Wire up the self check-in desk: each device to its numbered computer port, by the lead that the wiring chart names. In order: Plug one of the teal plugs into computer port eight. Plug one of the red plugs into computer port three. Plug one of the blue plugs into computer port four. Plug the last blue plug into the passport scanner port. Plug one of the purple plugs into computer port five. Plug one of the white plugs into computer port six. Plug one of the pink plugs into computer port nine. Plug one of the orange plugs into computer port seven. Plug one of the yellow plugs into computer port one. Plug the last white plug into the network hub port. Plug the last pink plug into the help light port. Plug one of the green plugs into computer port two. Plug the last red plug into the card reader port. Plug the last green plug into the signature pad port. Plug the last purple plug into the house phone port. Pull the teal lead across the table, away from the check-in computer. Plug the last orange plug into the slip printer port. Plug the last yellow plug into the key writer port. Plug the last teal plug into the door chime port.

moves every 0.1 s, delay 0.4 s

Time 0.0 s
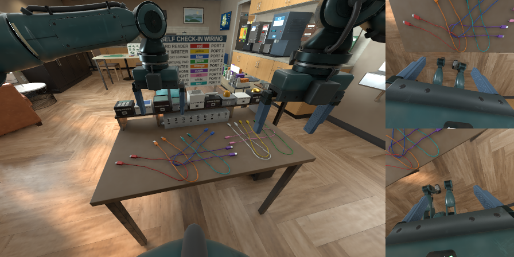C536 R554550310500600500600500500110e616508270 L478553339501600500600499499110e417511298

hold
R491502502501503506500 L499502500
R476504506501508516496 L498505500500501500496
R461503512500516527500 L496511499
R450500517499525538497e512519498 L495516498500502499493
R450494520495531543500e514521494 L494518498500502498500
R458486520490533542497 L493517498501502499497
R469482521485533540500 L492517498501502499500
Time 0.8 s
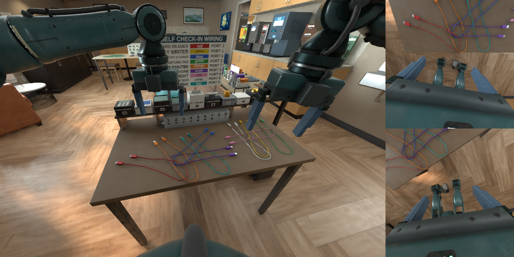C536 R545551313478597502597522487106e618512271 L477555339501600500600499498106e415512298

R479480522480533538500 L493517498501502499500
R488480521476532536500 L493516498501501499500
R494481521473530535495e509511489 L493515497502501498495
R500484520469528534500 L493514497
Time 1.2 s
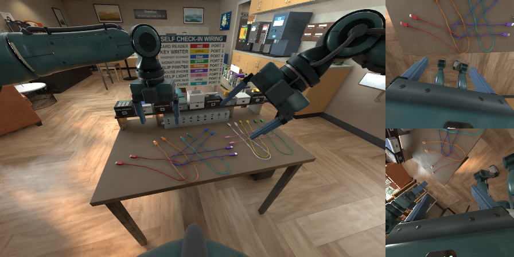C536 R526546321429569514551564443100e624521268 L474563338503600501600497495100e410516297

R505487520466526533497 L493514497502501499497
R508491520464524532500 L493514498502501499500
R510495518463521531500 L493512498502501499500
R511498517463520531500 L493512497502500499500
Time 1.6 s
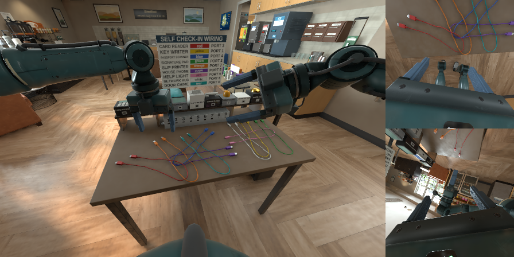C536 R523538330411535530486542410095e628527264 L471570337505600503600495493095e405520296

R513501517461519532495 L493512497502500499495e489503493
R512504516460517532500 L492511497503500499500
R513507515461516532500 L492510498503500499500
R513510514461516532500 L492511497503500499500
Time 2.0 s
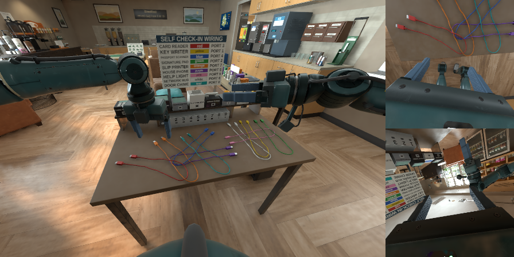C536 R527535339413514547451474417092e630530261 L468576336506600507600494492092e401523294

R512513513460516533495 L492511497503500499495
R512515512461516533500 L491510497503499499500
R512519510462515532497 L490509496503499500497
R511522509462516531500 L491509496504499500500
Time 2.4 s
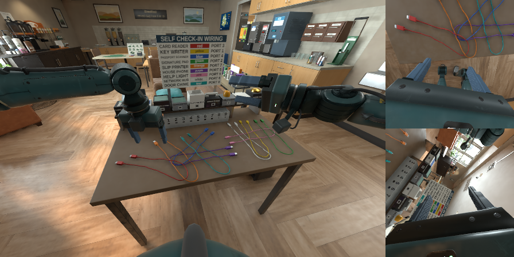C536 R533538345422507562464414464087e630531260 L465580335508599511599493492087e396525291

R510526508462518531496 L490509496504499500496
R510530505461521531500 L489510496504499500500
R511534502461523530497 L488510495505499500497
R512538497462525528500 L487509494505498500500
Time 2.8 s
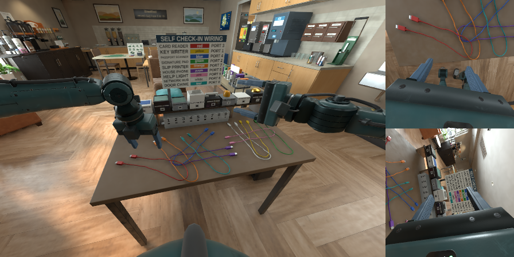C536 R538546350434512574510404525079e630532260 L461585333508598516599493493079e391527287

R513543492462527525495 L486509494505498500495
R516546485462530520500 L485508493506498501500
R519548476462533515495 L483508492507498502495
R525548464462535510500e495493507 L482507492508498502500
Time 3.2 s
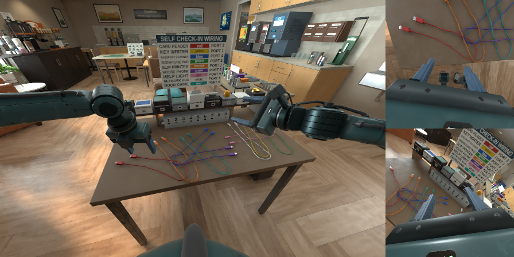C536 R543561351452533581562447559072e630535263 L456589331508597524600493494072e386530282

R532546454462536505500 L482505491508498503500
R531536454468531500500 L484503491507498503500
R526524461477523497500 L488502493506498502500
R517513475486514497500 L493501496
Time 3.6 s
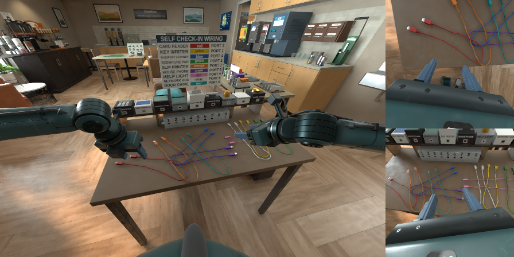C536 R551582340477569569593496535062e629535266 L448593328505594534600496497062e379533275

R508505490494506498497 L497500498501500501497
L500500500500500501497
hold
hold
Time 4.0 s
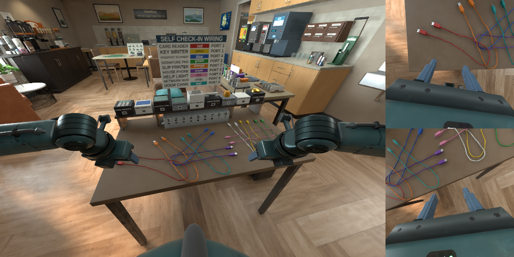C536 R562593324499590544600501500062e629534266 L443594325501591542600499499062e376536269

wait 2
B504497502
B512491506
B520485510
L500501501500500500500 B527480514
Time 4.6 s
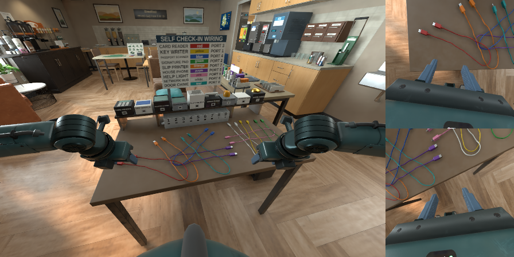C536 R563594324501591542600500499059e628534266 L443594325500591542600500499059e376536269

B532476517
B537473519
L501500501 B542470521
Le501497501 B546467523
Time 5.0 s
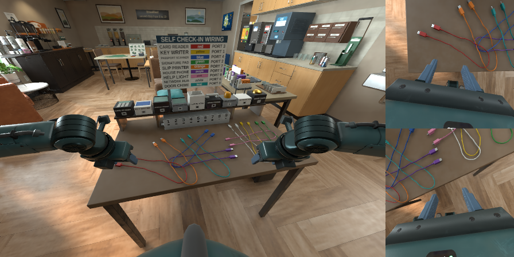C536 R563593324501591542600500499059e629534268 L443593325500591542600500499059e377536269

B547466524
B547465525
B546466524
B544468523
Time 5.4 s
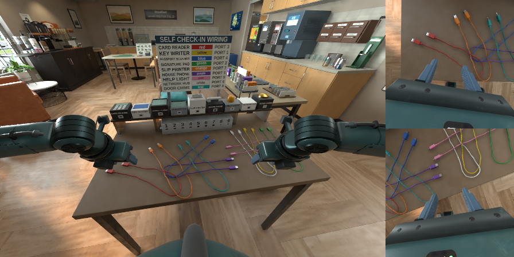C536 R563593324501591542600500499059e630534270 L443594325501591542600500499059e377535270

B541470521
B537473519
B531478516
B524483513
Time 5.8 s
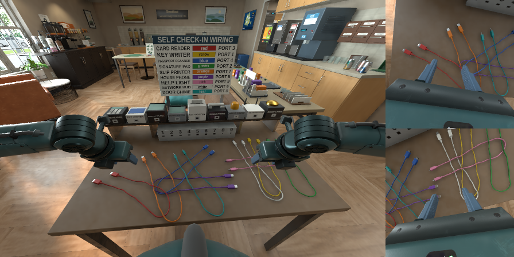C536 R563594324501591542600500499059e630534269 L443594325500591542600500499059e377535270

B517487509
B510492505
hold
hold
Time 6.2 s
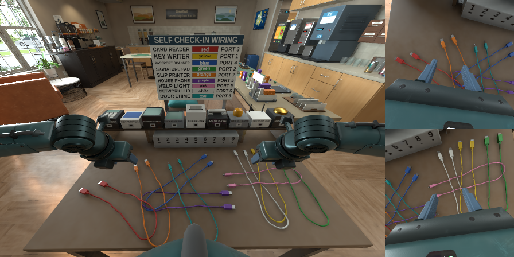C536 R563594324500591542600500499059e629534267 L443594325500591542600500499059e376535269

hold
hold
hold
hold
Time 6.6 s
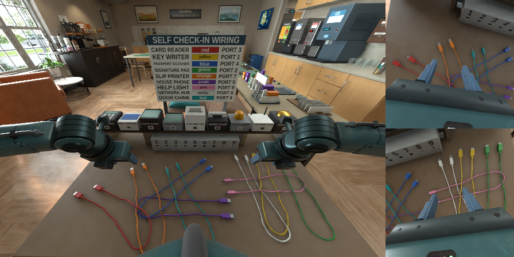C536 R563594324500591542600500499059e628534266 L443594325500591542600500499059e376535268

R491502502500499500495 L490500499497504500500
R480505504500498500481 L479500499493510501500
R463508507500496500500 L463501498488516502500
R449511510500494500484 L453501497484521503500
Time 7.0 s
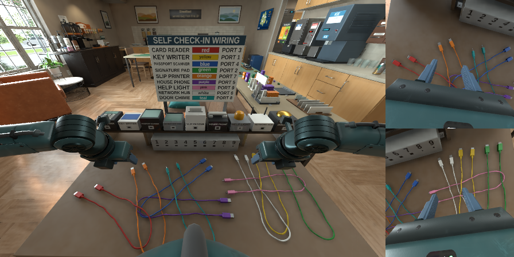C536 R563594324501591542600500499059e628534266 L443594325500591542600500499059e376535269

R441513511500493500500e455494552 L459500497486519503500
R438514512500493500497e451496549 L472500498491513502500
R437514512500492500500e446501544 L486500499495507502500
R437514512500492501500e446506537
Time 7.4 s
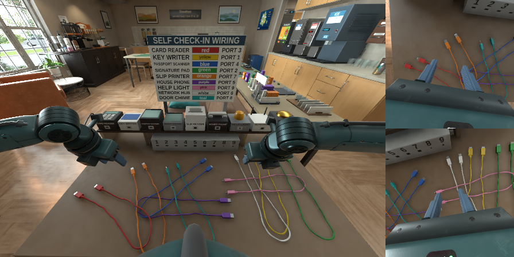C536 R548597327498591542600500505031e619532281 L428594324506597526597500477059e371539258

R437514512501493501500e445509531 L500500500
R438513512501493501500e444510525
R438513512500492500500e443513520
R438513512500492500500e446513514
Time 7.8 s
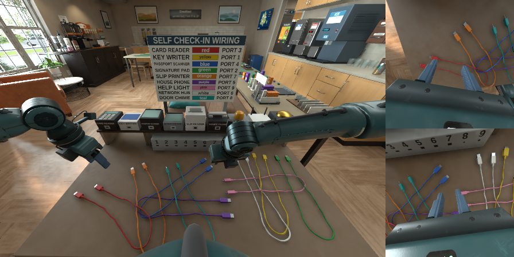C536 R521603332494591541599499516028e596532300 L421594323506599516594500465059e370539256

R439515511500492501500e446514509
R443515511501493500500 Le500499500
R455518509501495500500
R470521507500496500500
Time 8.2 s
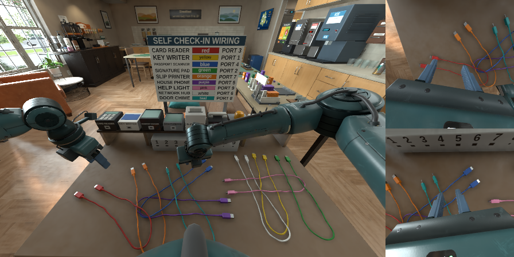C536 R493609337489591540596500527028e571537309 L421594323506599516594500465059e370539256

R486519505
R496513503
R500507501
hold
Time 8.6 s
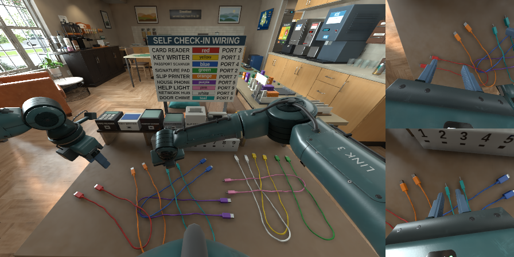C536 R473617340486591539594499534028e552544310 L421594323506599516594500465059e370539256

hold
hold
R501508500500499500497
R501516500
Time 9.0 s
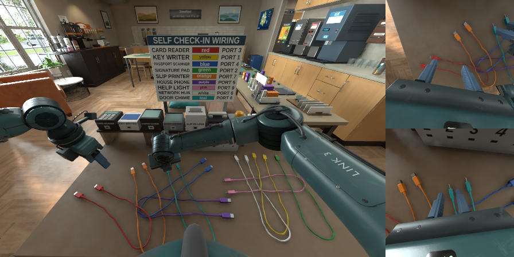C536 R472621341486591539594500535028e550547310 L421594323506599516594500465059e370539256

R501521500500499500500
R500521500
R500516500
R501509500
R501504500
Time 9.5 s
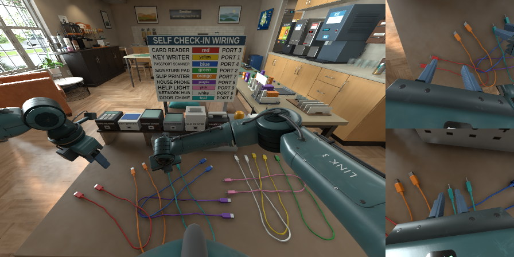C536 R472626341485591539593500536025e550550310 L421594323506599516594500465059e370539256

R500502500
hold
R500501500500500500475
hold
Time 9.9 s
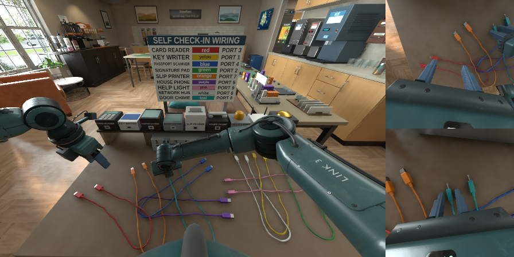C536 R472631341485591539593500536025e550553310 L421594323506599516594500465059e370539256

hold
hold
hold
hold
hold
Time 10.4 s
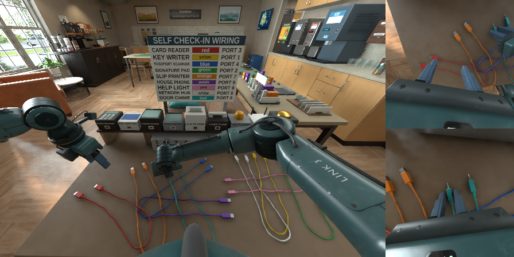C536 R472631340484591539593500536012e550554310 L421594323506599516594500465059e370539256

hold
R501495501
R502487501
R506476501500501500500e508482502
R513469502500502500500
R528467504500505500500
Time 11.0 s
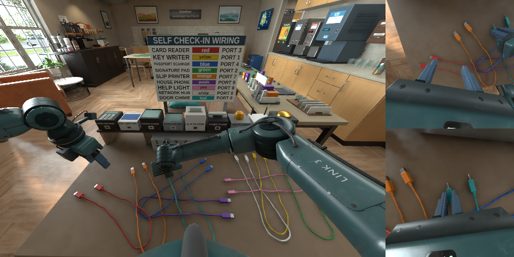C536 R472631341485591539593500536010e550553310 L421594323506599516594500465059e370539256

R543471505500507500500
R555476507500509500500e547481497
R560483508500510500500e549483493
R563490508500510500500e550487489
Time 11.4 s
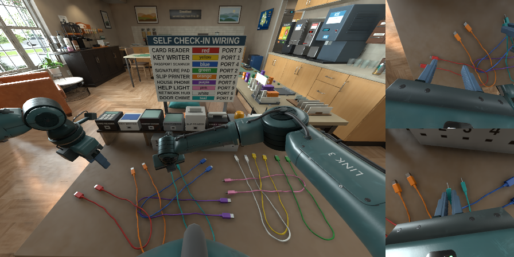C536 R479619342487591540595500533010e557545311 L421594323506599516594500465059e370539256

R565494507500510500500e550491485
R566496508500510500500
R564499508500510500500
R558503509500509499500
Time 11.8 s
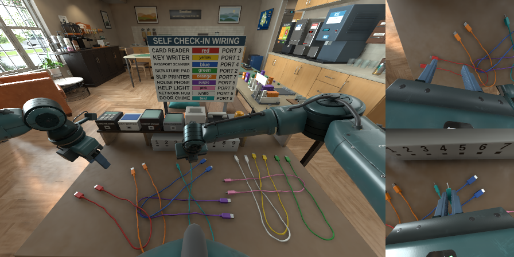C536 R504611345492590542598500519010e579538308 L421594323506599516594500465059e370539256

R551509512500508499500e529503483
R535519517500505499500e512507493
R519525521500503499500e500511501
R508525523
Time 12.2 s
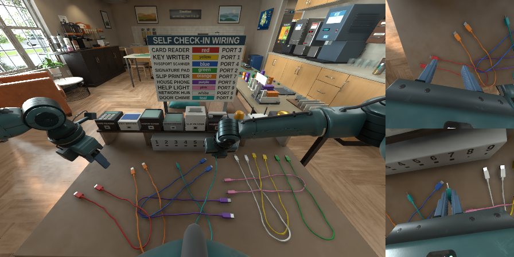C536 R532610349498590543600500505010e599537299 L421594323506599516594500465059e370539256

R502520522501500500500
R500511517
R500505510
R499501505
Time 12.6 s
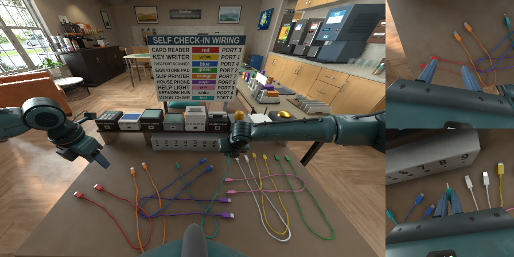C536 R542619357501590543600499499010e601541298 L421593323506599516594500465059e370539256

hold
hold
hold
R500499503
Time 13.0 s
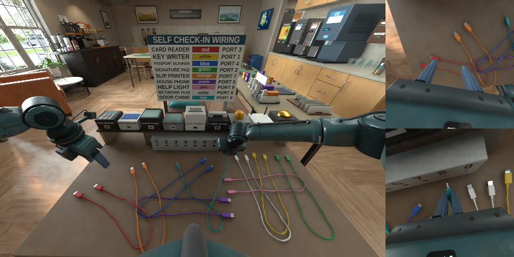C536 R542622362501590543600500500010e599544300 L421593323506599516594500465059e370539256

R500499507
R500500508
R500500508
R499500508
R499500508
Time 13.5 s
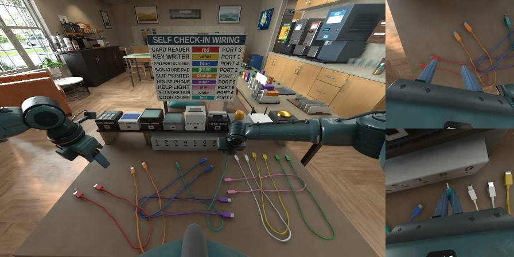C536 R542622364501590543600500499010e598544300 L421593323506599516594500465059e370539256

R500500509
R501499510
R501499510
R501499510
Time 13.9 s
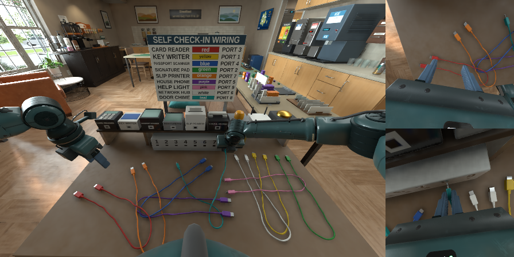C536 R542622367500590543600500500010e597544301 L421593323506599516594500465059e370539256

hold
R501499506
hold
hold
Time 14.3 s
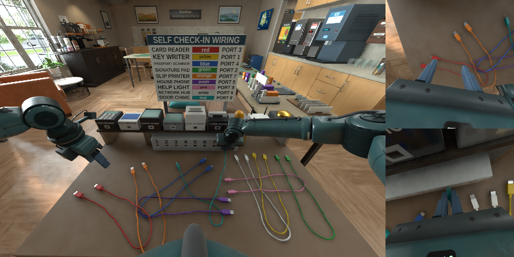C536 R542622370500591542600500500010e595545302 L421593323506599516594500465059e370539256

R501499502e500496500
R501499499
R500499498
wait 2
R500500500
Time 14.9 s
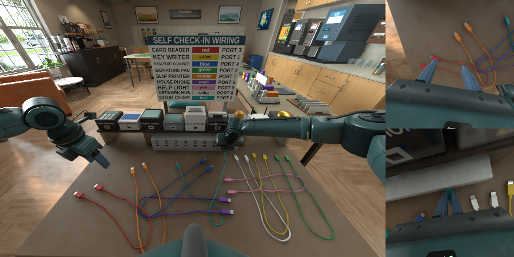C536 R542623369500590543600500500010e595545302 L421594323506599516594500465059e370539256

hold
hold
hold
R500500499500500500512
hold
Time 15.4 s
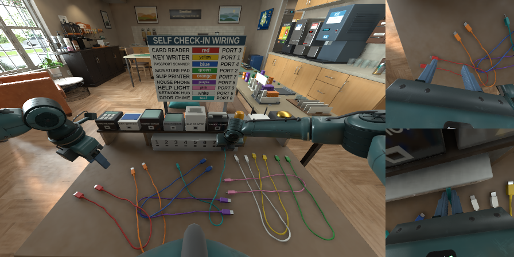C536 R542623370500590543600500500010e595545302 L421594323506599516594500465059e370539256

hold
hold
hold
hold
R500494496 L498504500501494499494
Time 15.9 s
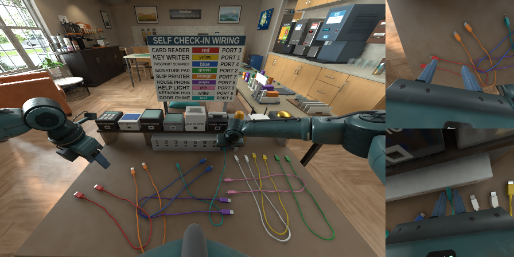C536 R542623369500590544600500500022e595545302 L421594323506599516594500465059e370539256

R500488490 L495509500503485499480
R500479480 L491516500505474499500
R501473469 L488522500506464500485
R509471460498498500500e527480480 L486526500507457501500
R519472455496496500500e533482473 L485527500508454502500
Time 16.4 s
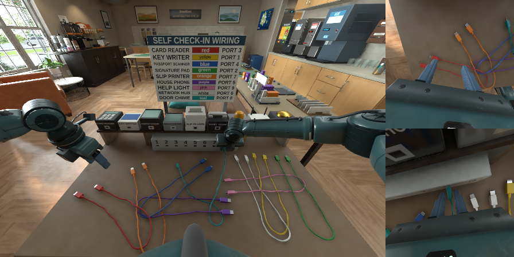C536 R542620367500590544600500500022e597543301 L420596323505598518597500475049e370540255

R533476455493493500500e540486463 L484528499508453503500
R545480458491490499500e545492453 L483527499508454504500
R553482460489488499500e543498447 L484526498506456505500
R556482461489487499500e538502443 L486523497505461505500
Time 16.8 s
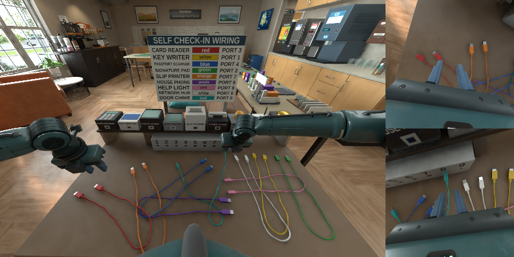C536 R546608351499591542600500503022e608536292 L414607323489596527594501535034e370543254

R555483463489487498500 L490517497504471504500
R550484465490488497500 L494510498502482502500
R538487473492491498500 L497504499501492501500
R526492482495494499500
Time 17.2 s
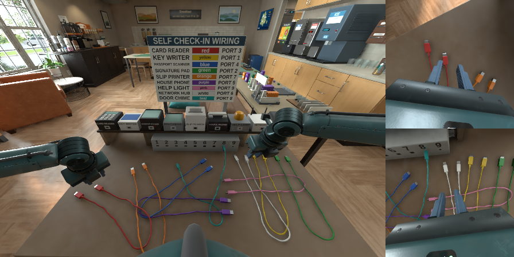C536 R567600334494596529598500519022e626534270 L407618322466592521554501584034e372544263

R513497492497497499500 L500500500
R504499498
hold
hold
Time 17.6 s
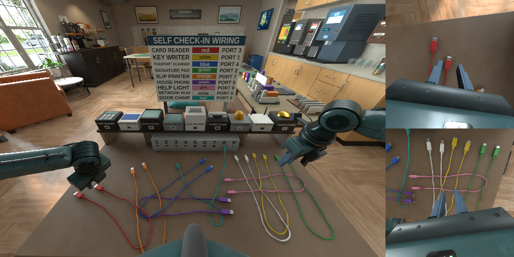C536 R584594322494598517594500533022e634538254 L405621322461590517539500592034e374545266

L500508500500499500497
L500516499500498500500e502502507
L500520499500498500500e504502509
L500520500500499500500
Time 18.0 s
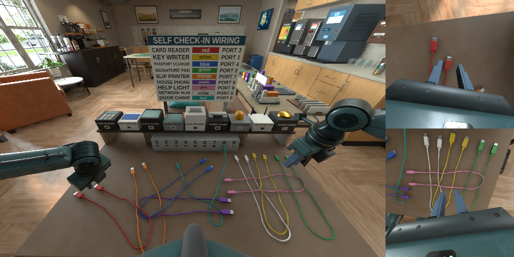C536 R585594321494598516594500534022e634538253 L405621322461591517539500592034e374545266

L501516500
L500510499
hold
L500501500
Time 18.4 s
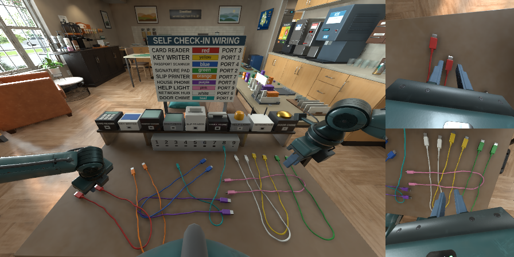C536 R585594321494599516594500534022e634538253 L405629322461590516537500593031e375546269

hold
L500500500500500500469
hold
hold
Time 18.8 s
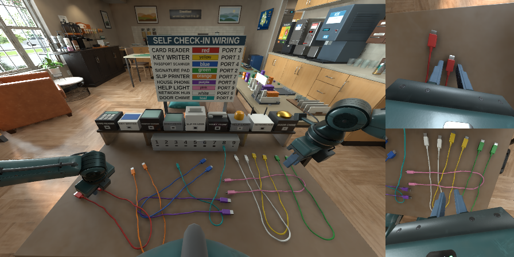C536 R585594321494599516594500534022e634538253 L405631321461591516537500593031e376547270

hold
hold
hold
hold
hold
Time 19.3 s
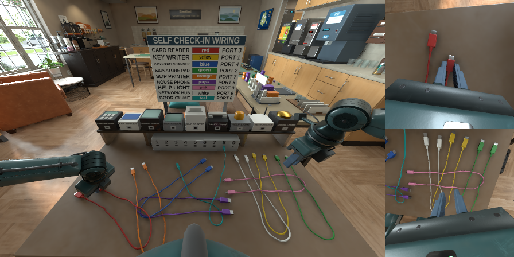C536 R585594321494598516594500534022e634538253 L405631321461590516537500593016e376547270

L500494500
L501486501
L505476503500502500500
L511470505500506500500
L525468511500512500500
L537470517500519501500e511487520
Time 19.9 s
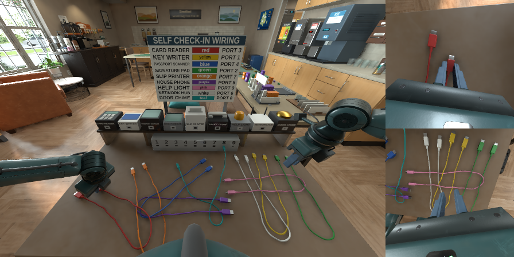C536 R585594321494599516594500534022e634538253 L405629321461591516537500593016e375547269

L547475521500524501500e517486528
L554479523501526501500e523487533
L557486524501527501500e526490534
L558491525501527500500e529493533
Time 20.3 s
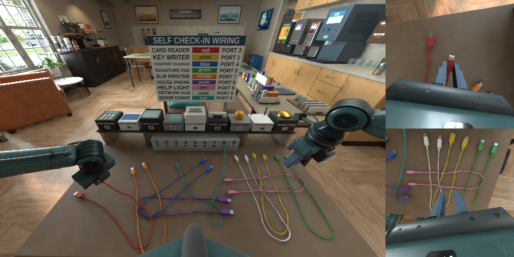C536 R585594321494598516594500534022e634538253 L413617325463591521549500587016e377542273

L560495525501527500500e531495532
L561498525501528500500e533498530
L560500525501528500500e534500527
L559502524501527500500e534501524
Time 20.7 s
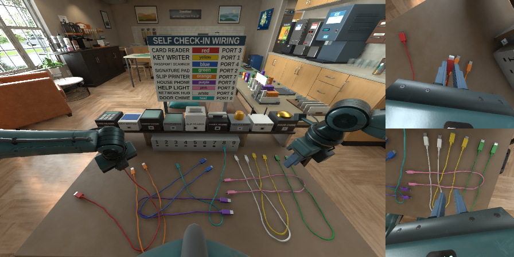C536 R585594321494599516594500534022e634538253 L436609335472590535579501561016e388538287

L552507524501523500500e533504521
L542513524501519499500e527510516
L527521525501512499500e522513512
L512528525501506499500
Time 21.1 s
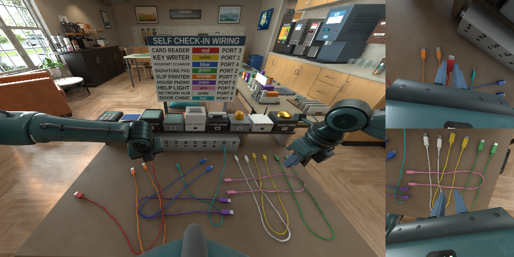C536 R585594321494599516594500534022e634538253 L463608346489589544597501524016e404537300

L503527524
L500521521
L499512515
L499505510
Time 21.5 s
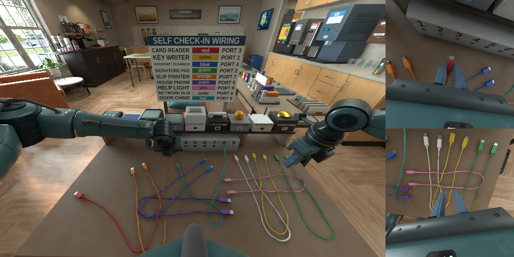C536 R585593321494599516594500534022e634538253 L479614357500589546600500500016e414542305

L499501505
hold
hold
L500500504
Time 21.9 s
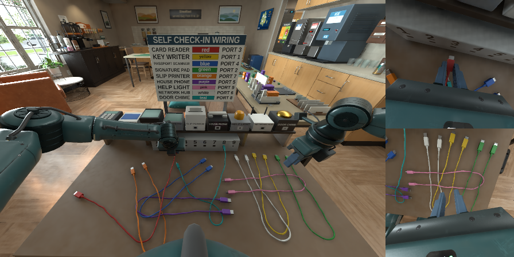C536 R585593321494598516594500534022e634538253 L479622365501588547600500499016e417546307

L499501508499500500500
L500501509
L500500509
L500500510
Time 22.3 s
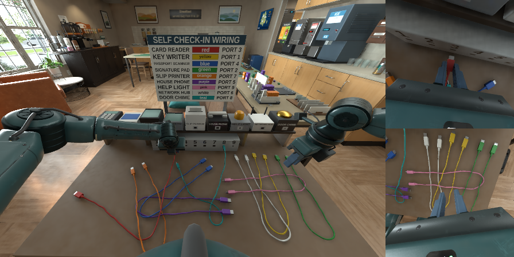C536 R585593321494598516594500534022e634538253 L479622366501588547600500499016e418547307

L501500510
L500500511
L500500513
Le505499502
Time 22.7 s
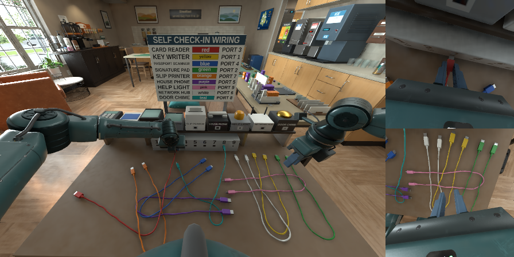C536 R585593321494599516594500534022e634538253 L479622370501589546600500499016e419547308

Re500498500 L499500509
hold
hold
L499500503
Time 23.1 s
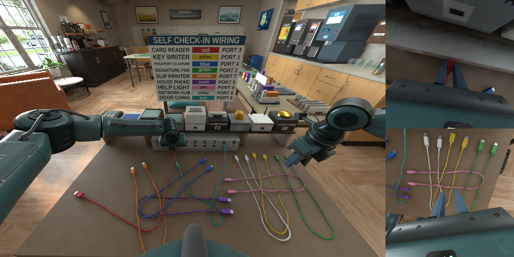C536 R585593322494598516594500534022e634538254 L480622372501590544600500499016e421547309

L499500499
L500500498
L500500498
hold
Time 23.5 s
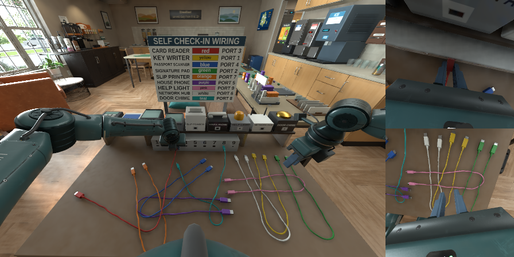C536 R585594322494598516594500534022e634538254 L479623372501590544600500499016e421547308

hold
L500500498500500500512
hold
hold
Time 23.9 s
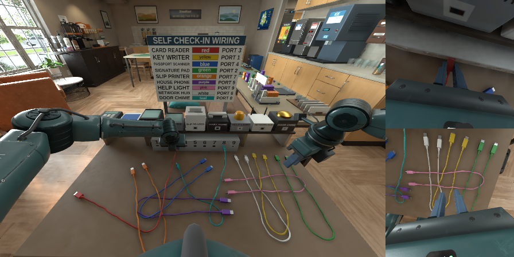C536 R585594321494599516594500534022e634538253 L479623371501589546600500499016e420547308

hold
hold
hold
L499496498
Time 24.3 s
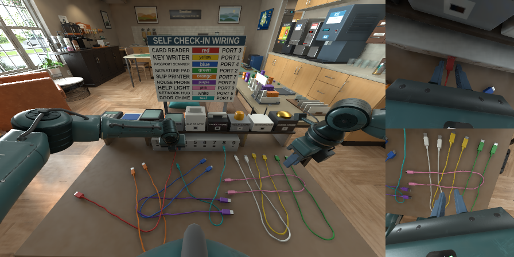C536 R585594321494598516594500534022e634538253 L479623371501589546600500499028e420547308

L499490493
L500482483
L501477474500500501503
L506476468499504501500
L514479467499509500500e493484496
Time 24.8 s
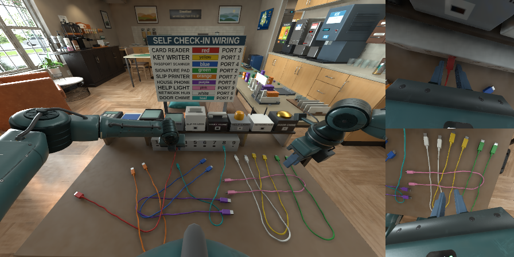C536 R585594321494599516594500534022e634538253 L479621369501589546600500499028e419546307

L530489478499519500500e504491501
L546500492498529500503e518500507
L556508503497535501500e530506511
L557511507498536501500
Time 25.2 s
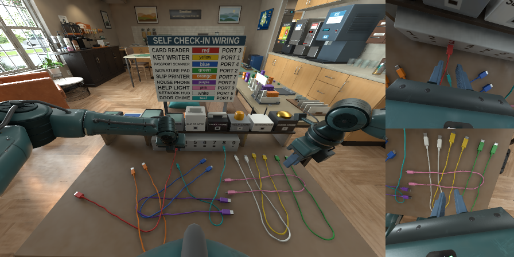C536 R585594321494599516594500534022e634538253 L482611357503589546600500492031e414540305

L547516506499529500500
L532520505499520500500
R500500500 L516518503500511500500
L506513501500504500500
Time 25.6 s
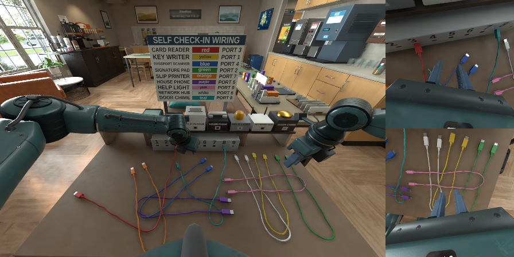C536 R585593321494599516594500534022e634538253 L504613356523590536585500447034e425541309

L500507500
hold
hold
hold
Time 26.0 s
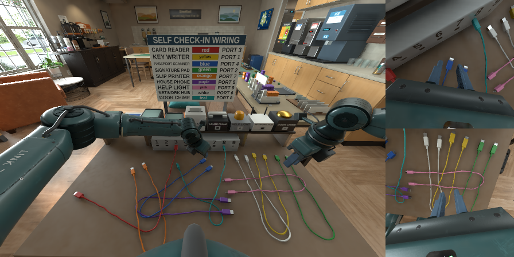C536 R585593321494599516594500534022e634538253 L513620357529591531573500431034e432548311

L501508499500504500497
L502516499500508500500
L502521499500508500500
L502520499500505500500e505510500
L501516499e505506500
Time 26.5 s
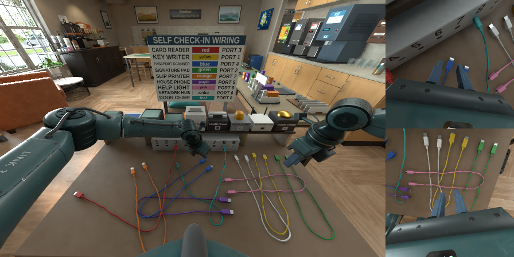C536 R585593321494598516594500534022e634538253 L513621357529591531572500431034e432549311

L500509500500501500500
L499504500
hold
L500500500500500500469
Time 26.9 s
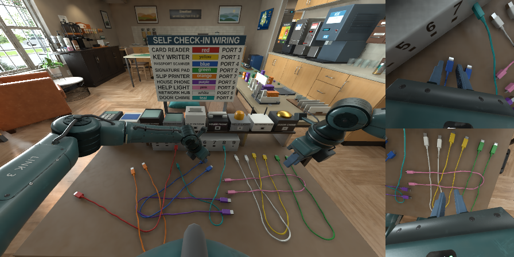C536 R585594321494598516594500534022e634538253 L514630357532591527565500424031e434554311

hold
hold
hold
hold
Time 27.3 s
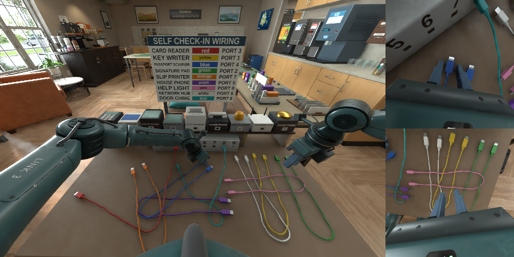C536 R585594321494599516594500534022e634538253 L514632357532591527565500424030e434555310

hold
L500494498
L500487496500499500500
L496479494500496500500
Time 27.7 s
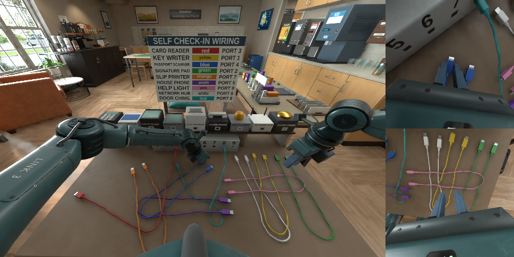C536 R585594321494599516594500534022e634538253 L514632357532591527565500424016e434555310

L491474492500490500500
L480475494500478500500
L470481496500467500500e485482497
L463488499500460500500e487485497
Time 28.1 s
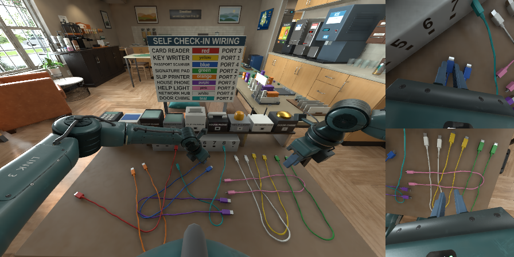C536 R585594321494598516594500534022e634538253 L514627355531591528567500425016e432552310

L461493502500458500500e492491498
L468501510500466500500
L479509518500476500500
L490514523500487500500
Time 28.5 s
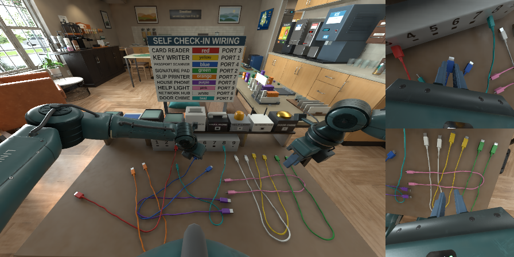C536 R585594321494599516594500534022e634538253 L502617353516591539592500462016e425544309

L497513524
L500508518
L500504511
L501501505
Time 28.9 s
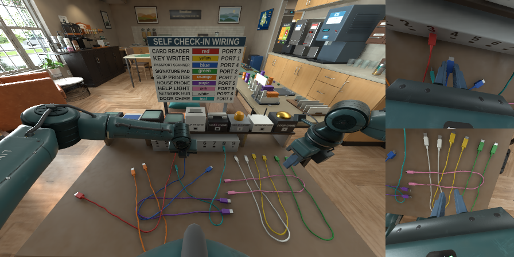C536 R585595321494599516594500534022e634538253 L492621360500591542600500499016e426547309

L501500502
hold
hold
L500500504
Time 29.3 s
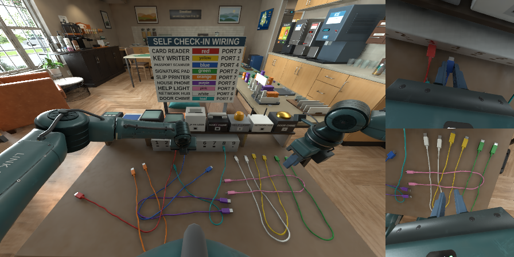C536 R585595321494599516594500534022e634538253 L492623366500590543600500499016e428549310

L501500508
L501500509
L500500508
L500500509
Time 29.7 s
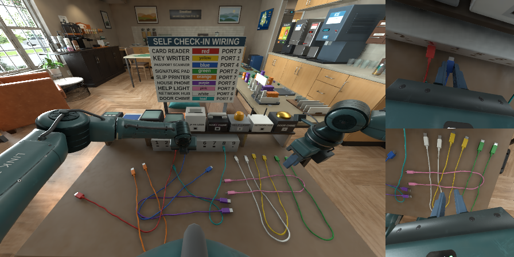C536 R585595321494598516594500534022e634538253 L492623367501590543600500499016e429549310

L501500510
L501499511
L500499513e507498502
hold
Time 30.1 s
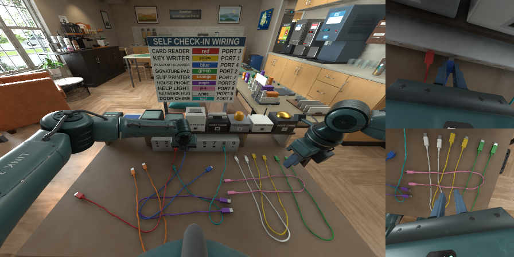C536 R585595321494598516594500534022e634538253 L492624370501591542600500499016e431550310

hold
L500499508
hold
L500499507
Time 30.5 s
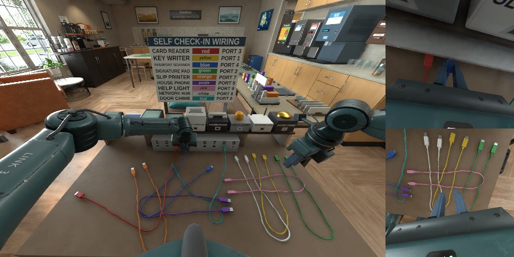C536 R585594322494598516594500534022e634538253 L492623372500591541600500499016e433549311

L500499503
L500499499
L500499498
hold
L500499498
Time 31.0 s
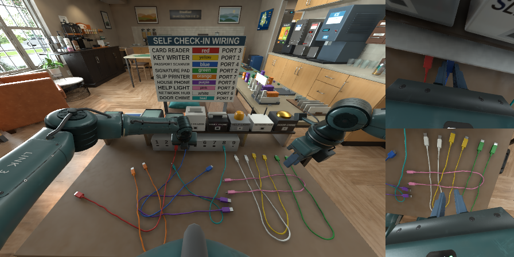C536 R585594322494598516594500534022e634538253 L492623372500591541600500499016e432549311

hold
L500500500
hold
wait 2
L500500499500500500512
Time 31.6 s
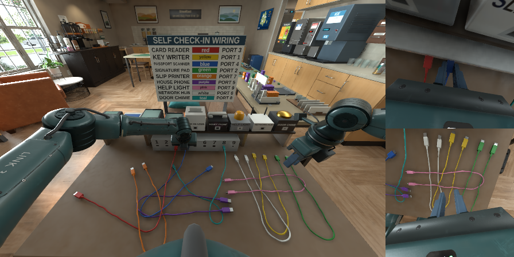C536 R585594321494599516594500534022e634538253 L492623372501590543600500499016e432549310

hold
hold
hold
hold
hold
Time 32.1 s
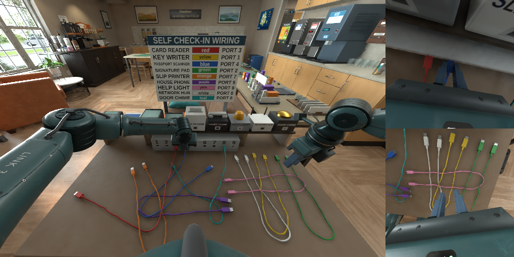C536 R585594321494599516594500534022e634538253 L492623372501590543600500499024e432549311

L499495497
L499490492
L500482483
L501477473500501500503
L504477465500504500500
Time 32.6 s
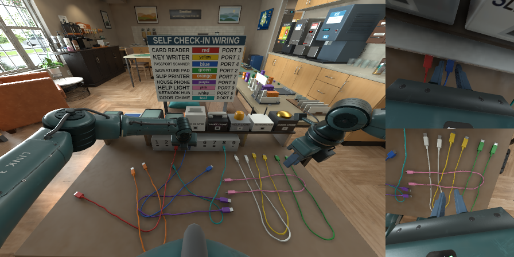C536 R585594321494599516594500534022e634538253 L492622371501590543600500499028e431548310

L510481461499509500504e491483497
L524489467499520500500
L537499476500531500500
L547508483500539500500
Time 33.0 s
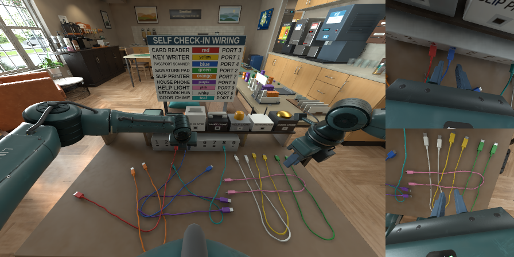C536 R585594321494598516594500534022e634538253 L493613360502590543600500496031e425542309

L548512488499541500500
L539516491499533500500e519510504
L527519494500523500500
L514517497501512500500
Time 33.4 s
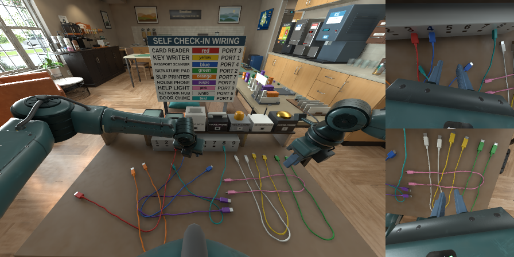C536 R585594321494599516594500534022e634538253 L507612349519590538589500455033e427542310

L504513499
L500507500500501500500
hold
hold
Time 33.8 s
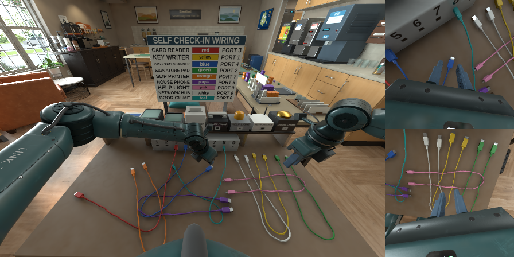C536 R585594321494599516594500534022e634538253 L520619346531591528567500426033e434546311

hold
L501507500500502500497
L503516500500505500500
L503521500500505500500
L502521500500504500500
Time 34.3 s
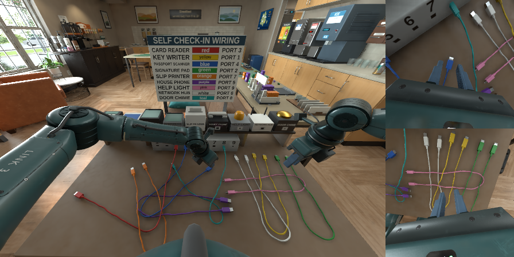C536 R585594321494598516594500534022e634538253 L520621346531591528567500425033e434547311

L501516500
L500510500
hold
hold
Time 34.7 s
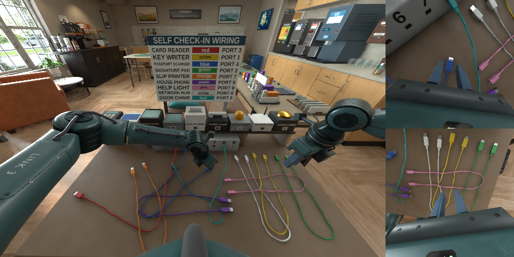C536 R585594321494599516594500534022e634538253 L521628346533591526562500422030e436553311

L500500500500500500470
hold
hold
hold
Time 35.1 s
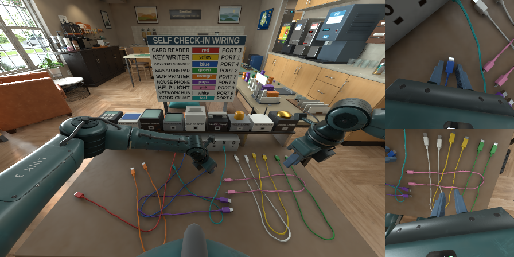C536 R585594321494599516594500534022e634538253 L521631346533591526561500421030e436554311

hold
hold
hold
hold
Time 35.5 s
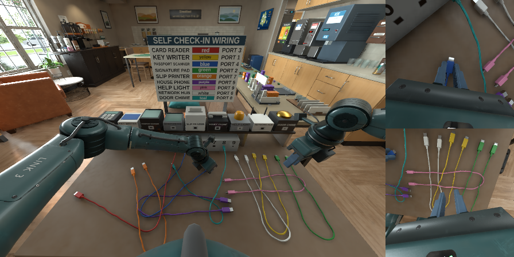C536 R585594321494599516594500534022e634538253 L521631346533591526561500421016e436554311

L500494500
L499486500
L494477501500498500500e491483500
L487470503500495500500e485478499
L473468507500490500500e475479497
L460470511500485500500e468479493
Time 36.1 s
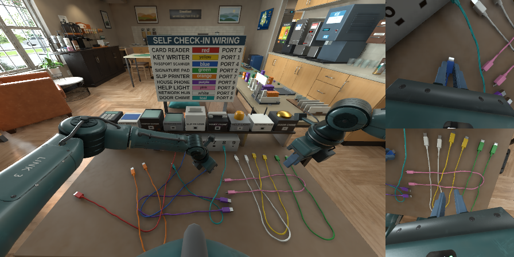C536 R585594321494599516594500534022e634538253 L521629346533591526561500421016e435553311

L449474513500481500500e461481489
L443478513500479500500e460484486
L440480514500479500500e462486484
L439483514499479500500e464488482
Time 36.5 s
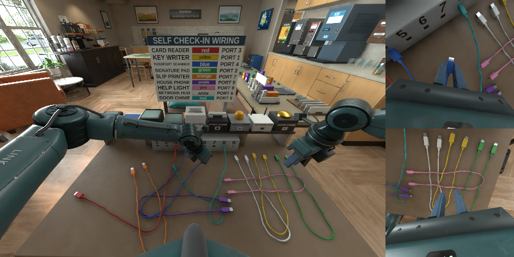C536 R585594321494598516594500534022e634538253 L510615349530590531572500431016e426543309

L439484515500479500500
L438485515500479501500
L439486515500479501500
L442487516500479500500e476495481
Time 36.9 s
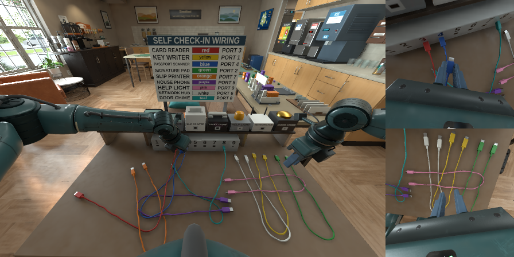C536 R585594321494598516594500534022e634538253 L484606355519590538590499457016e408537302

L452491520500483500500e487496489
L465496525500488501500e498498498
L480500529500493501500
L493502528
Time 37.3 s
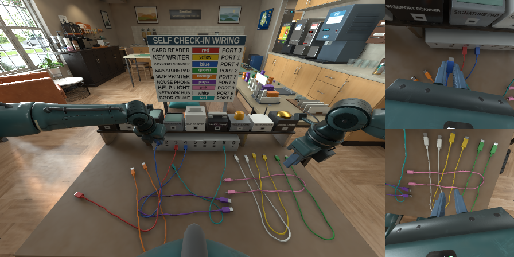C536 R585594321494598516594500534022e634538253 L457600361506590542599499487016e396535293

L499503521
L500502512
L500500505
hold
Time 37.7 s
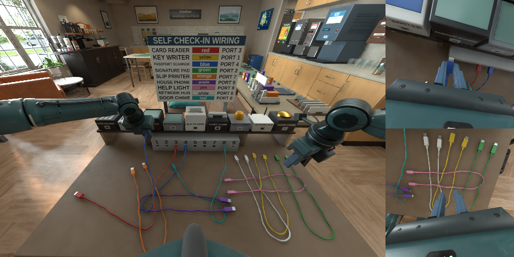C536 R585594321494599516594500534022e634538253 L447599373500591542600500499016e397536295

hold
L501500504
L502500509
L502500510
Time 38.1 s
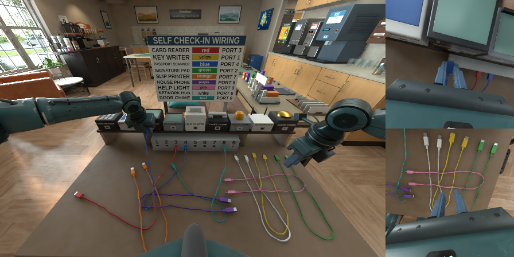C536 R585594321494599516594500534022e634538253 L447600376500590543600500499016e399537296

L500500509
L500500509
L500500510
L500499511
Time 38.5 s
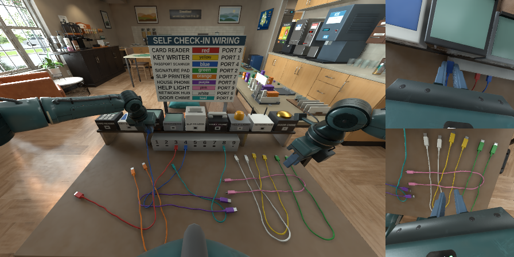C536 R585594321494599516594500534022e634538253 L448600379500591542600500499016e401537298

L501499513
hold
L500499509
hold
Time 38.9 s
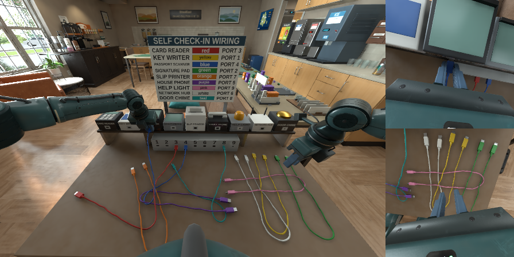C536 R585594322494598516594500534022e634538254 L448600382500591541600500499016e404538300

hold
L500499503
L500499498
L501499498
L501499498
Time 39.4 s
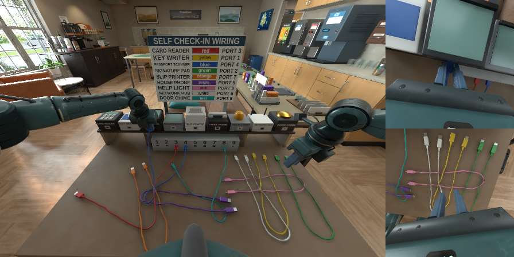C536 R585594322494598516594500534022e634538254 L448600383500591540600500499016e404538301

L501499498
hold
L500500500500500500500
hold
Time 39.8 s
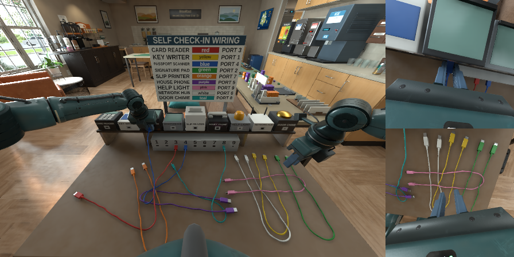C536 R585594321494599516594500534022e634538253 L447600382500590543600500499016e403538299

hold
hold
L500500499500500500512
hold
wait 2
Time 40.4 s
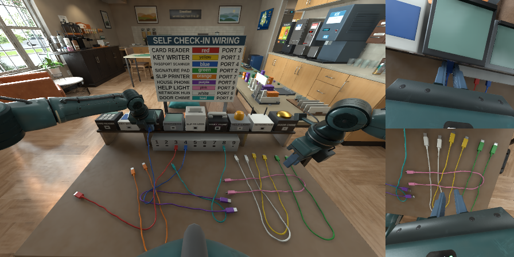C536 R585594321494599516594500534022e634538253 L448600382500590543600500499016e403538299

hold
hold
L500495497
L500490491
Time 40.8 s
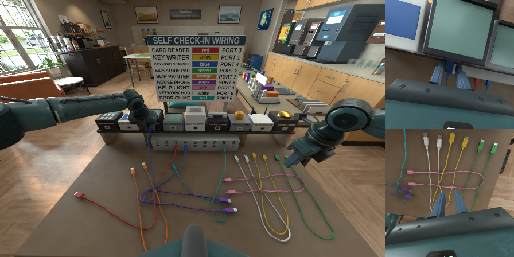C536 R585594321494599516594500534022e634538253 L448600382500590543600500499028e403538299

L500486480
L500485468
L500488454
L502493445500501500500e473493475
L513500445499507500500e480494480
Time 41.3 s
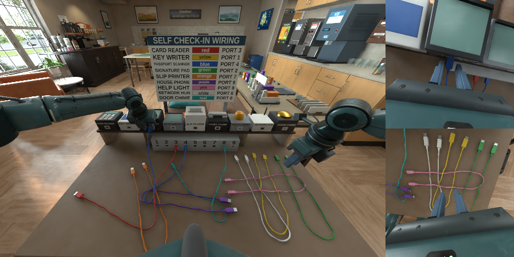C536 R585594321494599516594500534022e634538253 L448596377500590543600500499028e400536297

L526505450499513500503e491498490
L541510458499519500500e502501502
L552513463499524500503e511503512
L557514466499527500500e518503518
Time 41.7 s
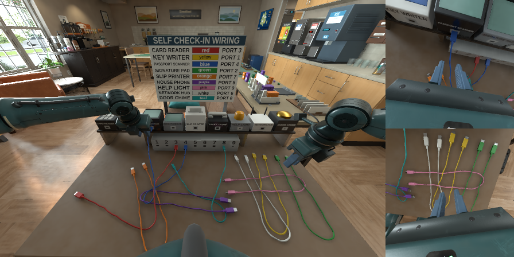C536 R585594322494598516594500534022e634538253 L450593356502590543600500495028e390533288

L558514467499528500500e523503521
L558515466499528499500e527504522
L557514466500528499500
L556514466500528500500
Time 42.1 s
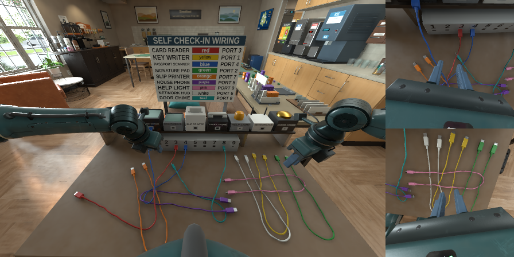C536 R585594321494599516594500534022e634538253 L471598339516590540592501462032e393534291

L557514466500528500500
L557514466499527500500e545507522
L556513466499527499500e546507518
L554514466500527499500e547510515
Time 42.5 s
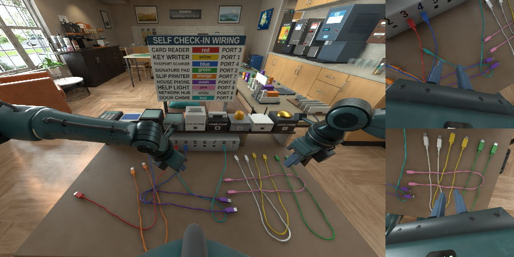C536 R585594321494599516594500534022e634538253 L496604324531591529568501427032e407536301

L551516468500525500500e548513511
Re500501500 L540518475500520500500e540513507
L527521483500514500500e527516504
L514517491500507499500e515512501
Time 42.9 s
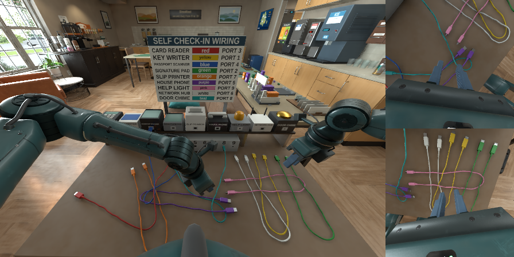C536 R585594321494599516594500534022e634538253 L521611309540591514533500406032e427540310

L505515496
L501507500
L499502500500500500500
L499500501
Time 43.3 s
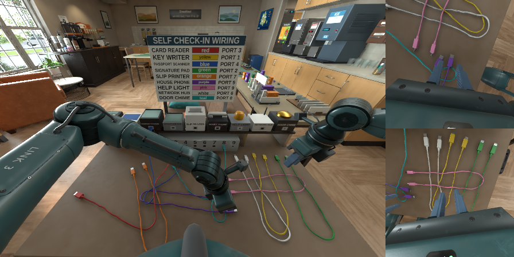C536 R585594321494599516594500534022e634538253 L534619301542591505511500401032e441546312

hold
L500501501500500500497
L501508500
L503515500
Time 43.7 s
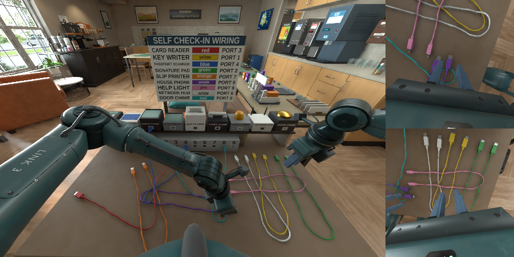C536 R585594321494599516594500534022e634538253 L534621301542591505511500401032e441547312

L503519500
L502521500
L501516500
L500510500
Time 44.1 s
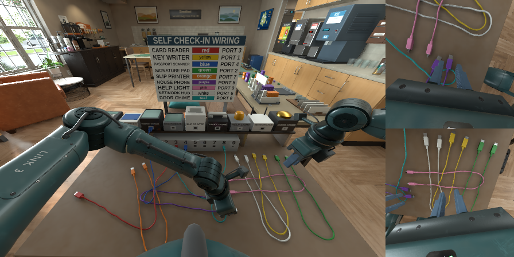C536 R585594321494599516594500534022e634538253 L535624301542591505511500401029e442550312

hold
hold
L500500500500500500471
hold
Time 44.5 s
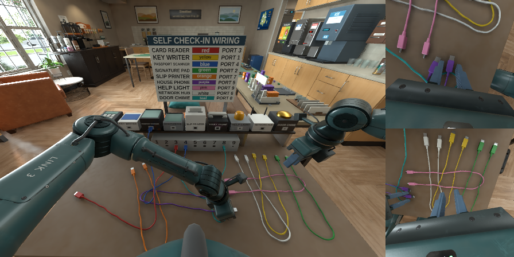C536 R585594321494598516594500534022e634538253 L535631301542591505511500401029e443554311

hold
hold
hold
hold
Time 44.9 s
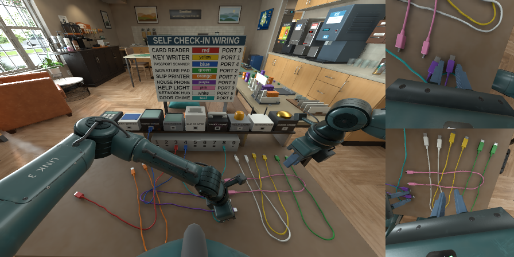C536 R585594321494598516594500534022e634538253 L535631301542591505511500401020e443555311

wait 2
L500494500
L500487501
L498477504500496500500e496484501
L494470510500491500500e491480501
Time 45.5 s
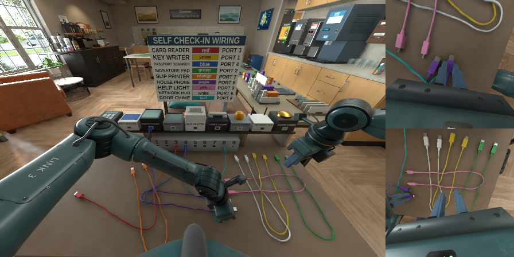C536 R585594321494599516594500534022e634538253 L535631301542591505511500401014e443555311

L488467523500481499500e485479501
L482469536500472499500
L476472546501464499500
L472479551501460499500
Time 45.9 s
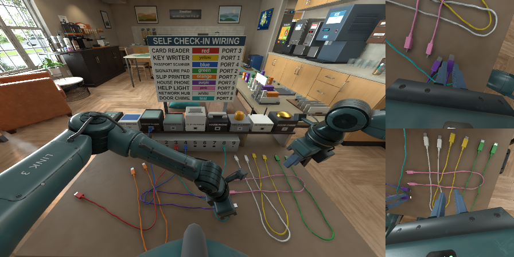C536 R585594322494598516594500534022e634538253 L534623304542591508518500402014e441549312

L470484555501458499500e488491498
L468488557501457499500e493492498
L467492556502458500500e498495499
L468496554502460500500e504501501
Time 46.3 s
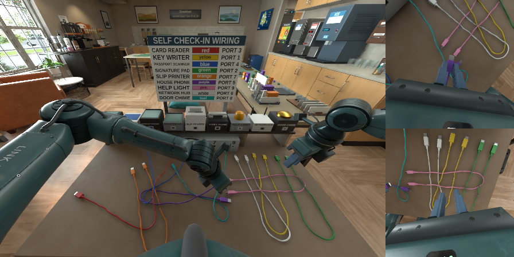C536 R585594321494598516594500534022e634538253 L524610322534590528563500423014e432543311

L475501551502467500500e509502502
L481511545501476500500
L490522535500487500500
L496528526500495500500
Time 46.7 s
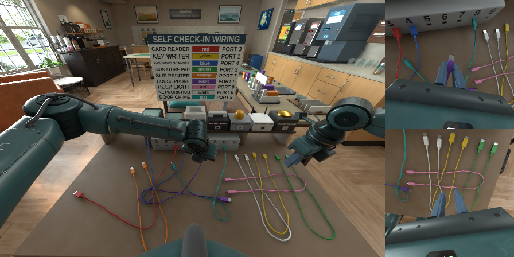C536 R585594321494598516594500534022e634538253 L510606346512589544597500475014e431541310

L500530516501499500500
L501526508
L501518503
L501511501
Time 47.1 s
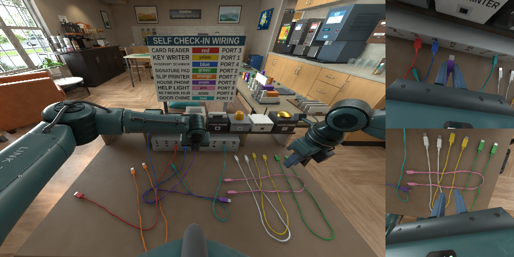C536 R585594321494599516594500534022e634538253 L504614362500589546600500499014e436547311

L501505499
L500502499
hold
hold
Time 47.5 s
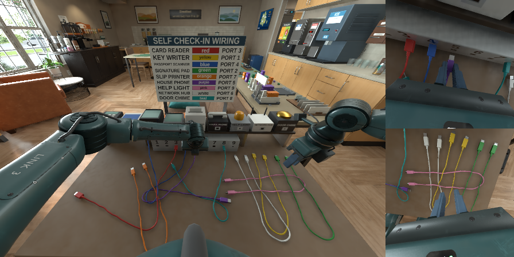C536 R585594321494598516594500534022e634538253 L504623365500588547600500499014e438552311

L501499504
L501499507
L501500508
L500500508
L500500508e505499501
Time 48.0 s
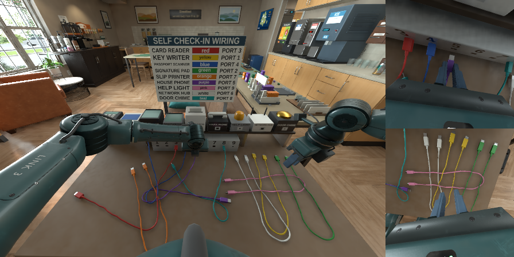C536 R585594321494599516594500534022e634538253 L504623365500588547600500499014e438552311

L501500508e506499501
L500499510e504499500
L500499511
L500500512
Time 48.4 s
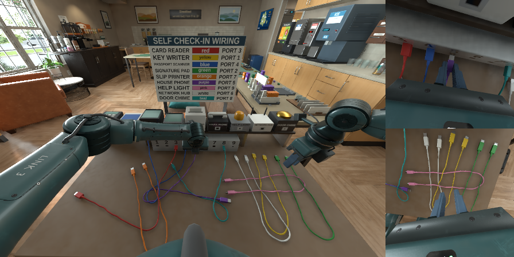C536 R585594321494599516594500534022e634538253 L504623368501589547600500499014e440552311

L500500513
L500500511
hold
L500500509
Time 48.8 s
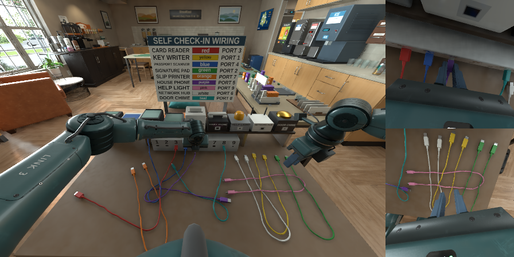C536 R585594322494598516594500534022e634538253 L505623371500589545600500499014e442553312

hold
L500500508
L500500503
L500500499
L500500498
hold
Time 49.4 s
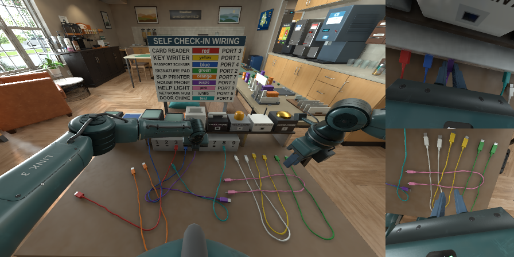C536 R585594322494598516594500534022e634538254 L505623372500589545600500499014e442553312

L500499498
hold
L500500500
hold
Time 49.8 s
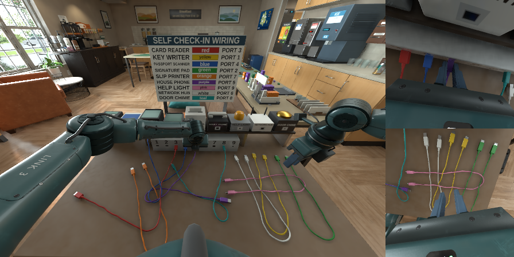C536 R585594321494599516594500534022e634538253 L504623371501588547600500499014e441553311

hold
hold
L500500499500500500512
hold
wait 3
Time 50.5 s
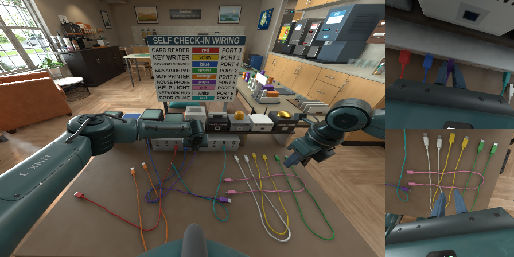C536 R585594321494598516594500534022e634538253 L504623372501588547600500499014e441553311

hold
R495504507501501500503 L500495497
R488508516503501501509 L500489492
R479515528506502502500 L499482482
R471520538508504502500 L498476471
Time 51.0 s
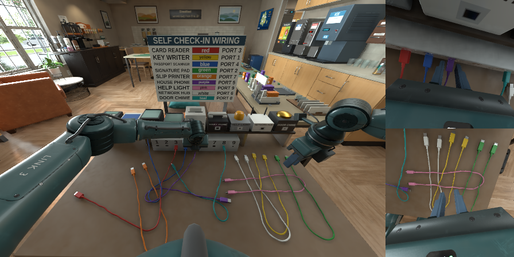C536 R585594321494599516594500534022e634538253 L504623371501588547600500499026e441553311

R466524544509504502500 L493473463499500500500e478480498
R464525547509504503500 L485475459498501500500e473480496
R464526547509504503500 L470480463496503500500e460482491
R466526544509504502500 L455485470494505501500e449485485
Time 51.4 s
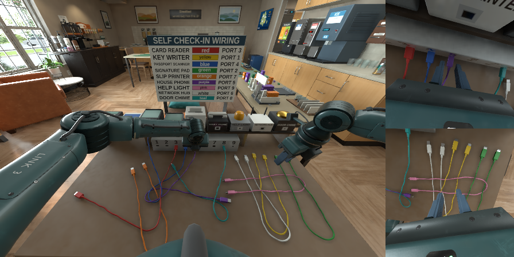C536 R578599330493597522595500531031e630537264 L504617365501588547600500499026e436548311

R473527535508503502500 L445488475493507501500e442489478
R482526524506502501500 L441489478493507501500e441491472
R491521512 L439490479493507501500e441495465
R497514504 L439490479493507501500e445497460
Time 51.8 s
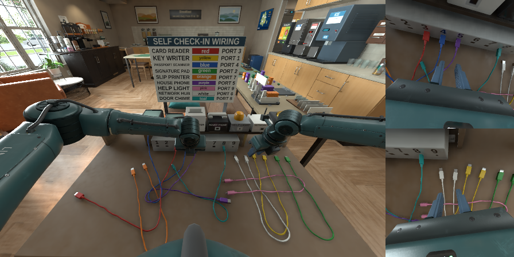C536 R562610350491593534597500525031e618539283 L495607349502590544600500495026e419540307

R500507501 L439490479493507501500e451497456
L438490479493508502500e456497452
L438491479493508502500
L438490480493507502500
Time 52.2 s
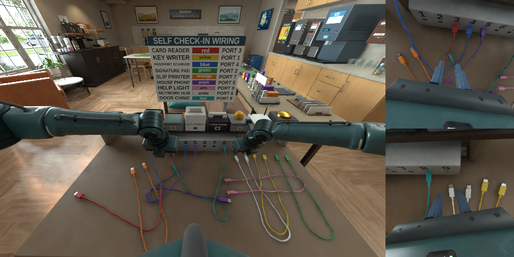C536 R556620359491591541597500522031e612543290 L469602340506594535599500485026e394538293

L440490481494507502500
R500500500 L445491482494506502500
L459494486495505502500
L473496491497503502500
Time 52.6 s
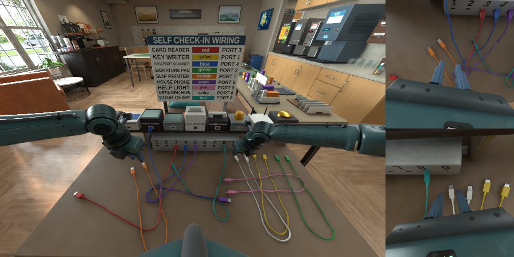C536 R556621359491591541597500522031e612543290 L443598330507597525596500474026e377538271

L487498496
L496499499
hold
hold
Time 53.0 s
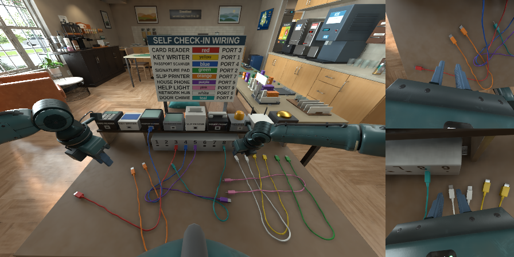C536 R556621359491591541597500522031e612543290 L423594324507598517594500466026e370541256

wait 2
R501508499501504500500
R502516499501507500500e497505503
R502521498500506500500e495506505
R502521499500504500500
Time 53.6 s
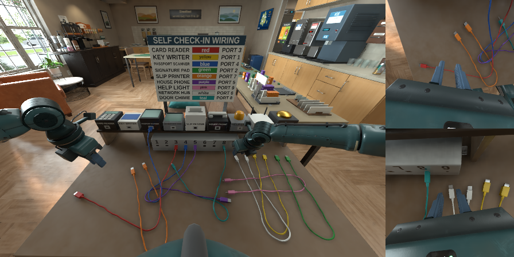C536 R556621359491591541597500522031e612543290 L420594323506598517594500465026e370541256

R501516499
R500510500
R500504500
hold
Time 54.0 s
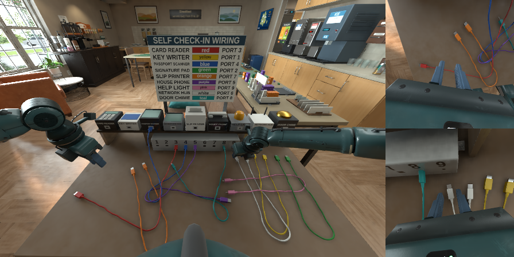C536 R556628359494591542599499514031e611546291 L421594323506598517594500465026e370541256

hold
R501500500500500500469
hold
hold
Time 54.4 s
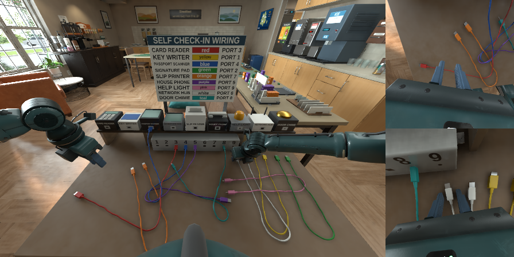C536 R556631359495590542599500514031e610548292 L421594323506598517594500465026e370541256

hold
hold
hold
hold
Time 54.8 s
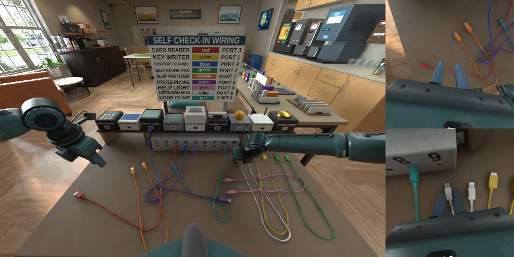C536 R557631359494590542599500514014e610548291 L421594323506598516594500465026e370541256

hold
R499494498
R498486495
R493477492499501500500
R483472490499502500500
R466477489500504500500e487488511
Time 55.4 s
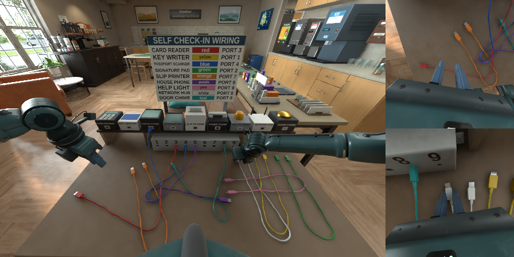C536 R557630358495590542599500514014e611547291 L421594323506598516594500465026e370541255

R450485490500505500500e471492523
R439493491500506500500e460499529
R437499493500506501500e453504529
R445504501500505501500e452507525
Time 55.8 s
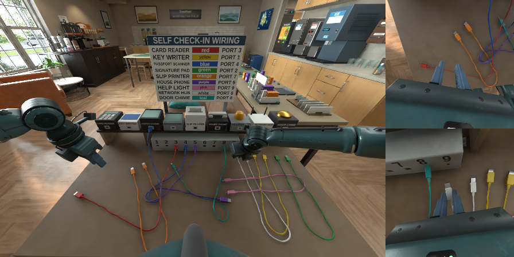C536 R549620354496591542599500510014e609543292 L420594323506598517594500465026e370541256

R457507509499504500500e459509518
R475508520e471507511
R490509526
R498506522501500501500
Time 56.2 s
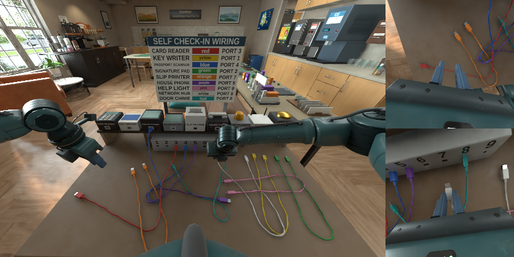C536 R523620352499591542600500502014e590544304 L421595323506598516594500465026e370541256

R500503513
R501501506
hold
hold
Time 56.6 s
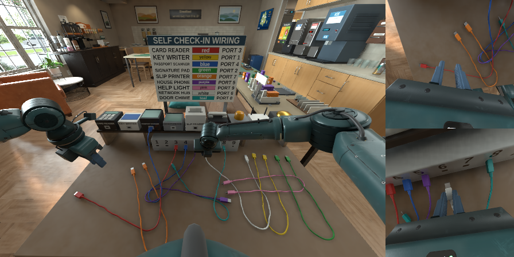C536 R516623361500591541600500500014e580547308 L421594323506598517594500465026e370541255

R501500503
R501500507
R500500509
R499500509
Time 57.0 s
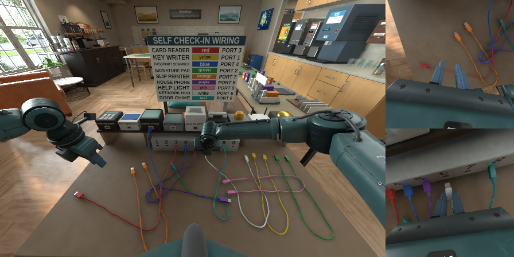C536 R517623362500591542600500500014e580548308 L421594323506598517594500465026e370541256

R500500508
R500500508
R500499509
R500500511
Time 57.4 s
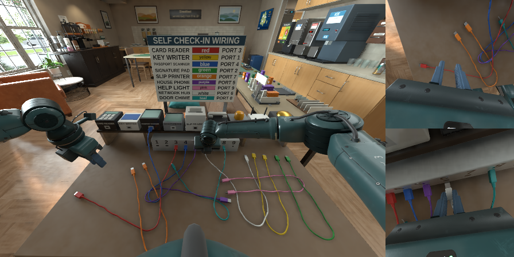C536 R517623366500591542600500500014e579548308 L421594323506598516594500465026e370541256

R501500512
R501500512
R501500511
hold
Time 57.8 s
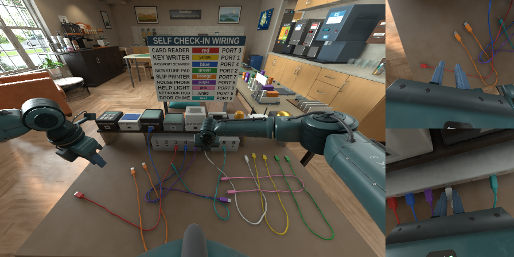C536 R517623369500591541600500500014e577549309 L420594323506598517594500465026e370541256

hold
R501500503
R501500498502500500500
R501500497
hold
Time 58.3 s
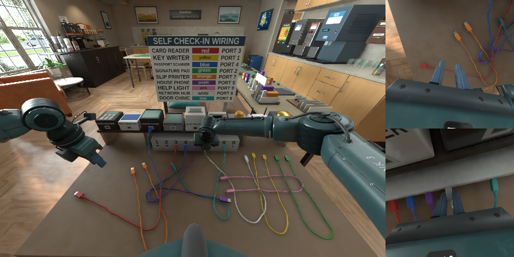C536 R516623370500592540600500499014e576550309 L420594323506598517594500465026e370541256

hold
R500499500500500500500
hold
hold
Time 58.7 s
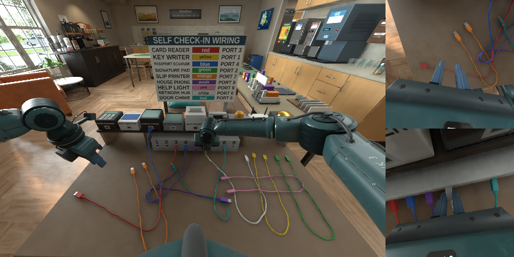C536 R517623369500591542600500500014e577549308 L421594323506598516594500465026e370541255

hold
R500500500
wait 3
R500500500500500500512
hold
hold
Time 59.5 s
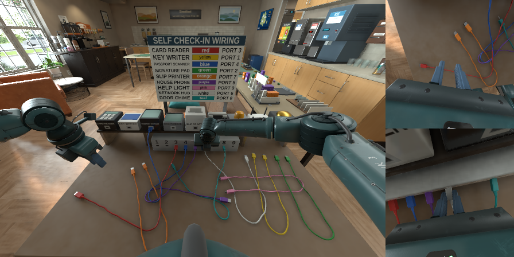C536 R517623370500591542600501500014e577550308 L421594323506598517594500465026e370541256

hold
hold
hold
R500496496
R501491492500500499500
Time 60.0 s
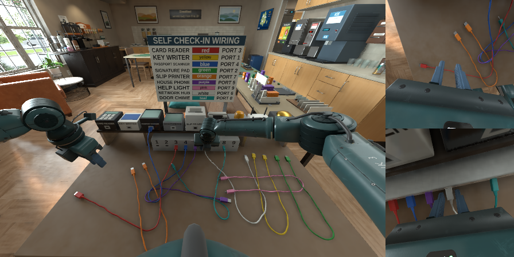C536 R517623370500591542600501500026e577550309 L421594323506598516594500465026e370541256

R501481486
R501475480500498500500
R503475475499489500500
R507481472499479500503
R511491473500468500500e539490483
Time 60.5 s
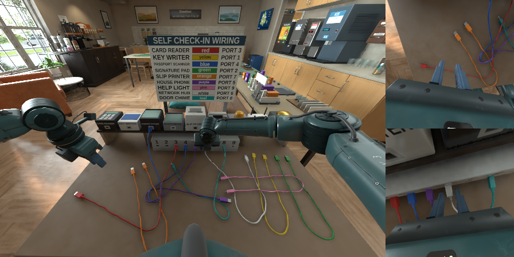C536 R517619366500591542600500500026e579547308 L421594323506598516594500465026e370541255

R514499475500459500500e542496479
R516504476499455500500e540501477
R516505475499455500500e534504478
R516504475500456500500e527505480
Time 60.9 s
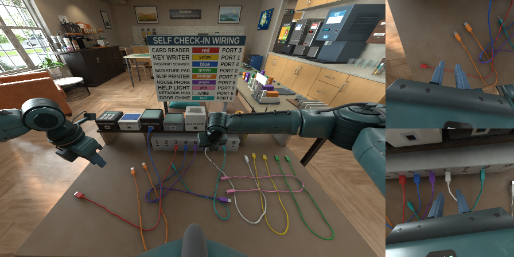C536 R520611355488591540596500529029e593541303 L421594323506598516594500465026e370541256

R517504475500456500500
R517506476500457499500
R517507476500457500500
R515511479500464500500
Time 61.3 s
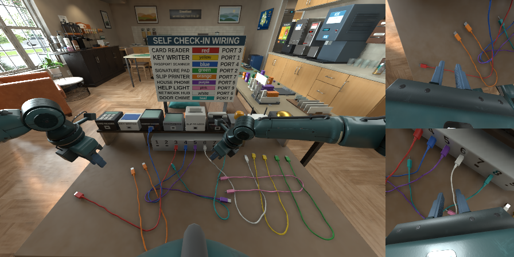C536 R527612344465591524557500582029e608542293 L420594323506598517594500465026e370541256

R511516485500474500500
R506517491500485500500
R503514497500494500500e498502502
R501508500e499500501
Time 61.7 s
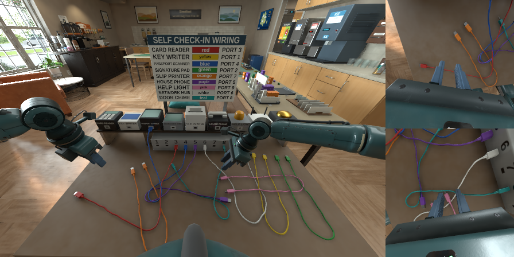C536 R534615334458591500500500600029e614547288 L420593323506598517594500465026e370541256

hold
hold
R500500500
R500500500500500499494
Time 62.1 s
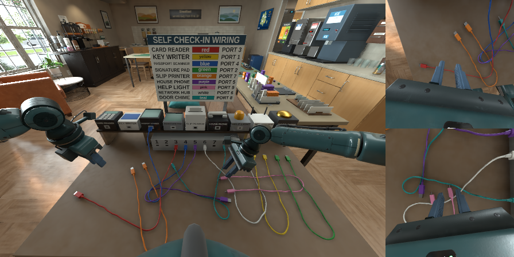C536 R536620331458590494486500599029e614549288 L421593323506598517594500465026e370541256

R498506499
R496513498500499500500
R497519497
R498521498
R498518499
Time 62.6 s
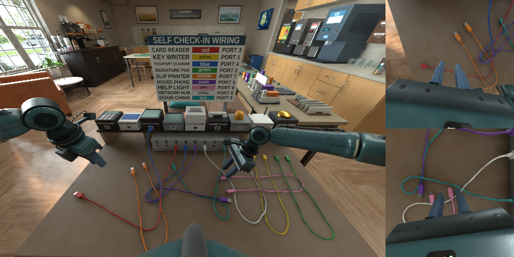C536 R536621331458591494486500599024e613550288 L421594323506598516594500465026e370541256

R499512500
R500506500
hold
R500501500500499500477
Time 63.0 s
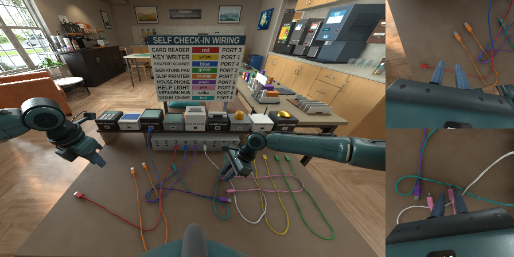C536 R534629330458591494486500599023e612554289 L421594323506598517594500465026e370541256

hold
hold
hold
hold
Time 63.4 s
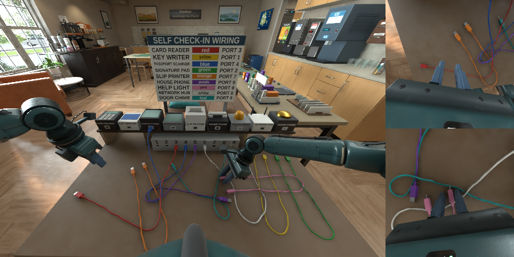C536 R534631331458591494485500599023e612555290 L421594323506598517594500465026e370541256

hold
R500494500
R500486501500502500500
R502477503500506500500e505485497
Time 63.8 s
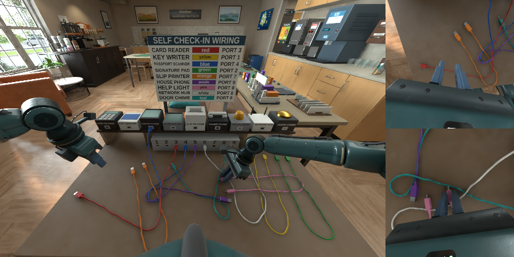C536 R534631330458591493485500599011e612555290 L421594323506598517594500465026e370541256

R504472506500513500500
R508476512500526501500
R513484516500538501500
R517490519500544501500
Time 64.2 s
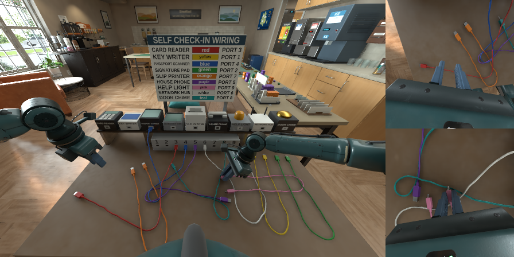C536 R535626331458591495489500599011e613552289 L421594323506598517594500465026e370541256

R518492521501547501500
R519494521501549501500e504500495 Le500499500
R520494520501550501500e500504499 Le500500500
R521495520501550501500e495504505
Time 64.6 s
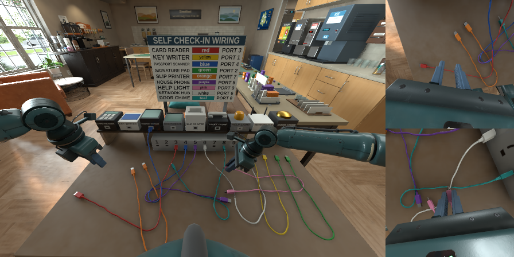C536 R540618337461590517539500592011e618547284 L420594323506598516594500465026e370541256

R521497521501548501500e490502511
R517504524501539500500
R512512526501527500500
R507517527500514500500
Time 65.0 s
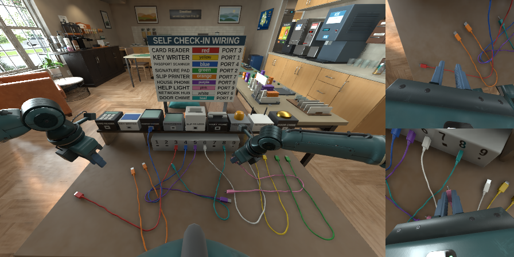C536 R548615346482590540591500542011e618547283 L420594323506598517594500465026e370541256

R503517526500505500500
R500511520
R500505513
R500501506
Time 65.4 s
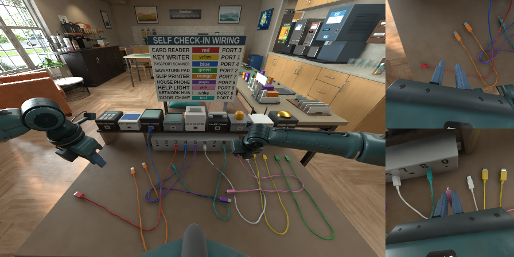C536 R554620358500589545600500500011e612550290 L421594323506598517594500465026e370541256

hold
hold
R500500504
R500500509
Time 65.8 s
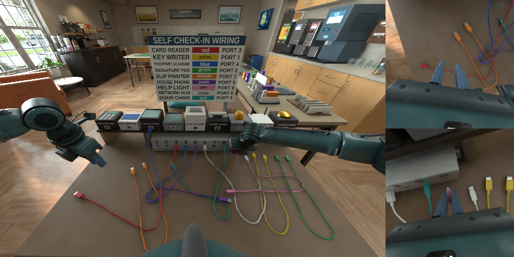C536 R554623364500589545600500500011e609552292 L421594323506598517594500465026e370541256

R499500510
R499500509500501500500
R500500508
R501500507
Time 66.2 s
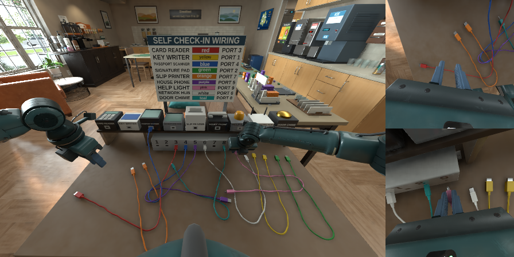C536 R554623366500589545600500500011e608552293 L421594323506598517594500465026e370541256

hold
hold
R500500502
hold
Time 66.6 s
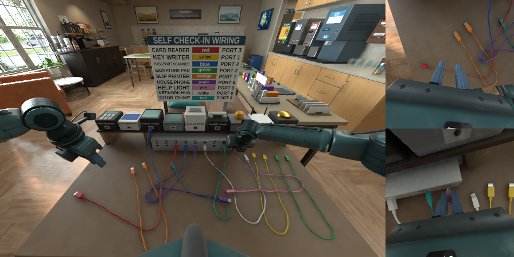C536 R554623369501590544600500499011e606553295 L421594323506598517594500465026e370541256

hold
R500500505
R500500507
R500500509e496497503
R500500510
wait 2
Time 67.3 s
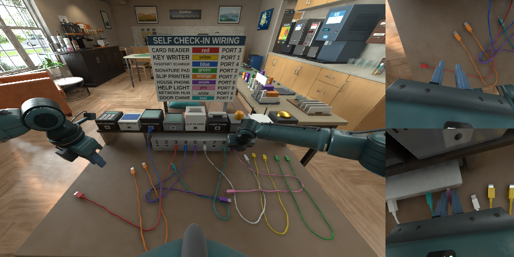C536 R554623370501590544600500499011e605553296 L421594323506598517594500465026e370541256

hold
R500500502
R500500499
R500499498
hold
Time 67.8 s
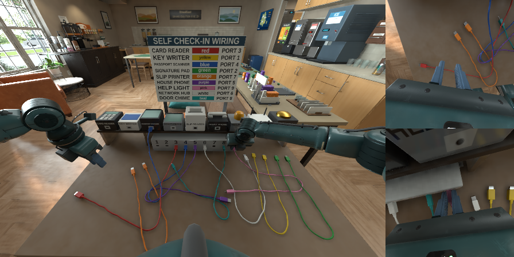C536 R554623371501590544600500499011e604552296 L421594323506598517594500465026e370541256

R499499498
hold
R500500500
hold
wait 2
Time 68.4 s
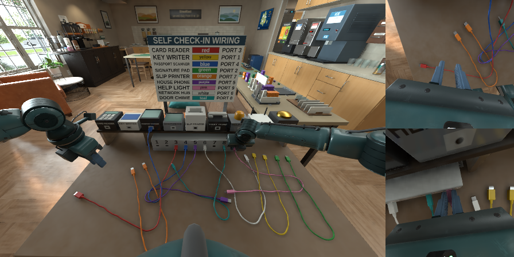C536 R554623370501589545600500499011e605552295 L420594323506598516594500465026e370541255

R500500499500500500512
hold
hold
hold
hold
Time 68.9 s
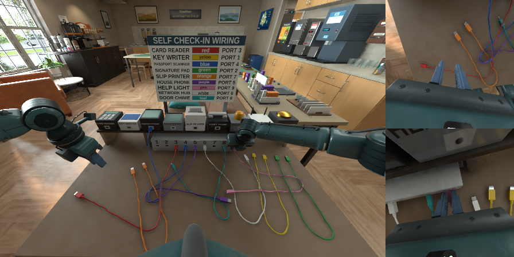C536 R554623371501589545600500499011e605552295 L421594323506598517594500465026e370541256

hold
R500495497 L504505505503494499503
R500490492 L508511511506486498506
R500483483 L513519517511475498500
R500477475 L517526523515466499500
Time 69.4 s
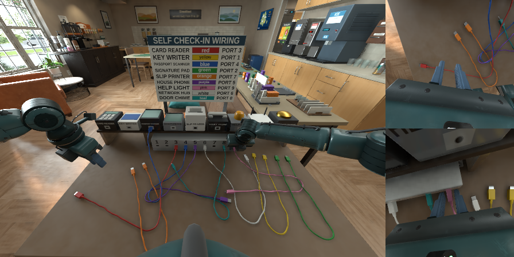C536 R554623370501589545600500499023e605552295 L421594323506598516594500465026e370541256

R502474467499499500500 L519530525517462501500
R506475460498498500500 L518531525518461502500
R516476456495495500500e528485470 L515530521515466503500e523527542
R527477456492491500500e531485462 L511530516512474504500e525530537
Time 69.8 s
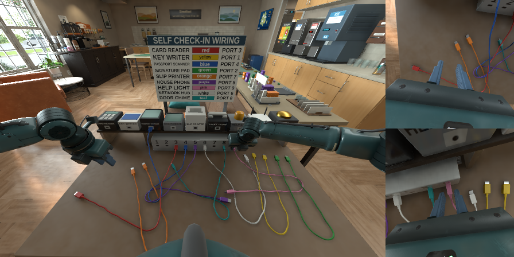C536 R554616363501589545600500499023e610549292 L426602330499595532600501500032e372542261

R536478456489488499500 L506526509507484503500
R542479457488487499500 L503518504503494501500
R542480458488486498500 L500511500
R540482460488486498500
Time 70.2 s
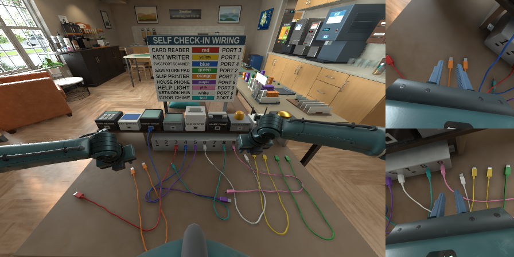C536 R561605345498592540600500507023e622543279 L432615339475585545588500548032e382551279

R532486469490489498500 L500500500500500500500
R523490479493493498500
R512495489 L500500500
R504498496498499500500
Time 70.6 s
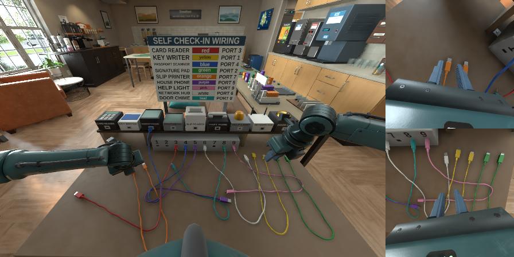C536 R578597327494597523596500527023e632542259 L433621340471584546585500553032e384554282

R501500500
hold
hold
hold
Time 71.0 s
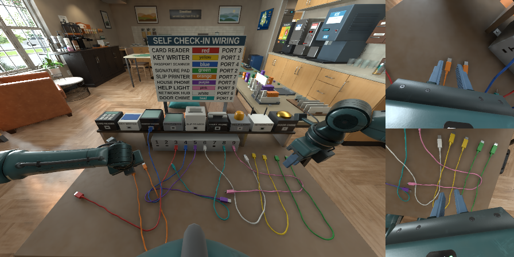C536 R585594321494598517594500533023e634542253 L433621340471584546585500553032e384554282

L500508501500501500497
L500516501
L501521501500501500500
L501521501
L500516500
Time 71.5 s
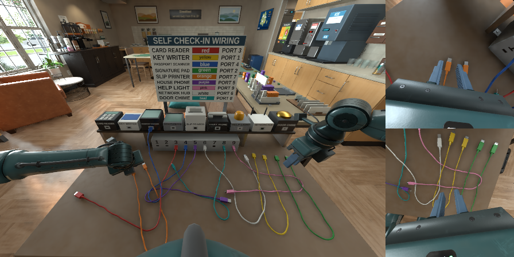C536 R585594322494599516594500533023e634542253 L433621340471584546585500553032e384555282

L500509500
L500504500
hold
hold
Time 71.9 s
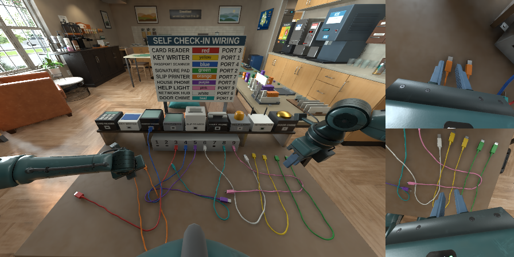C536 R585594321494599516594500533023e634542253 L433630341472584546586500552029e386559283

L500500500500500500471
hold
hold
hold
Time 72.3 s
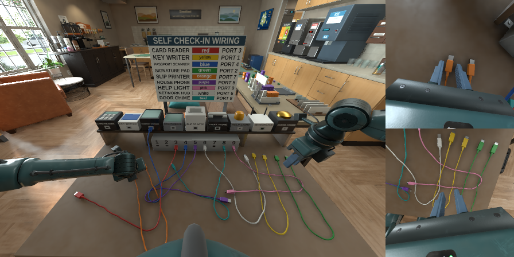C536 R585594322494599516594500533023e634542253 L433631341472584547586500552029e386559283

hold
hold
hold
hold
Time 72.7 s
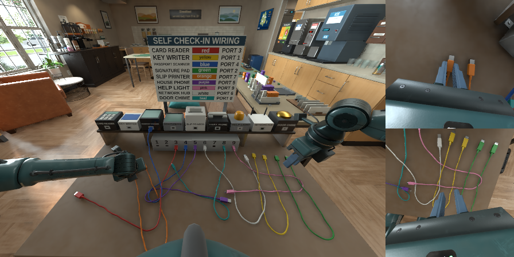C536 R585594322494599516594500533023e634542253 L433631341472584547586500552014e386559283

L500493500
L501485500e497489500
L507474500500502500500
L516466500500503500500
L532464499500506500500
L546466499501509501500
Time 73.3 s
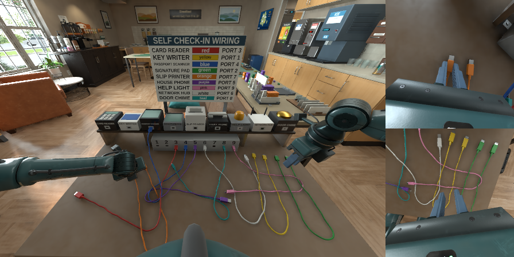C536 R585594321494599516594500533023e634542253 L433628341472584547586500551014e385557283

L555471499501511501500e530490530
L561476499501512500500e536489532
L564484499501513500500
L566491498501513500500
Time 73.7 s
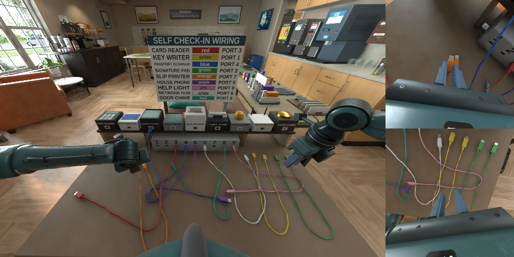C536 R585594322494599516594500533023e634542253 L446613340476583550590500544014e390553289

L568496498501512500500e553501527
L569498498501512500500e555500523
L569500498501513500500e554504517
L567502499501512500500e554505512
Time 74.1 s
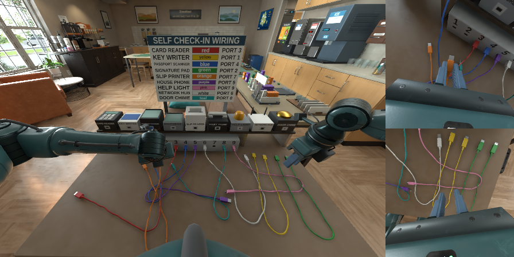C536 R585594322494599516594500533023e634542253 L474606340486583554597500526014e408550302

L564504506501510499500e552503508
L560506514501509499500e549503504
L550508526501506499500
L538512535501503500500
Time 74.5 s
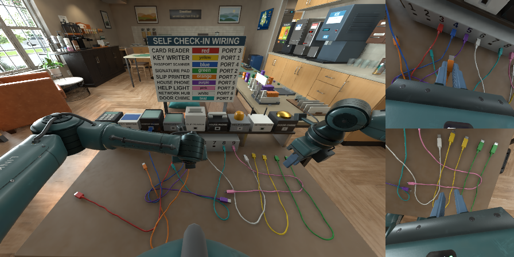C536 R585594322494599516594500533023e634542253 L504606339495582557600501508014e432552311

L524522536
L512530533
L503529529
L499524525
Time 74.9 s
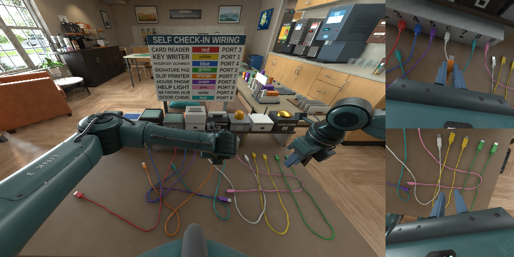C536 R585593321494599516594500533023e634542253 L526609349500582558600501499014e452553311

L498515518
L498507512
L499502506
hold
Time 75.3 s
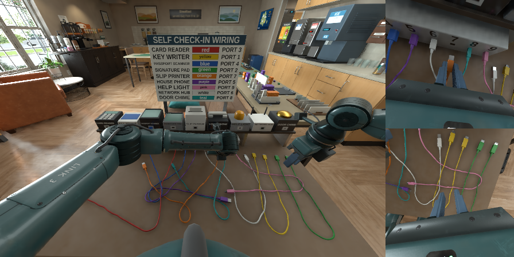C536 R585593322494599516594500533023e634542253 L530620361500581558600500499014e459560309

hold
hold
hold
L499500501
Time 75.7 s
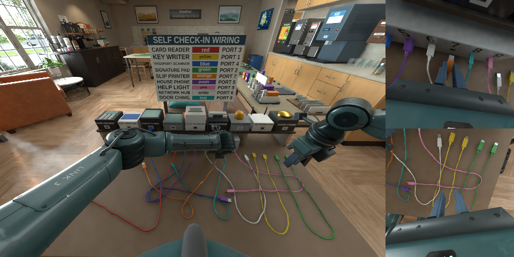C536 R585593321494599516594500533023e634542253 L529622364500581558600500499014e460561309

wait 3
L500500504499500500500e503496500
L500501507
L501500508499500499500
L501501507499500500500
L500500508499500500500
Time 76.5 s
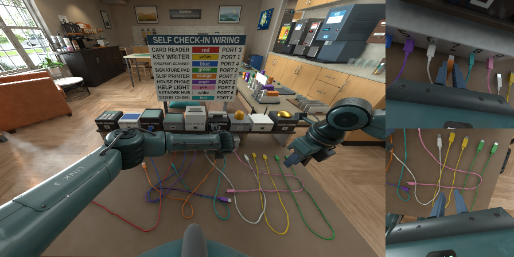C536 R585593322494599516594500533023e634542253 L529622365500581558600500499014e460561309

L500500508
L500500510
L500500512
L500500512
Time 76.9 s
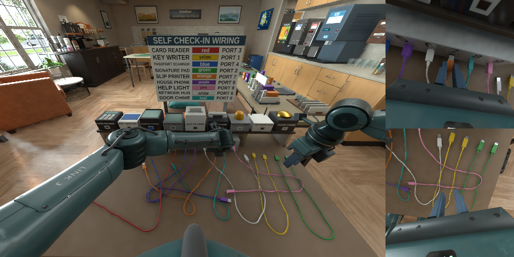C536 R585594321494599516594500533023e634542253 L529623368500582557600500499014e462561308

L499500514
hold
hold
hold
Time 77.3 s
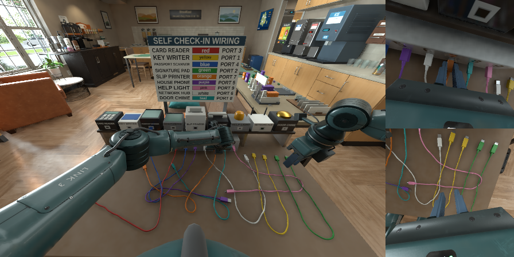C536 R585594322494598516594500533023e634542254 L530623371500583555600500499014e464562308

L500501507
L500501504
L499501502
L499501499
hold
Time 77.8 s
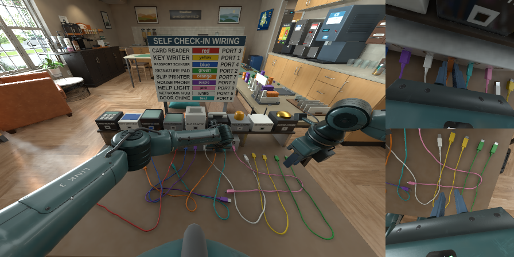C536 R585594322494598516594500533023e634542254 L529623372500584555600500499014e464562308

L500500499
hold
hold
L500500499500500500512
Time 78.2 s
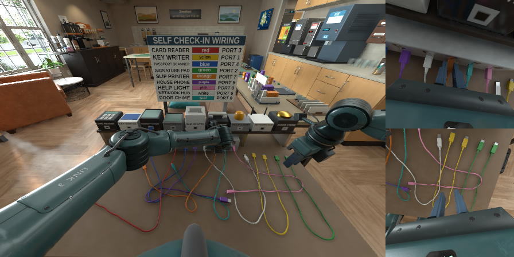C536 R585594321494599516594500533023e634542253 L529623371501582557600500499014e463562308

hold
hold
hold
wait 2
L499495497
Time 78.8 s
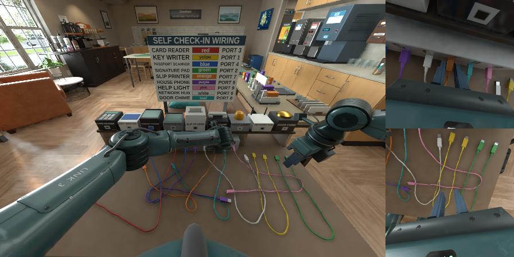C536 R585594322494599516594500533023e634542253 L529623371501583556600500499026e463562308

L499489491499500500500
L500479480495500500500
L500470469489500501500e490480505
L499465458483500501500e491477505
L499464452480500501500
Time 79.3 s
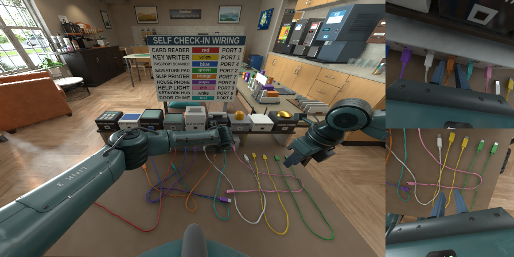C536 R585594321494599516594500533023e634542253 L529621369501583556600500499026e461561308

L499472460483500500500
L500482473488500500500
L500492486493500501500
L500497495
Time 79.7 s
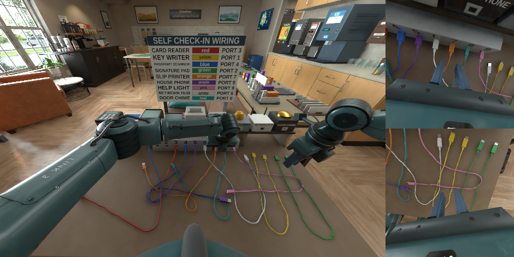C536 R585594322494599516594500533023e634542253 L529607353501593537600500499026e457553311

hold
hold
hold
B500504500
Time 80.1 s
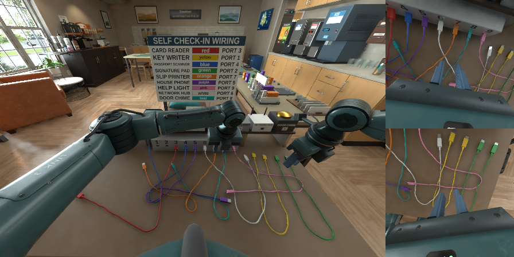C536 R585594321494599516594500533023e634542253 L529602345500597526600500498026e457551311

B499512500
B498520500
B498526500
B498530500
B497531499
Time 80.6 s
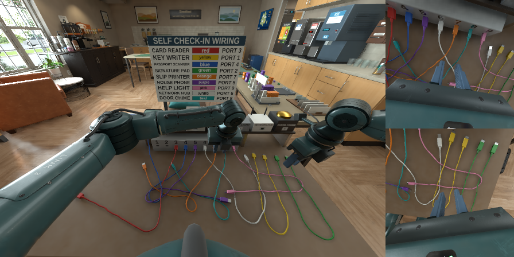C536 R584594322494599516594501533023e632542253 L529602345500597526600501498026e455551311

B497529499
B498525500
B499519500
B499511500
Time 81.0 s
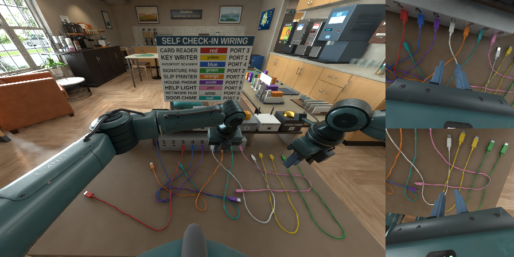C536 R585594321494599516594500533023e632542253 L529602345500597526600500498026e455551310

hold
hold
hold
hold
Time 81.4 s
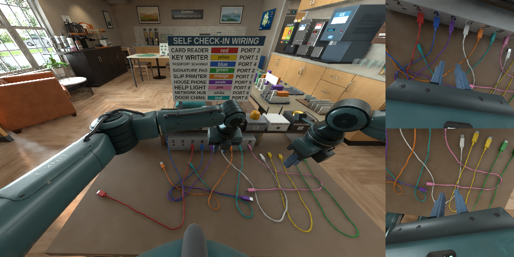C536 R585594321494599516594500533023e634542253 L529602345500597526600500498026e457551310

hold
R503504508502502501504 L490499498500501500500
R507509518505506501510 L478499495499502500500
R513515533508510502500 L461498493499503500500
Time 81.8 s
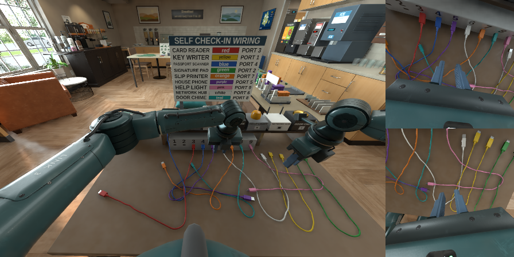C536 R585594322494599516594500533023e634542253 L529602345500597526600500498026e457551311

R518520546511513502500 L447497490499505500500
R521523553514516502500 L438496488498506500500e436497495
R523524556515517501500 L435496487498506500500
R524525556515517500500 L434495486498506500500
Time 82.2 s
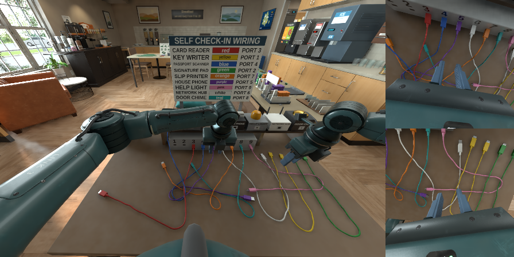C536 R588598330494597523597500525033e634543255 L520601343501597526600500496026e446551312

R523526553515516500500e490506524 L434496486498506501500
R518526541512513499500e489509522 L433496487498506501500
R513524528508509499500e491510517 L434496487497506501500
R506521514505504499500 L434496486497506501500
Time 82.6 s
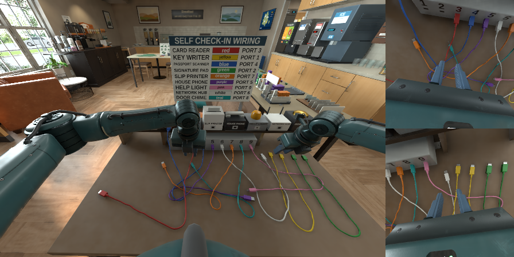C536 R597608353500590543600500501033e631547263 L492599338504597524599499487026e417551307

R502514506 L433496486498506501500
R501507501 L433496487498506501500
L434495487498506501500
L436495487498505501500
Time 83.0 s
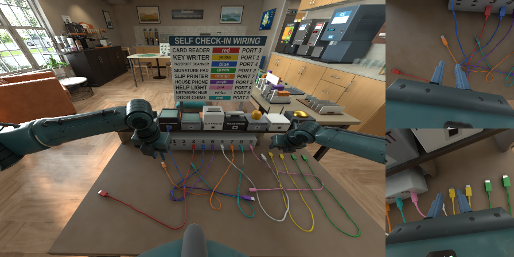C536 R603619366507584553599500487033e627550271 L463597332505598520597500478026e392550291

L442496488498505500500
L455498492499504500500
L471498495499503501500
L487499497
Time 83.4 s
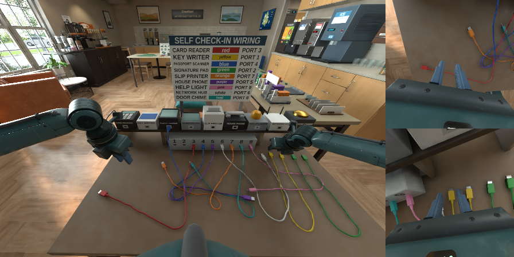C536 R603621367507584554599500487033e626551271 L435595326506598518595500469026e375549268

L496500500
hold
hold
L500500500
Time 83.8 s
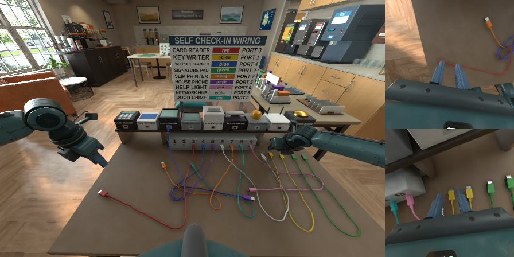C536 R603621367507584554599500487033e626551271 L421594323506598516594500465026e370547256

hold
L501500500
hold
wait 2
R500508499500504500500 L500500499
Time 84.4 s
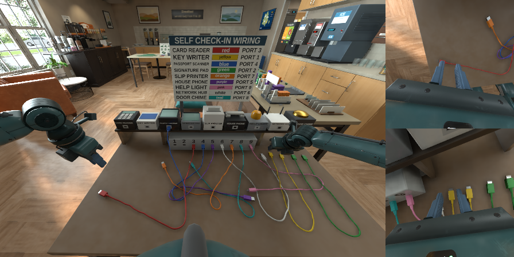C536 R603621367507584554599500487033e627551271 L421594323506599516594500465026e370548256

R500516499500507500500
R500521499500506500500 L500500500
R500521499500503500500
R500516499
R499509500
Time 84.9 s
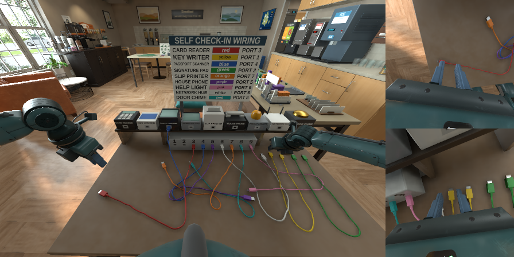C536 R603623367509584554599500483033e626552272 L421594323506599516594500465026e370548256

R500504500
hold
hold
R500500500500501500467
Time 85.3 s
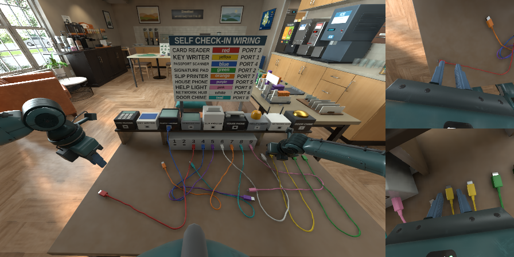C536 R603631366512584553598500479033e624555274 L421594323506599516594500465026e370548256

hold
hold
hold
hold
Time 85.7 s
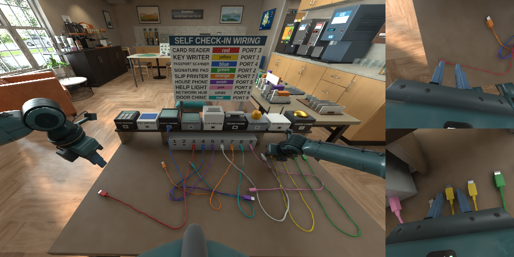C536 R603631366512584553598500479032e624555274 L421594323506599516594500465026e370548256

hold
hold
hold
R500494497
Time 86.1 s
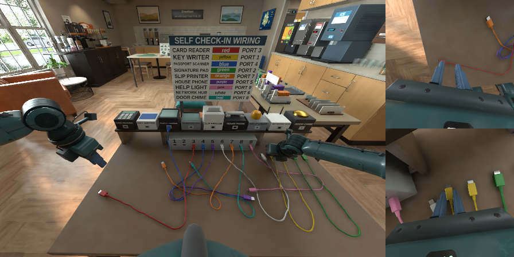C536 R603631366512584553598500478016e624555274 L421594323506599516594500465026e370548256

R500487493
R495479489500499500500
R485474486500498500500
R470475487501498500500e503491496
R456480489501497500500e496492508
R445488494500497500500
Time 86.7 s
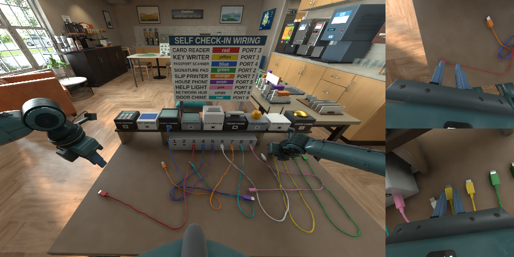C536 R602626363512584553598500479016e626553271 L421594323506599516594500465026e370548256

R440494497500497500500
R437498500501496500500
R436498501501496500500e473505534
R435499501501496500500e469503535
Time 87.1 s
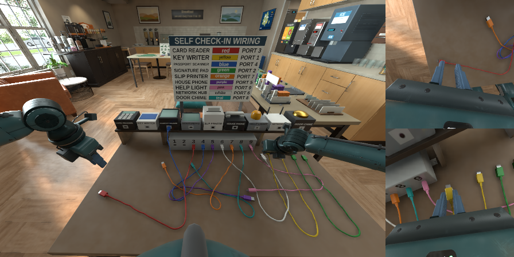C536 R585617359510583555599500483016e625550273 L421594323506599516594500465026e370548256

R436499501501496500500e465504534
R437499502501496500500e462505532
R436500502501496501500e457504531
R436501501501497501500
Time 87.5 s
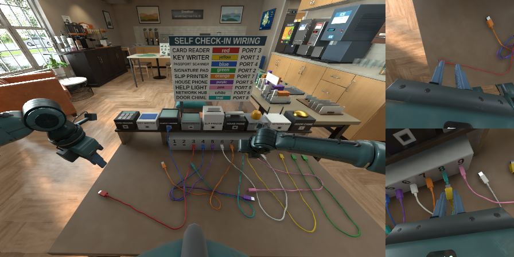C536 R557616358507582556599500489016e614552288 L421594323506599516594500465026e370548256

R438500501501497500500
R440501502501497500500
R440501503501497500500e448505517
R442502503501497500500e448503513
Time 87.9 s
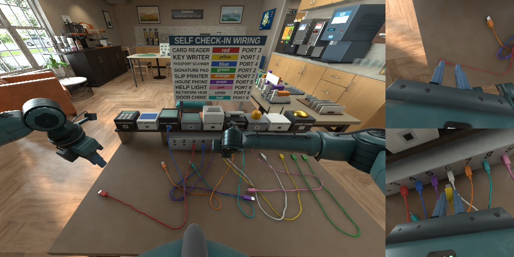C536 R529616359504582558600500494016e595555301 L421594323506599516594500465026e370548256

R445503503e450505508
R449506505501499501500e451507504
R454508507501499501500e455509500
R462510509e458508498
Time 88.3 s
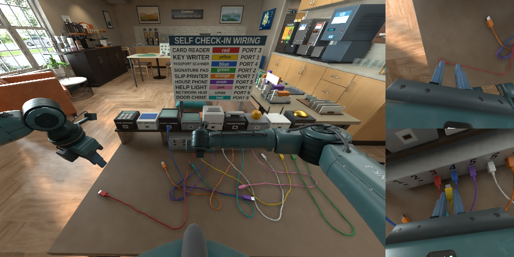C536 R503617360502581559600499498016e573557309 L421594323506599516594500465026e370548256

R470510511
R480509509
R490505506
R497502504
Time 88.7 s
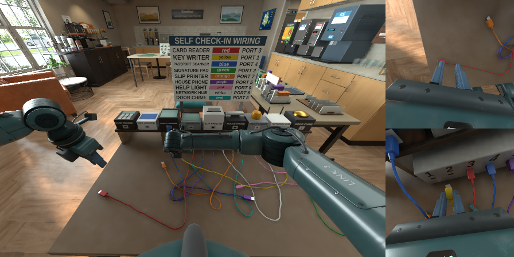C536 R483620363501581559600500499016e553561309 L421594323506599516594500465026e370548256

hold
hold
hold
R500500504497500500500
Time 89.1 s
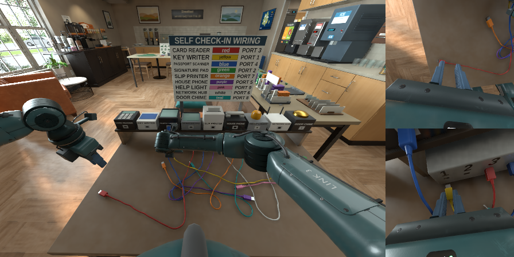C536 R477623366500581559600500499016e545563308 L421594323506599516594500465026e370548256

R500501508495500500500
R500501509496500500500
R500500509498500500500
R500500510499500500500
R500500510
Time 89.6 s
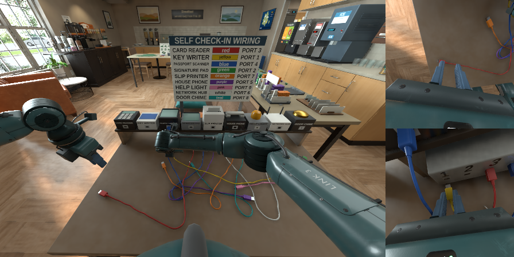C536 R477623367500582557600500499016e544563307 L421594323506599516594500465026e370548256

R501501512
R501501514
R501501512
hold
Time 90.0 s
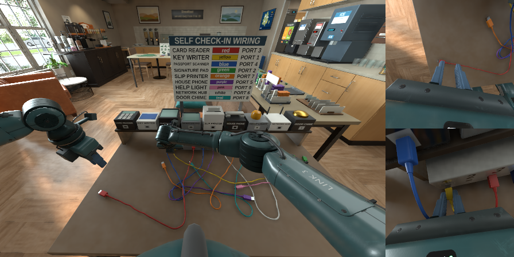C536 R477623371500584554600500499016e541563307 L421594323506598516594500465026e370548257

hold
R500501504
R500502499
R500501498
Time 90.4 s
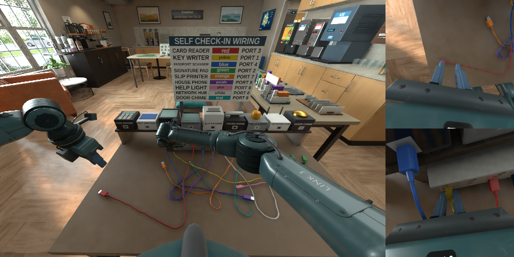C536 R477623373500585553600500499016e540563307 L421594323506598516594500465026e370548257

R500501498
hold
hold
R500501498499500500512
hold
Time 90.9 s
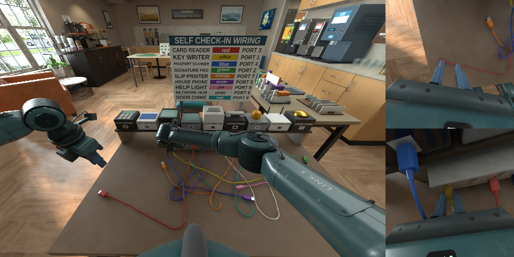C536 R477623372500584555600500500016e542563307 L421594323506599516594500465026e370548256

hold
R500500500
hold
hold
R500495497
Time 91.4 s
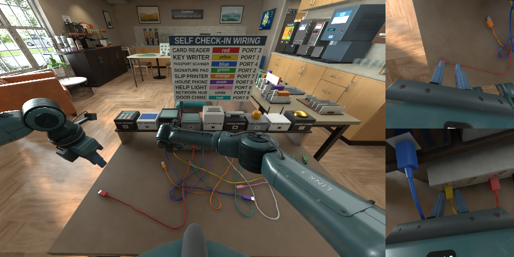C536 R477623372500584554600500500028e542563307 L421594323506599516594500465026e370548256

R500489492
R500480482e510486506
R501473472
R510473468500501500500
R522477470499502500503
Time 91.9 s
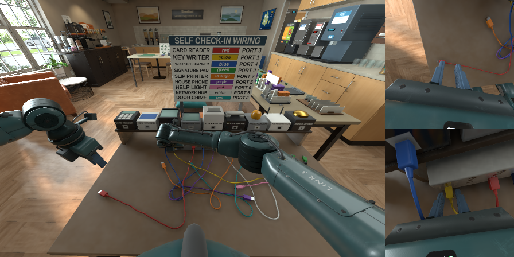C536 R477622371500584554600500500028e543562307 L421594323506599516594500465026e370548256

R540487482498503500500
R555496495497503500500e551495500
R565502502497503500500e558497495
R569504504497504500500e559497490
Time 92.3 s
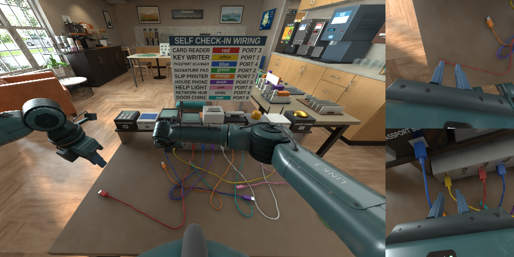C536 R480611359500584554600500499028e554556310 L421594323506599516594500465026e370548256

R569505505497504500500e555497486
R568504506498504499500
R568504505498504499500
R568504505497503500500
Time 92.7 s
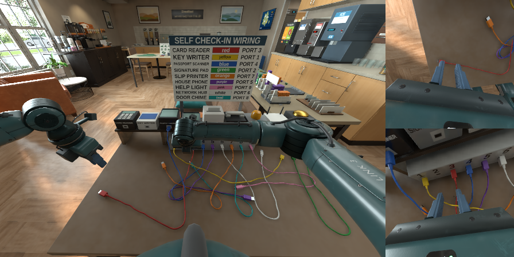C536 R504609356502586551600501495031e578554308 L421594323506599516594500465026e370547256

R567504505497503500500e543495473
R567504505498504500500e538495472
R567503505498504500500e535497470
R568504504498504500500e530498471
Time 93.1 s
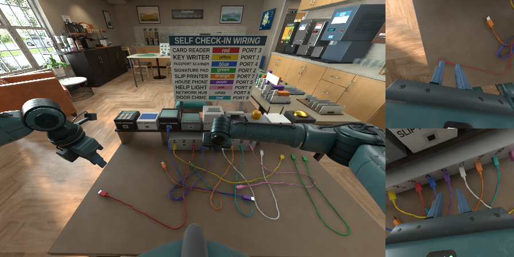C536 R534611359505587548599500489031e600554298 L421594323506599516594500465026e370548256

R567504504497504500500e526498472
R563505505498503500500e521498475
R550510504498503500500e513500483
R536516502e507503490
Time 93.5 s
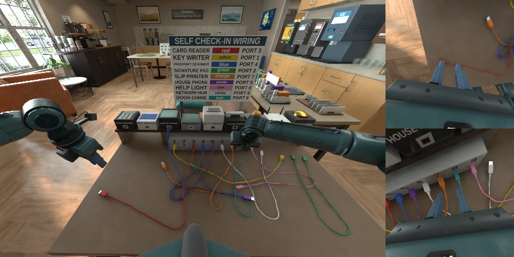C536 R563613361507589545599500484031e616552285 L421595323506598516594500465026e370548256

R519517501
R507514500
R501507500
R499503500500501500500
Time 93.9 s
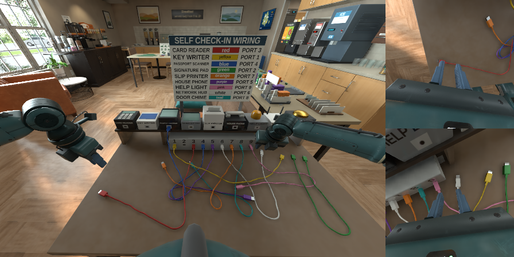C536 R588616363509591541598500479031e622552278 L421594323506598516594500465026e370548256

hold
R500500500
hold
hold
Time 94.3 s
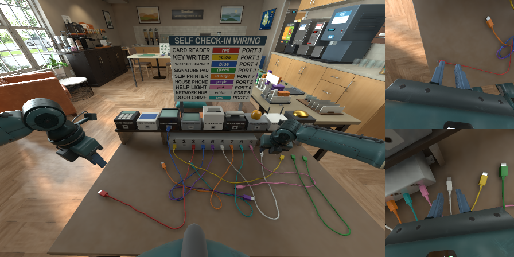C536 R591621363509591541598500479031e622553277 L421594323506599516594500465026e370548256

R501504504500503500500
R502509508500507500500
R503513511500510500500
R504516511500511500500
R503517508500508500500
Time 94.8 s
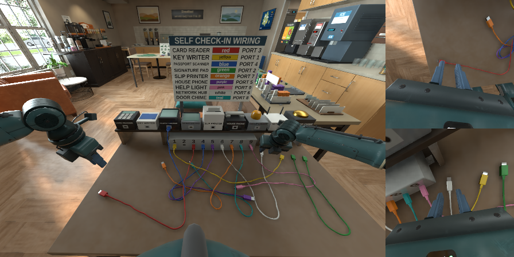C536 R591622364510591541597500476031e622554278 L421594323506599516594500465026e370548256

R501515503
R500510500
R500506500
hold
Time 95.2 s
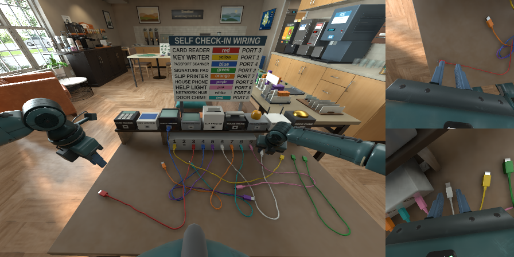C536 R593628368516591539593500463031e617557283 L421594323506599516594500465026e370548256

R500501500
R500500500500500500469
hold
hold
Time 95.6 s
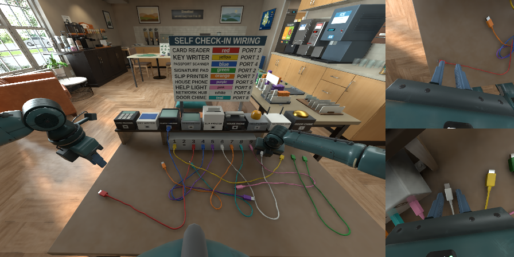C536 R592632368516591539593500463031e617559283 L421594323506599516594500465026e370548256

hold
hold
hold
hold
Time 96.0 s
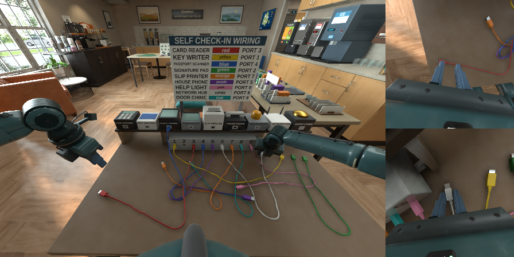C536 R592632368516591539593500463015e617559283 L421594323506599516594500465026e370548256

hold
R500495498
R501488496
R503478494500499500500
R506469491500496500500
R516463490500492500500e518480479
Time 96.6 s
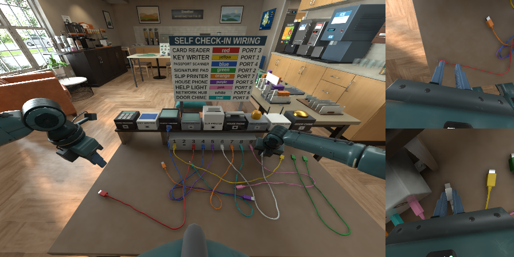C536 R592631368516591539593500463014e617558283 L421594323506599516594500465026e370548256

R525459491500487500500
R531459493500483500500
R534462496500482500500
R529471505500484500500
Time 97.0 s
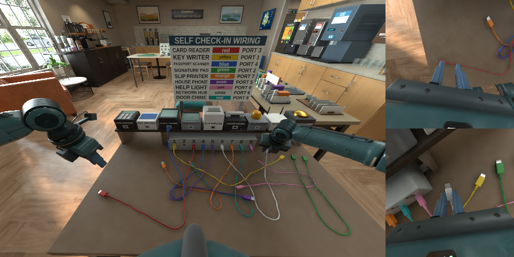C536 R596618364514590540595500469014e623552277 L421594323506599516594500465026e370548256

R521481515500488500500
R510492522
R504499524500498500500
R501502519
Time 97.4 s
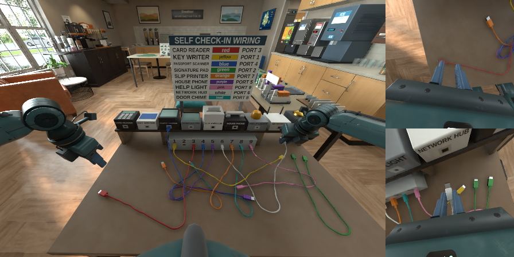C536 R610602363503590543600500493014e628547268 L421594323506599516594500465026e370548256

R500502511
R500501505501500499500
hold
hold
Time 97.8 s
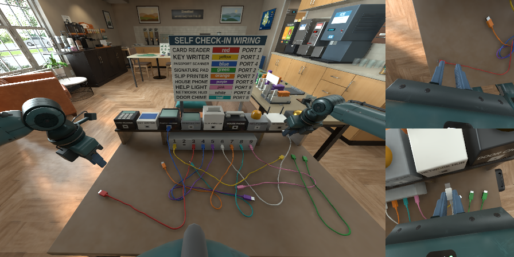C536 R612600372500590543600501499014e624548275 L421594323506599516594500465026e370547256

hold
R500500503
R499500507
R498500509
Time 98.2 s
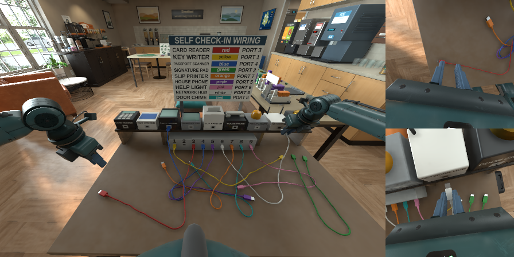C536 R612600374501590543600500499014e624548276 L421594323506599516594500465026e370547256

R499499508
R500499508
R500500509
R500500509
R500500510
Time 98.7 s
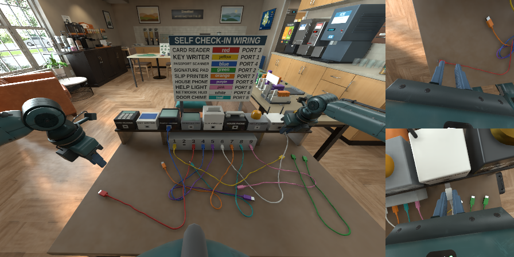C536 R612600377501590543600500499014e622548279 L421594323506599516594500465026e370547256

R500500511
R500500511
R500500509
hold
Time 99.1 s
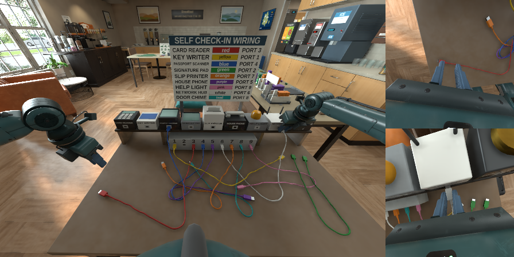C536 R612600380501590543600500499014e619548282 L421594323506598516594500465026e370548256

hold
R500500503
R500500499
R499500498
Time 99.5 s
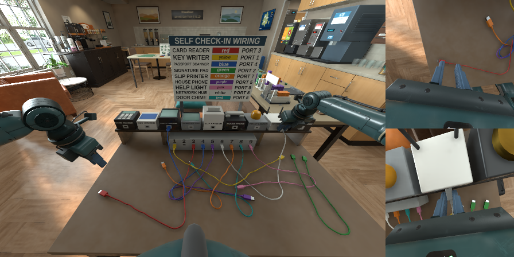C536 R612600382500591542600500500014e618549284 L421594323506598516594500465026e370548257

R499500498
hold
hold
R500500500500500500500
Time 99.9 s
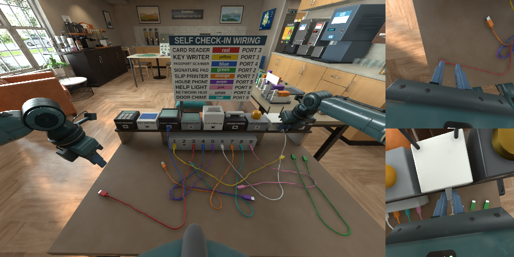C536 R612600381501590543600500499014e619548282 L421594323506599516594500465026e370547256

hold
hold
hold
R500500499500500500512
hold
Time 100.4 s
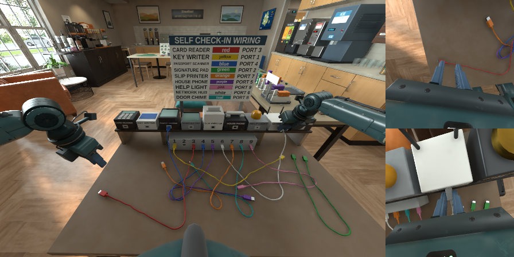C536 R612600381501590544600500499014e619549282 L421594323506599516594500465026e370547256

hold
hold
hold
hold
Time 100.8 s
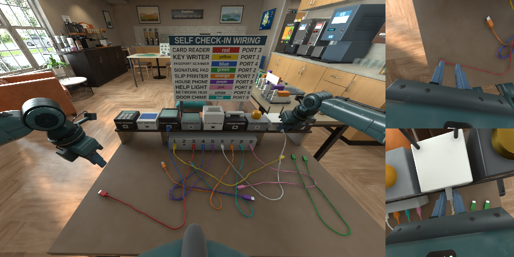C536 R612600381501590544600500499026e619549282 L421594323506599516594500465026e370547256

hold
hold
hold
R499500501
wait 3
R500496496
R500491491
R501487482
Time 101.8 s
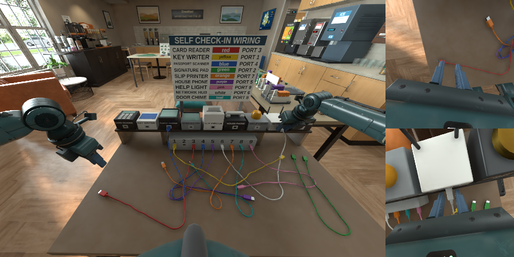C536 R612600381501590544600500499026e619549282 L421594323506599516594500465026e370547256

R500485471
R499488457499499501500
R496493448499497501492
R485501449499489500500
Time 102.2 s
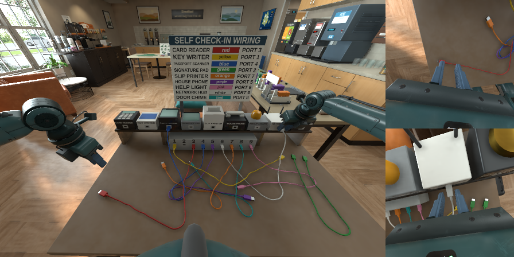C536 R612597377501590544600500499026e622547278 L421594323506599516594500465026e370547256

R472508455499479500487
R457514464499467501500
R446518469499458501500
R442520471499455500500e501501500
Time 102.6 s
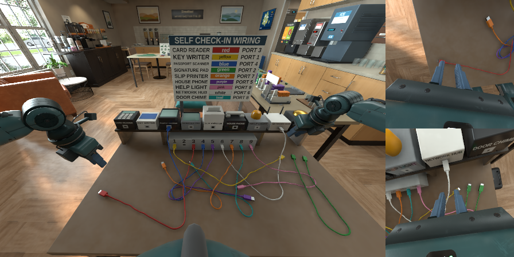C536 R609594356498590543600499507018e632547261 L421594323506599516594500465026e370547256

R442520471500454500500
R441519471500454500500
R443520471499455500500
R445520471499455500503
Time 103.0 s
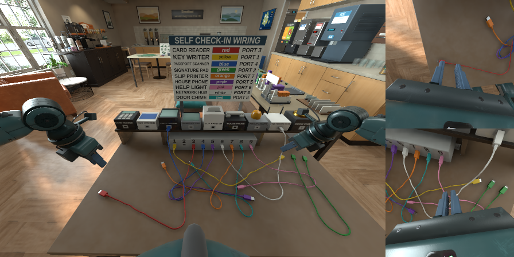C536 R588601341475591534580500559007e634548255 L421594323506599516594500465026e370547256

R450521472499458500503
R461523478500467500497e486508527
R474524486500478500500
R487519493500489500500
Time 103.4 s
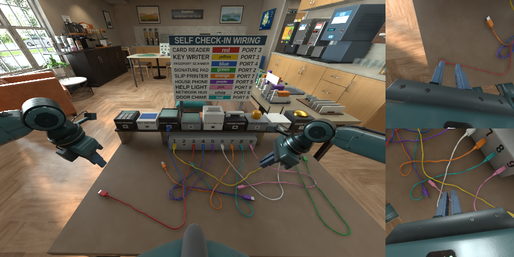C536 R563609329459591510524500597009e630551263 L421594323506599516594500465026e370547256

R496514497500496500500
R500507500
hold
hold
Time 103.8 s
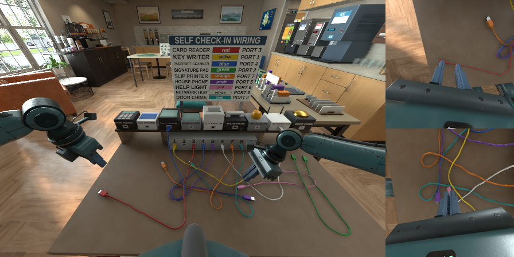C536 R551619321458591495488500599003e626555272 L421594323506599516594500465026e370547256

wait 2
R501504500500499500520
R501508499500497500500
R501512498500495500500
R501515498500495500500
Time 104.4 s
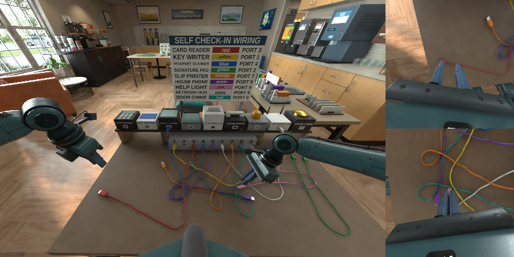C536 R551621321458591495488500599003e625555272 L421594323506599516594500465026e370547256

R501517498500496500500
R500517499
R500513499
R500507500
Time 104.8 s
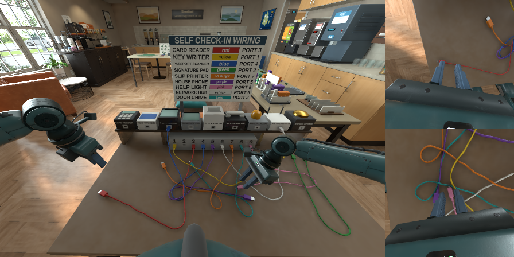C536 R551626321459591493482500598023e625557273 L421594323506599516594500465026e370547256

R500503500
hold
R501503500499500500477
hold
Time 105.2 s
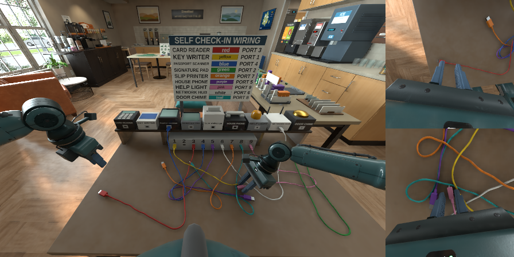C536 R551631321458591492480499598023e624559274 L421594323506599516594500465026e370547256

R500502500
hold
hold
hold
R500495500
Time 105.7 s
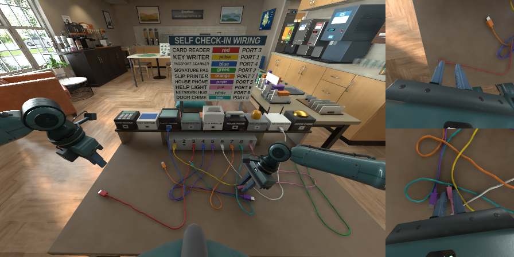C536 R551631321458591492480500598011e624559274 L421594323506599516594500465026e370547256

R499486500500501500500
R499472501500506500500
R500460501500513500500
R501453502500525500500e512481483
R504452505500537500500e513478480
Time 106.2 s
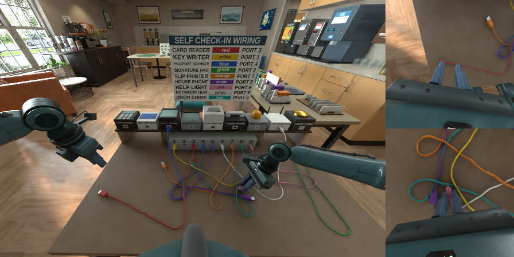C536 R551630321459591491480500598011e624558273 L421594323506599516594500465026e370547256

R513458517500545500500
R523468530500548501500
R533480543500549501500
R541488552500549500500
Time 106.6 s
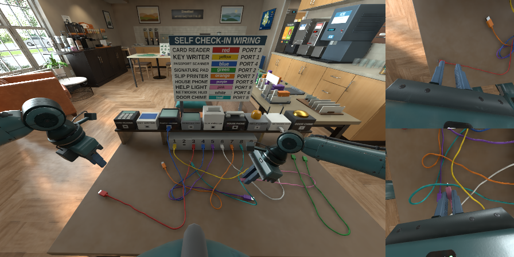C536 R552612321458591504508500600011e629551267 L421594323506599516594500465026e370548256

R544494555500549500500
R544497555501548500500
R538500553501541500500e486497526
R530502550500532499500
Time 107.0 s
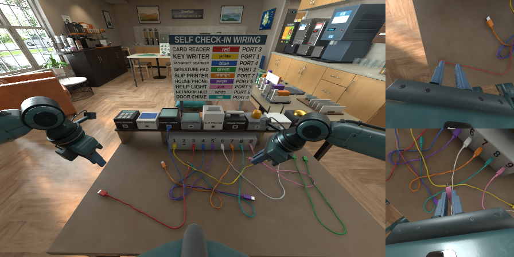C536 R563599336471591530572500569011e630547265 L421593323506598516594500465026e370547256

R518503543500519499500
R508505535500508499500
R502504524
R500503514501500500500
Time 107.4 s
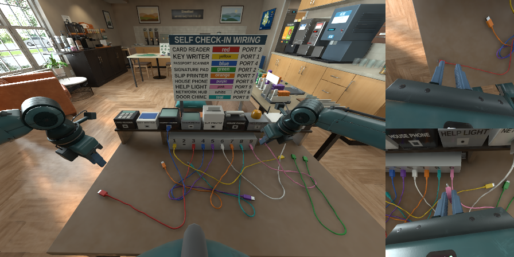C536 R581599360495591542599501511011e624547276 L421594323506599516594500465026e370547256

hold
hold
R499500500
hold
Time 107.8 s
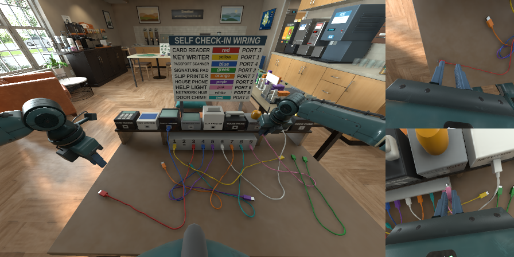C536 R584600373501591542600500499011e618548283 L421594323506599516594500465026e370548256

R499500501
R499500504501500500500
R499500508502500500500
R499501510502500500500
R500501509
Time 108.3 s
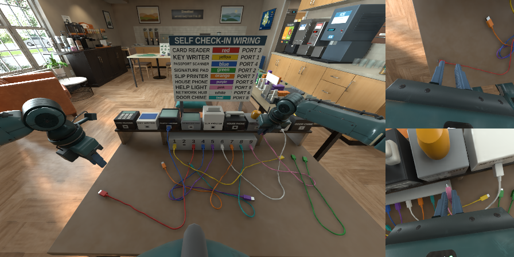C536 R584600374500590543600500499011e618548284 L421594323506599516594500465026e370547256

R500500509
R500499510
R499500511
R499500512
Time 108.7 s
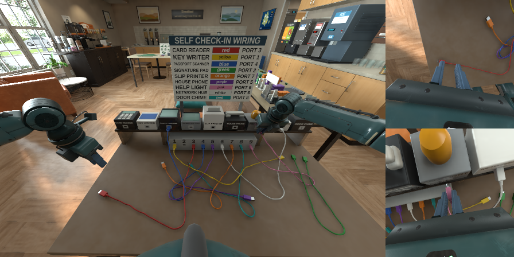C536 R584601377500589545600500499011e616549286 L421594323506599516594500465026e370547256

hold
R500500510
hold
hold
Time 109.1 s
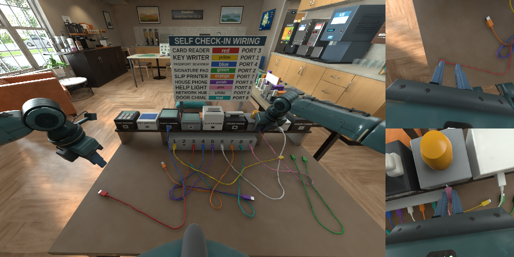C536 R584601380501590543600500499011e614549289 L421594323506598516594500465026e370548257

R499500503
R499500499
R499500498
hold
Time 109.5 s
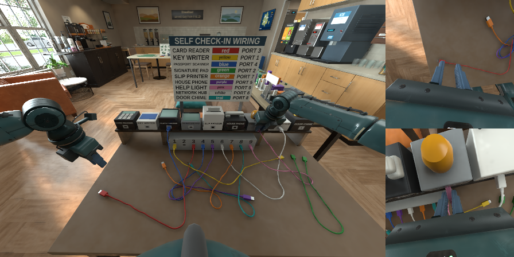C536 R584601381501590543600500499011e614549289 L421594323506598516594500465026e370548257

hold
R500499500500500500500
hold
hold
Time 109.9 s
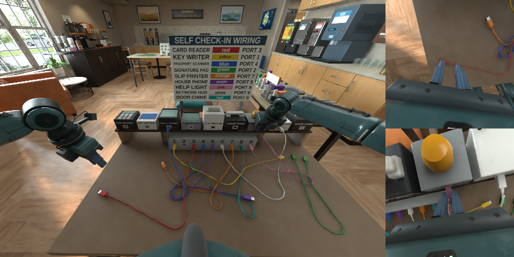C536 R584601380501589545600500499011e615549287 L421594323506599516594500465026e370547256

hold
R500500499500500500512
hold
hold
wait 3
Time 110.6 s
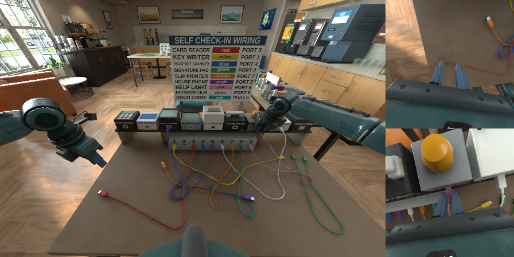C536 R584601380501589545600500499020e615549287 L421594323506599516594500465026e370547256

R499496497
R499492492
R499487483
R500485472
R501488460
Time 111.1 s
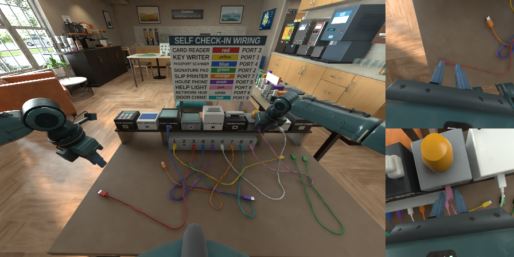C536 R584600379501589545600500499023e615549287 L421594323506599516594500465026e370548256

R504494454500500500506
R514502460499503500500
R526510473499506501505
R540517490499509501500
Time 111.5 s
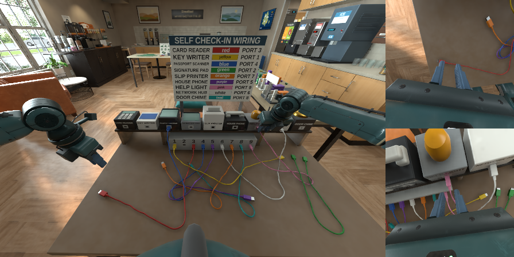C536 R584594368501589545600500499023e622547278 L421594323506599516594500465026e370548256

R551522502499511500500e506501488
R555525508498512500500
R556525510499513500500
R555525510499513500500
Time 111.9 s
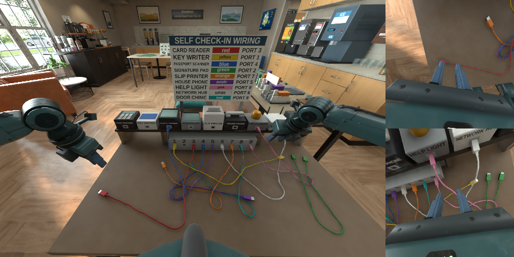C536 R595598356504589545600500490033e629548266 L421594323506599516594500465026e370548256

R551525509499511500500
R539526507499509500500
R526525505500506499500
R513520502
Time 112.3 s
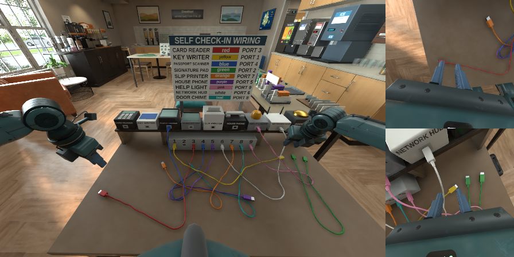C536 R619609360512590541596500472033e630550265 L421594323506599516594500465026e370547256

R504513501
R500507500
hold
hold
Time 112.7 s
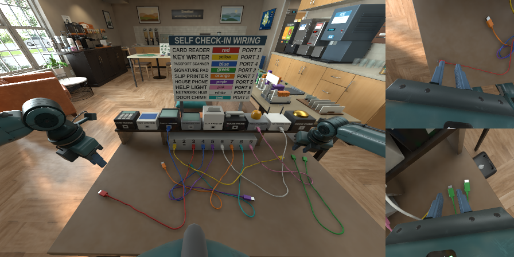C536 R631619362516591539593500463033e628554267 L421594323506599516594500465026e370547256

hold
R499507501500500500497
R499516501500500500497
R499521501
R499520501e496505507
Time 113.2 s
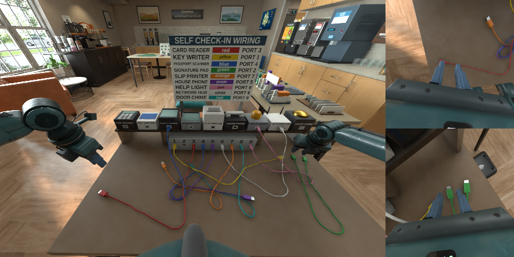C536 R631621362516590539593500463033e628554268 L421594323506599516594500465026e370547256

R499516500e497502505
R500509500
R500504500
hold
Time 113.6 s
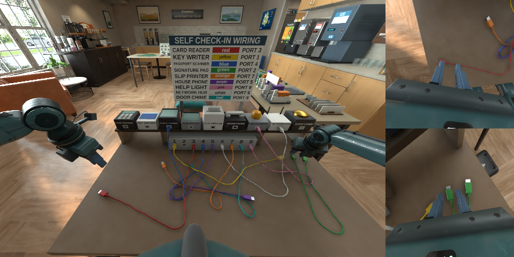C536 R631628363516591539593500463030e627557270 L421594323506599516594500465026e370547256

hold
R500500500500500500470
hold
hold
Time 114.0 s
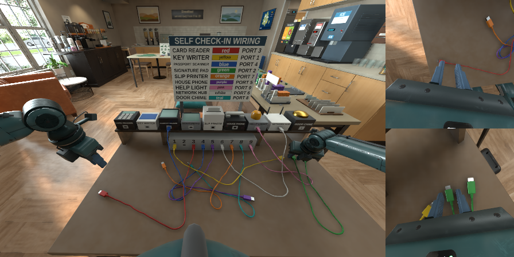C536 R631632363516591539593500463030e626557270 L421594323506599516594500465026e370548256

hold
hold
hold
R500494498
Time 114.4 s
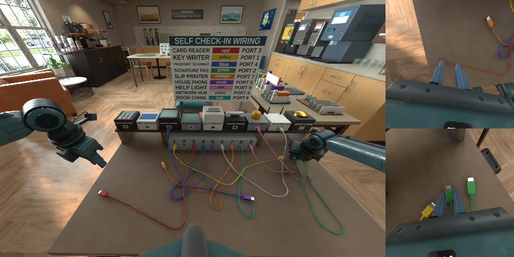C536 R631632363516590539593500463016e626557270 L421594323506599516594500465026e370548256

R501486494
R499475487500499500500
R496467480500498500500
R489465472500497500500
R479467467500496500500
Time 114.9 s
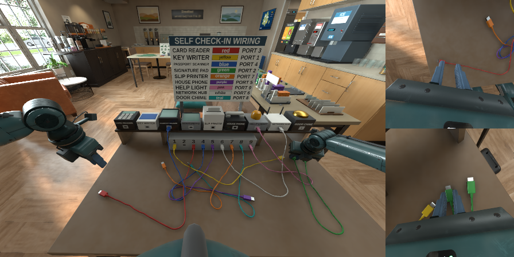C536 R631630362516590539593500463016e627556269 L421594323506599516594500465026e370548256

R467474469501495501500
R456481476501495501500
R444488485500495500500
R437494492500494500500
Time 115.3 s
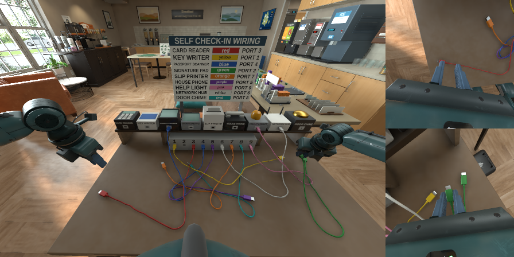C536 R627616352515590540594499466017e633551256 L421594323506599516594500465026e370548256

R435499499500494500500e492502527
R435502504501495500500e488502535
R435503508501495500500
R435505510500494500500
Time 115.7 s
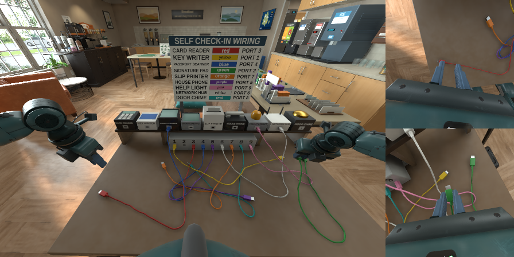C536 R607608343512590543596500474016e634550254 L421594323506599516594500465026e370548256

R436507514501494500500
R438508517501494501500
R439509520501494501500e462509544
R439509521501495500500e458507542
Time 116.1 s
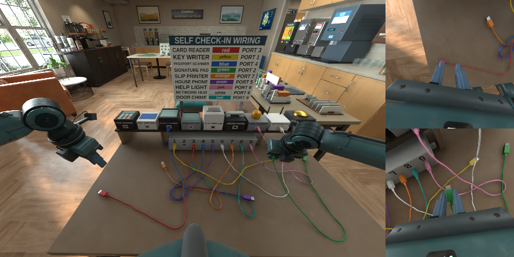C536 R578609344509589544598500482016e626552271 L421594323506599516594500465026e370547256

R439508519501495500500e455507538
R440507515501495500500e455507532
R441505512501496500500
R442503509501497500500
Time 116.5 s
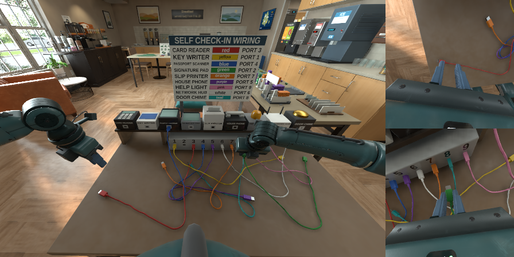C536 R551613352504589546600500490016e610556291 L421594323506599516594500465026e370547256

R443503507
R445504507501498501500e451504516
R448506508501498501500e452502512
R453508509
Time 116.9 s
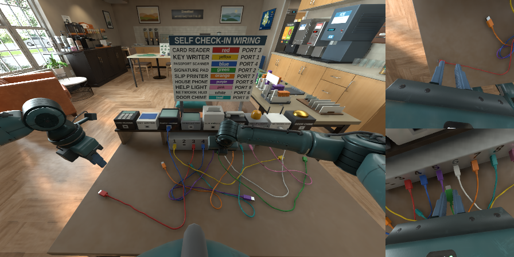C536 R525615358502588547600500496016e589559303 L421594323506599516594500465026e370547256

R461511509500499500500
R470512511
R481510510
R490506507
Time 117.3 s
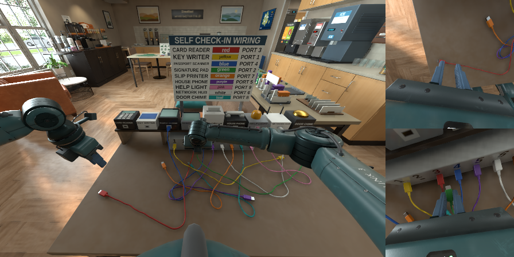C536 R501618362501588547600500499016e568561309 L421594323506599516594500465026e370547256

R496502504
hold
hold
hold
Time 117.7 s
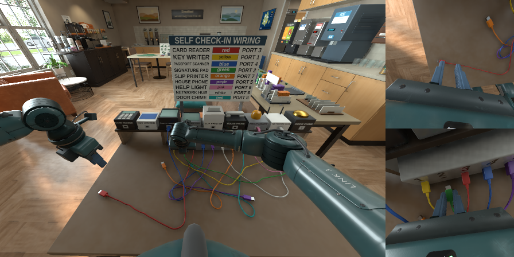C536 R490622366500588547600500499016e557564308 L421594323506599516594500465026e370547256

R501501504
R501501508
R501500510
R500500509
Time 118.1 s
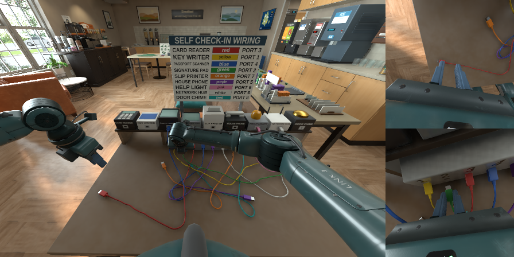C536 R489623366500588547600500499016e556564308 L421594323506599516594500465026e370547256

R500500509
R500500510
R500499511
R501499512
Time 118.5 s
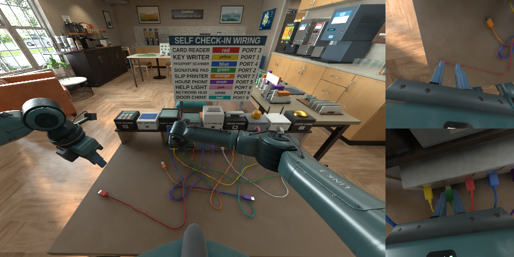C536 R490623370500588547600500499016e555564308 L421594323506599516594500465026e370547256

R501499511
hold
hold
R500499503
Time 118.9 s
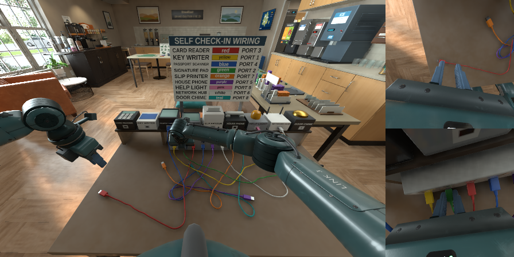C536 R489623373500589546600500499016e552564308 L421594323506598516594500465026e370548257

R500499499
R500499498
hold
R500499499
hold
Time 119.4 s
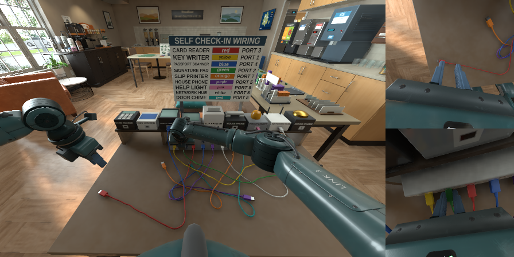C536 R489623373500589546600500500016e553564308 L421594323506599516594500465026e370547256

R500499499500500500512
hold
hold
hold
hold
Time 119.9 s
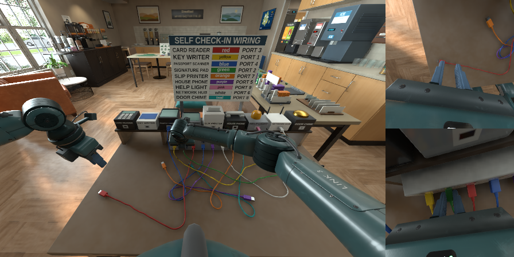C536 R490623373500588547600500500016e553564308 L421594323506599516594500465026e370547256

hold
R500496497 L500504499501493500503
R500491493e506492502 L499509498503485499507
R500482484 L496516497505474499500
R500476474 L494522496506463499500
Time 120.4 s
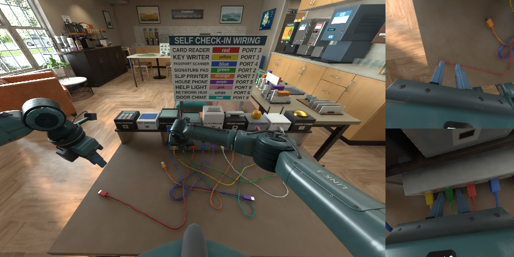C536 R489623373500588547600500500028e553564308 L421594323506599516594500465026e370548256

R505474465 L493526495507457500500
R513475460498499500500 L492528494508454502500
R528479464496497500500e541489498 L492529492508453503500
R543485471495496500500e550489494 L491528492507453504500
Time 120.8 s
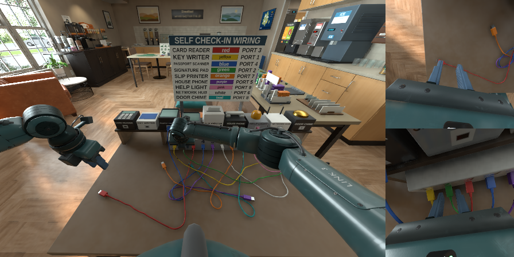C536 R490617367500588547600500500028e558560309 L420599322501597522600500494033e369549253

R553490476494495499500 L491525492506456505500
R558491478494494499500 L493523492505461505500
R560491479494494499500 L495517494503471504500
R560492479493494499500 L497509496501482502500
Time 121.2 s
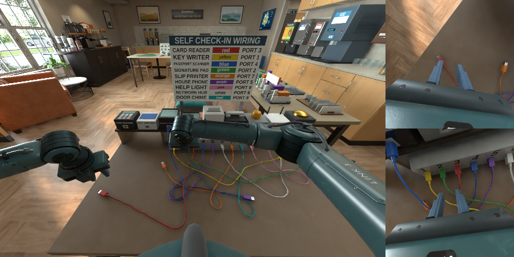C536 R498607352498589545600500503028e575556308 L416612319480594527581500559033e371553257

R561491479493494499500e555490465 L498504498501492501500e502500505
R561491480494493499500e552489460
R561491479494493499500e547491456 L500500500500500500500
R560491479494494499500e542492453
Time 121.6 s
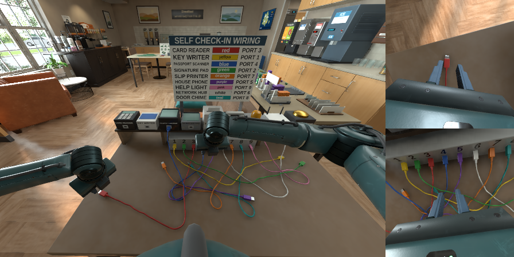C536 R523603342496593537599500511028e600554298 L413621316462591518542500591033e374558264

R561491480493494498500e535492453
R560491480493494498500e531492451 L500499500
R558492480494494498500
R553493482495495498500
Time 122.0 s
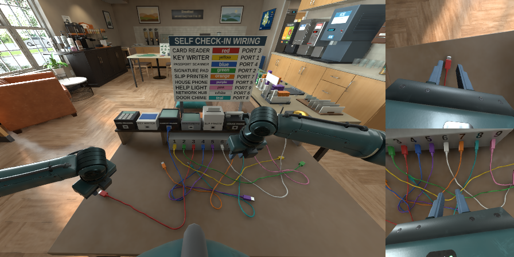C536 R549599333494596529598500521028e621550279 L413621316461591516538500592033e374558264

R540494487496496499500
R525496492
R512498496499499499500
hold
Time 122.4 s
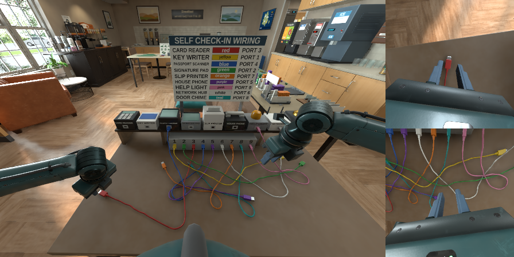C536 R575595325494598520595500530028e632547259 L413621316461591516538500592033e374558264

hold
hold
L500508500500498500500
L500516500500497500500
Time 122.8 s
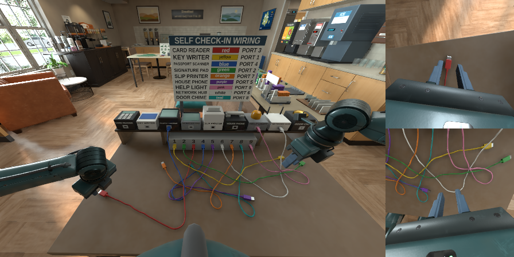C536 R584594321494598517594500533028e634546254 L413621316461591516538500592033e374558264

L499521500500497500500
L499520500500498500500
L500516500
L500509500
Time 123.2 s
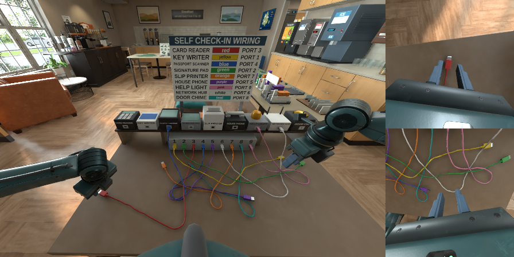C536 R584594322494598517594500533028e634546254 L413625316461591515536500593033e375559265

L501504500
hold
L500500500
L500500500500500500467
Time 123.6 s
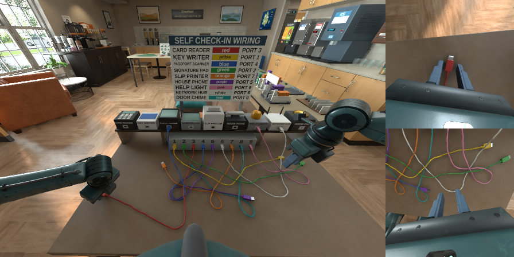C536 R584594322494598517594500533028e634546254 L413631316460591514534500594033e376562266

hold
L500500500
hold
hold
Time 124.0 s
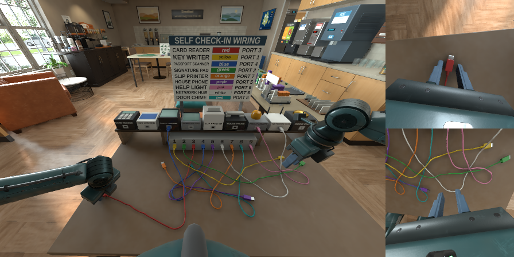C536 R584594322494598517594500533028e634546254 L413632316460591515534500594031e376562266

hold
hold
hold
L500493500
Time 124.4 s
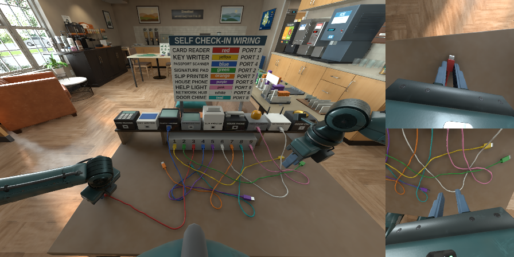C536 R584594322494598517594500533028e634546254 L413632316460591514534500594016e376562266

L500486501
L500476506500504500500
L499467514500510500500
L499464529500521500500
L500466543500532501500
L500469554501540501500e500485504
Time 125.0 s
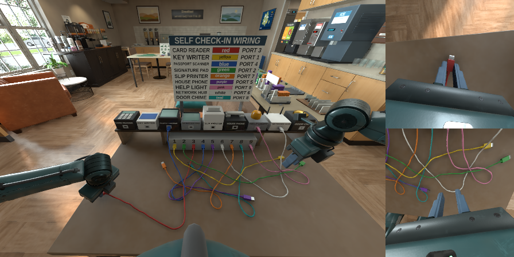C536 R584594322494598517594500533028e634546254 L413626317461591516537500593016e375560265

L501472559501543501500
L501474561502544501500
R500500500 L502476561502543500500
L501482558501536500500
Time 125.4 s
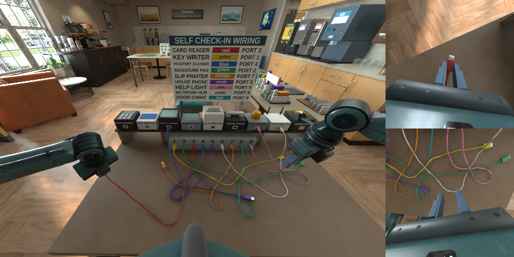C536 R584594322494598517594500533028e634546254 L413611334471590531573500569016e374554266

L501489555501528500500
L502497546501517500500
L501501535501507501500
L500503522
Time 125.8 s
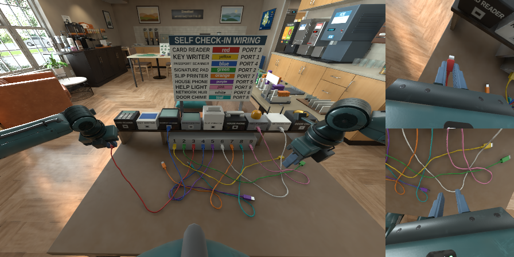C536 R584593322494598517594500533028e634546254 L413600360494590544599500515016e377552272

L501503513
hold
L500501501
hold
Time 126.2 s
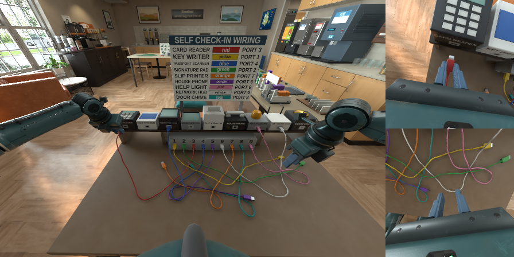C536 R584594321494598517594500533028e634546254 L413600376500589545600500499016e384553282

hold
L500500500
L500500501
L500500504e503495505
L499500508499500500500e506496508
L499500510
L500501509
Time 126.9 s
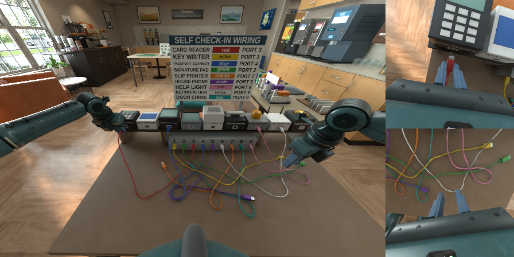C536 R584594321494598517594500533028e634546254 L413600377500589545600500499016e385553283

L500500510
L500500510
L500500512
L500500514
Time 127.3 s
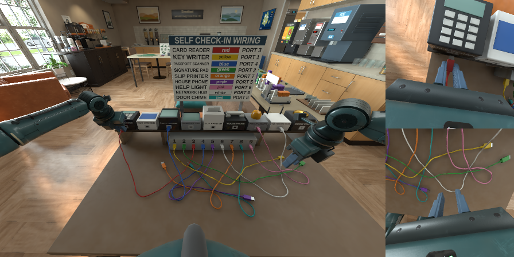C536 R584594321494598517594500533028e634546254 L413600381500590544600500499016e387552286

hold
hold
hold
L500501506
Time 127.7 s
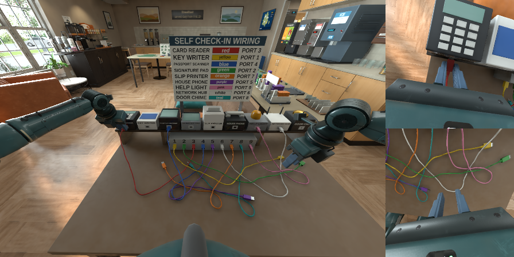C536 R584594322494598517594500533028e634546254 L413600384500591542600500499016e390552290

L500501503
L500501500
L500500498
L500500497
hold
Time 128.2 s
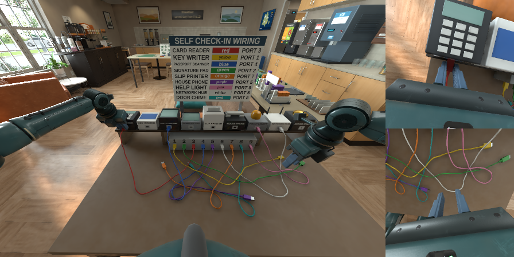C536 R584594322494598517594500533028e634546254 L413600384500590543600500499016e390553289

hold
L500499499500500500500
hold
L500499499
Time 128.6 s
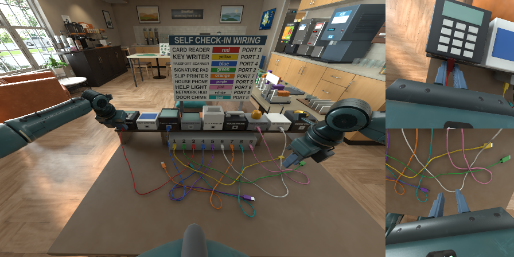C536 R584594321494598517594500533028e634546254 L413600383500589545600500499016e389553287

hold
L500500500
hold
hold
hold
L500500500500500500512
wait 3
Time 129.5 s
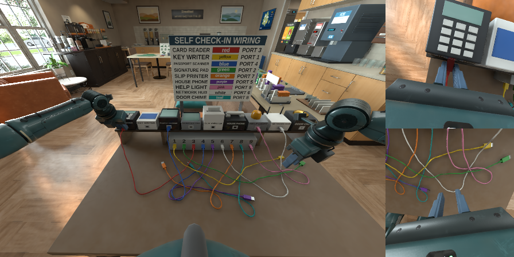C536 R584594321494598517594500533028e634546254 L413600383500589545600500499016e389553288

hold
hold
R507503505501505500500 L500495495
R516507511502512501505 L499490488499500500500
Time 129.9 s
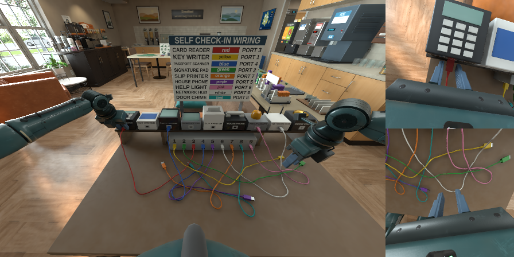C536 R584594321494598517594500533028e634546254 L413600383500589545600500499028e389553288

R528512518504522501500 L499486477
R539516525506531500500 L500485465
R547518529507536499500 L500488450499501499500
R551519531508538499500 L501494438498502499500
R552520532508540498500 L505498432494507500500
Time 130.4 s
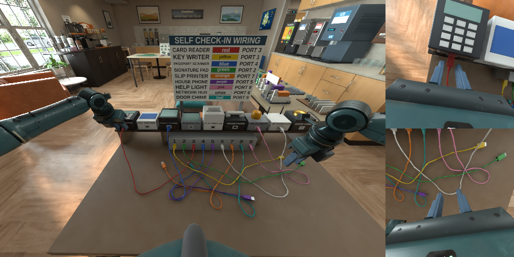C536 R591597326497598521599500515033e634547252 L413597378500590544600500499028e385551284

R552520531508540496500 L510500430489513501500
R551521529507538495500 L514502432485518502500
R547521526506535495500e490506526 L515502436484519503500e492492480
R536523520504527495500 L512502451487516503500
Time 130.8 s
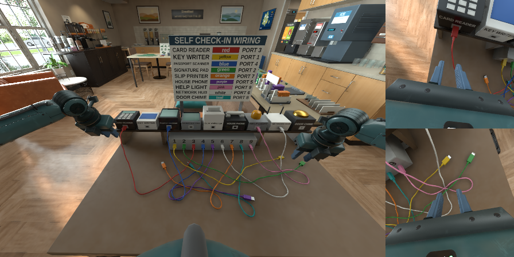C536 R612605340512595528591500460033e634549255 L414593353502591541600500494028e374550267

R524522514503519496500 L508501468491511502500
R512519507502510498500 L504501484495506501500
R504513503501503499500
R500507500 L500500499499500500500
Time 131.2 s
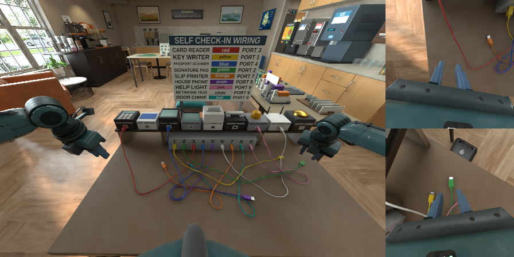C536 R632615351532592524560500420033e629553265 L420594327506597521595501470028e370547256

hold
hold
hold
hold
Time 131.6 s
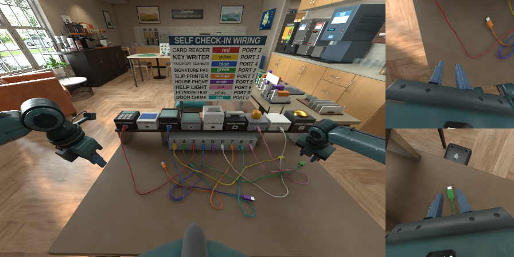C536 R635621353536591522553500415033e628555268 L421594323506598517594500465028e370547256

hold
hold
R501499500
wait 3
R500508500
R500517500500499500500
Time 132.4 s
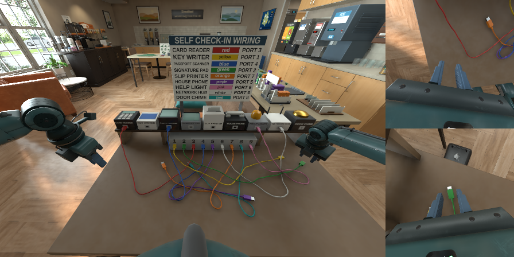C536 R635621352536591522553500415033e628555268 L421594323506598517594500465028e370547256

R500522500
R499521500
R499516501
R500510500
hold
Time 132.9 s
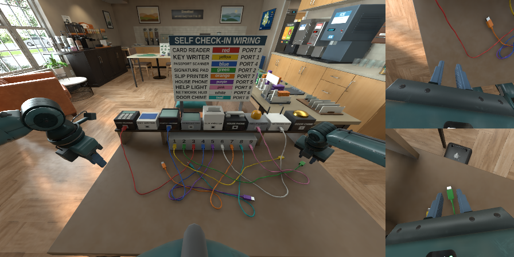C536 R636625352536591523553500415033e627557268 L421594323506598517594500465028e370547256

R500501500
R500500500500500500467
hold
hold
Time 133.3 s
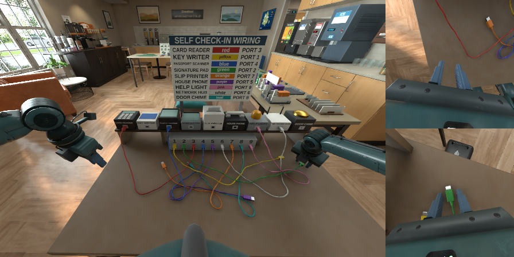C536 R635631353536591523553500415033e626559269 L421594323506598516594500465028e370547256

hold
hold
hold
hold
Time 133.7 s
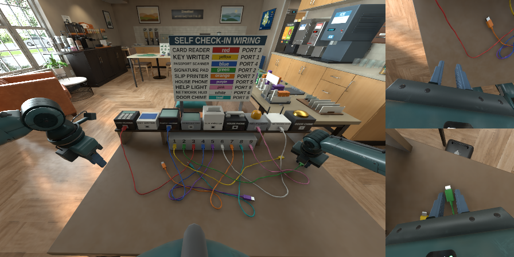C536 R635631353536591523553500415017e626559269 L421594323506598516594500465028e370547256

hold
R500495496500499500500
R501489491
R499479485501497499500
R495471480501495498500
R486464477501493498500
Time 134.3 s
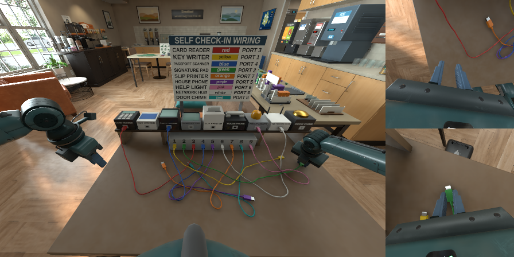C536 R635631352536591523554500416016e627558268 L421594323506598516594500465028e370547256

R476462479502490498500
R465466483503488497500
R456471488503487496500
R446478493503486496500
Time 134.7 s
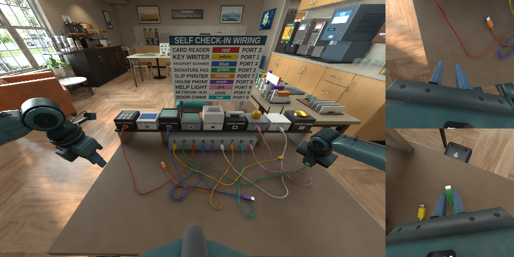C536 R634621345536589526558500419016e632553258 L421594323506598516594500465028e370547256

R441483497504486497500e496498513
R438488501504486497500e494499521
R438491504504486497500
R438494506504486497500
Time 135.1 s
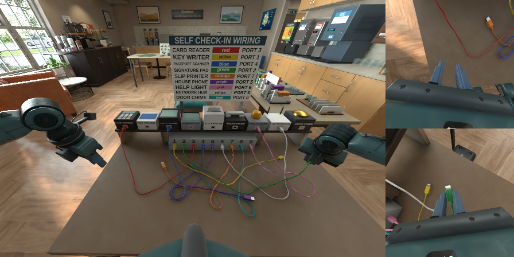C536 R617607338535586537572500431016e634551253 L421594323506598516594500465028e370547256

R438495508504486498500
R438496508505486498500
R439496509505487498500e476504539
R439496510505487498500
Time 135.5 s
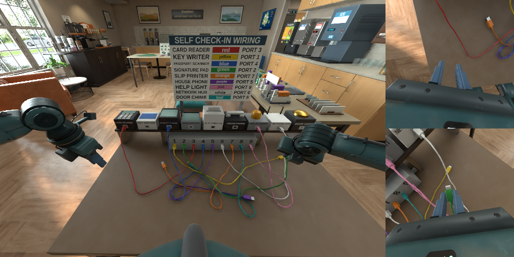C536 R591601338530582549585500448016e630552264 L421594323506598516594500465028e370547256

R440496512505486499500 L500501500
R442498514505486499500
R444498515505487499500e466503531
R444499516504488500500
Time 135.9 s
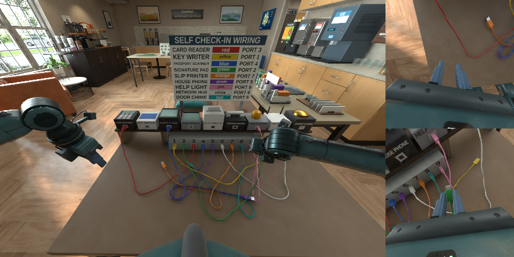C536 R564599342522577560594500466016e619554282 L421594323506598517594500465028e370547256

R445498517504488500500
R447499518504490500500
R451500519503493500500e462502520
R454501521502496500500e461500518
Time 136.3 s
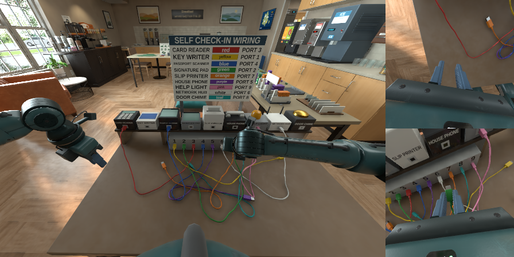C536 R539598348510572569599500485016e604557295 L421594323506598516594500465028e370547256

R458502523e460502515
R463503526e462501512
R470503527
R479502528
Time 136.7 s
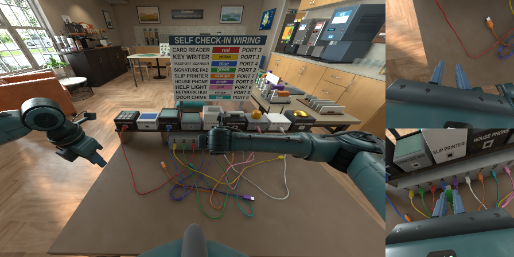C536 R516599356502569573600500498016e587558304 L421594323506598517594500465028e370547256

R488502526
R495502519
R498501511
R499500505
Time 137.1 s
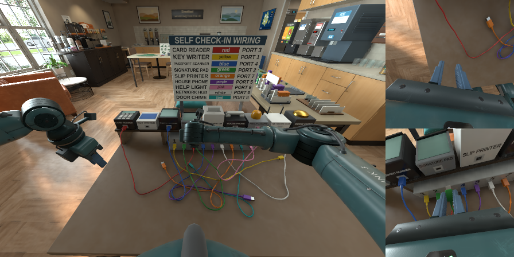C536 R501600367501568573600500499016e572559309 L421594323506598516594500465028e370547256

R500500502500499500500
hold
hold
R501500504
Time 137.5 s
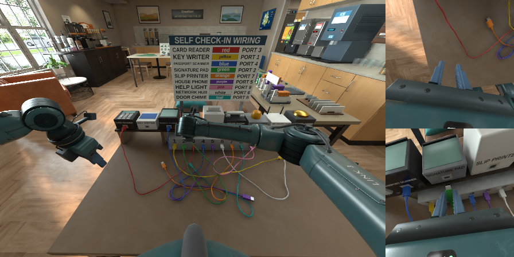C536 R498600374501568573600500499016e568559309 L421594323506598517594500465028e370547256

R502500508501500500500
R502501510
R501501509
R500500508
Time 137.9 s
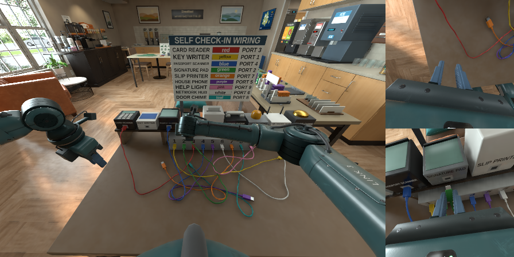C536 R498600375500568573600500500016e568559309 L421594323506598517594500465028e370547256

R500499507
hold
R500500502
hold
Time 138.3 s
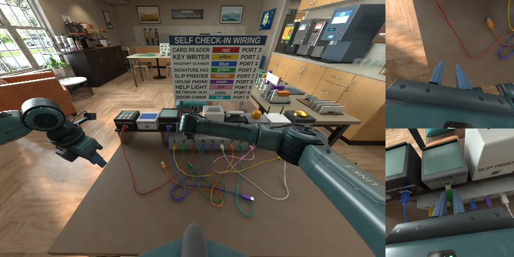C536 R499601379500568574600500500016e567559309 L421594323506598516594500465028e370547256

R500500500
hold
R500500503
R500500505
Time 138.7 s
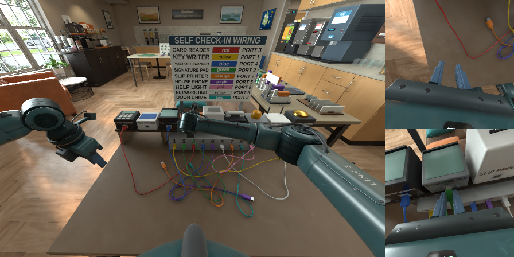C536 R499601381500568574600500500016e567559309 L421594323506598517594500465028e370547256

R500500508
R500500510
hold
hold
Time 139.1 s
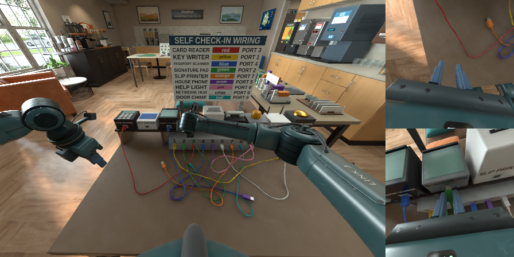C536 R499601381500568573600500500016e567559309 L421594323506598517594500465028e370547256

R502500514503499500500e499496501
R503500517504498500500
hold
R503500517
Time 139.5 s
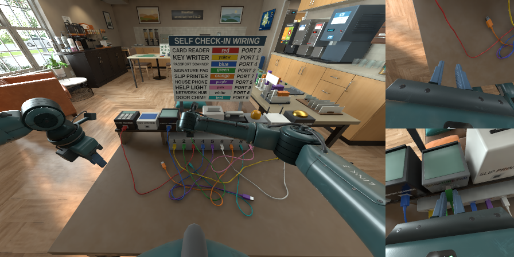C536 R499601381501569573600500500016e566559310 L421594323506598517594500465028e370547257

hold
hold
R504500520505501501500
R504500522506502501500
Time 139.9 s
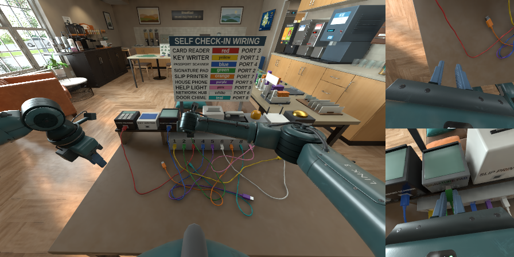C536 R499601382500568573600499501016e567558310 L421593323506598517594500465028e370547257

hold
R504498521504501500500
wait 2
R504497514
R504497509
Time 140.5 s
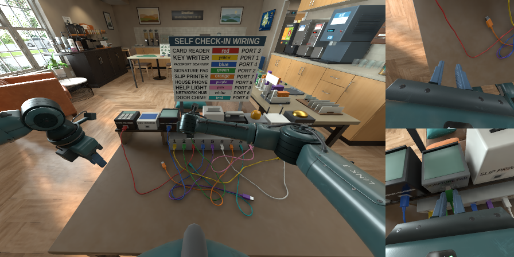C536 R499601382500567575600500500016e566559310 L421593323506598517594500465028e370547257

R504497504
R504497499503501500500
hold
hold
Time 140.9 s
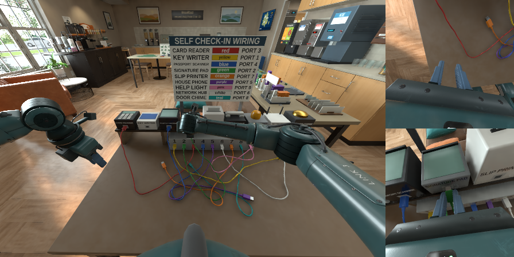C536 R499601382501566575600500499016e567559310 L421594323506598517594500465028e370547256

R500500499
hold
hold
hold
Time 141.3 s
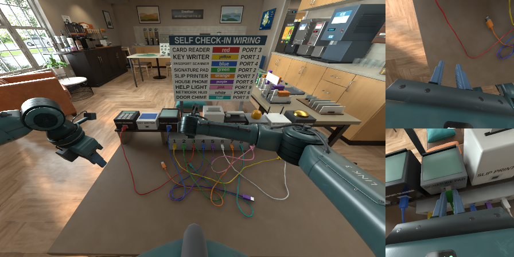C536 R500600381501564577600500498016e568559309 L421594323506598517594500465028e370547256

R500500499
hold
hold
hold
R500500496
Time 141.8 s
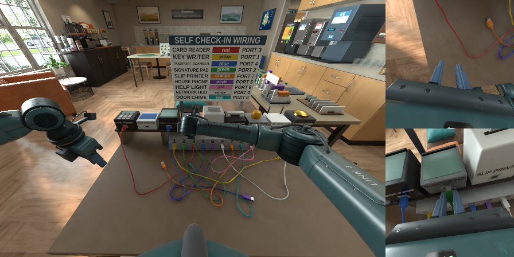C536 R500600381501564577600500498016e568559309 L421594323506598516594500465028e370547256

R500500492
R500500489
R499500488
R499500489
R500500492
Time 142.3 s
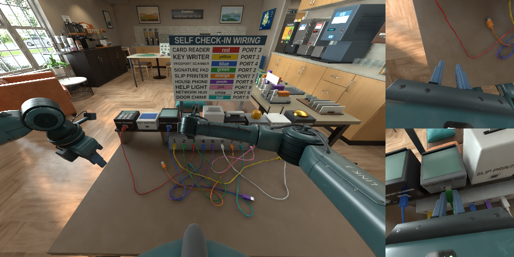C536 R500600379501564577600500498016e569560309 L421594323506598516594500465028e370547256

R500501498
R500501503
R500500503
hold
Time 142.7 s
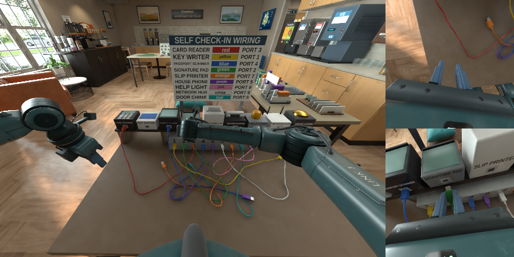C536 R500600375501564577600500499016e570560309 L421594323506598517594500465028e370547256

hold
R499500501489500500500e495491502
R499501501477500500500
R497500501469500500500
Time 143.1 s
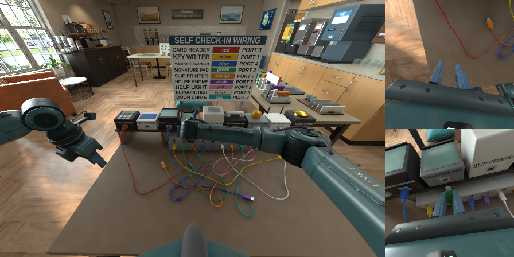C536 R500601375501564577600500498016e570560308 L421594323506598516594500465028e370547256

R497500501467500501500
R497498502478500501500
R498499504491499501500
R500500503
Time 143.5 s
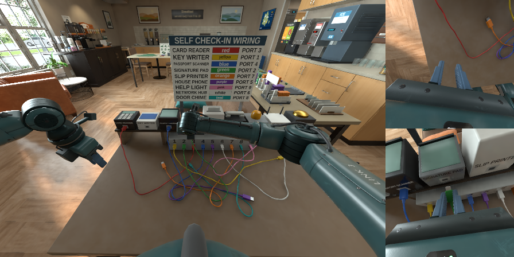C536 R500601375502579561600499498016e565556310 L421594323506598517594500465028e370547256

hold
hold
R500500504
R500500508
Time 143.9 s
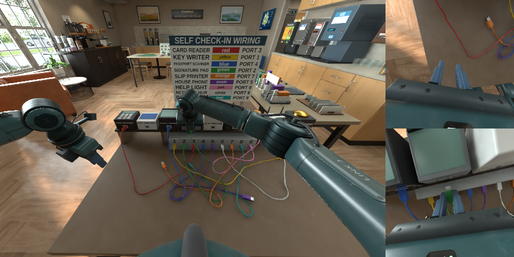C536 R499601377500593537600500500016e558554310 L421594323506598517594500465028e370547256

R500499509
R500499509
R500500508
R500500507
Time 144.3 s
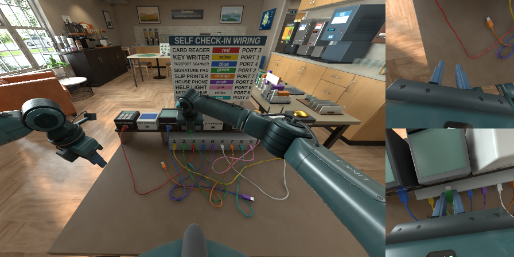C536 R499601378500593537600500500016e556554310 L421594323506598517594500465028e370547256

hold
hold
hold
R501499507
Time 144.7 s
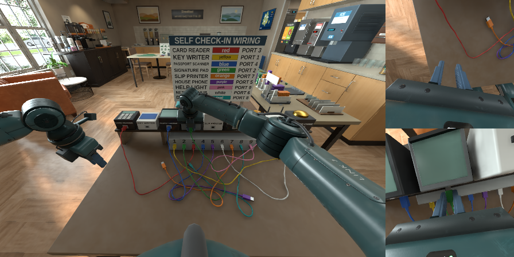C536 R498601381500593537600500500016e553554310 L421594323506598517594500465028e370547256

R501499509
R501499511
R501499513
hold
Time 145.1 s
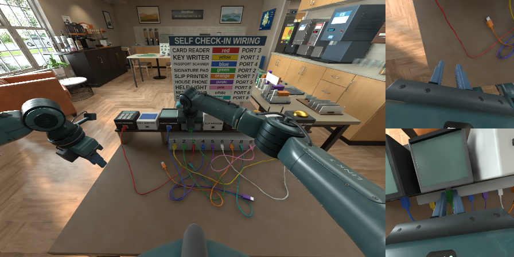C536 R498601382500593536600500500016e553554310 L421594323506598517594500465028e370547256

hold
hold
R501499504
R501499500
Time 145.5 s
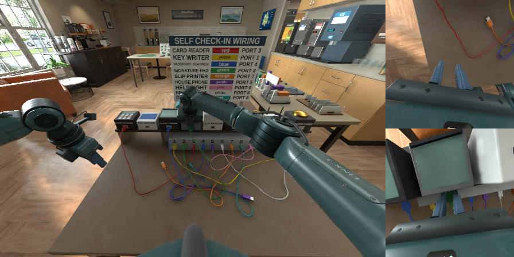C536 R498601383500594535600500500016e550553310 L421594323506598517594500465028e370547256

R500499499
R500499499
hold
hold
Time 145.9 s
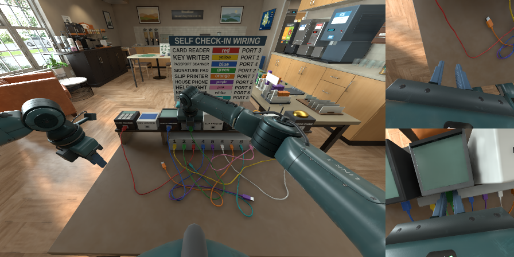C536 R499601383500593536600500500016e552553310 L421594323506598516594500465028e370547256

R500499499500500500512
hold
hold
hold
hold
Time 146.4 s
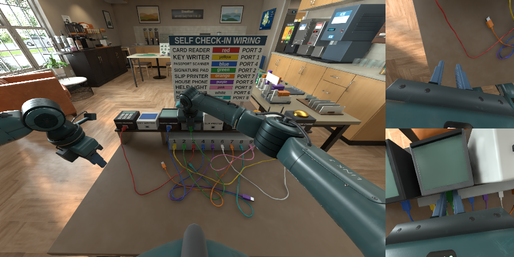C536 R499601383500593537600500500016e553554310 L421594323506598516594500465028e370547256

hold
R500497498
R500492494
R500487485499501500500e512494501
R500486474498501500500e519493501
R499488460496500500500e524496500
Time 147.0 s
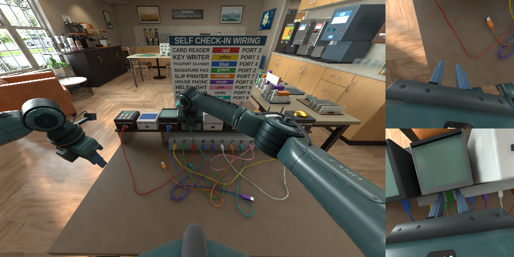C536 R499600382500593537600500500028e553554310 L421594323506598516594500465028e370547256

R499492450494500500500e524500499
R499494447494500500500
R499496449494500500500
R500498461495500500500
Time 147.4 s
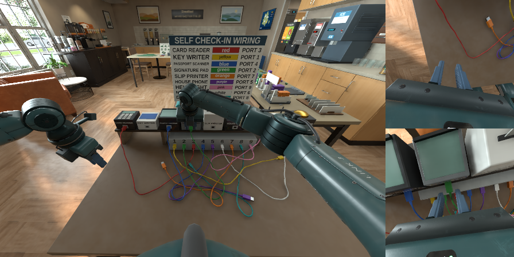C536 R499595374500593536600500499028e561551311 L421594323506598516594500465028e370547256

R500499475496500500500
R499500488
hold
hold
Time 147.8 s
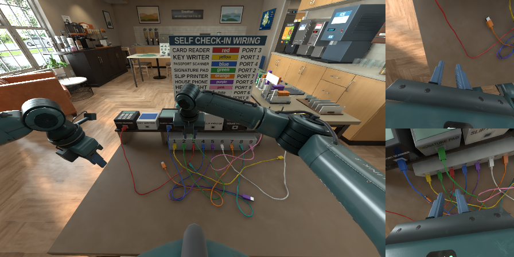C536 R498592352500596528600500499028e568553310 L421594323506598517594500465028e370547256

hold
hold
B500498500
B500494500
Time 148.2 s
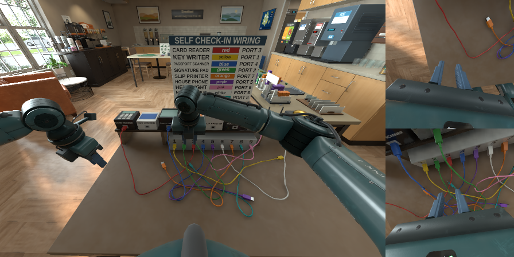C536 R498592347500597526600500499028e568553310 L421594323506598516594500465028e370547256

B500490500
B500486500
B500482500
B500478500
B500475500
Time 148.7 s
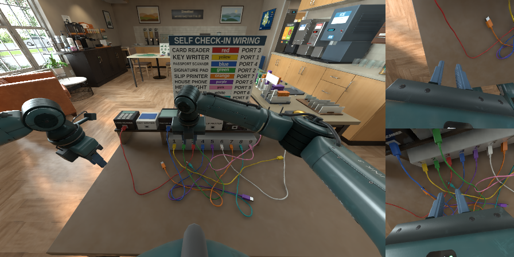C536 R498592347500597526600500499028e569553310 L421594323506598516594500465028e371547256

B500472500
B500469501
B500467501
R501500500 B500465500
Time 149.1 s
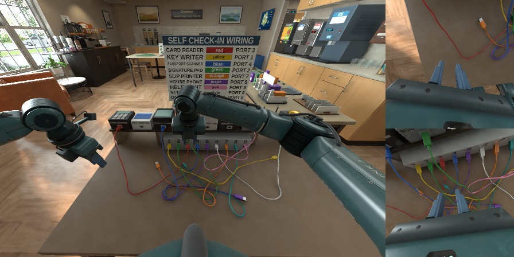C536 R498592347500597526600500499028e570553310 L421594323506598517594500465028e372547256

B500464500
B500463500
B500463500
B500463500
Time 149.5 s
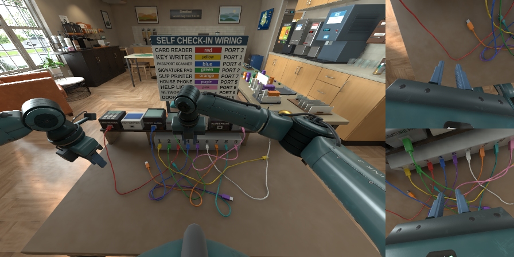C536 R498592347500597526600500499028e570553310 L421594323506598517594500465028e372547256

B500462501
B500463501
B500465500
B500467500
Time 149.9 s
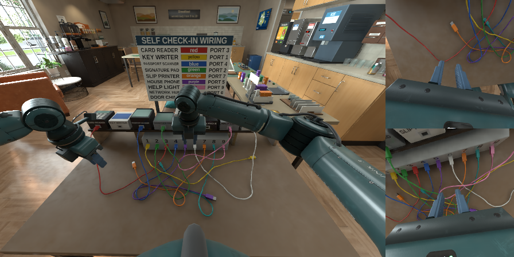C536 R498592347500597526600500499028e571553310 L421594323506598517594500465028e372547256

B500469500
B500472500
B500475500
B500478500
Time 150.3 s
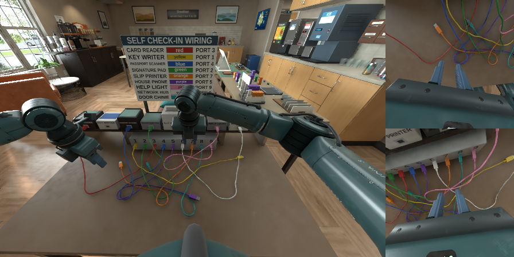C536 R498592347500597526600500499028e570553310 L421594323506598517594500465028e372547256

B500481500
B500485500
B500490500
B500494500
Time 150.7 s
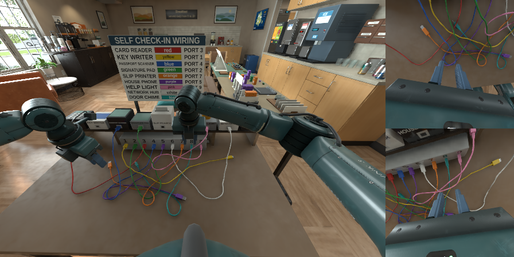C536 R498592347500597526600500499028e570553310 L421594323506598517594500465028e371547256

hold
hold
hold
R508500497500499500500 L508503499501506500494
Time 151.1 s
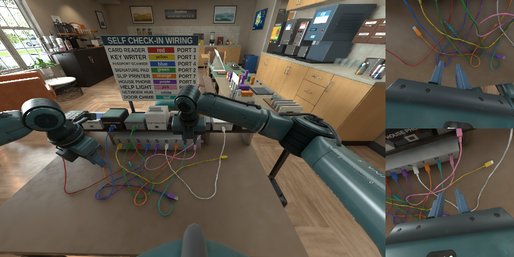C536 R498592347500597526600500499028e569553310 L421594323506598517594500465028e370547256

R520500494499498500500 L519506498502514499482
R536501490499496500500 L534511496503524498500
R548501486498494500500 L547516494505534496492
R557501483498493500500 L556519492505540495500
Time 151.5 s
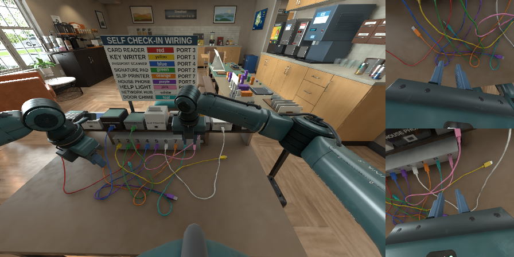C536 R499592347500597526600500500028e570553310 L421594323506598517593500464028e370547256

R560501482498493500500 L559519491504542494500
R561501482498493500500e557499468 L561520490504544493500e516511532
R561501482497493499500e555495463 L560520489503544492500
R562501481497493499500 L557520489501542492500
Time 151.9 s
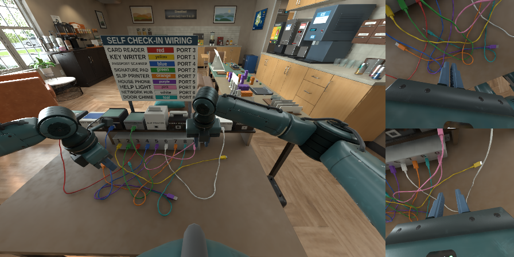C536 R516592342498597524600500507028e590556304 L438600321517597518571500429003e373550263

R561501481498493499500 L552521489500538493500
R562502482498493499500 L540523491500530494500
R561501482498493500500 L527523494500521496500
R558501482498494499500 L513519497500511498500
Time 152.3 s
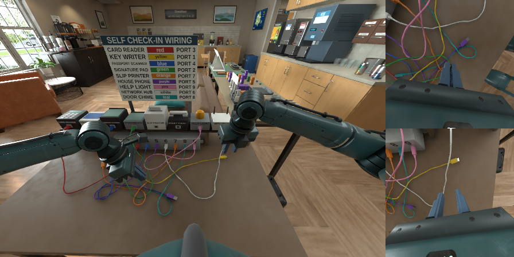C536 R543593334496598521598500517028e613555288 L464609317535594504513500401003e382556278

R554500484498494499500 L504513499
R540500488498495499500
R526500492
R513501496 L499500501
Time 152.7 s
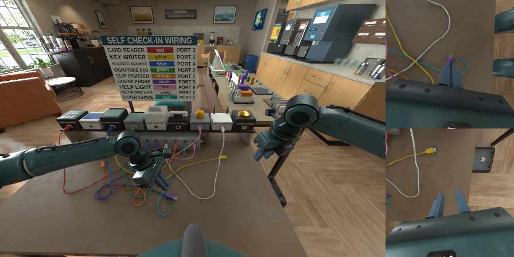C536 R569593326494598519596500528028e629552265 L480619313540591488472500404003e391564287

hold
R500500501500500500500
L500500500
L500501500500500500524
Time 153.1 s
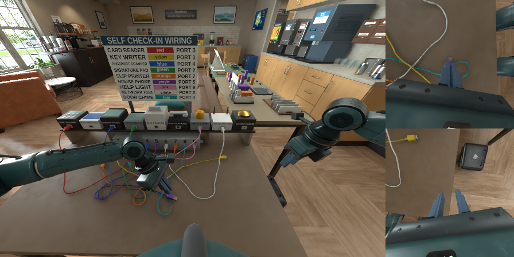C536 R585594321494598516594500533028e634550254 L480621313540591488472500404003e391564287

L500504500500501500500
L499507500500502500500
L499510501500503500500
L499513501500503500500
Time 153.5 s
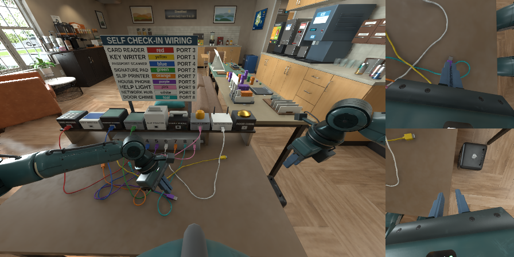C536 R585594321494598516594500533028e634550254 L480621313541591488472500404003e391564287

L499516500500502500500
L499517500500501500500
L500514500
L500509500
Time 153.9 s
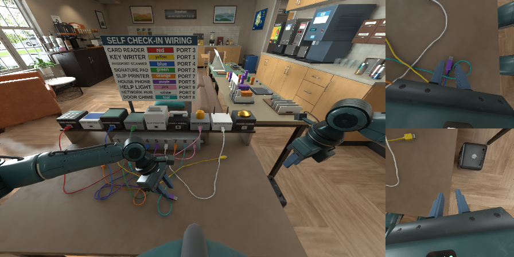C536 R585594322494598516594500533028e634550254 L480624314540591487469500405027e391566287

L500504500
hold
L500502500500500500473
hold
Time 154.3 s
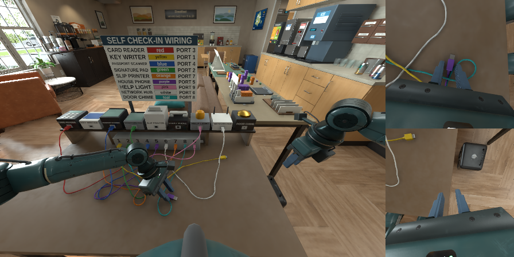C536 R585594322494598516594500533028e634550254 L479631313540591486467500406027e392569286

hold
hold
hold
hold
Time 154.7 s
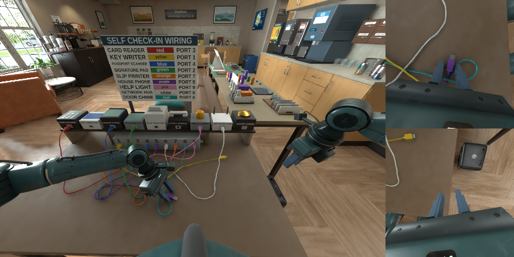C536 R585594322494598516594500533028e634550254 L479631313540590486467500406021e392569287

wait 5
L499495501
L499486501500499500500
L500472500500494500500
L501460500500486500500
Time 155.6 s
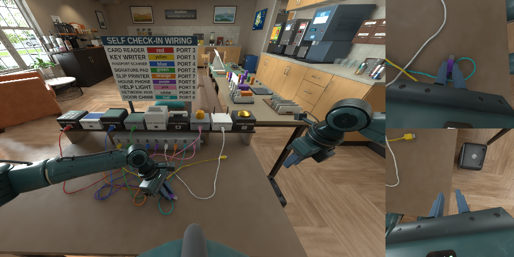C536 R585594322494598516594500533028e634550254 L479631313540590486467500406014e392569287

L501453502500473500500e488477495
L501453506500461499500
L502460520500453499500
L503469537500450499500
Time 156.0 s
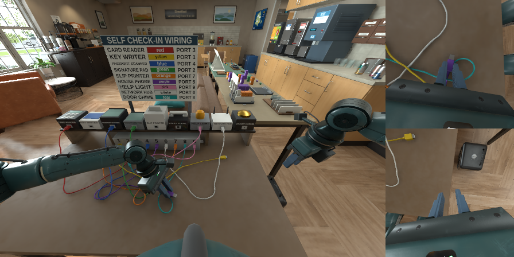C536 R585594321494598516594500533028e634550254 L479622313541591489474500404014e390564286

L504479553500449498500
L503488563501448498500
L503493567501448499500
L503496566502449499500e543496532
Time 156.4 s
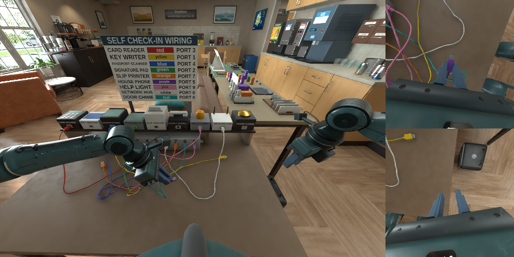C536 R585594322494598516594500533028e634550254 L480604320541590515533501406014e388557287

L502498563502456500500
L501501558502466500500
L500504549501479500500
L500505539501490500500
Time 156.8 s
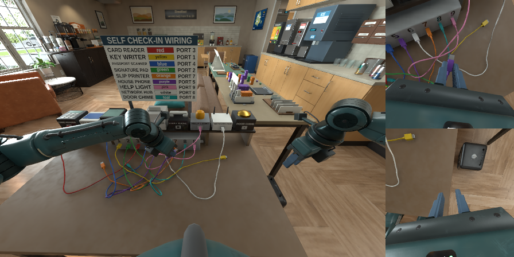C536 R585594321495598516594500533028e634550254 L481598347520589540590500456014e403556299

L500504526
L500503515
hold
hold
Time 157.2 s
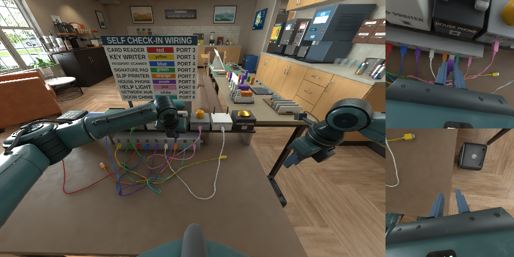C536 R585594321494598516594500533028e634550254 L482599370501589546600500498014e418556306

hold
hold
hold
L500501504498500500500
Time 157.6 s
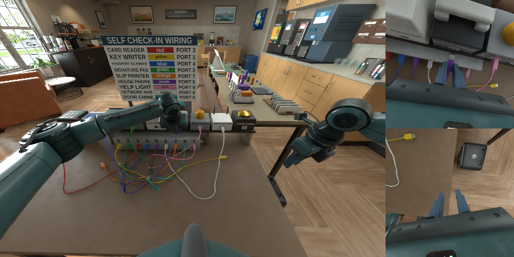C536 R585594322494598516594500533028e634550254 L482599376501588547600500499014e420556307

L500502508
L501501508498500500500
L501501507
L501500508
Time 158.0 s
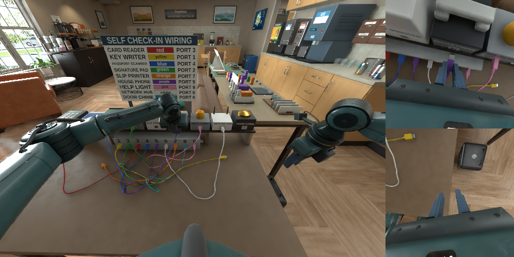C536 R585594322494598516594500533028e634550254 L482600376501588547600500499014e421556307

L501500509
L500500510
L500500512
L499500512e505495502
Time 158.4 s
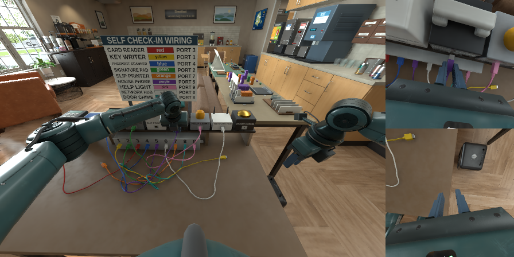C536 R585594322494598516594500533028e634550254 L482600379501590544600500499014e423556308

L499500513
L499500511
hold
hold
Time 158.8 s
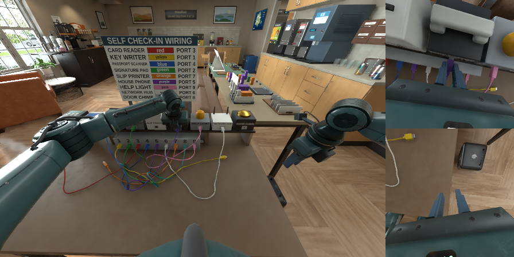C536 R585593322494598517594500533028e634550254 L482600382501590543600500499014e426555309

hold
L499501504
L499501499
L499501498
hold
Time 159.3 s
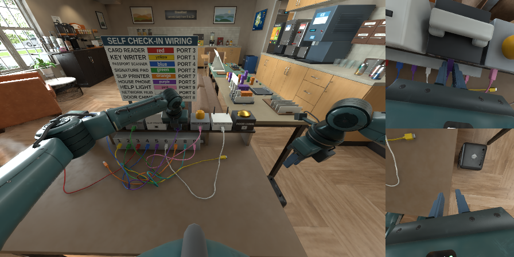C536 R585593322494598517594500533028e634550255 L482600383500591542600500499014e427554310

hold
L500500500500500500500
hold
hold
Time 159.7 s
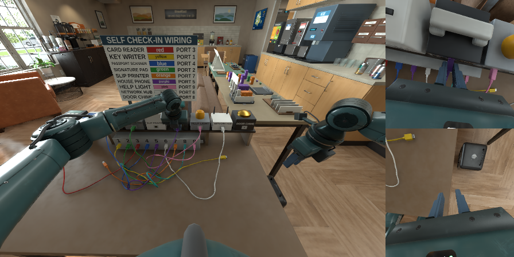C536 R585594321494598516594500533028e634550254 L482600382501590544600499499014e425555309

hold
L500500500
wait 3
L500500500500500500512
hold
hold
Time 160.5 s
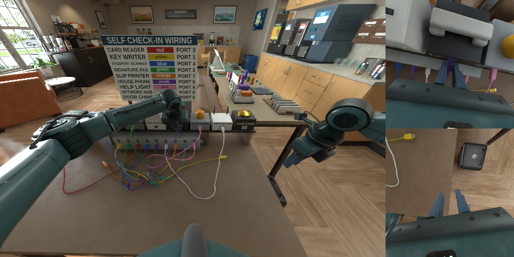C536 R585594322494598516594500533028e634550254 L482600382501590544600499499014e425555309

hold
hold
hold
R490502499501498500500 L500496496
R479504498503497501500 L499491491500500501500
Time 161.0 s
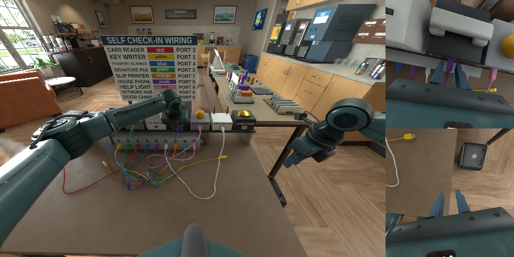C536 R585594322494598516594500533028e634550254 L482600382501590544600499499026e425555309

R462507497505495502500 L499487481
R448510496507493503503 L499486469
R439512496508492504500 L498489455
R435512495508491504500 L494492446e471498489
R434511495508491504500 L484496447498502500500e466498485
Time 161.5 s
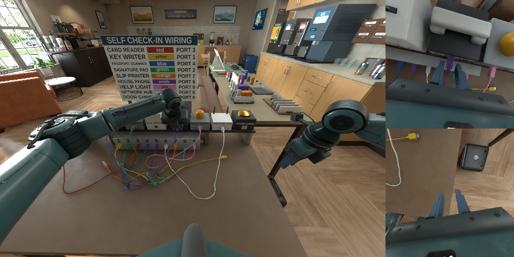C536 R579595321493598519593500536028e633552257 L482597380500590544600500499026e422554308

R434511495509491505500 L471499453495505500500e460500479
R434512494509491506500 L457501461493507500500e455501472
R434512494508491506500e463522537 L447502467492508501500e450498464
R434511494507491505500e458521536 L443502470492509501500
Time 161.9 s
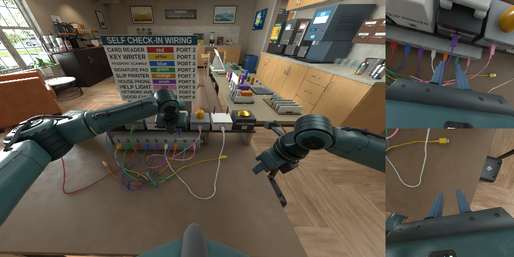C536 R552600319485594529588500548031e625559272 L480593360501590544600500498026e410553303

R434511494508491505500e453523532 L442501471491510501500
R435512493508491506500e453524525 L441502470491510502500
R434512494507491507500e452523520 L441502471492510502500
R435511494507491507500e452521515 L444501472492509502500
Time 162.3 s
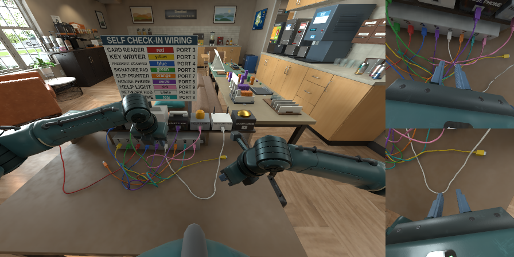C536 R523605316473589538581500559031e609568288 L461593343504593536599500487026e389552288

R438512495507491506500e453520510 L449501474493508502500
R446515498505493505500e460517506 L461501481495506502500
R457516502503495504500 L475500488496504501500
R474514505502497502500 L488500495
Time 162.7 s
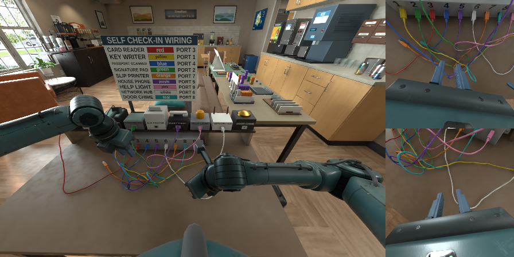C536 R494610314460581542572500569031e587578298 L436594331507597524596500473026e374550267

R489511506501499501500
R497507504 L500500500500500501500
hold
hold
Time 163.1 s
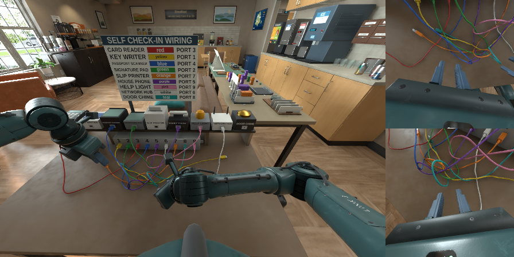C536 R472616313450575543565500576031e573584299 L421594323507598516594499465026e370548256

hold
hold
R498505503500500500497
R495511506500500500493
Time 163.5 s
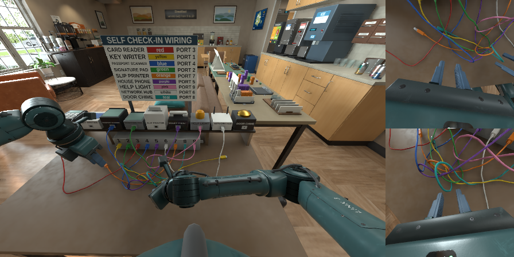C536 R470618314449574544565500576031e572585299 L420594323506598516594500465026e370548256

R493516508
R492518509
R493516508
R494512506
R496507504
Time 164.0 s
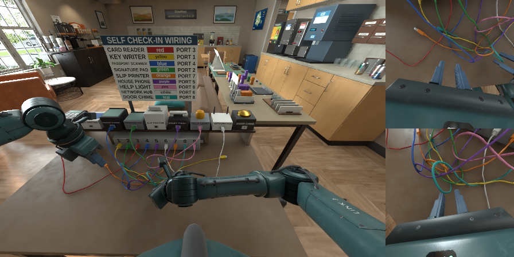C536 R468622316449575543565500576024e571587298 L420594323506598516594500465026e370548256

hold
hold
R501500499500500500476
hold
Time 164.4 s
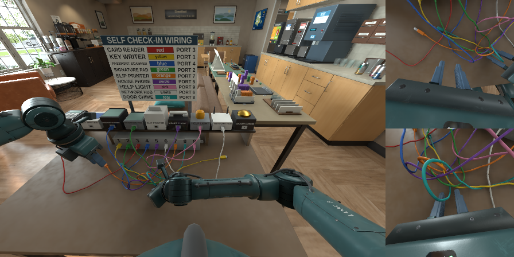C536 R466627319449575544565500576024e569589297 L421594323506598516594500465026e370548256

R500500500
hold
hold
hold
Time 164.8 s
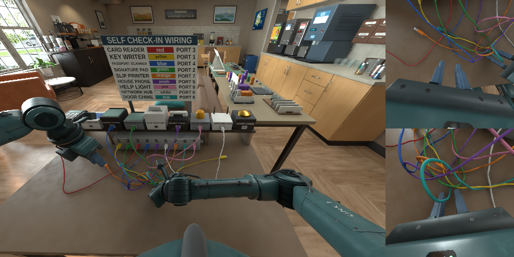C536 R466628319449575544565500576014e569589297 L421594323506598516594500465026e370548256

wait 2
R505501497500499499500
R512502494499498499500
R520504491498498498500e519496499
R524506489498498497500e522495498
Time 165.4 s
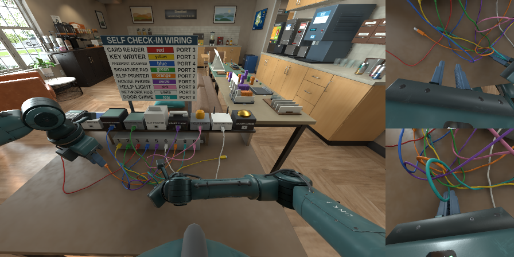C536 R466627319449575544565500576003e569589297 L421594323506598516594500465026e370548256

R526505488498497497500e524495496
R528503487497497497500e526495495
R529502487497497497500e526493495
R529501487498497497500
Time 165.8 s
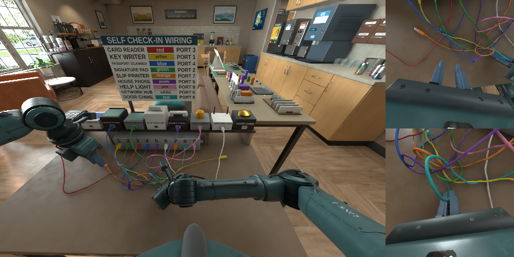C536 R472629316450576541563500577003e576587296 L421594323506598516594500465026e370548256

R529501487498497497500
R529501487497497496500
R529501487497497496500
R528501487498497497500
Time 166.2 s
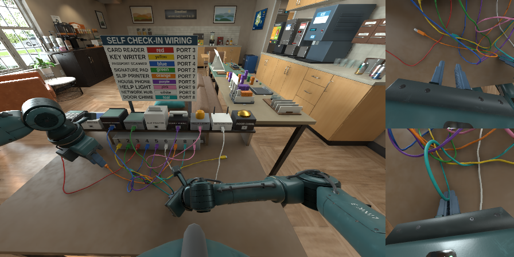C536 R484630310452580536560500580003e587585294 L420594323506598516594500465026e370548256

R523501489498497498500
R516501492498498498500
R508500496
hold
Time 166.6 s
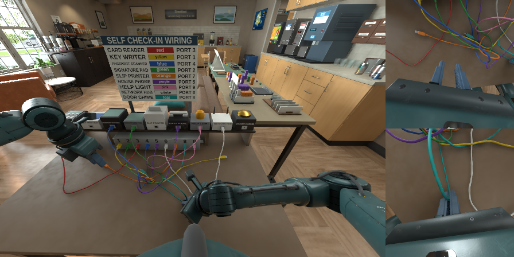C536 R497630305454583531556500583003e599581290 L421594323506598516594500465026e370548256

hold
hold
hold
R506500500500499499500
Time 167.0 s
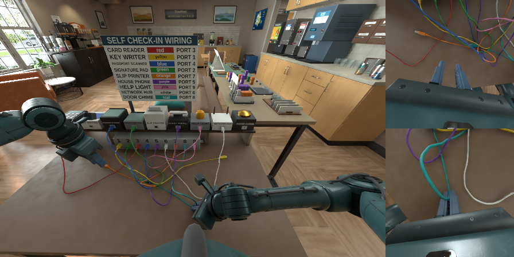C536 R503631301455585528554500584003e602580288 L420594323506598516594500465026e370548256

R513500500499497497500
R521500499497495496500e515483497
R526500499496494495500e519479495
R529499499497494494500e518480493
R529499498497494494500
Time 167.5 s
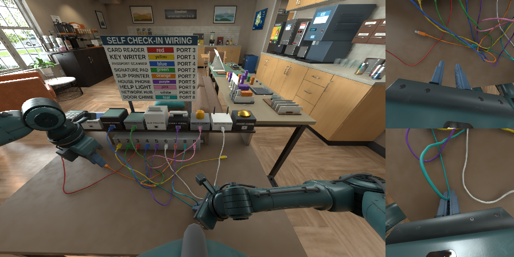C536 R505630302456586527552500585003e604578287 L421594323506598516594500465026e370548256

R529499498497494494500
R530499499497494494500
R530500499497494494500
R529500498497494494500
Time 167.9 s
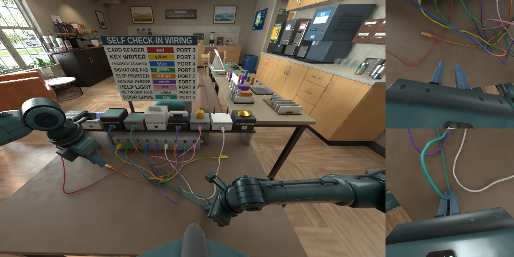C536 R517630301461590519544500590003e613570284 L421594323506598516594500465026e370548256

R525500497497495494500
R519500498498496495500
hold
R506502497
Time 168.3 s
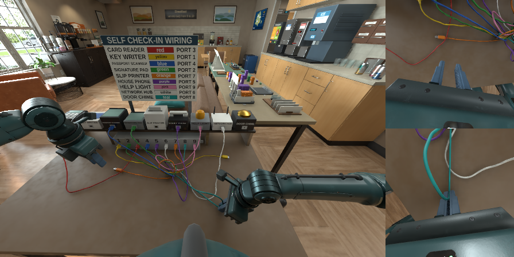C536 R530630301467594513535500594003e620563278 L421594323506598516594500465026e370548256

hold
R500500501
hold
hold
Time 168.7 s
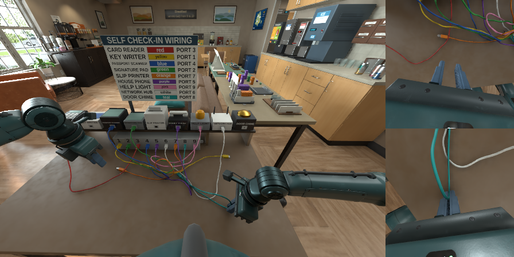C536 R534630300471595510532500595003e621561277 L420594323506598516594500465026e370548256

hold
hold
R497499495500504496500
R494497489499509491500
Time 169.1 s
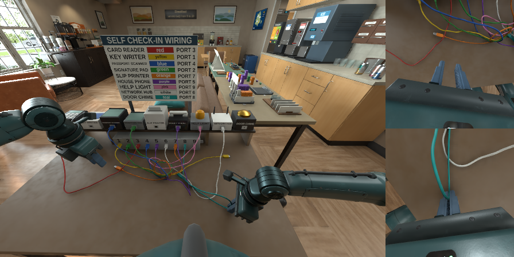C536 R534630300471595510532500595003e622561276 L421594323506598516594500465026e370548256

R491495482497515486500
R489493477497520483500e459507540
R487494476498522481500
R486496477499523481500
R484498481502524482500e436515532
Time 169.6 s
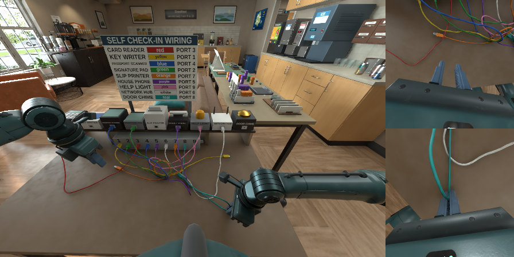C536 R532629296484598511544497590003e615564284 L420594323506598516594500465026e370548256

R483501484506525482500e430504529
R482502486507525481500e427491526
R483501486506523482500e430484519
R487500488504519486500e447485510
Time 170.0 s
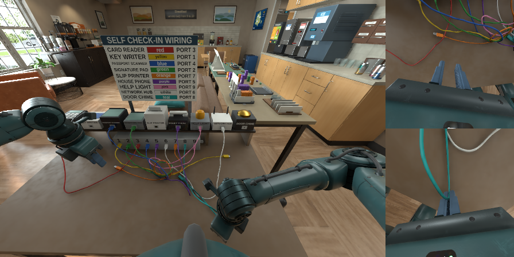C536 R526627286515598510569482570003e590569300 L421594323506598516594500465026e370548256

R491500492502514490500e465489504
R495500496501507495500e481494501
R498500498500502499500e495499500
Re501500500
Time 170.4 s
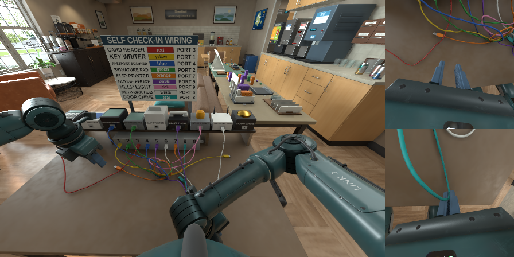C536 R520627281544589509580457542003e562564309 L421594323506598516594500465026e370548256

hold
R500501501500500500517
hold
R500500500
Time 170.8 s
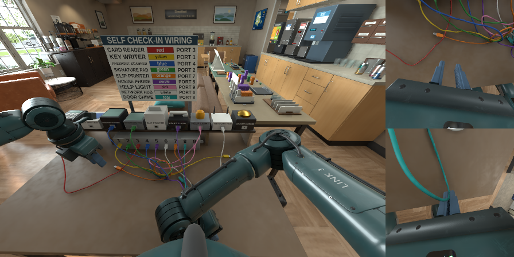C536 R518627279548587507580453537003e557563309 L421594323506598516594500465026e370548256

hold
hold
hold
hold
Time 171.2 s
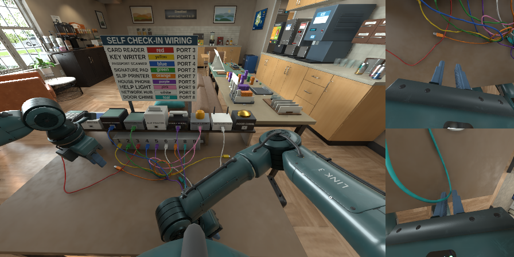C536 R518628280548587507580453537020e557562309 L420594323506598516594500465026e370548256

hold
R494497499500500501500e494491502
R488492497499500503500e488481503
R481486497498500506500e486472503
R476482500497499510500e495474503 L500500500
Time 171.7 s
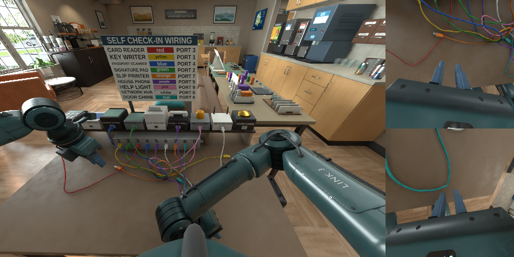C536 R518627280548587507580453537020e557562309 L420594323506598516594500465026e370548256

R474479509496498519500e517482502
R476479519496498527500
R486486531501497527500e551500497
R495497539506497522500e551506494
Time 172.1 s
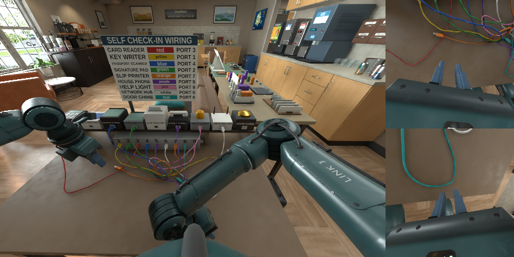C536 R511622279540591504584461538020e553552310 L421594323506598516594500465026e370548256

R501507540509497516500e542510492
R504512537510498512500e534507492
R505513527508498507500e522505494
R503511517506498504500
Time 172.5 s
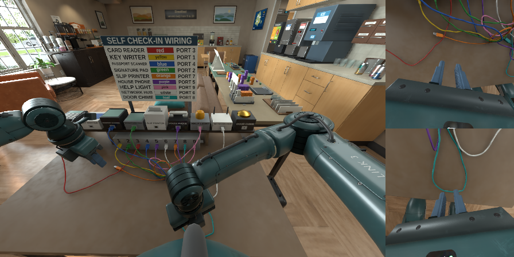C536 R504616291504600506591493542020e573551309 L420594323506598516594500465026e370548256

R501507508
hold
hold
hold
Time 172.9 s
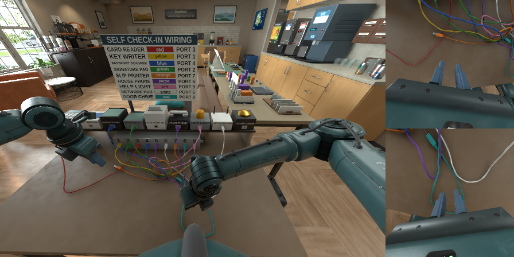C536 R505621303491598518589500545020e583553307 L420593323506598516594500465026e370548256

R507503498498496499500
R514507497495492497497
R519511497493490496500
R521515497493489495500
R514517498495492497500
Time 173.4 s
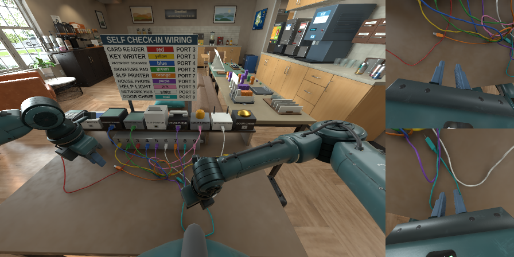C536 R506621303491598518589500546020e584554306 L420593323506598516594500465026e370548256

R506516499
R502513500
R500508500
hold
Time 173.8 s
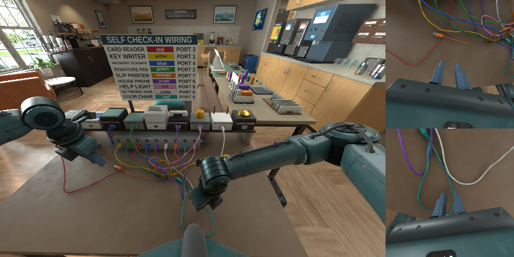C536 R514627302495600508581500558017e590555304 L420593323506598516594500465026e370548256

hold
R500500500500500500483
hold
hold
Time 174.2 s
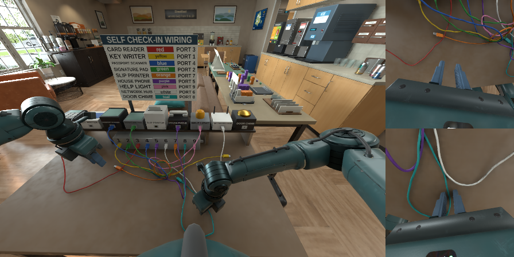C536 R514632302495600507581500559017e590557304 L420593323506598516594500465026e370548256

hold
hold
hold
hold
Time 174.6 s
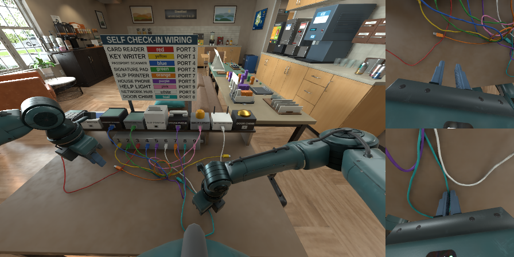C536 R514632302495600507580500559003e590557304 L420593323506598516594500465026e370548256

hold
R502499493499502498500
R504498485497504497500
R506496476495506497500
R508496471493509496500e500500500
R509497467493510496500e500500500
R509499466493511496500
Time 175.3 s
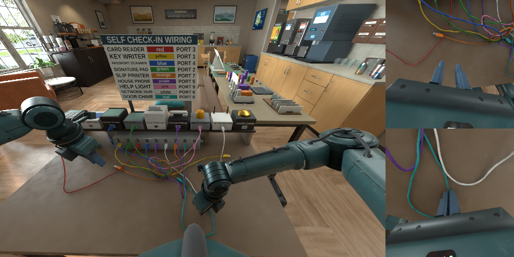C536 R515631300497600506582500558003e589558304 L420593323506598516594500465026e370548256

R507501468493512497500
R505502471494512498500
R504503478495509498500
R502502485496506498500
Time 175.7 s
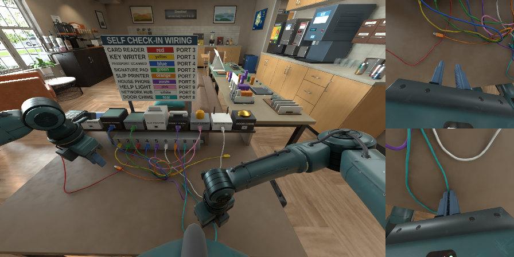C536 R518630287502600497589500546003e589559303 L420594323506598516594500465026e370548256

R501501492498504499500
hold
hold
hold
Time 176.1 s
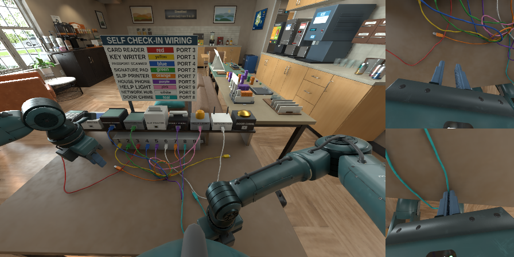C536 R521631276504599488595500532003e589563303 L420594323506598516594500465026e370548256

R501500493497500499500
R503500486494501499500
R503500482493501498500
R503500483494501498517
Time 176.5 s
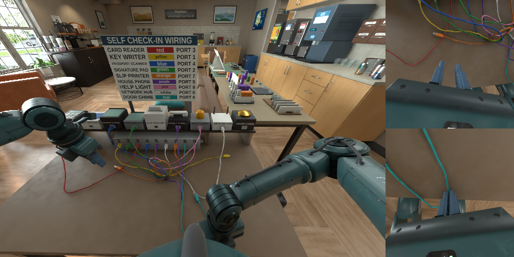C536 R521631275505599487595500530003e589563302 L420594323506598516594500465026e370548256

R502501490
hold
R500500500499500500500
hold
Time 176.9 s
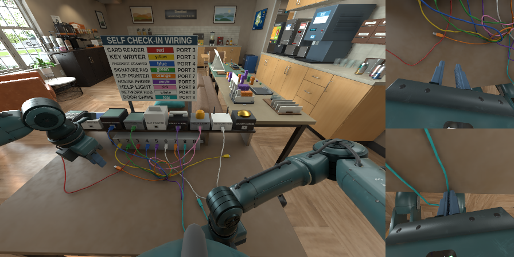C536 R522631268507597478596500528007e589565302 L420594323506598516594500465026e370548256

hold
R499497504501500500500 L500503504501494499495
R498493510 L499506508504486499484
R499486520501500501500 L498512514507475499500
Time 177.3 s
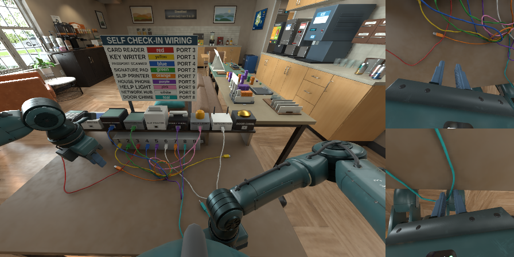C536 R522631267507597476596500528020e589566302 L420594323506598516594500465026e370548256

R502479529502500501500 L496516520509464499493
R512474535503500501500e518472496 L495518523510458500500
R523471537504500501500e529470489 L494520524511455502500
R534470535505500501500 L494520524512455505500
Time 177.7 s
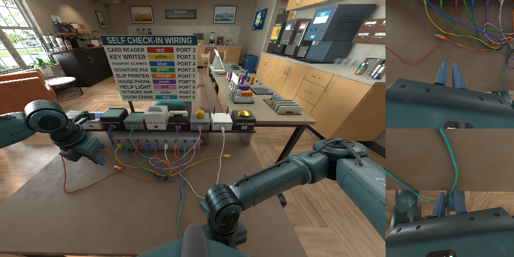C536 R522628272506597478596500528020e590563302 L420597327503597523599500486010e370549257

R542471533506499501500 L493519523511455506500
R547472531507499502500 L493519520509455507500e524515539
R548473530507499502500 L493520518508458508500e527514538
R550476531508499502500 L495522513506468507500
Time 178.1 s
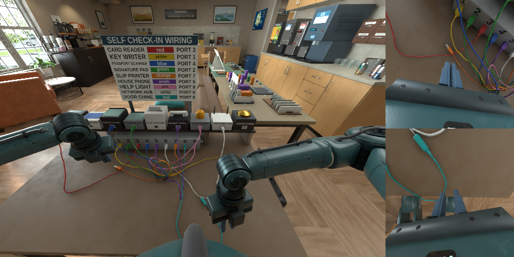C536 R531616287505599484596500528020e603551297 L417605337481592533587501549003e374554266

R551479532509498502500 L497524508503478505500
R552482532510498502500 L498519504501488503500
R553484532510499503500 L499513501
R551485531509499503500 L500506500
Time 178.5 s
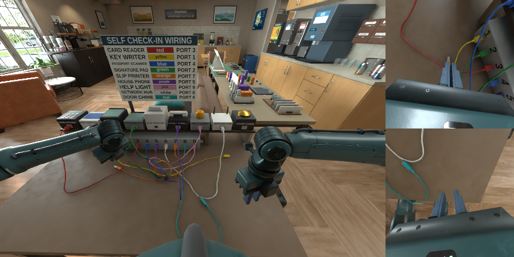C536 R552604301501600495595500530020e622544279 L415615345453585523545500589003e385561281

R546487528509498502500 L500502500
R534490521507498501500
R521494513505499501500
R510497507
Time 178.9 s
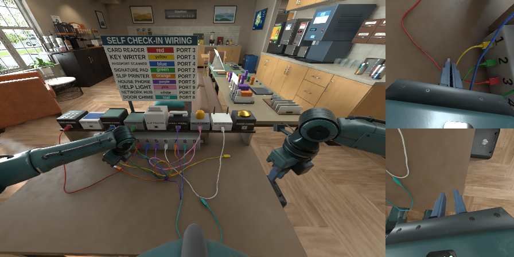C536 R574597315496600509595501532020e632544260 L414621346449584519535500594003e388564284

hold
hold
hold
hold
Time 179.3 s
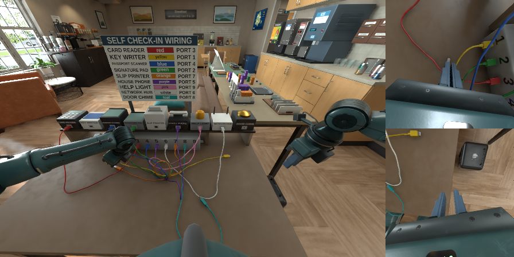C536 R585594322494598516594500534020e634544253 L414621346449584519535500594003e388564284

hold
hold
R499500500
hold
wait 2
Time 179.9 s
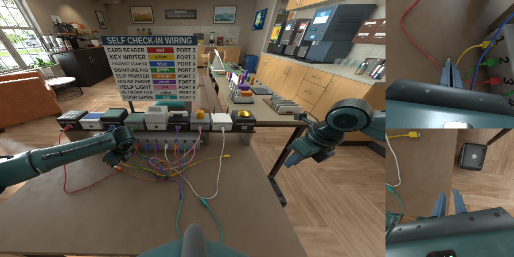C536 R585594322494598516594500534020e634544253 L414621346449584519535500594003e388564284

L499504500502501503518
L499508500503501507500
L499512499504502510500
L498515499504502510500
L498517500503501507500
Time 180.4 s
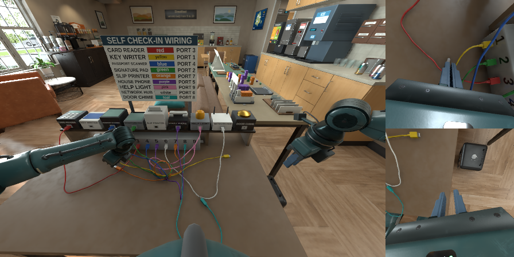C536 R585594322494598516594500534020e634544254 L414621346449584519535500594003e388565284

L500516500
L502511499501500501500
L504507497
L506504497
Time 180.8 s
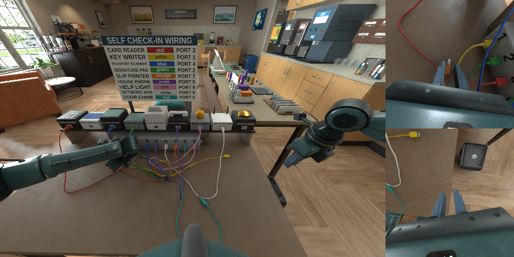C536 R585594322494598516594500534020e634544254 L413627345438575525538500593021e391569286

L507502496499501500500
L506502496
hold
L503502497498500499479
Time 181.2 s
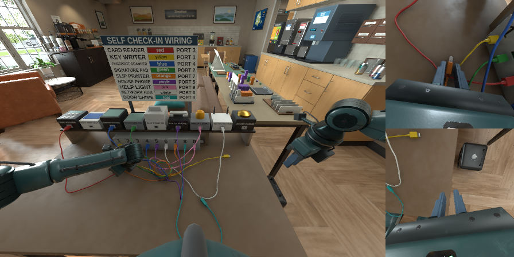C536 R585594322494598516594500534020e634544254 L414630345436573526537499593021e392570286

hold
hold
hold
R500500500
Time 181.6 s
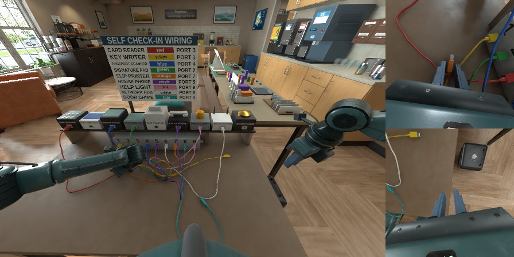C536 R585594322494598516594500533020e634544254 L415630345436572527538499593021e393571286

hold
hold
hold
L501497498
L502489498499501499500e497492501
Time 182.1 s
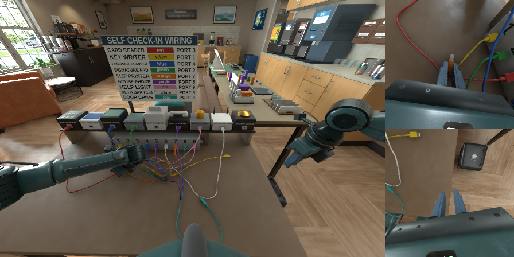C536 R585594322494598516594500533020e634544254 L415630345436572527538499593011e393571286

L503475498501502498500e492487498
L504464497504503497500e488484494
L508455497510508495500e481482486
L514452496516514491500e476480478
L519456497521519486500
L523463498524523482500
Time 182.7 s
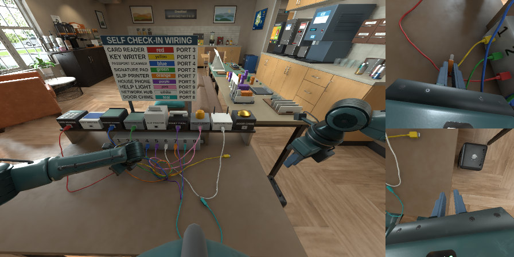C536 R585594322494598516594500533020e634544253 L416623344438573529540497592011e390566285

L526471501524525477500
L528478503523526474500
L529484506521526472500
L528488509518526471500
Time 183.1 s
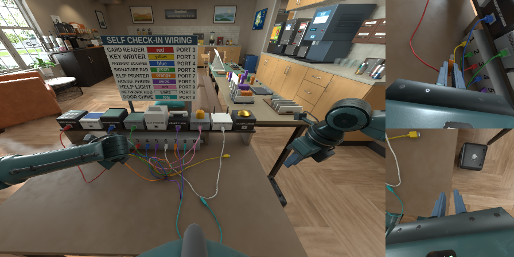C536 R585594322494598516594500533020e634544254 L423603343461570560556467576011e377558271

L522493509513522476500
L514499507507514485500
L509501506503509490500
L508501507503507491500
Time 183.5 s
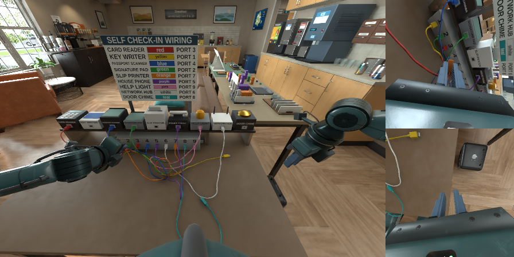C536 R585594322494598516594500534020e634544254 L435594345513550586556425535011e369553251

L508501507503507491500
L508501507502507491500
L507500507502507491500
L508500506503507491500
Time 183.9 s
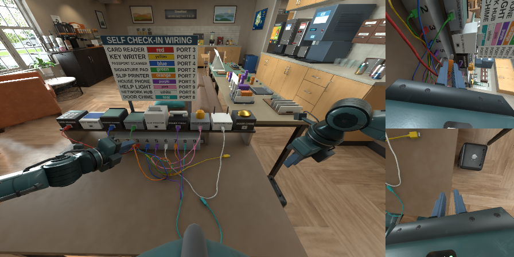C536 R585594322494598516594500533020e634544253 L440594348540535585543411516011e369555249

L510501509503508490500
L512503516502511486500
L514505522502514482500e522552512
L514506526502513482500e525542522
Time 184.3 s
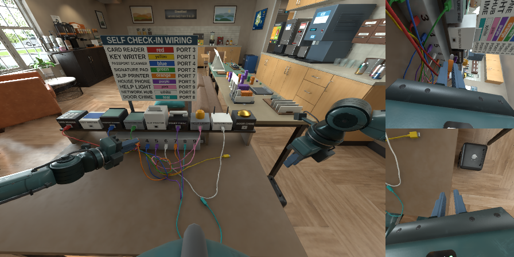C536 R585594322494598516594500533020e634544254 L444594351553526581533406509011e370561250

L514505532502510486500e525528532
L513506534501507491500e523515536
L511506531500504495500e519506532
L508504524e514501525
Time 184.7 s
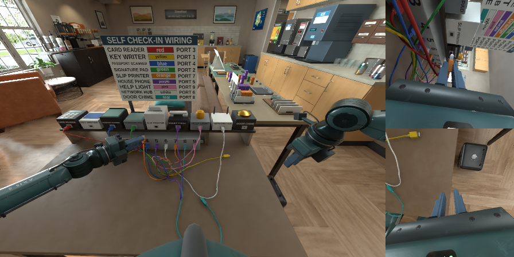C536 R585594322494598516594500534020e634544254 L449596359570510571512401502011e378580255

L505502516e508498515
L504500509e505498510
Le502499505
hold
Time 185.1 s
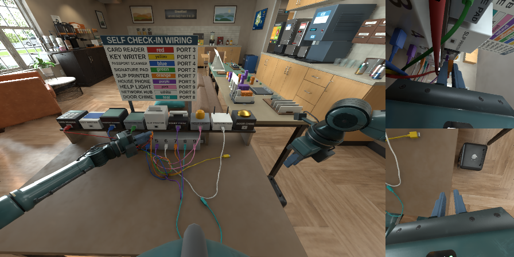C536 R585594322494598516594500533020e634544253 L453599372577501564500400501011e387584268

hold
hold
L504497504
L505496508
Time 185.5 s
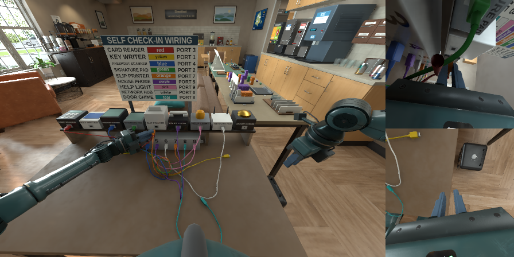C536 R585594322494598516594500533020e634544254 L453600375577501564500400501011e387583271

L506496509
L505497509
L505498509501501499500
L504498509
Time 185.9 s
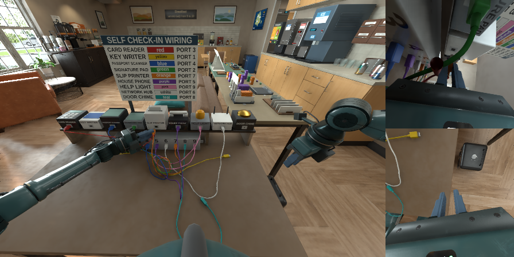C536 R585593322494598516594500533020e634544254 L453600377577501564500400501011e388583272

L504498510
L504497511
L503497514
L503497517
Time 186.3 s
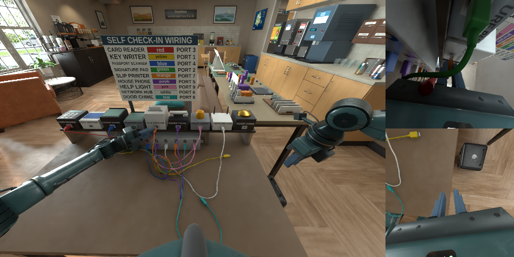C536 R585593322494598516594500533020e634544254 L454600380577500564500400500011e391583275

hold
L503497517
hold
hold
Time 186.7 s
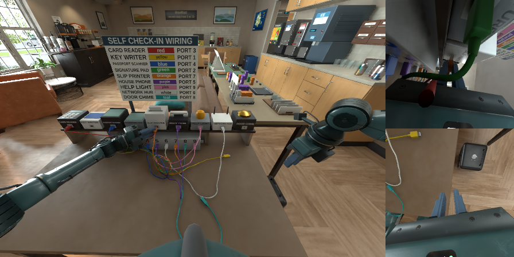C536 R585593322494598517594500533020e634544254 L454600382579500561500400500011e392583278

L503497519500494500500
L502497521500492500500
hold
hold
L500496521500494500500
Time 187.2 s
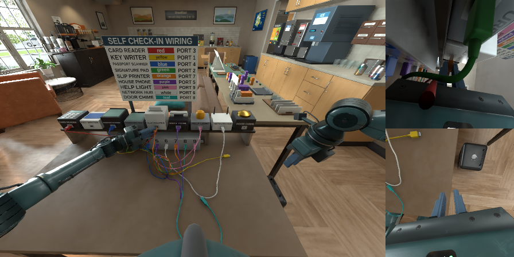C536 R585593322494598517594500533020e634544255 L454600382579500562500400500011e392584277

L500496522500493500500
hold
hold
L500496517
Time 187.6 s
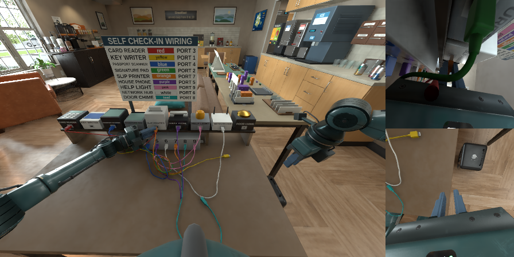C536 R585593322494598517594500533020e634544255 L454600382577500563500400500011e392584277

L500495512
L499496506
L499496499
L500496493
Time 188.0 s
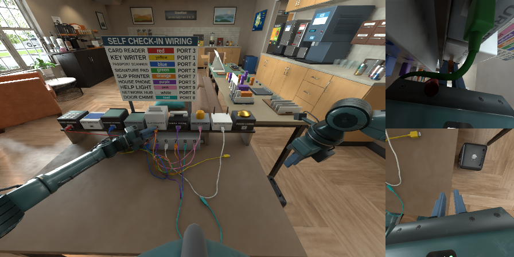C536 R585593322494598517594500533020e634544254 L454600382577501564501400500011e391584277

L503497487
L503497486
L503498489
L503498496
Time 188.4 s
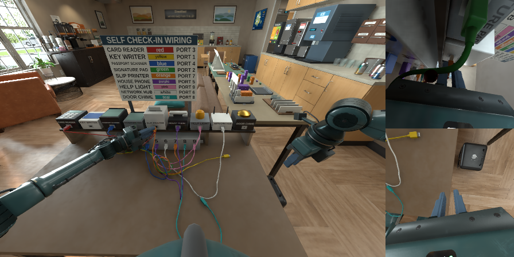C536 R585594322494598516594500533020e634544253 L453599379574501568500400500011e389584272

L503498502
hold
hold
hold
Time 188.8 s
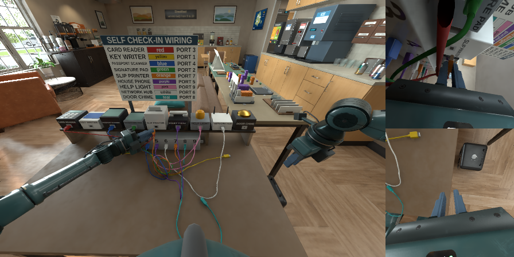C536 R585593322494598516594500533020e634544254 L453599375573500568500400500011e387584269

L504499503500503500500
L504499506500507500500
L505500507500509500500
L505500507500509500500
L504499508500506500500
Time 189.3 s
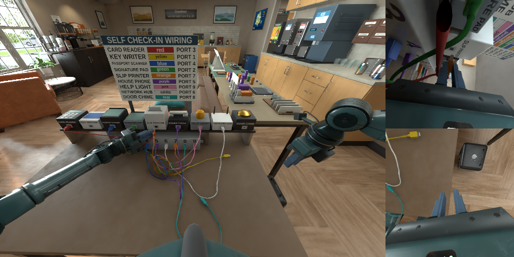C536 R585594322494598516594500533020e634544254 L453599376574500567500400500011e387584270

L503498508501503500500
L502498507
L503498507
L503498506
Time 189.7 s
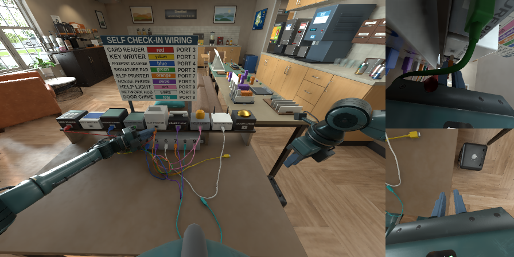C536 R585594322494598516594500533020e634544254 L454600378582501558500400501011e391582277

L502497506
hold
L502498505500500500500
hold
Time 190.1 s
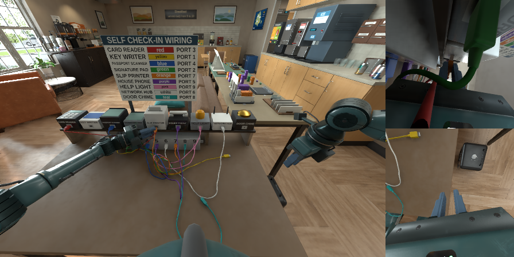C536 R585593322494598516594500533020e634544254 L454600381582500557500400500011e393582279

hold
L500498506500498500500
L499498507500496500500
L497498508500495500500
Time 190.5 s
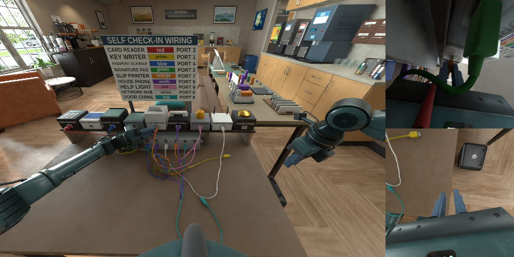C536 R585593322494598517594500533020e634544254 L454600382583500556500400500011e393582280

L496498508500494500500
L495498507
L495498507501495500500
hold
hold
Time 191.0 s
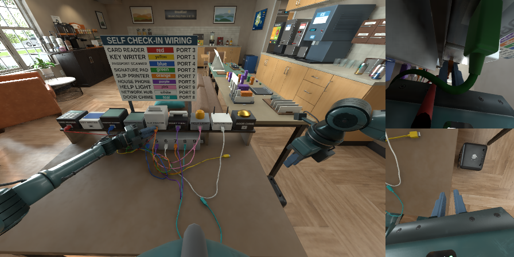C536 R585594322494598517594500533020e634544254 L454600382581500559500400501011e392582279

L494498508500495500500
L492498509500494500500
L491498510
L490498511500493500500
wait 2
L490498511500493499505
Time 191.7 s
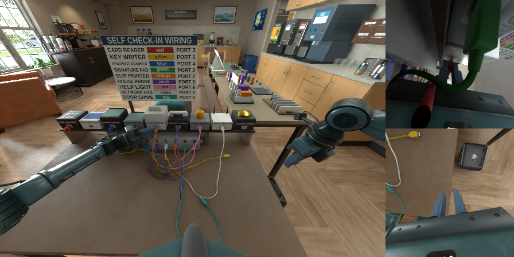C536 R584594322494598517594500533020e634544254 L454600382580501559500400500011e392582279

hold
L490498510501494500500
hold
hold
L493498508500496500500
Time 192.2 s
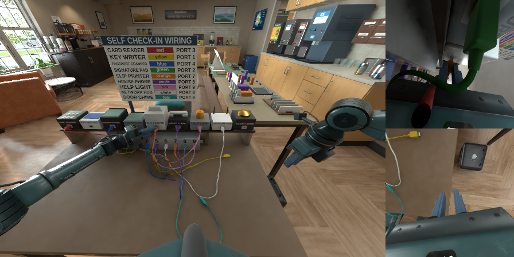C536 R584594322494598517594500533020e634544254 L454600383579500561500400501012e392583278

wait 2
L494498507500497500490
L496498507
L498498507501498501500
L499498507
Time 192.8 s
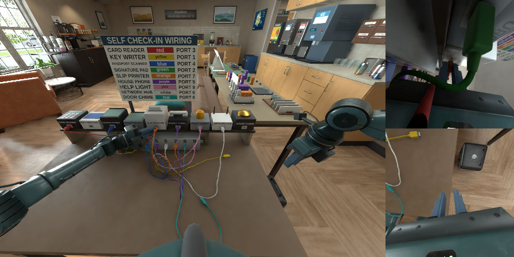C536 R584594322494598517594500533020e634544254 L453600383579500562500400500011e392583278

L500498509500499500500
L501498512500499500500
L502498514
L502498515
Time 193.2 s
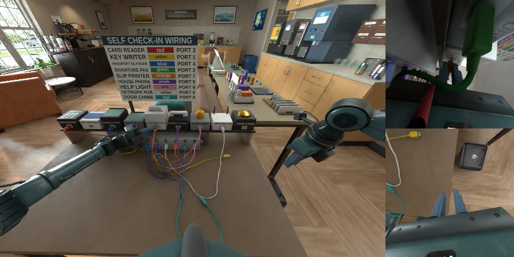C536 R585593322494598517594500533020e634544254 L454600383579500561500400500011e392583279

L502498514
hold
hold
L502498508
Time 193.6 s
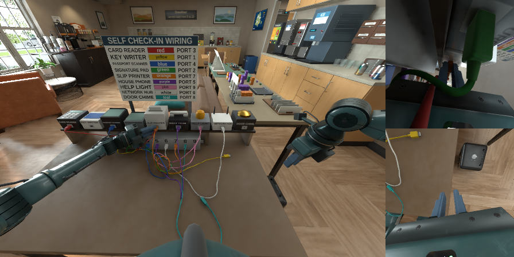C536 R585593322494598517594500533020e634544254 L454600384579500561499400500011e394583280

L502498504
L502498500500499501500
L503498497
L503498497
hold
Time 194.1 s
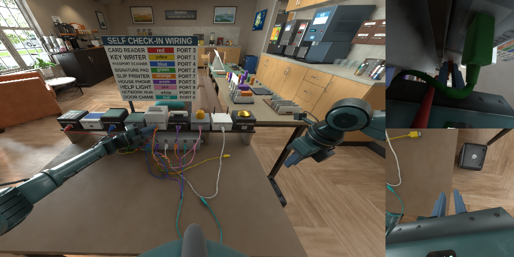C536 R585593322494598517594500533020e634544254 L454600384579500561500400500011e393583280

L503498497501501500500
hold
hold
L500499499500500500500
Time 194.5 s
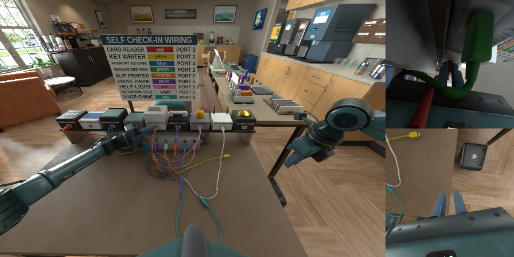C536 R585594321494598516594500533020e634544253 L453600383579500562500400500011e393582278

hold
L500499499
hold
L500500500
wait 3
L500499500500500500510
L500500500500500500508
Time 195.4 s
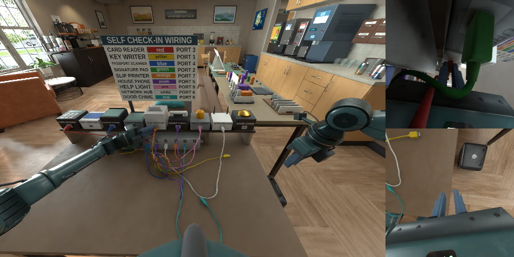C536 R585594322494598516594500533020e634544254 L453600384579500562500400500011e393582279

hold
hold
hold
hold
L497499494
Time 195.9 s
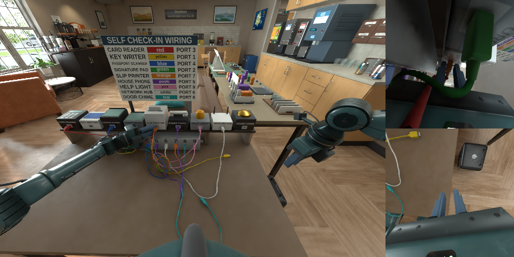C536 R585594322494598516594500533020e634544254 L453600384579500562500400501019e393582279

L494498487
L489496483
L486494481502500501500
L488487482507495507500
L494482483512489515500
L499477481514485522500
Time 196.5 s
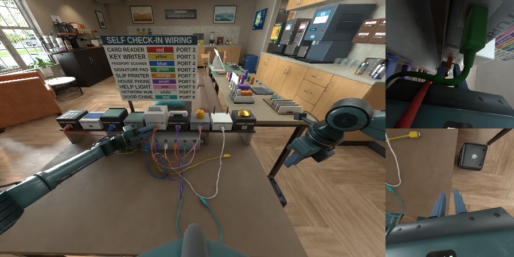C536 R585594322494598516594500534020e634544254 L452599380579500562500400501019e389582275

L503477479513484527500
L508482482509488526500
L510488487505492523500
L508491490502494522495e494461510
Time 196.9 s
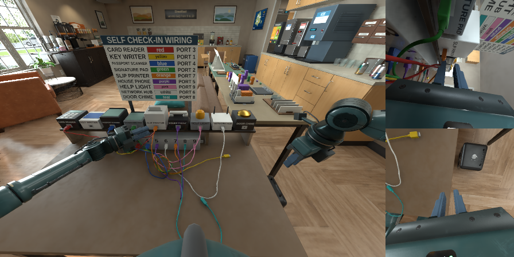C536 R585594322494598516594500533020e634544254 L448593372571504570516402489019e380577263

L510494489500496524500e498468511
L516498487498500529500e502475515
L520499488496503533495e508480522
L526503488493509537500e516474533
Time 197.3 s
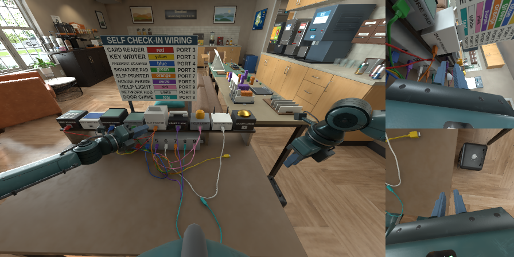C536 R585594322494598516594500533020e634544254 L451586365554519582553417484019e374560263

L532505488491515539500
L536507490490520536500
L538508493490522529500
L534507495491521524500
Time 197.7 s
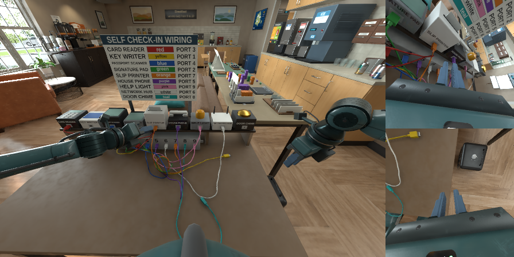C536 R585594322494598516594500533020e634544254 L458585360541543581584448486007e378550273

L534507495494519519503
L547508495498524511503e534490526
L560512495500529504496e535500525
L564518497501529499500e536511524
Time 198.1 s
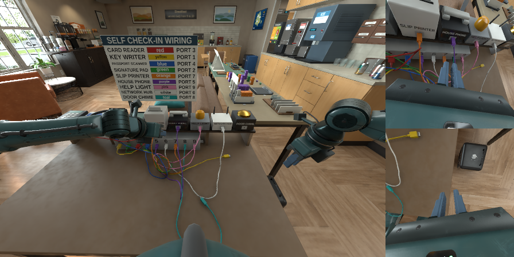C536 R585594322494598516594500533020e634544254 L474588356533572561592489463007e392538290

L562525499501527498500e539517523
L557529501501522498500
L552533503501517497500
L543536506501511498500
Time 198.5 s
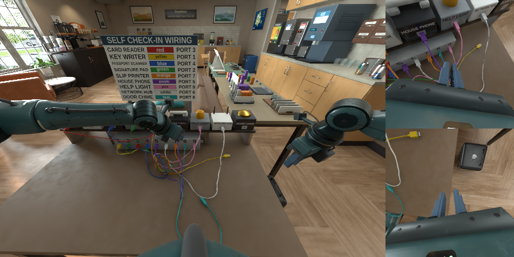C536 R585594322494598516594500533020e634544254 L496592354542579545573501432003e407537302

L536537509501505499500
L533530512
L532521514500500499500e537516504
L532513516e539513502
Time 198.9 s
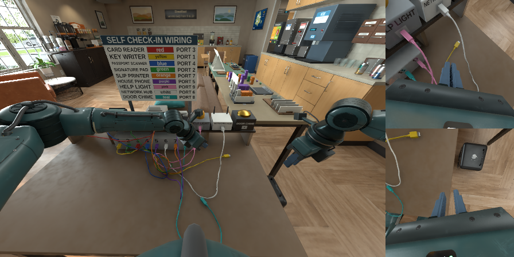C536 R585593322494598516594500533020e634544254 L520606355556577531549500413003e425548309

L531510516e539513500
L525507514
L517505510
L508502505501500500500
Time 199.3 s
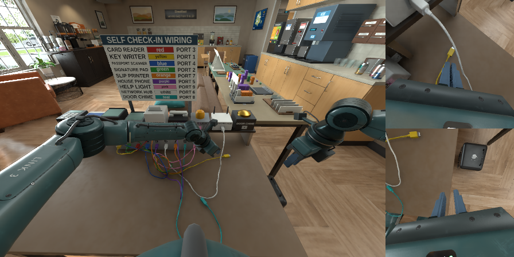C536 R585593322494598516594500533020e634544254 L535617360557577529546500411003e442556311

hold
hold
hold
L500500501500500500534
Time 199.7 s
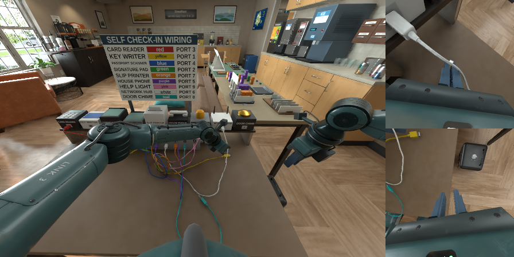C536 R585593322494598516594500533020e634544254 L545620365557577529546500411003e452559310

L500502500
L500505499
L501508499500501500500
L501509500
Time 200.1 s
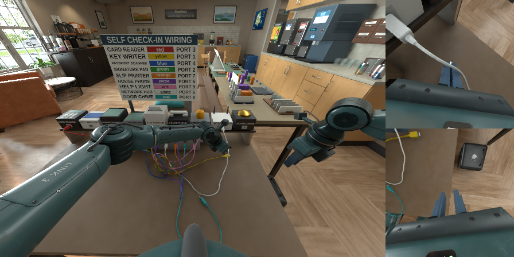C536 R585593322494598516594500534020e634544254 L545620365557577530546500411004e452559310

L501510499500501500500
L500510499500502500500
L500513500
L500515500
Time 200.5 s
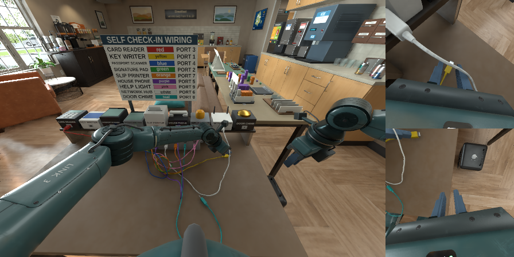C536 R585593322494598516594500533020e634544254 L545622365557577529545500411037e453561310

L500512500
L500508500
hold
hold
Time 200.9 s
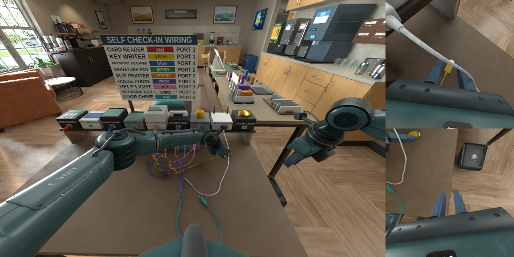C536 R585593322494598516594500533020e634544254 L545628365558577528543500410037e454565309

hold
L500500500500500500463
hold
hold
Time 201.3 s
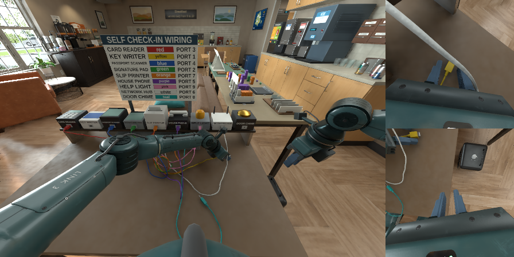C536 R585593322494598516594500533020e634544254 L545630365558577528544500410037e455567308

hold
hold
hold
hold
hold
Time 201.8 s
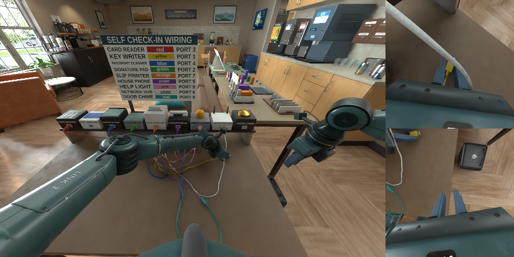C536 R585593322494598516594500533020e634544254 L545630365558577528544500410017e455567308

L497495499
L493489497
L484480493500499500500e476478507
L475474487500498500500e464472507
L464470483500498500500e453471504
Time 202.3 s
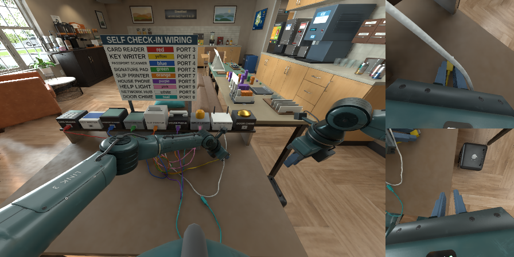C536 R585593322494598516594500533020e634544254 L545630365558577528544500410016e454566308

L457468481499497500500
L454464482499496500500
L455461483499494500500
L454461486499490501500
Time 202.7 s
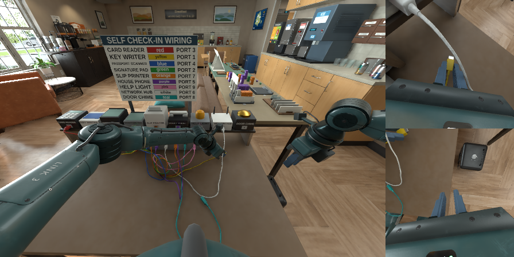C536 R585594322494598516594500534020e634544254 L534619360557576530546501411016e439556311

L451462490499487501500e457471482
L446466493499484501500
L442472495499481501500
L440478498499480501500
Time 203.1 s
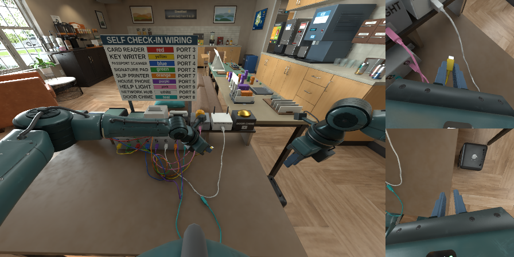C536 R585593322494598516594500534020e634544254 L514603353554577535555500416016e417544307

L437482500500479501500e461492469
L435488501500478501500e463495467
L434493502499478500500e467498466
L433496504499479500500
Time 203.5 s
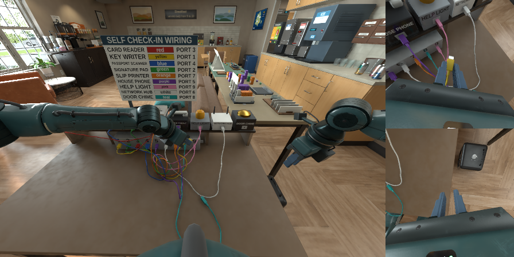C536 R585594322494598516594500534020e634544254 L490590350542577547575500434016e398536296

L433498504500479501500
L433501505501479501500
L434504506500480500500
L434506507500481500500e484505470
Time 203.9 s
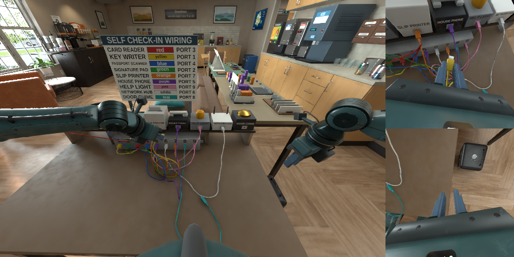C536 R585594322494598516594500534020e634544254 L461586351525578558592499461016e383535281

L435507507501483501500
L439508508501485501500
L443509509500488500500
L448509510500492500500
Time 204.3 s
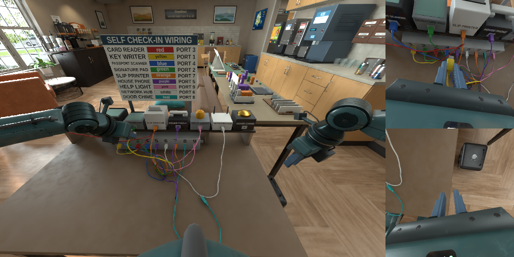C536 R585593322494598516594500534020e634544254 L432587353507577563599499490016e374539267

L452509510501495500500
L456508510501497500500
L459508509500497501500e499499495
L469505507500498501500
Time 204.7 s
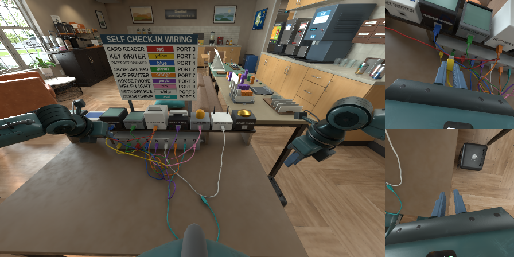C536 R585593322494598516594500533020e634544254 L407591356495577564600500508016e371542258

L481503504500498500500
L491503501
hold
hold
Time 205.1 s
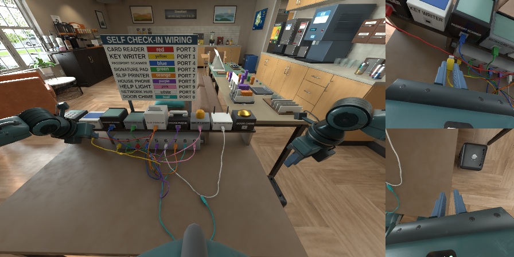C536 R585593322494598516594500534020e634544254 L390594360492577564599500512016e370543255

L500499500
L499500501
L495500503500501500500
L490501505500502500500
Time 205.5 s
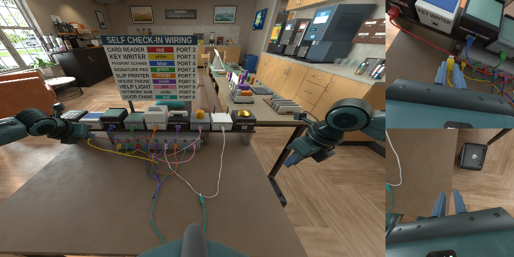C536 R585594322494598516594500534020e634544254 L387595361492577564599500513016e370543255

L481502510500503500500
L474503514500503500500
L472504517501504500500
L475504518501504501500
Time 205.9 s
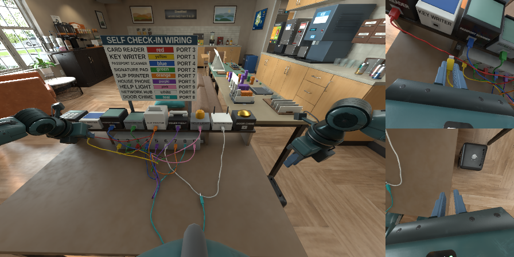C536 R585593322494598516594500533020e634544254 L385595362493577564599500512016e370543255

L480504518501504501500
L486505519500504500500
L489505519500504500500
L491505517500503501500
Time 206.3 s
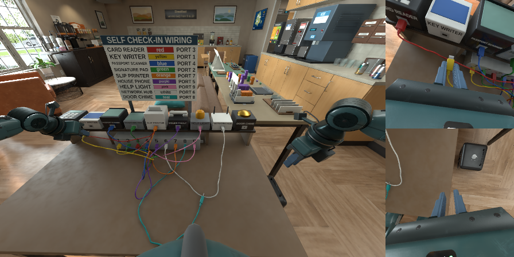C536 R585593322494598516594500533020e634544254 L374597369496576565600500506016e371543259

L494504512501502501500
L496502508501502500500
L498500504500501500500
hold
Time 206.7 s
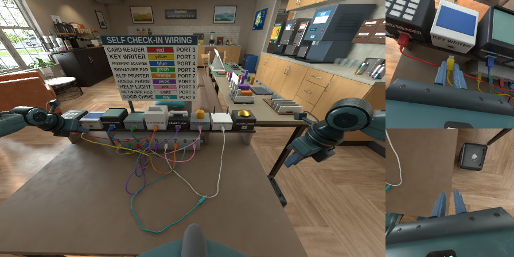C536 R585593322494598516594500533020e634544254 L369599377500576565600500501016e374545267

L500500500
hold
hold
hold
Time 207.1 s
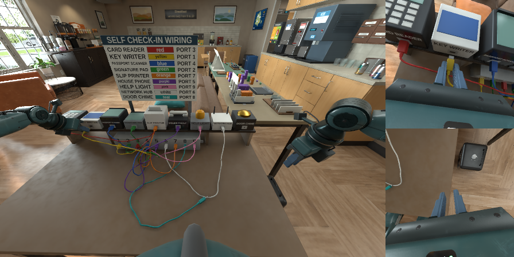C536 R585593322494598516594500533020e634544254 L368599379501576565600500499016e375545269

L500500503498500500500
L501501507497500500500
L502501508
L500500507
L500500507
L500500508500500500500
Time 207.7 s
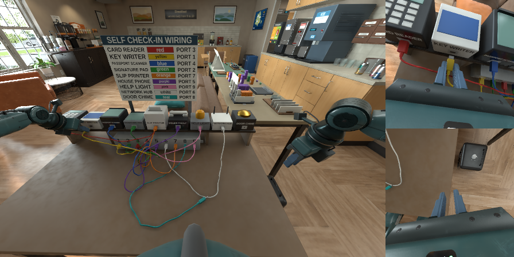C536 R585593322494598516594500533020e634544254 L368599380501577564600500499016e377545272

hold
hold
hold
L500501508
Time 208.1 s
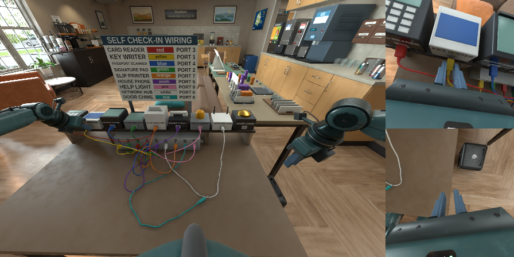C536 R584593322494598517594500533020e634544254 L368600382501578562600500499016e378546275

L500501511
hold
hold
hold
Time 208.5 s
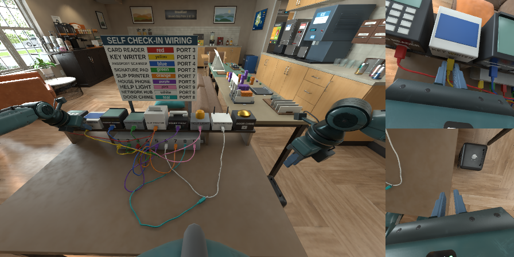C536 R584593322494598517594500533020e634544254 L368600383501579562600500499016e379546276

Re500501500 L501501506e501497502
L501501501
L501501500
hold
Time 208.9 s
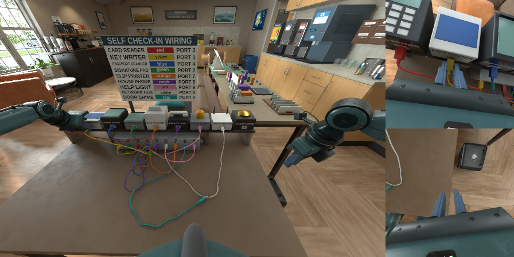C536 R584593322494598517594500533020e634544254 L368600384501579561600500499016e379546277

hold
L501500504
L500500507
hold
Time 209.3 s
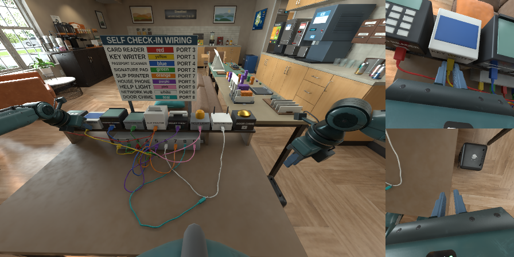C536 R585594322494598516594500533020e634544254 L368600383500578563600500500016e379545275

hold
hold
L500500510
L501500513
L501500512503500500500
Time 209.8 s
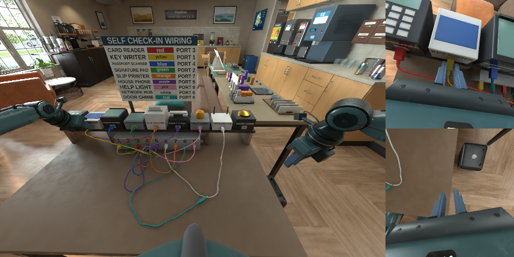C536 R584593322494598517594500533020e634544254 L368600384501579562600500499016e379545277

hold
hold
L502499515503499501500
L503498518502498501500
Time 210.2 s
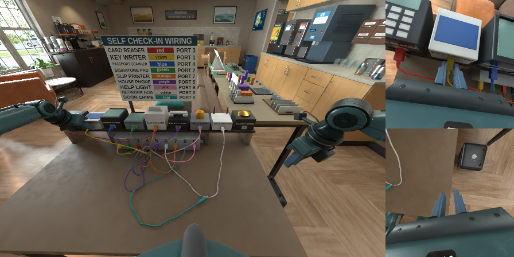C536 R584593322494598517594500533020e634544254 L368600384501579561600500499016e380545279

L503498519
hold
hold
L503498520506501500500
L504498522507502500500
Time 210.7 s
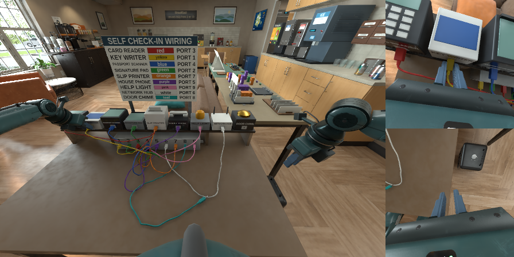C536 R584593322494598517594500533020e634544255 L368599385500581558600501500016e381545281

hold
hold
L504498517
L504498513
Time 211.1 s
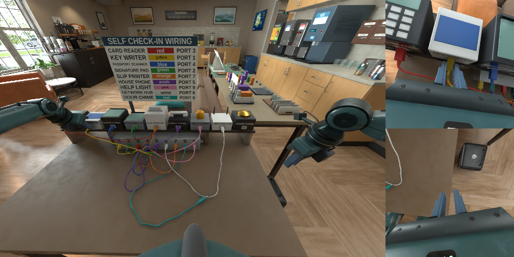C536 R584593322494598517594500533020e634544255 L368600385500581558600500499016e382545281

L504498506
L504497500506501499500
L504497493
L505497487
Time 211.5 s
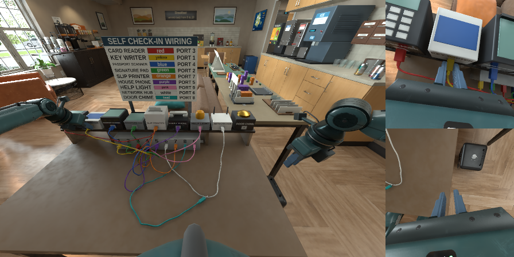C536 R585593322494598517594500533020e634544254 L368599384500581559600500499016e381545279

L505496482
L505496480
L501497491
L499502502
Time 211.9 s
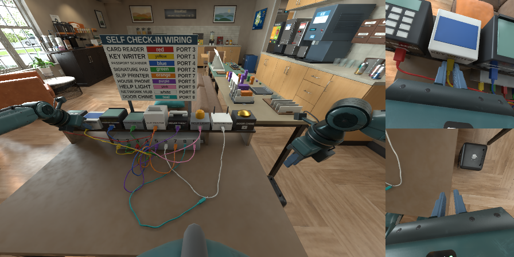C536 R585594321494599516594500533020e634544253 L368600382500577564600501499016e378545272

L499501504
hold
hold
hold
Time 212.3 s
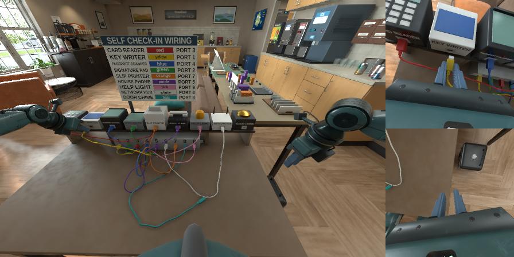C536 R585593322494598516594500533020e634544254 L369599378502577563600500498016e375545269

L498502502499499500500
L497503505497499500500
L498503507
L499501507e506498509
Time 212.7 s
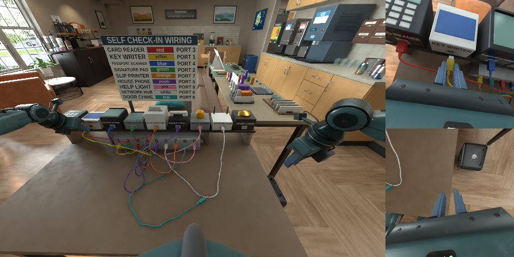C536 R585594322494598516594500533020e634544254 L369599378501577563600500498016e376545270

L499500508e506496509
L500499510e507498511
L500501510e506503510
L500501512
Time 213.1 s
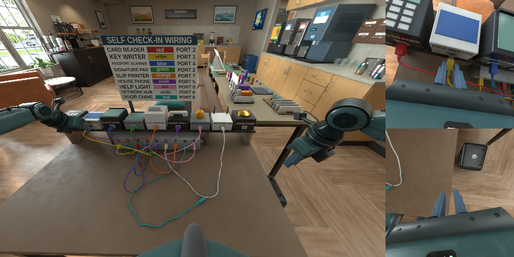C536 R585594322494598516594500533020e634544254 L368600381501579561600500499016e378545274

hold
hold
hold
L500501513
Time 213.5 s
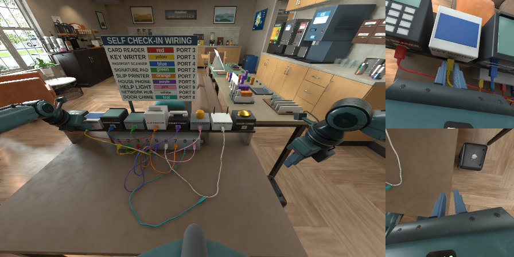C536 R584593322494598517594500533020e634544254 L368600383502580560600499498016e380545278

L500501514
L500501513
hold
hold
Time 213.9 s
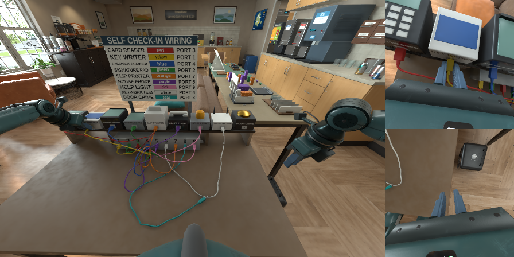C536 R584593322494598517594500533020e634544254 L368600384501580560600499498016e381545279

L500502509
L500502505
L500502502
L500501499
L500501499
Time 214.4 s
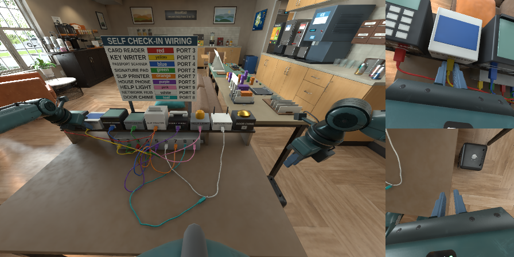C536 R584593322494598517594500533020e634544254 L368600385502581559600499498016e381545280

L501501499
hold
hold
L500501498499500500512
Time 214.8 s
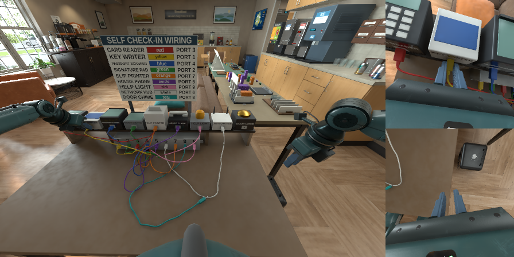C536 R585594322494598516594500533020e634544254 L368600383501579561600500499016e379545276

hold
L500500499500500500500
hold
hold
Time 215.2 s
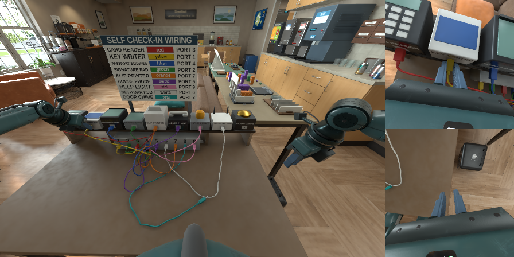C536 R585594322494598516594500533020e634544254 L368600383501579562600500499016e379545276

hold
R491503499500505500500 L500496497
R480506497501510500500 L500492493
R465510494502518500500 L500487483499500500500
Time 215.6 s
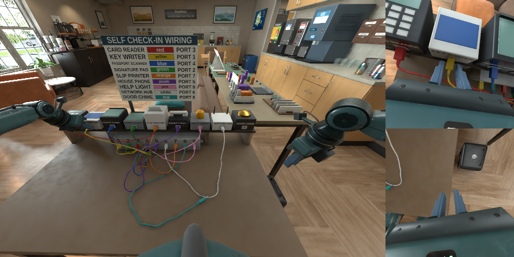C536 R585594322494598516594500533020e634544254 L368600383501579561600500499028e379545276

R452513492502525500500 L502485471497500500503
R444515490503529500500e479500546 L504487457495500500500
R441516489503532500503e470501556 L506492446493500500514
R440516489503533500500e459505561 L507494439492500500500
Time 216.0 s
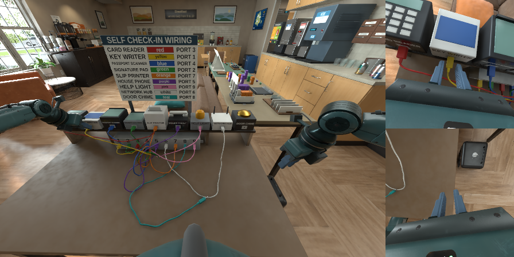C536 R576596320497598518598499518020e632545259 L368596379501579561600500499028e377543272

R440517489503533500500e448508562 L508496437491500500516e493503472
R440517489503533500500e438511557 L508496439491500500500e492511455
R440516489503532499500e431515549 L507497444493500500510e495517457
R441517488503531499500e428518539 L504498457494500500500e497513469
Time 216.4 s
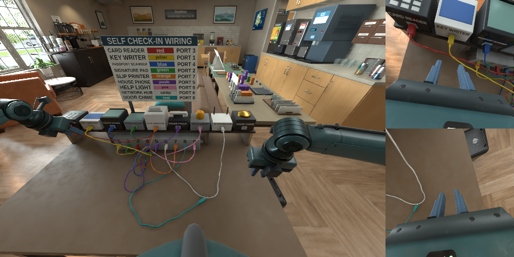C536 R551604316507597521596499473023e619546282 L370593357500584554600500499042e369543253

R444518488503530499500e430519528 L503498473495500499500e499506482
R457521490502524499500e445519516 L502499488e500501492
R470522493501516499500 L501500496
R485519497501508500500
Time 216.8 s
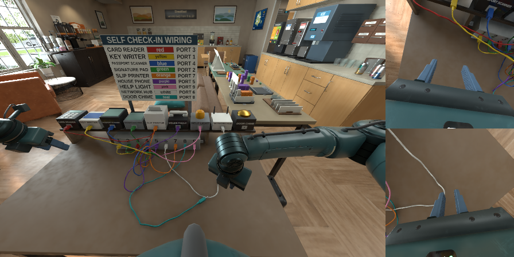C536 R525610311519596519573499431023e590552304 L373590334500590544600501499061e367547236

R495514499
R499508500500500501500
hold
hold
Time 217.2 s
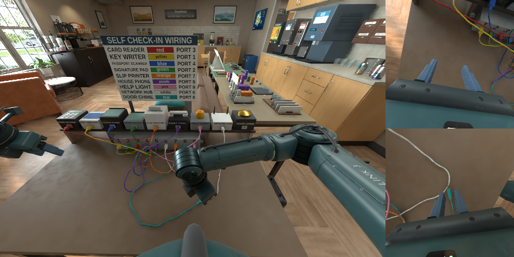C536 R512619308526595515552499415023e572559308 L374590331501591542600500499061e367548233

hold
hold
hold
R501499500
hold
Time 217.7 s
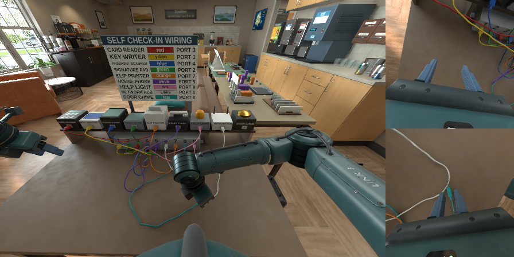C536 R511621308525596515552500415023e572561308 L374590331501591542600500499061e367548234

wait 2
R498508500500499500500
R497516499500498500500
R497521499500498500500
R498521500
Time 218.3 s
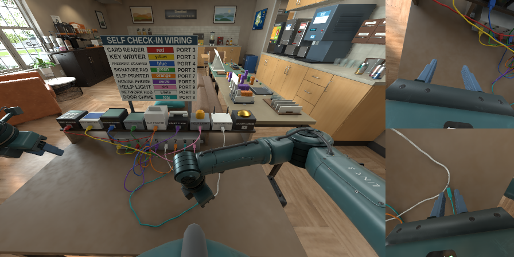C536 R512621308525596515552500415023e572560308 L374590331501591542600500499061e367548234

R499516500500499500500
R500509500
R500504500
hold
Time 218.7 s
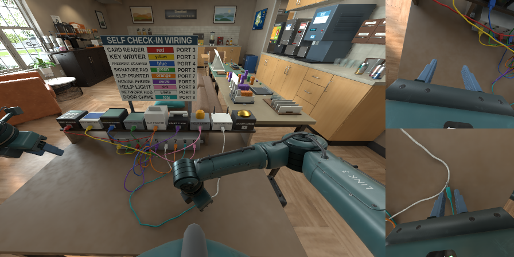C536 R510629307525596516554500416023e570565307 L374590331501591542600500499061e367548234

hold
R500500500500500500477
hold
hold
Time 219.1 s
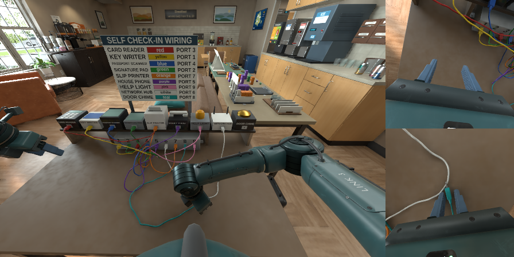C536 R510632307525596516555500416023e570566307 L374590331501591542600500499061e367548234

hold
hold
hold
hold
hold
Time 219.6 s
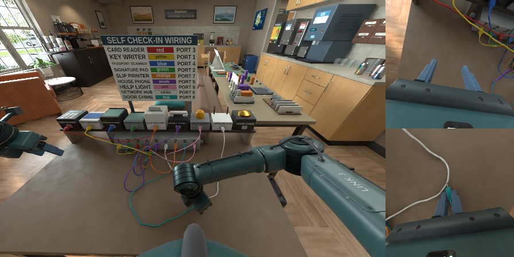C536 R510631307525596516555500416010e570566307 L374590331501591542600500499061e367548234

R501494501
R503486502500498500500
R510475504500495499500e512480503
R520467507501491499500
R532463512501486499500 L500500500
R543463517500483499500
R549466521500481498500
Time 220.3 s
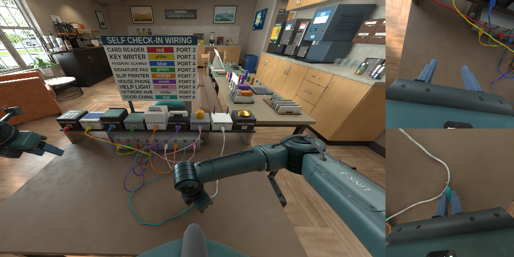C536 R511627308524596517557500418010e573562308 L374590331501591542600500499061e367548234

R550468524501479498500
R548473529502479499500
R546479536502480499500e546483466
R544484543502479498500
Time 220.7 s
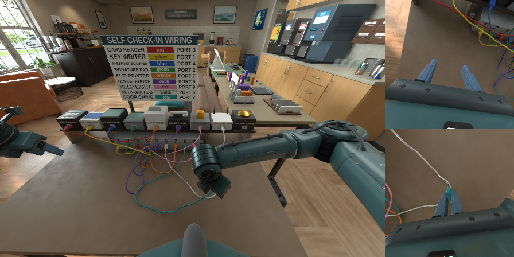C536 R527611314521595523574500432010e593550303 L374590331501591542600500499061e367548234

R540487546502479498500
R536490546502481499500
R531494546502483499500
R523500545501486499500
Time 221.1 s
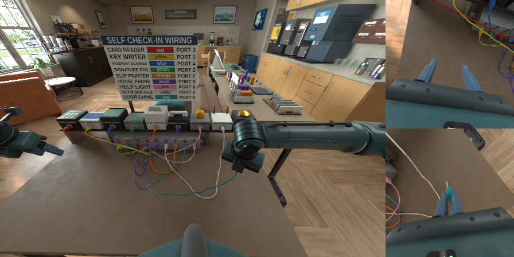C536 R547601328514594531591500458010e613542289 L374590331501591542600500499061e367548234

R516505543501489499500e494502507
R511506541501490499500e490500511
R509506539500491500500
R506505534500494500500
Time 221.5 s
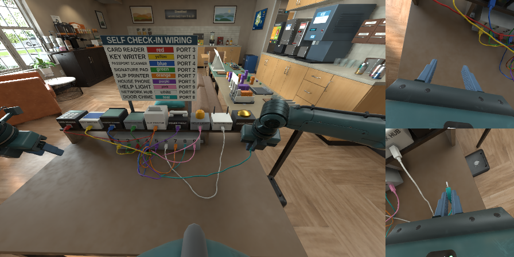C536 R562597348506593536599500484010e618543283 L374590331501591542600500499061e367548234

R503504527
R501503518
R500502511
R500501505
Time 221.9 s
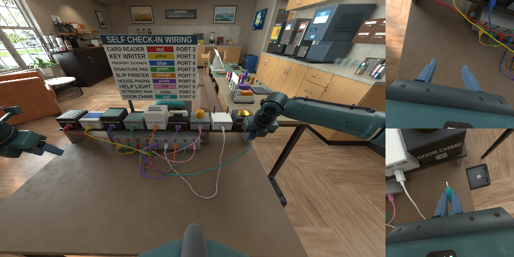C536 R567599366501593536600500497010e613543289 L374590331501591542600500499061e367548234

hold
hold
hold
hold
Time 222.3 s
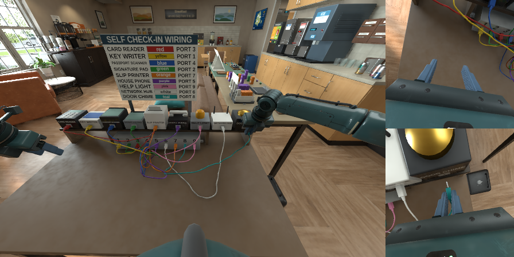C536 R567600373501593537600500499010e610544292 L374590331501591542600500499061e367548234

R500500504
R499500508
R499501509500499500500
R500500508
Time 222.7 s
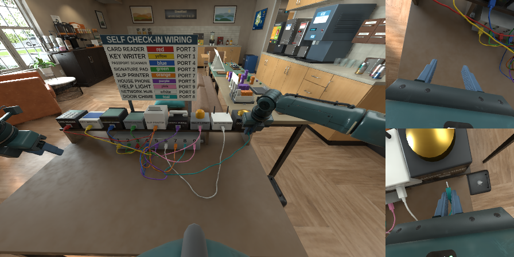C536 R567600373501593537600500498010e610544292 L374590331501591542600500499061e367548234

R500500509
R500500511
R501498512
R501498512
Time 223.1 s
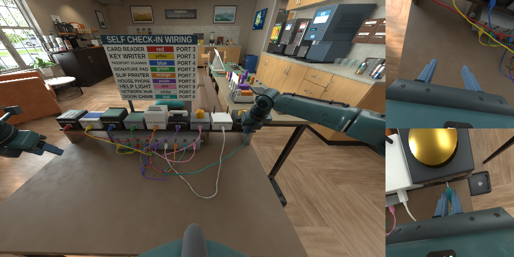C536 R567600377501593537600500499010e608545293 L374590331501591542600500499061e367548234

R501499511
hold
hold
R501499513
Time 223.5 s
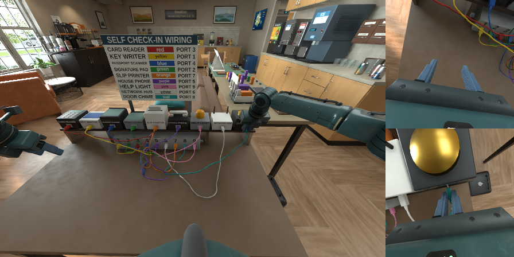C536 R567600379500594534600500500010e605545296 L374589331501591542600500499061e367548234

R501498516503500500500
hold
hold
hold
R501499509
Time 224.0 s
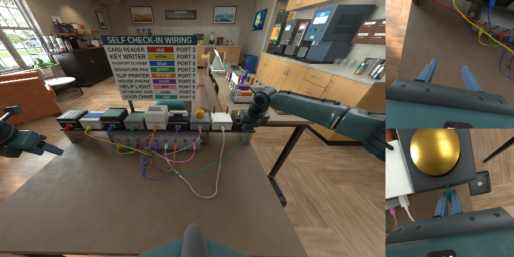C536 R567600380500594534600500499010e603545298 L374589331501591542600500499061e367548234

R501499506
R500499502
R500499500e505497497
R500499499e504495497
Re503498498
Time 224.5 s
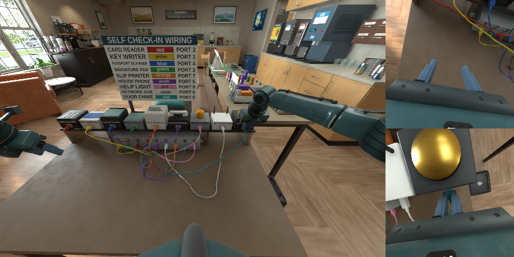C536 R567600381501594533600500499010e604545297 L374589331501591542600500499061e367548234

hold
hold
hold
R500500500500500500500
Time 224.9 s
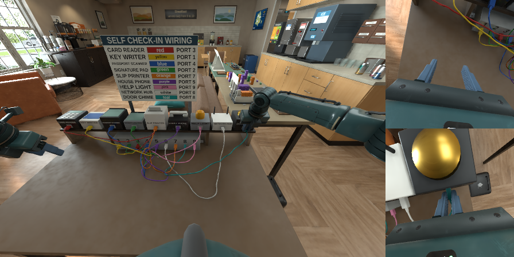C536 R567600380500593536600500499010e605544296 L374590331501591542600500499061e367548234

hold
hold
hold
R500500499500500500512
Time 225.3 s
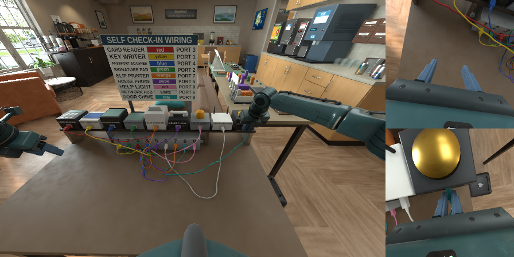C536 R567601380500593536600500499010e605545296 L374590331501591542600500499061e367548234

hold
hold
hold
hold
hold
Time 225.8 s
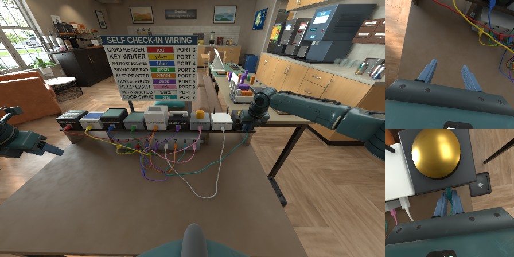C536 R567601380500594535600500499021e605545296 L374590331501591542600500499061e367548234

R500495498
R501491493501501500500
R501487484
R501485474500500500503
R501485462
R502488452500500500513
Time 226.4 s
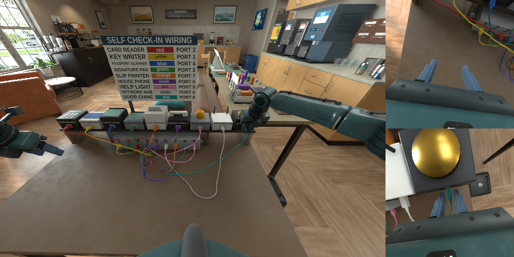C536 R567599379500593536600500499022e606544295 L374590331501591542600500499061e367548234

R502491445e529493467
R502493443500500500521
R502494444
R502494449500500500513
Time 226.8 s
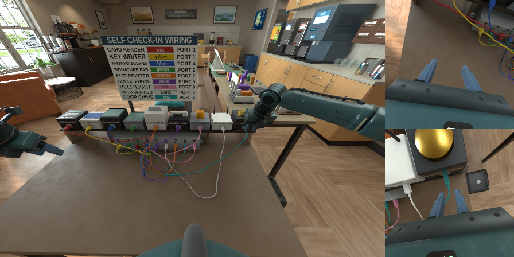C536 R568593366501593537600500499029e616542285 L374590331501591542600500499061e367548234

R501496462
R501498476
R500499489
hold
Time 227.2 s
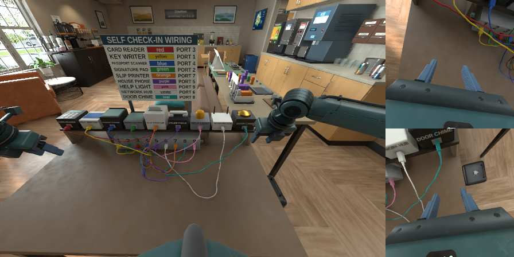C536 R569590342501593538600499499059e627541271 L374590331501591542600500499061e367548234

R500500500
hold
hold
hold
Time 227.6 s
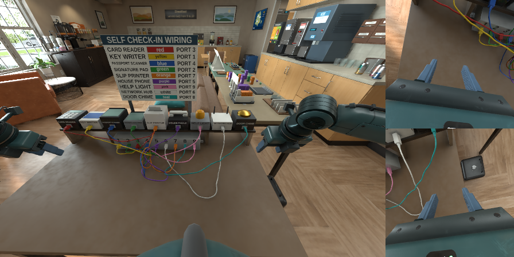C536 R569589332501593538600499499059e629541267 L374590331501591542600500499061e367548234

hold
hold
hold
hold
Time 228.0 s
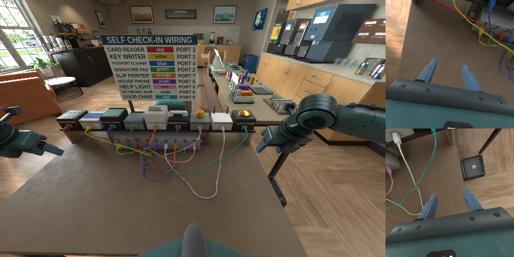C536 R569589332501593538600499499059e629541267 L374590331501591542600500499061e367548234

hold
hold
hold
hold
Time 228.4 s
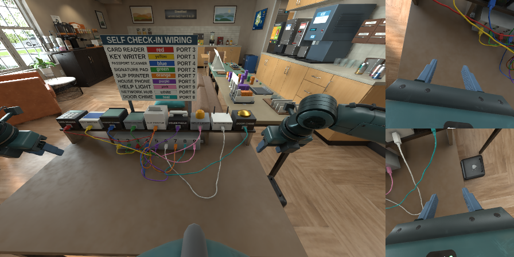C536 R569589333501593537600499499059e629541267 L374590331501591542600500499061e367548234

done
